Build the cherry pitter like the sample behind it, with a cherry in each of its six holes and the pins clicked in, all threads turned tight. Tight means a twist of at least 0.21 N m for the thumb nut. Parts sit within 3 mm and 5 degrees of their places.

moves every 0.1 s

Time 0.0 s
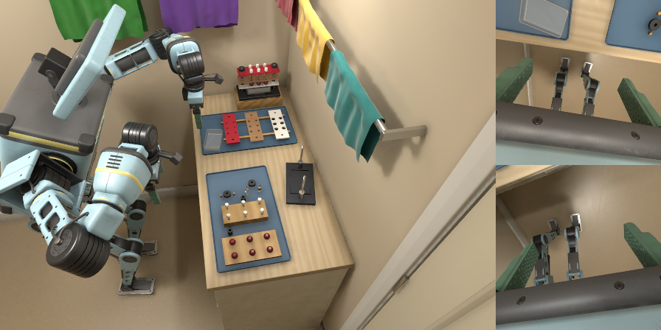C550 R425704405500600500509500400110e404663332 L450702485500600500510500400110e415666549

hold
B501499499
B503495497
B506490494
B510485491
B513481488
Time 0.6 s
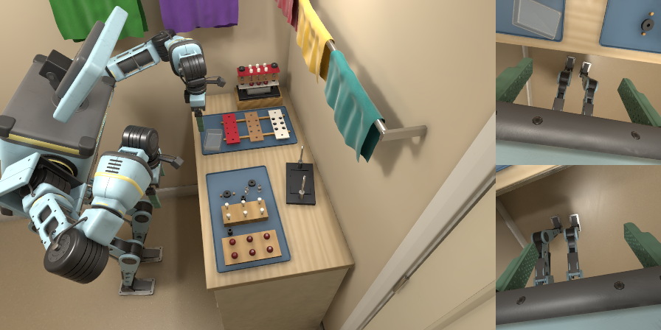C550 R427704400500600500507500400110e405663328 L453702479500600500508500400110e419666544

B516477486
B518473483
B520469481
B522467480
B523465479
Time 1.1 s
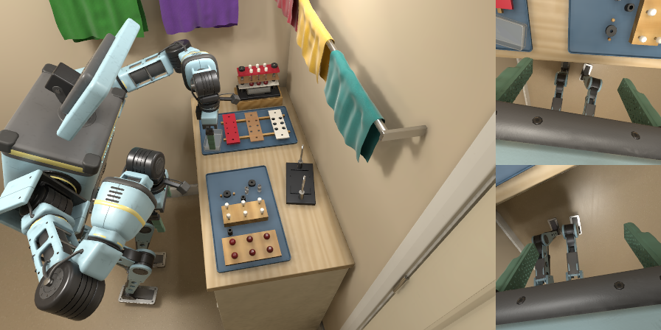C550 R435704379500600500501500400110e408663308 L466702456500600500501500400110e436666524

B523464477
B524463477
B525462477
B524462477
B523464478
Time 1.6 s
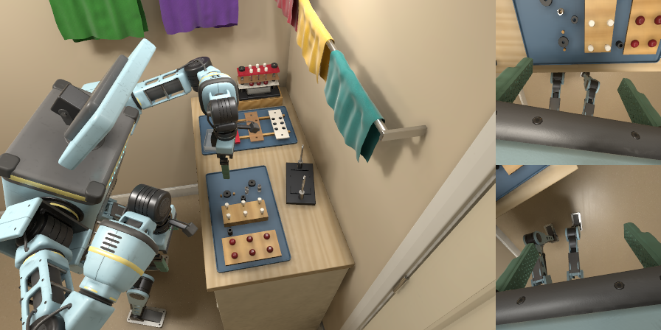C550 R443704350500600500492500400110e409663282 L481702425500600500493500400110e456666494

B522467479
B521469481
B519471482
B516475484
B514479487
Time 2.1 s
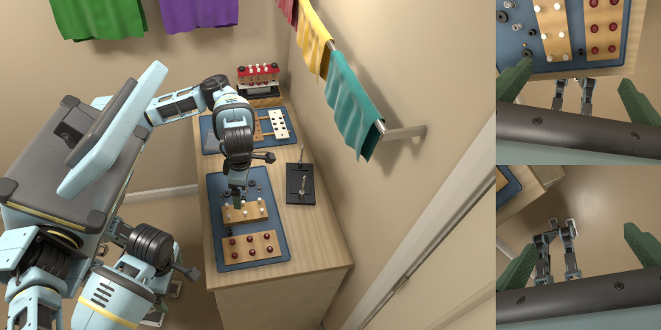C550 R447704328500600500485500401110e409663261 L490702400500600500486500401110e471666469

B511484490
B508488493
B505493495
hold
hold
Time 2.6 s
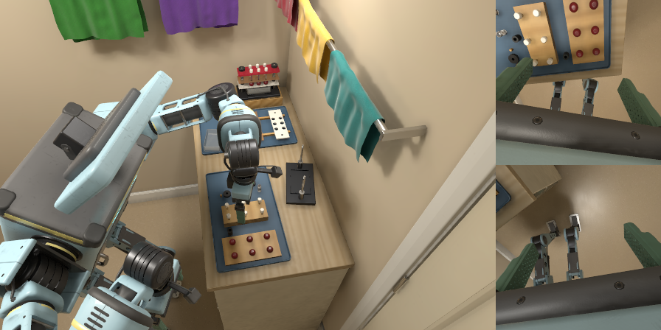C550 R448704318500600500482500402110e408663254 L493702388500600500483500401110e476666460

hold
hold
hold
hold
hold
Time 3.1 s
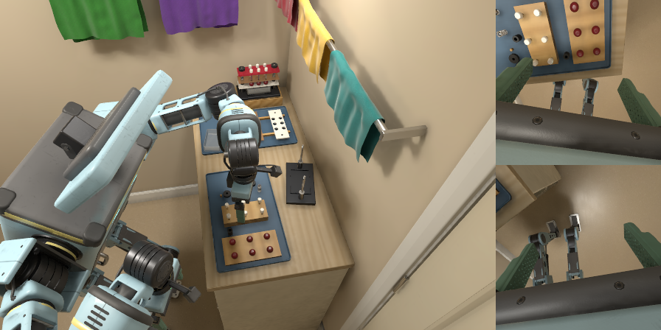C550 R448704319500600500482500402110e408663254 L493702389500600500483500401110e475666461

L499500502500499500468
L497503510500496500500e497496513
L494507521500492501500e494493524
L490510533500487502500e492498535
L487513542500483502500e490505543
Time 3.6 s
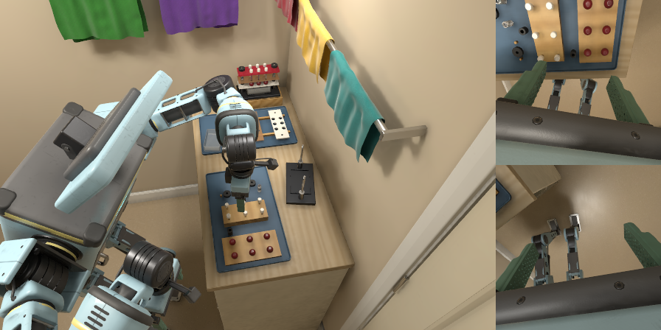C550 R448704319500600500482500402110e408664254 L490705397499600500495500400078e473665470

L486514545500482503500
L486515545500482503500
L486515545500482503500
L486514545500482502500
L486514545500482502500
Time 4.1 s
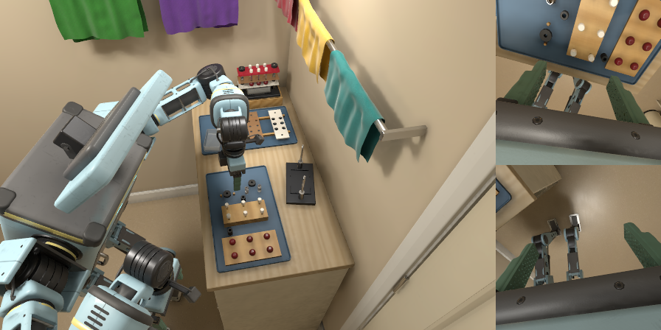C550 R448704319500600500482500402110e408663254 L482713422495600498529500404078e464671495

L487514545499482503500e470511542
L487514545499481503500e466511541
L486514545499481502500e462511539
L486514544499482502500
L487514545499482502500
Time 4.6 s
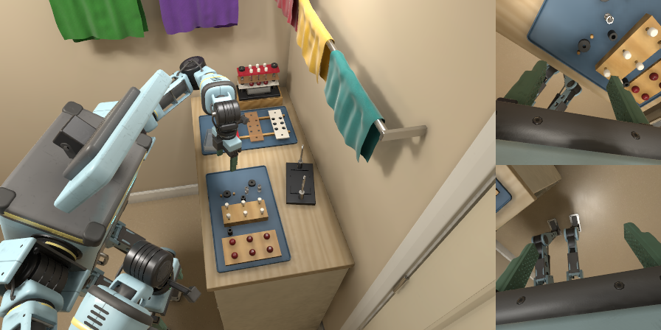C550 R448704319500600500482500402110e408663254 L474721446493599493560499420078e444678517

L487515545499482502500
L487515545499482502500
L486514544499482502500
L486514544499482502500
L487514545498482501500
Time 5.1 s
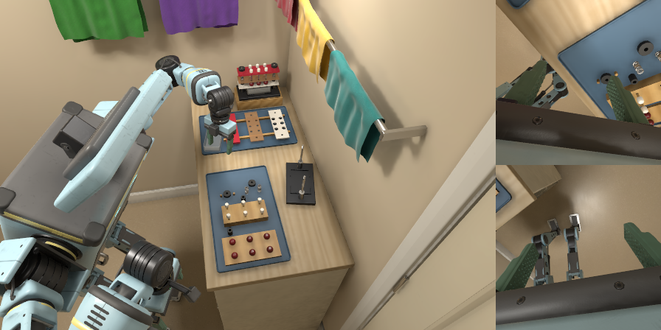C550 R448704319500600500482500402110e408663254 L466729471492599488584500446078e416685531

L487514545498482501500
L487514545499482501500e452509507
L488515544499482501500
L488514543498483501500
L488514541498484500500
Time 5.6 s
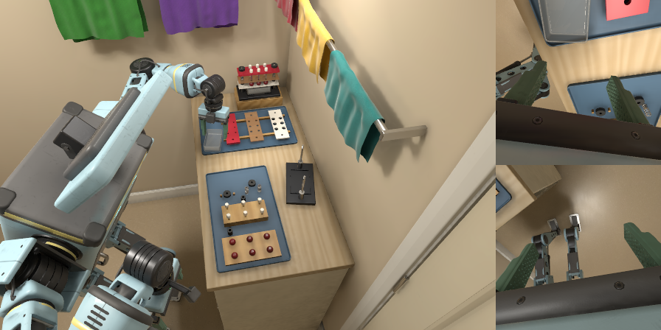C550 R448704319500600500482500402110e408663254 L459737495496598482597500477078e390689533

L490515533499485500500
L493517525499488500500e481504497
L496518517499493500500e488505498
L498518510500497500500
L499512504
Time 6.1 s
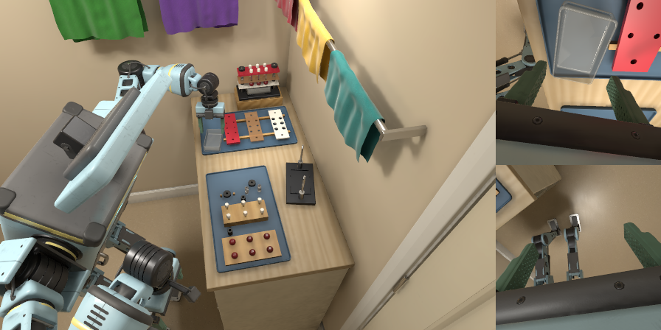C550 R448704319500600500482500402110e408663254 L455745507499598479600499495078e380690532

hold
hold
hold
L500506499
L500514498500501500500
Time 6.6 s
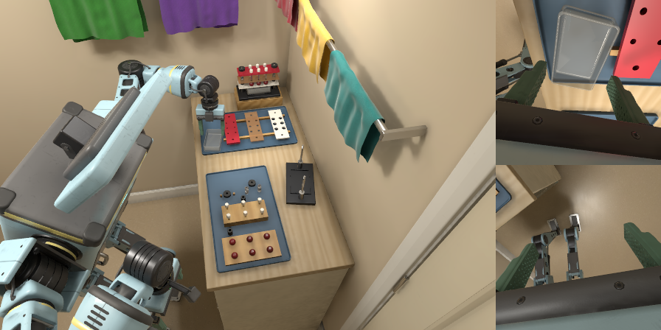C550 R448704319500600500482500402110e408663254 L455749507499598479600500495078e380690532

L499518498
L499518498
L500515499
L500511500e502503500
L500506500
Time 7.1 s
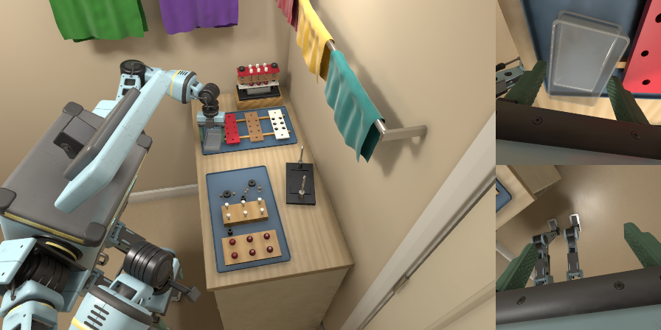C550 R448704319500600500482500402110e408663254 L455757507499598479600500494078e381690532

hold
hold
L500500500500500500497
hold
L500500500500500500497
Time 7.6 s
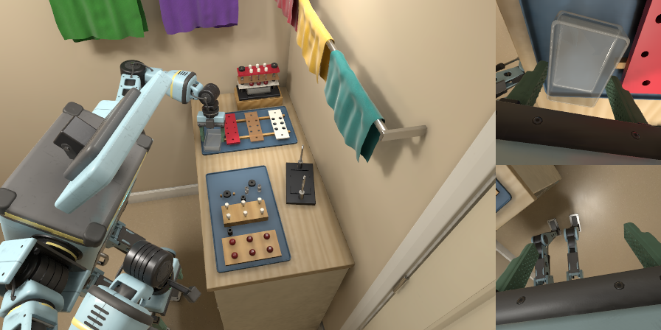C550 R448704319500600500482500402110e408663254 L455757507499598479600500494072e381690532

hold
L500500500500500500497
hold
L500500500500500500497
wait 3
L500486500
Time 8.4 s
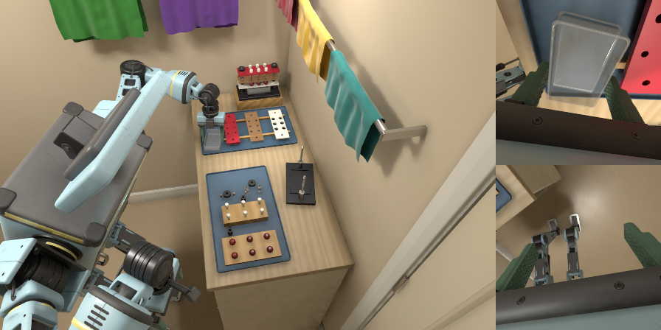C550 R448704319500600500482500402110e409663254 L455756507499598479600500494069e381690532

L501471499
L508467494
L518471488
L529476481e535500504
L537479476e545499502
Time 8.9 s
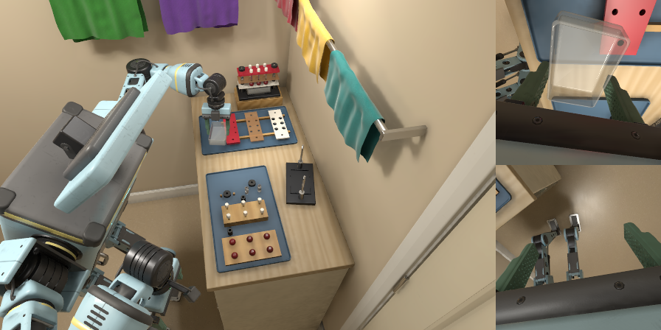C550 R448704319500600500482500402110e408663254 L464741501499598479600499494069e388689533

L540481474e550496500
L540483473
L541483473
L541483473
L541483474
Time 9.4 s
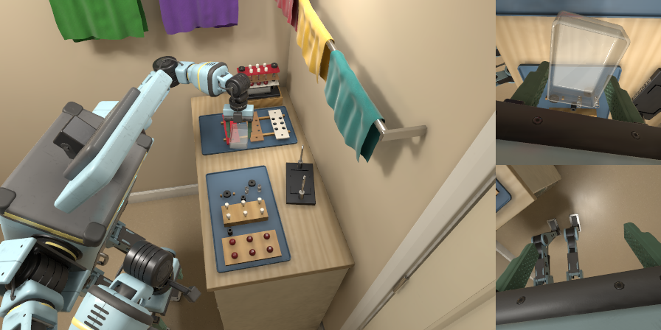C550 R448704319500600500482500402110e408663254 L487731486499598479600500494069e416686531

L540484474
L540484473
L540484473
L541483473e542488475
L541483473e540485473
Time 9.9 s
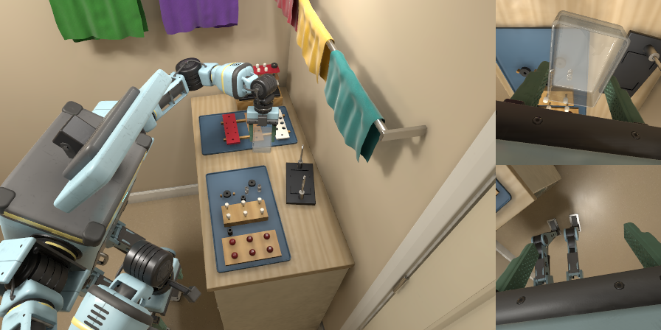C550 R448704319500600500482500402110e408663254 L507723474499598479600500494069e441681520

L541484473
L540487473500500500500
L542489473
L542494473
L542497472
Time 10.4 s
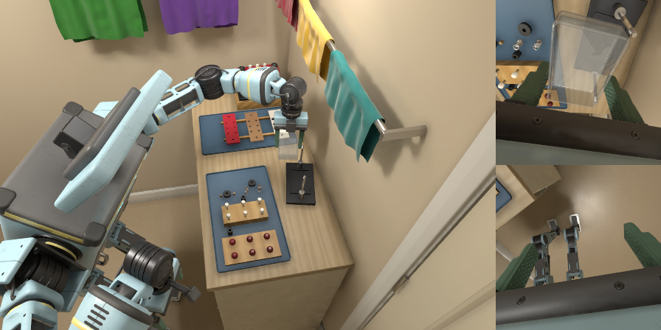C550 R448704319500600500482500402110e408663254 L532716458498598479600500494069e461676500

L539501474
L530506481
L520509488
L510507495
hold
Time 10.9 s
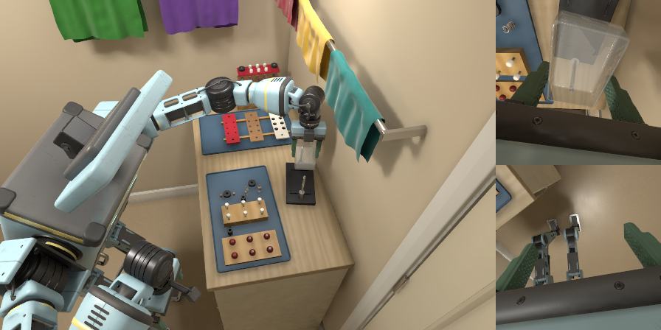C550 R448704319500600500482500402110e408663254 L544719450499598479600500494069e472676482

hold
hold
L500511500
L500522500
L500532501
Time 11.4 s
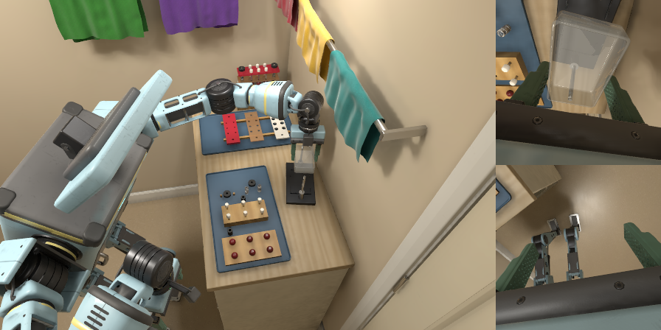C550 R448704319500600500482500402110e408663254 L544723450499598479600500494069e472679483

L500537501499500499500
L500540500
L500539500500500500500
L500536500
L500532500e501511498
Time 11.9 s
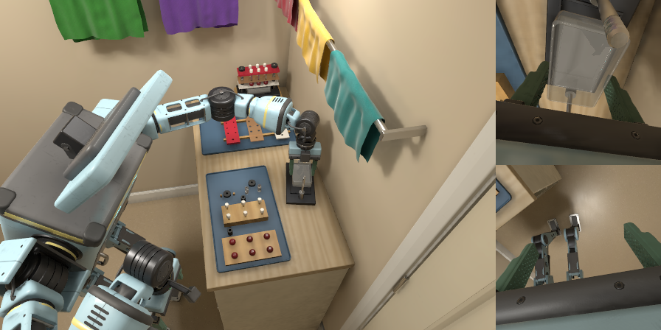C550 R448704319500600500482500402110e408663254 L544746450499598479600500494069e471689484

L500523500
L500514500
L500507500
hold
hold
L500501500
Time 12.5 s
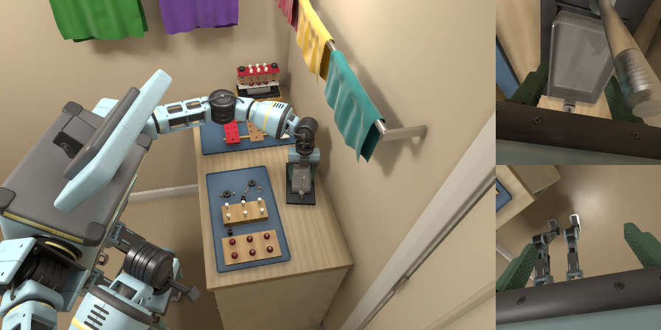C550 R448704319500600500482500402110e408663254 L544752450499598479600499494069e471691484

L500502500
L500504500
L500506500
hold
hold
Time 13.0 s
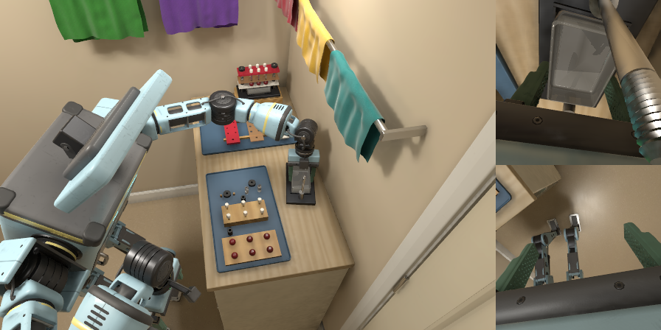C550 R448704319500600500482500402110e408663254 L544754450499598479600500494069e471692483

hold
L500500500500500500511
hold
hold
hold
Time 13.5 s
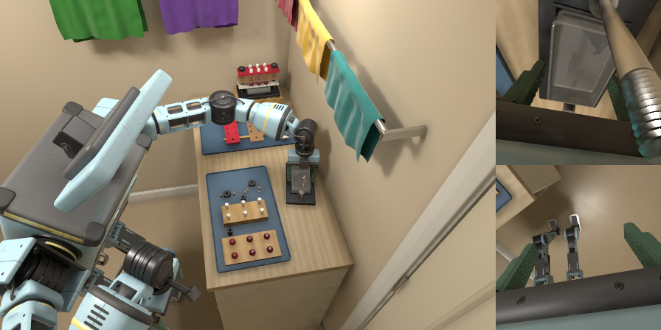C550 R448704319500600500482500402110e408663254 L544754450499598479600499494080e471692483

L500493500
L500480500
L500465500
L499453500
L500448500
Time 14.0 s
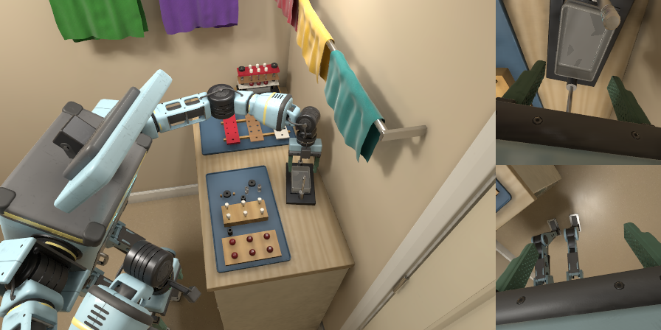C550 R448704319500600500482500402110e408663254 L544737450500598479600499494080e471686484

L500451500
L498460505501499500500
L495472516502498500500
L491485530502498500497
L487495544502497500500
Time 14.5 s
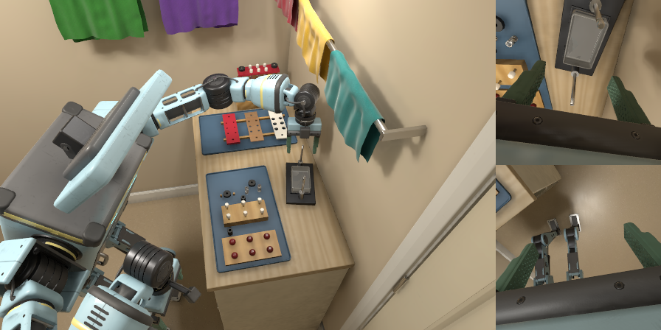C550 R448704319500600500482500402110e408663254 L541721459500598481600499497077e469678488

L484501552503496500500
L484505553503496500500
L484508552503496501500e478501529
L484511552504496501500
L484514551504495500500
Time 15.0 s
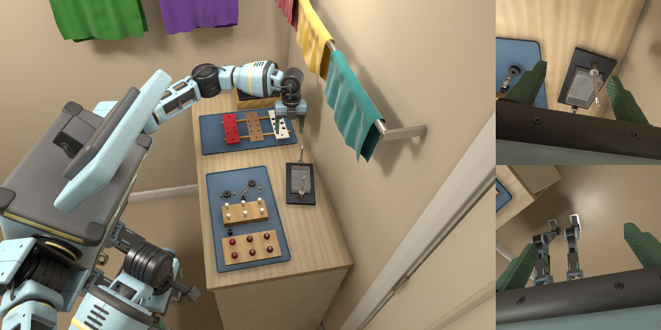C550 R448704319500600500482500402110e408663254 L533724485501599487600500504077e457679505

L484517551504495500500
L484517551504496501500
L485517550503496501500
L485518550503496500500
L484519551504496500500
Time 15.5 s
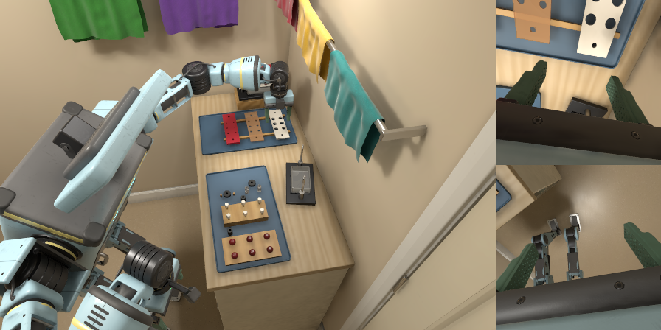C550 R448704319500600500482500402110e408663254 L524733513501600493599500512077e446683516

L484518550504495501500
L485517549504495501500
L487515543503496500500
L489512534502497500500
L494507521502498500500
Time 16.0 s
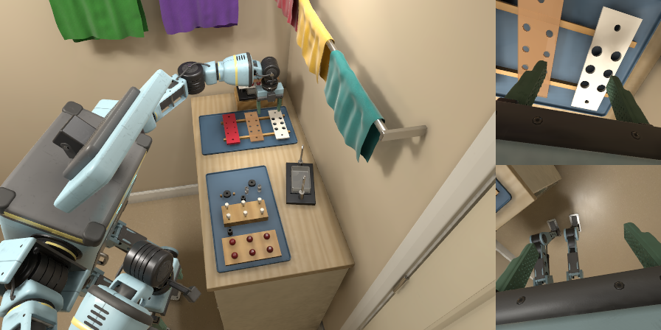C550 R448704319500600500482500402110e408663254 L515742538500600499598500521077e441686520

L498503509
hold
hold
hold
B503502497
B511506490
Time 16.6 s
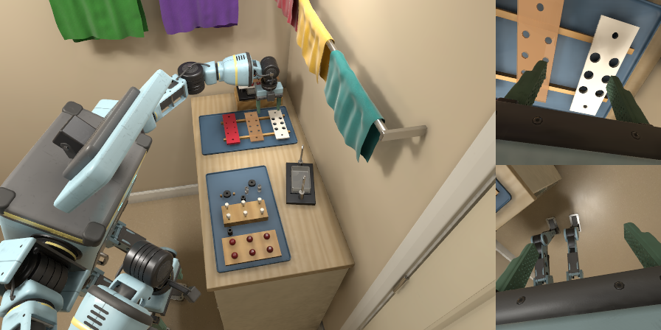C550 R448704319500600500482500402110e408663254 L515743539500600500598500521077e441686520

B517509483
B515508485
hold
hold
hold
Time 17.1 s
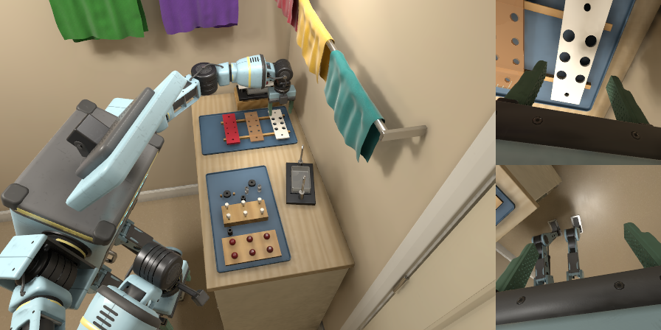C550 R452704318500600500478500402110e409663255 L527743535500600500599500517077e452686519

hold
hold
hold
hold
hold
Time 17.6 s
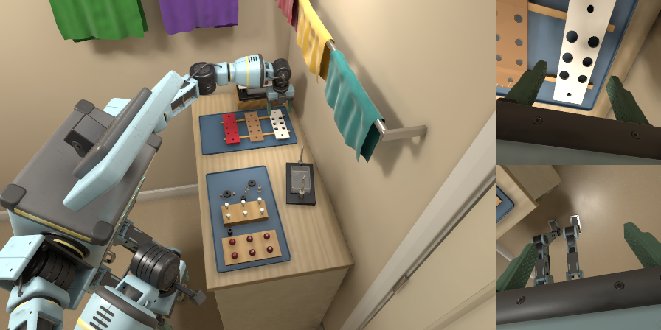C550 R451704318500600500478500402110e409663255 L526743535500600500599500517077e451686519

hold
hold
L501508500
L502515499
L502517499500501500500
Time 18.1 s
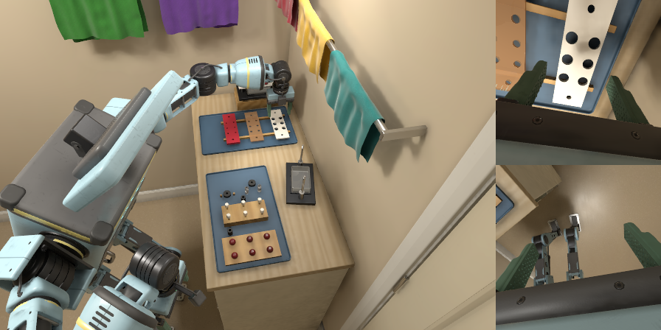C550 R451704318500600500478500402110e409663255 L527746535500600500599500517077e452687519

L501515499
L500509500500500500500
hold
hold
L500500500
L500502500
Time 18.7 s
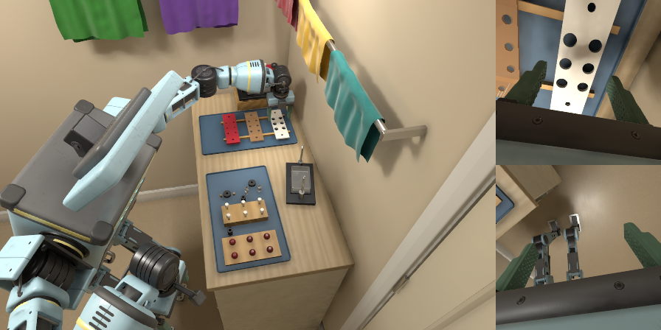C550 R451704318500600500478500402110e409663255 L527750535500600500599500516077e452688518

L500510500
L500518499
L500521499
L499519500
L499511500
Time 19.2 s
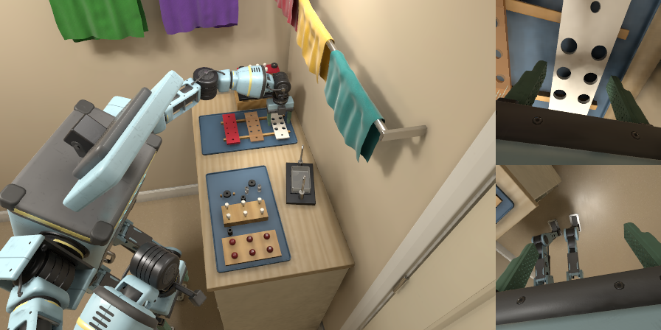C550 R451704318500600500478500402110e409663255 L527758535500600500599500516077e453691518

hold
L500500500499500500500
L500500500499500500476
hold
hold
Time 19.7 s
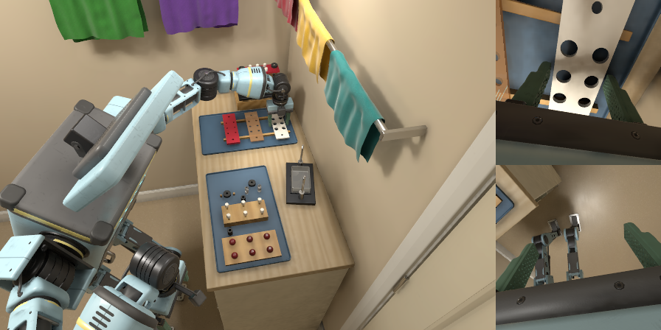C550 R451704318500600500478500402110e409663255 L527759535500600499599500516061e453692518

hold
hold
hold
L500494500
L500487498
L502475491500501500500
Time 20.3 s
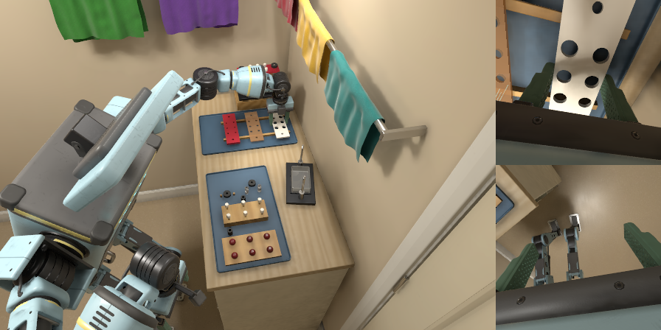C550 R451704318500600500478500402110e409663255 L527757534500600499599500517059e453691518

L504464482500502500500
L506459472500502500500
L506460465500503500500
L507461461500504501500
L508462460500504501500
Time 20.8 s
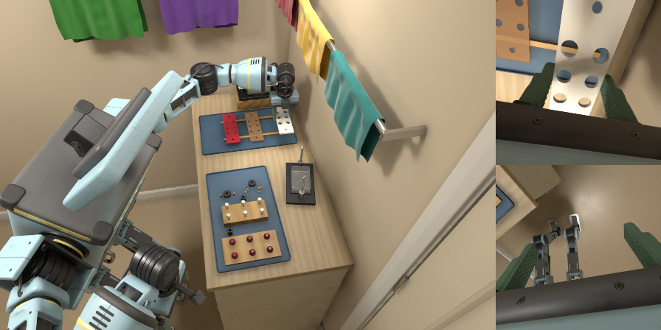C550 R451704318500600500478500402110e409663255 L530739521500600499599500512059e454685518

L509466458500504500500e512486490
L509471455500504500500
L509479451500504500500
L510487449500503500500
L511493448500503500500
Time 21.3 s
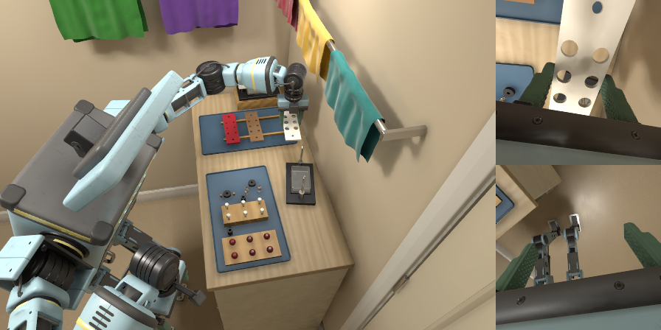C550 R451704318500600500478500402110e409663255 L536723494500600500600500505059e462679510

L511497446499504500500
L510499446499504500500
L510499446500504500500
L510500447500504500500
L510501450500503500500e518494470
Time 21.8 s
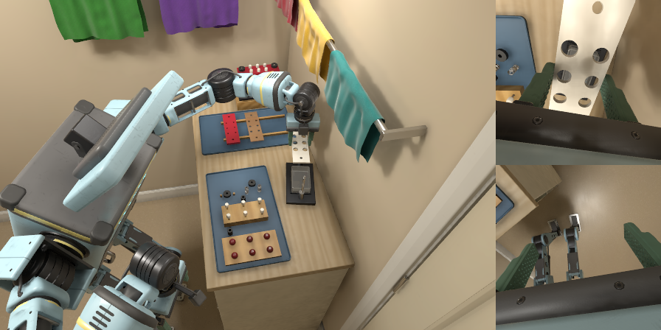C550 R451704318500600500478500402110e409663255 L542722465500600500600500497059e473679496

L508505461500502500500e514497475
L505508474500502500500
L502508488
hold
hold
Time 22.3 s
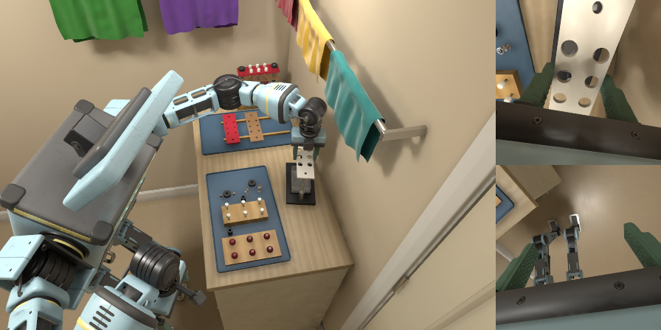C550 R451704318500600500479500402110e409663255 L545724452499600500600500494059e478678488

hold
hold
L500502500
L499505500
L499506500
L499505500499500499500
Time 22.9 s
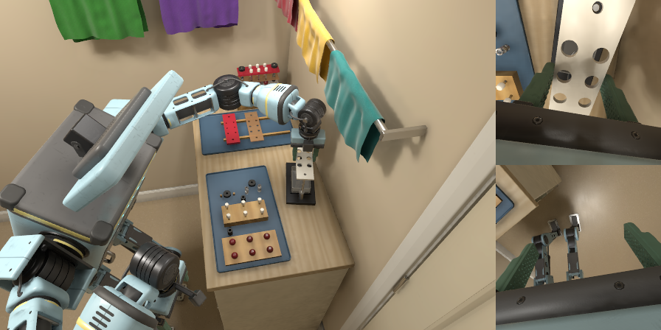C550 R451704318500600500478500402110e409663255 L544726452500600500600500494059e478679489

L500505500
L500505500
L500505500
L500506500
L500506500
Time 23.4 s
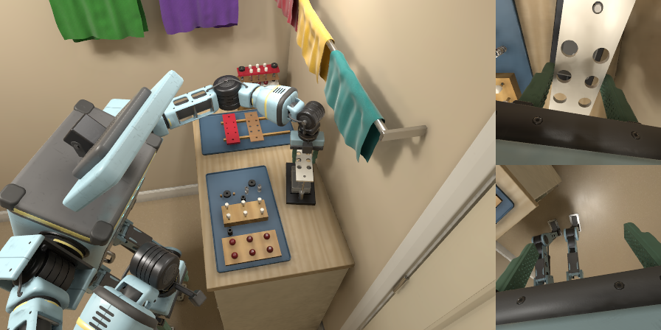C550 R451704318500600500478500402110e409663255 L544729452500600499600499494059e477681490

L500506500
L500505500
L500505500
hold
hold
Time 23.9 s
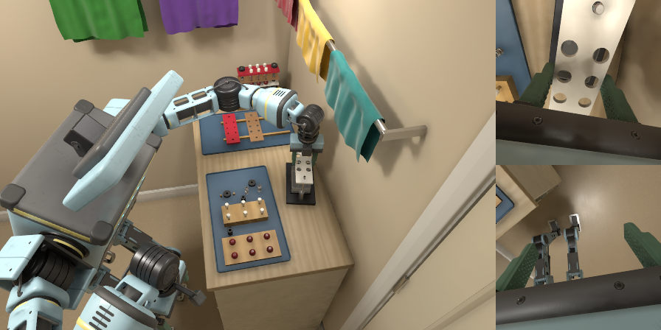C550 R451704318500600500478500402110e409663255 L544732452500600499600500494059e477682490

hold
L500512500
L500526500
L500536500
L500536500500500500500
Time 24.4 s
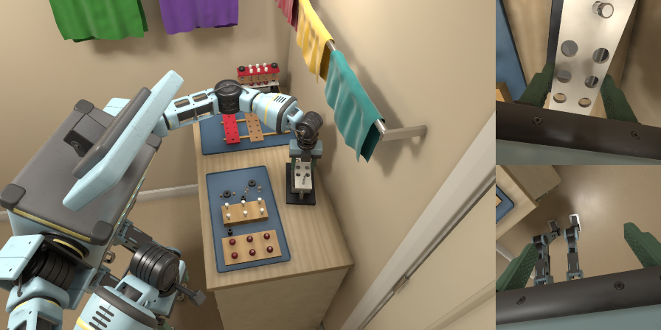C550 R451704318500600500478500402110e409663255 L544741452500600499600500494059e477686490

L500528500
L500518500
L500508500
L500502500
hold
hold
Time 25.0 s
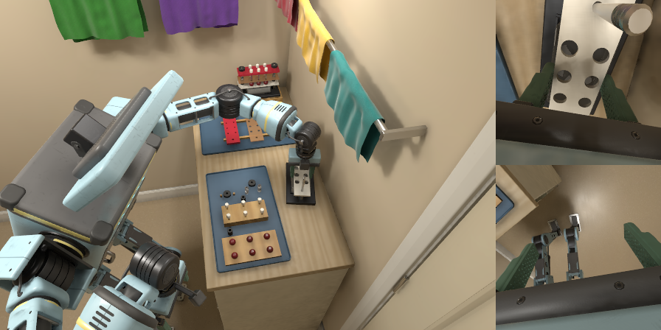C550 R451704318500600500478500402110e409663255 L544750452500600499600500494059e477690490

L500500500500500500510
hold
hold
hold
L500494500
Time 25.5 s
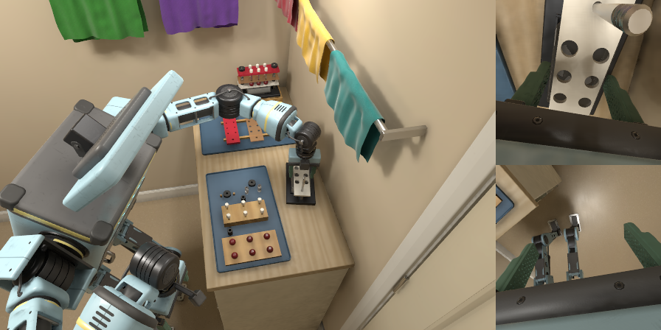C550 R451704318500600500478500402110e409663255 L544750452500600499600500494069e477690490

L500483500
L500469500
L499458500
L499454500
L500456500e502479496
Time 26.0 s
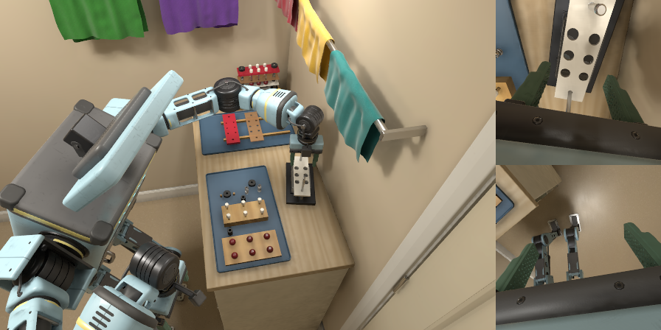C550 R451704318500600500478500402110e409663255 L544731452500600499600500494069e477683490

L498463495501500501500e500480495
L494474487
L489485475502501500468
L484493464503501500500
L481499457503500500500
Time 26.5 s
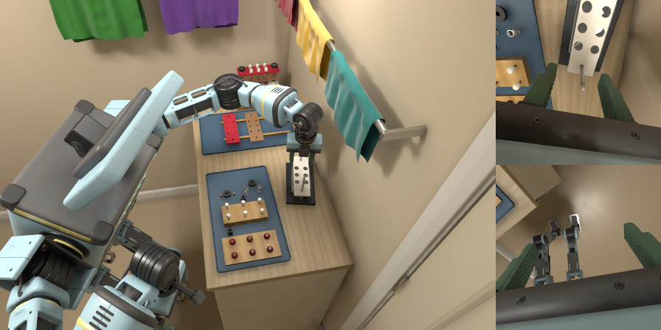C550 R451704318500600500478500402110e409663255 L539720440500600502600500494046e479676486

L480504454503500500500
L480508455503501500500
L480512456503501500500
L481516457503500500500
L482520458503500500500
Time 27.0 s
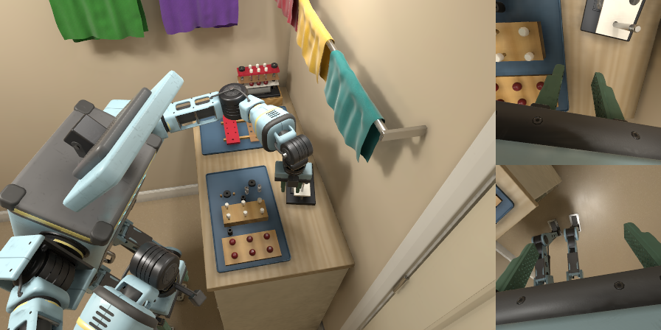C550 R451704318500600500478500402110e409663255 L530725418500600508600500493037e483677474

L482523459503501500500e507504471
L482524460502501499500e506507472
L483524461502500499500e505510471
L483525462503500500500e504511467
L486521467
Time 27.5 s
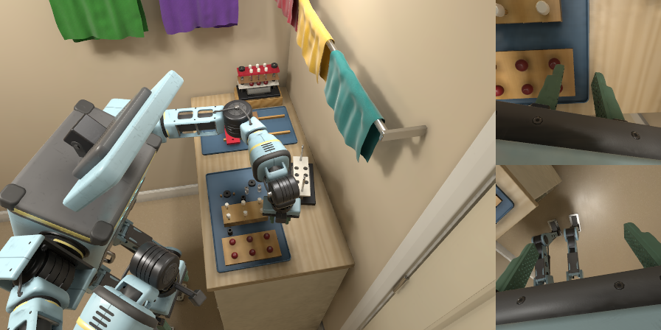C550 R451704318500600500478500402110e409663255 L520738396501599514600500492037e487682457

L489516475502500500500
L493511484
L497504493
hold
hold
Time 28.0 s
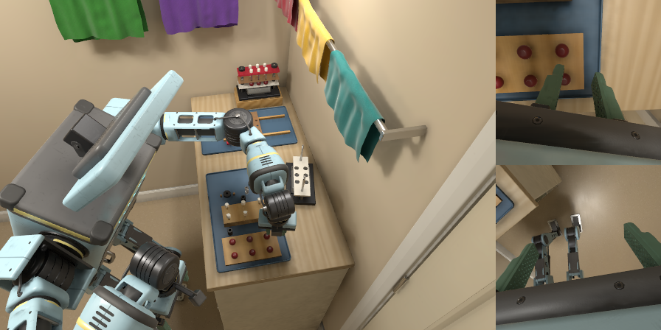C550 R451704318500600500479500402110e409663255 L517743388501599516600500492037e487684450

hold
B499498500
B497491501
B495483501
B494479501
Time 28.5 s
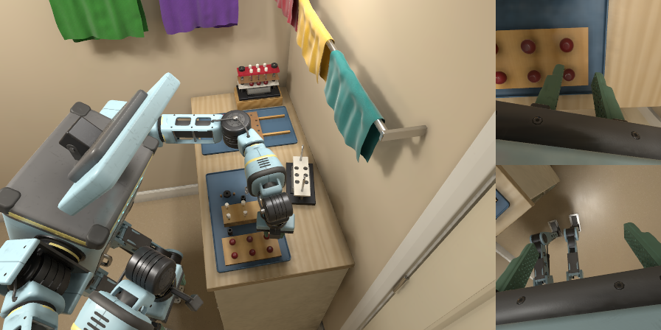C550 R449704314500600500479500402110e408663251 L515743384501599515600500493037e485684447

B495481501
B496487501
hold
hold
hold
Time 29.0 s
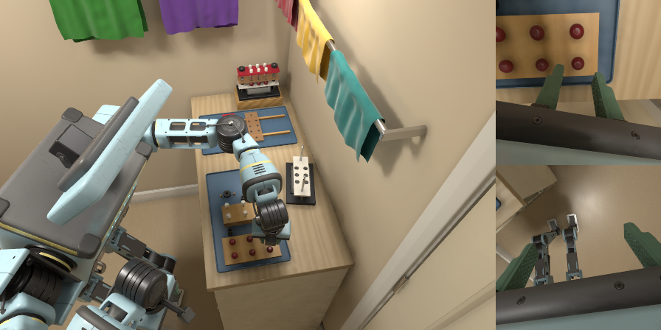C550 R447704310500600500479500402110e405663246 L512743380501599515600500493037e482684442

hold
hold
hold
hold
L500508500
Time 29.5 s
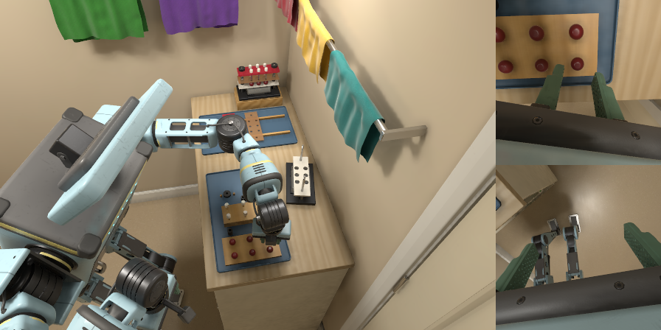C550 R447704310500600500479500402110e405663246 L512743380501599515600500493037e482684442

L501515500
L501518500
L500515500
L500510500
hold
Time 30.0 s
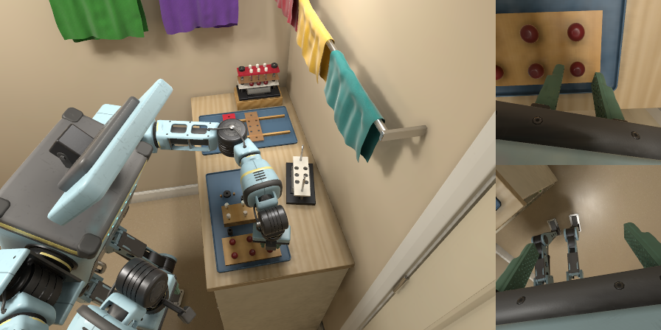C550 R447704310500600500479500402110e405663246 L513751380501599515600500493037e482688441

hold
hold
L500508500
L500516500500501500500
L500519501
L500517500
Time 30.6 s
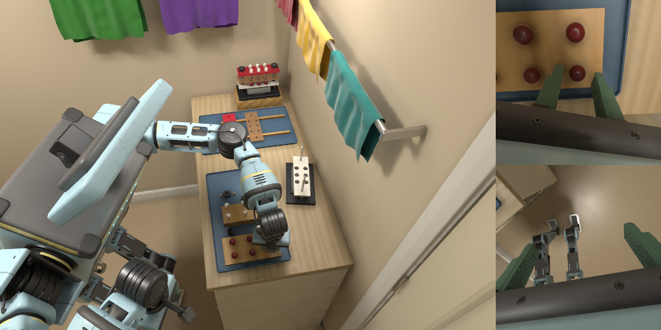C550 R447704309500600500479500402110e405663246 L513756380501599515600500492037e482691441

L500511500
hold
hold
L499500500500500499497
L499500500500500500496
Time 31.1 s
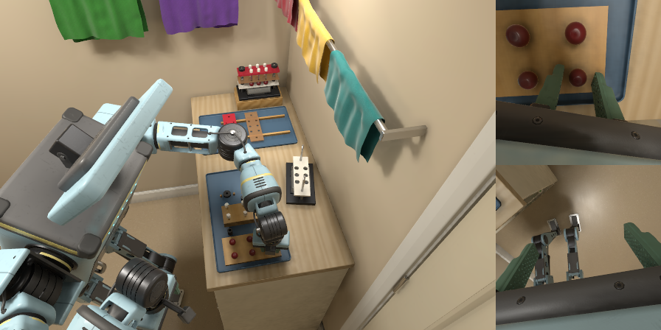C550 R447704309500600500479500402110e405663246 L513759380501599516600500492037e482692441

L500500500
L500500500500500500497
L500500500
L500500500500500500497
hold
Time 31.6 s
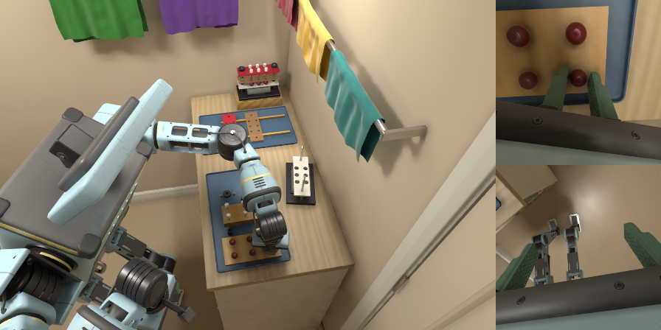C550 R447704309500600500479500402110e405663246 L513759380501599516600500492027e482693441

L500500500500500500497
hold
L500500500500500500497
hold
hold
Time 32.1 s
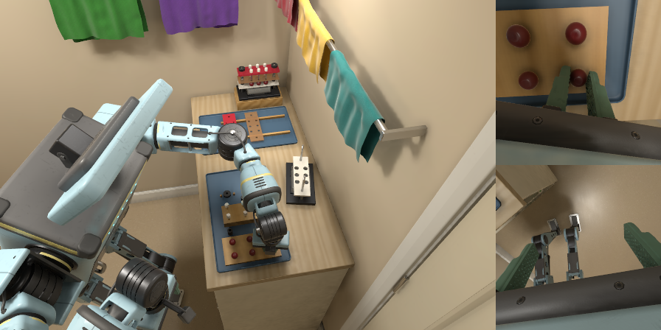C550 R447704309500600500479500402110e405663246 L513759380501599516600500492021e482693441

hold
hold
L500494500
L501487501
L505477509500503500500
L509469519500507500500
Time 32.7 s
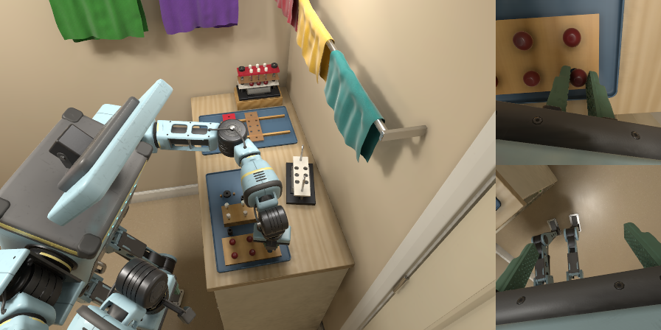C550 R447704309500600500479500402110e405663246 L513754382502599516599500490021e482690443

L513466528500508500500
L516468535500509500500
L518470538500511500500
L519471539500511500500
L519471539500511500500
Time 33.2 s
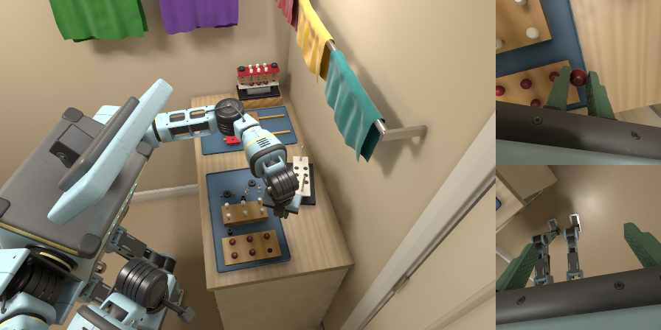C550 R447704310500600500479500402110e405663246 L522736400505599514596499472021e480681458

L518472539500512500500
L518473540500512500500
L520475540500512500500
L521479542501512500500
L521484544501512500500e492491519
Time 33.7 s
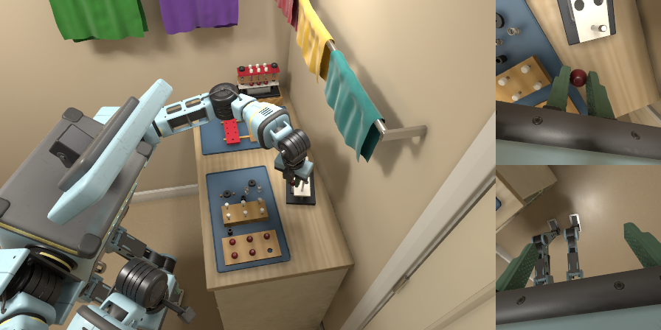C550 R447704309500600500479500402110e405663246 L533721425508599513586500449021e476675471

L522491546500512500500
L522496546500512500500
L522500547500512500500
L522500546500512499500
L521502543501510499500
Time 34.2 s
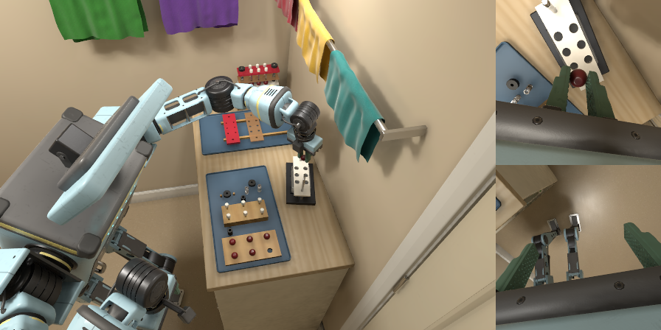C550 R447704310500600500479500402110e405663246 L544720451511599510573499431021e472675481

L518504538501509500500
L513508526500507500500
L507510514500504499500
L503507506
hold
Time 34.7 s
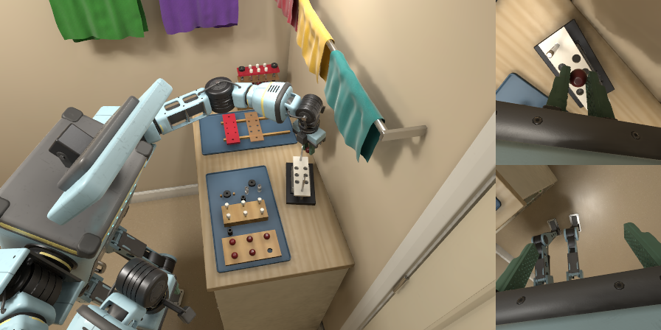C550 R447704310500600500479500402110e405663246 L549724461512599510566499425021e471677482

hold
hold
L500511499
L500522499500500501500
L500532500
L500537500
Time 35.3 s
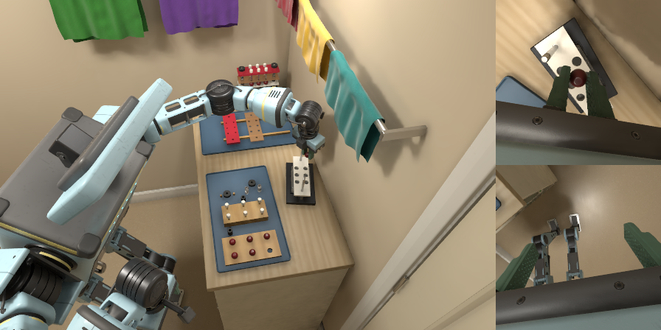C550 R447704309500600500479500402110e405663246 L549732461511599510566500425021e471681483

L500537500
L500532499
L500524499
L500515500
L500507500
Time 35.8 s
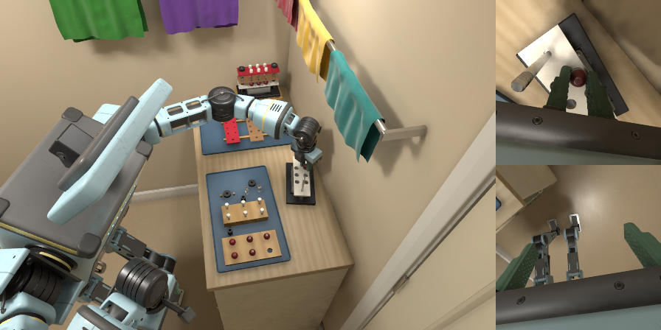C550 R447704309500600500479500402110e405663246 L549747461511599510566500425021e472688482

L500502500
hold
hold
L500500500500500500509
hold
hold
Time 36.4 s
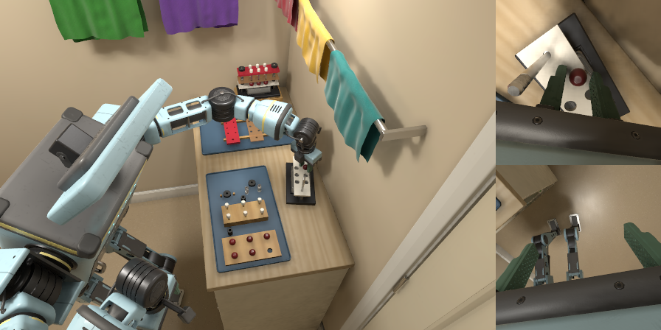C550 R447704309500600500479500402110e405663246 L549748461512599510566500425030e472688482

hold
L500494500
L500485500
L500473500
L500463500e498480501
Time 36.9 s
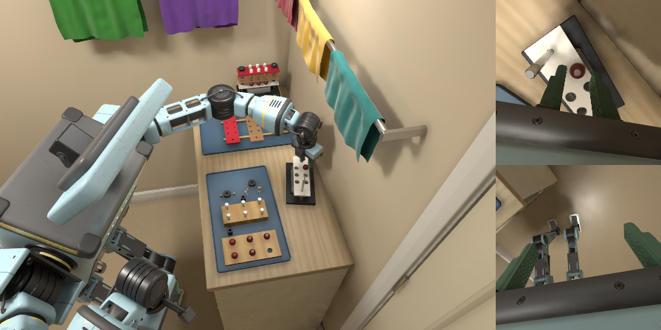C550 R447704310500600500479500402110e405663246 L549739461512599510566500425030e471685483

L500458500
L500460500
L497467495
L492476487
L486485476500501500506
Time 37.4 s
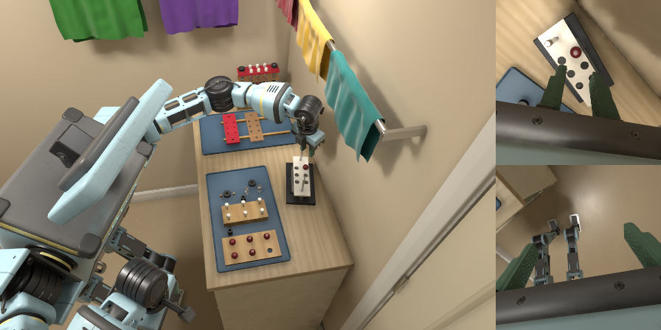C550 R447704310500600500479500402110e405663246 L547721457512599510566500425030e471676482

L480493466
L475498459
L474502456
L474506456
L474510456
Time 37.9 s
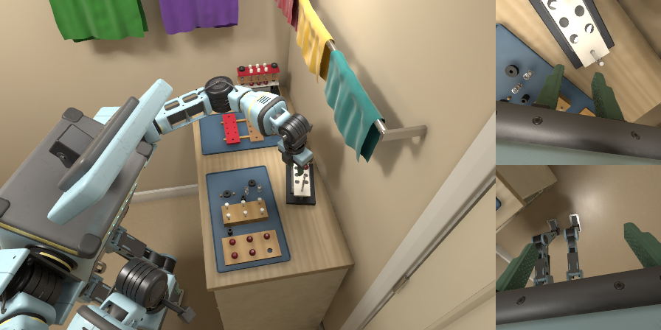C550 R447704309500600500479500402110e405663246 L534722434512599510566500425036e472675481

L475513457
L475517458e507503486
L476521459e508504483
L477523461500501500500e508507482
L477525462e508509481
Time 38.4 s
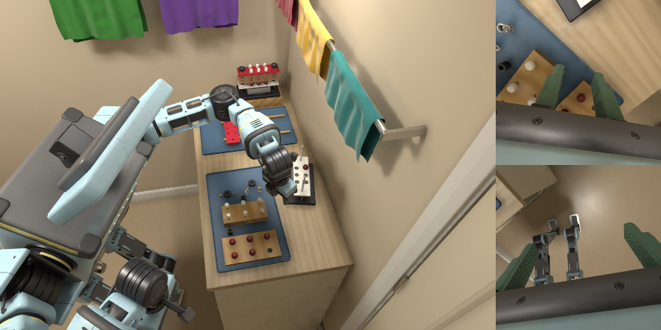C550 R447704309500600500479500402110e405663246 L521732411512599510565500424036e476678473

L477526462
L478526463
L480527465
L484528473
L490526484
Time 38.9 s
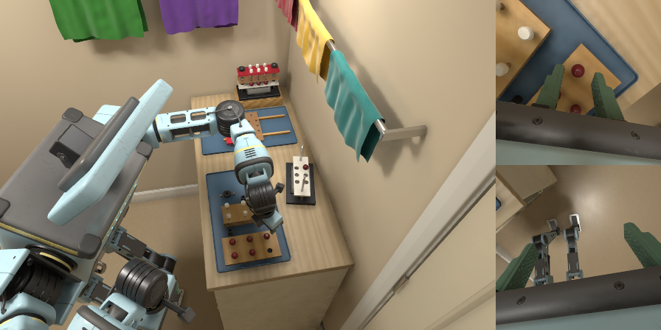C550 R447704309500600500479500402110e405663246 L511746394512599511565500424036e480685461

L496519493
hold
hold
hold
hold
L500509500
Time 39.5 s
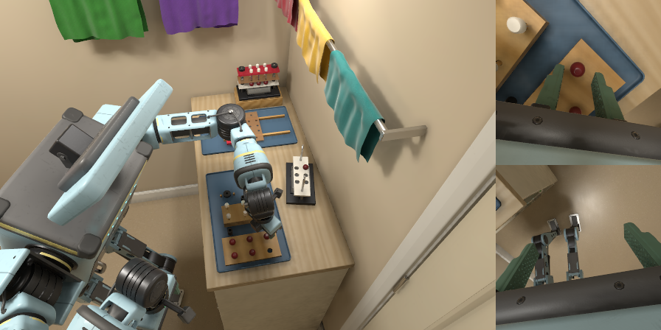C550 R447704309500600500479500402110e405663246 L511751393512599510565500424036e480687459

L500517500
L500520500
L500517500
L499511500
L500503500
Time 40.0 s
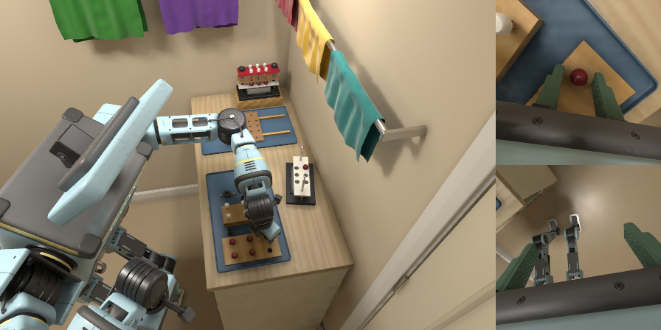C550 R447704309500600500479500402110e405663246 L510759393512599510565500424036e480692458

hold
L500500500500500500497
L500500500500500500496
hold
L500500500500500500497
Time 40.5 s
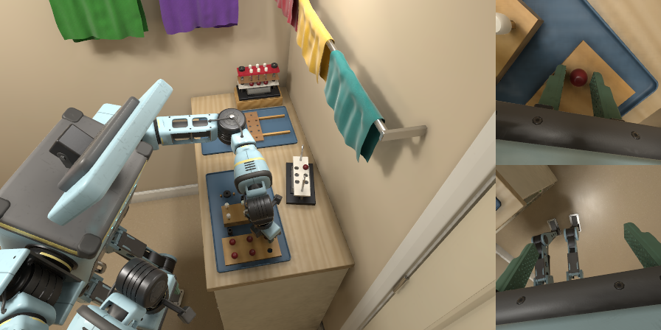C550 R447704309500600500479500402110e405663246 L510759392512599510565500424029e480692458

hold
L500500500500500500497
hold
L500500500500500500497
hold
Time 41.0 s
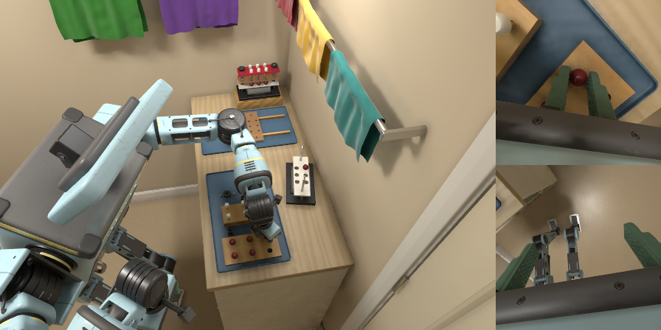C550 R447704309500600500479500402110e405663246 L510759392512599510565500424023e480692458

L500500500500500500497
hold
hold
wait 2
L500494500
L501487502
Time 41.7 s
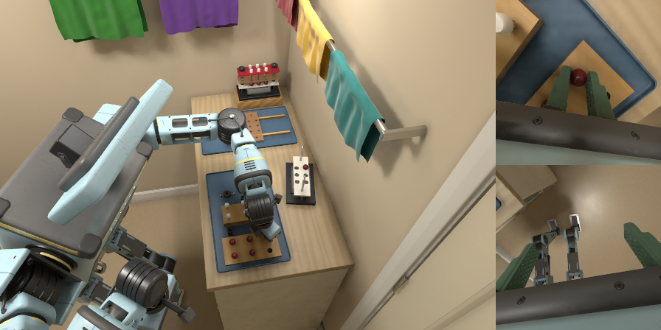C550 R447704309500600500479500402110e405663246 L510758393512599510565500424021e480691458

L504477508500501500500
L508470516500503500500
L512467526500503500500
L515468533500503501500e492480527
L517470536500504501500
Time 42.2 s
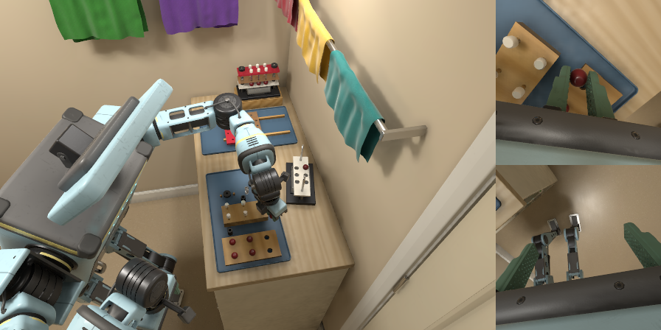C550 R447704310500600500479500402110e405663246 L516741405512599509561500421021e478683468

L517471537500504500500
L517472537500504500500
L517472537500504500500
L518473538500504500500
L518475539501504500500
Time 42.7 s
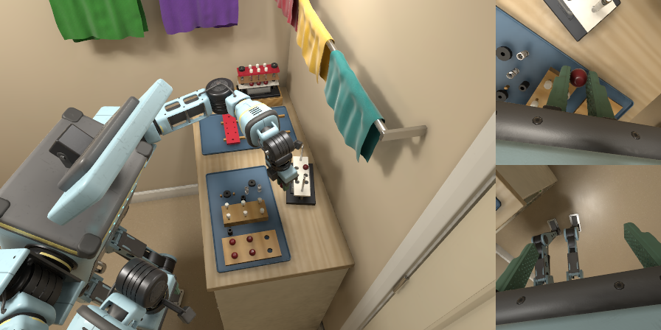C550 R447704309500600500479500402110e405663246 L525726426513599508555500416021e472677481

L519479541501504500500
L520484542500504500500
L521490544500504499500
L521496544500504499500
L520500543500503500500e494498510
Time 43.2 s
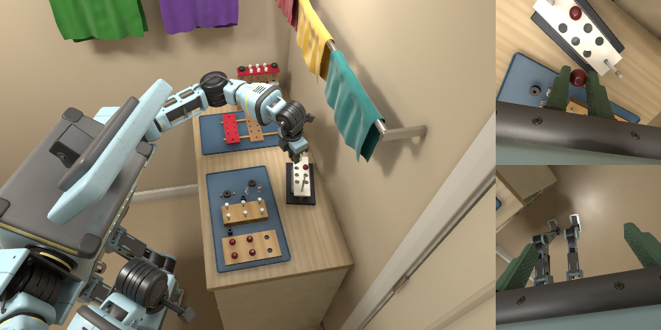C550 R447704310500600500479500402110e405663246 L535720447514599507549499413021e467676489

L518503540500503500500
L514507529
L509511517501502499500
L504508508
hold
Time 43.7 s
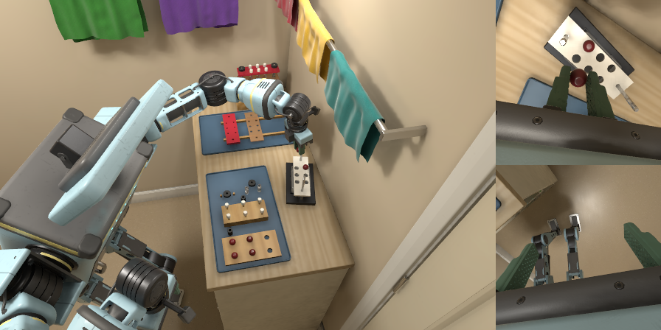C550 R447704310500600500479500402110e405663246 L541724461514599507545500411021e465677492

hold
hold
L499511499
L499523499
L500533500
L500537500
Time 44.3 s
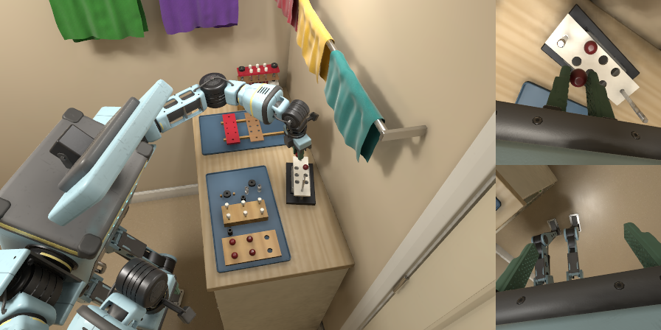C550 R447704309500600500479500402110e405663246 L541730461515599507545500411021e465681493

L500536500
L500532500499499500500
L500524500
L500515500500500500500
L500507499
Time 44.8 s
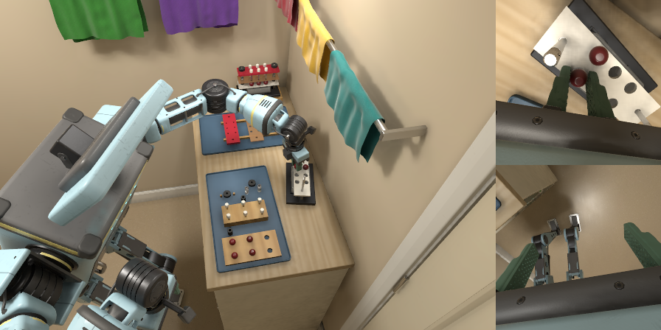C550 R447704310500600500479500402110e405663246 L541747461514599507546499411021e465687493

hold
L500500500
hold
L500500500500500500509
hold
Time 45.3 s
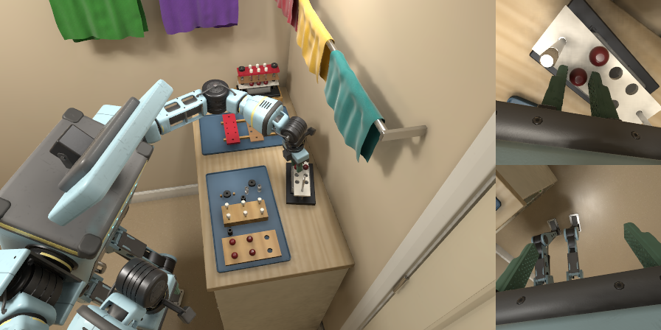C550 R447704309500600500479500402110e405663246 L541748461514599507546500411030e465687493

hold
hold
L500498500
L500489500
L500479500
L500467500
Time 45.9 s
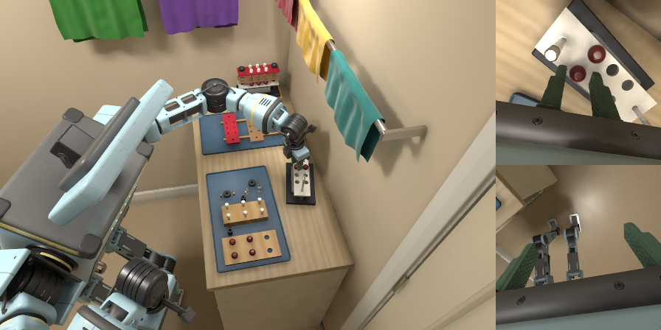C550 R447704310500600500479500402110e405663246 L541745461514599507546499411030e465685493

L500460500
L500458500e499482499
L499463499e501483497
L495471491500498501500e500487497
L490480481499496501507
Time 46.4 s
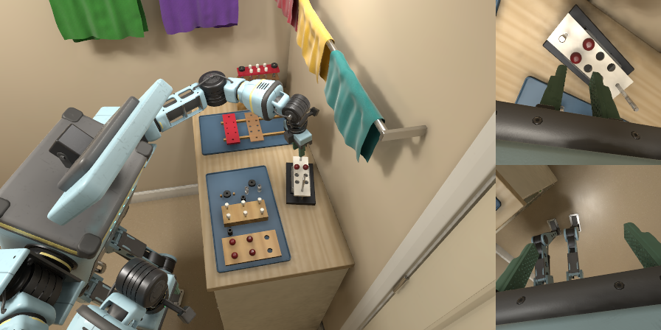C550 R447704310500600500479500402110e405663246 L540723459514599506547499412030e465677492

L484489469499495502500
L478497460500494502500
L475503454499493502500
L475506454498492502500
L476509455498492503500
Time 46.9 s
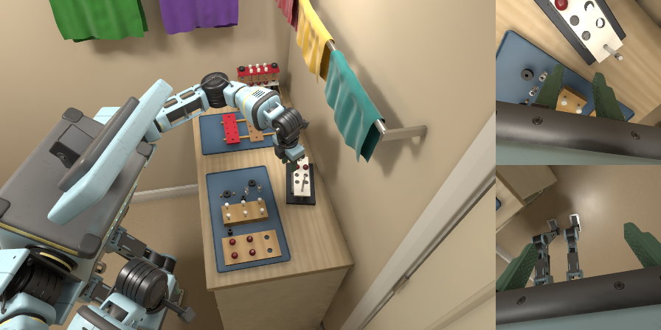C550 R447704309500600500479500402110e405663246 L529722438510599506557499418037e468676487

L476512455499493503500e511499481
L476515455499493502500
L477516456498492502500
L477518456498492502500
L477518456498492502500
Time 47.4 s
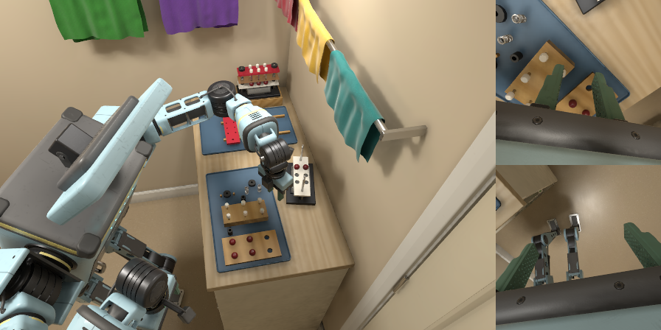C550 R447704310500600500479500402110e405663246 L516730413505600505568500427037e474678476

L476519456498492502500
L477518457498493502500e510506473
L477518457498493502500e509506472
L477518457498492502500e508507470
L479520459498492501500
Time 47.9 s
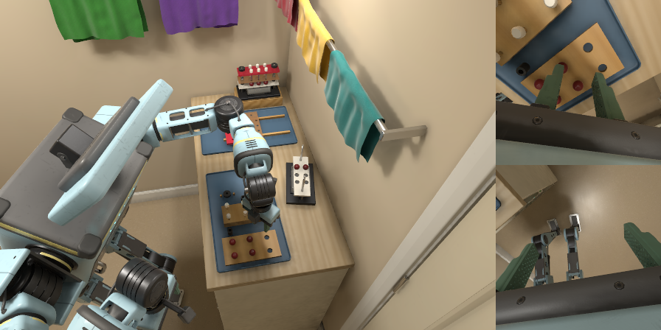C550 R447704309500600500479500402110e405663246 L504740389501600502578500438037e480682461

L481523463498493501500
L487524475498496501500
L493522487
L498513496
hold
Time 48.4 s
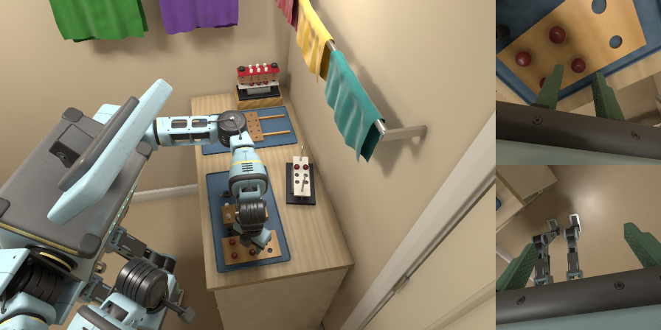C550 R447704309500600500479500402110e405663246 L498751377500600500582500443037e481688451

L500500500
hold
L500501500
L500508500500499500500
L500516500
L500519499
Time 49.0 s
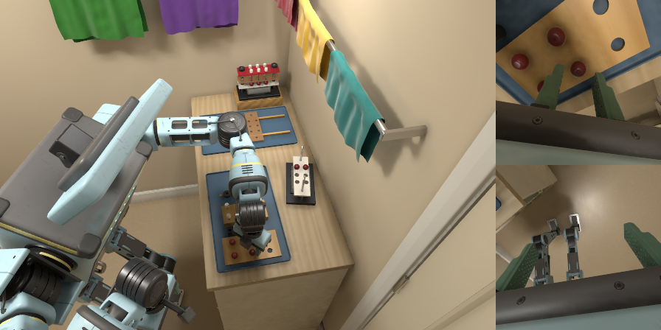C550 R447704309500600500479500402110e405663246 L498753377500600500583500444037e481690451

L500517499
L500511500
hold
hold
L500499500500500500497
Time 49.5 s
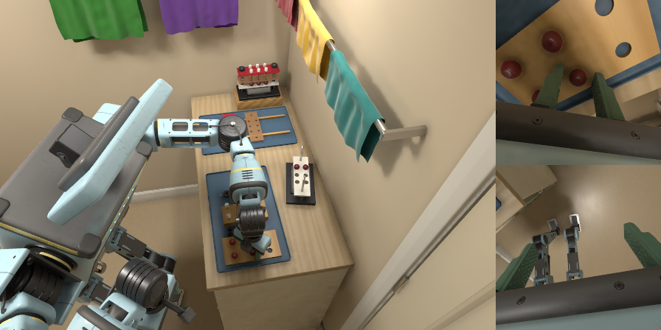C550 R447704310500600500479500402110e405663246 L498759377500600500583500444037e481693451

L500500500500500500496
L500500500
L500500500500500500497
hold
L500500500500500500497
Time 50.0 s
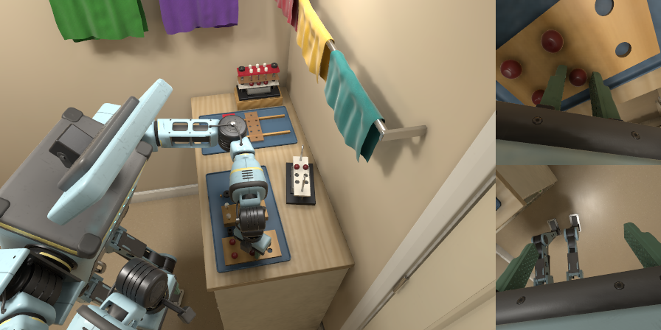C550 R447704309500600500479500402110e405663246 L498759377500600500583500444030e481693451

hold
L500500500500500500497
hold
L500500500500500500497
hold
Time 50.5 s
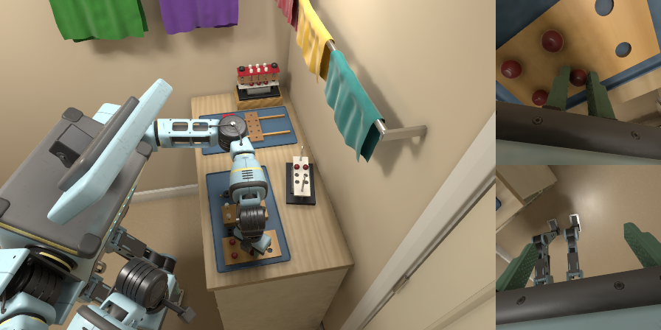C550 R447704309500600500479500402110e405663246 L498759377500600500583500444022e481693451

hold
L500500500500500500497
hold
L500500500500500500496
L500500500500500500509
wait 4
L500494500
L500487501
L502478503
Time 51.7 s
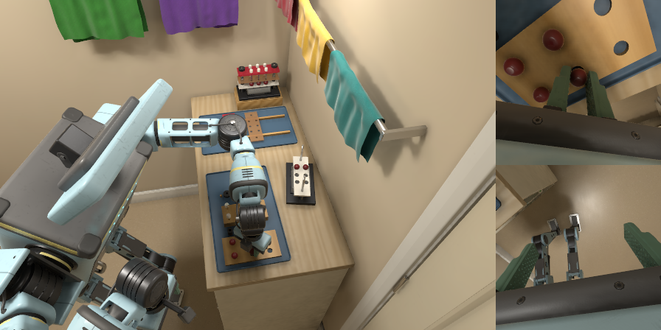C550 R447704309500600500479500402110e405663246 L498757377500600500583500444021e481691451

L505473507
L512473517
L519477527
L524476534
L526475538e494484526
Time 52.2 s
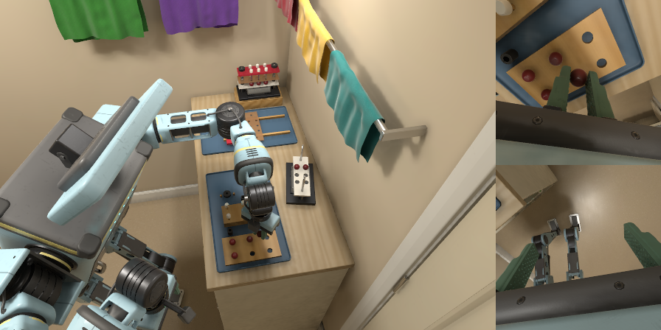C550 R447704309500600500479500402110e405663246 L505743388500600500583500444021e480685461

L528475539
L528475539
L527475539500499500500
L527475539
L528476539
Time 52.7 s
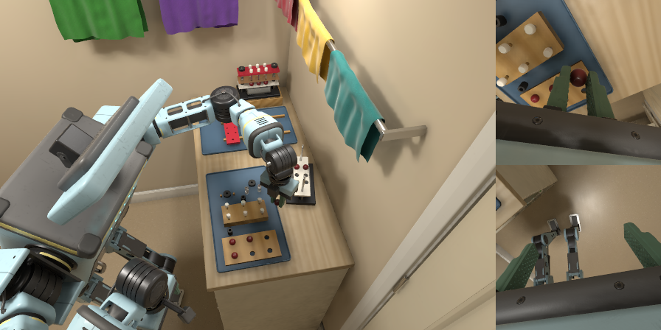C550 R447704309500600500479500402110e405663246 L520729410500600499583499445021e476678473

L528478539
L529482541
L530487542
L531492543501499500500
L531496543
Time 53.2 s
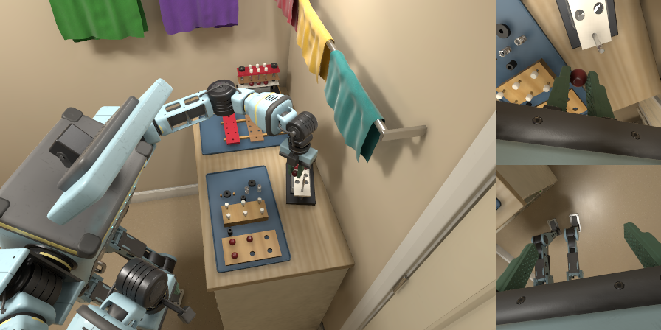C550 R447704310500600500479500402110e405663246 L536720433500600499584500445021e474676477

L530500543
L528503540500500499500
L521509530
L514512518
L507509508
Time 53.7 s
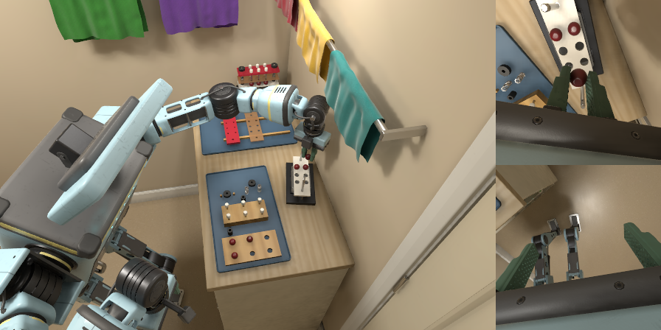C550 R447704310500600500479500402110e405663246 L548723452500600499584499445021e475677474

hold
hold
hold
L500510500
L500522499500499500500
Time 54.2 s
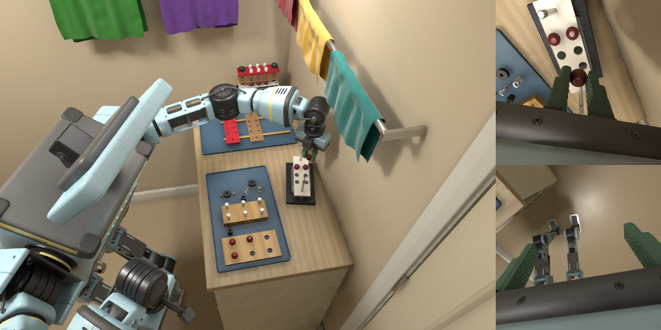C550 R447704309500600500479500402110e405663246 L548725452500600499584499445021e475678474

L500533500
L500537500
L500537500
L500532500e500511501
L500523500
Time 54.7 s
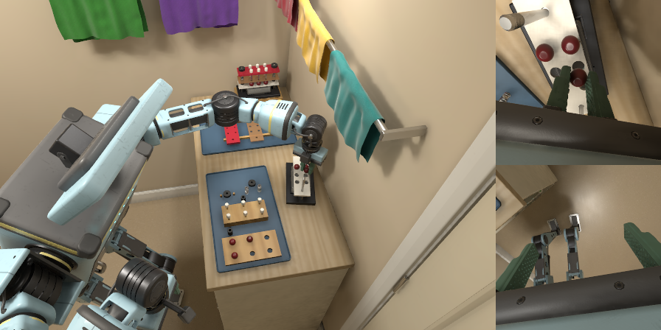C550 R447704310500600500479500402110e405663246 L549742452500600500584500446021e475686475

L500515500
L500507500
hold
hold
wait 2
L500500500500500500510
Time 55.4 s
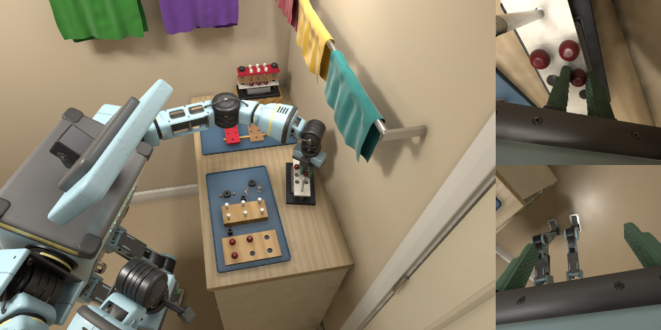C550 R447704309500600500479500402110e405663246 L549748452500600500584500446021e475688475

L500500500500500500509
hold
hold
L500495500
L500485500
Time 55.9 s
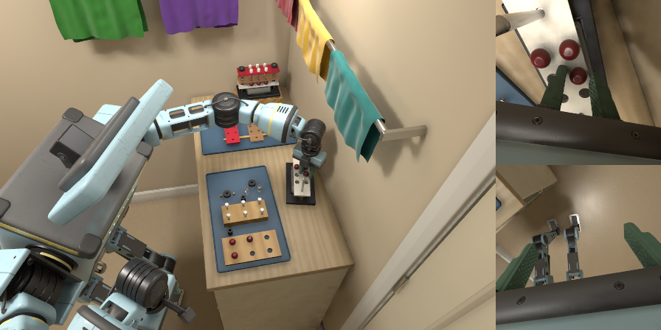C550 R447704310500600500479500402110e405663246 L549746452500600500584499446030e475688475

L500473500
L500463500
L500458500
L499460500
L496467496
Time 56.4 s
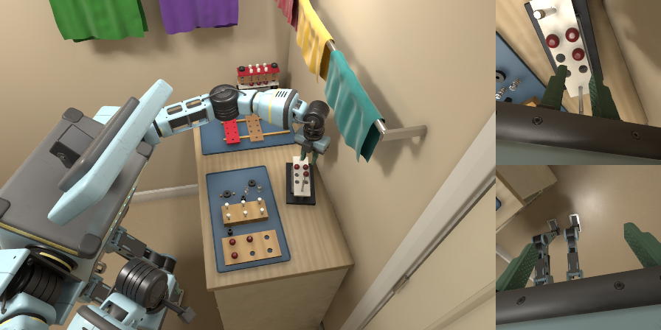C550 R447704309500600500479500402110e405663246 L548726452500600499584499446030e475679475

L490475488
L481485478500501500507
L472493469
L467500463
L465504461500500501500
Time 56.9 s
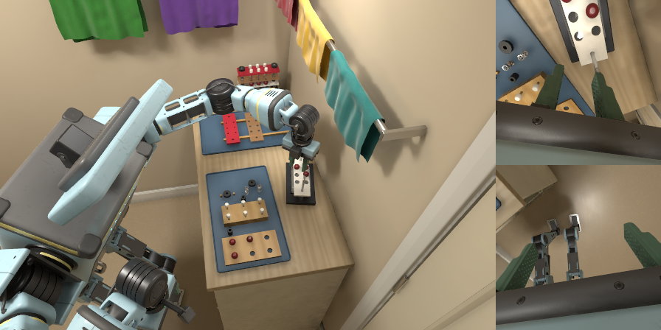C550 R447704310500600500479500402110e405663246 L535721436501600500584499445037e473676479

L465509461e499499502
L466512461
L467515461
L467520463500501501500
L468521463
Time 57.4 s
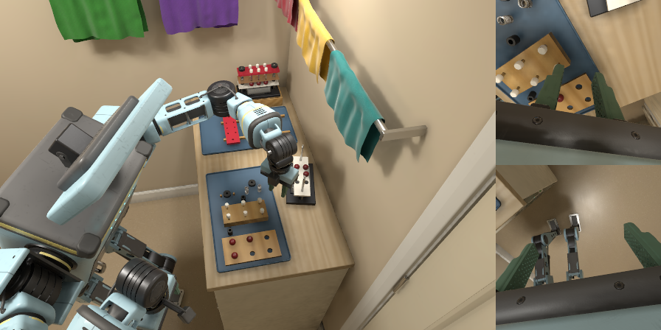C550 R447704310500600500479500402110e405663246 L517729415500600500583500445037e473678478

L468522464
L469522464
L468523464500501500500e508507481
L469524465e508506479
L471525468
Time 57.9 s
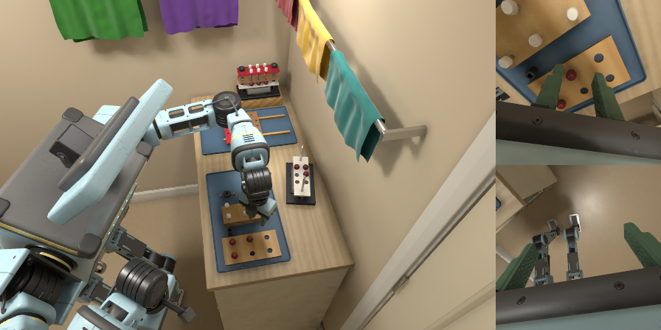C550 R447704309500600500479500402110e405663246 L501741396501600501583500444037e477682469

L478526475
L487525485
L494519493
L498509498
hold
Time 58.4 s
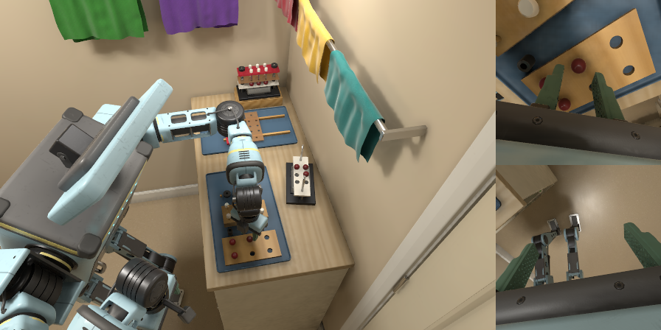C550 R447704310500600500479500402110e405663246 L495751390500600500583500444037e479688463

hold
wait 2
L501508500
L501517500
L501520500
L500517500
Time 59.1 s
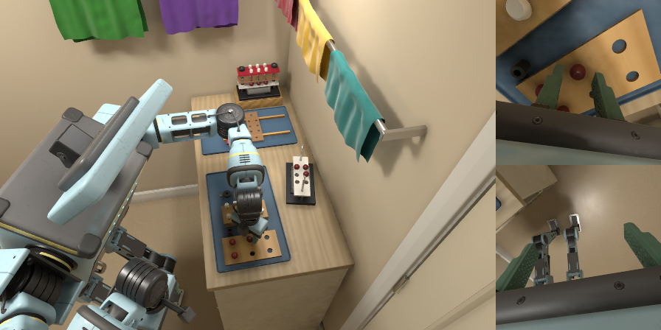C550 R447704309500600500479500402110e405663246 L496757390500600500583500444037e479691463

L500511500
hold
hold
L500500500500500500497
L500500500500500500496
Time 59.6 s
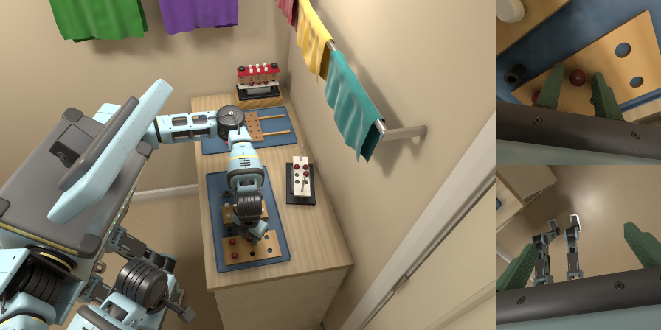C550 R447704309500600500479500402110e405663246 L496759390500600500583500444034e479692463

hold
L500500500500500500497
hold
L500500500500500500497
hold
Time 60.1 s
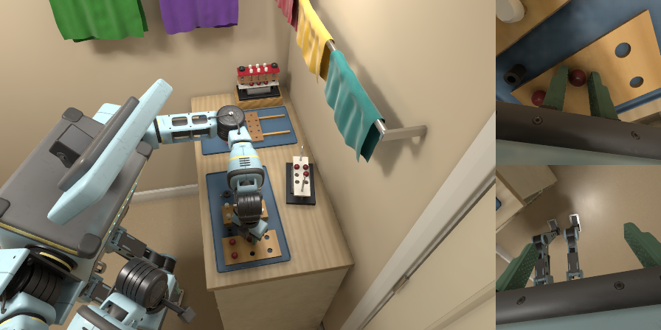C550 R447704309500600500479500402110e405663246 L496759390500600500583500444027e479692463

L500500500500500500497
hold
L500500500500500500497
hold
hold
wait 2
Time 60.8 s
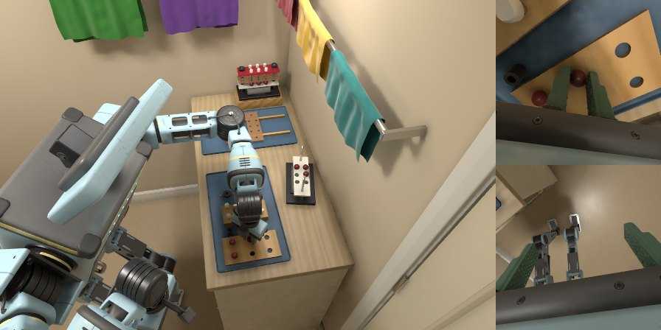C550 R447704309500600500479500402110e405663246 L496759390500600500583500444022e479692463

L500494500
L501487501
L506478508500502500500
L511472516500503500500
L518470525500503500500
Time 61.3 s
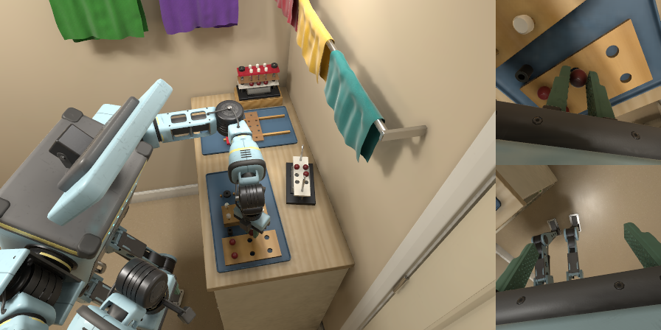C550 R447704309500600500479500402110e405663246 L498752392500600500582500442022e478688466

L523472531500503500500
L526474534500503501500e491485524
L526475535500504501500
L526476536500504500500
L526476536500504499500
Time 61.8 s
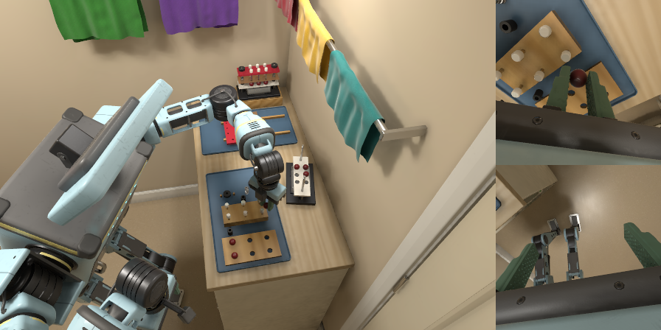C550 R447704309500600500479500402110e405663246 L510737409500600500578500437022e474681478

L526475535500504500500
L526476535501504500500
L526477536501504500500
L527479537500504500500
L528483537500504499500
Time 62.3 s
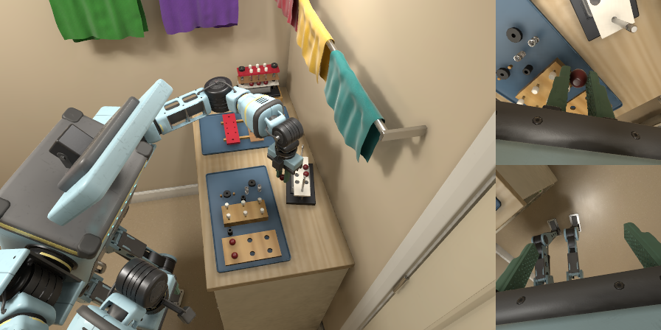C550 R447704309500600500479500402110e405663246 L525723432499600500572500431022e470677484

L528488538500504499500e499494502
L528495538501504500500e498494500
L526501536501503500500e500499498
L520507526500502499500
L512513516500502500500
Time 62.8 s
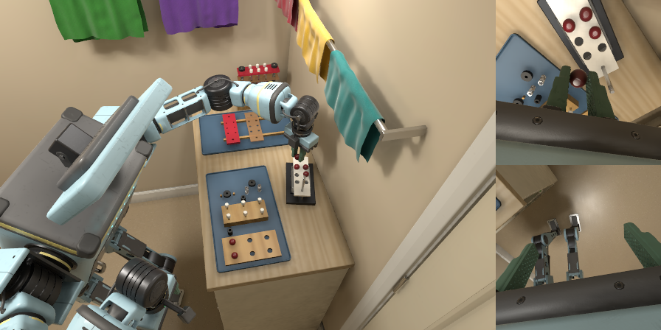C550 R447704310500600500479500402110e405663246 L539722451500600499568500426022e470676484

L506507507
hold
L500500499501500499500
hold
hold
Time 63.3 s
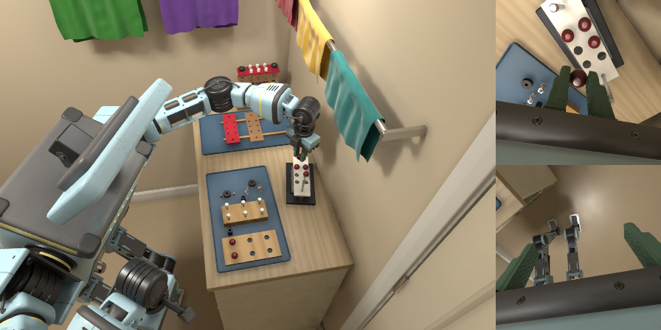C550 R447704309500600500479500402110e405663246 L540724452500600500567500426022e471677484

L500511500
L499522500
L499532500
L500537500
L500538500
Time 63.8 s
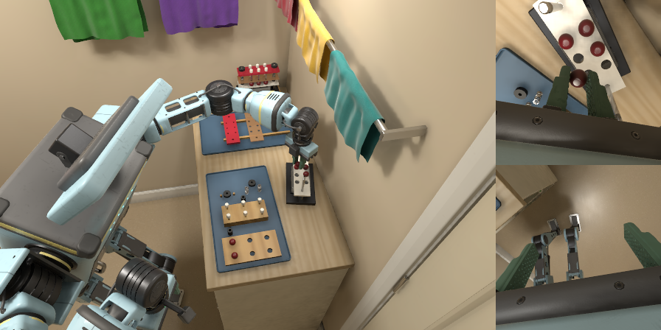C550 R447704310500600500479500402110e405663246 L540736452500600500567500426022e470683484

L500533500
L500523500
L500515500
L500507500
hold
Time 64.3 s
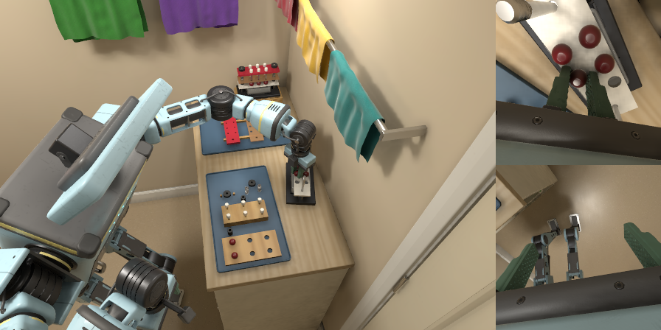C550 R447704309500600500479500402110e405663246 L540748452500600500567500426022e471688484

hold
L500500500499500500508
hold
hold
hold
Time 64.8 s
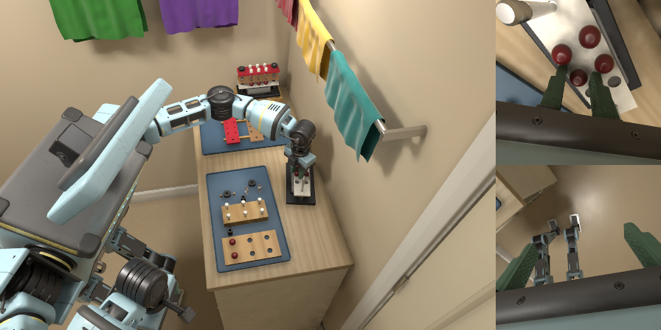C550 R447704310500600500479500402110e405663246 L540748452500600499567499426030e470688485

L500498500
L500490500
L500479500
L500467500
L500460500
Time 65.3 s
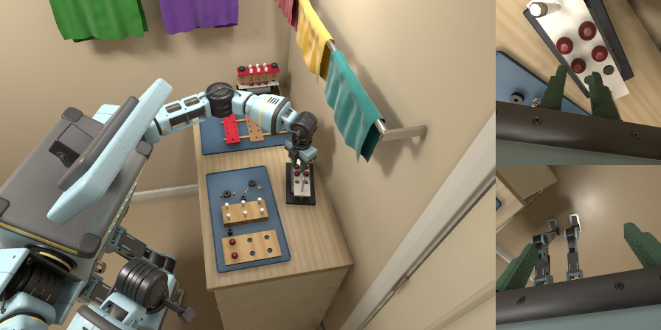C550 R447704310500600500479500402110e405663246 L540739452500600499567499426030e470684485

L500458500
L499462498
L494470492500499500500e499483499
L487480483501498500507e499486500
L478490471501497500500e497495503
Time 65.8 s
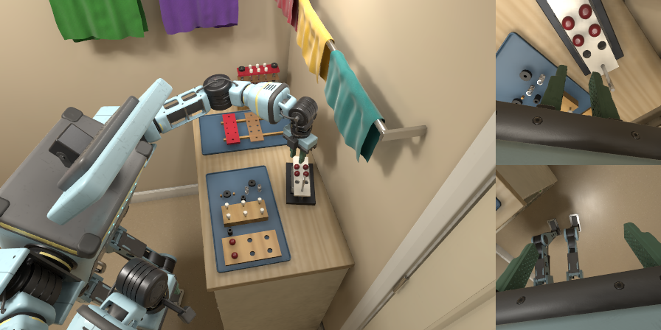C550 R447704310500600500479500402110e405663246 L536721447501600500568500427036e470676484

L471499462500497501500e499501502
L469504459500497501500e500500499
L468509458500496501500
L469511458499496500500
L468517459500497501500
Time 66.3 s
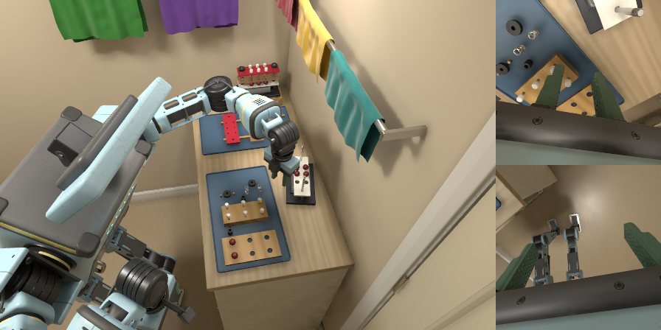C550 R447704310500600500479500402110e405662246 L519725424500600500573500432037e470677483

L469514458500497500500
L469516459499496500500
L469517460499496500500e509503482
L470517460500496500500e510502478
L470516460500496501500e511505474
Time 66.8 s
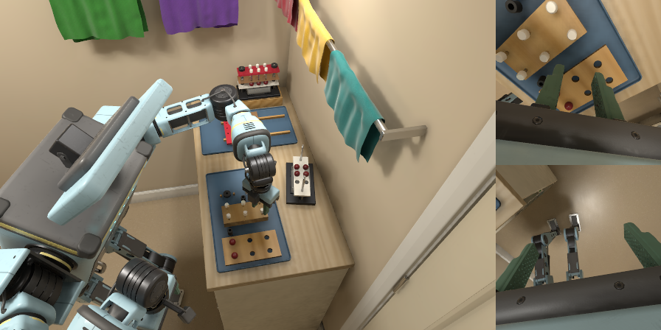C550 R447704310500600500479500402110e405663246 L503734402501600500578500437037e475679474

L470515459500497501500e510504473
L469517460500497500500
L470517460499496500500
L470520461500496500500
L474521465500497500500
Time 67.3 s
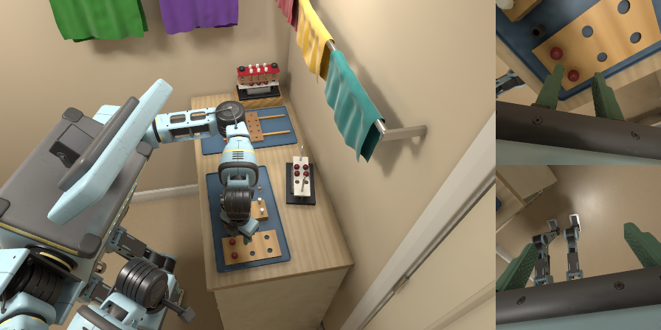C550 R447704310500600500479500402110e405663246 L487744380500600501582500442037e481683457

L482523476
L491522488499499500500
L496514496
L499504499
hold
hold
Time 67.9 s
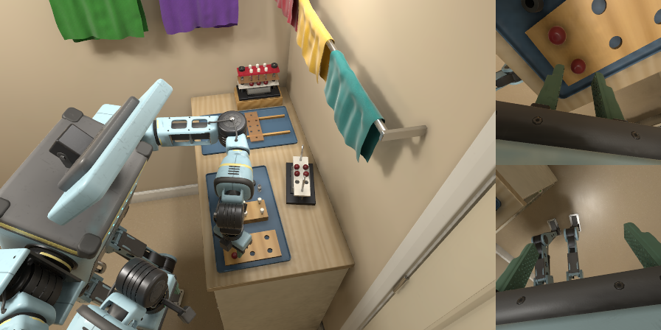C550 R447704309500600500479500402110e405663246 L483751374500600500582500443037e482688450

L500500500
hold
L500505500
L500513500
L500518500
L500519500
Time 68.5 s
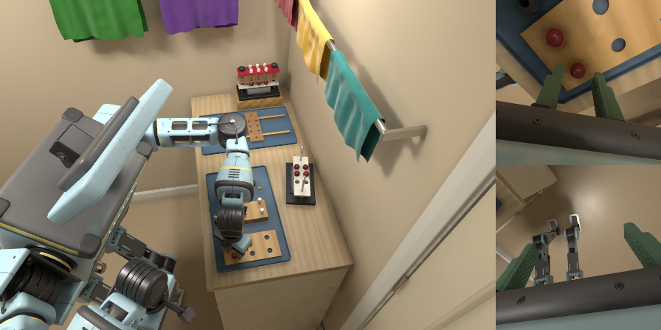C550 R447704309500600500479500402110e405663246 L483756374500600500582500443037e481690450

L500515500
hold
hold
L500500500500500500497
L500500500500500500496
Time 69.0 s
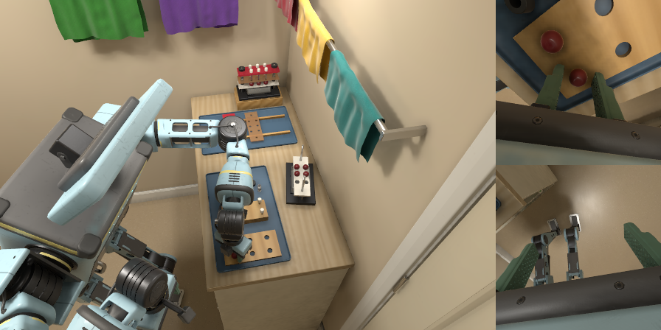C550 R447704309500600500479500402110e405663246 L483759374500600500582500443034e481692450

hold
L500500500500500500497
hold
L500500500500500500497
hold
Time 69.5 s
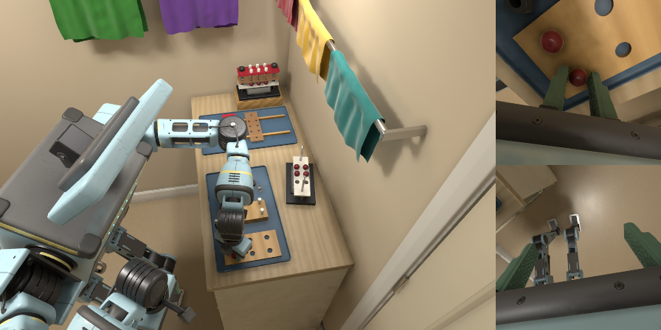C550 R447704309500600500479500402110e405663246 L483759374500600500582500443027e481692450

L500500500500500500497
hold
L500500500500500500497
hold
hold
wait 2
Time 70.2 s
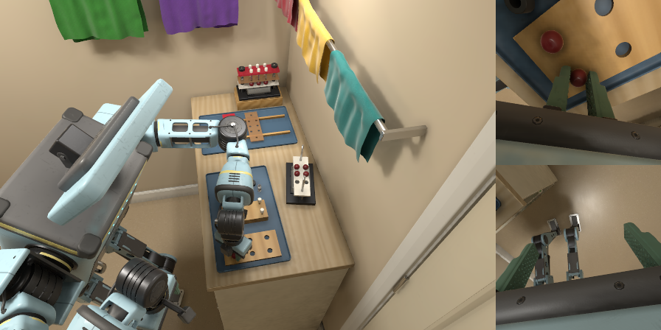C550 R447704309500600500479500402110e405663246 L483759374500600500582500443021e481692450

L500494500
L502487502
L508478508e500484508
L515472516
L523472524
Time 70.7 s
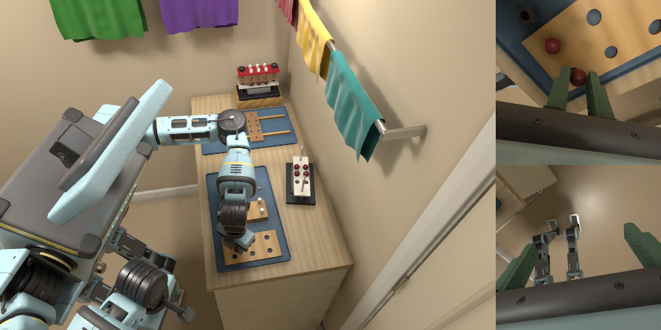C550 R447704309500600500479500402110e405663246 L487751378501600500582500443021e481687454

L530475531
L533477534500499500500
L534478534
L533478534
L533478534
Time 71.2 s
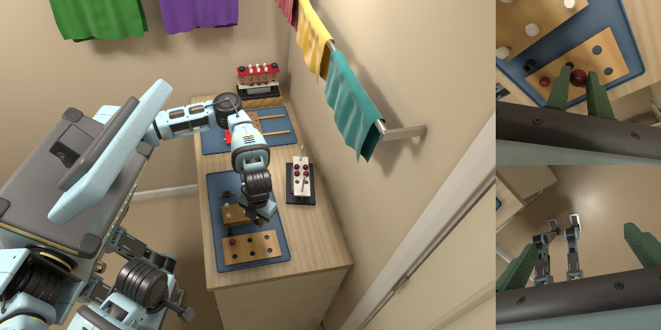C550 R447704309500600500479500402110e405663246 L504738396500600500583500444021e478681468

L534478535
L534478534
L533479534e495488510
L534479534
L534481535500499500500
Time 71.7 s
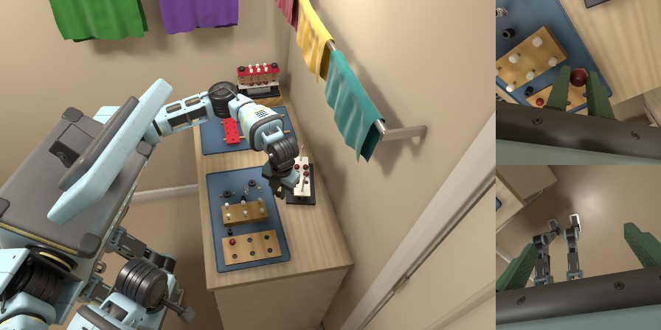C550 R447704310500600500479500402110e405663246 L520727413500600500583500444021e475676475

L535484536
L536488537
L536492536
L535497536
L533502533
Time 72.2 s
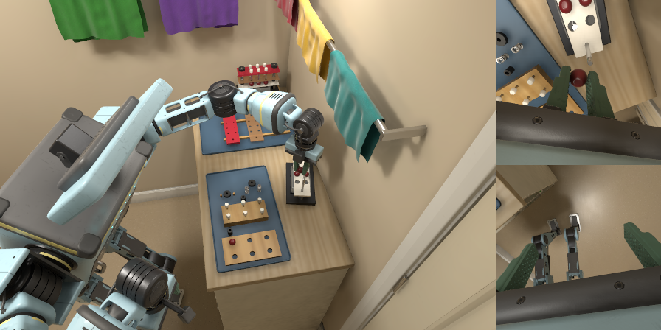C550 R447704309500600500479500402110e405663246 L541720436499600499583500445021e475675474

L525509525
L515512515
L507509506
hold
L500500500
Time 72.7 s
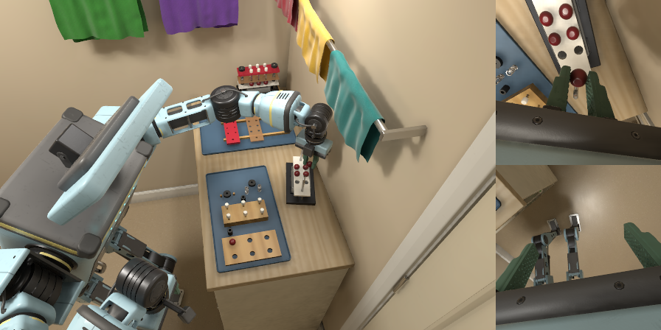C550 R447704309500600500479500402110e405663246 L548723443500600499583500445021e477677470

L500500500
L500502500
L500511499
L500522500500499500500
L500532500
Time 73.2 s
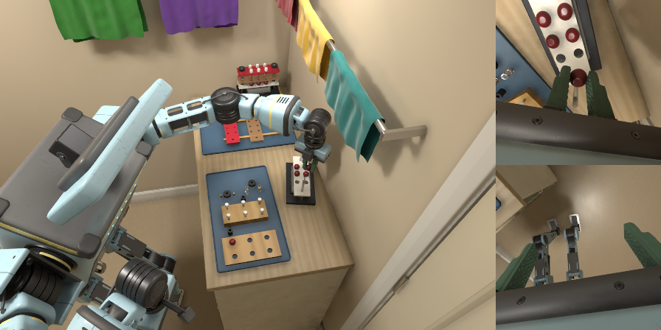C550 R447704309500600500479500402110e405663246 L548728443500600500584500445021e477679471

L500537500
L500537500
L500532500
L500524500
L500515500
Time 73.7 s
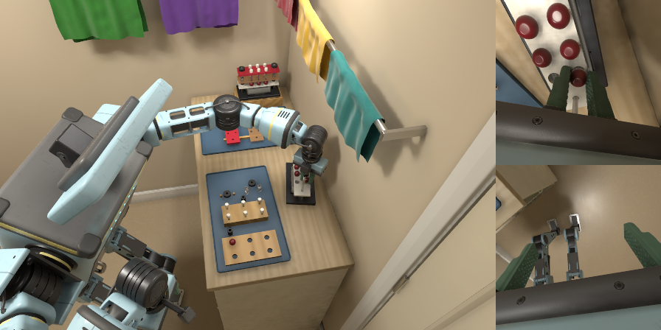C550 R447704310500600500479500402110e405663246 L548747444500600500584500445021e477687471

L500507500
hold
hold
hold
L500499500500500500509
hold
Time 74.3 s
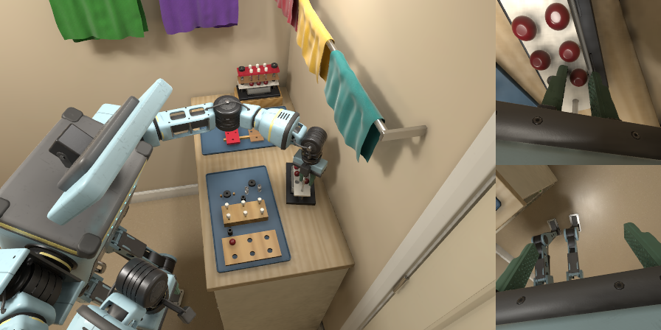C550 R447704309500600500479500402110e405663246 L548748444500600500584500445030e477688471

hold
hold
L500495500
L500485500
L500473499
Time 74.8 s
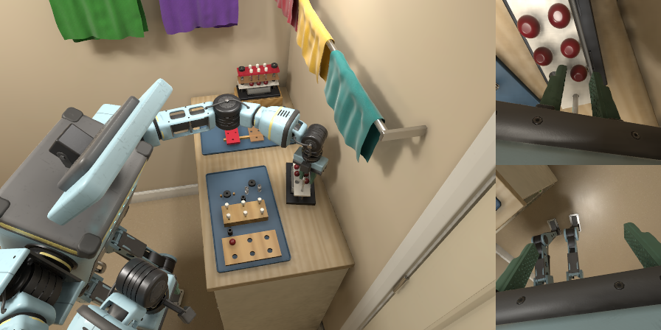C550 R447704310500600500479500402110e405663246 L548745444500600500584500445030e477687472

L500463499
L500459500
L500459500
L496466496
L488475490e496485506
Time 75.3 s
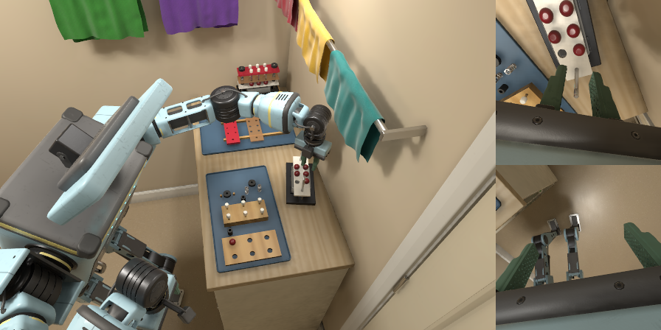C550 R447704309500600500479500402110e405663246 L547724443500600499584500445030e476678471

L478485483500500500507
L467494474
L461501469
L461505468
L466507472500499500500
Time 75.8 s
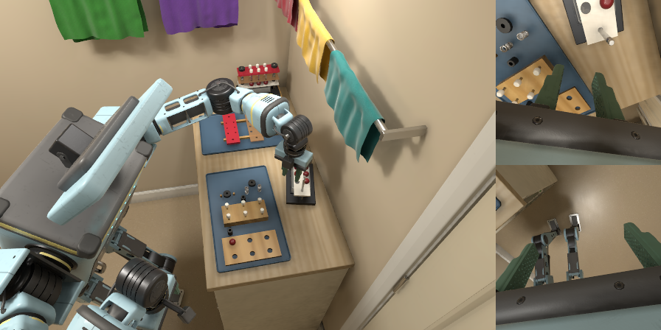C550 R447704309500600500479500402110e405663246 L529722427501600500584499445037e473676479

L473509478500497501500
L474512479500495501500
L470515475500492501500
L465517471500490500500e501501498
L462518469500489500500
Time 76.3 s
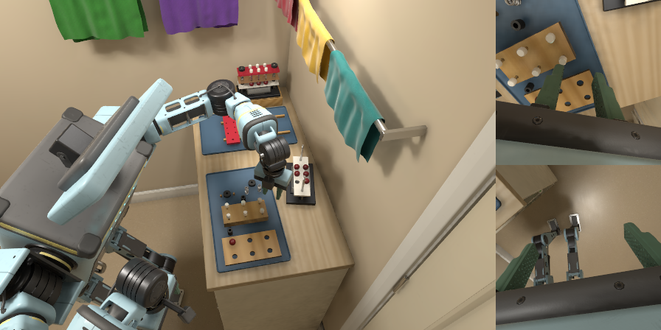C550 R447704310500600500479500402110e405663246 L512729413501600500590499457037e473677479

L461518469500488500500
L461519469500487501500
L462519469499487501500
L462519468499487500500
L462520469500487500500
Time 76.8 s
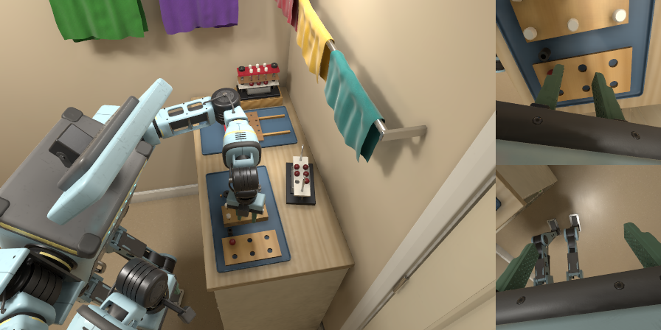C550 R447704310500600500479500402110e405663246 L493739397501600500598500478037e476681472

L464522471500487500500
L472524477500490500500e507509478
L483525486500495501500e504509487
L493518494
L498508498499499500500
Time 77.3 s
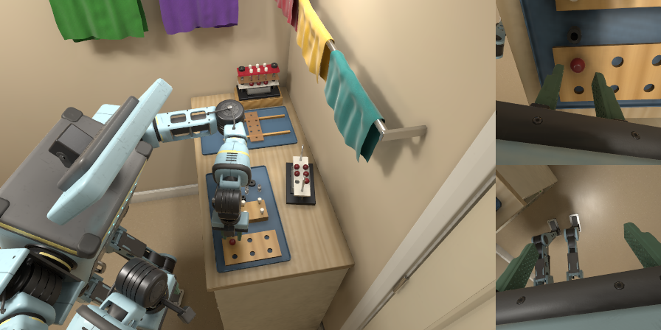C550 R447704310500600500479500402110e405663246 L481751387500600501600500492037e479686462

hold
hold
hold
hold
L501508501
L501517501
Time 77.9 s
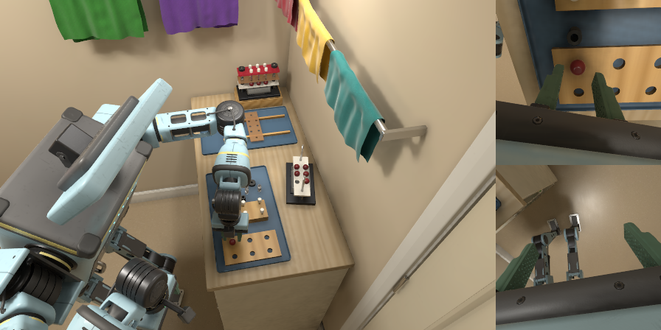C550 R447704309500600500479500402110e405663246 L481753387500600500600500493037e479687462

L500520500501500500500
L500517500
L500510500
L500504500
hold
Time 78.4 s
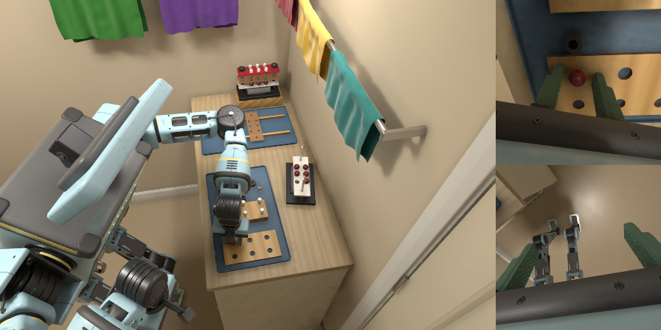C550 R447704310500600500479500402110e405663246 L481759387500600501600500493037e480691462

L500500500500500500497
L500499500500500500496
hold
L500500500500500500497
hold
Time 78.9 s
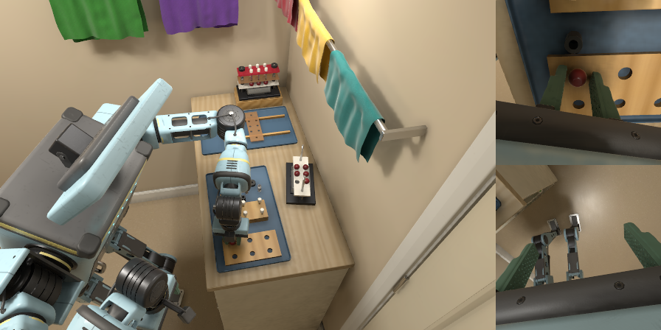C550 R447704309500600500479500402110e405663246 L481759387500600501600500493030e480691462

L500500500500500500497
hold
L500500500500500500497
hold
L500500500500500500497
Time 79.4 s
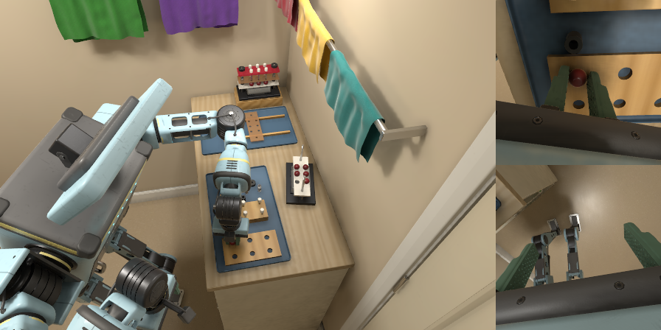C550 R447704309500600500479500402110e405663246 L481759387500600501600500492022e480691462

hold
hold
L500500500500500500497
hold
L500500500500500500496
L500500500500500500509
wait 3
L500494500
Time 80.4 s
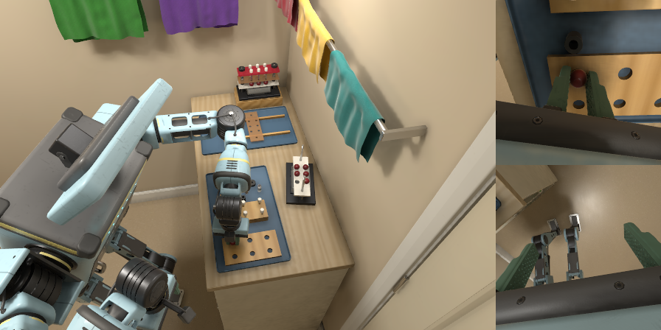C550 R447704309500600500479500402110e405663246 L481759387500600501600500493021e480691462

L501488501
L505481505500498500500
L511477510500494500500
L521474520500491500500
L530473528500489500500
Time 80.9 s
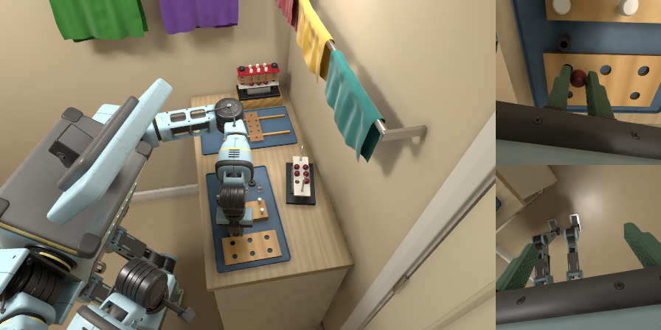C550 R447704309500600500479500402110e405663246 L486749392500600501600500500021e478686467

L535474533500487500500e491486526
L536475534500486500500e490486525
L536476534500486500500e490489522
L537475534500486500500e491491518
L536477534501486500500e492490514
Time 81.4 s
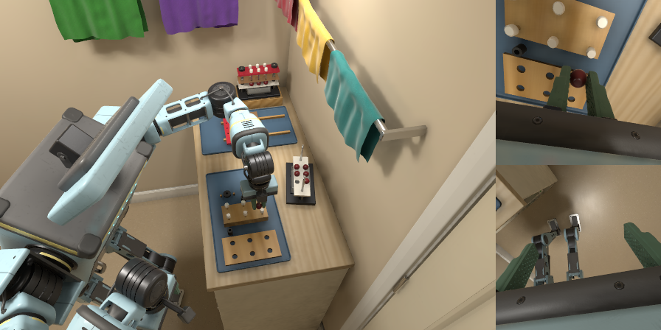C550 R447704309500600500479500402110e405663246 L505735410500600500597500526021e473679480

L536476534501485500500
L537476534500486500500
L537478535500487500500
L538480536500486499500
L538484536501486499500
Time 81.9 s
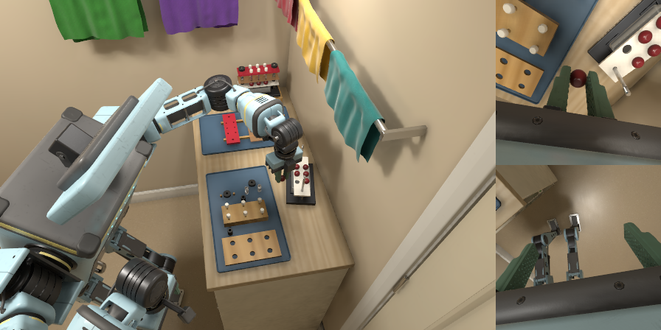C550 R447704309500600500479500402110e405663246 L525722430499600500586501551021e471675483

L536491534501486500500
L532499529501488500500
L523508521500491499500
L513512512500495499500
L506508505
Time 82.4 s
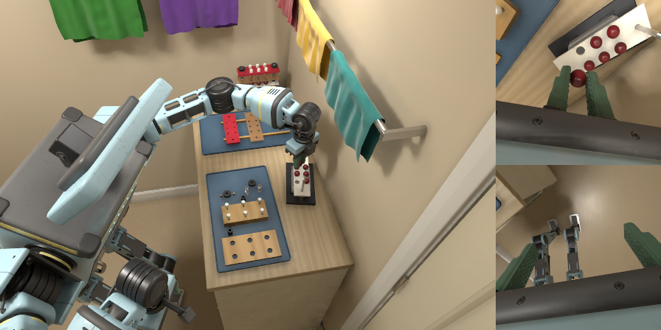C550 R447704309500600500479500402110e405663246 L539722443499600500575501566021e472676480

hold
hold
hold
L500511500500499500500
L500523500
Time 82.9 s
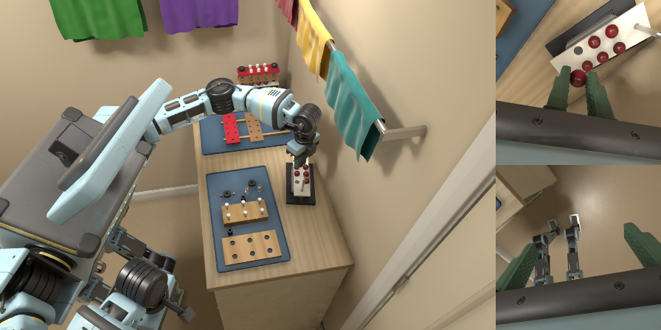C550 R447704309500600500479500402110e405663246 L540724444500600500575500566021e472677480

L500533500
L500537500
L500537500
L500533500e501510500
L500524500
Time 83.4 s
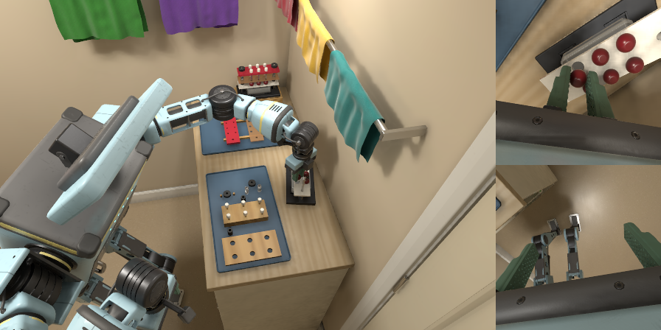C550 R447704310500600500479500402110e405663246 L540744444499600500574500567021e473684480

L500514499
L500506500
hold
hold
hold
L500500500501500500510
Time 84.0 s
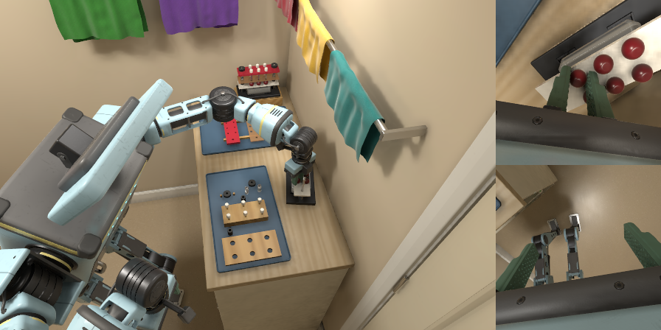C550 R447704310500600500479500402110e405663246 L540748444500600500574500567021e473686480

L500500500501500500509
L500500499500500500500
hold
L500495500
L500485500
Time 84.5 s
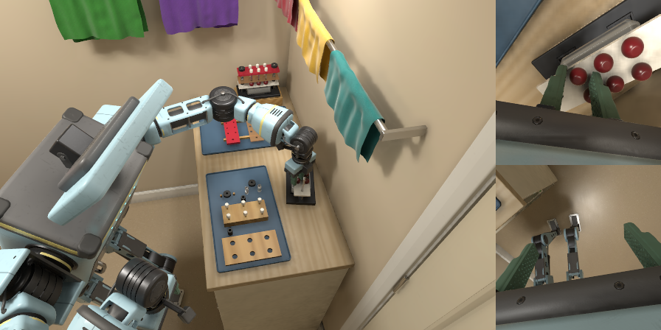C550 R447704310500600500479500402110e405663246 L540746444500600501574500567030e473685480

L500474500
L500464500
L500459500
L500458500
L498465498500501500500
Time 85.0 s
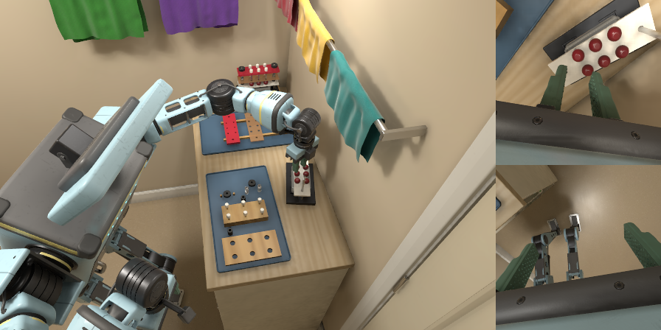C550 R447704309500600500479500402110e405663246 L539728444500600500574500567030e472678480

L493475495500503500500
L485485489500506500503
L476494483500509500500
L468502477500512500500
L462509472500514500500
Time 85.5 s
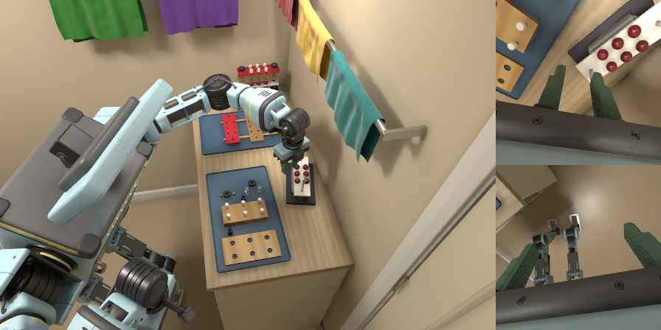C550 R447704310500600500479500402110e405663246 L529721436500600500583499556033e470675484

L460513470500515501500e497502506
L459516470500514501500e498503504
L459518470500514500500e500504501
L459520470500515501500e502506498
L460519470499515501500e504505494
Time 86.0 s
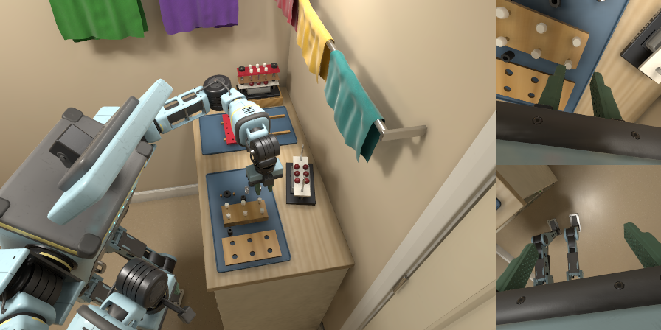C550 R447704310500600500479500402110e405663246 L505731418500600501596499529033e469677485

L460519470499515501500
L460520471500514500500
L460519470500513500500
L461518472500513501500
L466517475499513501500
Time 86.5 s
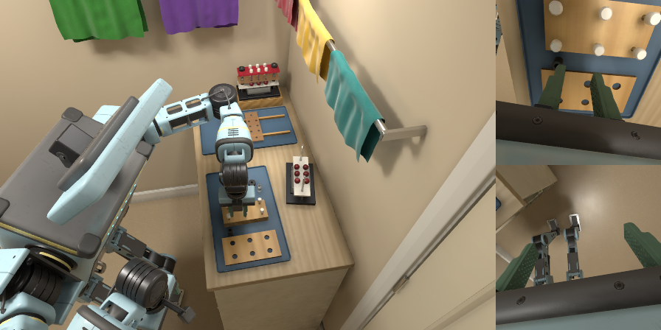C550 R447704309500600500479500402110e405663246 L484741402500600501600500503033e474681478

L474516481499511500500
L486513490500508500500
L494515496500504500500
L498520498
L498518499e501506498
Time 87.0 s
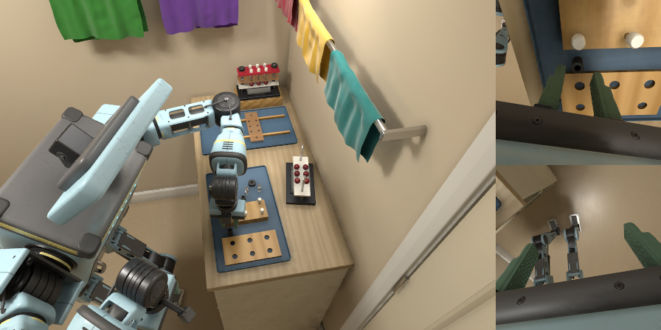C550 R447704310500600500479500402110e405663246 L478750397501600500600499493033e476686473

hold
L500501500500501500500
hold
hold
L501508499
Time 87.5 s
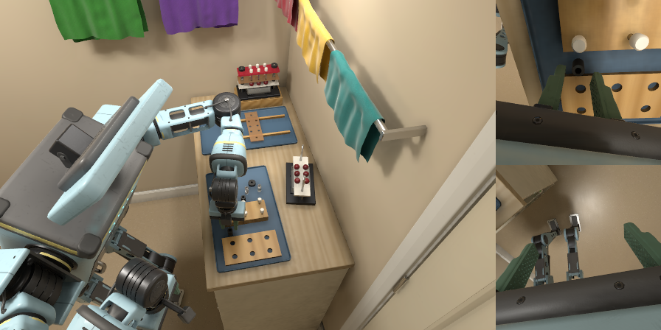C550 R447704310500600500479500402110e405663246 L478752397501600500600499492033e476686473

L501516499
L500519499
L500516500
L500509500
hold
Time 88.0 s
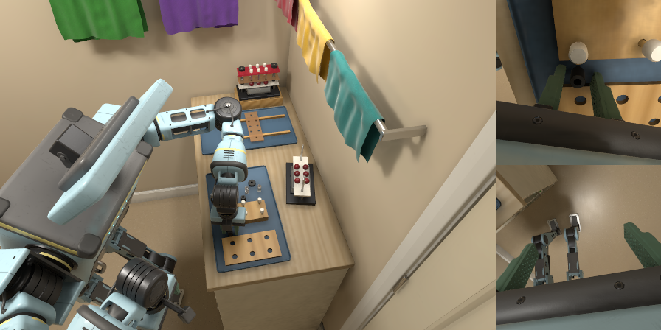C550 R447704310500600500479500402110e405663246 L478760397500600501600500492033e476691472

hold
L500500500500500500480
hold
hold
hold
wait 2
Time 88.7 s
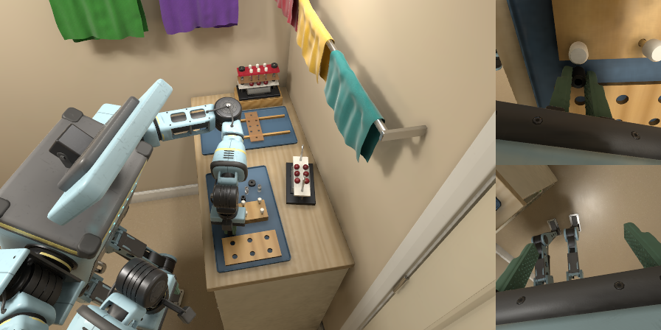C550 R447704309500600500479500402110e405663246 L478760397500600501600500492017e476691472

L500489500
L500477500
L502469502500502500500
L505467505500504501500
L507471508500506501500
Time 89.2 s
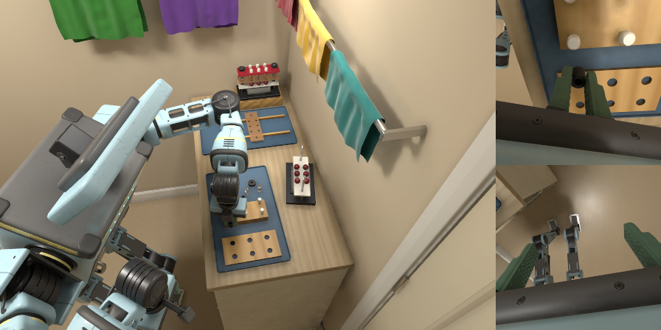C550 R447704309500600500479500402110e405663246 L480746399500600500599500488017e476685474

L510479511500508500500e495486511
L512485513500510500500
L515489516500512500500
L523488524500513500500
L531486533500513500500
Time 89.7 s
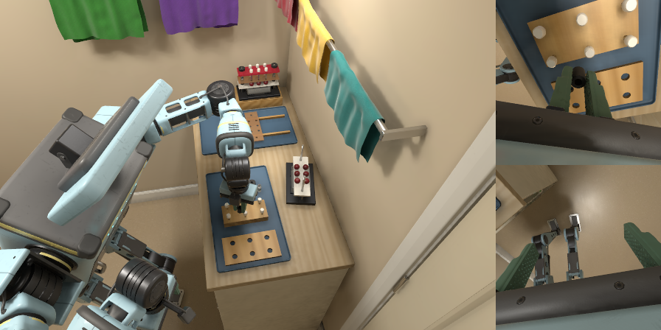C550 R447704309500600500479500402110e405663246 L489738409500600500594500467017e472680482

L535484537500515500500
L536484538500517500500
L536484537501518499500
L535484537501519499500e491494512
L535484537500519500500e492493510
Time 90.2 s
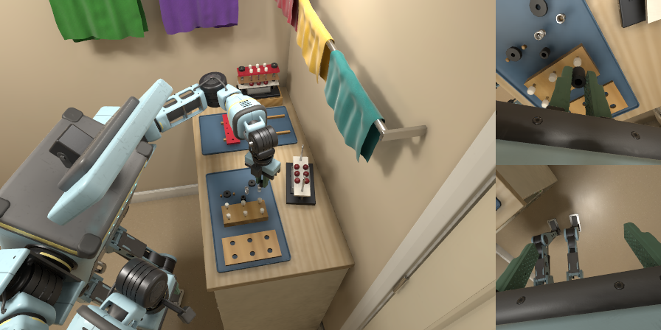C550 R447704309500600500479500402110e405663246 L508729430500600500579500439017e465679492

L535484537500518500500
L535485537500518500500
L536484537500517499500
L535485536501516499500
L531487533501515499500
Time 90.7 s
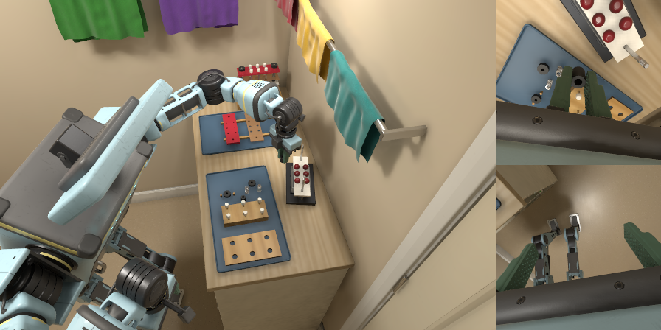C550 R447704310500600500479500402110e405663246 L527720450500600500556500417017e464677493

L521492523500513500500
L513497513500510500500
L513499512501506499500
L517500517
L524501525
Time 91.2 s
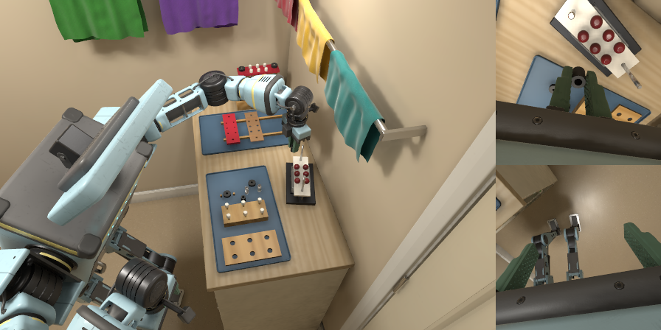C550 R447704309500600500479500402110e405663246 L534719459500600500545500411017e466676491

L529502530
L525505527
L517509519
L509507509
hold
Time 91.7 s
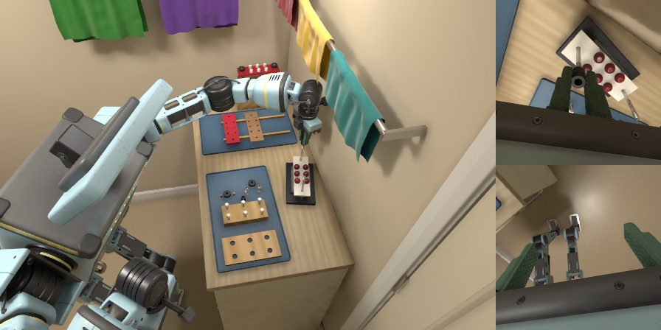C550 R447704310500600500479500402110e405663246 L545722471500600500545500411017e470677484

hold
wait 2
L500502500
L500504500
L500506500
L500506500
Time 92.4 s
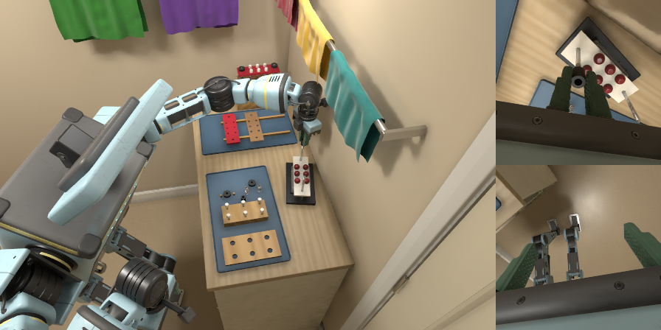C550 R447704309500600500479500402110e405663246 L545723471500600500545500411017e470678484

L500505500
L500505500
L500505500
L500505500
L500506500
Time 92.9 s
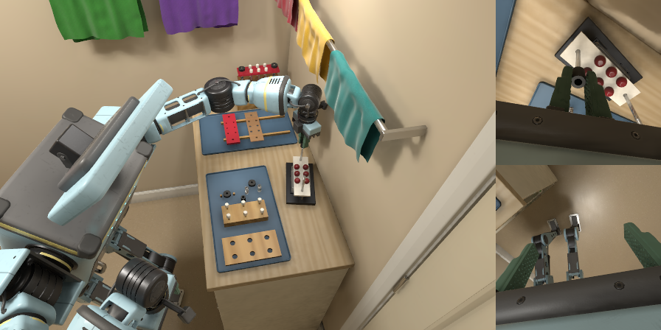C550 R447704309500600500479500402110e405663246 L545726471501600500545500411017e470679485

L500506500
L500505500
L500504500
L500503500
hold
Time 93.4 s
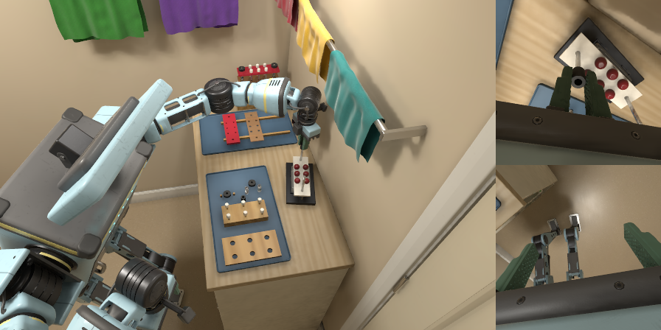C550 R447704309500600500479500402110e405663246 L545728471501600500545500411017e470680485

L500503500500501501500
hold
hold
L501502500
L501502501500500500500
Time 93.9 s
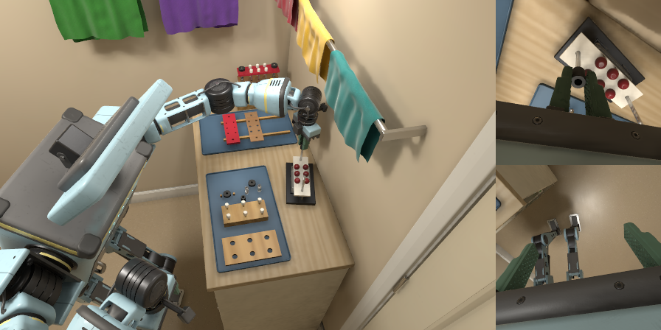C550 R446704309500600500479500402110e405663246 L545728471500600500545500411017e470680485

hold
hold
L499499500
hold
L499500500
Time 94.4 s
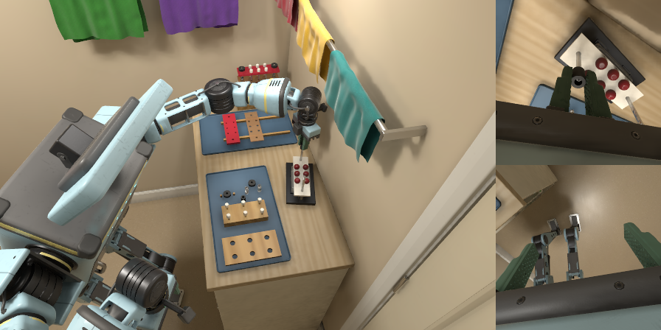C550 R447704309500600500479500402110e405663246 L545728471500600500545500411017e470680485

L499500499
L500500499
hold
hold
L501500500
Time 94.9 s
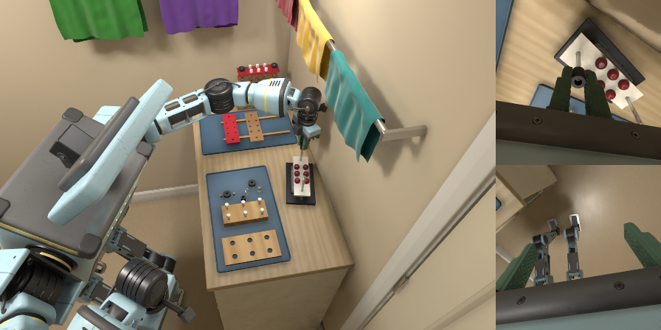C550 R447704309500600500479500402110e405663246 L545728471500600500545500411017e470680485

hold
L500500500
hold
hold
L500512500e498502502
L500525500e499506502
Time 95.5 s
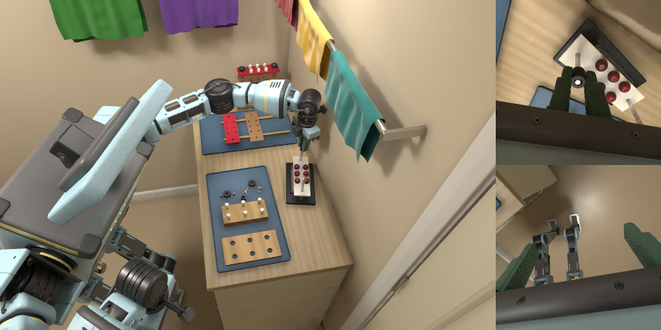C550 R447704309500600500479500402110e405663246 L545732471500600500545500411017e470680485

L499533501
L500534500
L500527500
L500517500
L500508500
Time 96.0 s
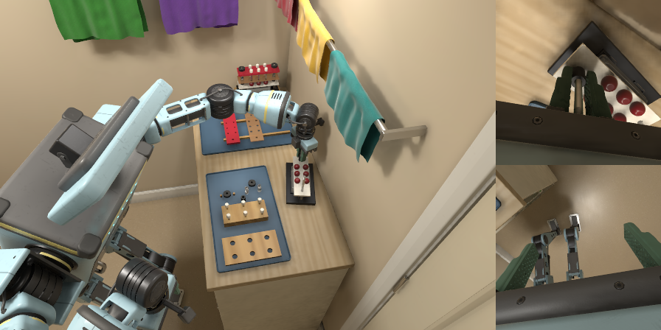C550 R447704309500600500479500402110e405663246 L545746471500600500545500411017e470686485

hold
hold
L500500500500499500510
L500500500500500500508
hold
hold
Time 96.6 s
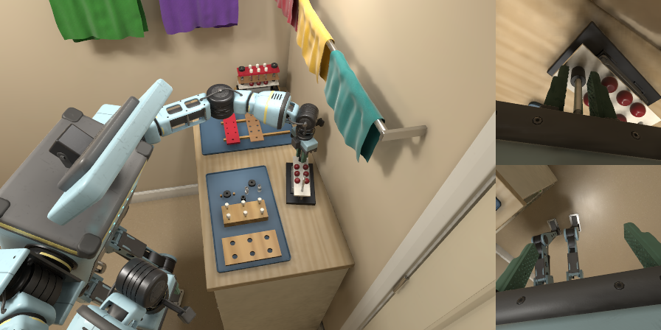C550 R447704309500600500479500402110e405663246 L545746471500600500545500411025e470687485

L500498500
L500491500
L500481500
L500471500
L499464500
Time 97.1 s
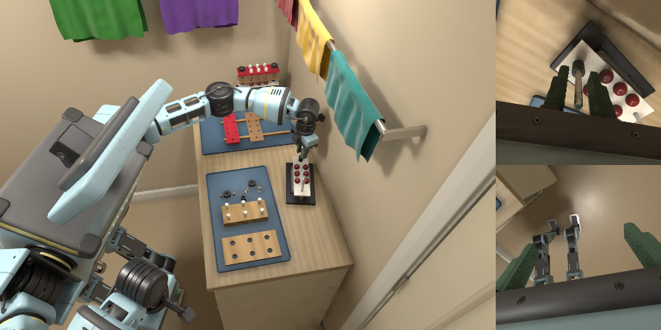C550 R447704310500600500479500402110e405663246 L545738471500600500545500411025e470684486

L500462500
L499464499500499500500
L496472497500498500500
L491482494500497500507
L480490487500493501500
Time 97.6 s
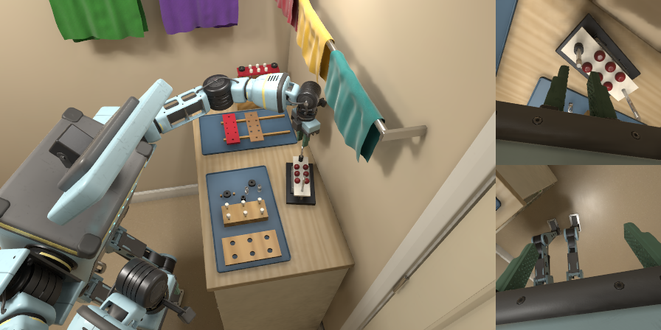C550 R447704309500600500479500402110e405663246 L544722470501600500547500412025e469677486

L469496479500488501500
L461503474500485500500
L457509472500484500500
L457515472499484500500e484503520
L458519472499484501500
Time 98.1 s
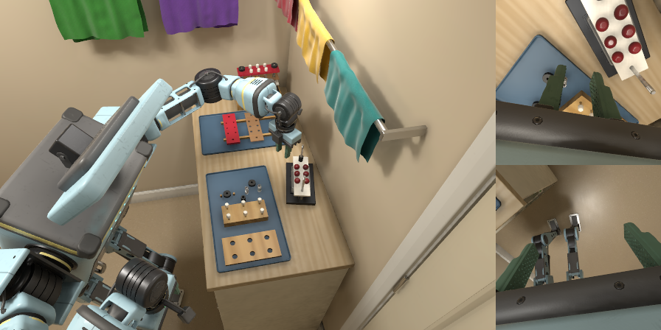C550 R447704310500600500479500402110e405663246 L525723457501600501566500425032e460678498

L458521472499484501500
L459523472500484501500
L460524473500484500500
L460524473499484500500
L461524475499485501500
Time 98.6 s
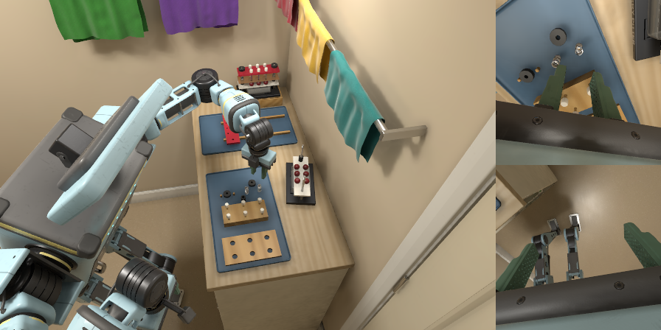C550 R447704309500600500479500402110e405663246 L501736440501600501587499451032e456682502

L464523476500487501500
L473522482500489501500
L484520489499492500500e502504498
L493520495499496500500
L498520499
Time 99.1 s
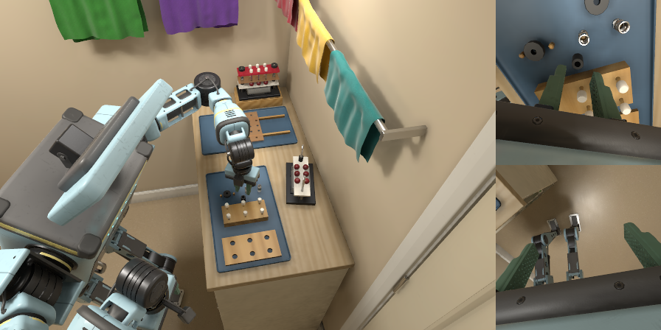C550 R447704309500600500479500402110e405663246 L489748432500600500594500467032e458685501

L500514500
hold
hold
hold
L500508501
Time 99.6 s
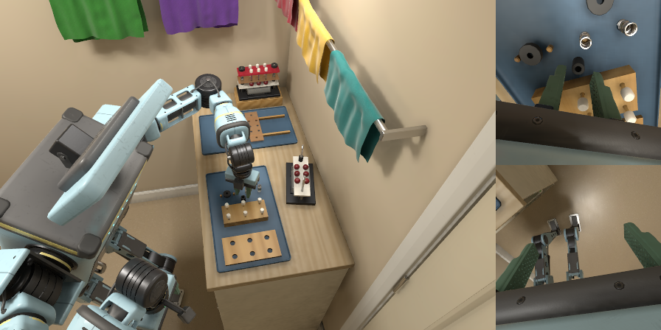C550 R447704309500600500479500402110e405663246 L489752432500600500594500467032e458687501

L500516501
L500519500
L500516500
L500510500
hold
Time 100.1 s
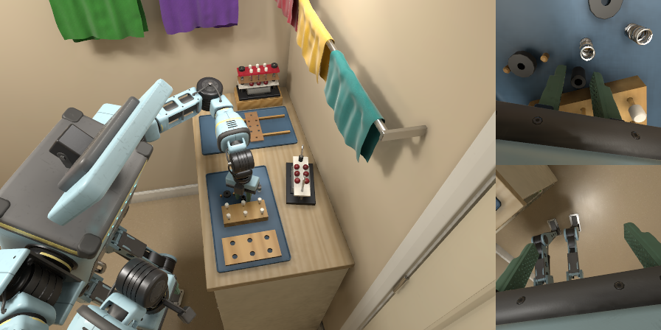C550 R447704310500600500479500402110e405663246 L489760432500600500594500467032e458690501

hold
L500500500501500500480
hold
hold
hold
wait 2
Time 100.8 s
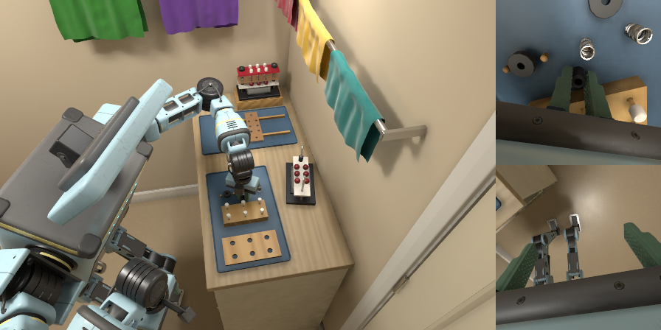C550 R447704310500600500479500402110e405663246 L489760432500600501594500467017e459690500

L500484500
L502469500
L509464500500498500500e500484501
L517466500500496500500
L528468500500495500500
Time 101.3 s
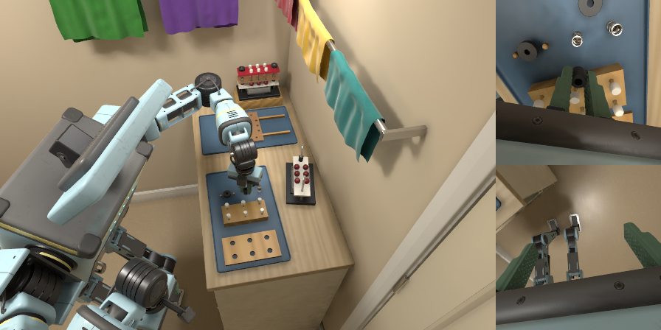C550 R447704310500600500479500402110e405663246 L492747432500600500595500469017e459684500

L536469500500495500500
L540470500500495500500
L540472500500494500500
L541473500500494500500
L541473500500494499500e514485478
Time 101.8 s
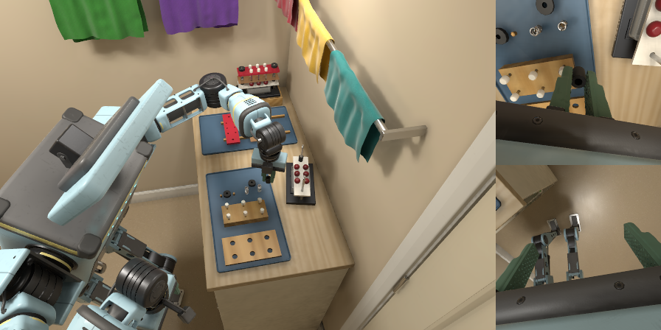C550 R447704310500600500479500402110e405663246 L514729433499600500598501480017e466679491

L542474500500494499500
L543477501500494499500
L545486501500494500500
L544493500501494500500
L534503500501495499500
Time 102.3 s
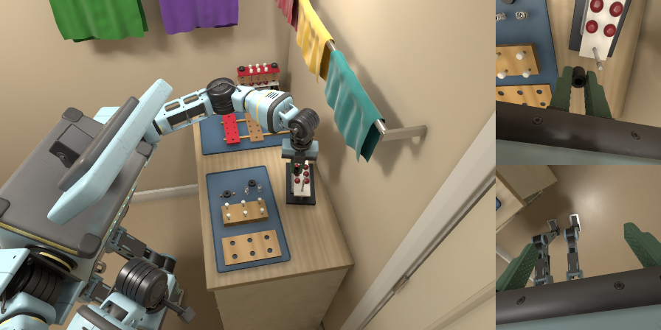C550 R447704310500600500479500402110e405663246 L537719433499600500600501491017e474674475

L521509500501496499500
L510508501500498499500
hold
hold
hold
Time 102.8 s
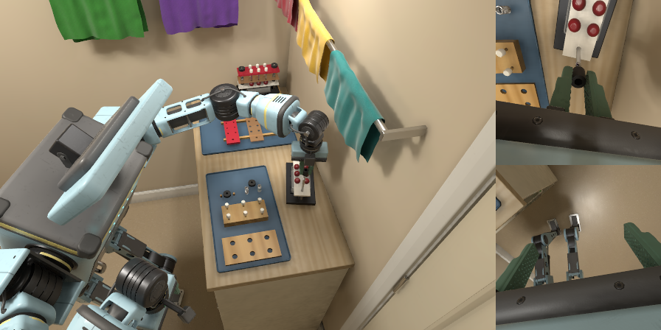C550 R447704310500600500479500402110e405663246 L543721433500600500600500495017e476675470

L500502500
L500504500
L500506500
L500506500
L500506500
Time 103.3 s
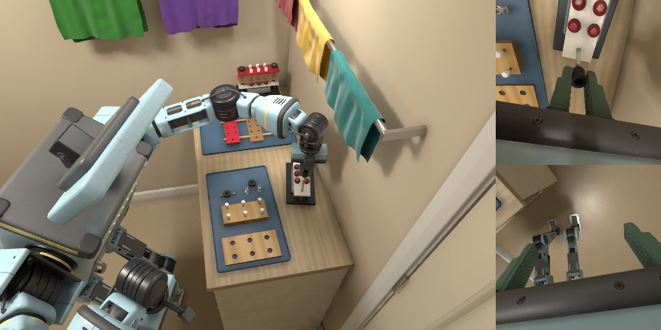C550 R447704310500600500479500402110e405663246 L543724433500600500600500495017e477676470

L500505500
L500505500
L500505500
L500506500
L500506500
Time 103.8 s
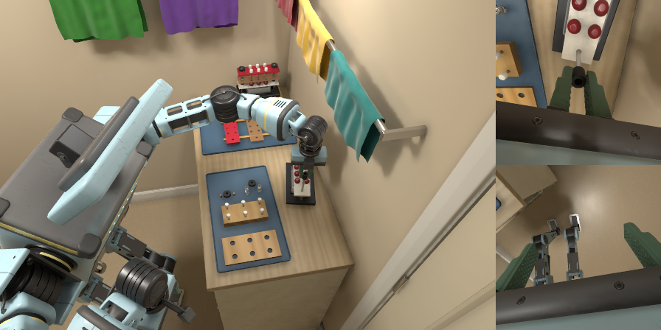C550 R447704309500600500479500402110e405663246 L543727433500600500600500495017e477678471

L500506500
L500505500
L500504500
hold
hold
L501503500
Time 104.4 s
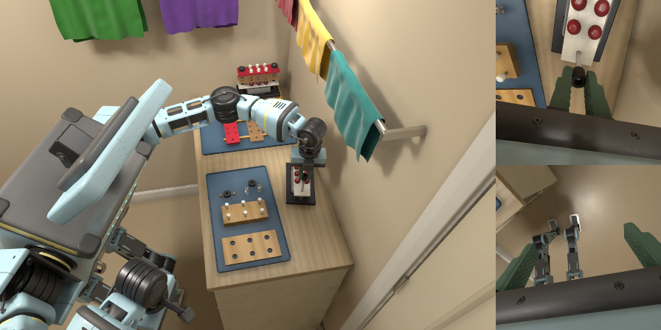C550 R446704309500600500479500402110e405663246 L543728433500600500600500495017e477678471

L501502500500500500500
hold
L500502501
hold
hold
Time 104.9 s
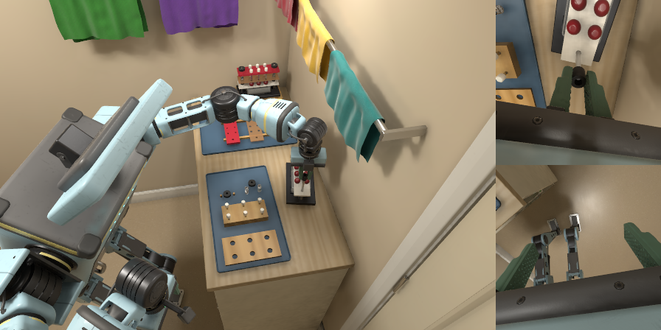C550 R447704309500600500479500402110e405663246 L543728433501600500600499495017e477678471

L499502500
hold
L500502499
hold
L501502499
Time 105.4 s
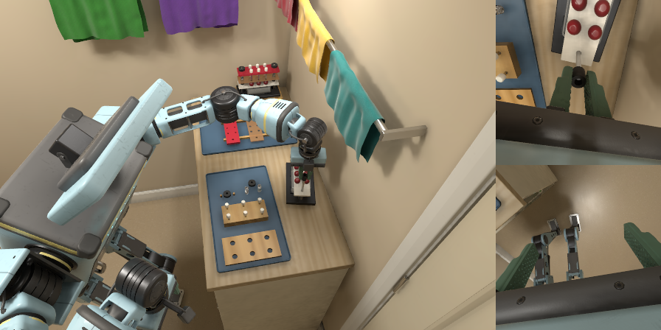C550 R447704310500600500479500402110e405663246 L543728433501600500600499495017e477678471

hold
L501502500
L500502500
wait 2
L501502500
hold
L501502501
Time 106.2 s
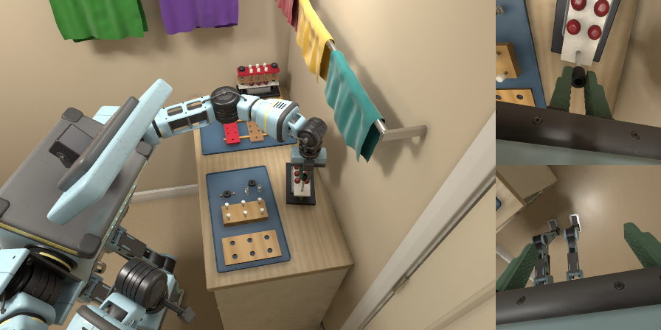C550 R446704309500600500479500402110e405663246 L543728433500600500600500495017e477678471

L500502501
hold
L499502501
L499502500
L499502499
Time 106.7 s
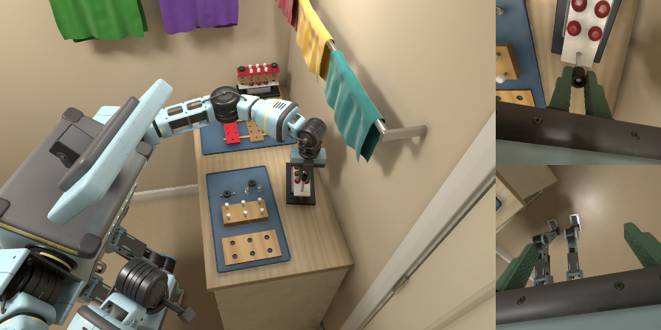C550 R447704310500600500479500402110e405663246 L543729433500600500600500495017e476679471

L500500498
hold
L501499499
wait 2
L500500500
hold
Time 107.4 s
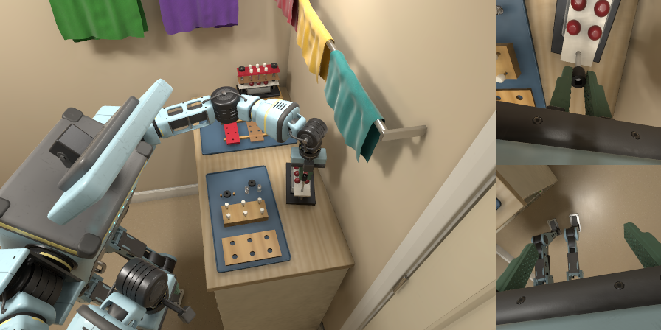C550 R447704310500600500479500402110e405663246 L543729433500600500600500495017e477679471

hold
L500512500
L500524500
L500533500
L500535500
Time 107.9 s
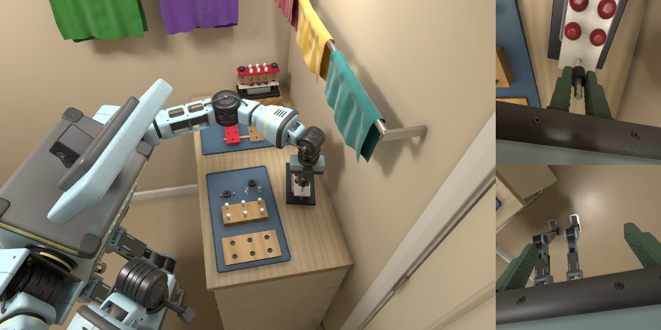C550 R447704310500600500479500402110e405663246 L543739433500600500600500495017e477683471

L500528500
L500517500
L500508500
hold
hold
hold
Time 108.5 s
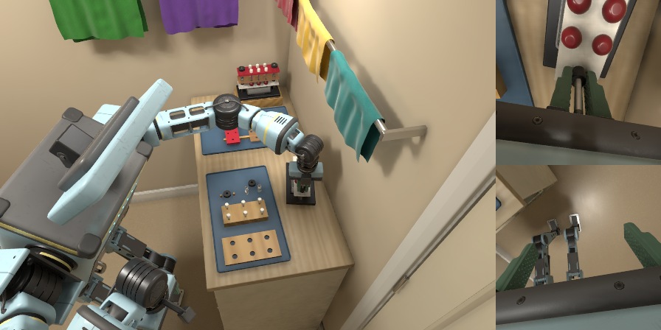C550 R447704309500600500479500402110e405663246 L543746433501600500600499495017e477687471

L500500500500500500510
L500500500500500500508
hold
hold
L500495500
L500486500
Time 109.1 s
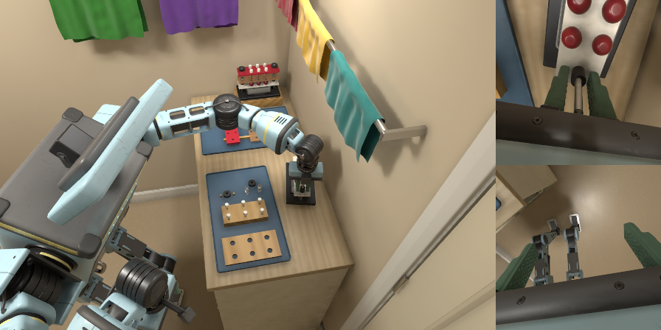C550 R447704310500600500479500402110e405663246 L543745433500600500600500495025e477686471

L500474500
L500465500
L500462500e501480497
L500463500e501480496
L497468505
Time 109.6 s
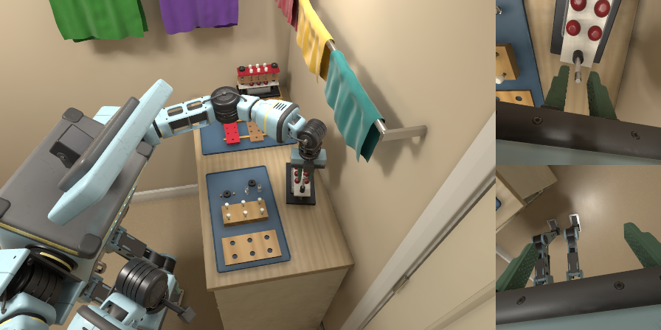C550 R447704309500600500479500402110e405663246 L543728433500600500600500495025e477678471

L494475515500499500500
L488484528500498500540
L483493540500498501540
L480499547500497501540
L479501549500497500530
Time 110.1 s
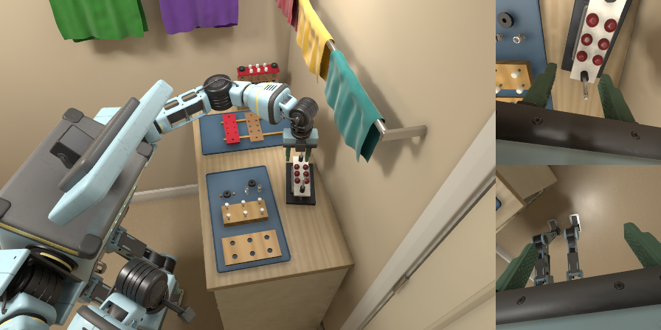C550 R447704310500600500479500402110e405663246 L536720450500600500600500498061e469675486

L478502549500497500500
L478503549500497500500
L479504549500497500500
L480506549500497501500e471503530
L480510548500497501500
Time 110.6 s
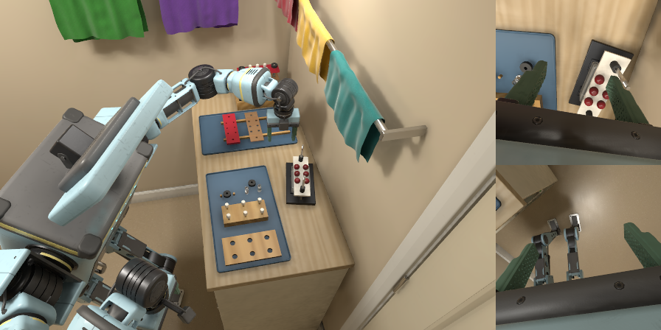C550 R447704310500600500479500402110e405663246 L524722476500600500600500504077e453678505

L480514546500497500500
L479517546500497500500
L480518546500497500500
L480519546500497500500
L480520546500497501500
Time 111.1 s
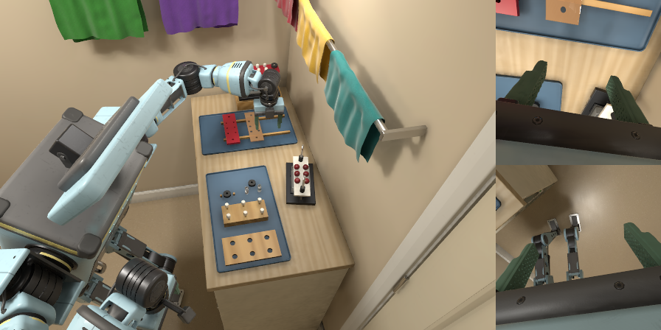C550 R447704310500600500479500402110e405663246 L512731501500600500600500509077e437683516

L481520546500496500500
L481520546500496500500
L481520544500497500500
L482523542501498500500
L485525533501498500500
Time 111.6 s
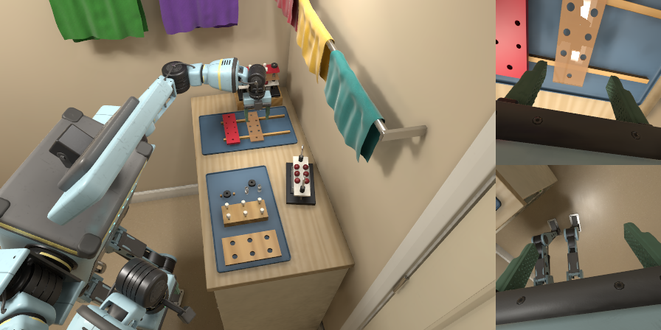C550 R447704310500600500479500402110e405663246 L502741523500600499599500515077e425686522

L491524520
L497518509500499500500
L499509503
hold
hold
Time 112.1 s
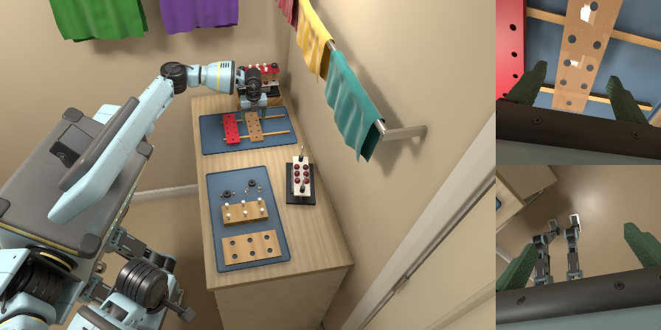C550 R447704309500600500479500402110e405663246 L498751531500600500599500517077e423687522

hold
L501509500
L501519500
L501523500
L500519500
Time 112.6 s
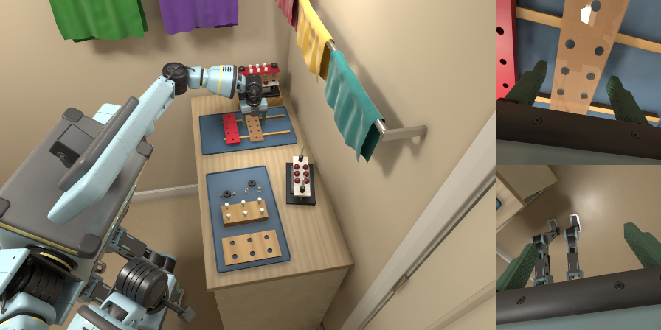C550 R447704310500600500479500402110e405663246 L499758531500600500599500517077e424688522

L500511500
hold
hold
L500500500500500500477
hold
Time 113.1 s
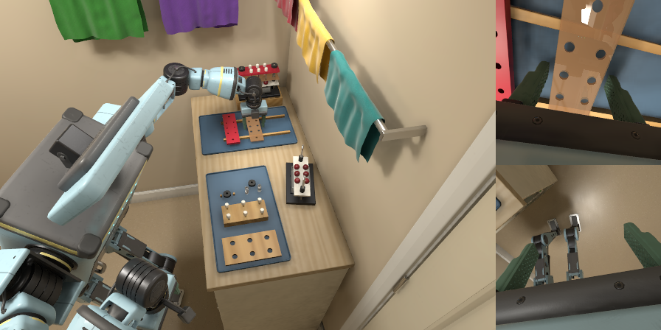C550 R447704309500600500479500402110e405663246 L499760531500600500599500517072e425688522

hold
hold
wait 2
L500494500
L500487499
L504478492500501500500
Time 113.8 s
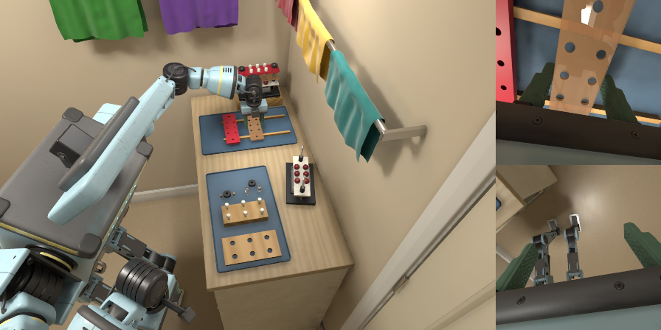C550 R447704310500600500479500402110e405663246 L499758531500600500599500517059e424688522

L510471482500502500500
L516469472500503500500
L519471465500503500500
L521473462500503500500
Re500501500 L521474461500503500500e524491489
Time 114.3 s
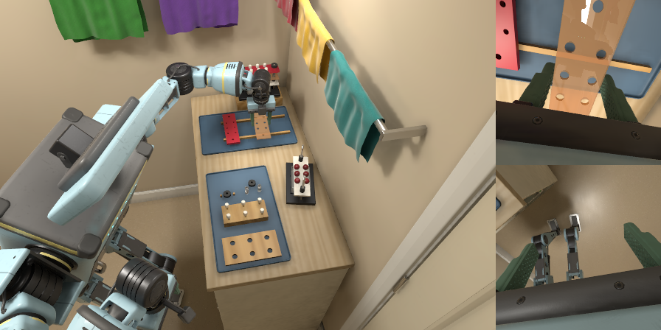C550 R447704309500600500479500402110e405663246 L507742516500600500599500512059e431686519

L521475461500503500500
L522474461500503500500
L521476460500503501500
L522477460500503500500
L523479460500504500500
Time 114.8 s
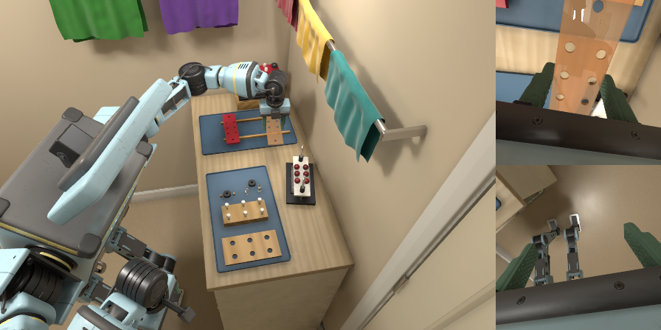C550 R447704310500600500479500402110e405663246 L520728495500600500600500506059e445681511

L523482458500504500500
L524487457500503500500
L524492456500503500500e528490472
L524496455500503499500
L524497456500503499500
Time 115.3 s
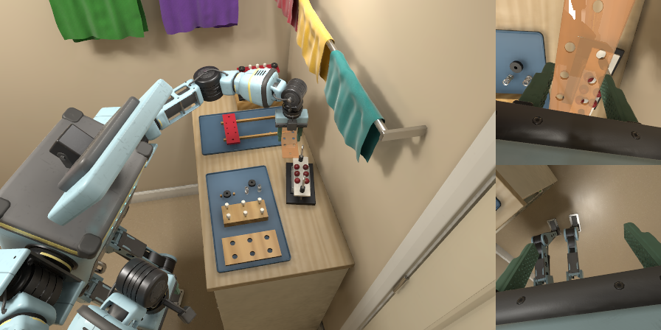C550 R447704310500600500479500402110e405663246 L533722471500600500600500500059e461676496

L524499457500503500500
L523501459500503500500
L517505468500503499500
L511508480
L506506491
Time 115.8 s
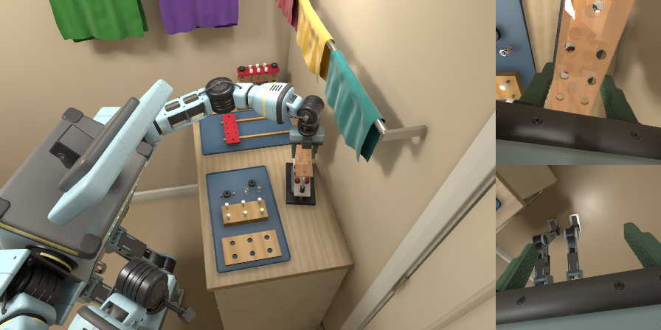C550 R447704309500600500479500402110e405663246 L544724453500600501600500495059e472676480

hold
hold
hold
L499501500
L499503500
L500505500500500501500
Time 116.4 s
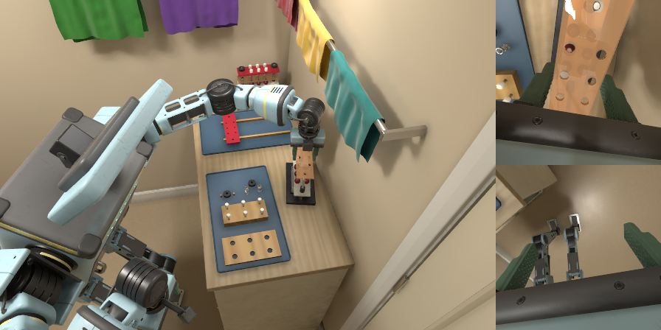C550 R447704309500600500479500402110e405663246 L544725452501600500600499495059e473677479

L500505500
L500505500
L500505500
L500505500
L500505500
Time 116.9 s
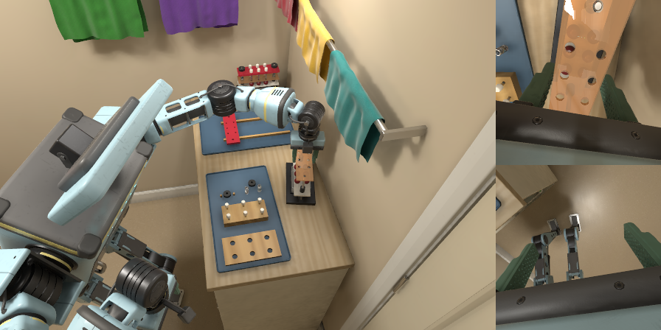C550 R447704309500600500479500402110e405663246 L544728452500600500600500495059e473678479

L500505500
L500505500
L500505500
L500505500
L500505500
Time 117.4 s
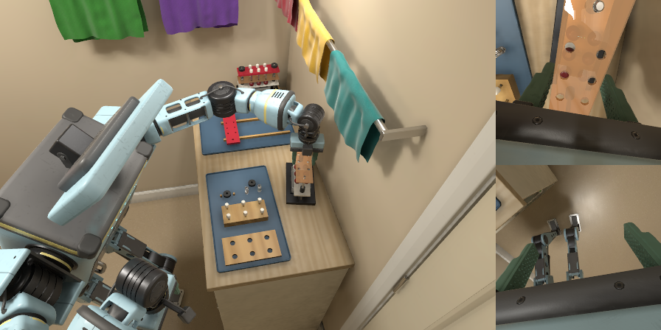C550 R447704309500600500479500402110e405663246 L544731452500600500600500495059e473680479

L500505500
L500503500
L500501500
hold
hold
L500514500
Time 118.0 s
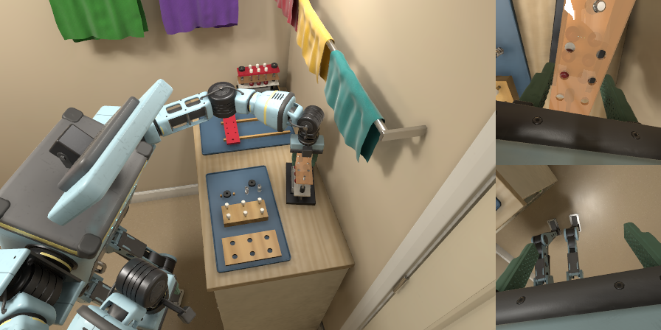C550 R447704309500600500479500402110e405663246 L544732452500600500600500495059e473680480

L500527500
L500528500
L500519500
L500510500
hold
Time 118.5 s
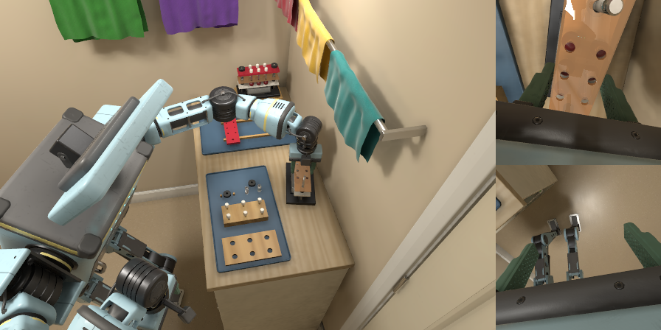C550 R447704310500600500479500402110e405663246 L544743452500600500600500495059e473685480

hold
hold
L500500500500500500510
hold
hold
hold
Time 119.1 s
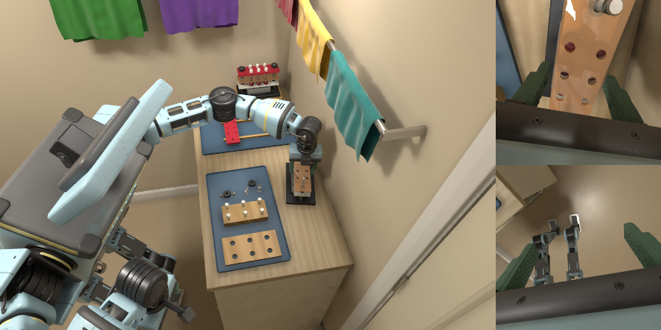C550 R447704309500600500479500402110e405663246 L544743452500600500600500495069e473685480

L500492500
L500478500
L500464500
L500454500
L497457499500501500500e497479500
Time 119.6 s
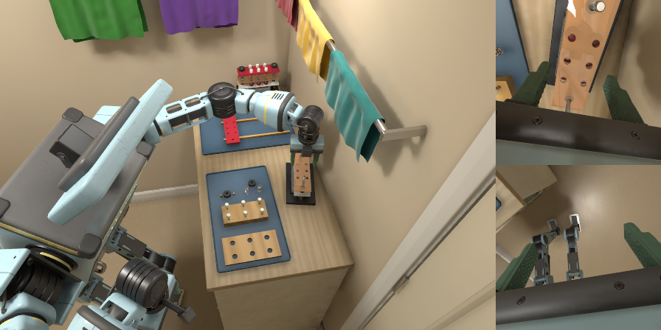C550 R447704310500600500479500402110e405663246 L544729452500600500600500495069e473679479

L492471498500503500500e495483505
L482485497500506500460
L468494495500510500500
L456502492500514500500
L451511490500517500500
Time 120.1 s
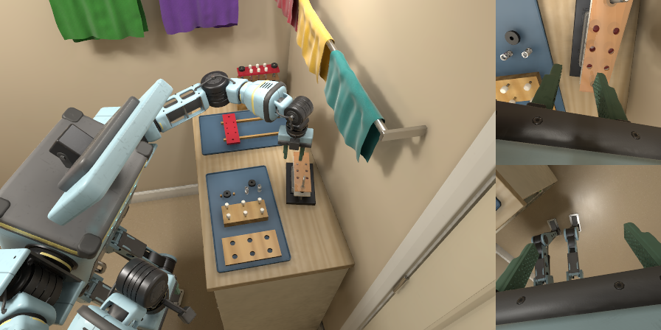C550 R447704310500600500479500402110e405663246 L531721449501600500598499480035e466675490

L452522490500519501500
L456532491500518501500
L461540493499517501500
L466544494499517501500
L475541495500513501500
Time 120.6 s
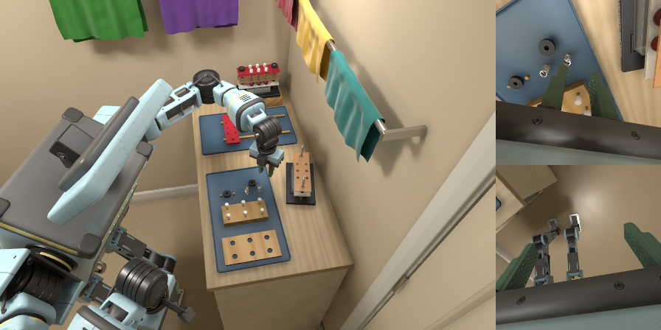C550 R447704310500600500479500402110e405663246 L508739444501600500586500449029e457683501

L486534496500507501500e496508505
L493523498
hold
hold
hold
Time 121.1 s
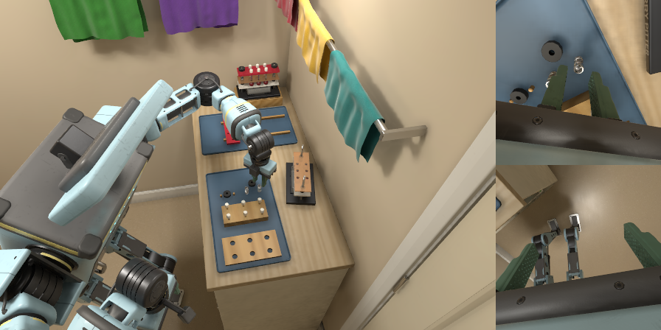C550 R447704310500600500479500402110e405664246 L504749443500600500583500444029e457686502

hold
L501510500
L500518500
L500521500
L500518500
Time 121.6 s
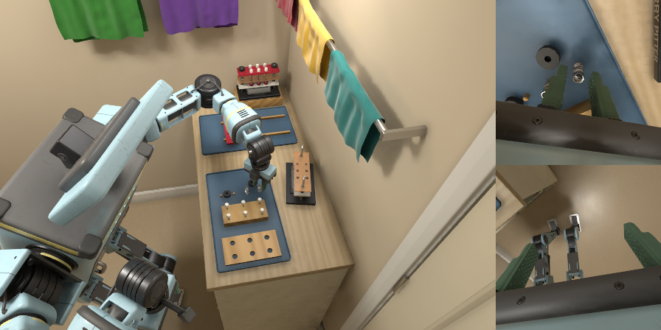C550 R447704310500600500479500402110e405664246 L504756443500600500583501444029e457688502

L500511500
hold
hold
L500500500500500499497
hold
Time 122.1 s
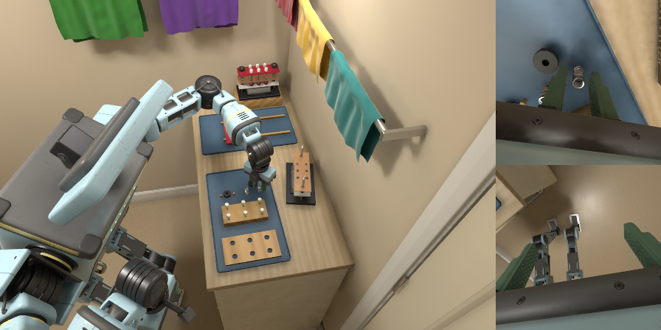C550 R447704309500600500479500402110e405664246 L504758443500600500583500444026e457689502

hold
L500500500500500500497
hold
L500500500500500500497
hold
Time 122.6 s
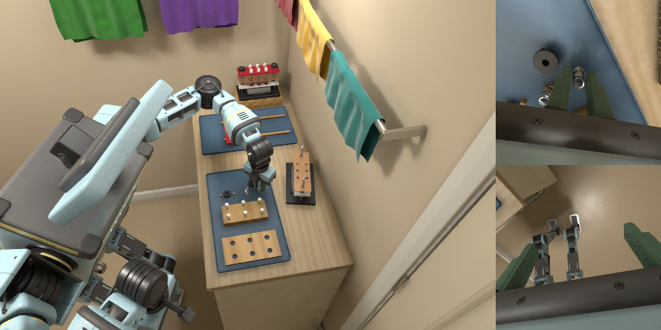C550 R447704309500600500479500402110e405664246 L504758443501600500583500444020e457689502

L500499500500500500497
hold
L501500500500500500497
hold
L500500500500500500497
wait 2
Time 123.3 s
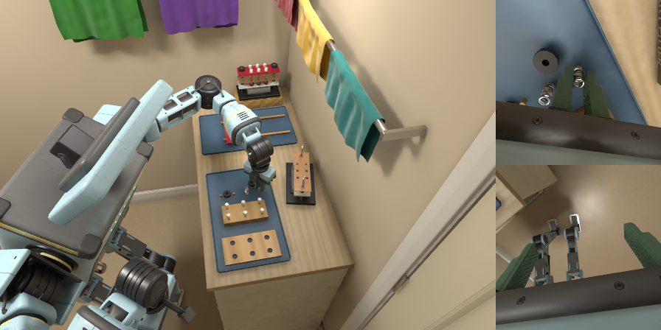C550 R447704309500600500479500402110e405664246 L504758443500600500583500444014e457689502

hold
hold
L500489500
L500478500
L502474501500502500500
L506477504500505500500
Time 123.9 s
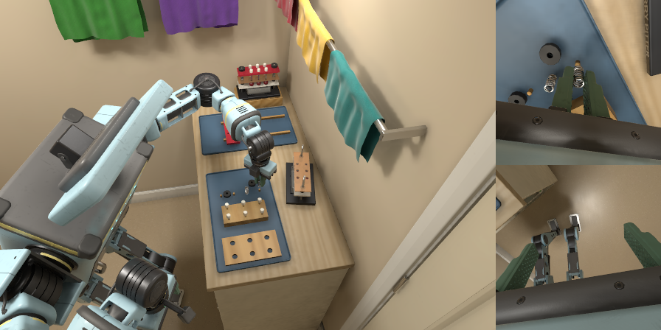C550 R447704309500600500479500402110e405664246 L505749444501600500581500442014e457687502

L514473509500509500500
L522469514500513501500e502486497
L528465517500516501500
L531465520500517500500
L532467521500517500500
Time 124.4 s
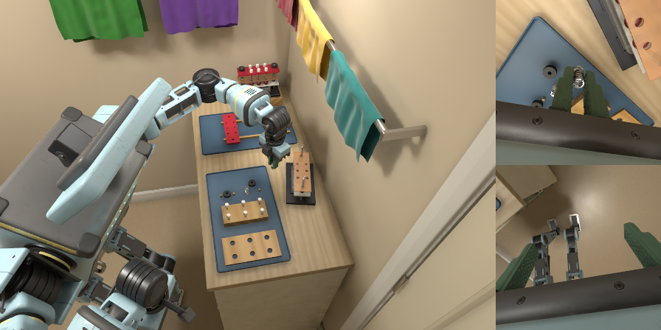C550 R447704309500600500479500402110e405663246 L519731453500600500563500422014e458680501

L533466521500517499500
L534469522500518500500
L535473522500518500500
L531482520501517499500
L527491517501515499500
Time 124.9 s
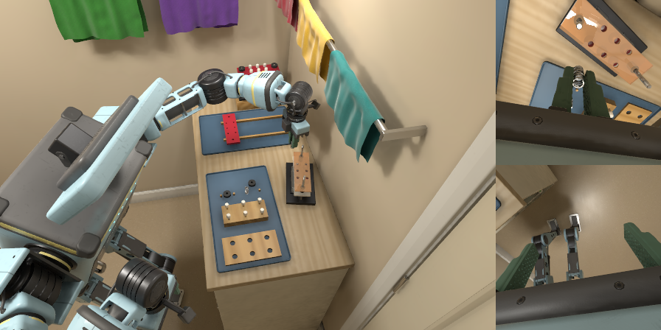C550 R447704309500600500479500402110e405663246 L536718465500600499535500406014e465675492

L525498516501512499500
L523502515500510500500
L518506512500508500500
L511509507501505499500
L505506503501503499500
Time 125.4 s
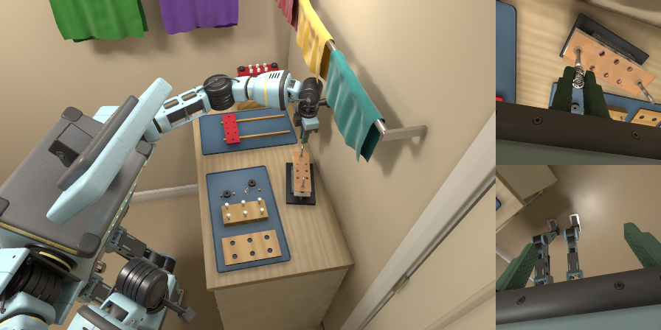C550 R447704309500600500479500402110e405663246 L545720471500600500521500402014e470676484

L501502501
hold
hold
hold
L500502500
L501504499500499500500
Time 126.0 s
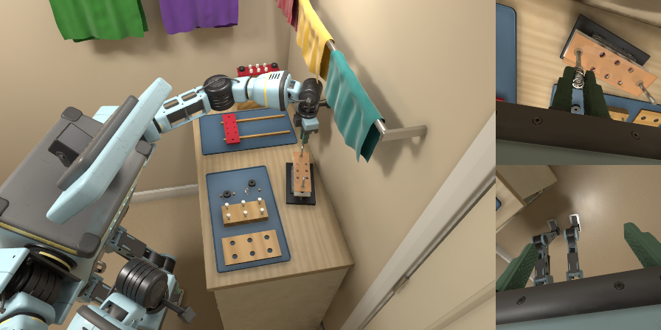C550 R447704309500600500479500402110e405663246 L545720471500600500520500402014e470676484

L501505500
L500505500
L500505500
L500505500
L500504500
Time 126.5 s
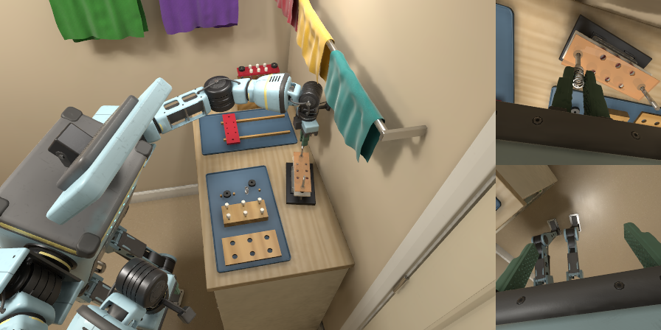C550 R447704309500600500479500402110e405663246 L545723471500600500521500402014e470677484

L500504500
hold
L500501500
hold
hold
L500510500
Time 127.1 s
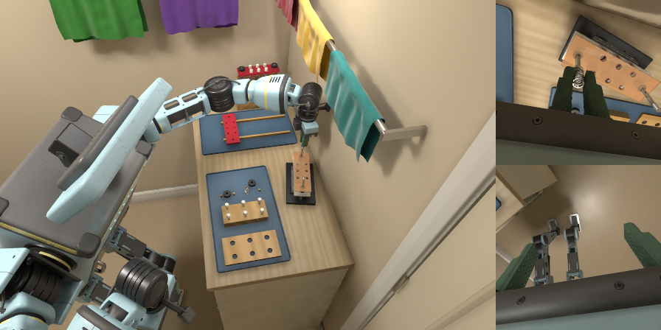C550 R447704309500600500479500402110e405663246 L545724471500600500521500402014e470678484

L500519500
L500525501
L500524501
L499519500
L500513500
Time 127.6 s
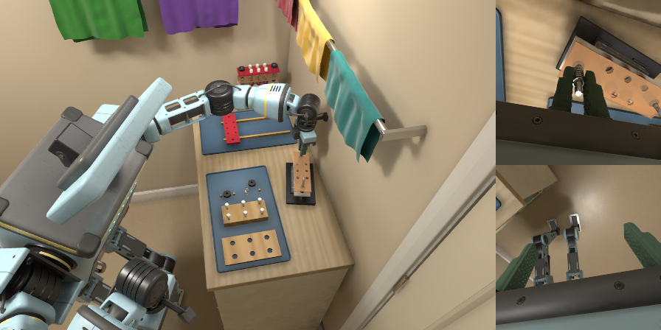C550 R447704310500600500479500402110e405663246 L545736471500600500521500402014e470683485

L500506500
hold
L500500500
hold
L500500500500501500508
hold
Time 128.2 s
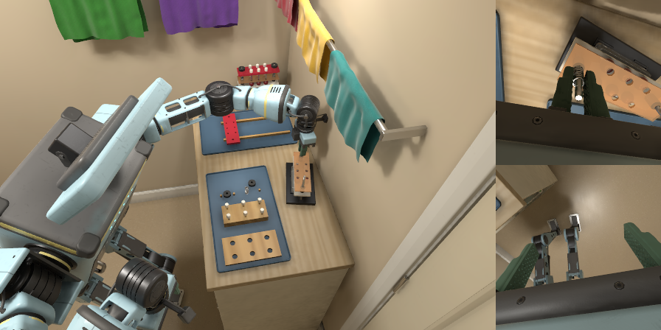C550 R447704309500600500479500402110e405663246 L545737471500600500520500402021e470683486

L500500500500500500500
hold
L500499500
L500491500
L500481500
L500471500
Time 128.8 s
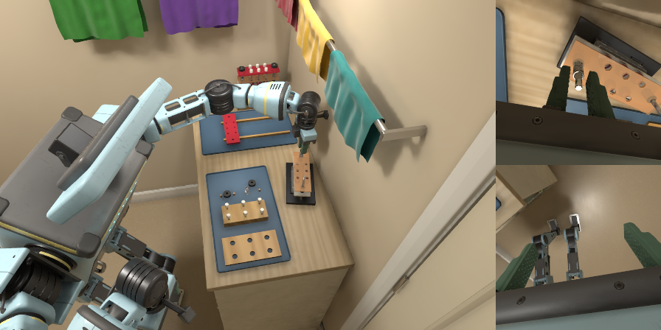C550 R447704310500600500479500402110e405663246 L545733471500600500520500402022e470682485

L498467499
L491471495500499500500
L482480490500497500507e490490515
L470493484500496500500e484494524
L459504479500495501500
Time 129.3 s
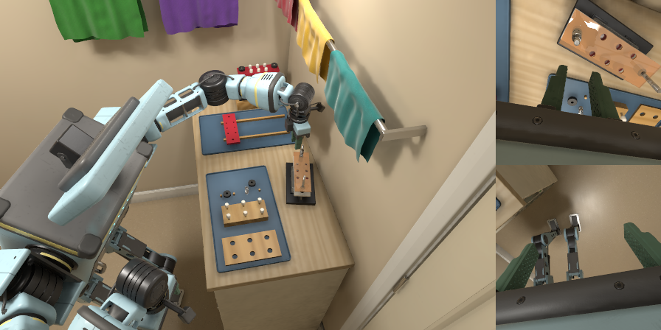C550 R447704309500600500479500402110e405664246 L538721466501600500524500403029e465676491

L455511477500494501500
L455517476500494501500
L456522476499495501500
L456525476499495501500
L456525476500494500500
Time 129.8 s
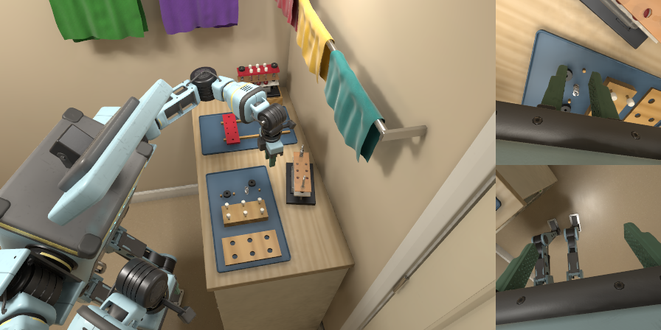C550 R447704310500600500479500402110e405663246 L511732452500600501535500406029e456680503

L456526477500494500500
L459527478499494501500
L462529480499495501500e495506505
L473528486500497501500
L486524492
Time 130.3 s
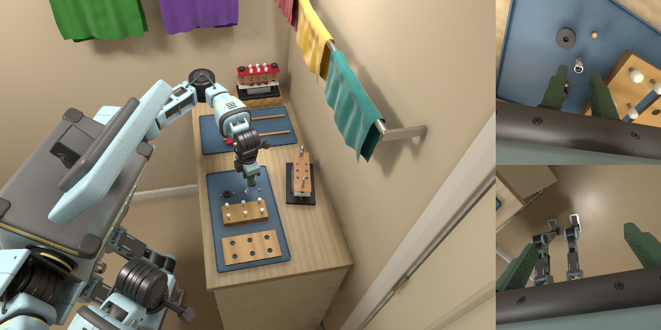C550 R447704309500600500479500402110e405664246 L494745442500600501543500410029e452685506

L495516496
L499506499499500500500
hold
hold
L500508499
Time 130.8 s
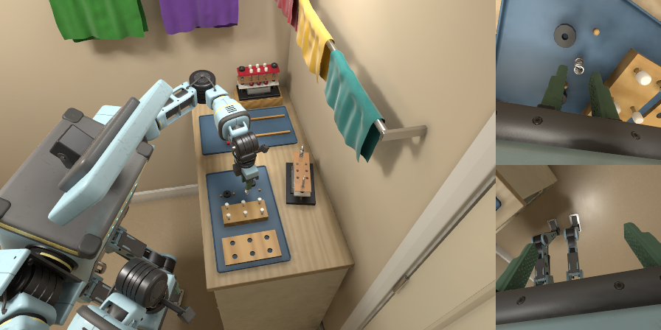C550 R447704310500600500479500402110e405664246 L492749441500600500543500410029e453686506

L500517499
L500521500
L500519500
L500511500
hold
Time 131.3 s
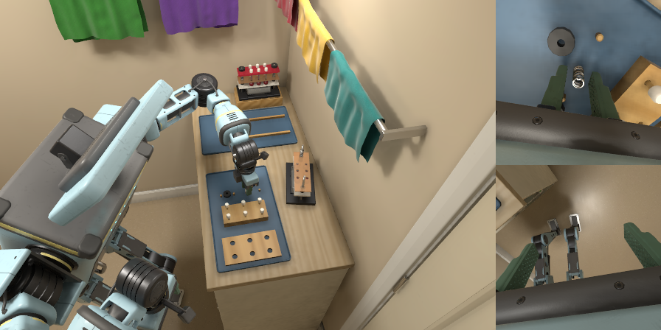C550 R447704309500600500479500402110e405664246 L492758441500600500543500410029e453689505

hold
L500500500500499500497
hold
L500500500500500500497
hold
L500500500500500500497
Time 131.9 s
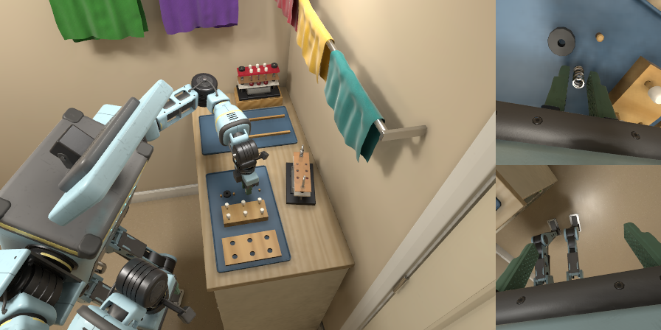C550 R447704309500600500479500402110e405664246 L492758441500600500543500410024e453689505

hold
L500500500500500500497
hold
L500500500500500500497
hold
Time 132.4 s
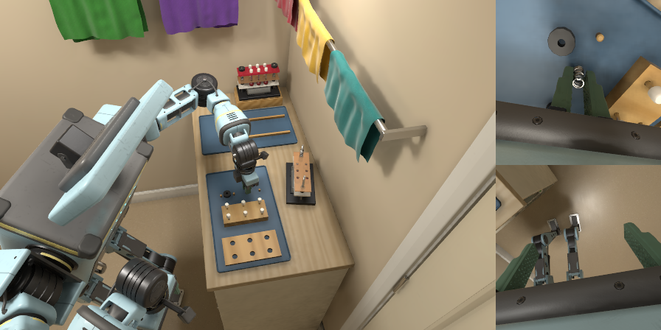C550 R447704309500600500479500402110e405664246 L492758441500600500543500410015e453689505

L500500500500500500497
hold
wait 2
L500491500
L502482500
L508473498500498500500
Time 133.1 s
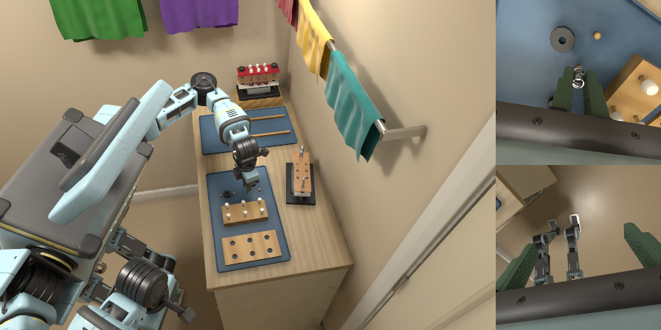C550 R447704310500600500479500402110e405664246 L493753441500600500544500410014e453688506

L517467497500496500500e508486492
L526465495500496500500
L533467494500495500500
L536469494500494500500
L537468494500494500500
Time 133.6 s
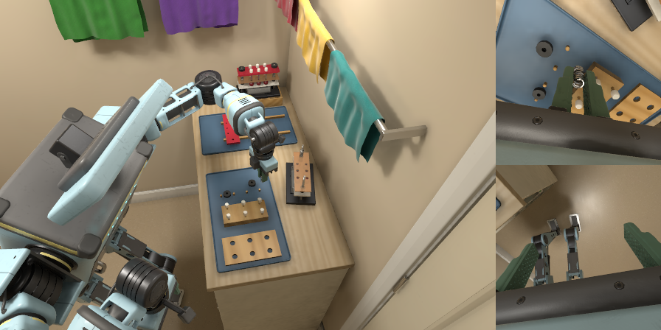C550 R447704309500600500479500402110e405663246 L509734439500600500552500415014e460681499

L538468494500494500500
L538469493500494500500
L539472493501494500500
L541475493501494499500e518485468
L542482493500494499500
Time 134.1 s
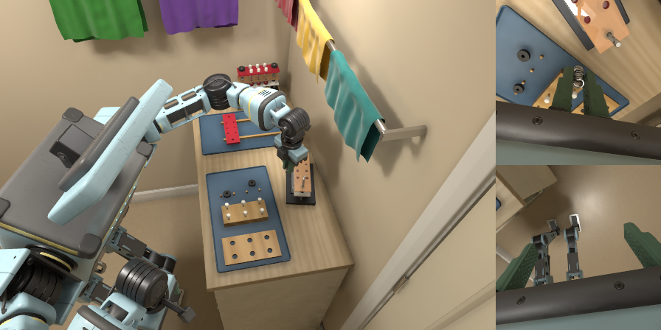C550 R447704309500600500479500402110e405663246 L531719435500600500562500421014e470675484

L541491493500494499500
L533502495500495500500
L522509497500497499500
L510508499
hold
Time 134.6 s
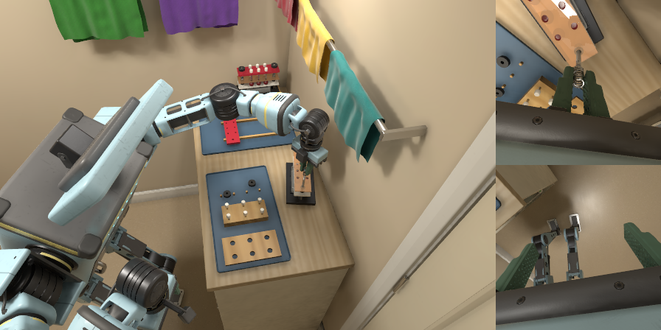C550 R447704310500600500479500402110e405663246 L543720433500600500566500425014e476674470

hold
hold
L501501500
L501502500
L500504500
L500505500
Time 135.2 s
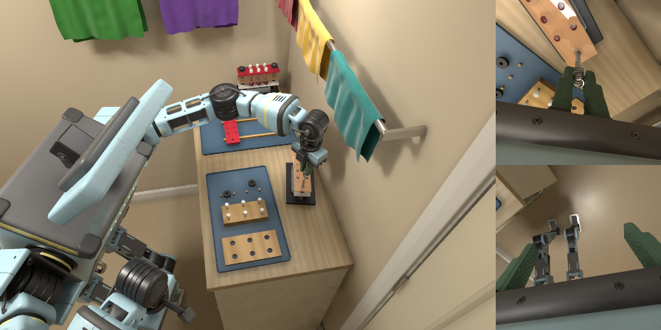C550 R447704309500600500479500402110e405663246 L543721433500600500566499425014e476675470

L500505500
L500505500
L500505500
L500505500
L500505500
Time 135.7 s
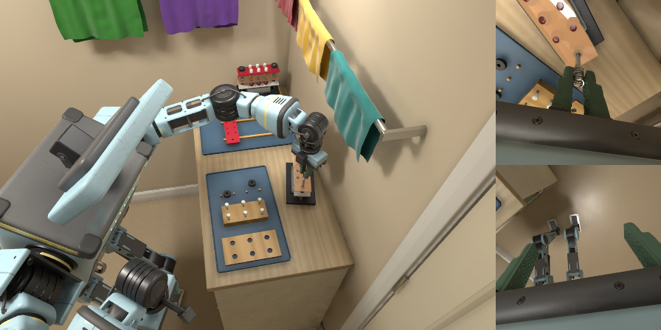C550 R447704309500600500479500402110e405663246 L543723433500600500566499425014e476676470

hold
L500501500500499500500
hold
hold
L500509500
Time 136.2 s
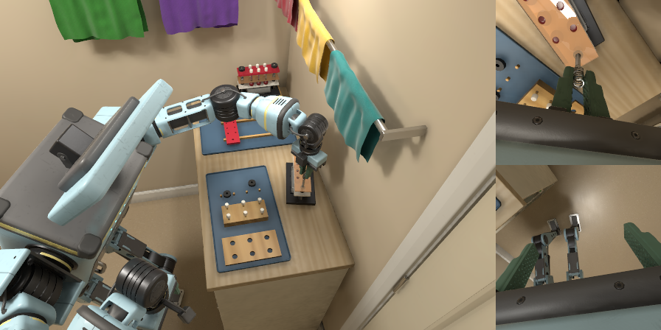C550 R447704309500600500479500402110e405663246 L543724433500600500567500426014e476676471

L500519501
L500525501
L500525500
L500519500
L500513500
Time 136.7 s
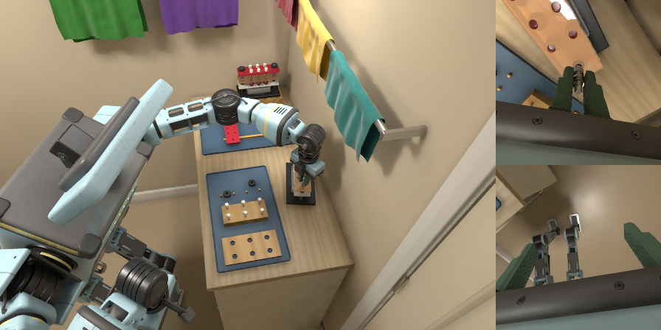C550 R447704310500600500479500402110e405663246 L543736433500600500567500426014e477682471

hold
hold
L500500499
hold
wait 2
L500500500500501500508
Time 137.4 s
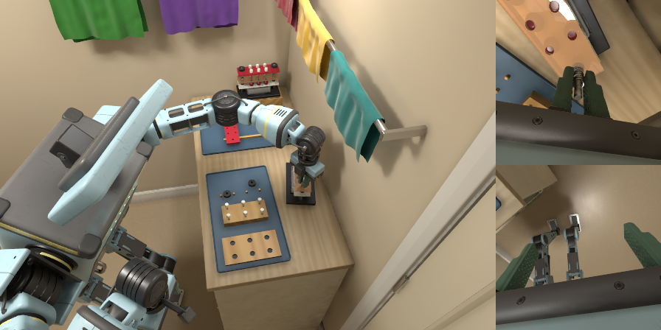C550 R447704309500600500479500402110e405663246 L543737433500600500567500426014e477682471

hold
hold
hold
L500495500
L500485500
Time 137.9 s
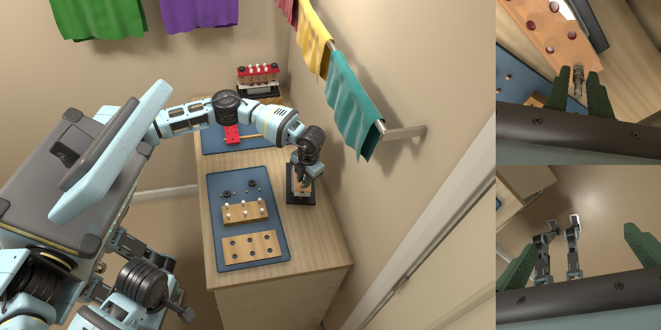C550 R447704310500600500479500402110e405663246 L543736433500600500566500425022e477682471

L500475500
L500469500
L496470505
L491476513
L483485524500499500540
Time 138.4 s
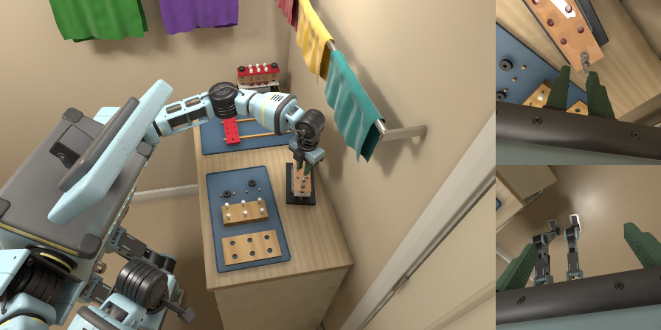C550 R447704309500600500479500402110e405663246 L540721437501600500566499425022e475676474

L475493535500500501540e480495540
L471499542500500501540
L469502543500500500537
L470504541
L472504539
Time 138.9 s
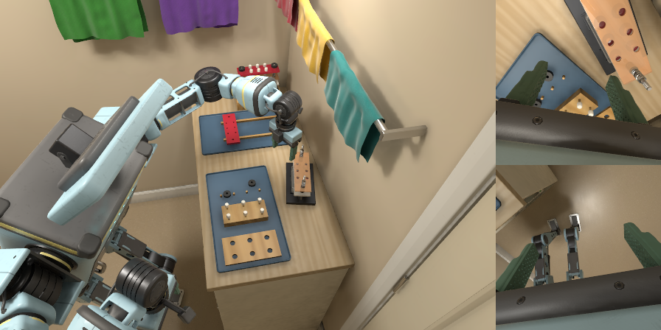C550 R447704310500600500479500402110e405663246 L524722459501600500566499425076e461676497

L476505533500499501500
L483506524500497501500
L485507521500494501500
L481509526500489500500
L477510532500486500500
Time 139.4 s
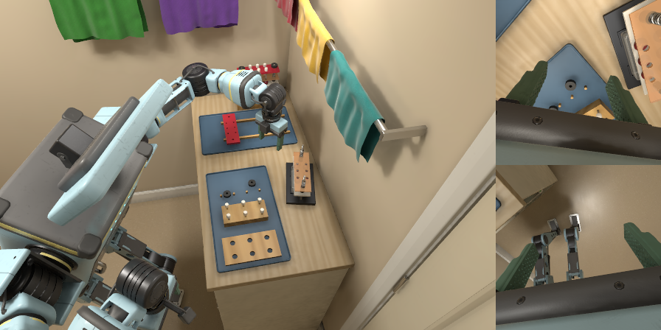C550 R447704309500600500479500402110e405663246 L513726473500600500575499434076e448680509

L475511535500486500500
L475511535500485500500
L474511536500483501500
L473512537500482501500
L473513538500482500500
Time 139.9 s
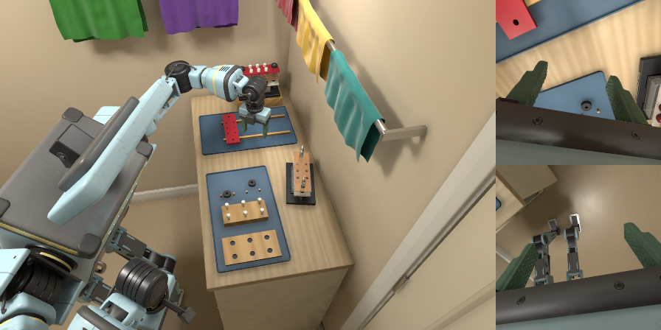C550 R447704309500600500479500402110e405663246 L498732493500600500592500460076e430684520

L473512538500482500500
L473511537500482500500
L473512537500483500500e465507508
Re501502500 L473512537500482501500e466509506
L474512536500482501500
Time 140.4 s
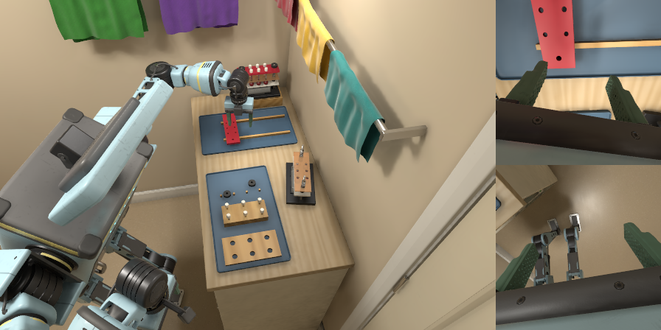C550 R447704309500600500479500402110e405664246 L484738511500600499600500490076e409688525

L476511534501484500500
L478513530501486500500
L483514523500487500500
L488516517500491500500
L493518511500496500500e493504500
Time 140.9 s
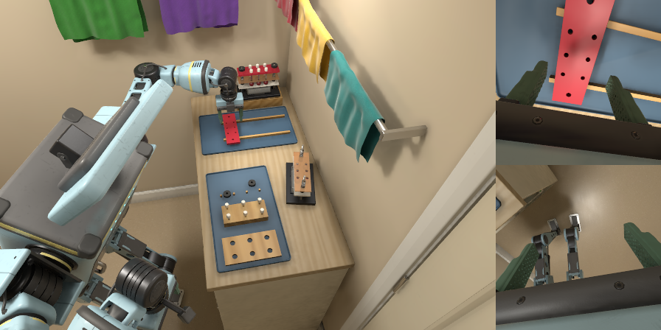C550 R447704310500600500479500402110e405664246 L473746526500600500599500516076e397690526

Re499496501 L496515505
Le499501501
L500501500
hold
hold
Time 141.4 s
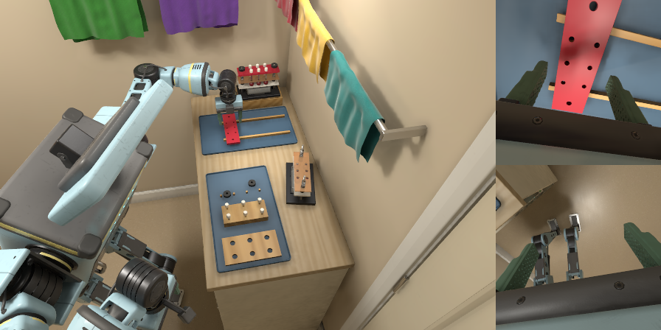C550 R447704309500600500479500402110e405663246 L473749527500600500599500516076e396690526

L500511500
L500523500
L500526501
L501523500
L500514500e502502501
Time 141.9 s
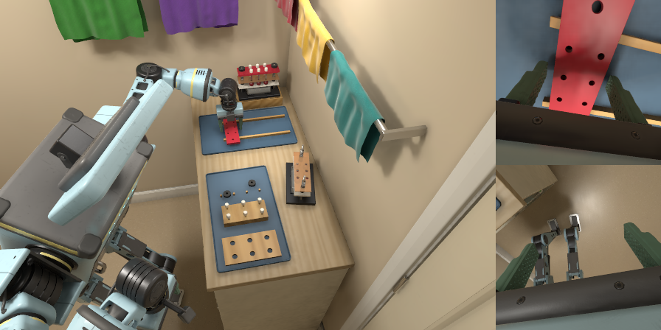C550 R447704310500600500479500402110e405663246 L473760527500600500599500516076e398690526

L500504500e500503500
Le499501500
L500499500500499500473
hold
hold
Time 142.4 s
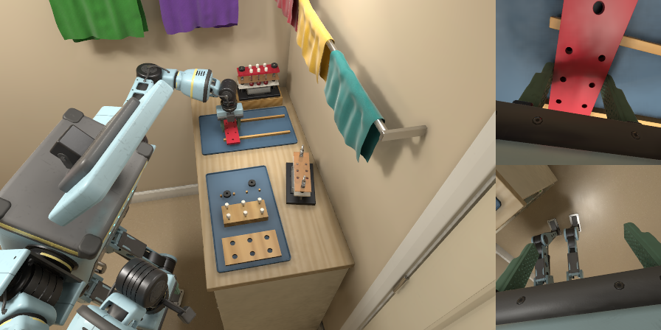C550 R447704309500600500479500402110e405663246 L473760527500600500599500517059e398690526

hold
hold
hold
L500494500
L501487498
L508478491500501500500
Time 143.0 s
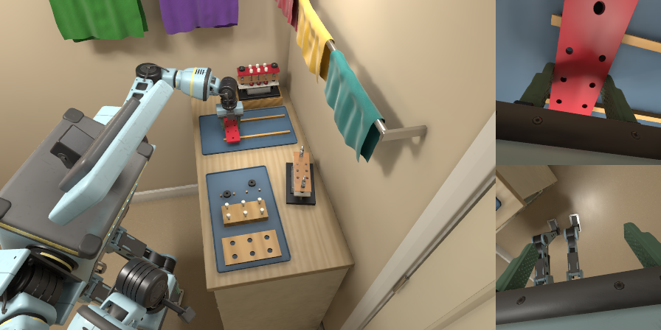C550 R447704310500600500479500402110e405663246 L473758527500600500599500517058e398690526

L517471482500502500500
L526471472500503500500
L531474465500503500500
L534477463500503500500
L535478462500503500500
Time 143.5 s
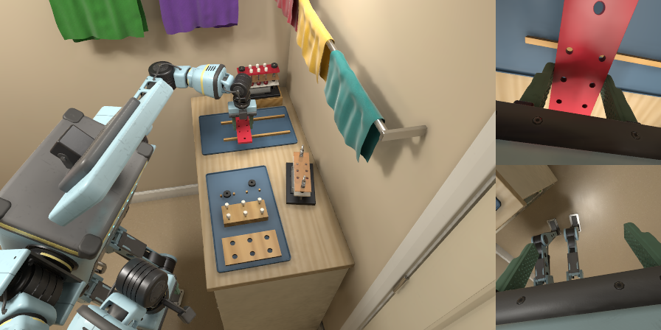C550 R447704310500600500479500402110e405663246 L487743512500600500599500512058e412688525

L535478462500503500500
L535478462500503500500
L535478462500503500500e543489485
L535478462500504500500e543486482
L535478462500504499500e541486479
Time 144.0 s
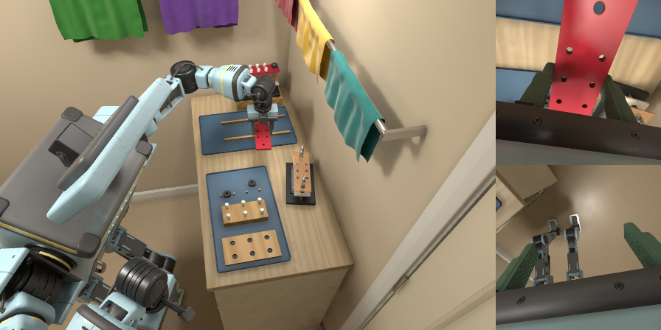C550 R447703310500600500479500402110e405662246 L507731491500600500600500506058e436683517

L534480462500503500500e541488476
L536481462500503500500e540488471
L536484461500503499500e539488468
L537488460500503499500
L537492459500503499500
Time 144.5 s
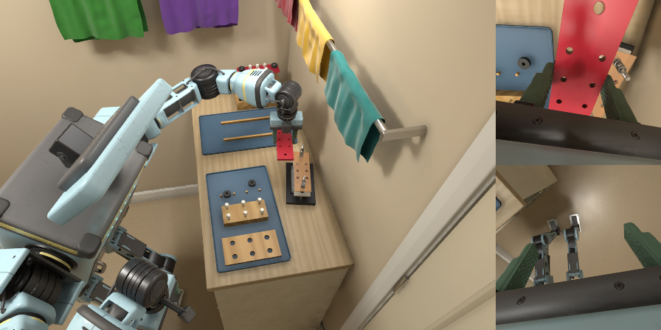C550 R447704310500600500479500402110e405663246 L529722468500600500600500500058e457676501

L537497459500503500500
L535501461500503500500
L528506470500503499500
L519509481500502499500
L509507491
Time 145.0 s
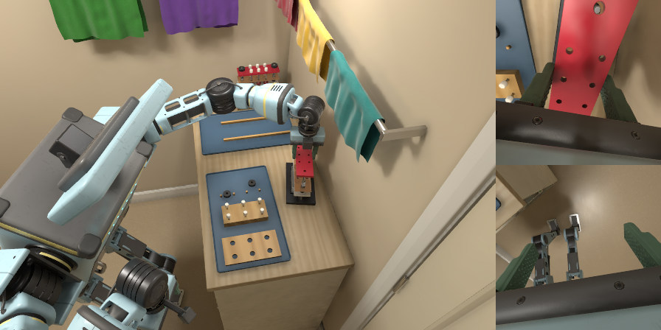C550 R447704309500600500479500402110e405663246 L544724452500600500600500495058e472676480

hold
hold
hold
hold
L500502501
L500504501
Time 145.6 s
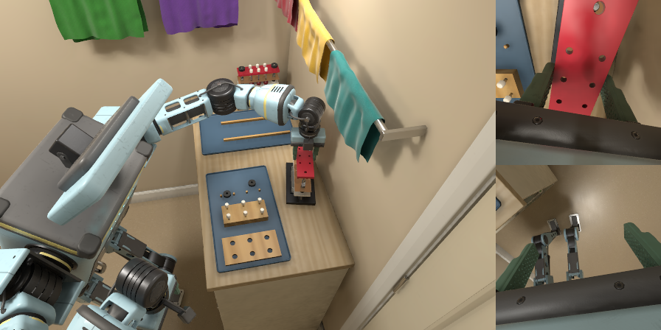C550 R447704309500600500479500402110e405663246 L544724452500600500600500495058e473677479

L500505500
L500505500
L500505500
L500505500
L500505500
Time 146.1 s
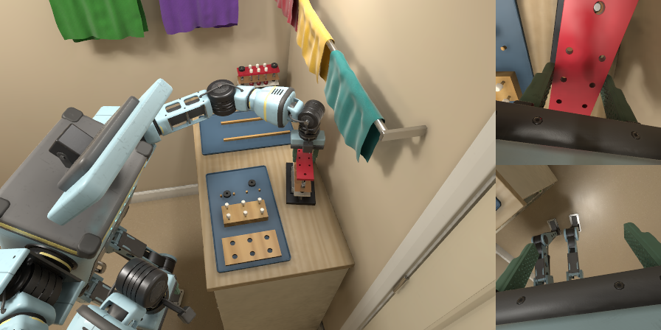C550 R447704309500600500479500402110e405663246 L544727452500600500600500495058e473678479

L500505500
L500505500
L500505500
L500505500
L500505500
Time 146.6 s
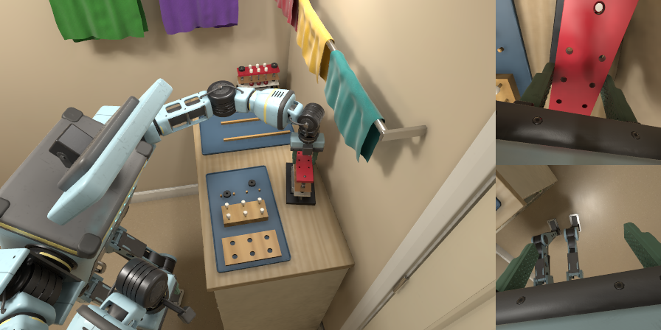C550 R447704309500600500479500402110e405663246 L544730452500600500600500495058e473679480

L500505500
L499504500
L499502500
hold
L500500500
hold
L500500500
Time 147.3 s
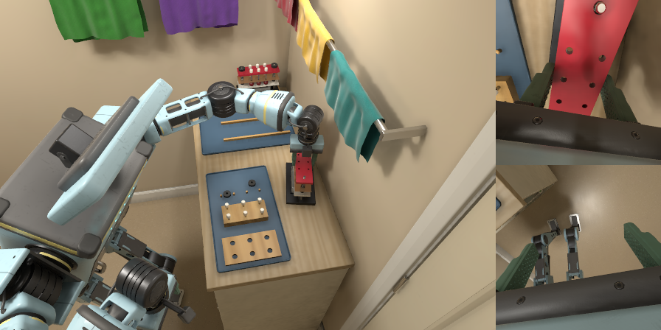C550 R447704309500600500479500402110e405663246 L544732452500600500600500495058e473680480

L500503500
L500505500
L500504500
hold
hold
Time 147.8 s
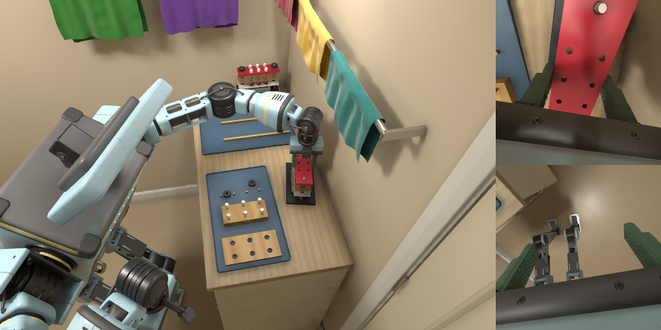C550 R447704310500600500479500402110e405663246 L544734452500600500600500495058e473681480

hold
L500500500500500500510
hold
hold
hold
L500496500
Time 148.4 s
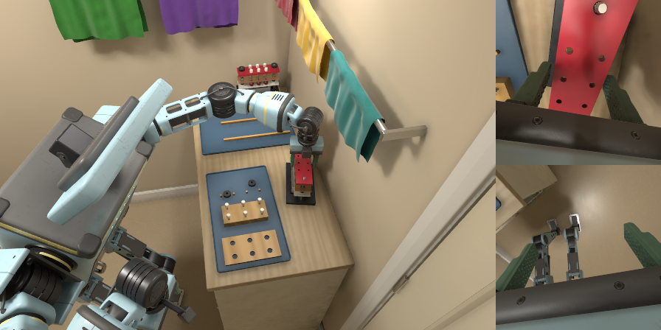C550 R447704309500600500479500402110e405663246 L544734452500600500600500495068e473681480

L500489500
L500482500
L500477500
L497476500500501500500
L492480500500503500500e496488506
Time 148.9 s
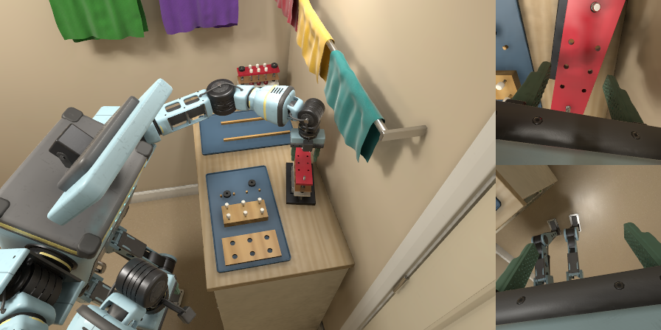C550 R447704309500600500479500402110e405663246 L544726452500600500600500495068e473677480

L482486500500505500474
L468493500500508500500
L458501500500512500500
L453511501500515501500
L453520500500515501500
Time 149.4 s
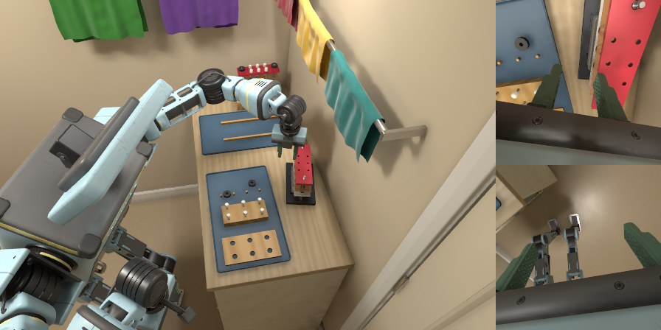C550 R447704310500600500479500402110e405663246 L526723452501600500597499476042e463676494

L456527500500514501500
L459533500500514501500
L462537500500514501500e481510519
L465538500500514500500
L468538500500513500500
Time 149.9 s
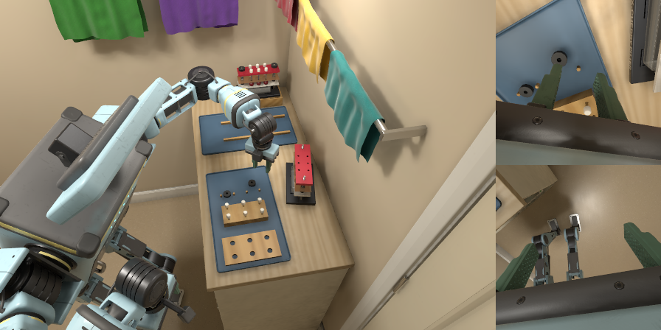C550 R447703310500600500479500402110e405662246 L505740451501600501588500452042e452682507

L475537500500510501500
L487530500
L494520500499502500500
hold
L500501500500500500500
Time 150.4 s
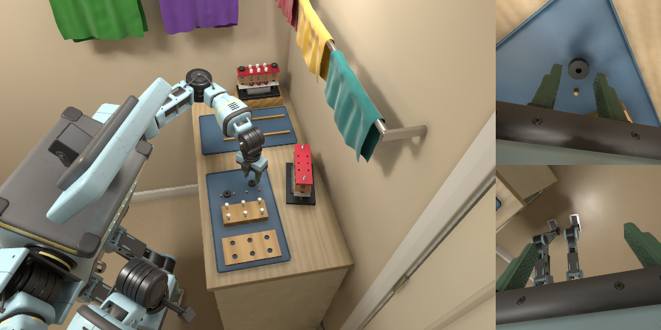C550 R447704310500600500479500402110e405662246 L497754451500600500582500443042e448687509

hold
hold
L500500500
L500501500
L499508499
L499515498
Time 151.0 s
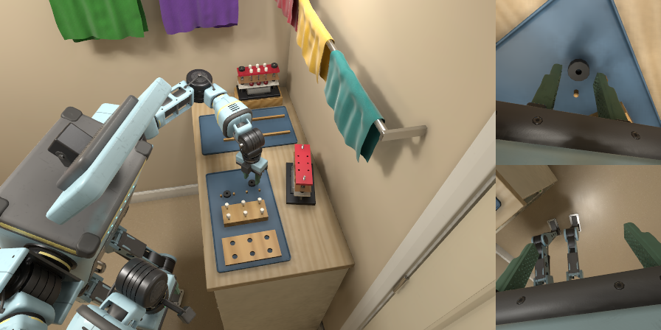C550 R447704309500600500479500402110e405662246 L497756451500600500582500443042e449687509

L500517499
L500515499
L500509500
hold
hold
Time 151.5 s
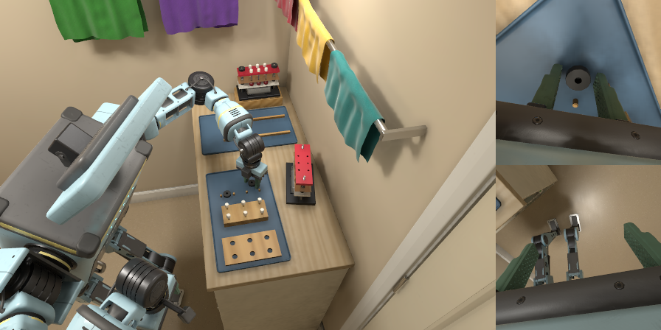C550 R447704310500600500479500402110e405662246 L497761451500600500582500443042e450689508

L500500500500500500482
hold
hold
hold
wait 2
L500495500
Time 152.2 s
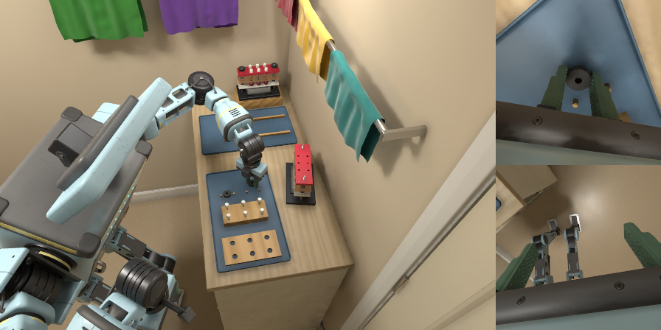C550 R447704310500600500479500402110e405662246 L497761451500600500582500443029e450689508

L501487501
L508475503500503500500
L516465506500506500500
L525462509500508501500e506486496
L531463512500509500500e510485492
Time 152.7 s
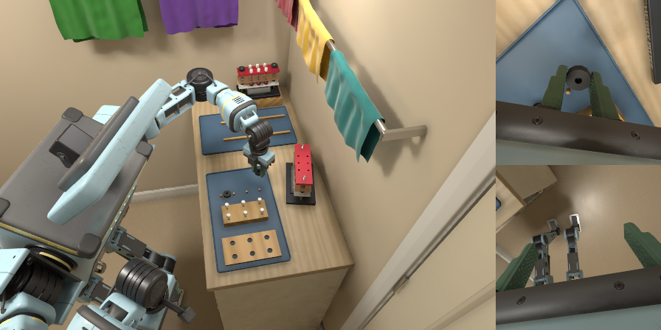C550 R447704310500600500479500402110e405663246 L503747453500600500578500437029e450685508

L534463513500511500500
L535463513500512500500
L535466514500511500500
L537467515501510499500
L540471516501511499500
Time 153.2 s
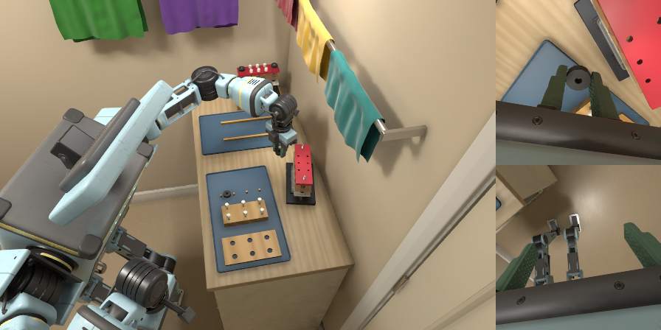C550 R447704310500600500479500402110e405663246 L525726462500600500562500421029e457679501

L542477516500512500500
L542488516500512500500
L540497516501510499500
L530504512501508499500
L519508507501505499500
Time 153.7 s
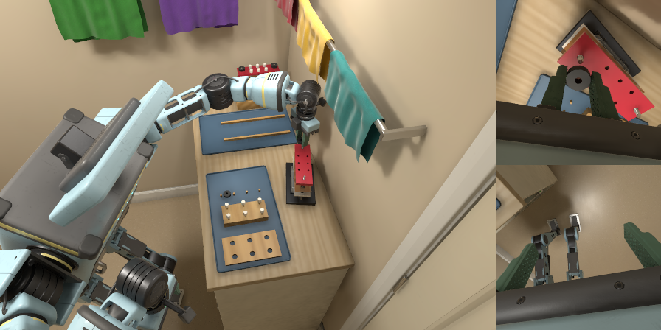C550 R447704309500600500479500402110e405663246 L544722470500600499546500411029e469676486

L509507504
hold
hold
hold
L500501500500501500500
L500503500
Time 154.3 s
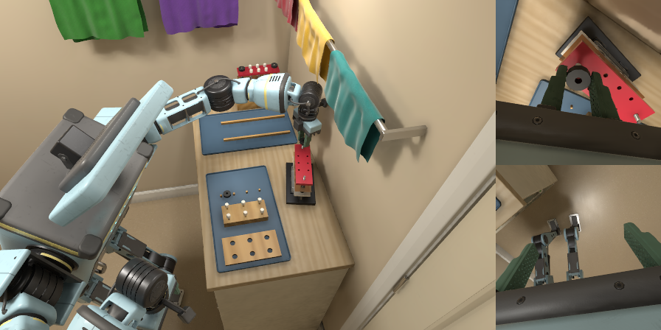C550 R447704309500600500479500402110e405663246 L545723471500600500545500411029e470677484

L500505500
L500505500
L500505500
L500505500
L500505500
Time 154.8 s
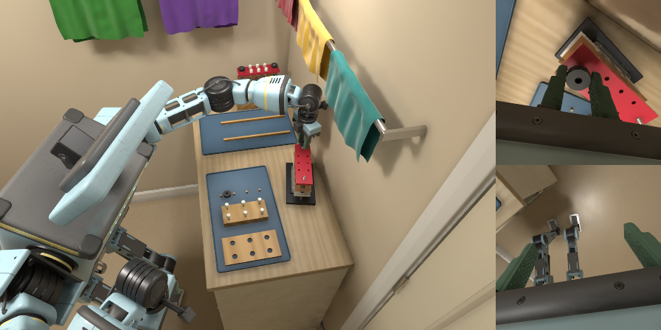C550 R447704309500600500479500402110e405663246 L545726471500600500545500411029e470678485

L500505500
L500505500
L500505500
L500504500
hold
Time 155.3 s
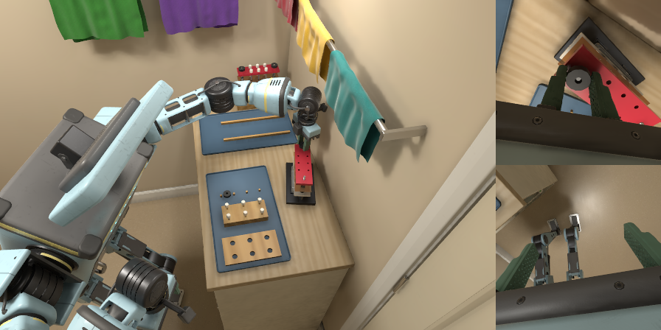C550 R447704309500600500479500402110e405663246 L545728471500600500545500411029e470679485

hold
L500501500500500500510
L500501500500500500509
hold
hold
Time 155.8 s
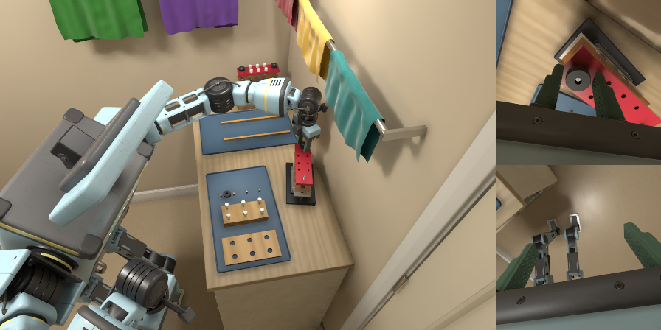C550 R447704309500600500479500402110e405663246 L545729471500600500545500411038e470679485

L500500500500489500500
L500500500500469500500e498495500
L500500500500456500500
L500499500500452500500
L500502500500451500500
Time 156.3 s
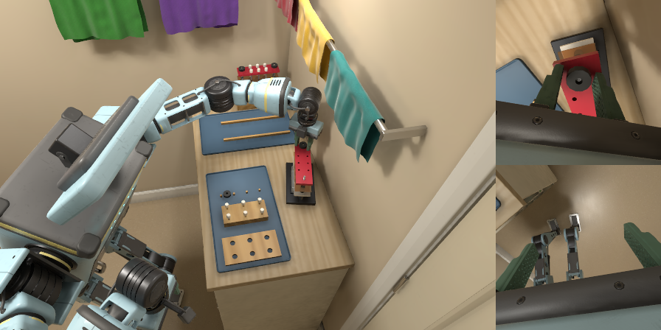C550 R447704309500600500479500402110e405663246 L545729471500600500586500449038e470678485

L501499500500450499500
L500499500500450500500
L500500500499451500500
L500500500500462500500
L500500500500482500500
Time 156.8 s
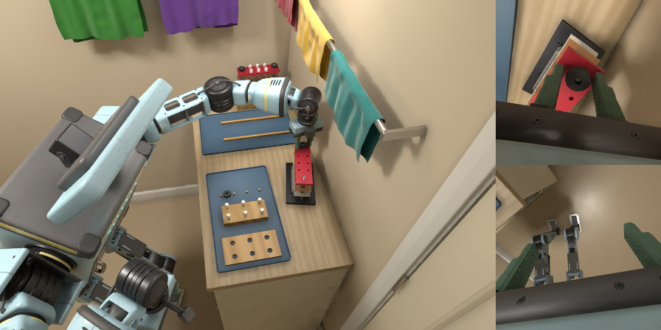C550 R447704310500600500479500402110e405663246 L545728471500600500593500536038e470678485

hold
L500500500500500500500
L500500500500500500486
hold
hold
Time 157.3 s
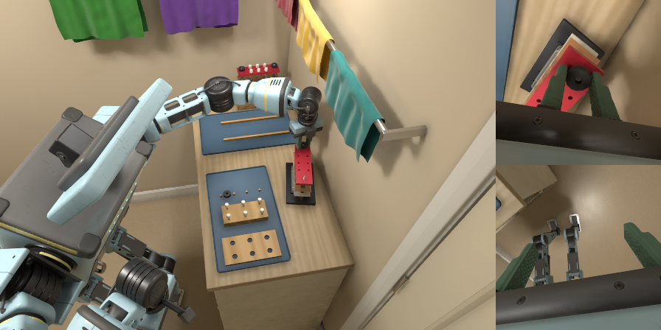C550 R447704309500600500479500402110e405663246 L545728471500600500593500537029e470678485

hold
L500500500500512500500
L500500500500533500495
L500500500500547500500
L500500500500551500500
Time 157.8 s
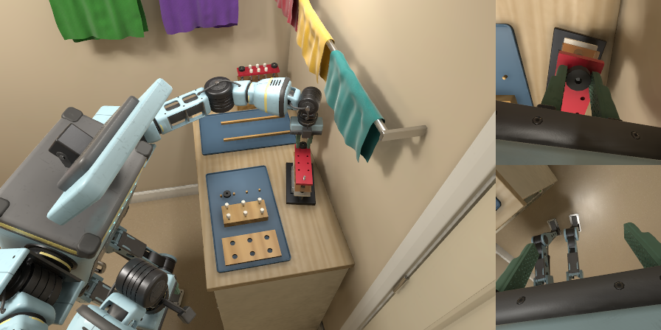C550 R447704310500600500479500402110e405663246 L545728471500600500599500486029e470679485

L500500500500552500500
L500500500500552500500
L500500500500553500500
L500500500500553500500e500497500
L500500500500552500500
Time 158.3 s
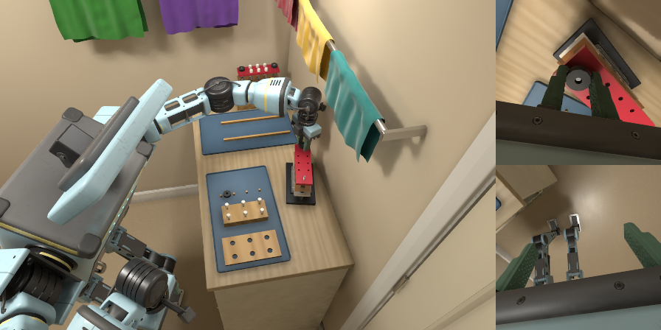C550 R447704309500600500479500402110e405663246 L545729471500600500543500410029e470679485

L500500500500552500500
L500500500500541500500
L500500500500520500500
hold
hold
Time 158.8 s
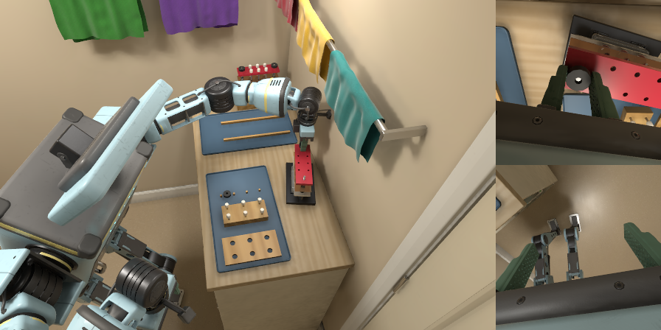C550 R447704309500600500479500402110e405663246 L545729471500600500498500400029e470679485

L500500500500500500510
L500500500500500500509
hold
hold
L500500500500496500500
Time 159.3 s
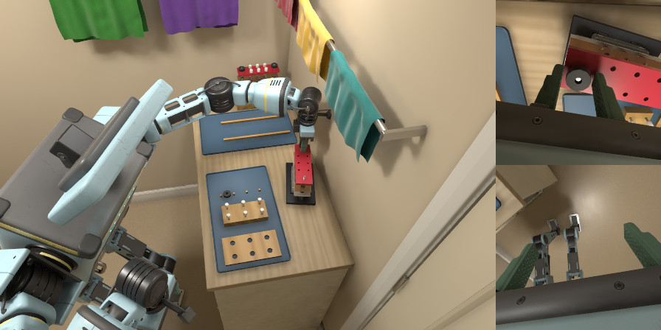C550 R447704309500600500479500402110e405663246 L545729471500600500498500400038e470679485

L500500500500478500500
L500500500500458500500
L500500500500449500500
L500500500500448500500
L500500500500448500500
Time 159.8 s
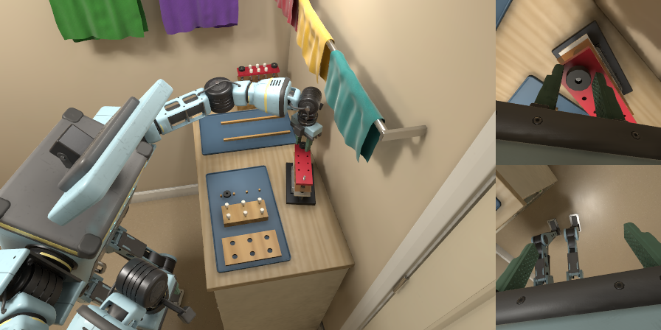C550 R447704309500600500479500402110e405663246 L545729471500600500571500430038e470679485

L500500500500448500500e499496500
L500500500500448500500
L500500500500448500500
L500501500500448500500
L500500500500451499500
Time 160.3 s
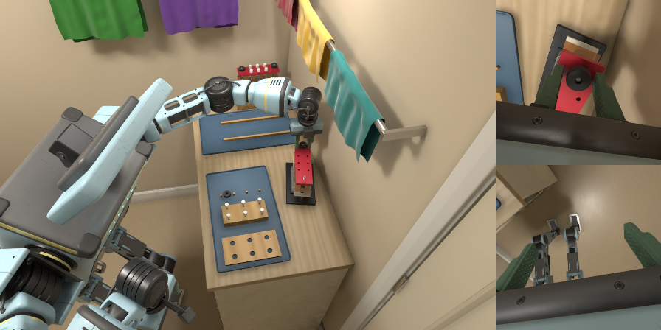C550 R447704309500600500479500402110e405663246 L545729471500600500599500511038e470678485

L500500500500469500500
L500500500500489500500
hold
L500500500500500500486
hold
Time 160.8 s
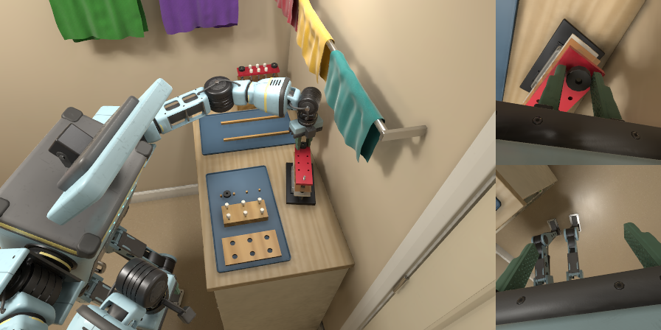C550 R447704309500600500479500402110e405663246 L545729471500600500593500538028e470678485

hold
L500500500
L500500500500504500500
L500500500500522500500
L500500500500542500500
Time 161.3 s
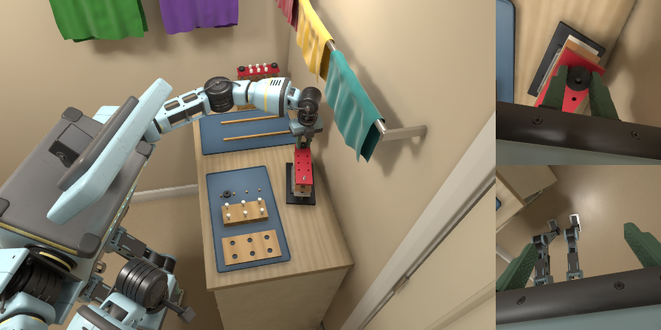C550 R447704310500600500479500402110e405663246 L545729471500600500599500516028e470678485

L500500500500550500500
L500500500500552500500
L500500500500552500500
L500500500500552500500
L500500500500552500500
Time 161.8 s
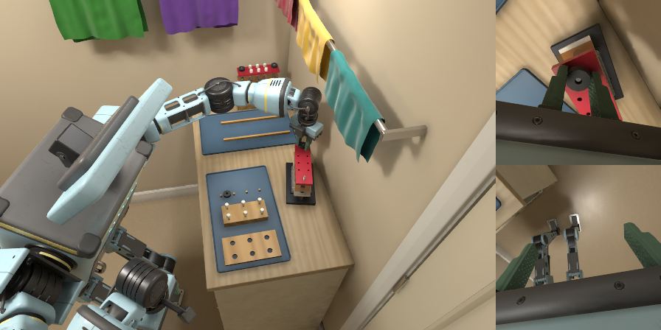C550 R447704310500600500479500402110e405663246 L545729471500600500575500434028e470679485

L500500500500553500500e498498501
L500500500500553500500
L500500500500548500500
L500500500500530500500
L500500500500511500500
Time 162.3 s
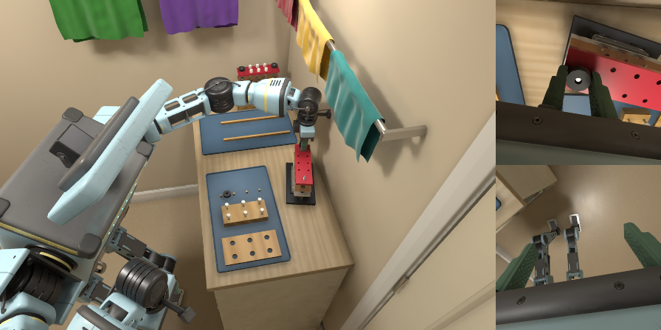C550 R447704309500600500479500402110e405663246 L545729471500600500500500400028e470679485

hold
hold
L500500500500500500510
hold
hold
hold
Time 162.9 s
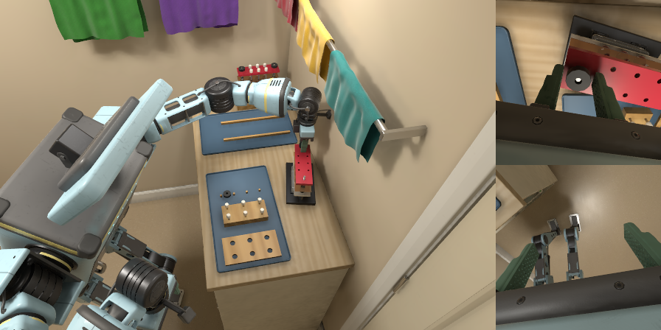C550 R447704309500600500479500402110e405663246 L545729471500600500498500400038e470679485

L500500500500488500500
L500500500500467500500
L500500500500453500500
L500500500500449500500
L500500500500448500500
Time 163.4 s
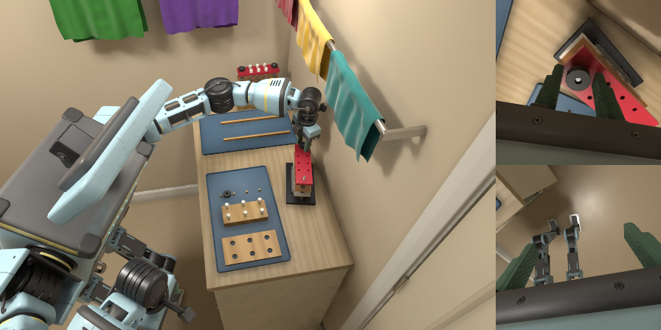C550 R447704309500600500479500402110e405663246 L545729471500600500556500417038e470679485

L500500500500448500500e499495500
L500500500500448500500
L500499500500448500500
L500500500500448500500
L500501500500448499500
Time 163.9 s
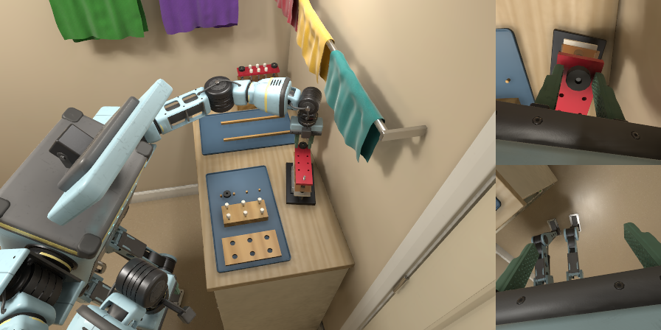C550 R447704309500600500479500402110e405663246 L545729471500600500600500501038e470678484

L500500500500460499500
L500500500500480500500
hold
hold
L500500500500501500486
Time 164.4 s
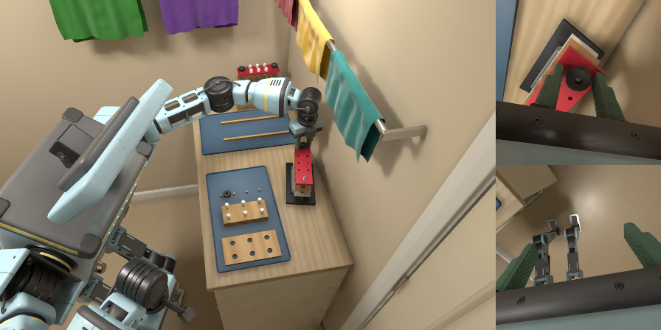C550 R447704309500600500479500402110e405663246 L545729471500600500593500537038e470678485

hold
hold
hold
L500500500500511500500
L500500500500532500500
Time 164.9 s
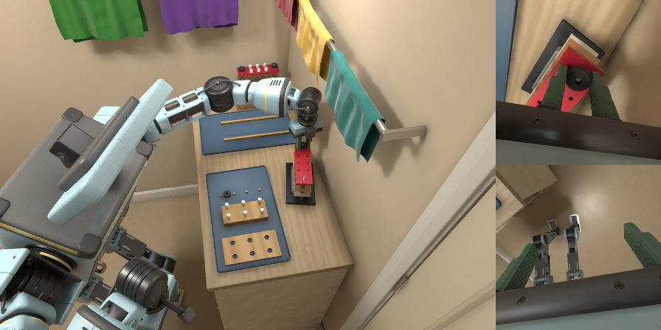C550 R447704309500600500479500402110e405663246 L545729471500600500594500535029e470678485

L500500500500547500500
L500500500500552500500
L500500500500552500500
L500500500500552500500
L500500500500552500500
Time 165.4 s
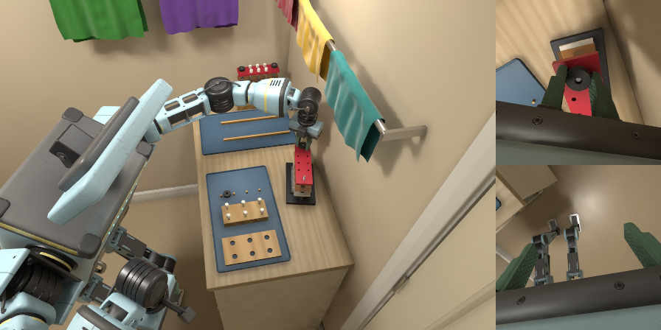C550 R447704310500600500479500402110e405663246 L545729471500600500581500441029e470679485

L500500500500553500500
L500500500500553500500e500498500
L500500500500552500500
L500500500500540500500
L500500500500520500500
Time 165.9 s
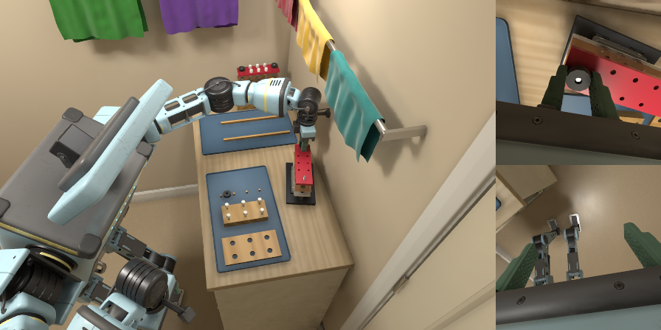C550 R447704309500600500479500402110e405663246 L545729471500600500503500400029e470679485

hold
hold
L500500500500500500510
L500500500500500500509
hold
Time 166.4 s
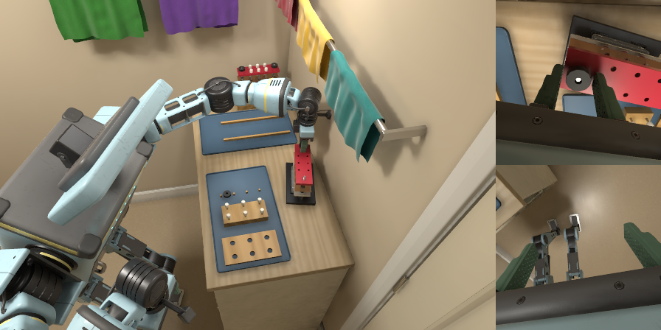C550 R447704309500600500479500402110e405663246 L545729471500600500498500400038e470679485

hold
L500500500500496500500
L500500500500478500500
L500500500500459500500
L500500500500450500500
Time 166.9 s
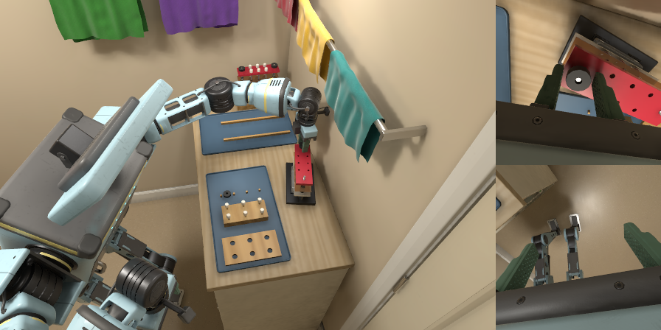C550 R447704309500600500479500402110e405663246 L545729471500600500529500404038e470679485

L500500500500448500500
L500500500500447500500e499496500
L500500500500447500500
L500499500500448500500
L500500500500448500500
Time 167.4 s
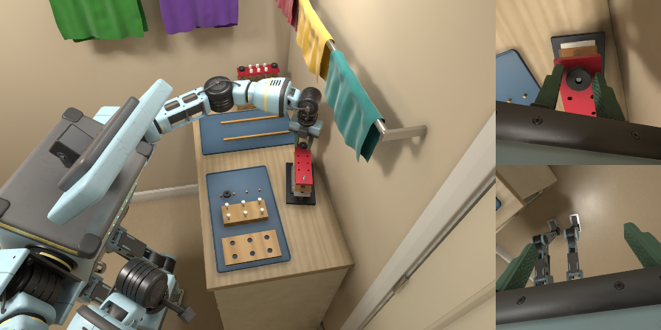C550 R447704309500600500479500402110e405663246 L545729471500600500596500472038e470678485

L500500500500448500500
L500500500500451500500
L500500500500470500500
L500500500500489500500
hold
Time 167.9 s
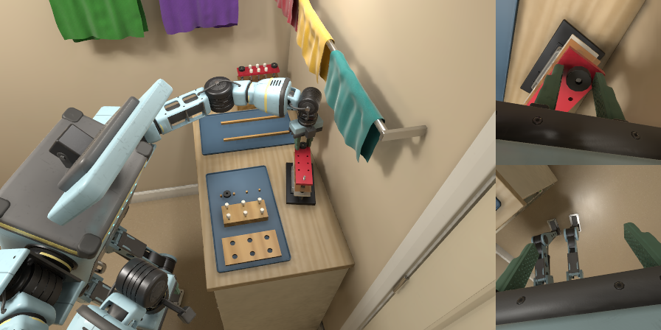C550 R447704309500600500479500402110e405663246 L545729471500600500593500537038e470679485

L500500500500501499486
hold
L500500500500500500500
hold
L500499500500504500500
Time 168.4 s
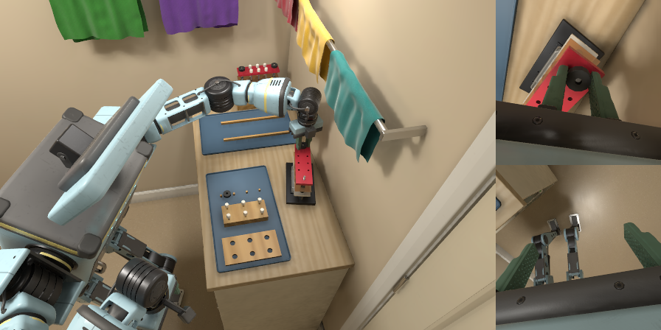C550 R447704310500600500479500402110e405663246 L545729471500600500593500537028e470679485

L500500500500522500500
L500500500500541500500
L500500500500550500500
L500500500500552500500
L500500500500552500500
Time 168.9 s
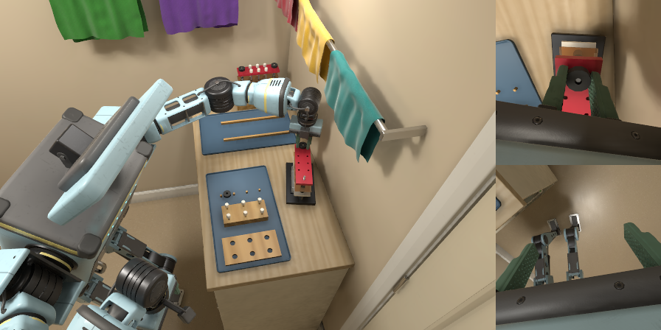C550 R447704310500600500479500402110e405663246 L545729471500600500594500467028e470679485

L500500500500552500500e501496499
L500500500500552500500
L500500500500553500500
L500500500500553500500
L500500500500549500500
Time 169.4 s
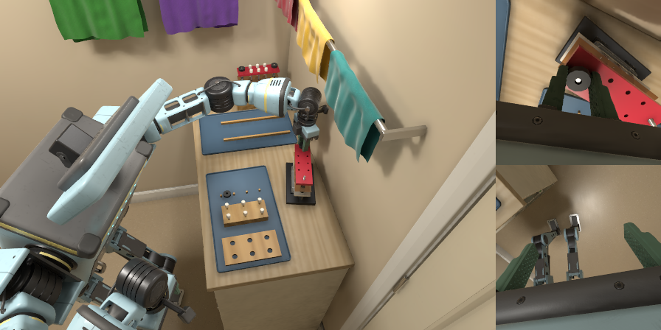C550 R447704310500600500479500402110e405663246 L545729471500600500534500406028e470679485

L500500500500530500500
L500500500500511500500
hold
hold
L500500500500500500510
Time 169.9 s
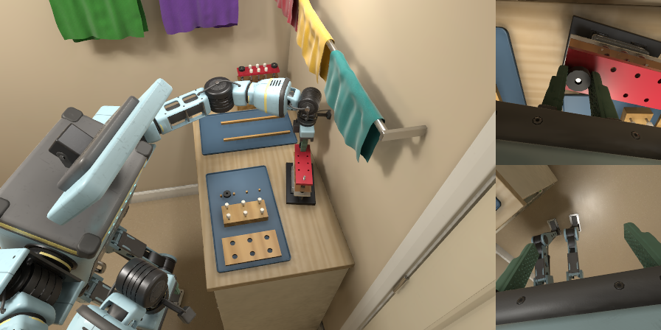C550 R447704309500600500479500402110e405663246 L545729471500600500498500400028e470679485

hold
hold
hold
L500500500500496500500
L500500500500478500500
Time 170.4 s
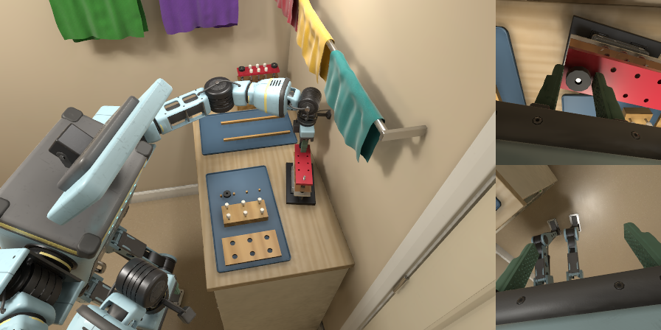C550 R447704309500600500479500402110e405663246 L545729471500600500500500400038e470679485

L500500500500458500500
L500500500500449500500
L500500500500448500500
L500500500500448500500
L500500500500448500500
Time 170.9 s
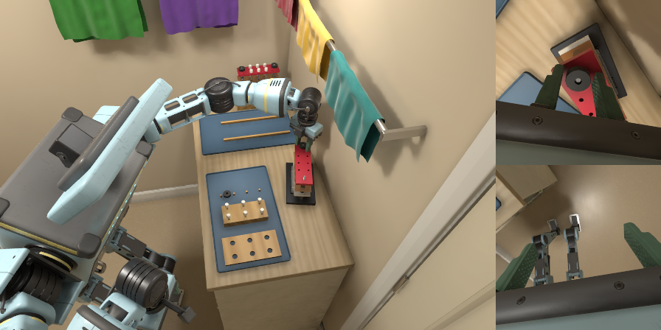C550 R447704309500600500479500402110e405663246 L545729471500600500578500437038e470679485

L500500500500447500500e500497500
L500500500500447500500
L500499500500448500500
L500499500500452500500
L500500500500469500500
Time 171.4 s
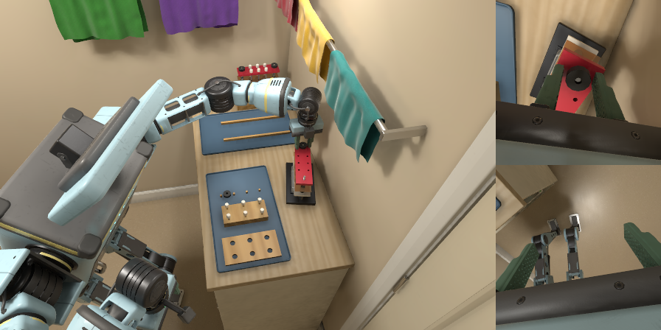C550 R447704309500600500479500402110e405663246 L545729471500600500596500528038e470679485

hold
hold
L500500500500500500486
hold
hold
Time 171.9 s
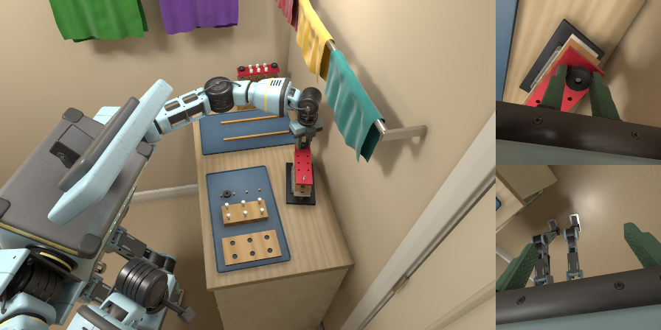C550 R447704309500600500479500402110e405663246 L545729471500600500593500538029e470679485

hold
L500500500500504500500
L500500500500522500500
L500500500500542500500
L500500500500550500500
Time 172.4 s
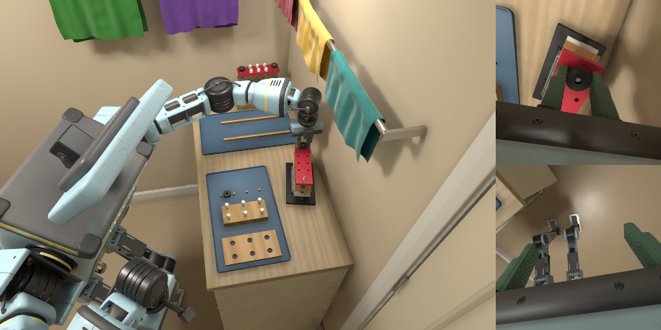C550 R447704310500600500479500402110e405663246 L545729471500600500599500516029e470679485

L500500500500552500500
L500500500500553500500e500498500
L500500500500552500500
L500500500500552500500
L500500500500552500500
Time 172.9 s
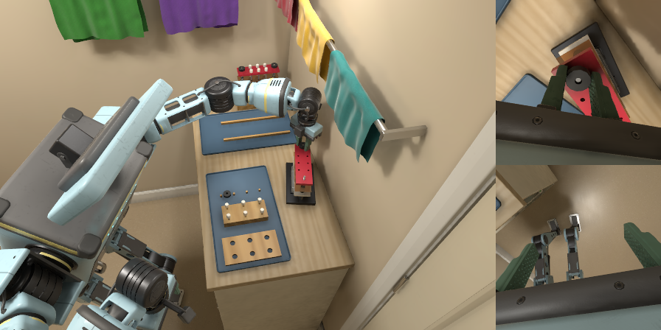C550 R447704310500600500479500402110e405663246 L545729471500600500561500421029e470679485

L500500500500552500500
L500500500500549500500
L500500500500531500500
hold
hold
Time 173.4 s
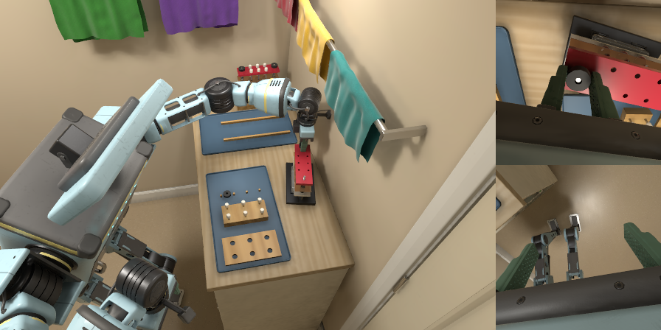C550 R447704310500600500479500402110e405663246 L545729471500600500499500400029e470680485

hold
L500500500500500500510
L500500500500500500509
hold
hold
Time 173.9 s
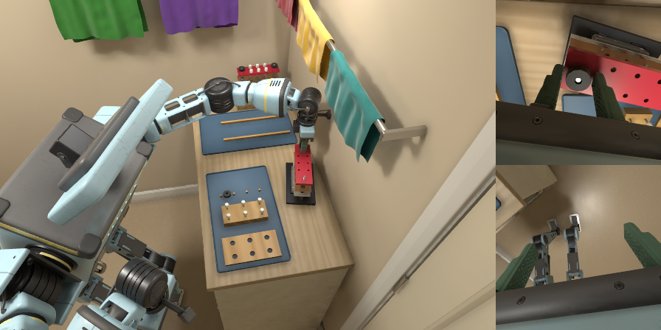C550 R447704309500600500479500402110e405663246 L545729471500600500499500400038e470680485

L500500500500488500500
L500500500500468500500
L500500500500453500500
L500500500500448500500e499496500
L500500500499448500500
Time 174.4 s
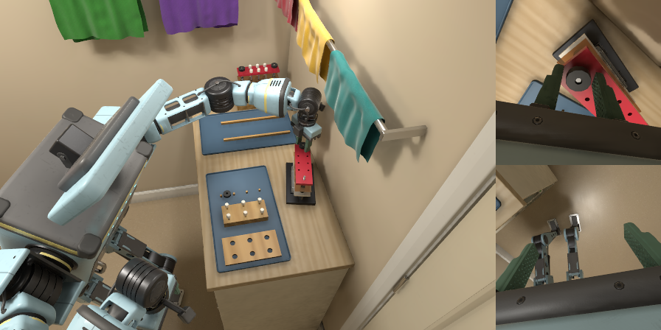C550 R447704309500600500479500402110e405663246 L545729471500600500556500417038e470679485

L500500500499448500500
L500500500500448500500
L500500500500448500500
L500500500500448500500
L500500500500448500500
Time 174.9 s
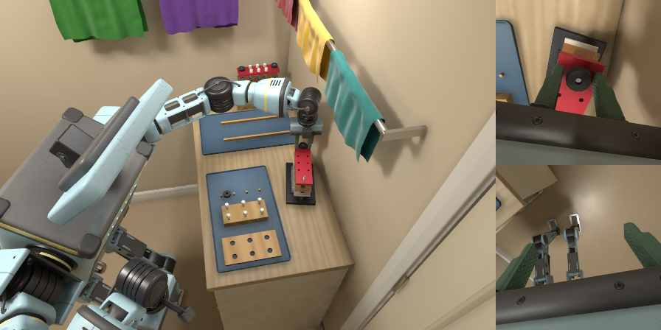C550 R447704309500600500479500402110e405663246 L545729471500600500599500511038e470679485

L500500500500460500500
L500500500500481500500
L500500500500495500500
hold
L500500500500500500486
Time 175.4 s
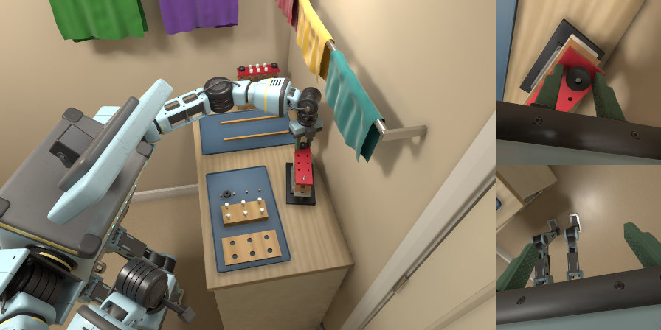C550 R447704309500600500479500402110e405663246 L545729471500600500593500537038e470679485

hold
hold
hold
L500500500500512500500
L500500500500533500500
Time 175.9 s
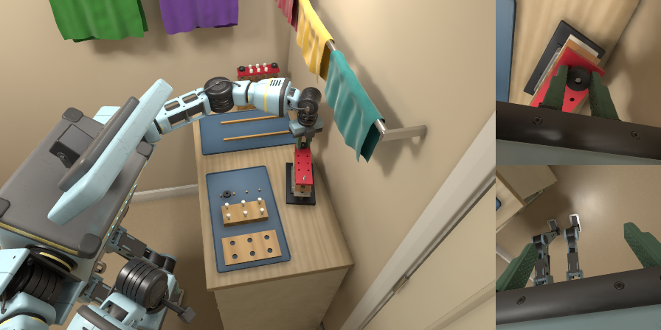C550 R447704309500600500479500402110e405663246 L545729471500600500597500524027e470679485

L500500500500547500500
L500500500500552500500e499496500
L500500500500553500500
L500500500500552500500
L500500500500552500500
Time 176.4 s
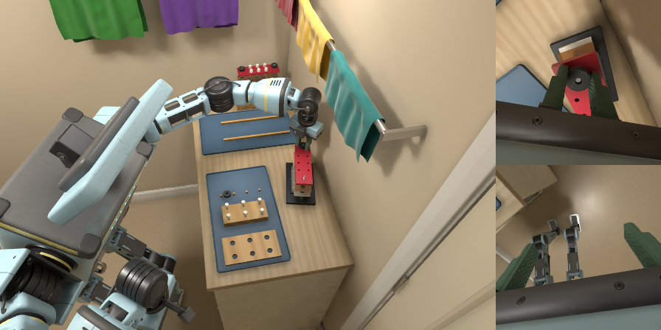C550 R447704310500600500479500402110e405663246 L545729471500600500575500434027e470678485

L500500500500552500500
L500500500500552500500
L500500500500552500500
L500500500500541500500
L500500500500520500500
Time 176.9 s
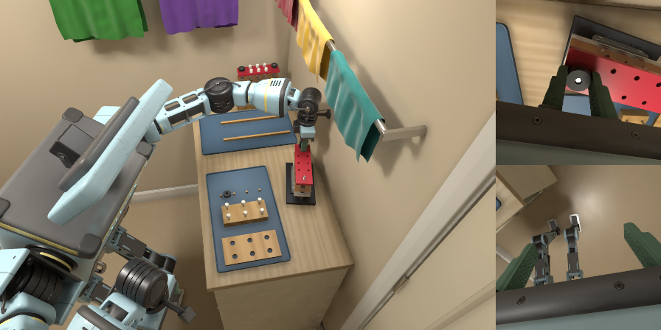C550 R447704309500600500479500402110e405663246 L545729471500600500499500400027e470679485

hold
hold
L500500500500500500510
hold
hold
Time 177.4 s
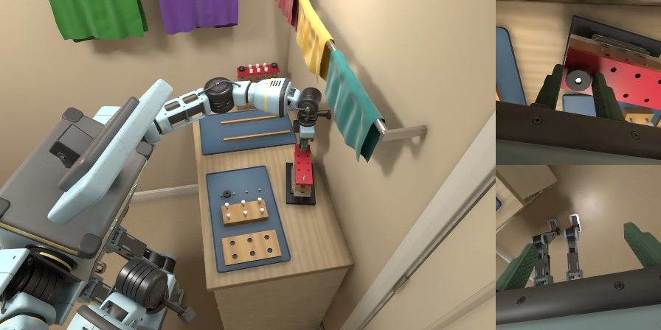C550 R447704309500600500479500402110e405663246 L545729471500600500498500400037e470679485

hold
L500500500500496500500
L500500500500478500500
L500500500500459500500
L500500500500450500500
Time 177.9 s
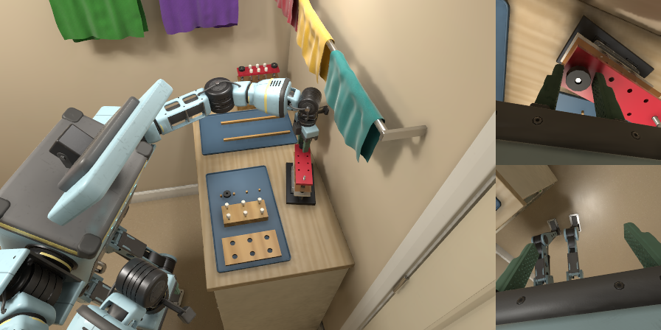C550 R447704309500600500479500402110e405663246 L545729471500600500538500408037e470679485

L500500500500448500500
L500500500500447500500e499495500
L500500500500447500500
L500500500500448500500
L500500500500448500500
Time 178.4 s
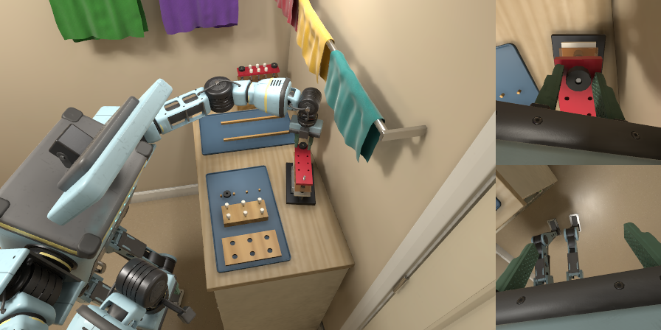C550 R447704309500600500479500402110e405663246 L545729471500600500598500481037e470678485

L500500500500448500500
L500500500500451500500
L500500500500469500500
hold
hold
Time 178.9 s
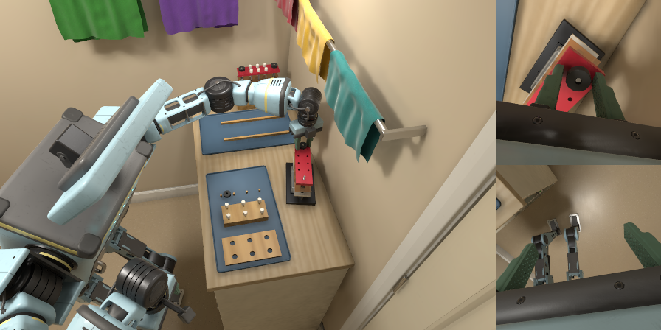C550 R447704309500600500479500402110e405663246 L545729471500600500593500537037e470679485

L500500500500500499486
hold
hold
hold
L500500500500504500500
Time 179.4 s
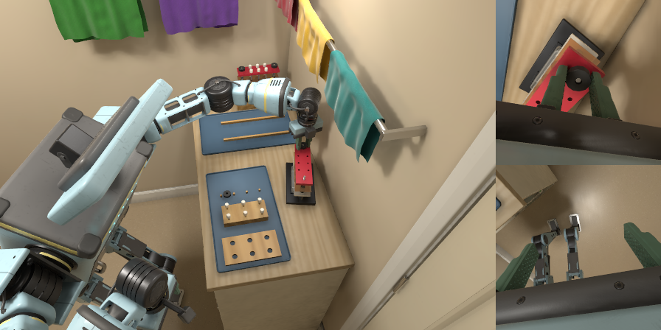C550 R447704309500600500479500402110e405663246 L545729471501600500593500537029e470679485

L500500500500522500500
L500500500500542500500
L500500500500551500500
L500500500500552500500
L500500500500552500500
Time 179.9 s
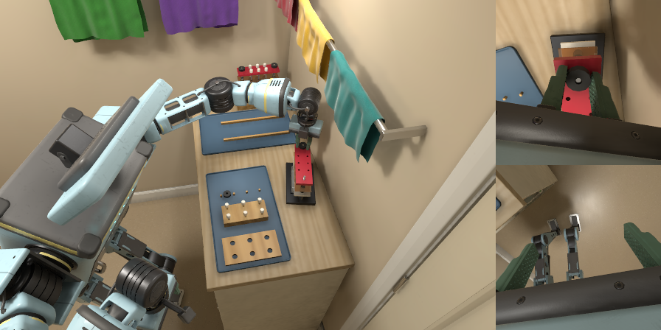C550 R447704309500600500479500402110e405663246 L545729471500600500591500458029e470679485

L500500500500552500500
L500500500500552500500
L500500500500552500500e499498500
L500500500500553500500
L500500500500549500500
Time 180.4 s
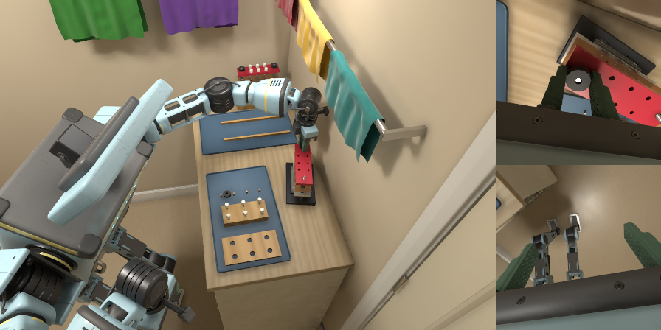C550 R447704309500600500479500402110e405663246 L545729471500600500516500401029e470679485

L500500500500531500500
hold
hold
hold
L500500500500500500510
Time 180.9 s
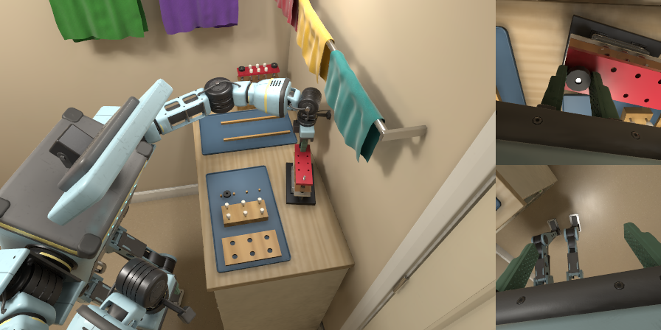C550 R447704309500600500479500402110e405663246 L545729471500600500498500400029e470679485

L500500500500500500509
hold
hold
L500500500500488500500
L500500500500467500500
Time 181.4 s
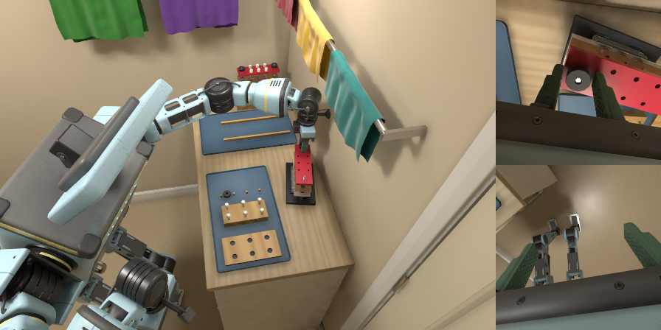C550 R447704310500600500479500402110e405663246 L545729471500600500505500400038e470679485

L500500500500453500500
L500500500500448500500
L500500500500448500500
L500500500500448500500e500496500
L500500500500448500500
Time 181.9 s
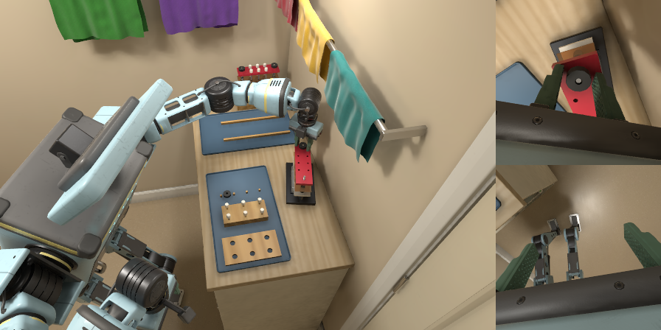C550 R447704310500600500479500402110e405663246 L545729471500600500589500454038e470679485

L500499500500448500500
L500500500500447500500
L500500500500447500500
L500500500500460500500
L500500500500481500500
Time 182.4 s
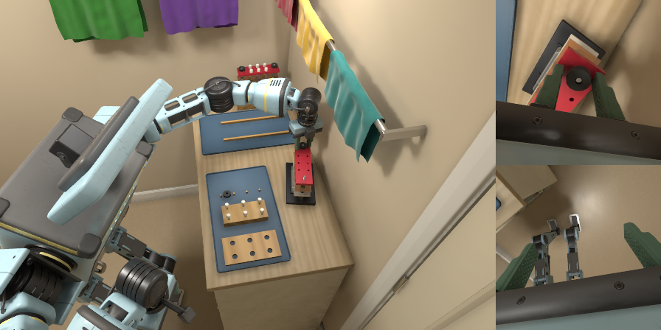C550 R447704309500600500479500402110e405663246 L545729471500600500593500536038e470679485

L500500500500495500500
hold
L500500500500500500486
hold
hold
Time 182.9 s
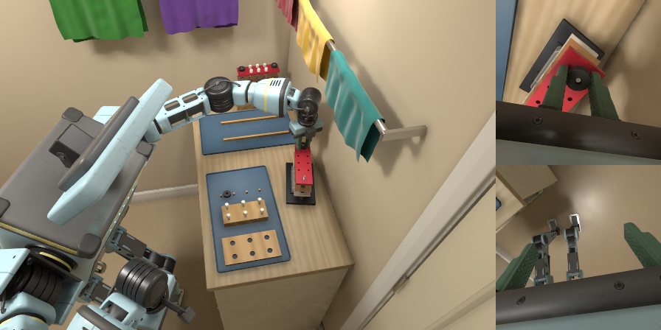C550 R447704309500600500479500402110e405663246 L545729471500600500593500537027e470679485

hold
L500500500500512500500
L500500500500533500500
L500500500500547500500
L500500500500552500500
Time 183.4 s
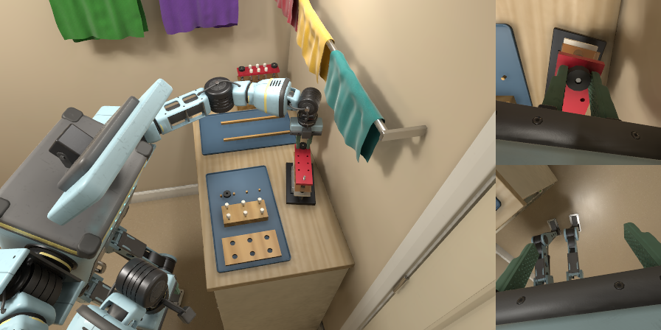C550 R447704309500600500479500402110e405663246 L545729471500600500599500487027e470679485

L500500500500552500500
L500500500500552500500e499496500
L500500500500552500500
L500500500500553500500
L500500500500553500500
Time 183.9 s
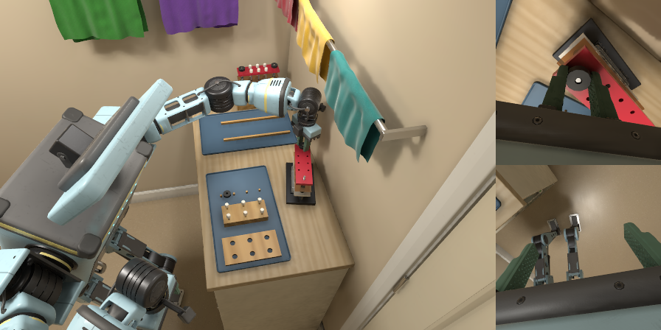C550 R447704310500600500479500402110e405663246 L545729471500600500543500410027e470679485

L500500500500552500500
L500500500500540500500
L500500500500520500500
hold
hold
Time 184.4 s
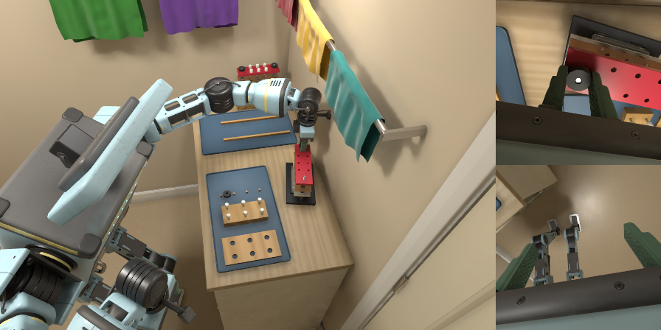C550 R447704309500600500479500402110e405663246 L545729471500600500498500400027e470679485

L500500500500500500511
hold
hold
hold
L500500500500496500500
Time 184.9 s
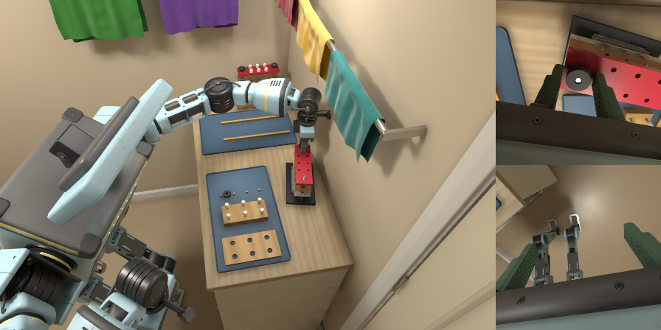C550 R447704309500600500479500402110e405663246 L545729471500600500498500400038e470679485

L500500500500478500500
L500500500500458500500
L500500500500449500500
L500500500500448500500
L500500500500448500500
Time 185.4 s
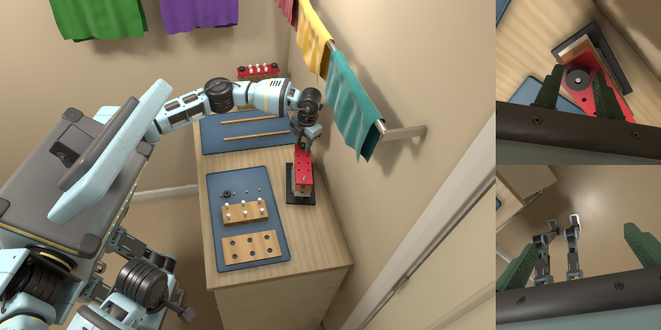C550 R447704309500600500479500402110e405663246 L545729471500600500564500423038e470679485

L500500500500448500500
L500500500500448500500e500497500
L500500500500448500500
L500500500500448500500
L500500500500451500500
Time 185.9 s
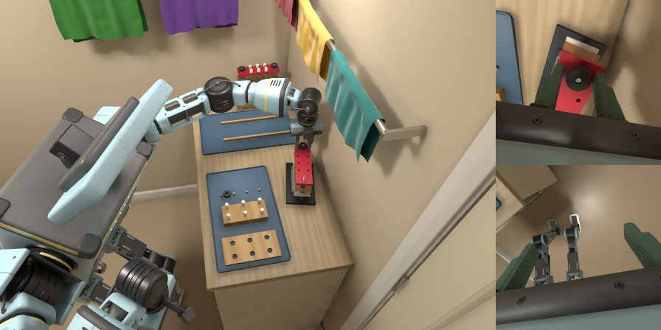C550 R447704309500600500479500402110e405663246 L545729471500600500598500520038e470679485

L500500500500469500500
hold
hold
L500500500500500500485
hold
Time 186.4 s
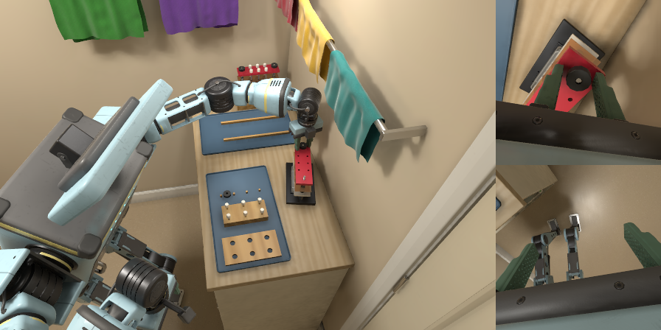C550 R447704309500600500479500402110e405663246 L545729471500600500593500538032e470679485

hold
hold
L500500500500504500500
L500500500500522500500
L500500500500541500500
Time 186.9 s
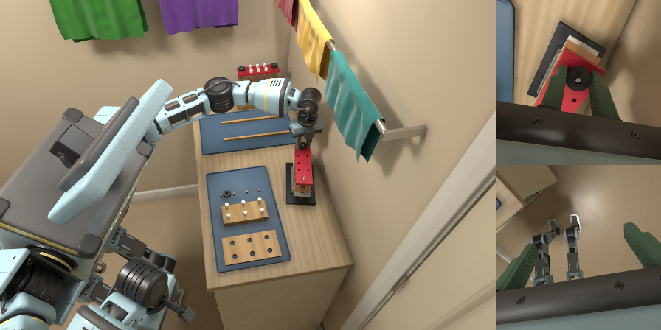C550 R447704309500600500479500402110e405663246 L545729471500600500599500516029e470679485

L500500500500550500500
L500500500500552500500
L500500500500553500500e499496500
L500500500500553500500
L500500500500552500500
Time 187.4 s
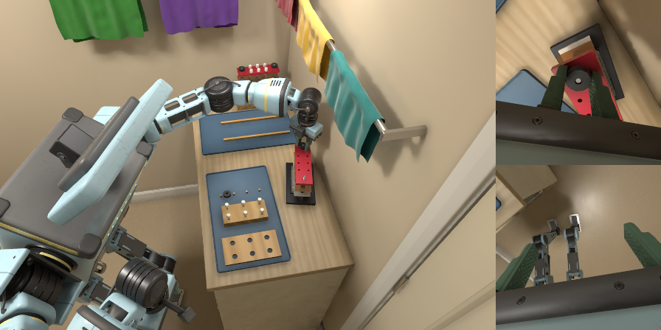C550 R447704309500600500479500402110e405663246 L545729471500600500568500427029e470678485

L500500500500552500500
L500500500500552500500
L500500500500549500500
L500500500500531500500
hold
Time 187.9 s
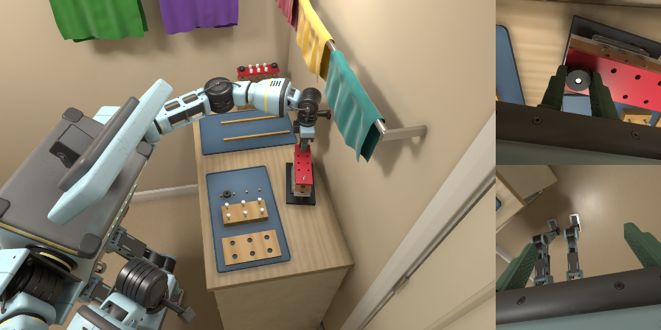C550 R447704310500600500479500402110e405663246 L545729471500600500499500400029e470679485

hold
hold
L500500500500500500510
L500500500500500500509
hold
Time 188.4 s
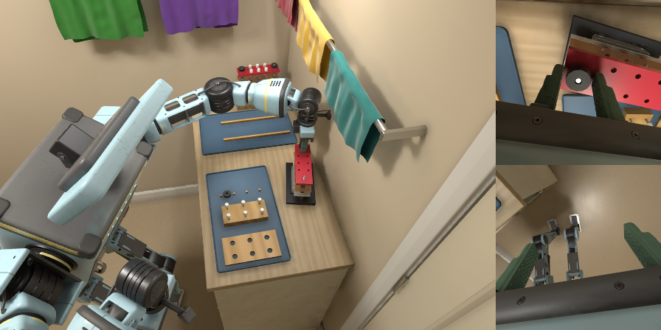C550 R447704309500600500479500402110e405663246 L545729471500600500498500400038e470679485

hold
L500500500500488500500
L500500500500467500500
L500500500500453500500
L500500500500449500500
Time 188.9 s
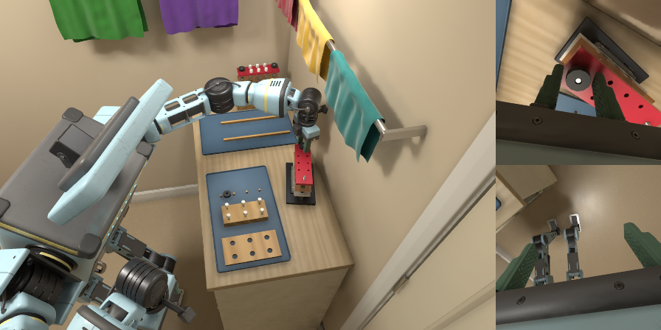C550 R447704309500600500479500402110e405663246 L545729471500600500539500408038e470679485

L500500500500448500500
L500500500500448500500
L500500500500448500500e499495500
L500500500500448500500
L500500500500448500500
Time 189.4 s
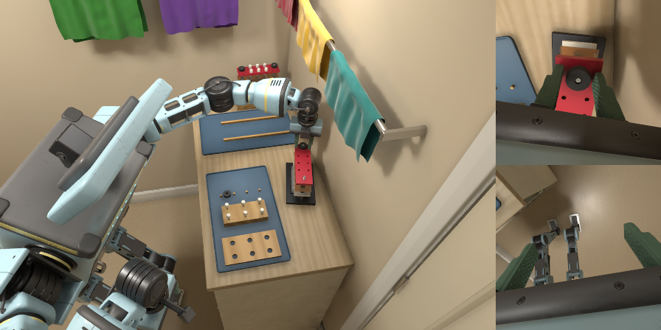C550 R447704309500600500479500402110e405663246 L545729471500600500600500491038e470678485

L500501500500448500500
L500500500500460500500
L500499500500480500500
hold
hold
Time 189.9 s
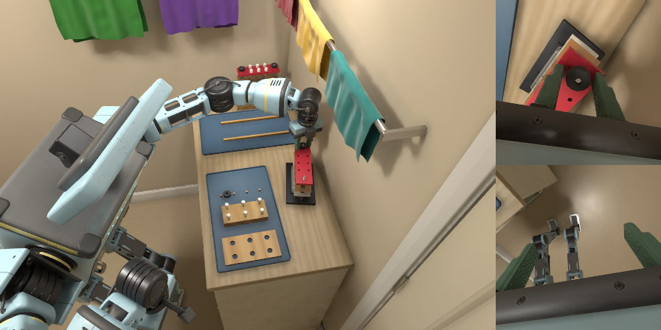C550 R447704309500600500479500402110e405663246 L545729471500600500593500538038e470678485

L500500500500501500486
hold
hold
hold
L500500500500512500500
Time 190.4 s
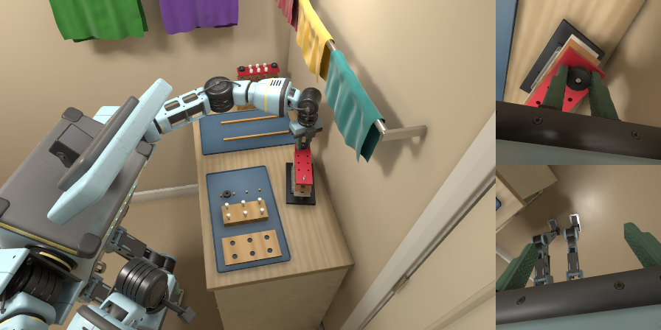C550 R447704309500600500479500402110e405663246 L545729471500600500594500535027e470678485

L500500500500532500500
L500500500500547500500
L500501500500552500500
L500500500500552500500
L500500500500552500500
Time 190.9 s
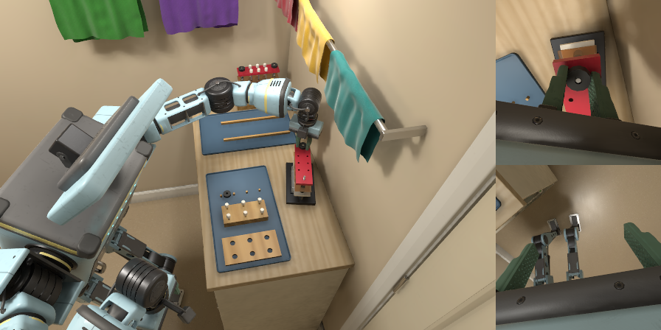C550 R447704309500600500479500402110e405663246 L545729471500600500586500450027e470679485

L500500500500552500500
L500500500500552500500
L500500500500553500500
L500500500500553500500
L500500500500540500500e498497501
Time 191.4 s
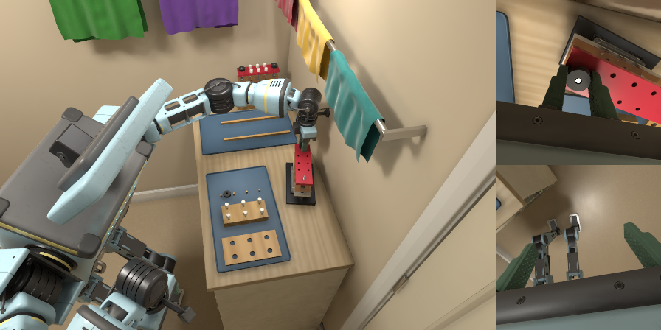C550 R447704309500600500479500402110e405663246 L545729471500600500508500400027e470680485

L500500500500519500500
hold
hold
L500500500500500500511
hold
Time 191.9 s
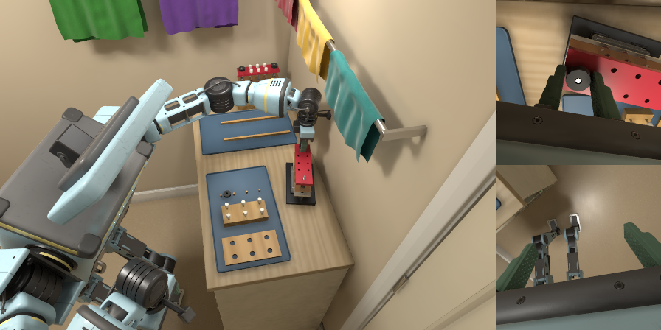C550 R447704309500600500479500402110e405663246 L545729471500600500498500400038e470679485

hold
hold
L500501500500496500500
L500500500500478500500
L500500500500459500500
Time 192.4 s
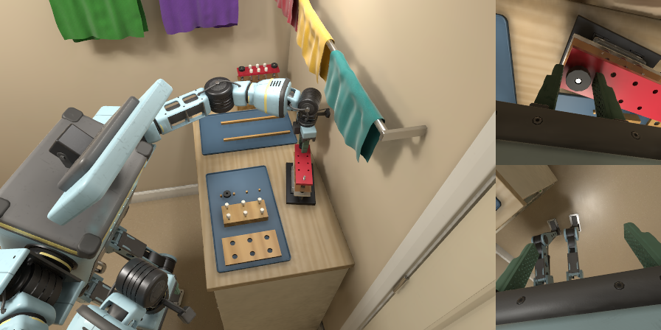C550 R447704310500600500479500402110e405663246 L545729471500600500521500402038e470679485

L500500500500450500500
L500500500500448500500
L500500500500448500500
L500500500500448500500
L500500500500448500500
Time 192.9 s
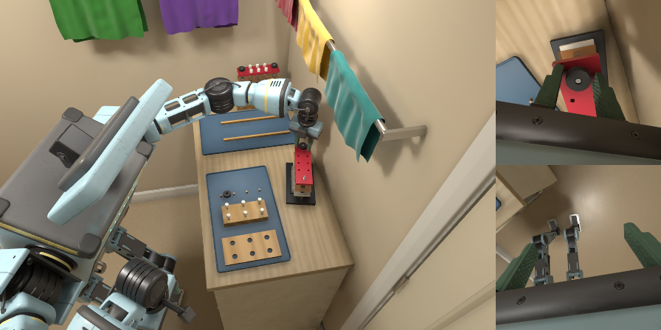C550 R447704309500600500479500402110e405663246 L545730471500600500593500462038e470679485

L500500500500448500500e499496500
L500500500500448500500
L500500500500451499500
L500500500500469500500
hold
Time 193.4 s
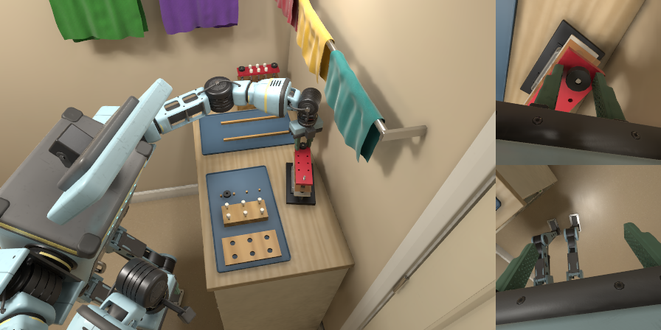C550 R447704310500600500479500402110e405663246 L545729471500600500593500537038e470679485

hold
L500500500500500499485
hold
L500500500
hold
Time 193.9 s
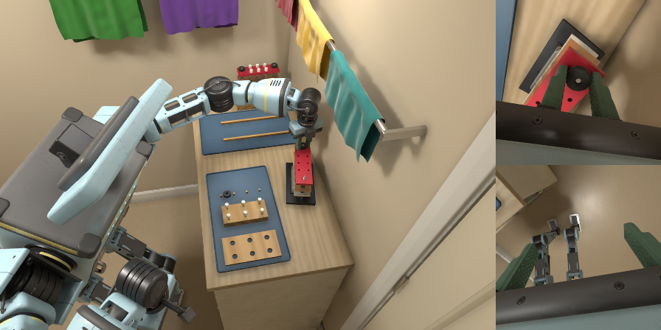C550 R447704310500600500479500402110e405663246 L545730471500600500593500537029e470679485

L500500500500504500500
L500500500500522500500
L500500500500542500500
L500500500500551500500
L500500500500552500500
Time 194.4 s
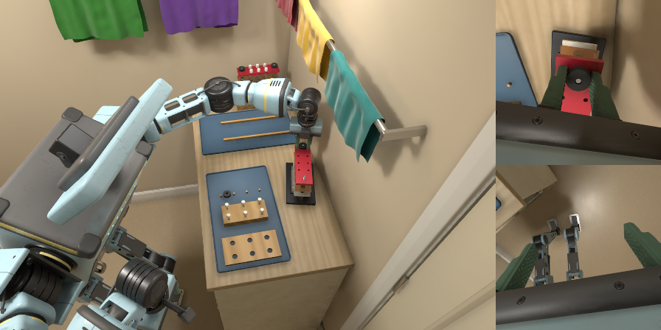C550 R447704310500600500479500402110e405663246 L545730471500600500597500476029e470679485

L500500500500552500500
L500500500500552500500
L500500500500552500500
L500500500500552500500
L500500500500552500500
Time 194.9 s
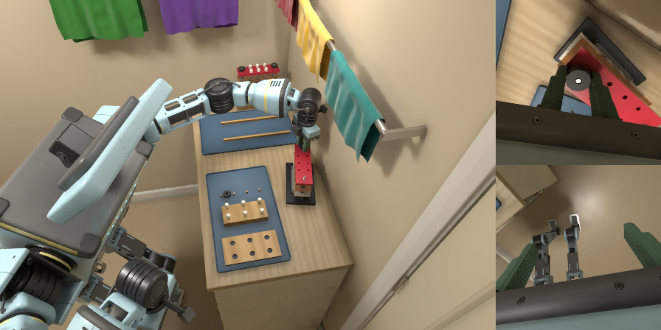C550 R447704309500600500479500402110e405663246 L545730471500600500535500406029e470680485

L500500500500549500500e499496500
L500500500500531500500
L500500500500511500500
hold
hold
L500500500500500500510
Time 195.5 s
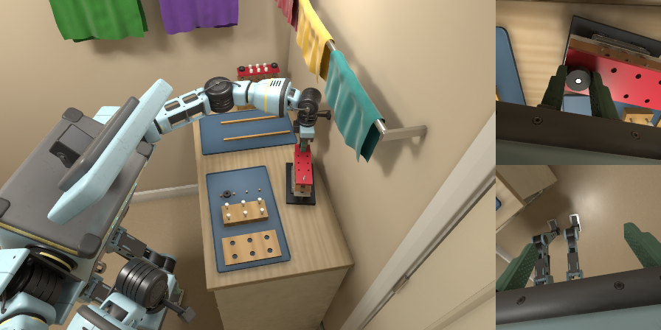C550 R447704310500600500479500402110e405663246 L545730471500600500498500400029e470679485

L500500500500500500509
hold
hold
L500500500500488500500
L500500500500467500500
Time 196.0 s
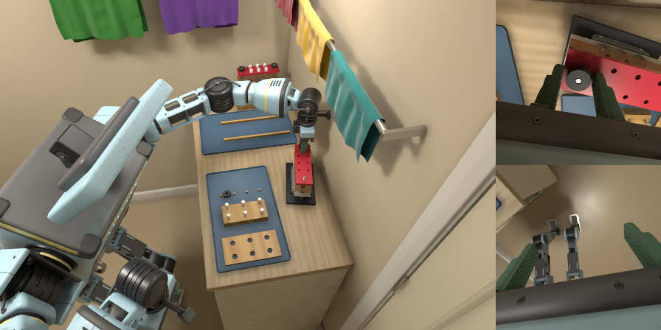C550 R447704310500600500479500402110e405663246 L545730471500600500500500400038e470679485

L500500500500453500500
L500500500500448500500
L500500500500448500500
L500500500500448500500
L500500500500448500500
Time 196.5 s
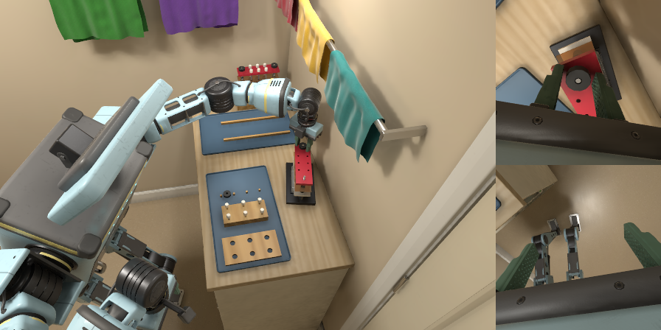C550 R447704309500600500479500402110e405663246 L545730471500600500583500445038e470679485

L500500500500447500500
L500500500500447500500
L500500500500448500500
L500500500500460500500
L500500500500480500500
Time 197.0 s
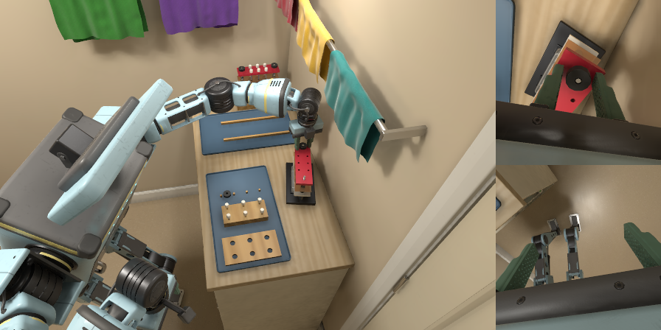C550 R447704309500600500479500402110e405663246 L545730471500600500594500533038e470679485

hold
hold
L500500500500501500486
hold
hold
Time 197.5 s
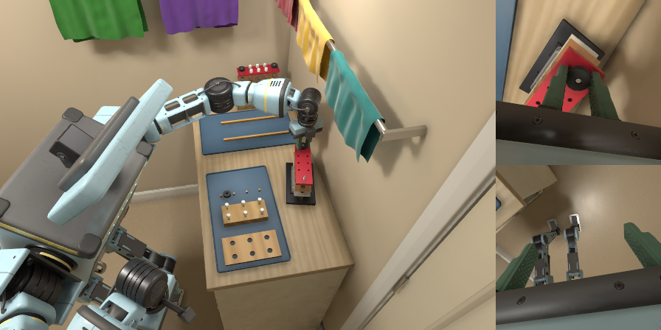C550 R447704309500600500479500402110e405663246 L545730471500600500593500537027e470679485

hold
L500500500500512500500e499495500
L500500500500532500500
L500501500500547500500
L500501500500552500500
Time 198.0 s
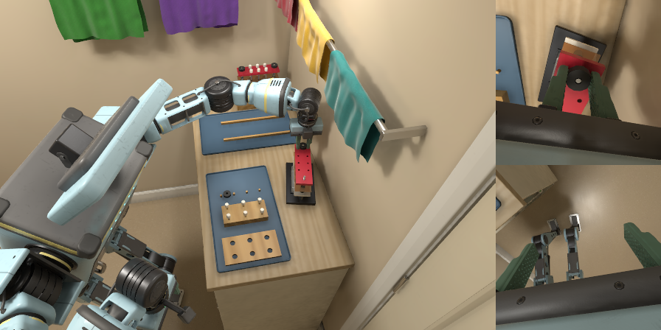C550 R447704310500600500479500402110e405663246 L545730471500600500600500496027e470678485

L500501500500552500500
L500500500500552500500
L500500500500552500500
L500501500500552500500
L500501500500552500500
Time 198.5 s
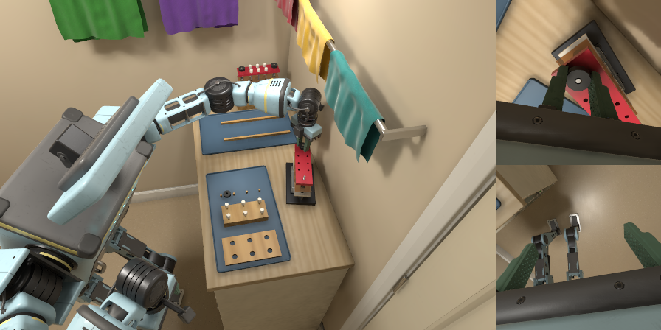C550 R447704309500600500479500402110e405663246 L545730471500600500553500415027e470679485

L500501500500553500500
L500501500500541500500
L500500500500520500500
hold
hold
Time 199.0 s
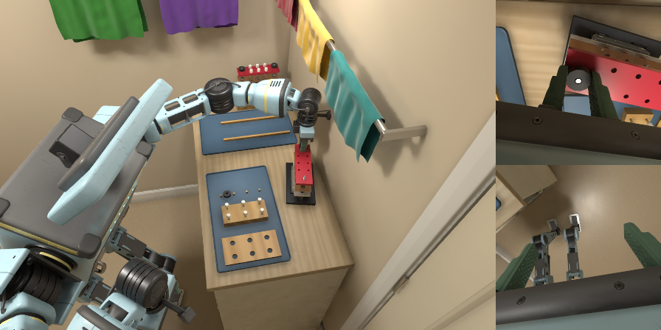C550 R447704309500600500479500402110e405663246 L545730471500600500498500400027e470680485

L500500500500499500511
hold
L500500500500500500500
hold
L500500500500496500500
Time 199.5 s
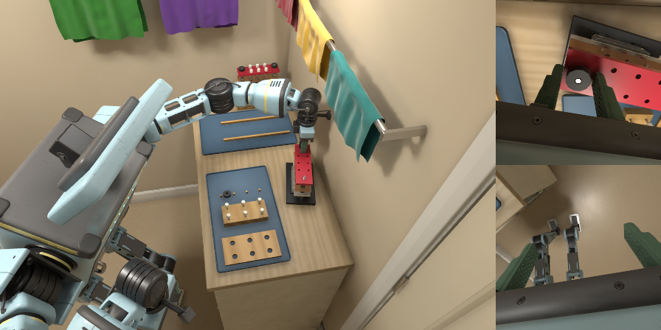C550 R447704309500600500479500402110e405663246 L545730471500600500498500400038e470680485

L500500500500478500500
L500500500500459500500
L500500500500450500500e500497500
L500500500500448500500
L500500500500448500500
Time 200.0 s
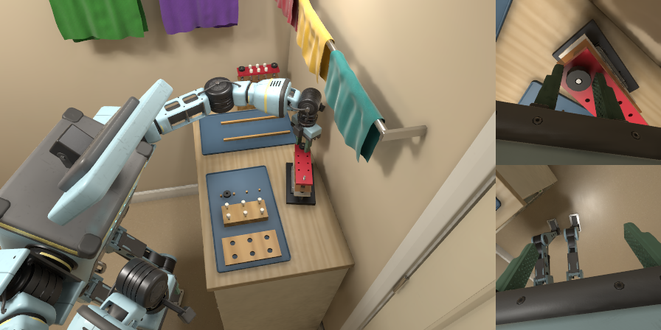C550 R447704309500600500479500402110e405663246 L545730471500600500556500417038e470679485

L500500500500448500500
L500500500500447500500
L500500500500448500500
L500501500500448500500
L500501500500451500500e499496500
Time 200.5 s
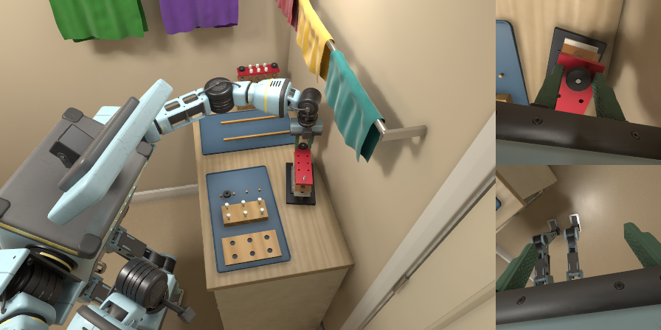C550 R447704309500600500479500402110e405663246 L545730471500600500600500501038e470680485

L500500500500470500500
L500499500500489500500
hold
L500500500500500500485
hold
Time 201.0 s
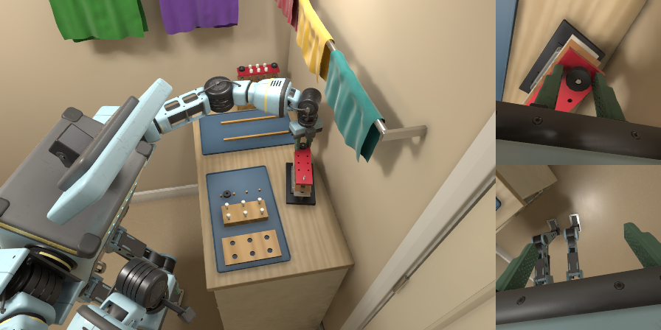C550 R447704310500600500479500402110e405663246 L545730471500600500593500538038e470678485

hold
hold
L500500500500504500500
L500500500500522500500
L500500500500542500500
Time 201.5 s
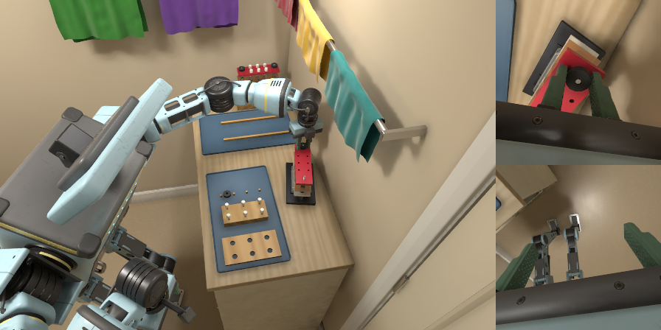C550 R447704309500600500479500402110e405663246 L545730471500600500597500524029e470679485

L500500500500551500500
L500500500500552500500
L500500500500552500500
L500500500500552500500
L500500500500552500500
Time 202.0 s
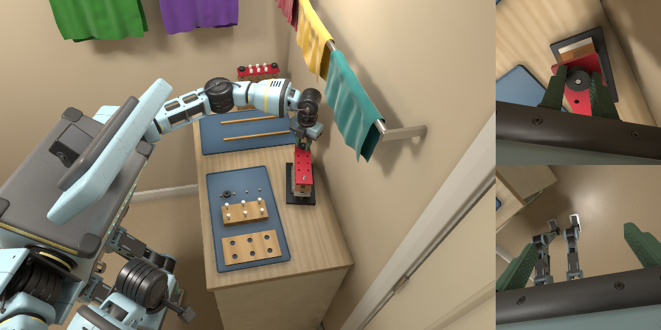C550 R447704309500600500479500402110e405663246 L545730471500600500581500441029e470679485

L500500500500552500500
L500500500500552500500
L500500500500549500500
L500500500500493500500
hold
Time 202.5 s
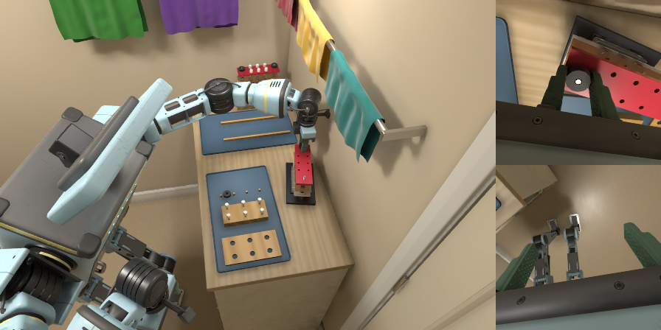C550 R447704309500600500479500402110e405663246 L545730471500600500521500402029e470680485

hold
hold
L500500500500500500500
L500500500500501500490
L500500500500507500500
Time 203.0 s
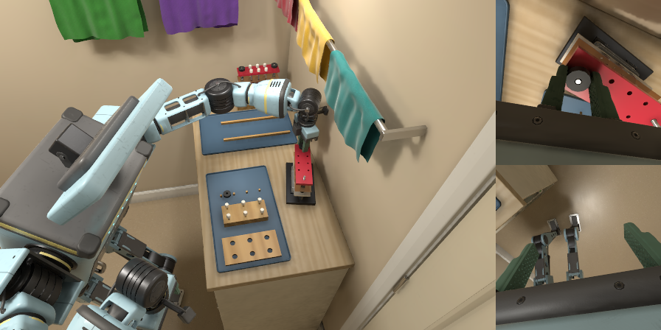C550 R447704309500600500479500402110e405663246 L545730471500600500532500405028e470680485

L500500500500515500500
L500500500500519500500
L500500500500519500500
L500500500500519500500
L500500500500518500500
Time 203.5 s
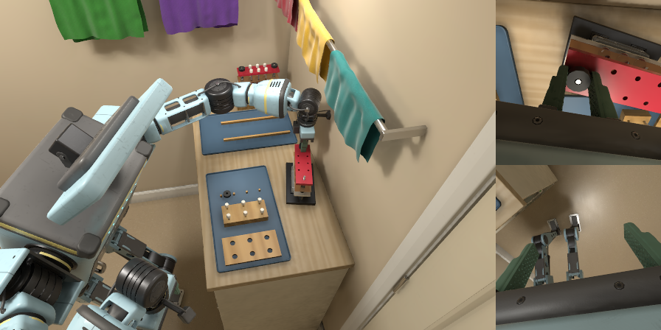C550 R447704309500600500479500402110e405663246 L545730471500600500497500400027e470680485

L500500500500512500500
hold
hold
L500500500500501500511
hold
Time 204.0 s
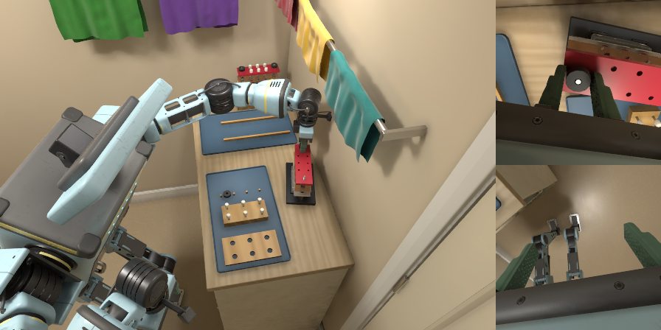C550 R447704309500600500479500402110e405663246 L545730471500600500490500400038e470680485

hold
hold
L499500500500498500500
L500500500500482500500
L500500500500464500500
L500500500500455500500
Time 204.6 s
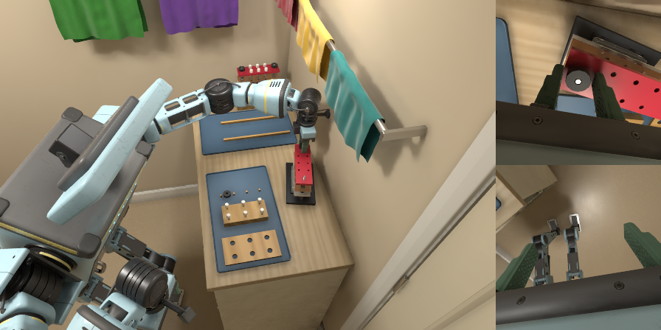C550 R447704310500600500479500402110e405663246 L545730471500600500517500401038e470681485

L500500500500453500500
L500500500500452500500e501496499
L500500500500452500500
L500500500500453500500
L500500500500455500500
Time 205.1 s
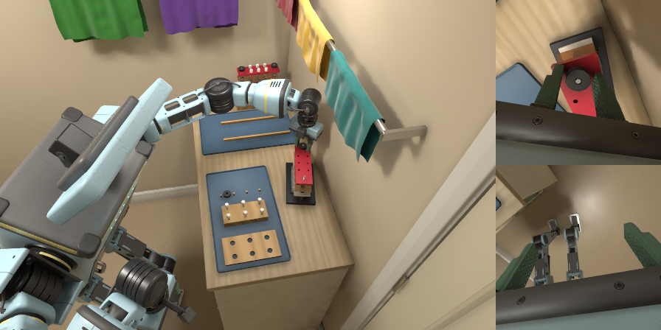C550 R447704309500600500479500402110e405663246 L545730471500600500583500444038e470680485

L500500500500471500500
L500500500500489500500
hold
L500500500500500500486
hold
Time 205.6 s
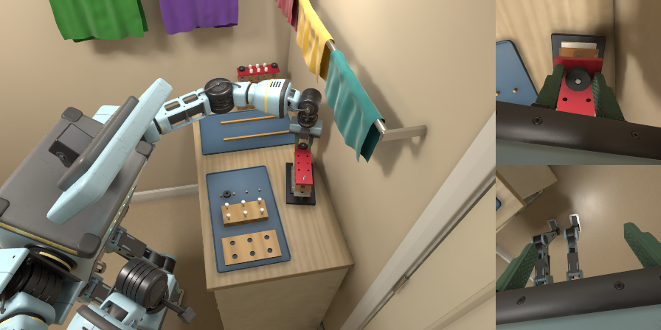C550 R447704309500600500479500402110e405663246 L545730471500600500597500477037e470680485

hold
hold
L500500500500502500490
L500500500500510500500
L500500500500519500500
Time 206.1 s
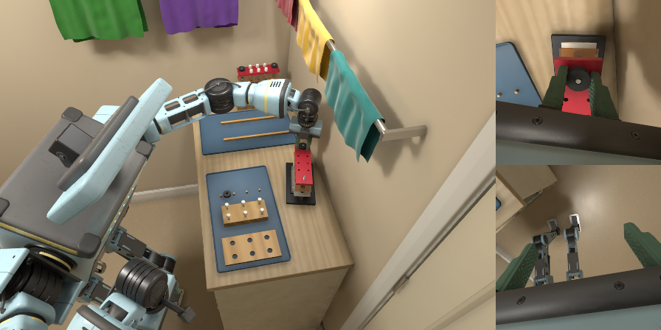C550 R447704309500600500479500402110e405663246 L545730471500600500597500474028e470680485

L500500500500524500500
L500500500500526500500
L500500500500527500500
L500500500500526500500
L500500500500517500500
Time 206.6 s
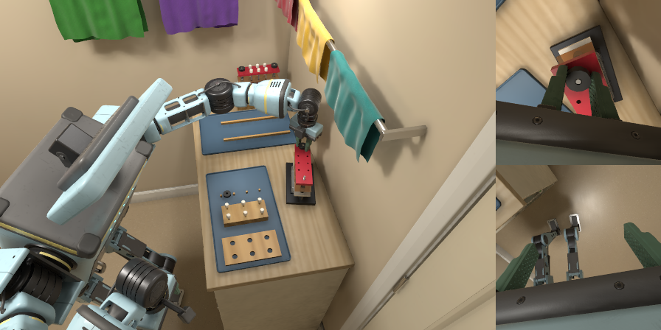C550 R447704310500600500479500402110e405663246 L545730471500600501574500433029e470680485

L500500500500491500500
hold
hold
hold
hold
L500500500500499500510
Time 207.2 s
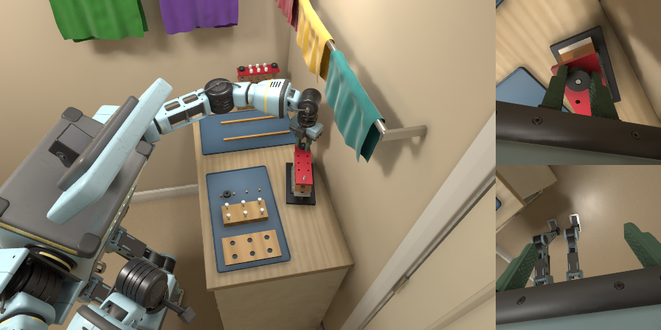C550 R447704309500600500479500402110e405663246 L545730471500600501579500439028e470680485

L500500500500499500509
hold
hold
L500494500
L500484500
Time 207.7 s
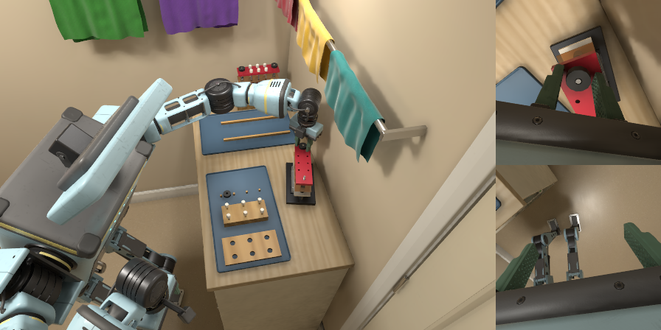C550 R447704309500600500479500402110e405663246 L545730471500600501579500439037e470680485

L495478498
L487479494
L476486490500499500505
L465495485
L457504482
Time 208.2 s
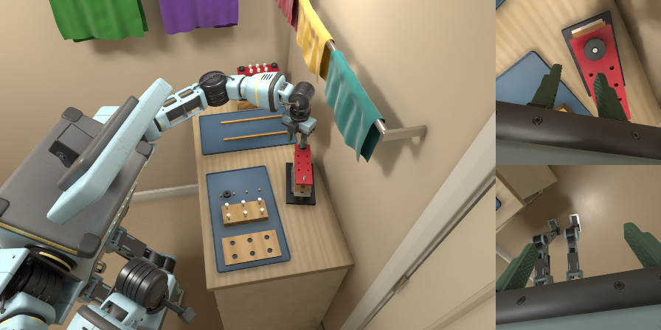C550 R447704309500600500479500402110e405663246 L535721466501600501580500440042e464677493

L454510480500499501500
L454515479
L455519480499499501500
L456521480e483505517
L456521480499499500500
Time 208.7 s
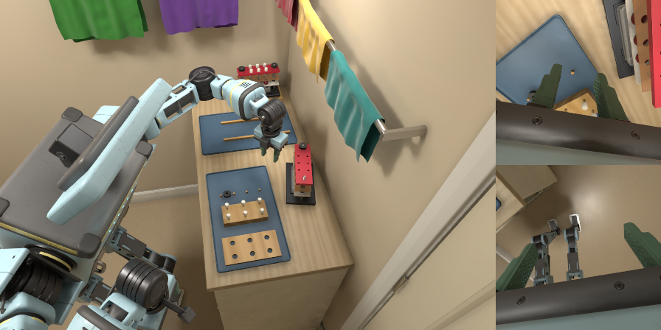C550 R447704310500600500479500402110e405663246 L511729455500600501581500441042e454681505

L456521481500498500500
L456522481
L456522481499499501500
L456522481499499501500
L458522481
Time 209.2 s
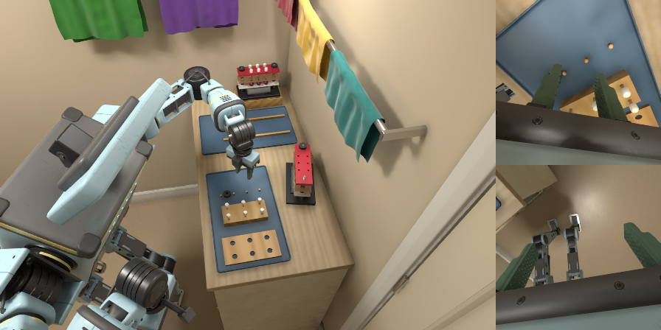C550 R447704310500600500479500402110e405663246 L488741444501600501582500443042e448685510

L461524482500499501500
L468526486e502504499
L480525491
L491519496
L497510499
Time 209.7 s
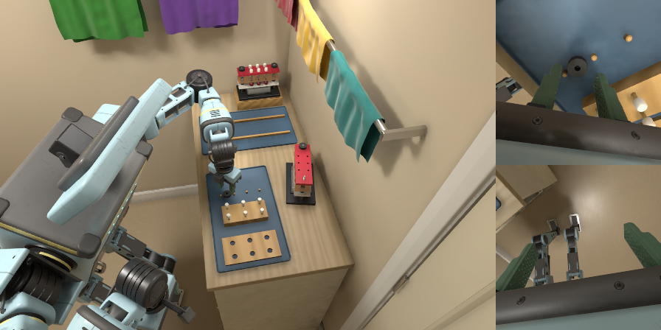C550 R447704309500600500479500402110e405663246 L474752438500600501583500444042e449688509

hold
hold
L501507500
L501515500
L500518500
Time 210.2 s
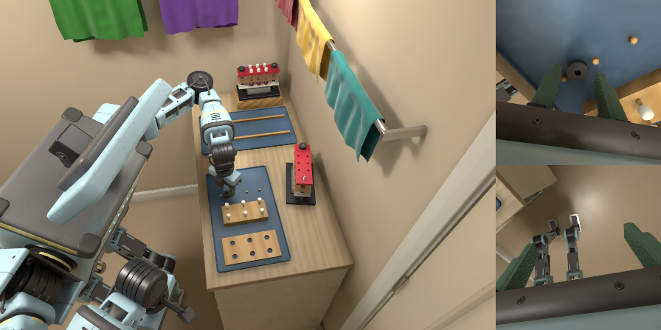C550 R447704309500600500479500402110e405663246 L473757438500600501583501444042e449689509

L500515500
L500509501
hold
L500500500
L500500500500500500481
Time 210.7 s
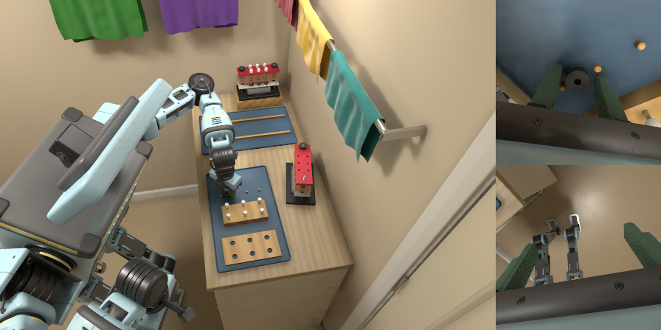C550 R447704310500600500479500402110e405663246 L474761438500600501583500444042e449691508

hold
hold
hold
hold
hold
L500494500
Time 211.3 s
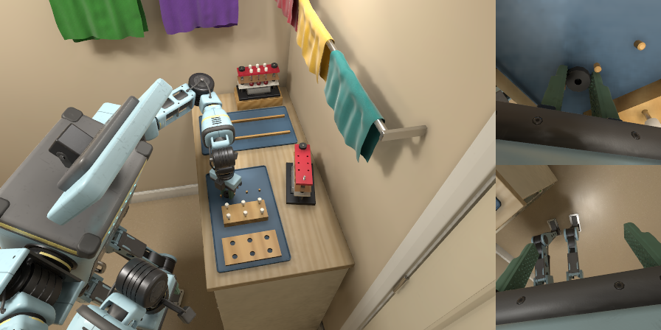C550 R447704309500600500479500402110e405663246 L474761438500600501583500444029e449691508

L500488500
L502485499500498500500
L505484499500496500500
L510484499500492500500
L515484499500487500500
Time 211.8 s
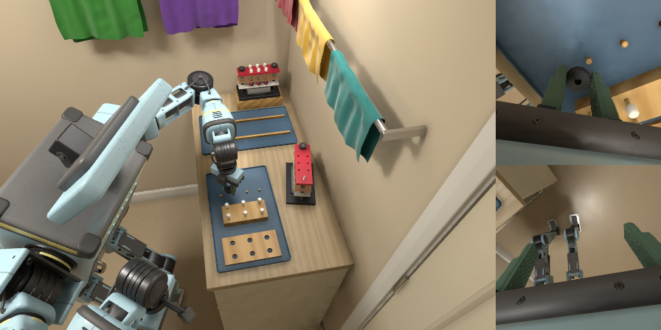C550 R447704309500600500479500402110e405663246 L477753438500600501588500452029e449689508

L522481498500484500500
L526480498500483500500
L526482498500484500500
L525484498500485499500e509491492
L525484498500484499500
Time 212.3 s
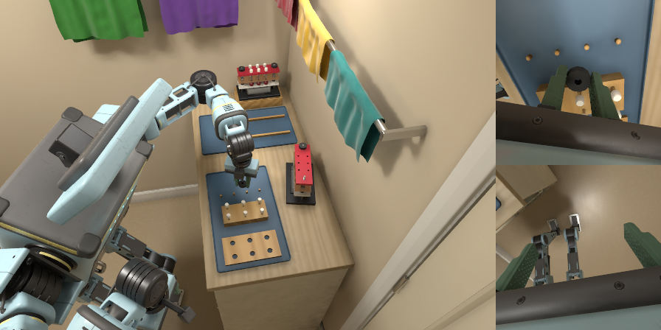C550 R447704310500600500479500402110e405663246 L490743437500600500598500480029e454685505

L526484498500483500500
L527484498500482500500
L527484498500482499500
L527484498500482500500
L527484498500482500500
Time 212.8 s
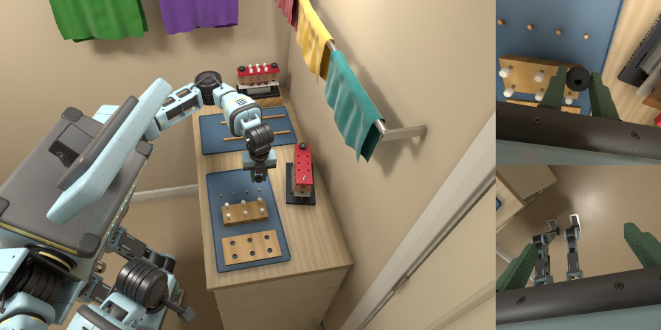C550 R447704310500600500479500402110e405663246 L503735436500600500599500511029e460682499

L527484498500482499500
L526484498500483500500
L528483497500483500500
L530483497500482500500e512489482
L530484497500482499500
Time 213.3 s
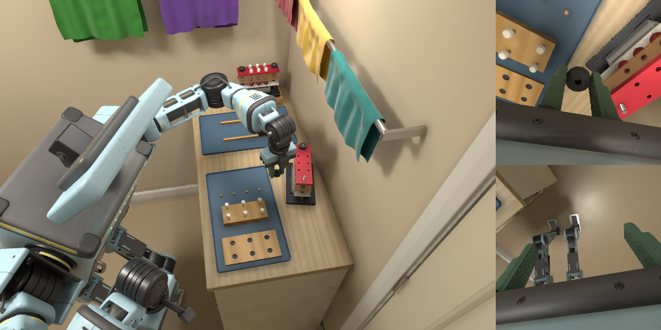C550 R447704310500600500479500402110e405663246 L519726435499600500590501544029e466678490

L530486498501482499500
L528490498501482500500
L526493498500483500500
L524496498500484499500
L522498498500486499500
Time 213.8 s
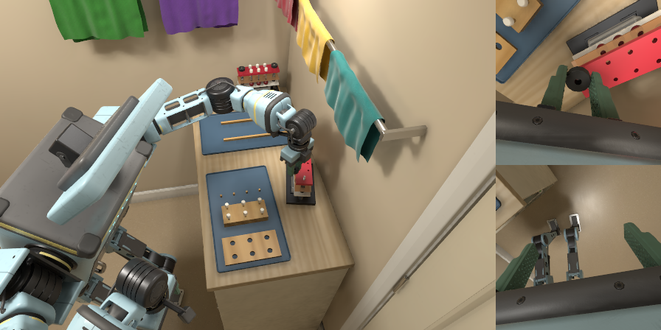C550 R447704309500600500479500402110e405663246 L535720434500600500569500573029e473675479

L522501498500487500500
L521504499500487500500
L516507499500490499500
L509508500500494499500
L504505500
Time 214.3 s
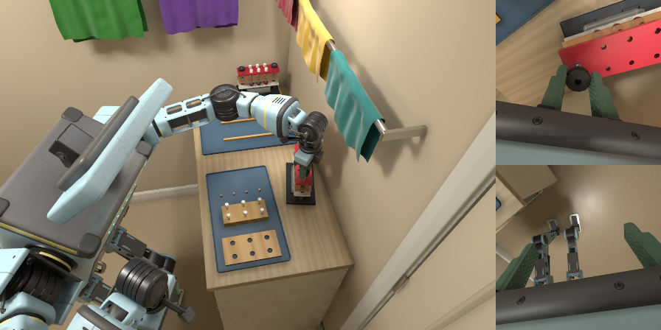C550 R447704309500600500479500402110e405663246 L543723433500600500555500583029e476676471

L501501500
hold
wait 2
L500502500
L500504500
L500505500
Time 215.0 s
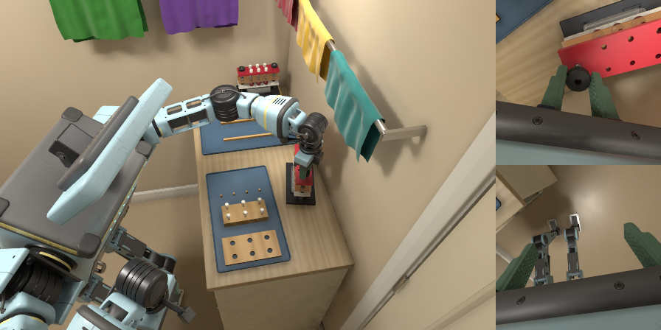C550 R447704309500600500479500402110e405663246 L543724433500600500555500584029e476677471

L500505500
L500505500
L500505500
L500505500
L500506500501499500500
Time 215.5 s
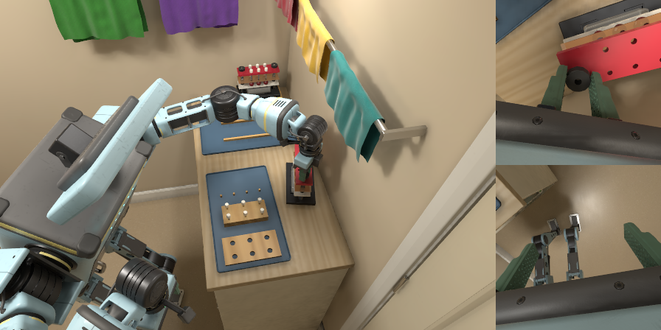C550 R447704309500600500479500402110e405663246 L543727433500600500555500584029e476678471

L500505500
L500504500500500500500
hold
hold
L500501500500520500500
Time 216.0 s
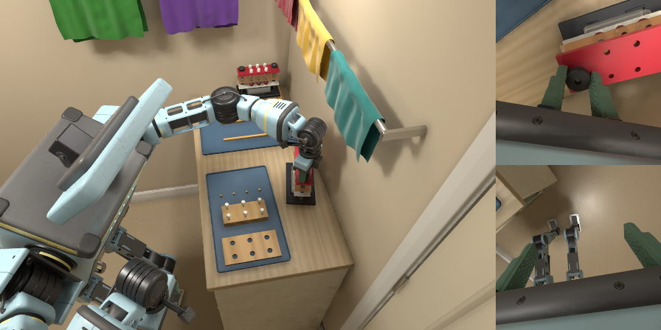C550 R447704309500600500479500402110e405663246 L543728433500600500554500584029e477679471

L500501500500541500500
L500501500500548500500
L500501500500548500500
L500501500500548500500
L500501500500548500500e500498500
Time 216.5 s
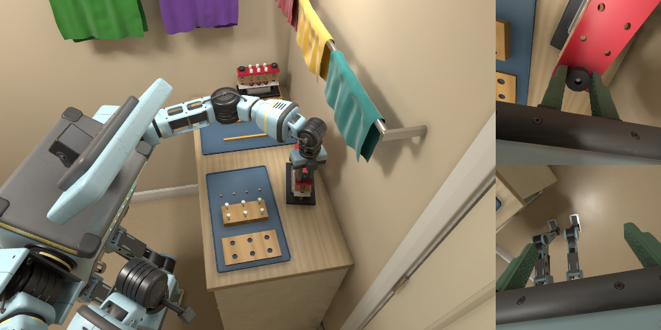C550 R447704309500600500479500402110e405663246 L543728434500600500599500515029e477680471

L500501500500548500500
L500501500500549500500
L500501500500549500500
L499501500500548500500
L499501500500548500500
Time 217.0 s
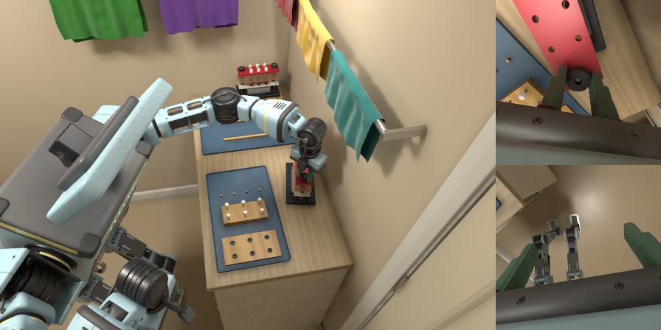C550 R447704309500600500479500402110e405663246 L543728433500600500573500431029e477679471

L499501500500548501500
L499501500500548501500
L499501500500549500500
L499501501500549500500
L499501501500545501500
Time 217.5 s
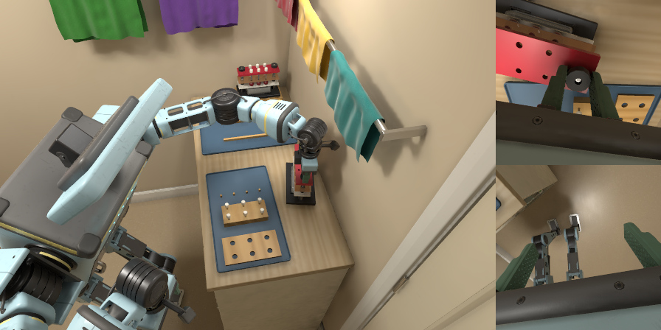C550 R447704309500600500479500402110e405663246 L543729433500600500490500401029e477680471

L499501501500528501500
L499501501500510500500
hold
hold
L500500500500500500500
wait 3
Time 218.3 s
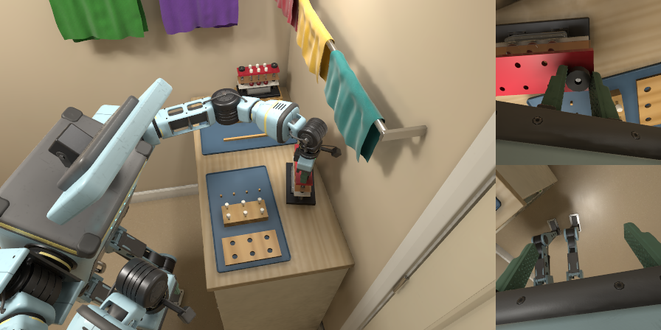C550 R447704310500600500479500402110e405663246 L543729433500600500465500406029e477680471

L500500500500500500510
L500500500500500500509
L500500500500498500500
L499500501500482500500
L499500501500463500500
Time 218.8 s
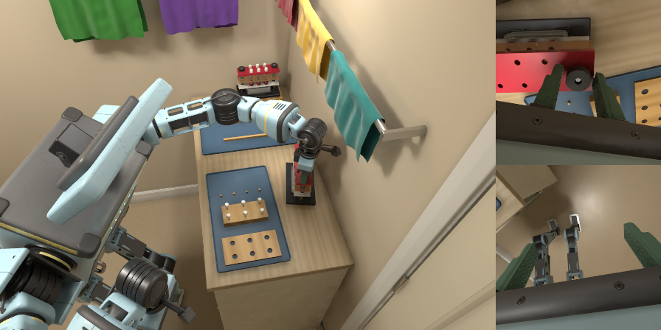C550 R447704309500600500479500402110e405663246 L543729433500600500475500403039e477680471

L500500501500454500500
L500501500500452500500
L500501500500451500500
L500500500500451500500
L500500500500451500500
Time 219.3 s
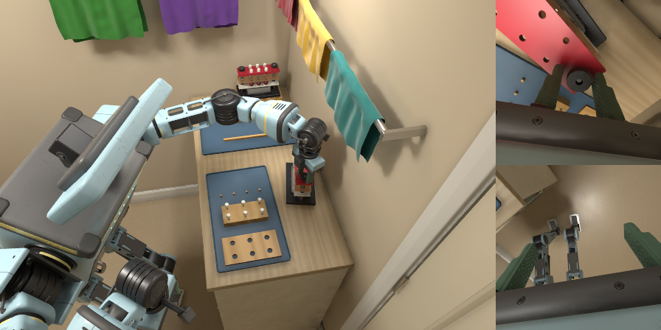C550 R447704309500600500479500402110e405663246 L543729434500600500553500415038e477681471

L500500500500451500500
L500500500500451500500
L500500500500451500500e500498500
L500500500500451500500
L500500500500451500500
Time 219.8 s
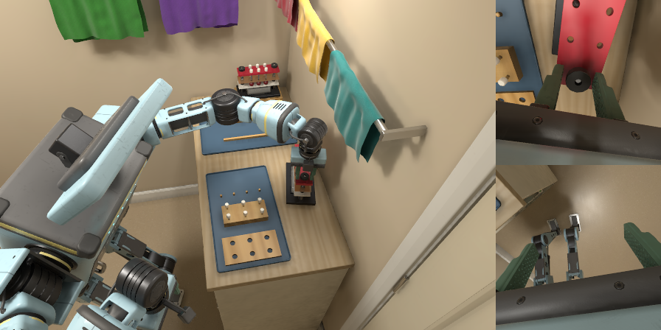C550 R447704309500600500479500402110e405663246 L543729434500600500600500491038e477680471

L500500500500451500500
L500500500500451500500
L500500500500450500500
L500500500500452500500
L500500500500468500500e500496500
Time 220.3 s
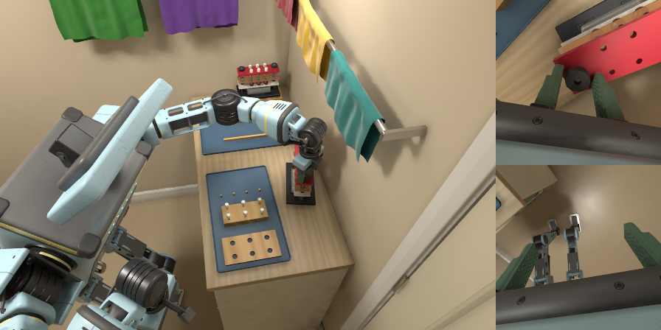C550 R447704309500600500479500402110e405663246 L543729434500600500560500580038e477681471

L500500500500487500500
hold
L500500500500500500486
hold
hold
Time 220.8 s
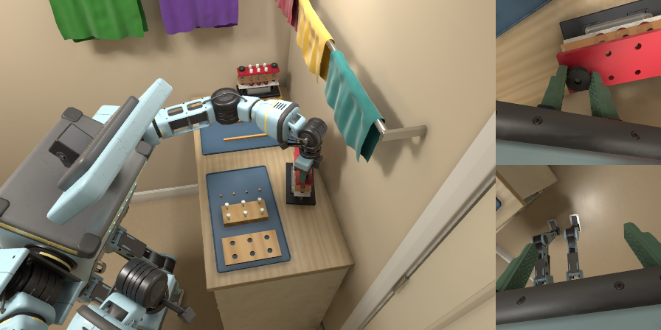C550 R447704309500600500479500402110e405663246 L543729433500600500550500586028e477680471

hold
L500500501500502500500
L500500501500517500500
L500500501500536500500
L500500501500546500500
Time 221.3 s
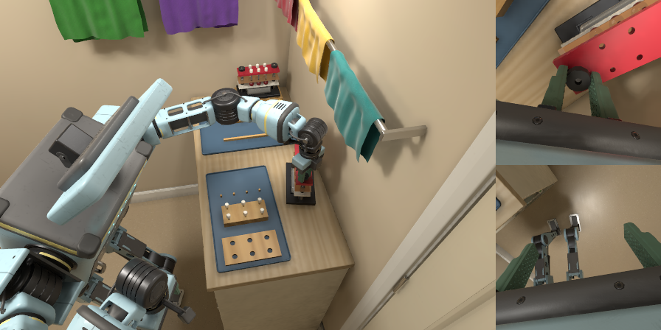C550 R447704309500600500479500402110e405663246 L543729433500600500571500570028e477680471

L500500501500549500500
L500500500500549500500
L500500500500549500500
L500500500500549500500
L500500501500549500500
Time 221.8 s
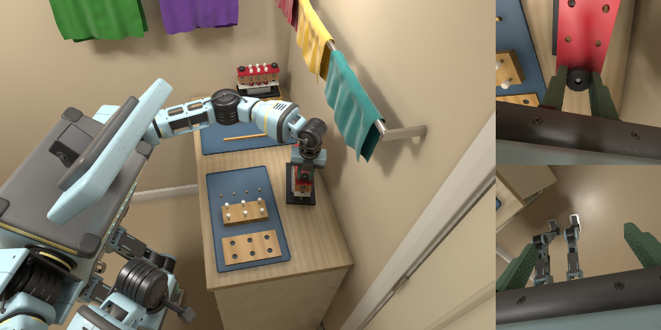C550 R447704309500600500479500402110e405663246 L543729433500600500597500477028e477681471

L500500501500549500500
L500500501500549500500
L499500501500549500500
L499500501500549500500
L499500500500549500500
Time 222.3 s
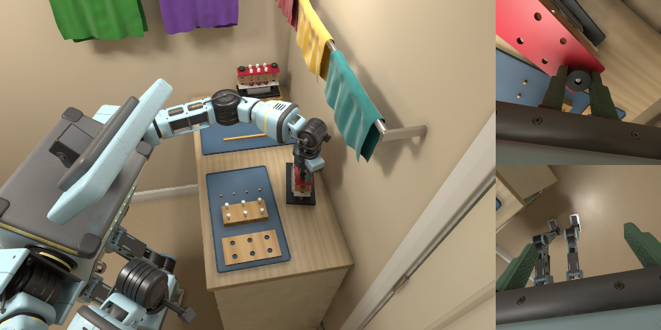C550 R447704309500600500479500402110e405663246 L543729433500600500540500408028e477681471

L499500501500549500500e501498500
L499500501500549501500
L499500501500548501500
L499500501500532500500
L499500501500513500500
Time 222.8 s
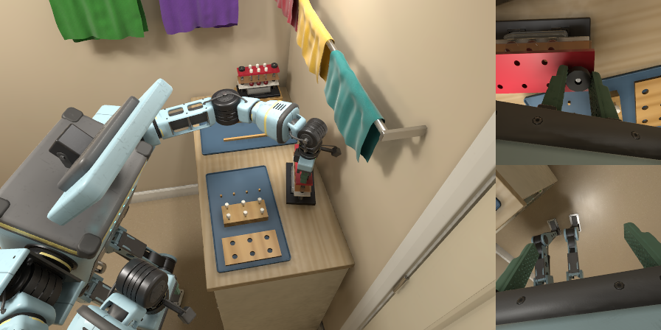C550 R447704309500600500479500402110e405663246 L543729433500600500467500406028e477681471

hold
hold
L499500501500499500510
hold
hold
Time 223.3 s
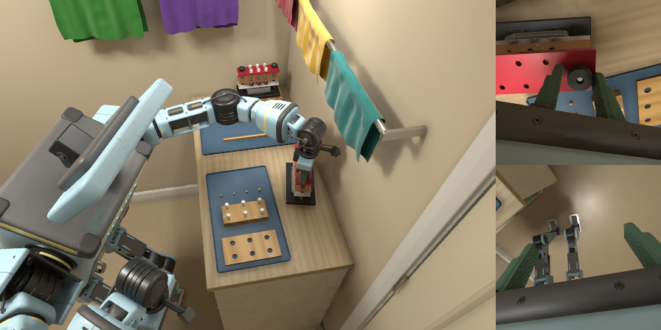C550 R447704310500600500479500402110e405663246 L543729434500600500467500406038e477681471

hold
L500500499500499501500
L500500499500484501500
L500500500500464500500
L500500501500453500500
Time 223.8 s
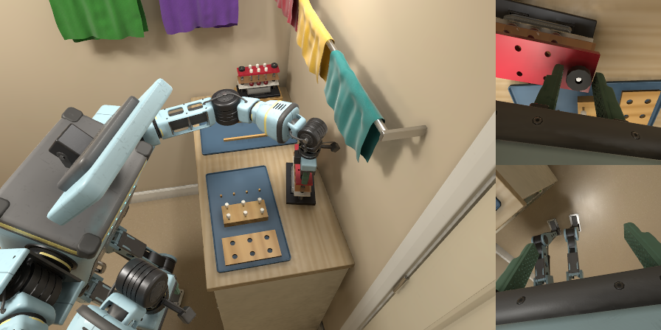C550 R447704309500600500479500402110e405663246 L543729433500600500492500400038e477681471

L500500501500451500500
L500500500500451500500
L500500500500451500500e500496500
L500500500500451500500
L500500500500451500500
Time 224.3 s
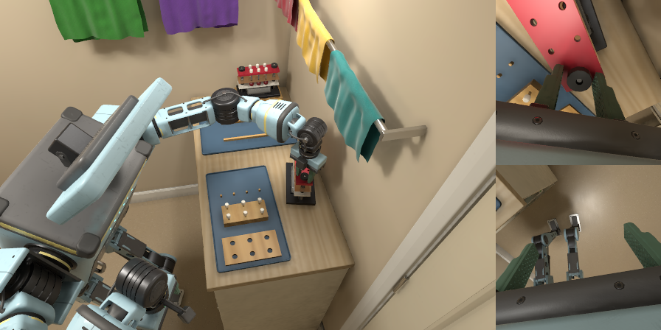C550 R447704310500600500479500402110e405662246 L543729434500600500575500434038e477680471

L500501499500451500500
L500500500500451500500
L500500500500452500500
L500500500500451500500
L500500500500451500500
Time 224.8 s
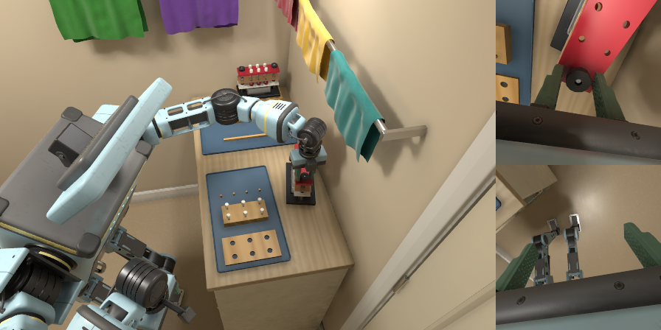C550 R447704310500600500479500402110e405662246 L543729434500600500598500520038e477681471

L500500500501451500500
L500500500501451500500
L500500500500453500500
L500500500500468500500
L500500500500487500500
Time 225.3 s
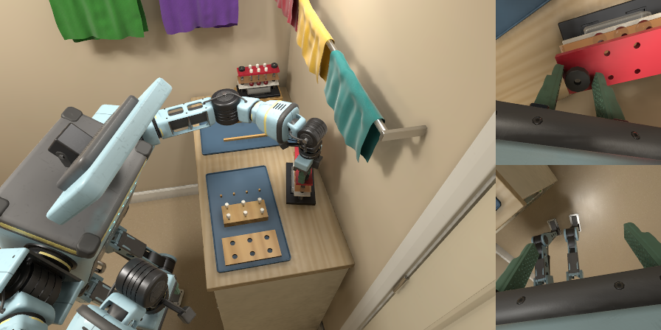C550 R447704309500600500479500402110e405662246 L543729434500600500553500585038e477681471

hold
L500500500500500500486
hold
hold
hold
L500500501500502500500
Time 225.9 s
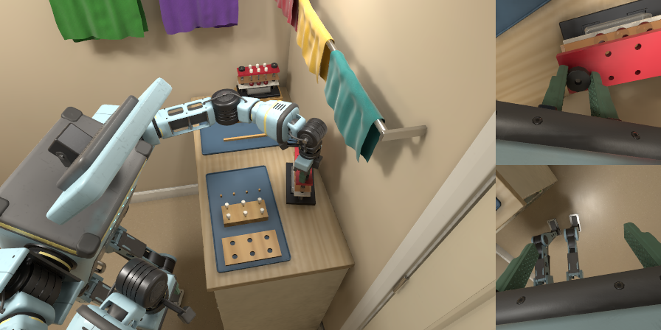C550 R447704309500600500479500402110e405662246 L543729433500600500551500586028e477681471

L500500501500517500500e499496501
L500500500500536500500
L500500500500546500500
L500500500500549500500
L500500500500549500500
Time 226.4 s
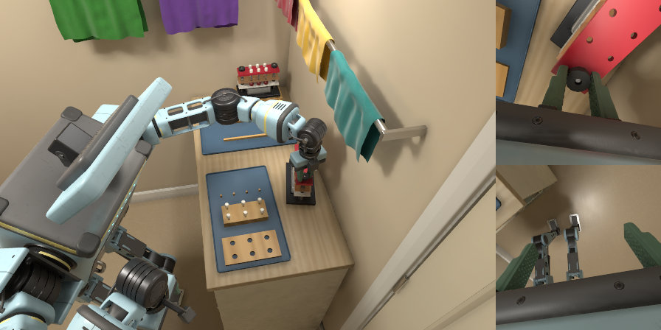C550 R447704310500600500479500402110e405662246 L543729434500600500592500540028e477680471

L500500500500549500500
L500500500500549500500
L500500500500549500500
L500500500500549500500
L499500500500549500500
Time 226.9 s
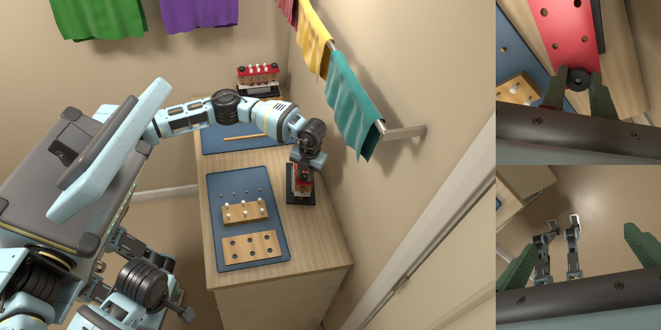C550 R447704309500600500479500402110e405662246 L543729434500600500582500443028e477681471

L499500500500549500500
L499500500500549501500
L499500500500549501500
L499500501500549500500
L499500501500549500500
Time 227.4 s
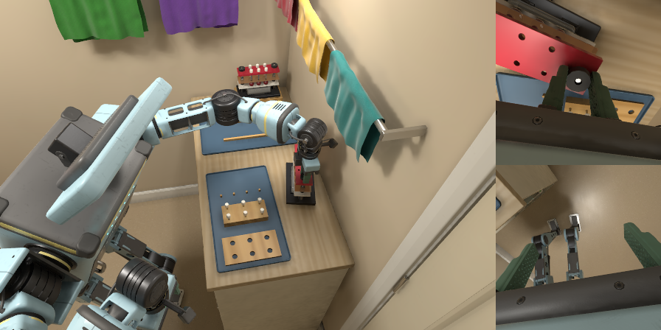C550 R447704309500600500479500402110e405662246 L543729433501600500504500400028e477681471

L499500501500548501500
L499500501500532501500
L499500501500513500500
hold
hold
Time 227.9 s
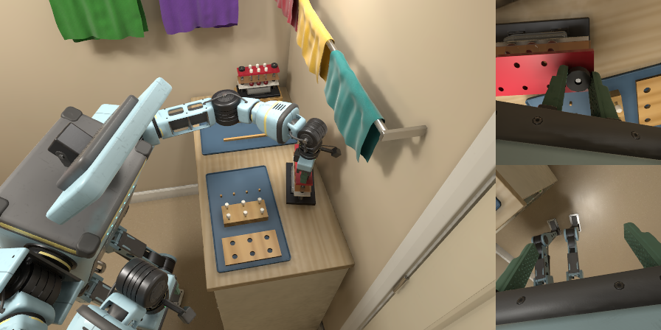C550 R447704309500600500479500402110e405662246 L543729433500600500466500406027e477681471

L499500501500499501510
hold
hold
hold
L500500500500492500500
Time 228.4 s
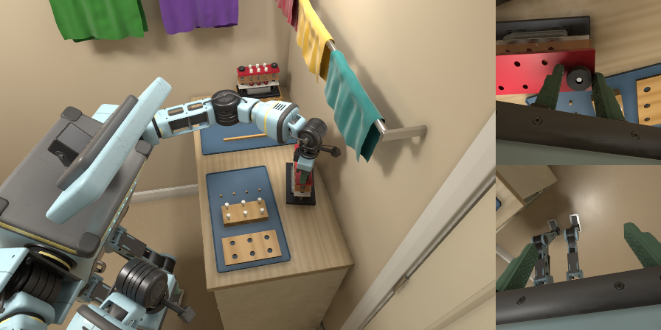C550 R447704310500600500479500402110e405662246 L543729434500600500468500405037e477682471

L500500500501474500500e500497500
L500500500501458500500
L500499500500452500500
L500499500500451499500
L500501500500451500500
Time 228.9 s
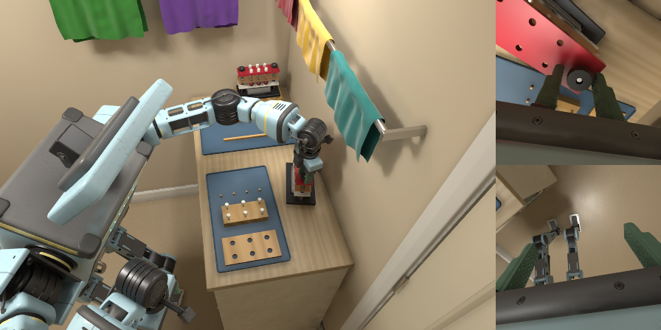C550 R447704309500600500479500402110e405663246 L543729434500600500545500411037e477681471

L500500500500451500500
L500500500500451500500
L500500500500451500500e500497500
L500500500500451500500
L500500500500451500500
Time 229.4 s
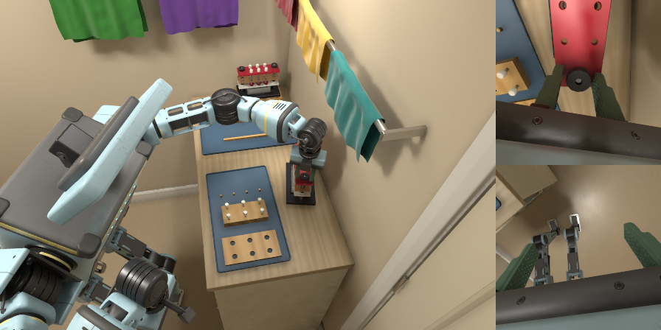C550 R447704310500600500479500402110e405663246 L543729434500600500598500483037e477680471

L500501500500451500500
L500500500500451500500
L500499500500451500500
L500500500500451500500
L500500500500451500500
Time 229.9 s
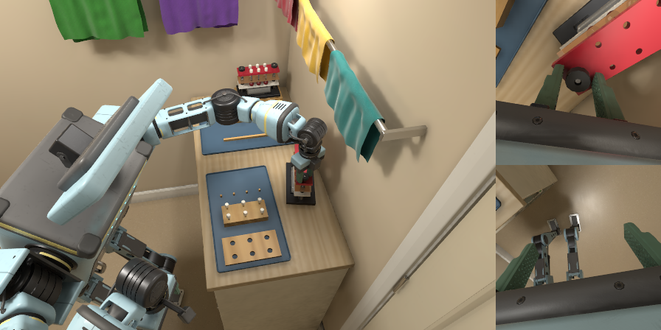C550 R447704309500600500479500402110e405663246 L543729434500600500573500568037e477681471

L500500500501459500500
L500500500501478500500
hold
hold
L500500500500500500486
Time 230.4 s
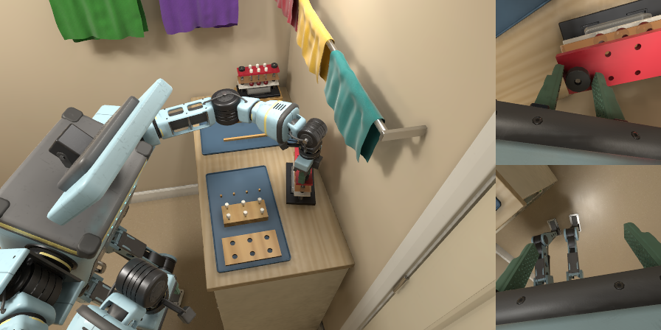C550 R447704309500600500479500402110e405663246 L543729434500600500551500586037e477681471

hold
hold
hold
L501500500500508500500
L501500500500527500500
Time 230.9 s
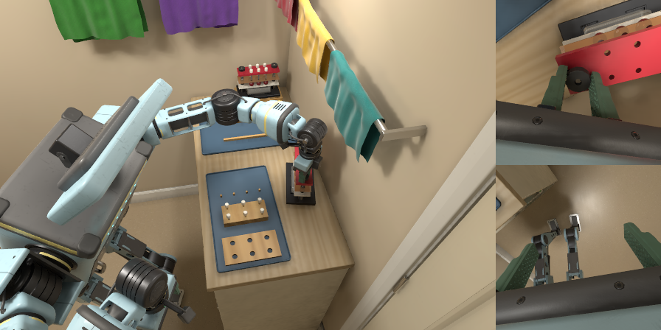C550 R447704309500600500479500402110e405663246 L543729433500600500555500584029e477681471

L500500500499542500500
L500500500499548500500e500498501
L500500500500549500500
L500500500500549500500
L500500500500549500500
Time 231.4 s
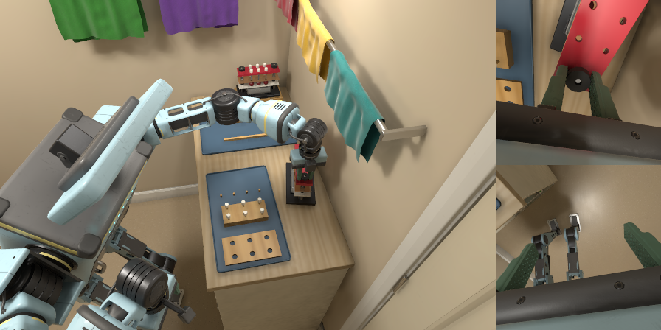C550 R447704309500600500479500402110e405663246 L543729434500600500600500504029e477681471

L500500500500549500500
L500500500500549500500
L499500500500549500500
L499500500500549500500
L499500500500549500500
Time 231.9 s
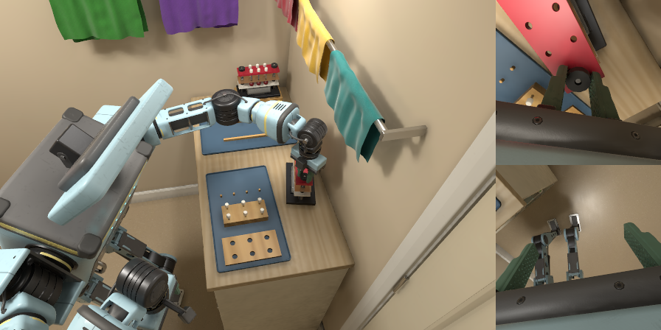C550 R447704309500600500479500402110e405663246 L543729434500600500564500423029e477681471

L499500500500549501500
L499500500500549501500e500498499
L499500500500549500500
L499500501500549500500
L499500501500542501500
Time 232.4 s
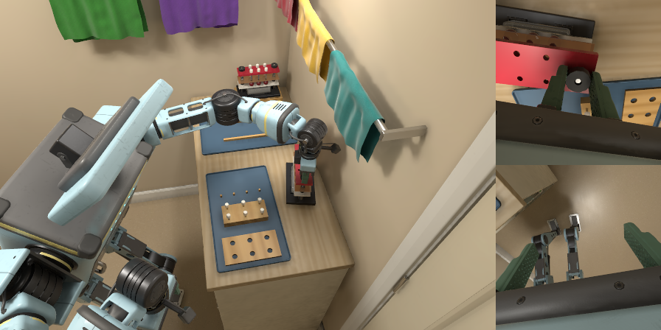C550 R447704309500600500479500402110e405663246 L543729433500600500486500401029e477681471

L499500501500523501500
hold
hold
L499500501500499500510
hold
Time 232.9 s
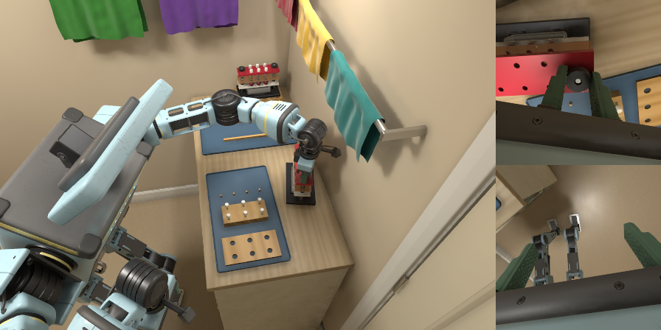C550 R447704309500600500479500402110e405663246 L543729433500600500466500406029e477681471

hold
hold
hold
L499500501
L500500500500499500500
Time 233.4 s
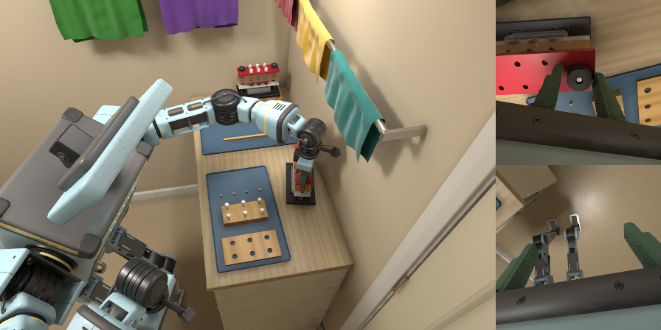C550 R447704310500600500479500402110e405663246 L543729434500600500467500406039e477681471

L500500500500483500500
L500500500500464500500
L500500500500454500500
L500500500500451500500
L500500500500451500500e499497500
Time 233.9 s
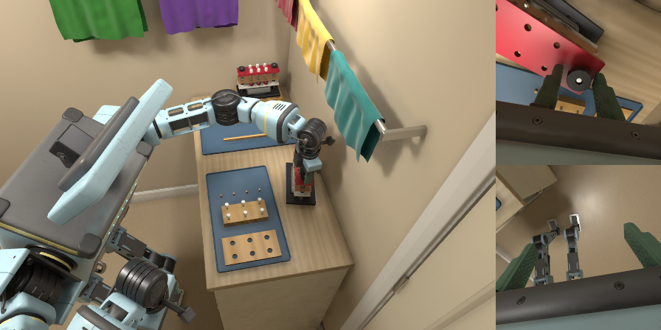C550 R447704310500600500479500402110e405663246 L543729434500600500528500404039e477681471

L500500500500451500500
L500500500500451500500
L500502500500451500500
L500500500500451500500
L500500500500451500500
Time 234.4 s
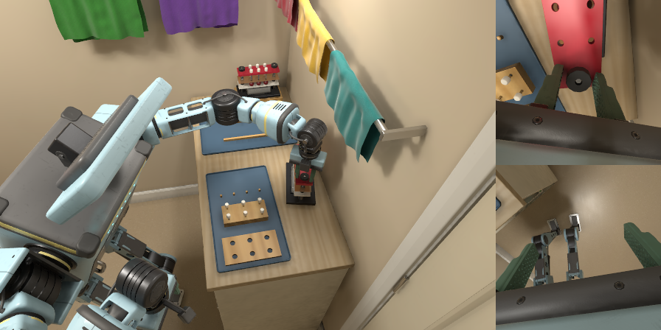C550 R447704310500600500479500402110e405662246 L543729434500600500596500474039e477681471

L500500500500451500500
L500500500500451500500
L500500500500451500500
L500499500500451500500e499495501
L500499500500451500500
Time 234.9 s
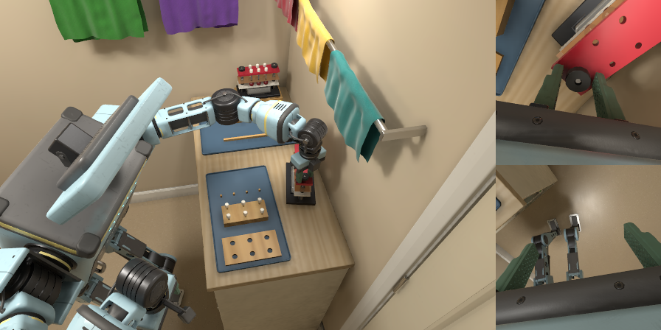C550 R447704309500600500479500402110e405662246 L543729434500600500579500561039e477680471

L500500500500453500500
L500500500500468500500
L500500500500487500500
hold
L500500500500500500485
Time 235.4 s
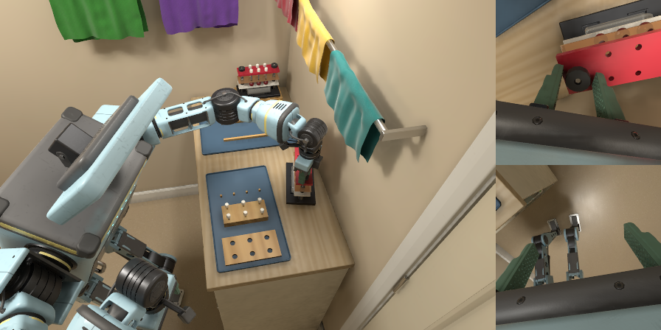C550 R447704309500600500479500402110e405662246 L543729433500600500550500586039e477680471

hold
hold
hold
L500500501500502500500
L500500501500517500500
L500500501500536500500
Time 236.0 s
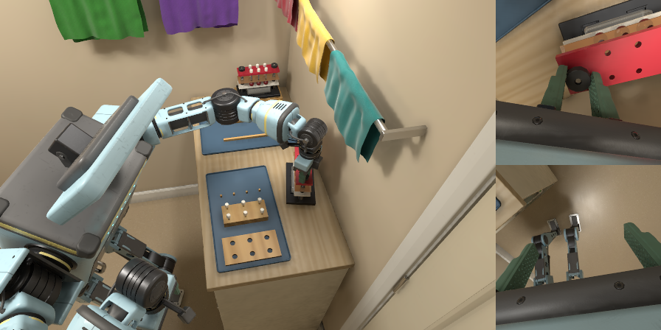C550 R447704309500600500479500402110e405662246 L543729433500600500559500581029e477680471

L500500500500546500500
L500500500500548500500
L500500500500549500500
L500500500500549500500
L500500500500549500500
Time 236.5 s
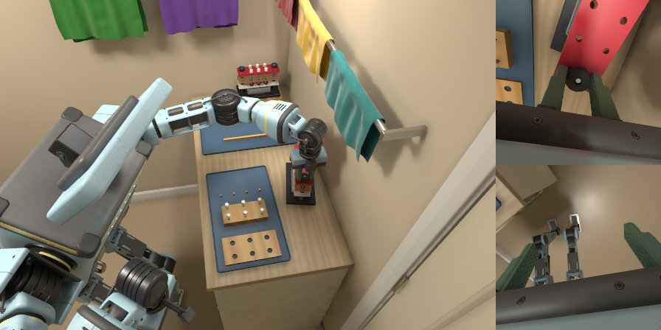C550 R447704309500600500479500402110e405662246 L543729433500600500599500513029e477681471

L500500500499549500500
L500500500499549500500
L499500500500549500500
L499500500500549500500
L499500500500549500500
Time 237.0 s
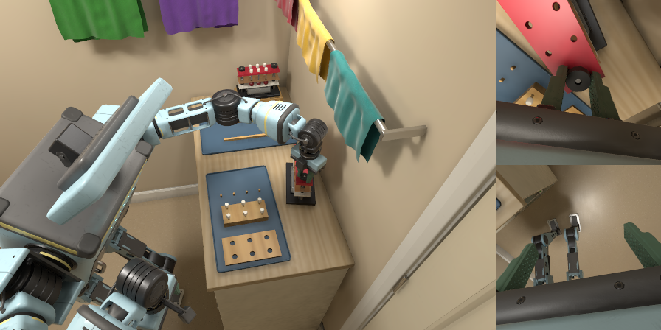C550 R447704309500600500479500402110e405662246 L543729433500600500564500423029e477681471

L499500501500549500500
L499500501499549500500
L499500501499549500500e500497502
L499500501500548500500
L499500501500533500500
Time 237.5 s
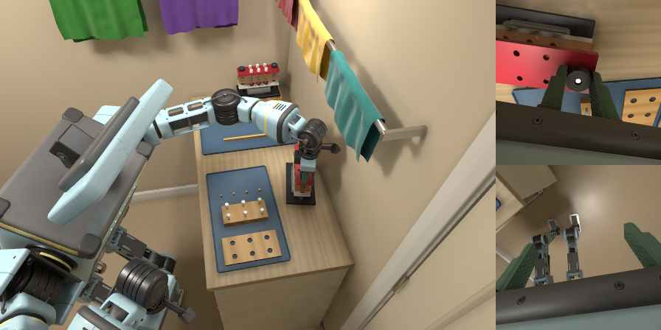C550 R447704309500600500479500402110e405663246 L543729433500600500478500403029e477681471

hold
hold
hold
L500500500500500500500
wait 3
L500500501500500500510
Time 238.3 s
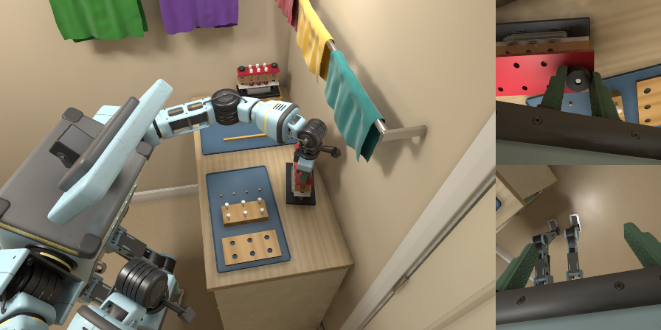C550 R447704309500600500479500402110e405663246 L543729433500600500466500406029e477681471

L500500501500500500509
hold
hold
L500500499500495500500
L499500500500477500500
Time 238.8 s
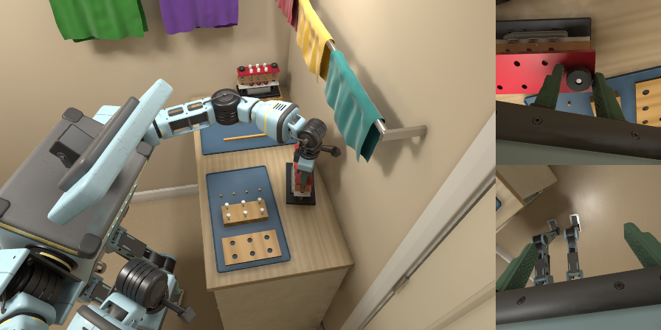C550 R447704309500600500479500402110e405663246 L543729433500600500473500404038e477681471

L499500500500460500500
L500500501500453500500
L500500500500451500500
L500500500500451500500
L500500500500451500500
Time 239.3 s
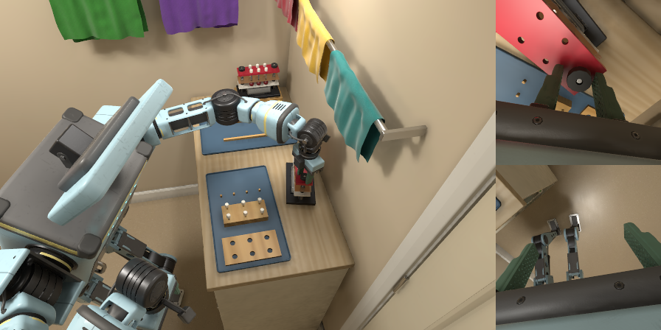C550 R447704309500600500479500402110e405663246 L543729434500600500550500414038e477681471

L500500500500451500500
L500500500500451500500
L500500500500452500500
L500500500500452500500e500498500
L500500500500451500500
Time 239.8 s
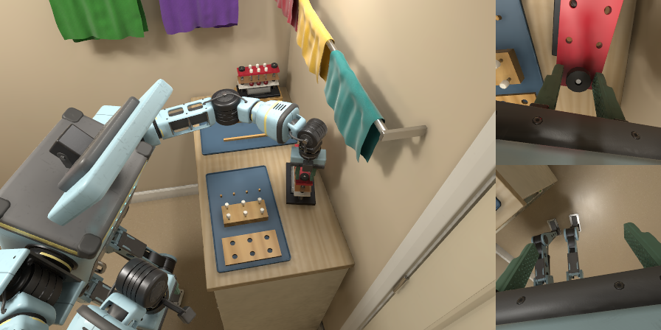C550 R447704309500600500479500402110e405663246 L543729434500600500600500497038e477681471

L500500500500451500500
L500500500500451500500
L500500500500451500500
L500500500500451500500
L500500500500456500500e500497500
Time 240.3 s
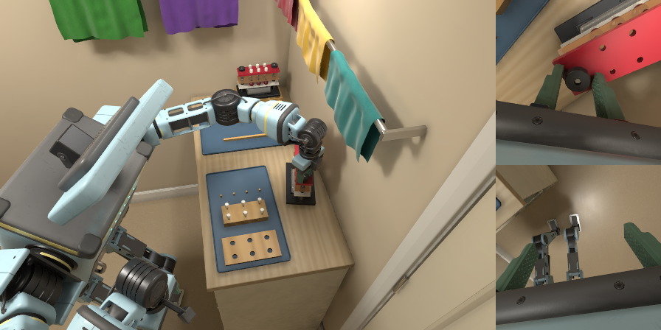C550 R447704309500600500479500402110e405663246 L543729434500600500570500572038e477681471

L500500500500474500500
hold
L500501500500499500500
L500500500500500500486
hold
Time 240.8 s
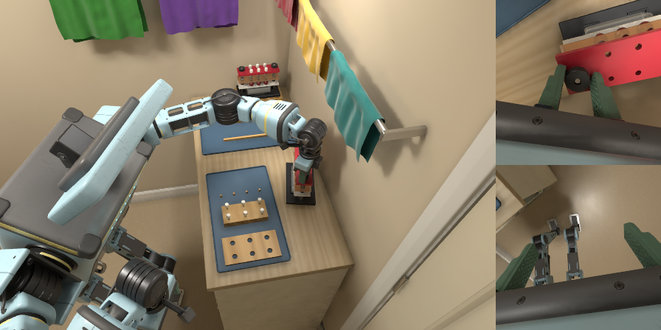C550 R447704310500600500479500402110e405663246 L543729434500600500551500586033e477680471

hold
hold
L500500501500505500500
L500500501500522500495
L500500501500540500500
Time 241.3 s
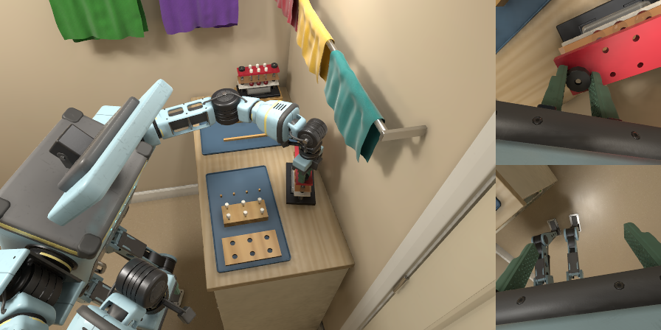C550 R447704309500600500479500402110e405663246 L543729433500600500569500572028e477680471

L500500500500548500500
L500500500500549500500
L500500500500549500500
L500500500500549500500
L500500500500549500500
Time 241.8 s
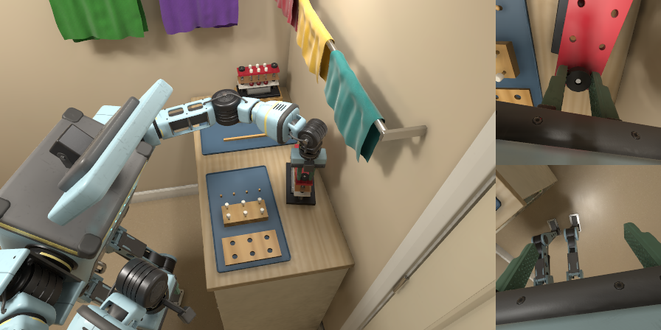C550 R447704309500600500479500402110e405663246 L543729433500600500599500489028e477681471

L500500500500546500500
L500500500499534500500
L499500500499522500500
L499500501500517500500
L499500501500516500500
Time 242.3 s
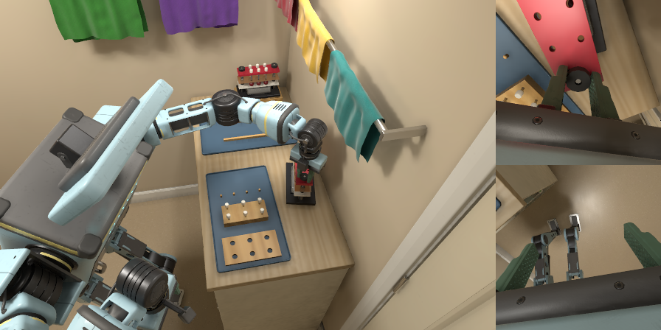C550 R447704309500600500479500402110e405663246 L543729433500600500580500440028e477681471

L499500500500516500500
L499500500500519500500
L499500500500531500500e499497501
L499500501500543500500
L499500501500548500500
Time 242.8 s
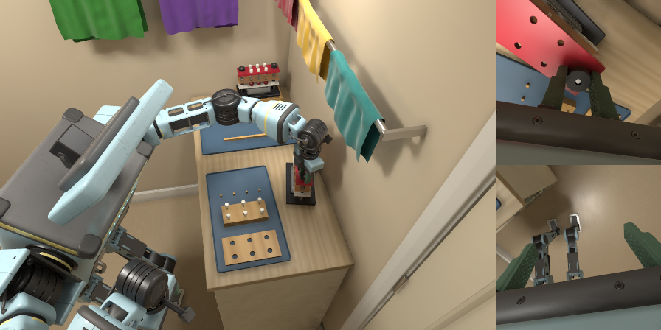C550 R447704309500600500479500402110e405663246 L543729433500600500534500406028e477681471

L499500501500549500500
L499500501500549500500
L499500501500544500500
L499500501500527500500
hold
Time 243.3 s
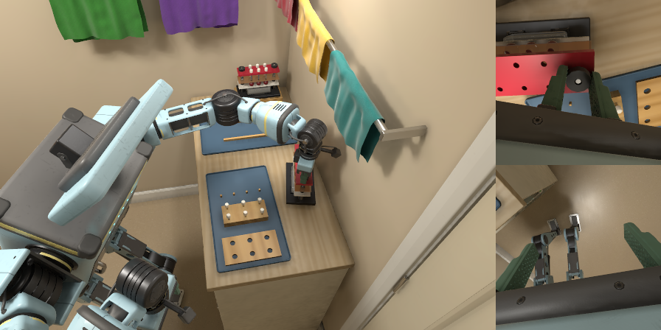C550 R447704309500600500479500402110e405663246 L543729433500600500467500406028e477681471

hold
L500500500500500500500
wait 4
L500500500500500500510
hold
hold
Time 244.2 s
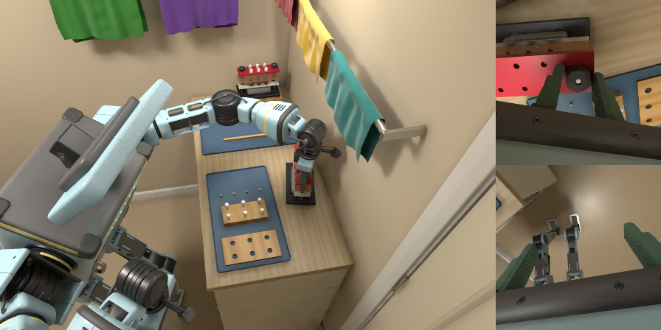C550 R447704310500600500479500402110e405663246 L543729433500600500465500406038e477681471

hold
L499500500500490500500
L499500501500471500500
L500500501500456500500
L500500500500452500500
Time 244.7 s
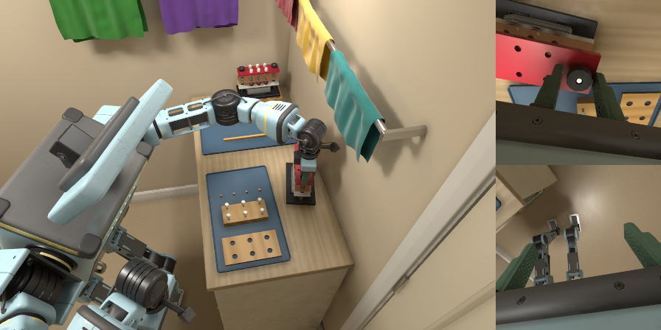C550 R447704310500600500479500402110e405663246 L543729434500600500503500400038e477682471

L500500500500451500500
L500500500500451500500
L500500500500451500500
L500500500500451500500
L500500500500451500500
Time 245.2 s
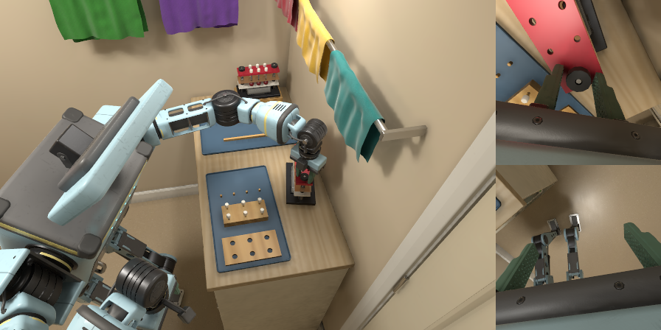C550 R447704309500600500479500402110e405663246 L543729434500600500581500442038e477682471

L500500500500451500500
L500500500500451500500e500497500
L500500500500451500500
L500500500500451500500
L500500500500451500500
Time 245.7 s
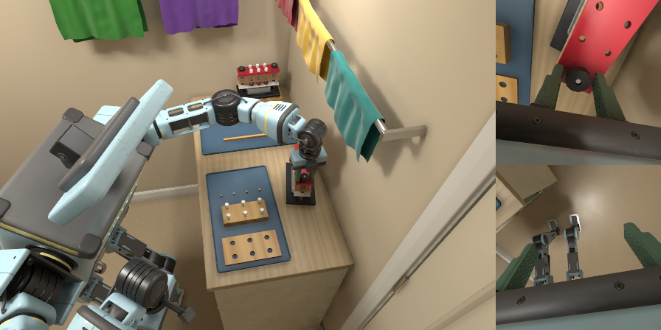C550 R447704309500600500479500402110e405663246 L543730433500600500598500521038e477681471

L500500500500451500500
L500500500500451500500
L500500501500460500500
L500500501500480500500
L500500500
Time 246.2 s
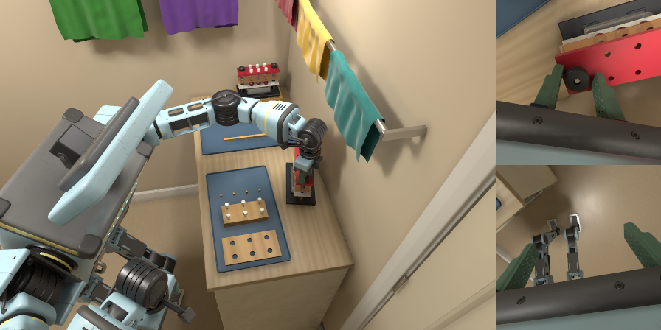C550 R447704309500600500479500402110e405663246 L543729434500600500552500585038e477682471

hold
L500500499500500500485
hold
hold
L500500501
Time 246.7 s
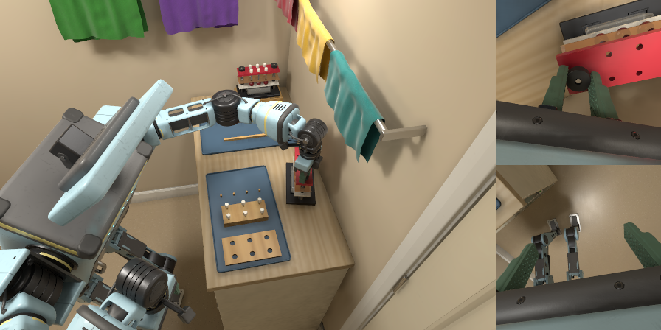C550 R447704309500600500479500402110e405663246 L543729433500600500551501586027e477682471

L500500501501509500500
L500500501500529500500
L500500501500543499500
L500500501500548499500
L500500500500549500500
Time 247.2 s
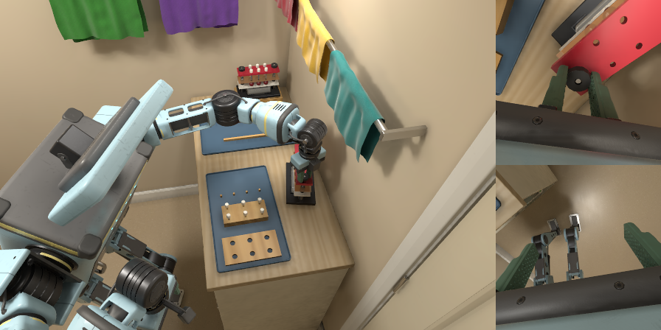C550 R447704309500600500479500402110e405663246 L543729433500600500589500546027e477682471

L500500500500549500500
L500500500500543500500e500497500
L500500501500530500500
L500500501500520500500
L500500501500517500500
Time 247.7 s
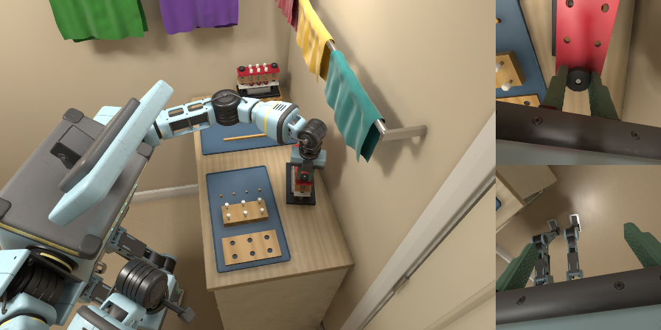C550 R447704309500600500479500402110e405663246 L543730433500600500598500480027e477681471

L500500501500516500500
L500500500500516500500
L500500500500522500500
L500500501500535500500
L499500501500545500500
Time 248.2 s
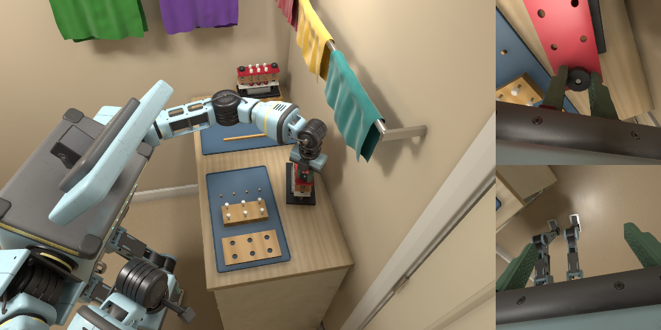C550 R447704309500600500479500402110e405663246 L543730433500600500580500441027e477682471

L499500501500548500500
L499500501500549500500
L499500501500549500500
L499500501500543500500
L499500501500530500500
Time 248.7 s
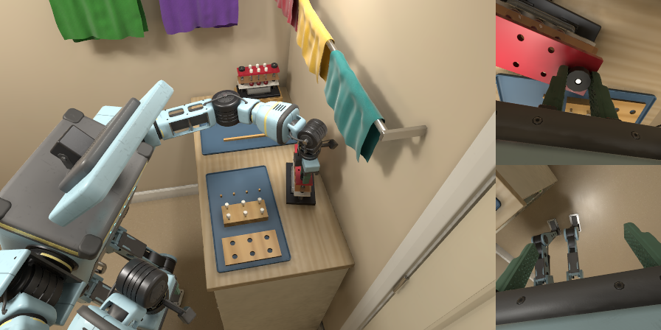C550 R447704309500600500479500402110e405663246 L543730433500600500512500401027e477682471

L499500501500520500500
L499500501500516500500
L499500501500516500500
L499500501500516500500
L499500501500513500500
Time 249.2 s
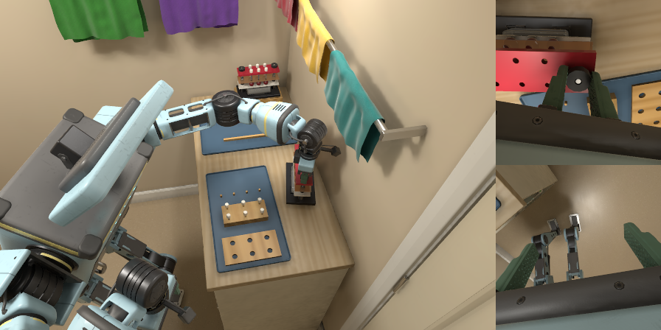C550 R447704309500600500479500402110e405663246 L543730433500600500472500404027e477682471

hold
hold
L500500500500500500500
hold
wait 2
L500500500500500500511
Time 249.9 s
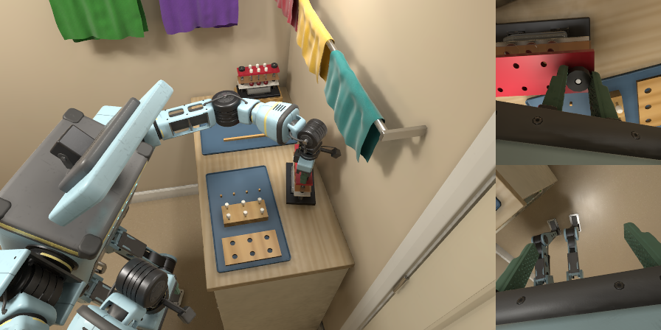C550 R447704309500600500479500402110e405663246 L543730433500600500466500406027e477682471

hold
hold
L500500500
L500500500500499500500
L499500500500485500500
L499500501500465500500
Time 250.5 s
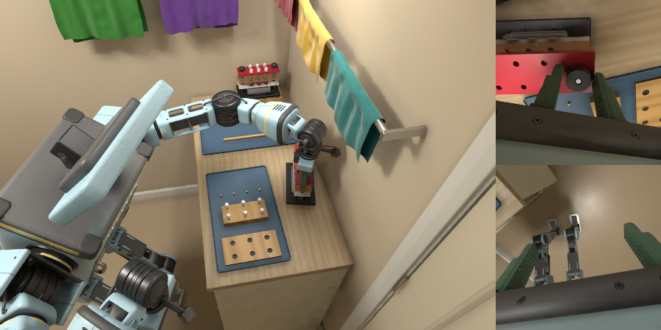C550 R447704309500600500479500402110e405663246 L543730433500600500474500403038e477682471

L500500501500454500500
L500500500500452500500
L500500500500452500500
L500500500500451500500
L500500500500451500500
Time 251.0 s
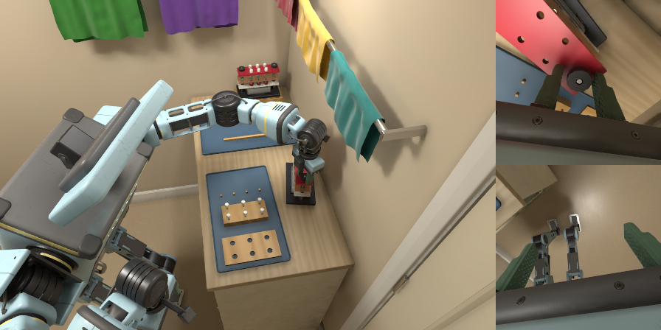C550 R447704309500600500479500402110e405663246 L543730434500600500559500419038e477683471

L500500500500451500500
L500500500500451500500
L500500500500451500500
L500500499500451500500e500497500
L500500500500451500500
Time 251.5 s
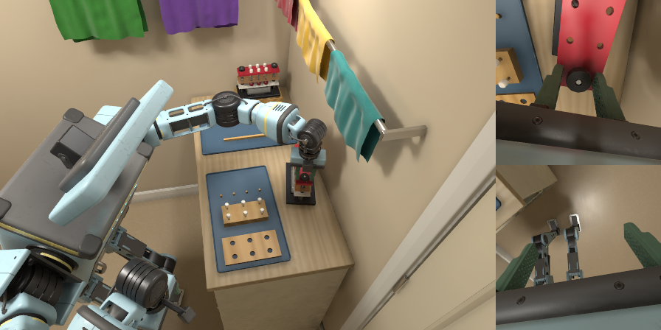C550 R447704310500600500479500402110e405663246 L543730434500600500600500499038e477683471

L500499500500451500500
L500500500500452500500
L500501500500452500500
L500500500500452500500
L500500500500465500500
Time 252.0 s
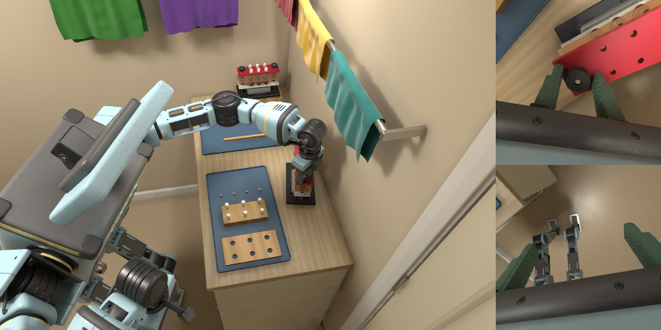C550 R447704309500600500479500402110e405663246 L543730434500600500562500578038e477683471

L500500500500485500500
hold
L500500500500500500485
hold
hold
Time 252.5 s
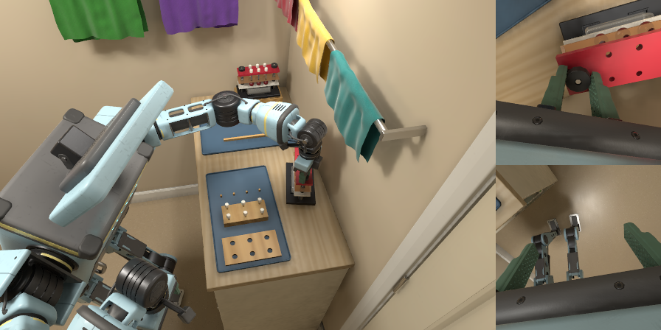C550 R447704309500600500479500402110e405663246 L543730433500600500551500586029e477683471

hold
L500500500501501500500
L500500500500515500500
L500500500500535500500
L500500500500546500500
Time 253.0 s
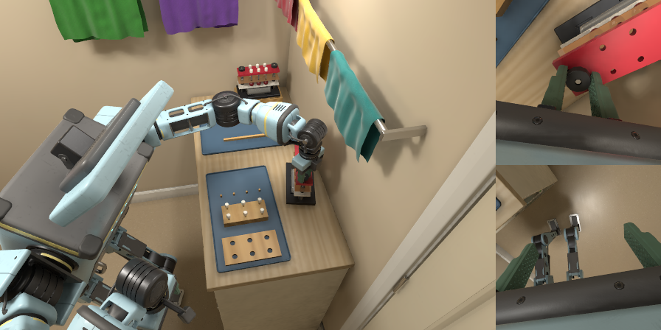C550 R447704310500600500479500402110e405663246 L543730433500600500577500564028e477683471

L500500500500548500500
L500500500500549500500
L500500500500549500500
L500500500500549500500
L500500500499549500500
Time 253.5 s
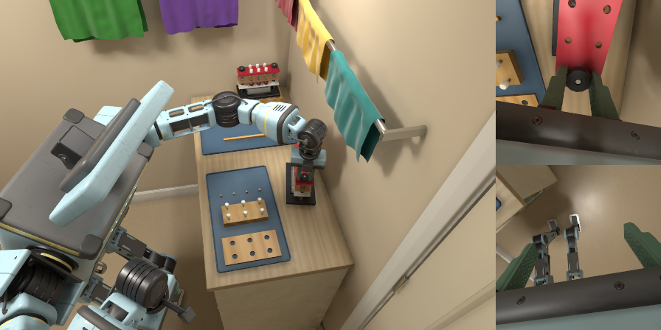C550 R447704309500600500479500402110e405663246 L543730434500600501599500487028e477683471

L500500500499549500500e498497502
L499500500500549500500
L499500500500549500500
L499500500500549500500
L499500500500549500500
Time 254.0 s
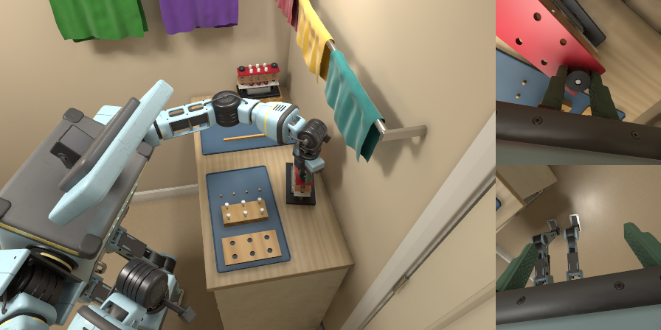C550 R447704309500600500479500402110e405663246 L543730433500600500541500409028e477683471

L499500500500549500500
L499500501500539500500
L499500501500526501500
L499500501500519501500
L499500501500516500500
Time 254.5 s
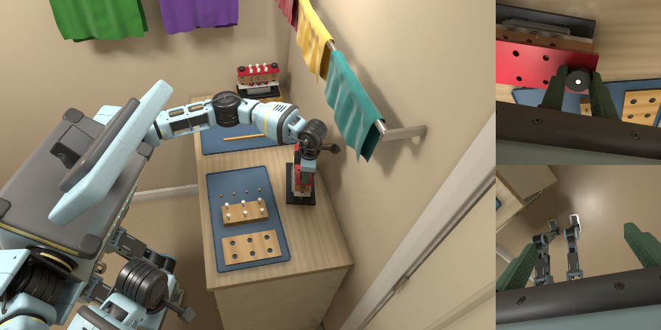C550 R447704309500600500479500402110e405663246 L543730433500600500487500401028e477683471

L499500501500516500500
L499500501500516500500
L499500501500511500500
hold
hold
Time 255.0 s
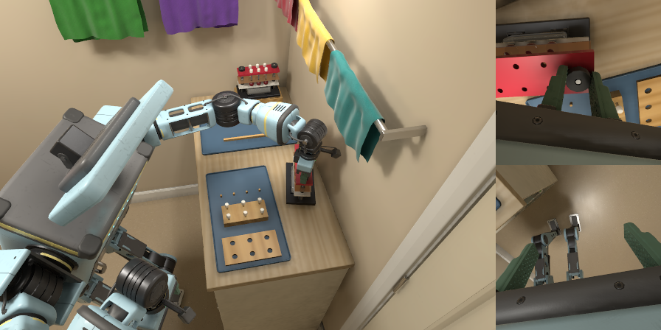C550 R447704309500600500479500402110e405663246 L543730433500600500465500406028e477683471

L499500501500500501510
hold
hold
hold
L500500500500499500500
L500500500500484500500
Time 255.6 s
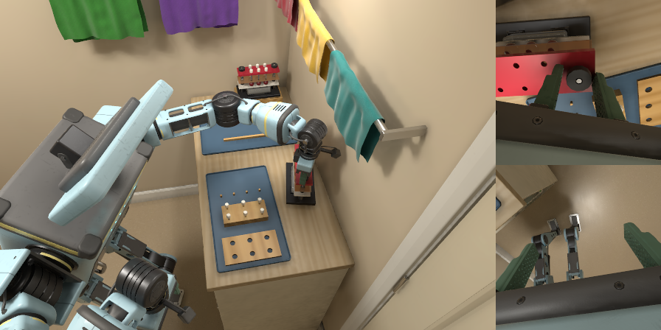C550 R447704309500600500479500402110e405663246 L543730434500600500466500406038e477683471

L500500500500462500500
L500500500500450500500
L500500500500447500500
L500500500500446500500
L500500500501446500500e501497499
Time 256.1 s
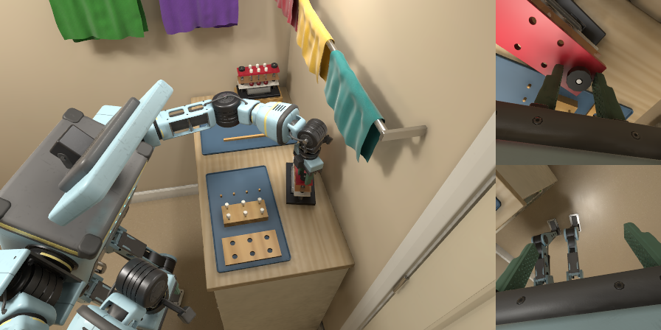C550 R447704309500600500479500402110e405663246 L543730434500600500550500413038e477683471

L500500500501447500500
L500499500500447500500
L500500500500446500500
L500501500500446500500
L500500500500447500500
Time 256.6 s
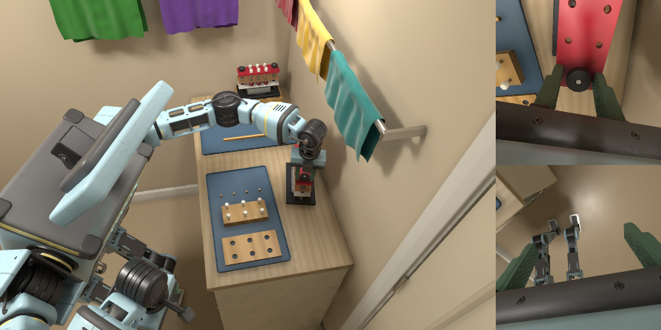C550 R447704310500600500479500402110e405663246 L543730433500600500600500496038e477683471

L500500500500447500500
L500500500500446500500
L500500500501447500500
L500500500501463500500
L500500500500484500500
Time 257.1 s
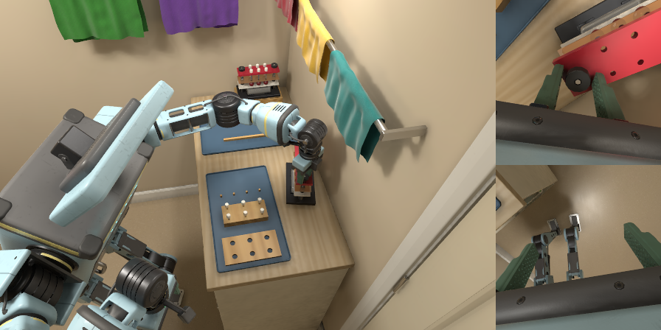C550 R447704310500600500479500402110e405664246 L543730434500600500567500574038e477683471

hold
L500500500500500500485
hold
hold
hold
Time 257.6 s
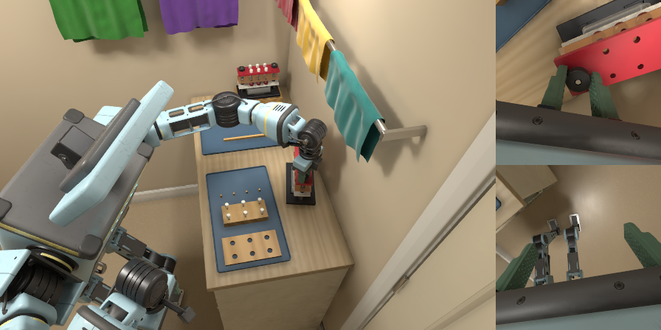C550 R447704309500600500479500402110e405664246 L543730433499600500562500579029e477684471

L500500500500501499500
L500500500500516499500e499496502
L500500500500538500500
L500500500500551500500
L500500500500553500500
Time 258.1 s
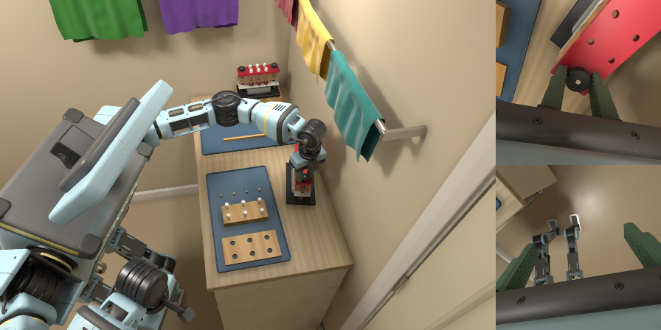C550 R447704309500600500479500402110e405663246 L543730434500600500595500532029e477683471

L500500500500553500500
L500500500500554500500
L500500500500554500500
L500500500500554500500
L499500500500554500500
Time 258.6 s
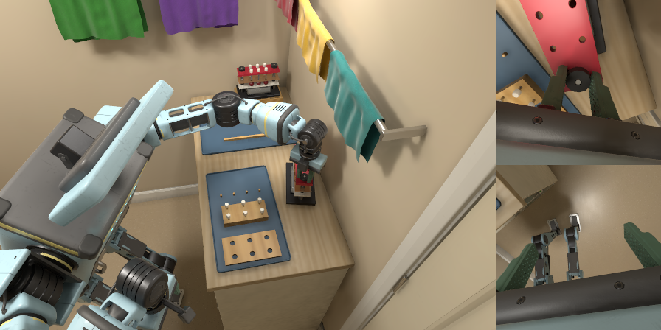C550 R447704309500600500479500402110e405663246 L543730434500600500578500437029e477683471

L499500500500553500500
L499500500500538500500
L499500501500516500500
hold
L499500501500501501500
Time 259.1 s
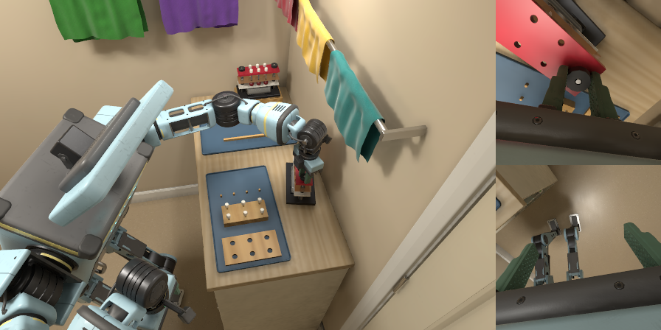C550 R447704309500600500479500402110e405663246 L543730433500600500544500410027e477683471

hold
hold
L499500501500511500490
L499500501500521500500
L499500501500525500500
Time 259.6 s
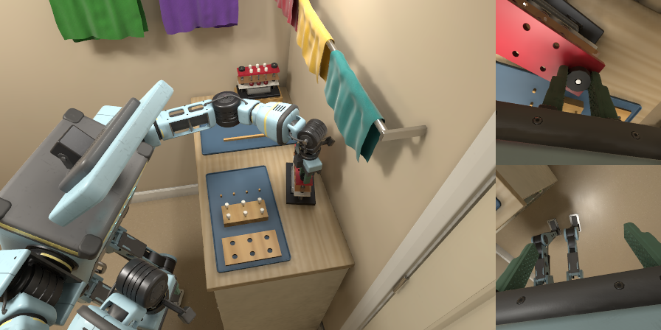C550 R447704309500600500479500402110e405663246 L543730433500600500526500403027e477683471

L500500500500495500500
hold
hold
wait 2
L500500500500499500510
hold
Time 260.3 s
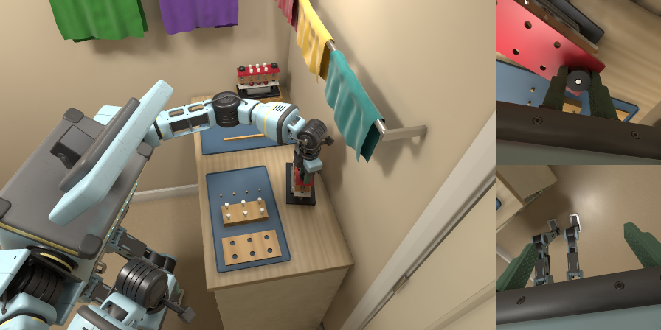C550 R447704309500600500479500402110e405663246 L543730433500600500533500406031e477683471

hold
hold
L500497500
L500488500
L498480500
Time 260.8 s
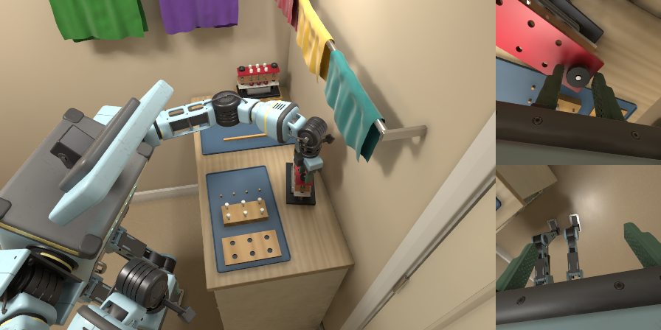C550 R447704310500600500479500402110e405663246 L543728433500600500534500406037e477682471

L490478498500499499500
L480483496501499499492
L467492494501498498500
L456503492501498498500
L451509491501498498500
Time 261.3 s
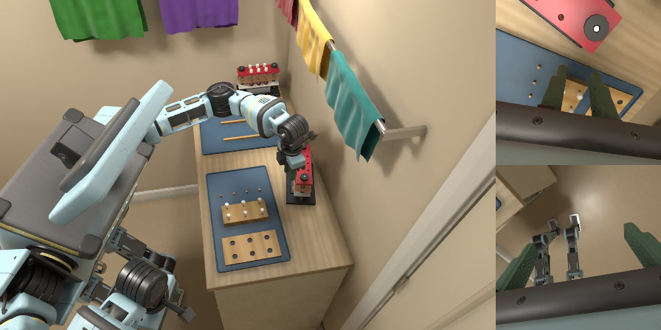C550 R447704309500600500479500402110e405663246 L530721431504600501536500407029e472681481

L451512490501498498500
L451514489501498498500
L451515490501498499500e490503516
L452515490500498499500
L452515490500498498500
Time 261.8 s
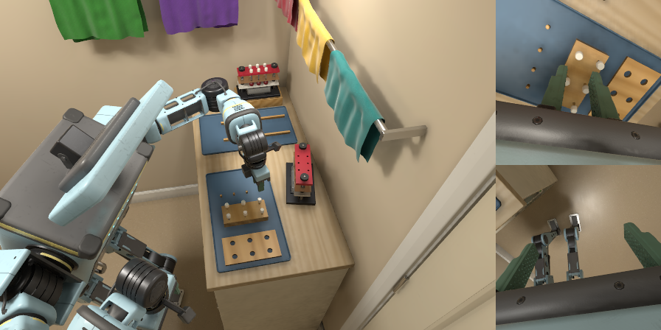C550 R447704309500600500479500402110e405663246 L503728425508600503540500408029e466683491

L451516490501498498500
L452516490501497498500
L454518491501497498500
L460520492501498499500e503505496
L473522494
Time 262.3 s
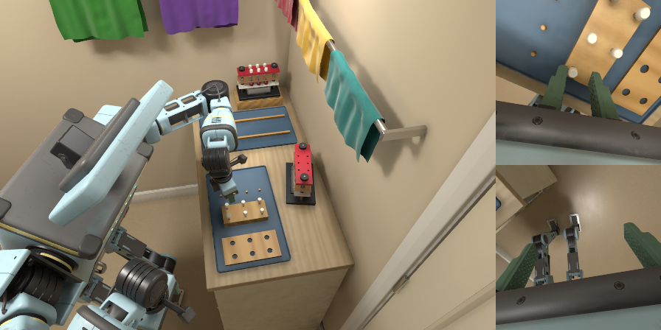C550 R447704309500600500479500402110e405663246 L478738419513599506544500410029e466687492

L486520497500500500500
L495512499
L499504500
hold
hold
L500507500
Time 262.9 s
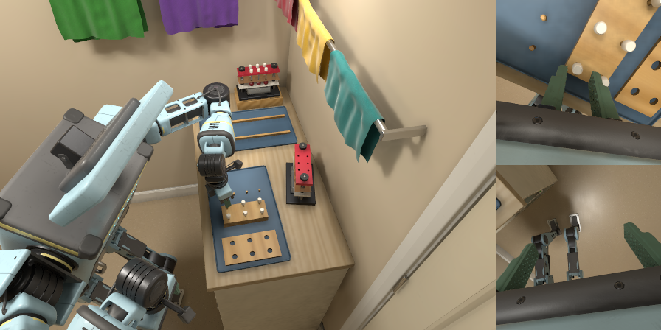C550 R447704309500600500479500402110e405663246 L475744418513599506544500410029e466690492

L501515501501501500500
L501517501
L500515500
L500509500
hold
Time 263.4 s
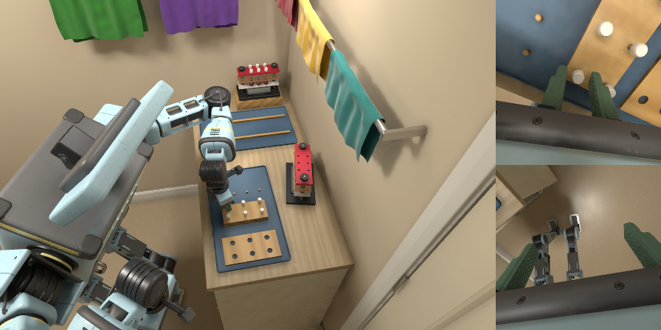C550 R447704309500600500479500402110e405663246 L475751419513599507543501410029e466693491

hold
L500500500500500500471
hold
hold
hold
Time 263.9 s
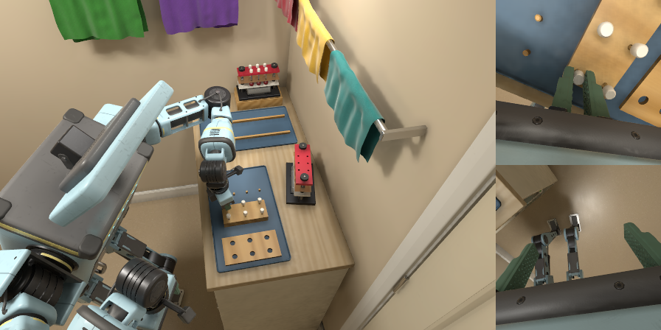C550 R447704309500600500479500402110e405663246 L475751419513599507543501410014e466693491

hold
hold
L500492500
L500484500
L500478500
L500474502
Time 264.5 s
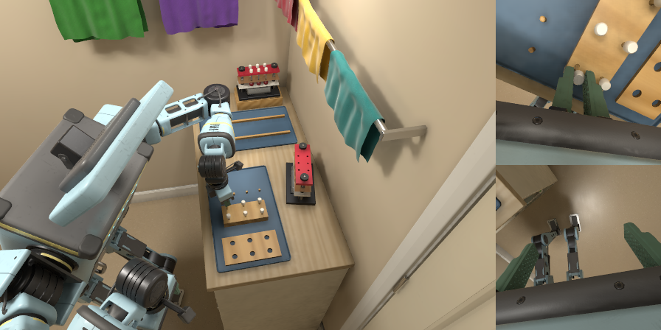C550 R447704309500600500479500402110e405663246 L475745419513599507543501410013e466691491

L503471510500501500500
L507471520
L511473532500502500500e476485528
L515475541500503500500
L518478544500503500500
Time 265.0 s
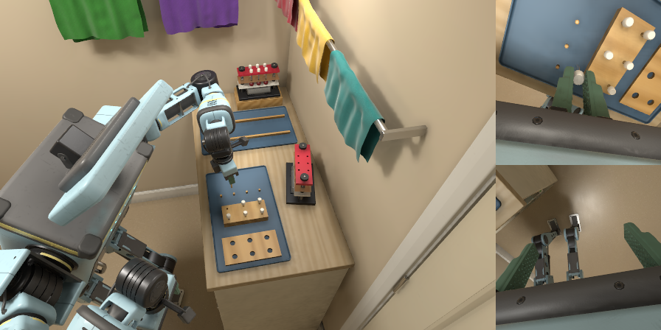C550 R447704309500600500479500402110e405663246 L479730432513599506540500409013e456684503

L520480544500502500500
L522481542500503500500
L525482541501505500500
L530484538501505500500
L536485534500504500500
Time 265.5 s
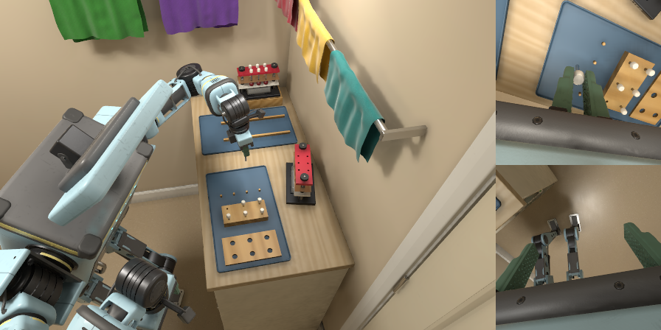C550 R447704310500600500479500402110e405663246 L492720455513599505534500406013e443683513

L541486528500503500500
L545486521500503499500e514494491
L549488512501504499500e521492485
L551489505501504499500
L553492499501503499500
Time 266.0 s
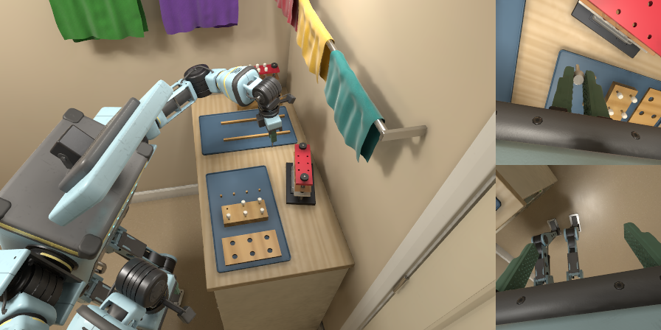C550 R447704310500600500479500402110e405663246 L519712466513599504527500404013e451680507

L553495495500503499500
L552497490500504499500
L551499488
L545504488501503499500
L535508490
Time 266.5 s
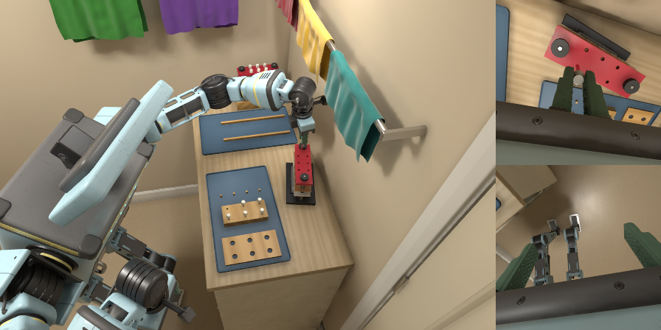C550 R447704309500600500479500402110e405663246 L545712462513599503521500402013e468678488

L521513493
L508516496
L502512499
hold
L500500499
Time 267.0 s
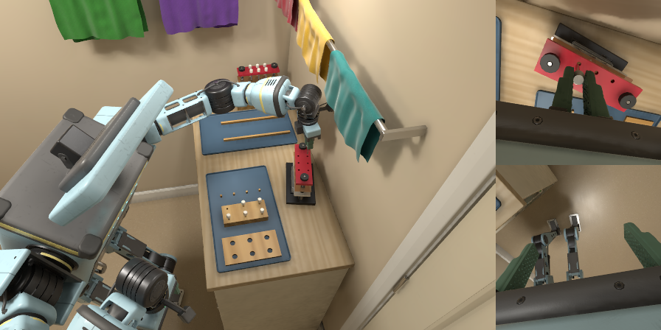C550 R447704310500600500479500402110e405663246 L549717461514599503521500402013e471680484

hold
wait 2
L500501499500501500500
L501504499
L501506499
L501506500499500500500
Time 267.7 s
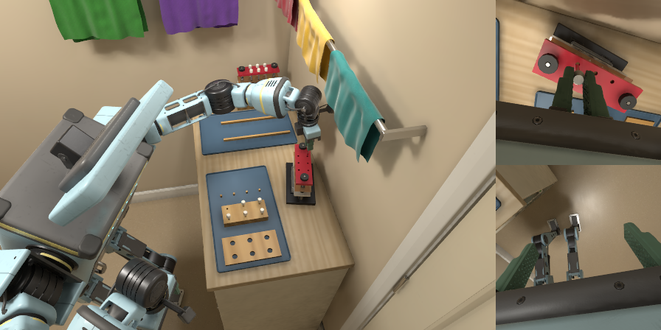C550 R447704309500600500479500402110e405663246 L549718460514599503521500402013e471680484

L500505500
L500505500
L500505500
hold
hold
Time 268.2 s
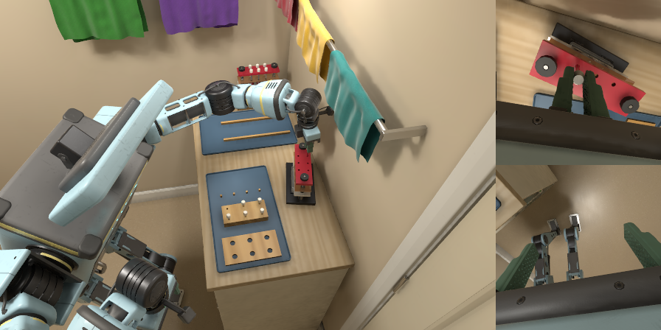C550 R447704309500600500479500402110e405663246 L549721460514599502521499402013e471681484

hold
L500510500
L500521500
L500522500
L500515500
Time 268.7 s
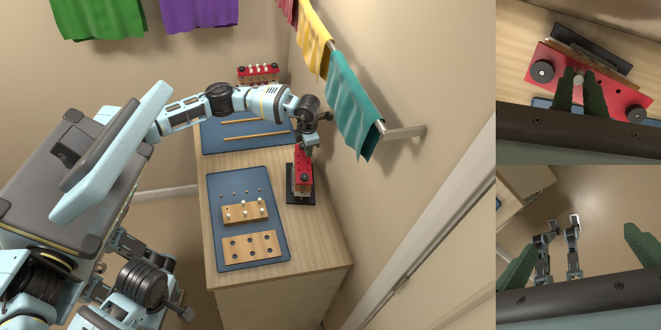C550 R447704310500600500479500402110e405663246 L549727460514599502520499402013e470684485

L500508500
hold
hold
L500500500500500500510
L500500500500500500509
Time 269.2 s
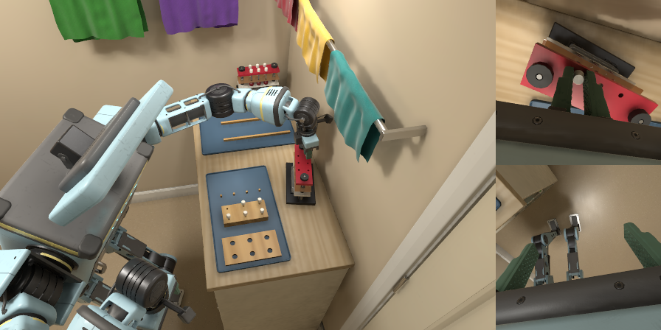C550 R447704309500600500479500402110e405663246 L549729460514599502520499402022e470685485

hold
hold
L500498500
L500490500
L498481499
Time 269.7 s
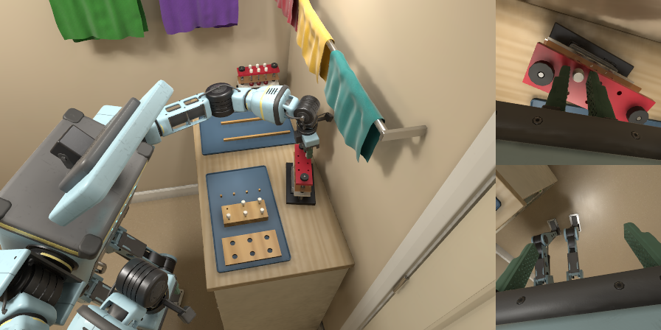C550 R447704310500600500479500402110e405663246 L549728460514599502520499402022e470685485

L491479494
L481482488500500501507e494491509
L469491479500500502500e492494513
L460500472500500503500
L456506469500501503500
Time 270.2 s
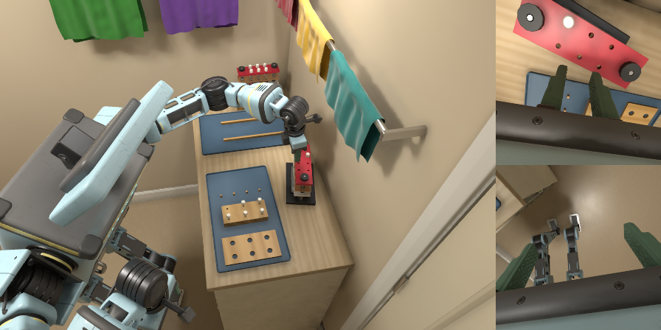C550 R447704309500600500479500402110e405664246 L534721450511599502520500402029e467682490

L456508469499501503500
L455511469499500503500
L455512468499500503500
L456513469500500503500
L456513469500501503500
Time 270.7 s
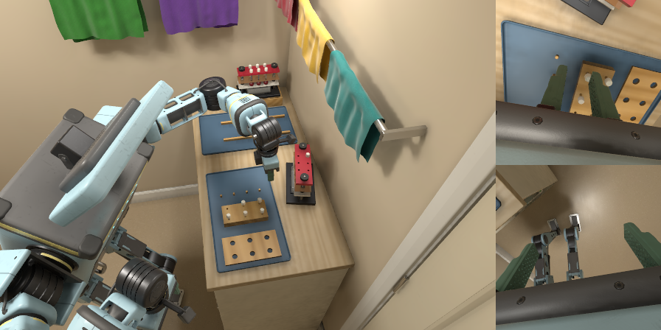C550 R447704310500600500479500402110e405663246 L510727433507600502520501402029e464684494

L456514468499501503500
L456514468499500503500e505501493
L456513469499500503500e507502490
L456513469499501503500e509505487
L457516471499501503500e510507484
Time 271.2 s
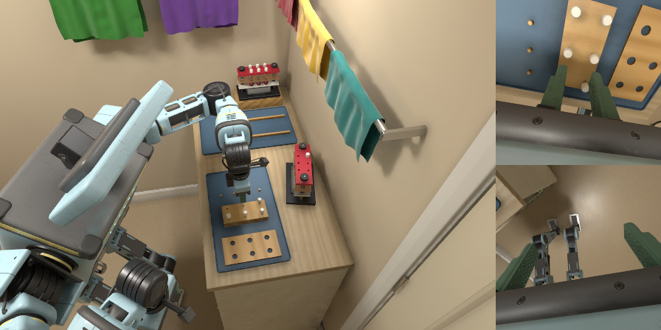C550 R447704309500600500479500402110e405663246 L489734417503600501519500402029e467687490

L461518473500500503500
L474521481500500502500
L486522490
L495513497
L498504499
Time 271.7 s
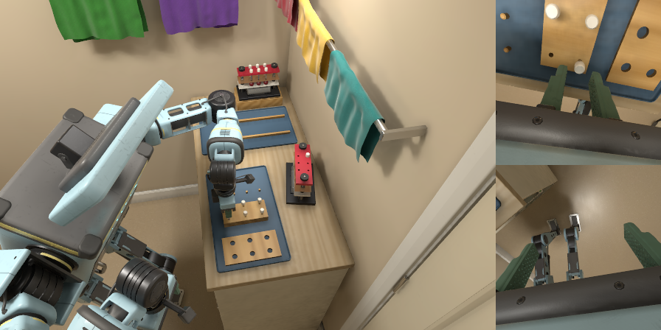C550 R447704310500600500479500402110e405663246 L477744408501600501519501402029e471692484

hold
hold
L501508499
L501515499
L500517499
L500515499
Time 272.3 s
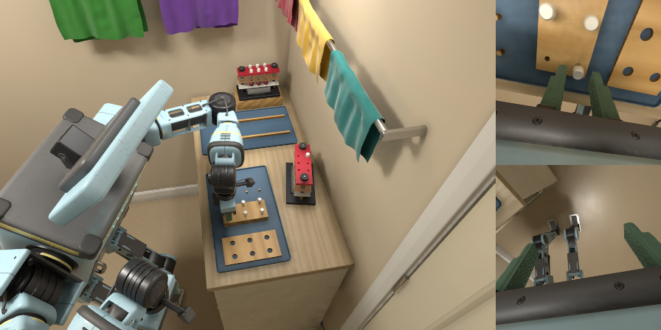C550 R447704310500600500479500402110e405663246 L477749407500600501518501402029e471694483

L500509500
hold
hold
L500500500499500500471
hold
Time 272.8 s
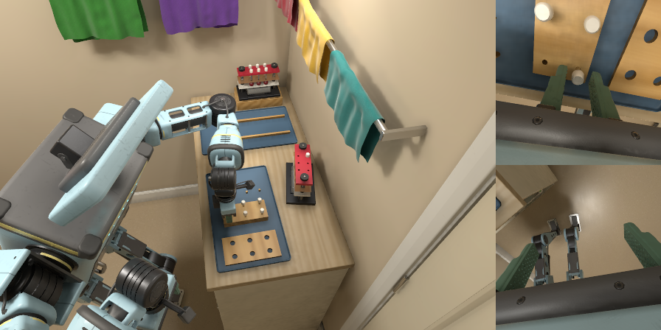C550 R447704309500600500479500402110e405663246 L477751407501600501518500402029e471695484

hold
hold
hold
hold
L500492500
L500484500
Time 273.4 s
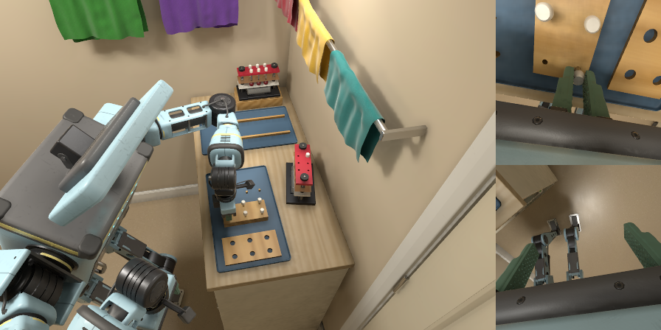C550 R447704310500600500479500402110e405663246 L477750407501600500518500402013e471695484

L500478500
L500475501
L502472510
L503471521e490483517
L505473533e482484527
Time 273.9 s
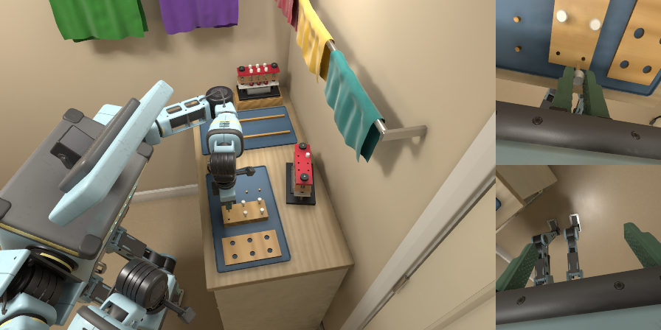C550 R447704309500600500479500402110e405663246 L478736412501600500518500402013e469688488

L506475542e475488533
L508478546e471490534
L510480547501499501500
L514482546
L518483545
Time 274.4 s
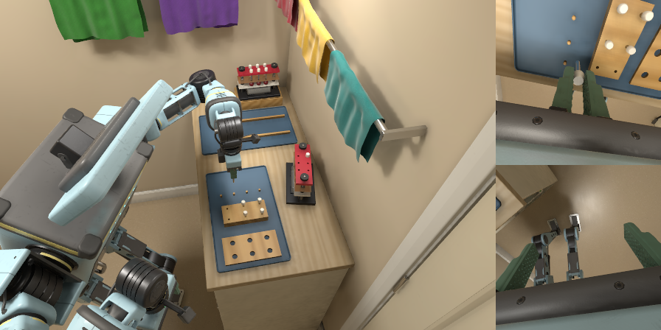C550 R447704310500600500479500402110e405663246 L481725434500600500519500402013e453684505

L523484543
L528484540
L534485534
L540486527500499499500
L545488520
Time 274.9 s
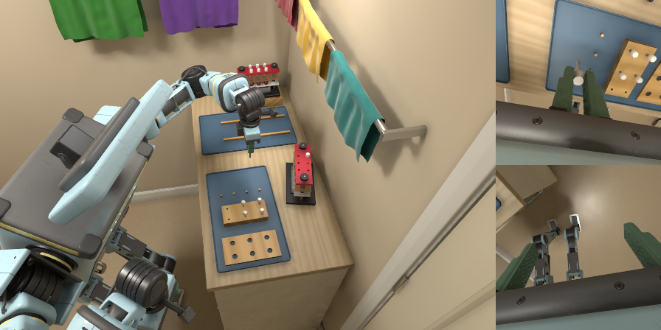C550 R447704310500600500479500402110e405663246 L498715457500600499520500402013e448683510

L548489514e521492483
L551492508
L552494503
L552497499
L551500497
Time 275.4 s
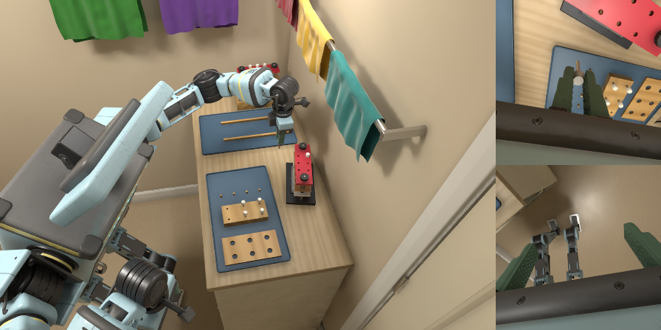C550 R447704310500600500479500402110e405664246 L525711462499600499520499402013e461680497

L545504496
L535508496501499499500
L520514497
L508516498
L502511499
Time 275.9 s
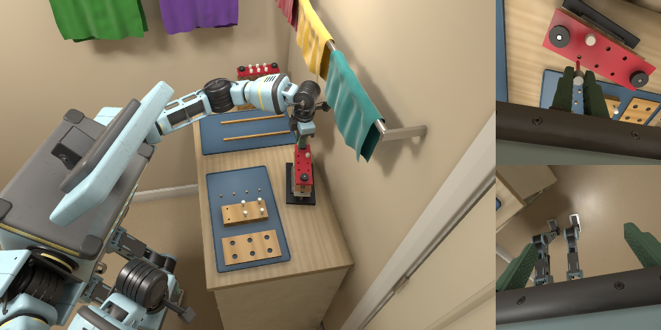C550 R447704309500600500479500402110e405664246 L540716461500600500521500402013e470680485

hold
hold
hold
hold
L500501500
L501503500
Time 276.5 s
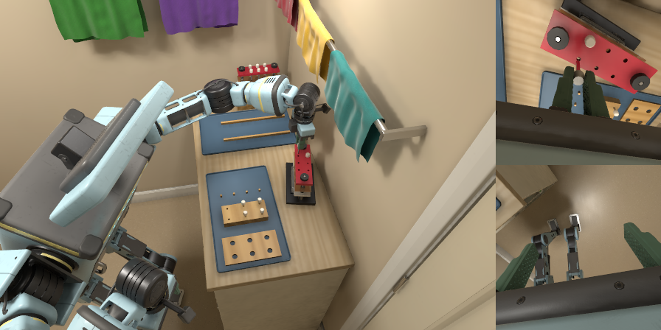C550 R447704310500600500479500402110e405664246 L540717461500600500521500402013e470680485

L501505500499500500500
L500505499
L500505500
L500506500
L500506500
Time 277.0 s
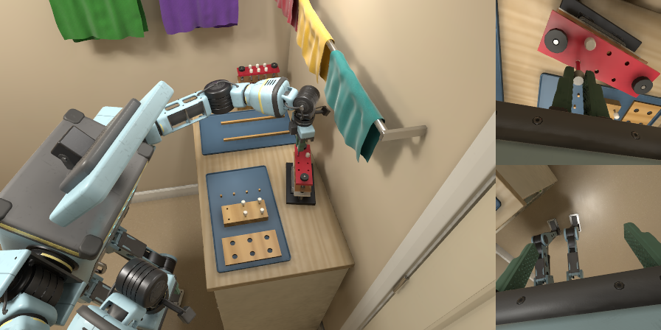C550 R447704309500600500479500402110e405664246 L540720461500600499521499402013e470682486

hold
L500501500
hold
hold
L500511500
L500521500
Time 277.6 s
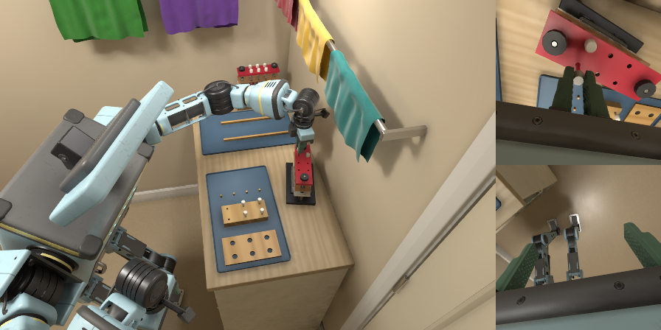C550 R447704309500600500479500402110e405664246 L540724461500600499521499402013e470683486

L500522501
L500515500
L500508500
L500502500500500499500
hold
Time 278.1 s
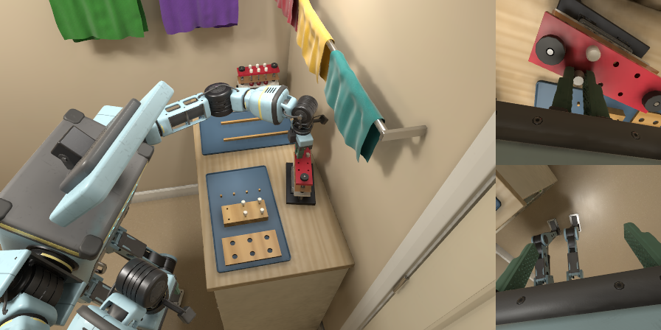C550 R447704309500600500479500402110e405664246 L540730461501600499521499402013e469686487

hold
L500500500500500500510
L500500500500500500509
hold
hold
L500499500
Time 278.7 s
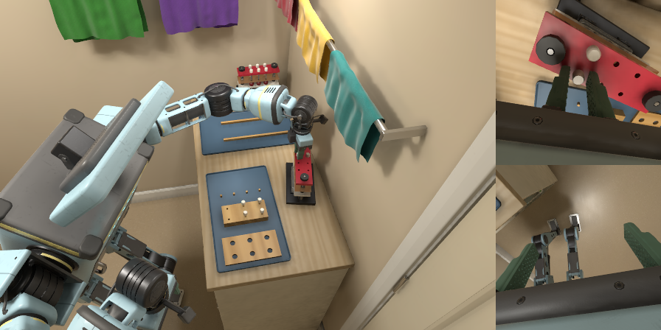C550 R447704309500600500479500402110e405664246 L540730461501600499521499402022e469686487

L500490500
L499481499
L492478494
L483482488500501501507
L471493479e491496513
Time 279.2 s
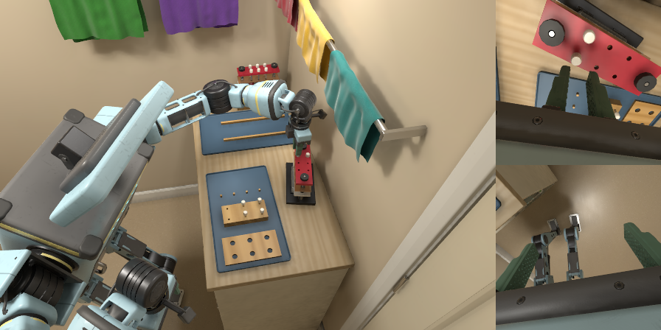C550 R447704309500600500479500402110e405664246 L537721458501600499520499402025e468683489

L462505472
L457512469
L457515468
L457516468
L457518468500501501500
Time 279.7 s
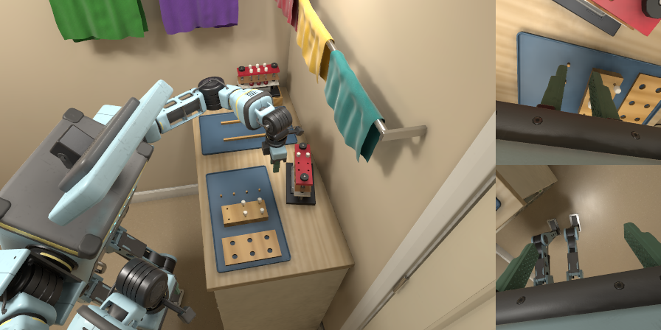C550 R447704309500600500479500402110e405663246 L517726443501600500520500402029e463686496

L457518468
L457518468
L459520470
L463522472500501500500e505506494
L474524480
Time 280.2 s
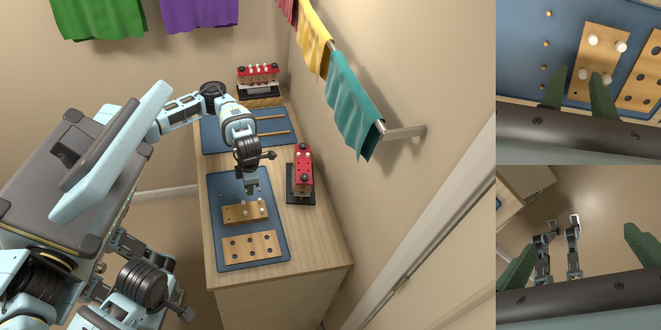C550 R447704309500600500479500402110e405663246 L493737425501600500519500402029e464690495

L486522489
L494514496
hold
hold
hold
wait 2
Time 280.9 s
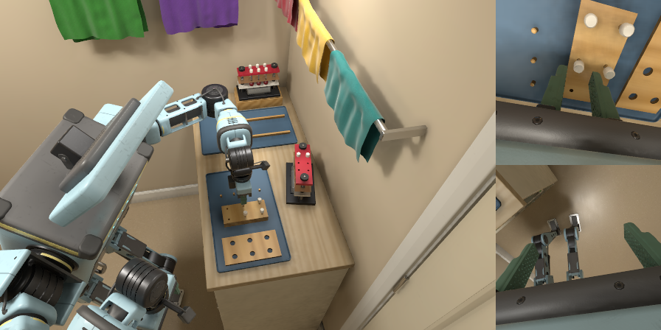C550 R447704309500600500479500402110e405663246 L489743422501600500518500402029e464692494

L501500500
hold
hold
hold
L500508500
L500515500
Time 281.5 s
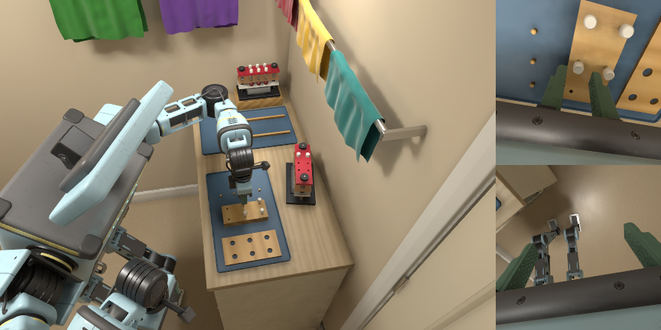C550 R447704309500600500479500402110e405663246 L490745422501600500518500402029e464693494

L500517500
L500515500
L499509500
L499504500
L500501500
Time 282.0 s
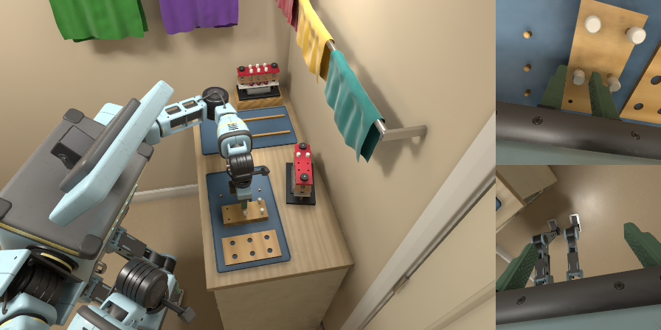C550 R447704309500600500479500402110e405663246 L489751422501600500518500402029e464696494

L500500500500500501471
hold
hold
hold
hold
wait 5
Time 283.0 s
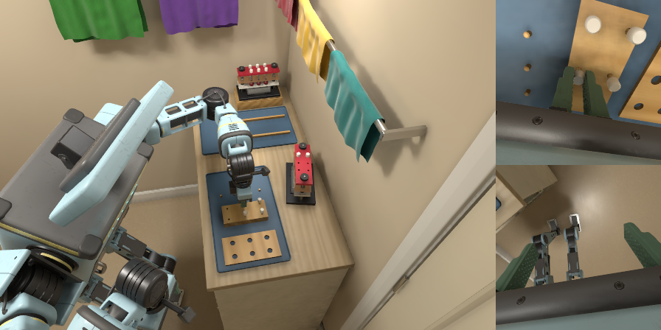C550 R447704309500600500479500402110e405663246 L489751422500600500518500402013e464696493

L499493500
L499485500
L500478500
L501473501
L505468508
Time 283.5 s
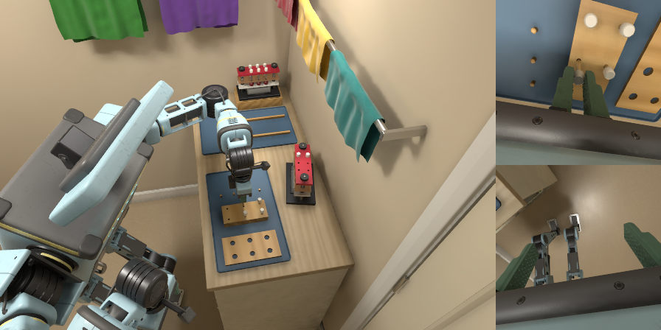C550 R447704309500600500479500402110e405663246 L489742422500600500518500402013e464692494

L510467518
L515469527e489483514
L520471534500499500500
L524474536
L527477536
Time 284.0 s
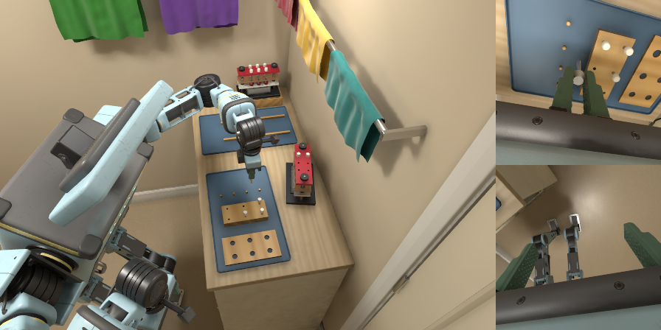C550 R447704310500600500479500402110e405663246 L498725437500600500519500402013e459685501

L531479533
L535481530
L540482524
L544483518501499499500
L547486511
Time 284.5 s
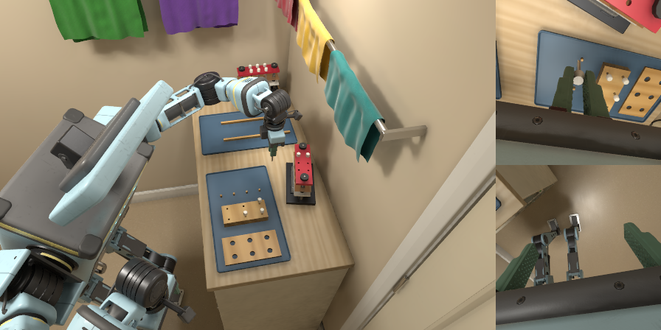C550 R447704310500600500479500402110e405663246 L515716451499600499519499402013e461682498

L548488505
L548492499
L547496496
L542502494
L535507494501499499500
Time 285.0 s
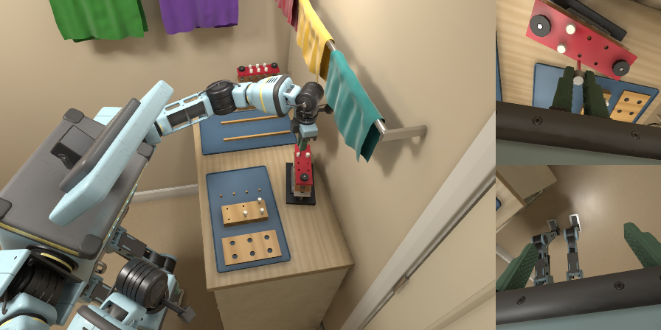C550 R447704309500600500479500402110e405663246 L540711453499600499520500402013e474678478

L522513496
L510516497
L503513499
hold
hold
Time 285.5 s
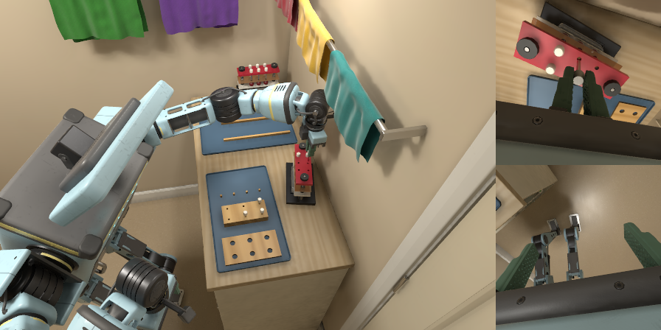C550 R447704310500600500479500402110e405663246 L548717452500600500521500402013e476679472

hold
L500501499
L500504500
L500506500500500501500
L500506500
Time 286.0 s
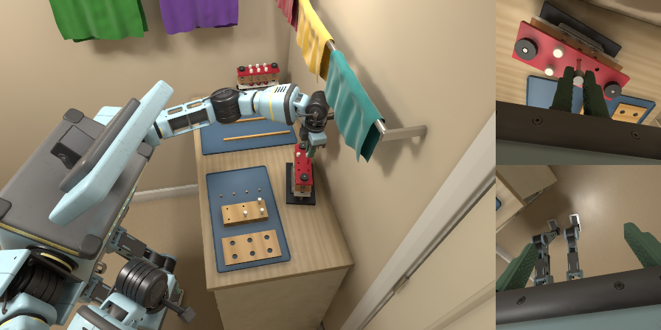C550 R447704310500600500479500402110e405663246 L548718452499600500521500402013e476680472

L500505499
L500505500
L500505500
hold
hold
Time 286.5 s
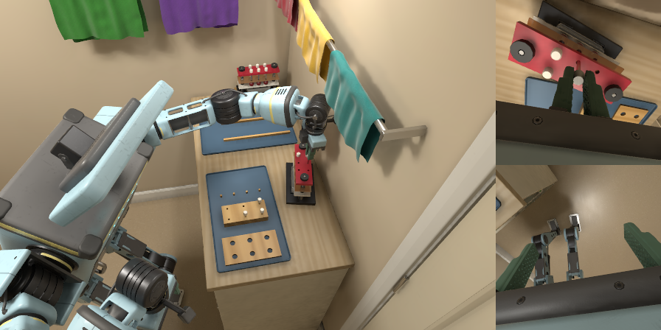C550 R447704310500600500479500402110e405663246 L548721452499600500521500402013e477681472

hold
L500511501
L500521501
L500522500
L500515500
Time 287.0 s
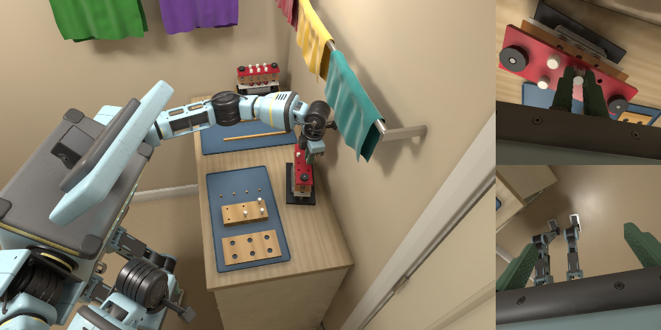C550 R447704310500600500479500402110e405663246 L548728452499600500521501402013e476684473

L500508500
hold
L500500500
hold
L500500500501500500510
L500500500501500500509
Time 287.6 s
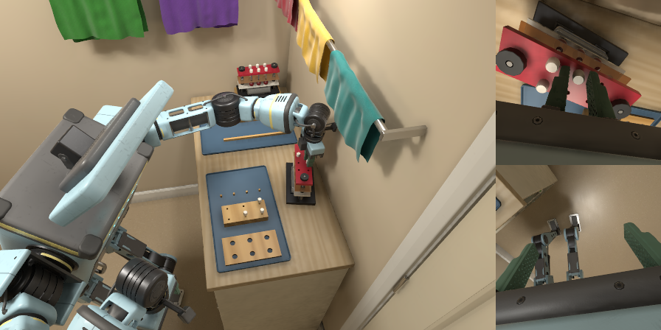C550 R447704310500600500479500402110e405663246 L548729452499600501521501402023e476685473

hold
hold
L500498500
L500490500
L499482499
L492479494
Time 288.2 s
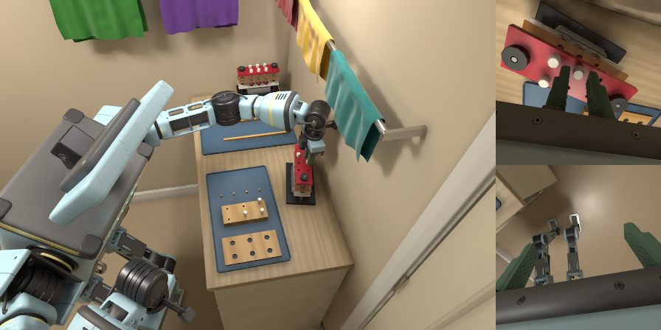C550 R447704310500600500479500402110e405663246 L548725452499600501521501402022e476683473

L483482488500500499507e493492515
L472490481500500498500e489498524
L463498475500501498500e486504527
L459505472500501498500e487506524
L458508471500500497500
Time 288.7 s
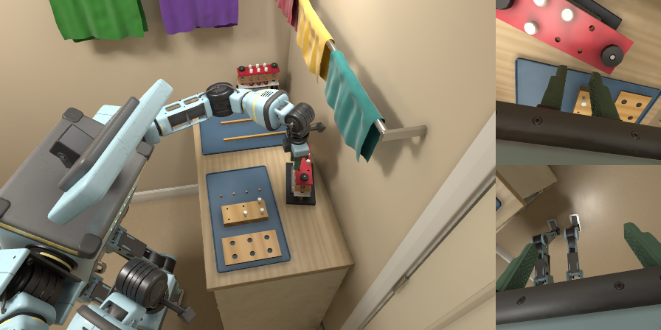C550 R447704310500600500479500402110e405663246 L533721440503600502520501402029e471683484

L458512471500500497500
L459514471500501498500
L460516471500501498500
L460518471500500498500
L460518472500500498500
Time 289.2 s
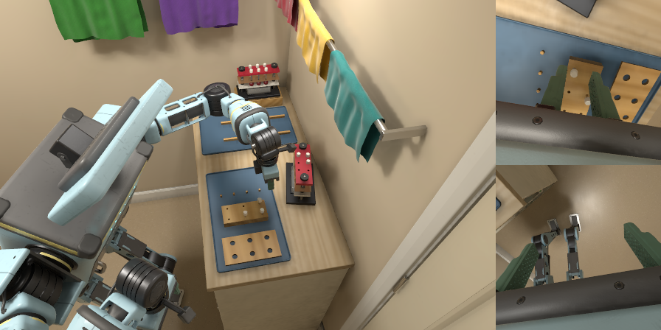C550 R447704309500600500479500402110e405663246 L513728426509600502519501402029e468687488

L460518472500501497500
L462520473500501497500
L466522476500500498500
L477523484500500499500e505508491
L488522492
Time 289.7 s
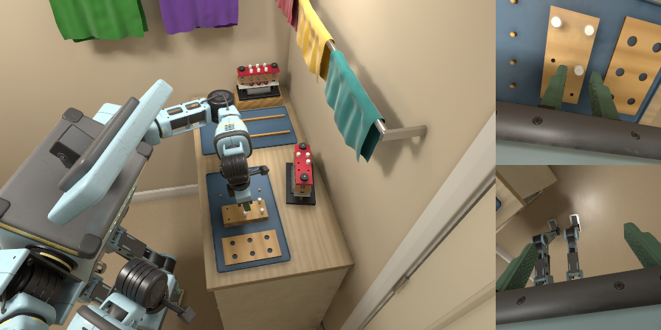C550 R447704309500600500479500402110e405663246 L493739412514599503519500402029e471692484

L496513497
L499504499
hold
hold
L501507500
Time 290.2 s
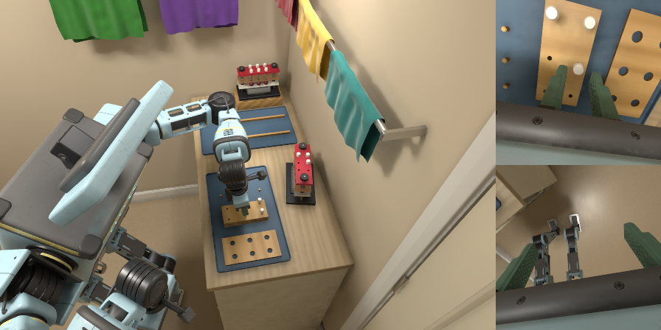C550 R447704309500600500479500402110e405663246 L491744410514599503518500402029e471693484

L501514500
L501517500
L500516500
L500509500
hold
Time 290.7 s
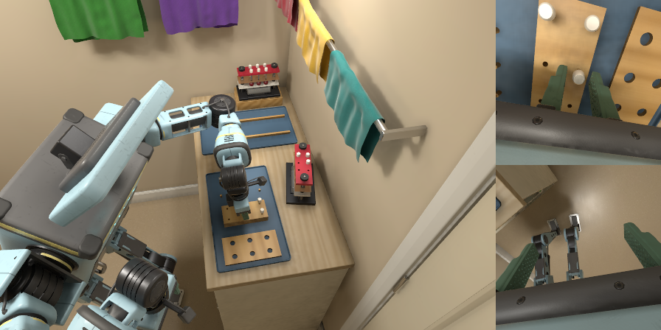C550 R447704310500600500479500402110e405663246 L492751410514599503518501402029e470697484

L500500500
L500500500500500500471
hold
hold
hold
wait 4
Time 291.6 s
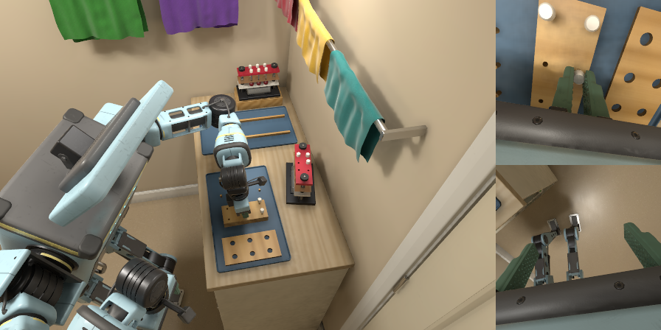C550 R447704309500600500479500402110e405663246 L492751410514599503518500402013e470697484

L500493500
L500484500
L500477500
L501474501
L505471509
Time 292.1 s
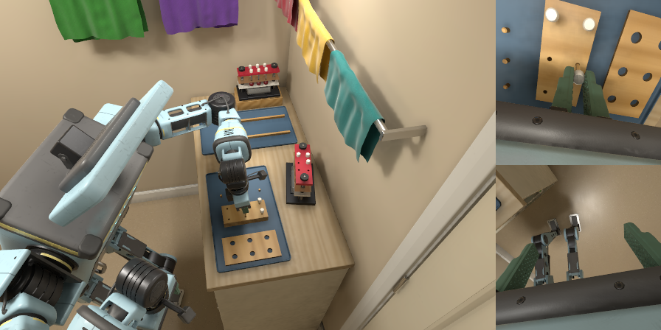C550 R447704309500600500479500402110e405663246 L492742411514599503518500402013e471693484

L511471519
L518473529
L523475536e485485522
L527477539500499500500
L530478538
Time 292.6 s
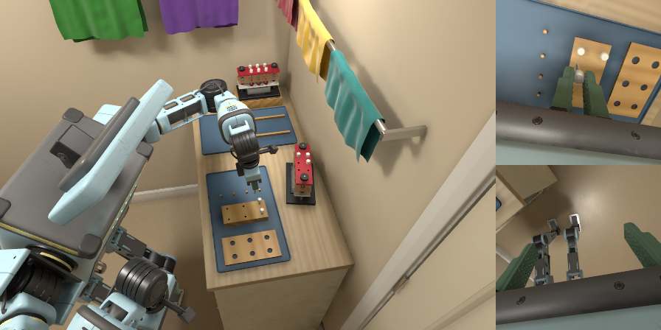C550 R447704310500600500479500402110e405663246 L502727427514599503519500402013e464686494

L533479535
L535478532
L538478529
L540479525500499499500
L543481522
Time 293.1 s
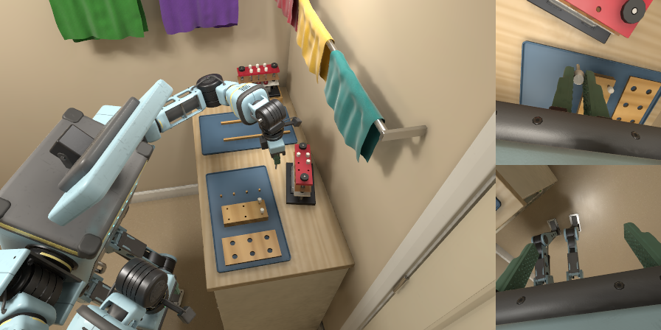C550 R447704310500600500479500402110e405663246 L521715444513599502520500402013e463682496

L544483520
L540492516
L533503512501499499500
L520513506
L508518502
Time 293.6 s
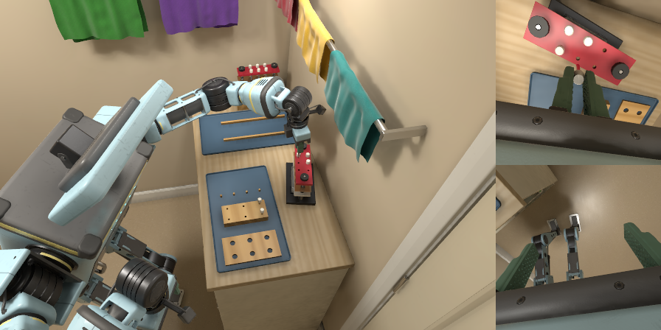C550 R447704309500600500479500402110e405663246 L539714452513599503521500402013e468681488

L502513500
L500505500500500500500
hold
hold
hold
L500503499
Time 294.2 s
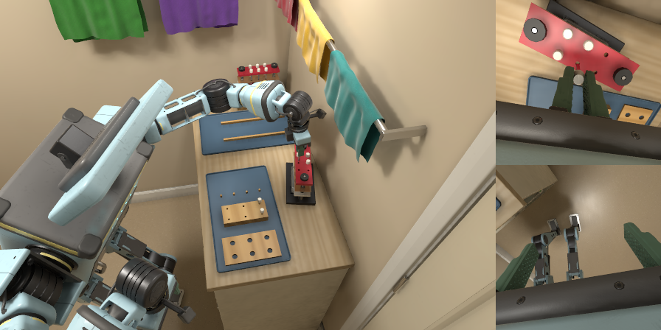C550 R447704310500600500479500402110e405663246 L540717452514599503521500402013e468682488

L500505499
L500506500
L500505500
L500505500
L500506500
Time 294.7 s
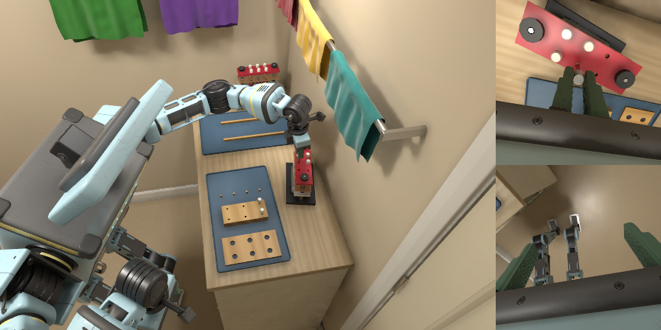C550 R447704309500600500479500402110e405663246 L540720452514599503521500402013e468683488

hold
hold
hold
L500511500
L500521500
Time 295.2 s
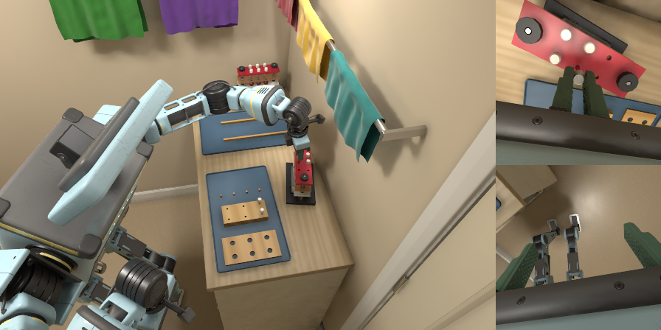C550 R447704309500600500479500402110e405663246 L540724452514599503521500402013e468684489

L500522500
L500515500
L500508501
hold
L500500500
hold
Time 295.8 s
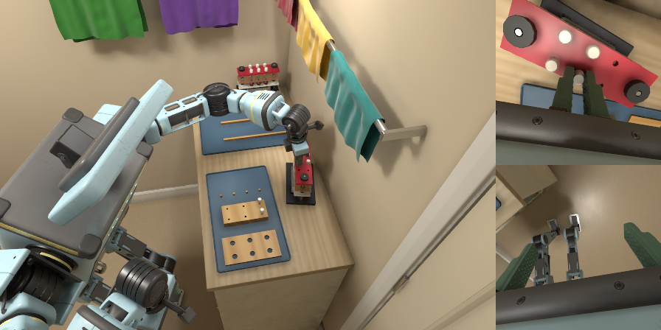C550 R447704309500600500479500402110e405663246 L540729452514599503521500402013e468687489

L500500500500500500510
L500500500500500500509
hold
hold
L500498500
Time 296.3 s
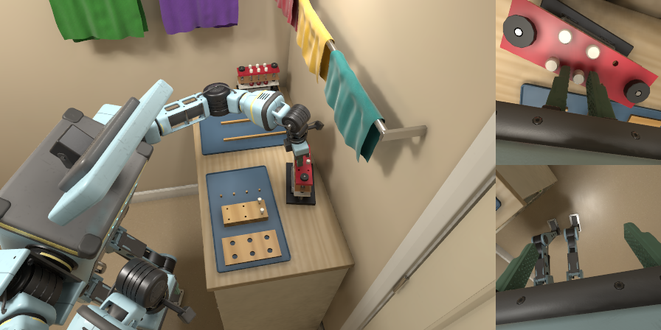C550 R447704309500600500479500402110e405663246 L540729452514599503521500402022e468687489

L500490500
L499482499
L493479495e498488502
L485482489500500500507
L475493481500501500500
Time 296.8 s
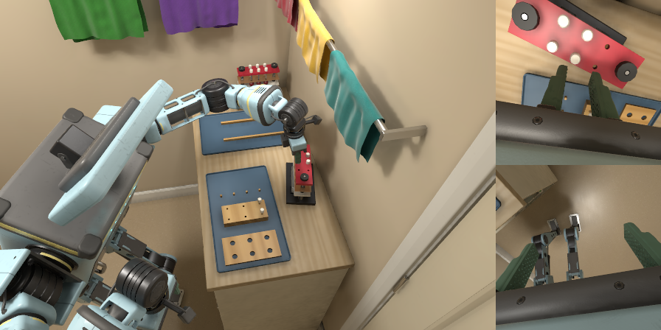C550 R447704309500600500479500402110e405663246 L535721449514599503521500402029e467683490

L466505474
L462514472
L462519472
L462522472
L463524472500501501500
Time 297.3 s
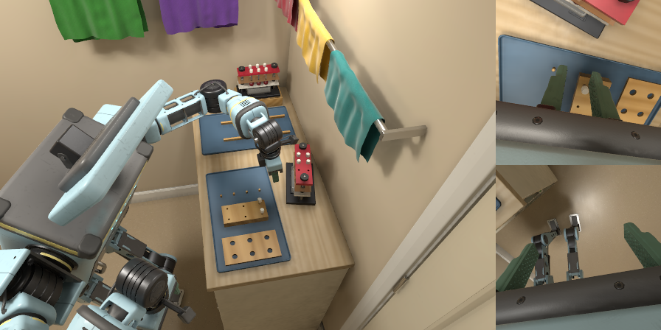C550 R447704310500600500479500402110e405663246 L517729435514599503520500402029e465687494

L466526474
L470528477
L480527485
L490523492
L496513497
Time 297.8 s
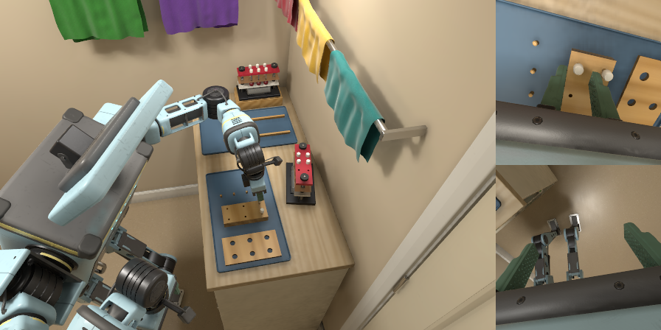C550 R447704309500600500479500402110e405663246 L504742425514599503519501402029e465693492

L499504499500501500500
L500500500
hold
L500501500
L501507500
L501514499
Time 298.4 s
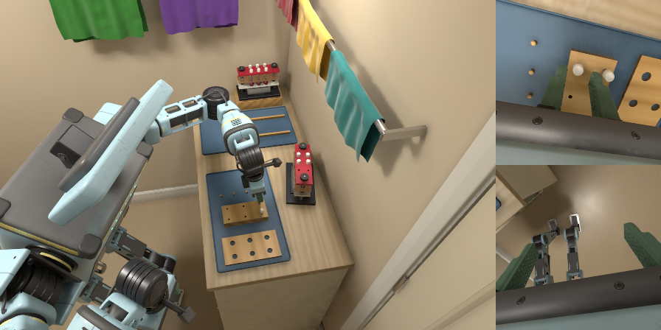C550 R447704309500600500479500402110e405663246 L504745424514599503518500402029e465694492

L500517499
L500515500e500502500
L500509501
hold
hold
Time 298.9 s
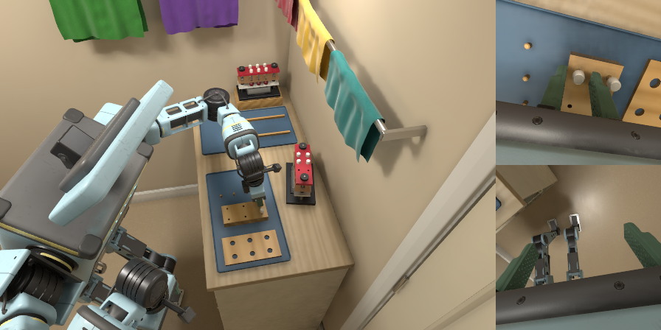C550 R447704309500600500479500402110e405663246 L504751424514599503518501402029e465696492

L500500499500500500471
hold
L500500500
hold
hold
hold
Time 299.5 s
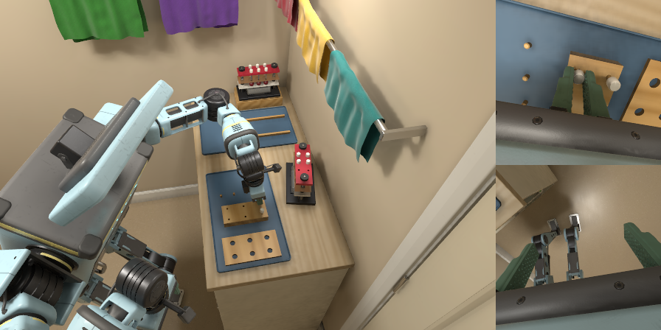C550 R447704310500600500479500402110e405663246 L504751424514599503518501402013e465696492

L500492500
L500484500
L500478500
L501474502
L504470510
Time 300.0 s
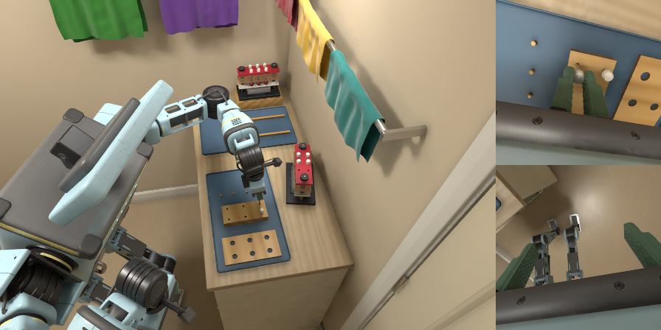C550 R447704309500600500479500402110e405663246 L504742424514599503518500402013e465692492

L509468521
L515468532500499500500
L521469538
L526470538
L531470534
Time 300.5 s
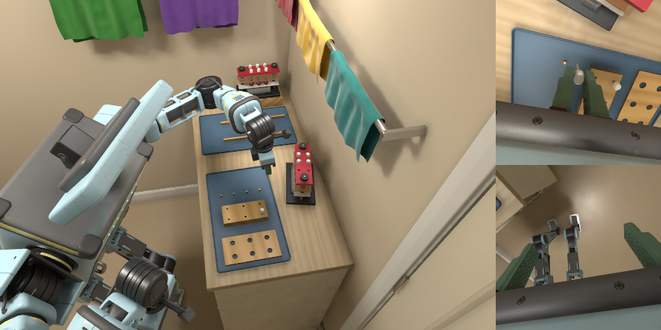C550 R447704310500600500479500402110e405663246 L513725441514599503519500402013e460686499

L537470524500499500500
L543471513
L548477501e522485470
L550485492
L546495487501499499500
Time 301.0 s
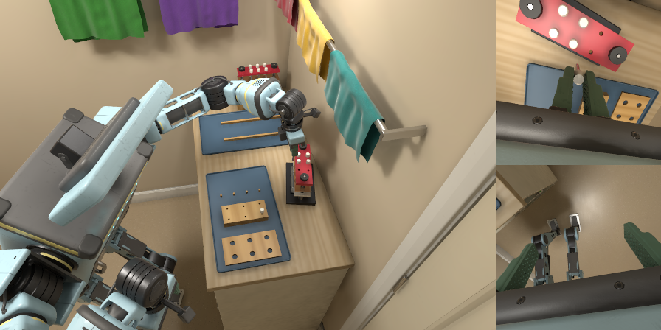C550 R447704310500600500479500402110e405663246 L534712448513599502520499402013e469679487

L539505485
L525514490
L511518495
L503513498
L500505499
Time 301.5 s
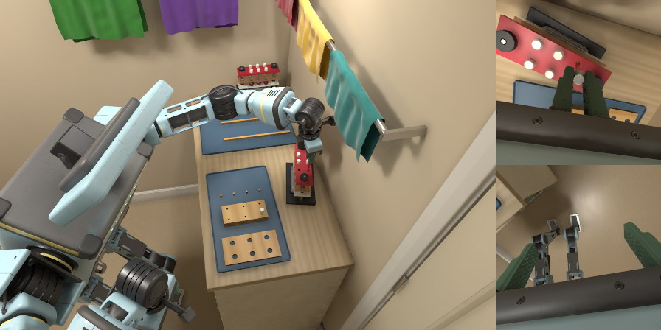C550 R447704310500600500479500402110e405663246 L548717444513599503521500402013e475680476

hold
hold
L500502499
L500504499499500500500
L500505500
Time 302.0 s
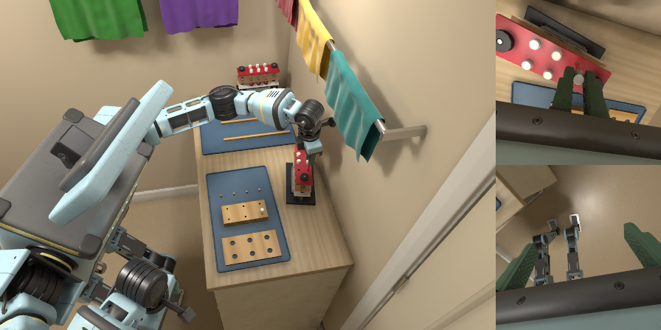C550 R447704309500600500479500402110e405663246 L548718443514599502521499402013e475681477

L500505500499500500500
L500506500499500500500
L500506500
L500505500
hold
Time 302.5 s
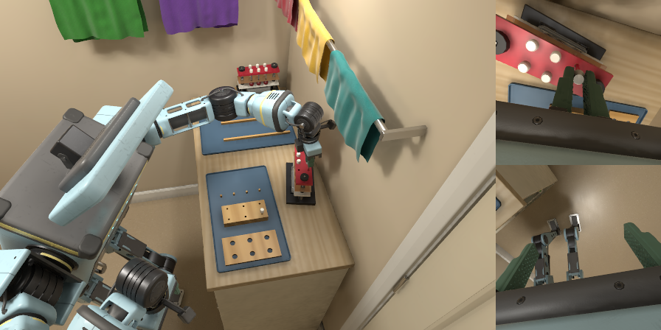C550 R447704310500600500479500402110e405663246 L548721443514599501521498402013e474682477

hold
hold
L500511500
L500521500
L500522501
L500515501
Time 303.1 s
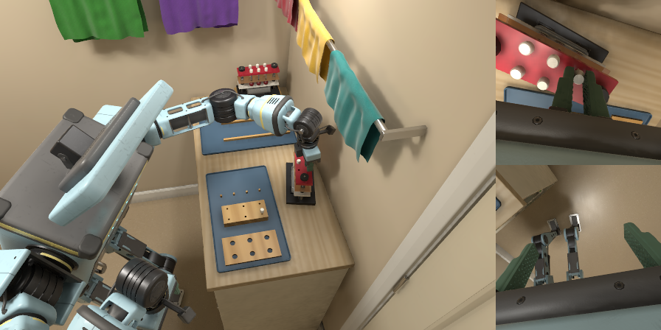C550 R447704310500600500479500402110e405663246 L548727443514599501521498402013e474686478

L500508500
hold
hold
L500500500
L500500500500500500510
L500500500500500500509
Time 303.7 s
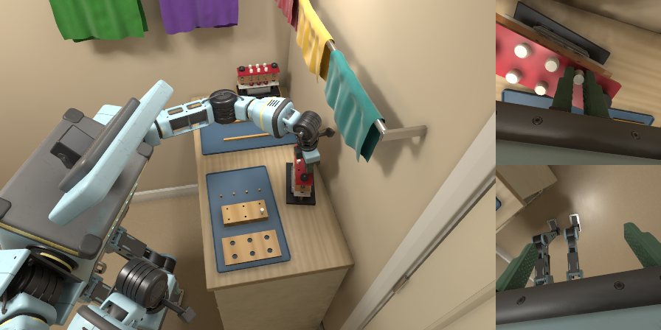C550 R447704310500600500479500402110e405663246 L548729443514599501521498402014e474687479

hold
hold
L500498500
L500490500
L498481499
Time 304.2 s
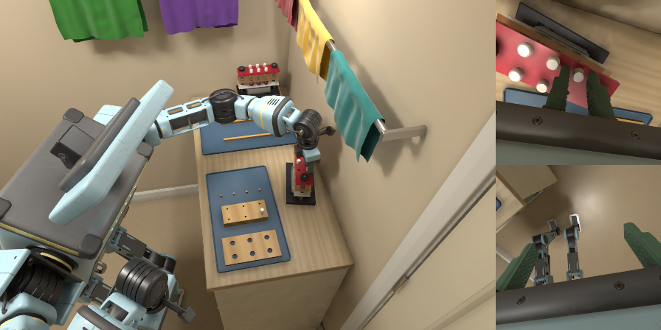C550 R447704310500600500479500402110e405663246 L548727443514599501521498402022e474686478

L491479494500500501500
L481482487500500502507
L469491478500501503500
L460502472500501504500
L456511470500500504500
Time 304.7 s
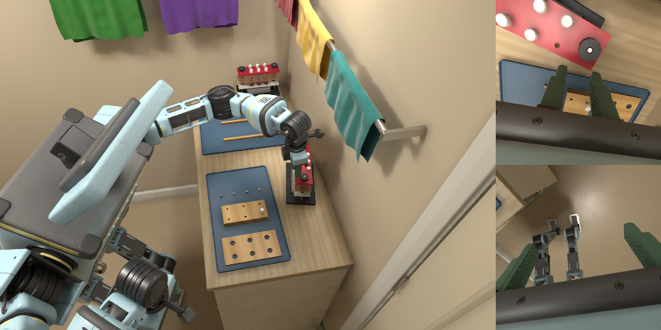C550 R447704309500600500479500402110e405663246 L533722433509600501520499402029e473684481

L456517470499500504500
L457522470499501505500
L458526471500501505500e500509500
L461529473500501504500
L465530476499500504500
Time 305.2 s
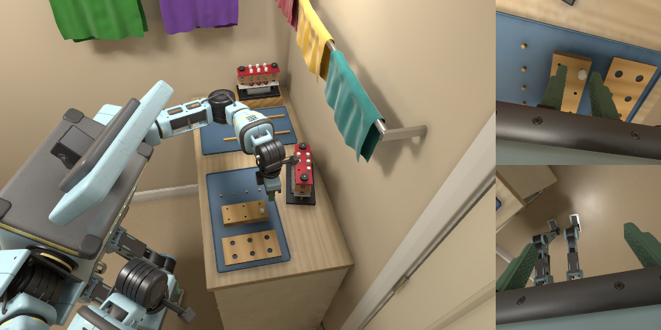C550 R447704309500600500479500402110e405663246 L513733418503600501519500402029e472689482

L476529484499500503500
L487525492
L495515496
hold
hold
hold
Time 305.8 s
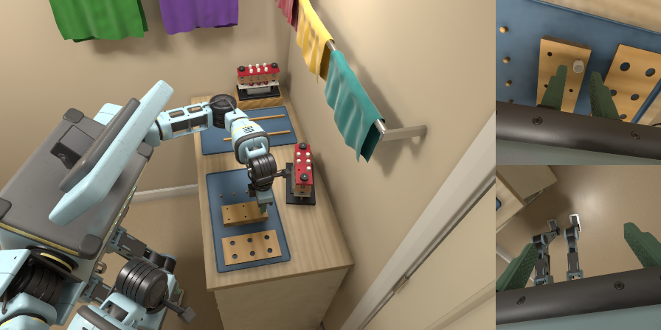C550 R447704309500600500479500402110e405663246 L506744413501600500519500402029e472694481

L501507501500500501500
L501515501
L501518500
L500515500
L500509500
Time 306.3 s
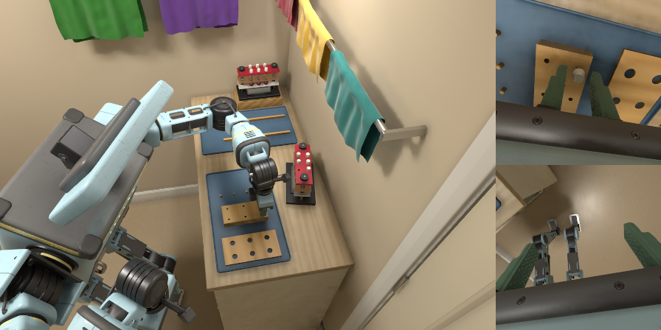C550 R447704310500600500479500402110e405663246 L506750413500600500518500402029e472697481

hold
hold
L500499500500500500471
hold
L500500500
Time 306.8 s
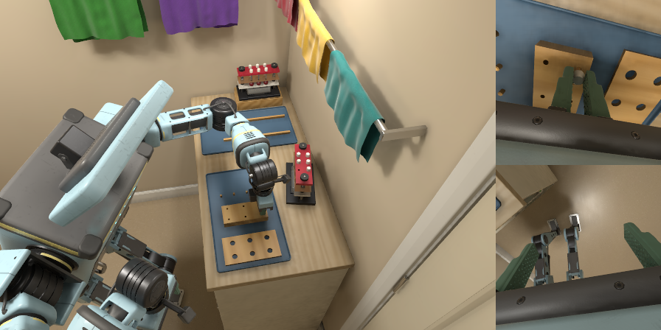C550 R447704309500600500479500402110e405663246 L506751413500600500519500402014e472698481

hold
hold
hold
L500493500
L500485500
L500477500
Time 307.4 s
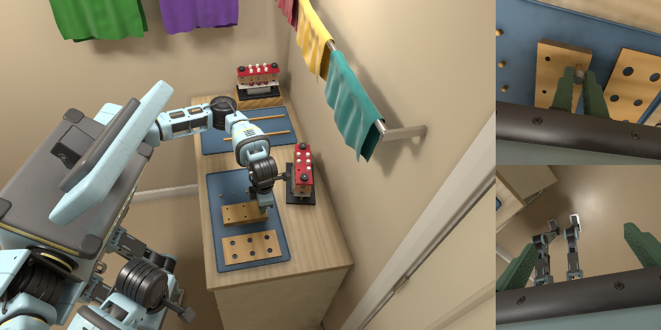C550 R447704310500600500479500402110e405663246 L506746413500600500519500402013e472696481

L500472502
L500466510
L501462521
L503464532
L505467540
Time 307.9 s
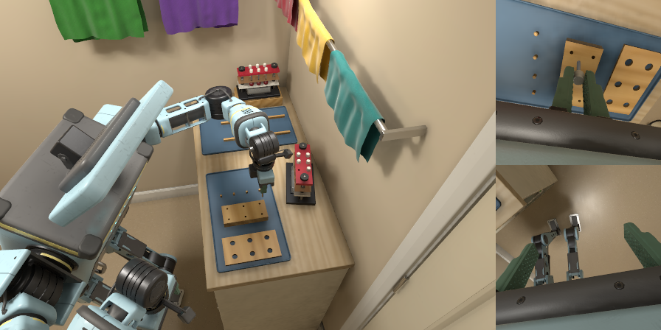C550 R447704309500600500479500402110e405663246 L507730422500600500518500402013e469689487

L510470543e485485522
L517471541500499500500e488484516
L526474535
L536477527
L545482516e513484481
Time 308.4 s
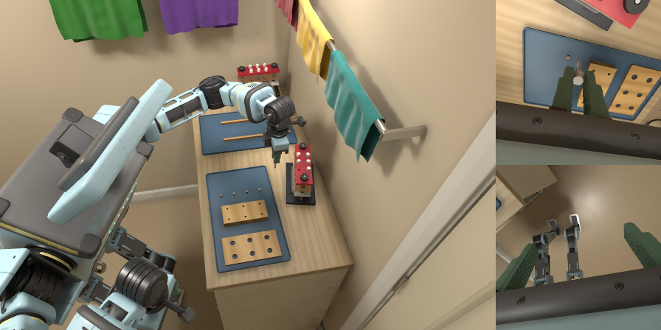C550 R447704310500600500479500402110e405663246 L520713443499600499519499402013e465682493

L550488507501499499500e518483471
L547496501e518489468
L539504498
L523514498
L510517498
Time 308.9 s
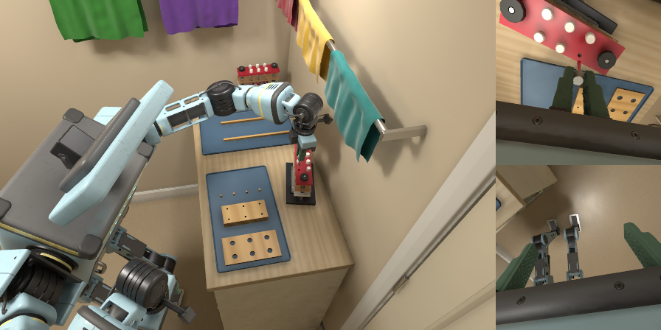C550 R447704309500600500479500402110e405663246 L539715444500600500520500402013e473678479

L502512499
L500505499
hold
hold
hold
L500502500
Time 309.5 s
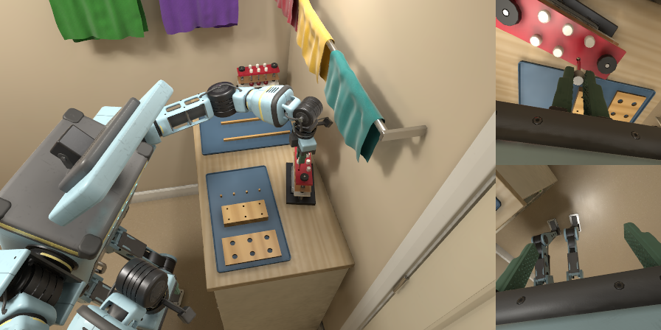C550 R447704309500600500479500402110e405663246 L539717444500600500520500402013e473679479

L500504500
L501506500
L501506500
L500506499
L500505500
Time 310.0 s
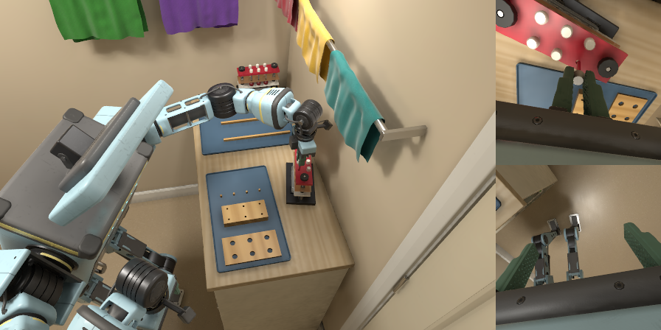C550 R447704309500600500479500402110e405663246 L540720444500600500520500402013e473680479

L500503500
hold
hold
L500500500
L500502500
L500511500
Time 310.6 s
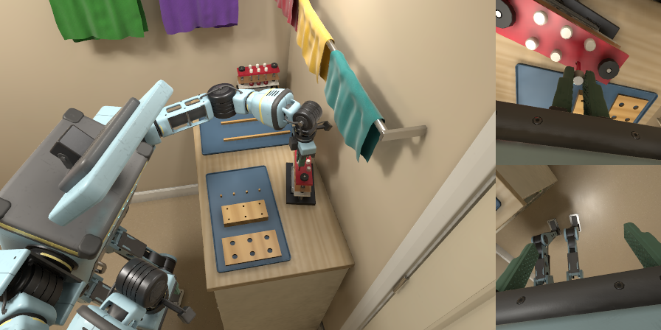C550 R447704309500600500479500402110e405663246 L540721444500600500520500402013e473681479

L500520500
L500521500
L500516501
L499509501
hold
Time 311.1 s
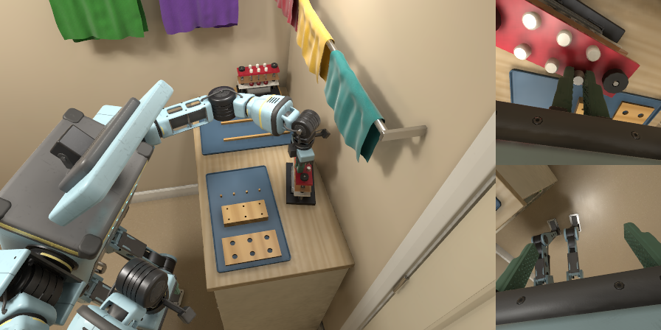C550 R447704309500600500479500402110e405663246 L539729444500600500520500402013e473685480

L500500500
hold
L500499500500500501510
L500499500500500500509
hold
hold
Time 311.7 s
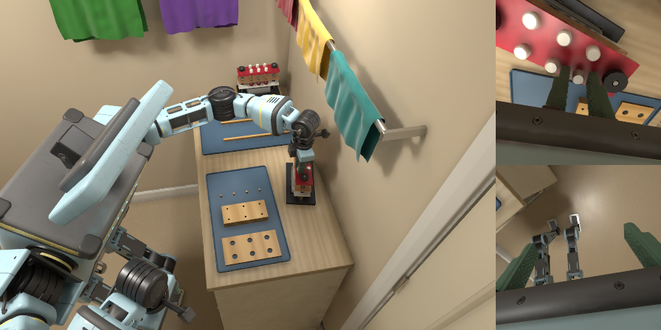C550 R447704309500600500479500402110e405663246 L539729444500600500520500402022e473685480

L500499500
L500492500
L500485500500500500478
L500489500
L500496500
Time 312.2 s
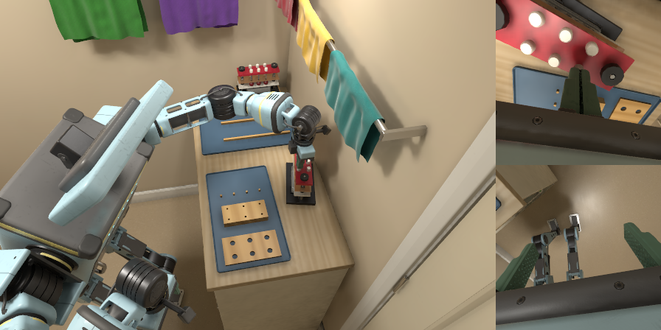C550 R447704309500600500479500402110e405663246 L539725444500600500520500402000e473683480

hold
hold
hold
L500504499
L500509499
L500513500
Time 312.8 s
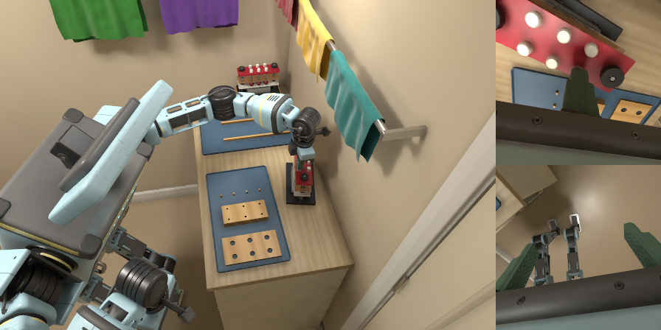C550 R447704309500600500479500402110e405663246 L540727443500600500520500402000e473684480

L500514501
L500515501
L500515501
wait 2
L500504501
L503495501
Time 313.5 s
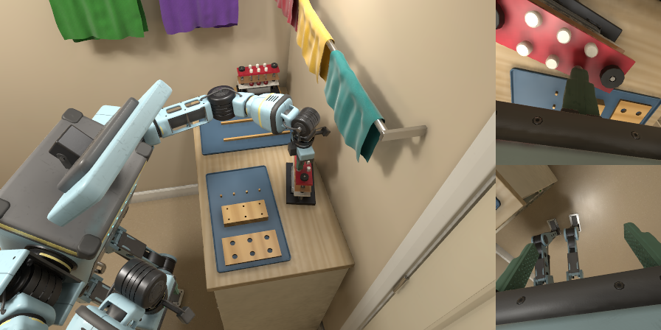C550 R446704309500600500479500402110e405663246 L540727443501600500520500402000e473684480

L517493500
L528494498
L521502497
L508508498
L501513501
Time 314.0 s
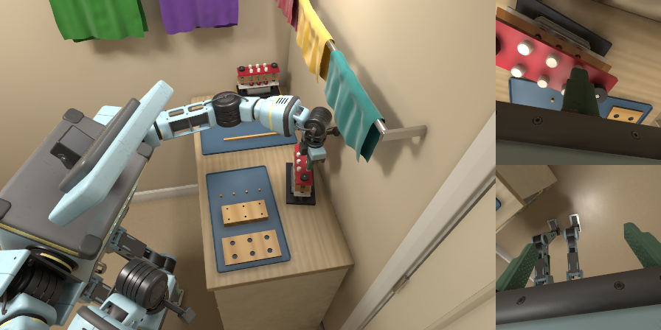C550 R447704309500600500479500402110e405663246 L548726443500600500520500402000e477683470

L500514502
L500515502
hold
hold
hold
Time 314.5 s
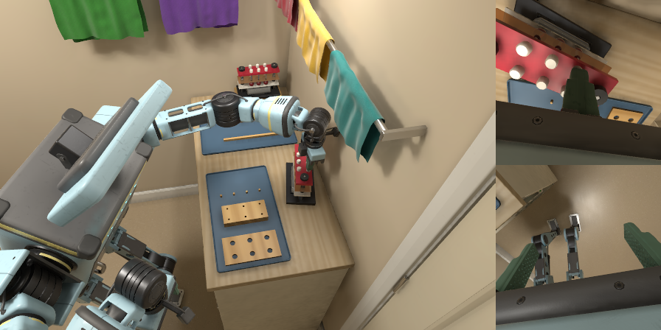C550 R446704309500600500479500402110e405663246 L548727443501600500520499402000e477683471

hold
L500504502
L500495504
L501493518
L501494529
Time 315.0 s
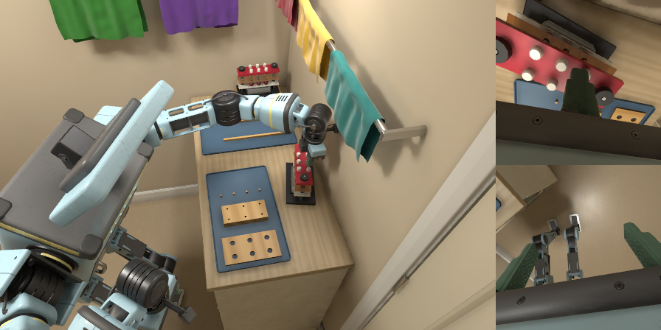C550 R447704309500600500479500402110e405663246 L548725448500600500520500402000e477682471

L500502522
L501508507
L501513500
L500514499
L500514500
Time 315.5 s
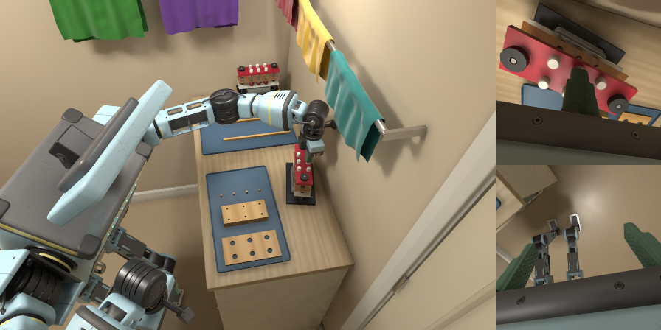C550 R446704309500600500479500402110e405663246 L548727452501600500520500402000e476683474

hold
hold
L500504500
L501495502
L501493516
L501494528
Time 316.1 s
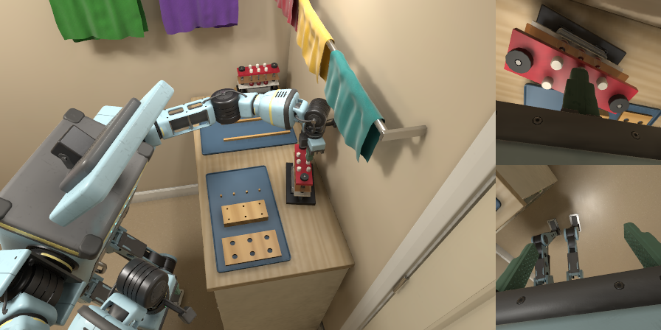C550 R447704309500600500479500402110e405663246 L549726454500600500520500402000e475682475

L501502522
L501508508
L501513500
L500514499
L500515499
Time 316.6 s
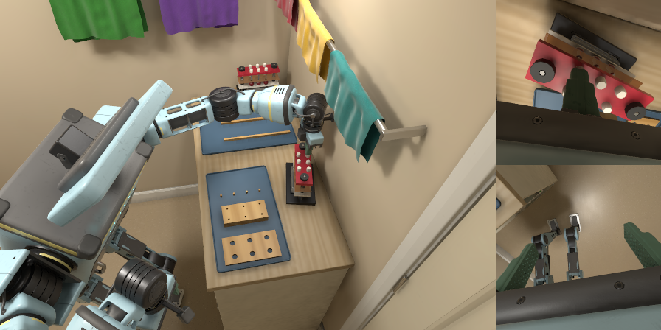C550 R446704309500600500479500402110e405663246 L549727460501600500520500402000e474683477

hold
hold
hold
L500504499
L498495499
L484493500
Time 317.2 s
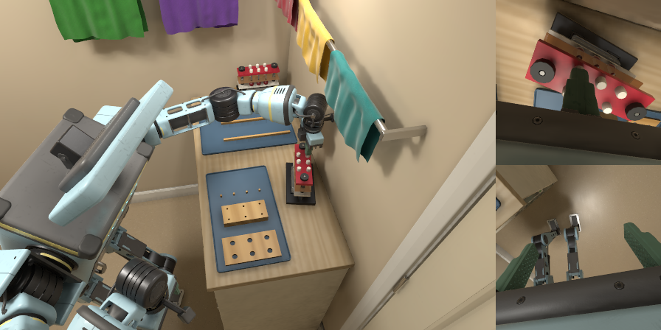C550 R447704309500600500479500402110e405663246 L549727460500600500520500402000e474683477

L471493502
L477501503
L491509501
L500514499
L501515499
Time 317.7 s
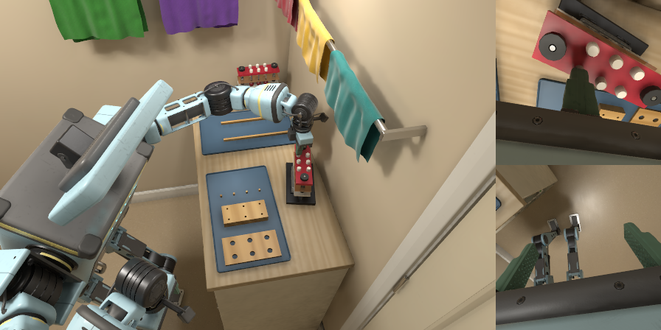C550 R446704310500600500479500402110e405663246 L540727461501600500520500402000e469684487

L501514500
hold
hold
hold
L501504500
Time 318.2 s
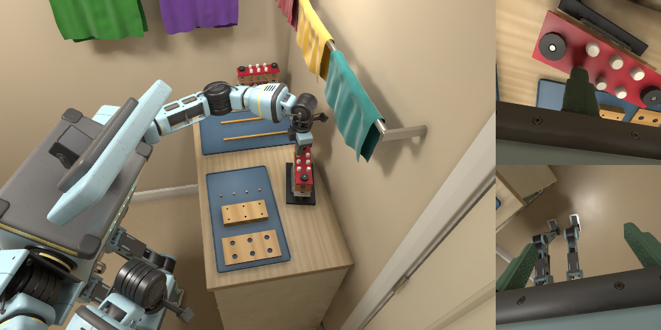C550 R446704309500600500479500402110e405663246 L540727461501600500520500402000e469684487

L501495497
L500493483
L498494471e505495490
L497501477e504497493
L499508492
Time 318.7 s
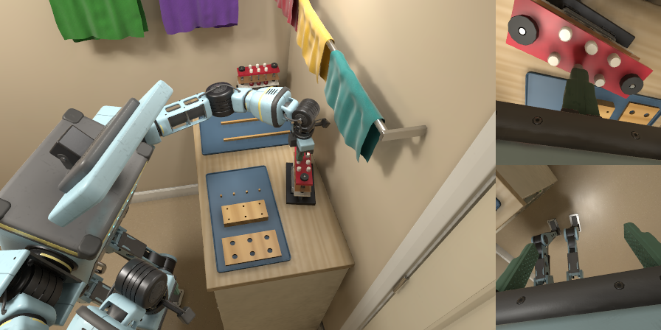C550 R446704309500600500479500402110e405663246 L540726452500600500520500402000e471683484

L501514500
L501514501
L500514502
hold
hold
hold
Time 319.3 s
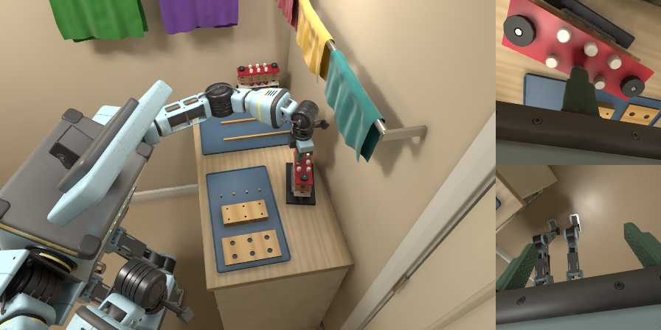C550 R446704309500600500479500402110e405663246 L540727452501600500520500402000e471684484

L500507502
L501500502
L500492501
L498484501
L490482498
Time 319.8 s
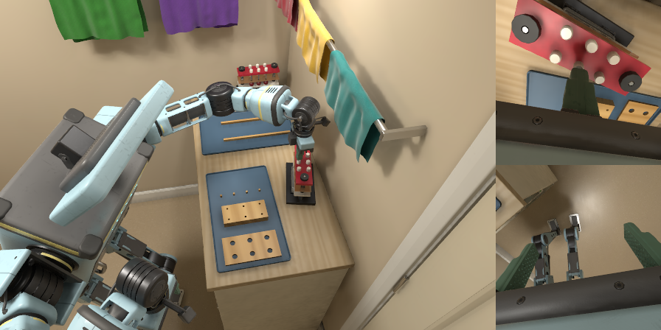C550 R447704310500600500479500402110e405663246 L539723452500600500520500402000e471682484

L480486497
L468489495
L458488494500500500540
L453483493500500501540
L453478493500500501540
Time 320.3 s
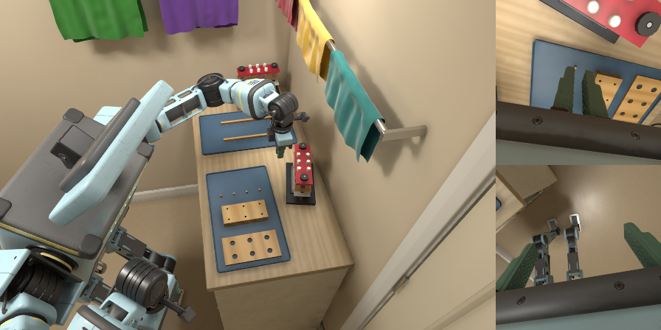C550 R447704310500600500479500402110e405663246 L519715448501600500520500402019e463681495

L455476493500500501540
L458477493500500501540
L466481495500500501539e491491510
L475486496
L487493498
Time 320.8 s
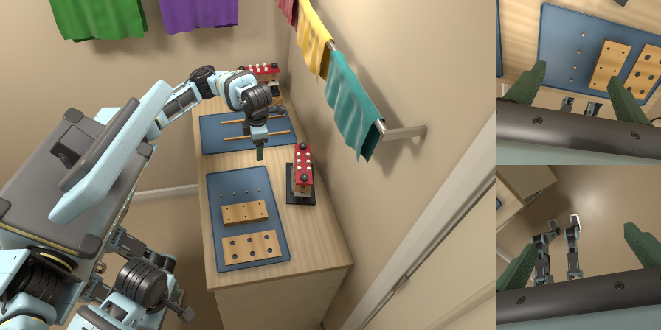C550 R447704309500600500479500402110e405663246 L501705445500600501520501402079e457677501

L496498499
hold
hold
hold
hold
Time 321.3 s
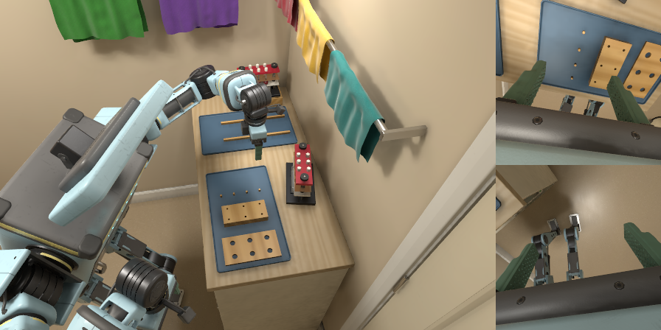C550 R447704309500600500479500402110e405663246 L500704445500600501520501402079e457677501

hold
hold
hold
hold
hold
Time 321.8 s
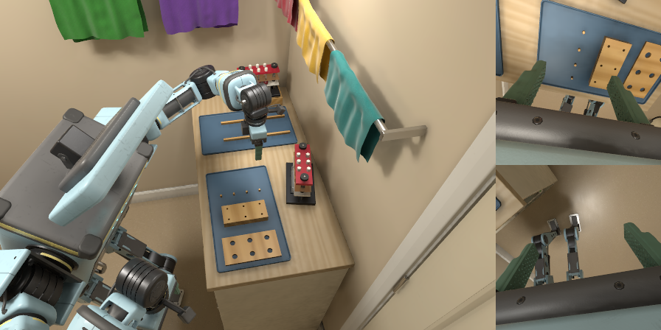C550 R447704309500600500479500402110e405663246 L501704445500600501520501402079e457677501

done
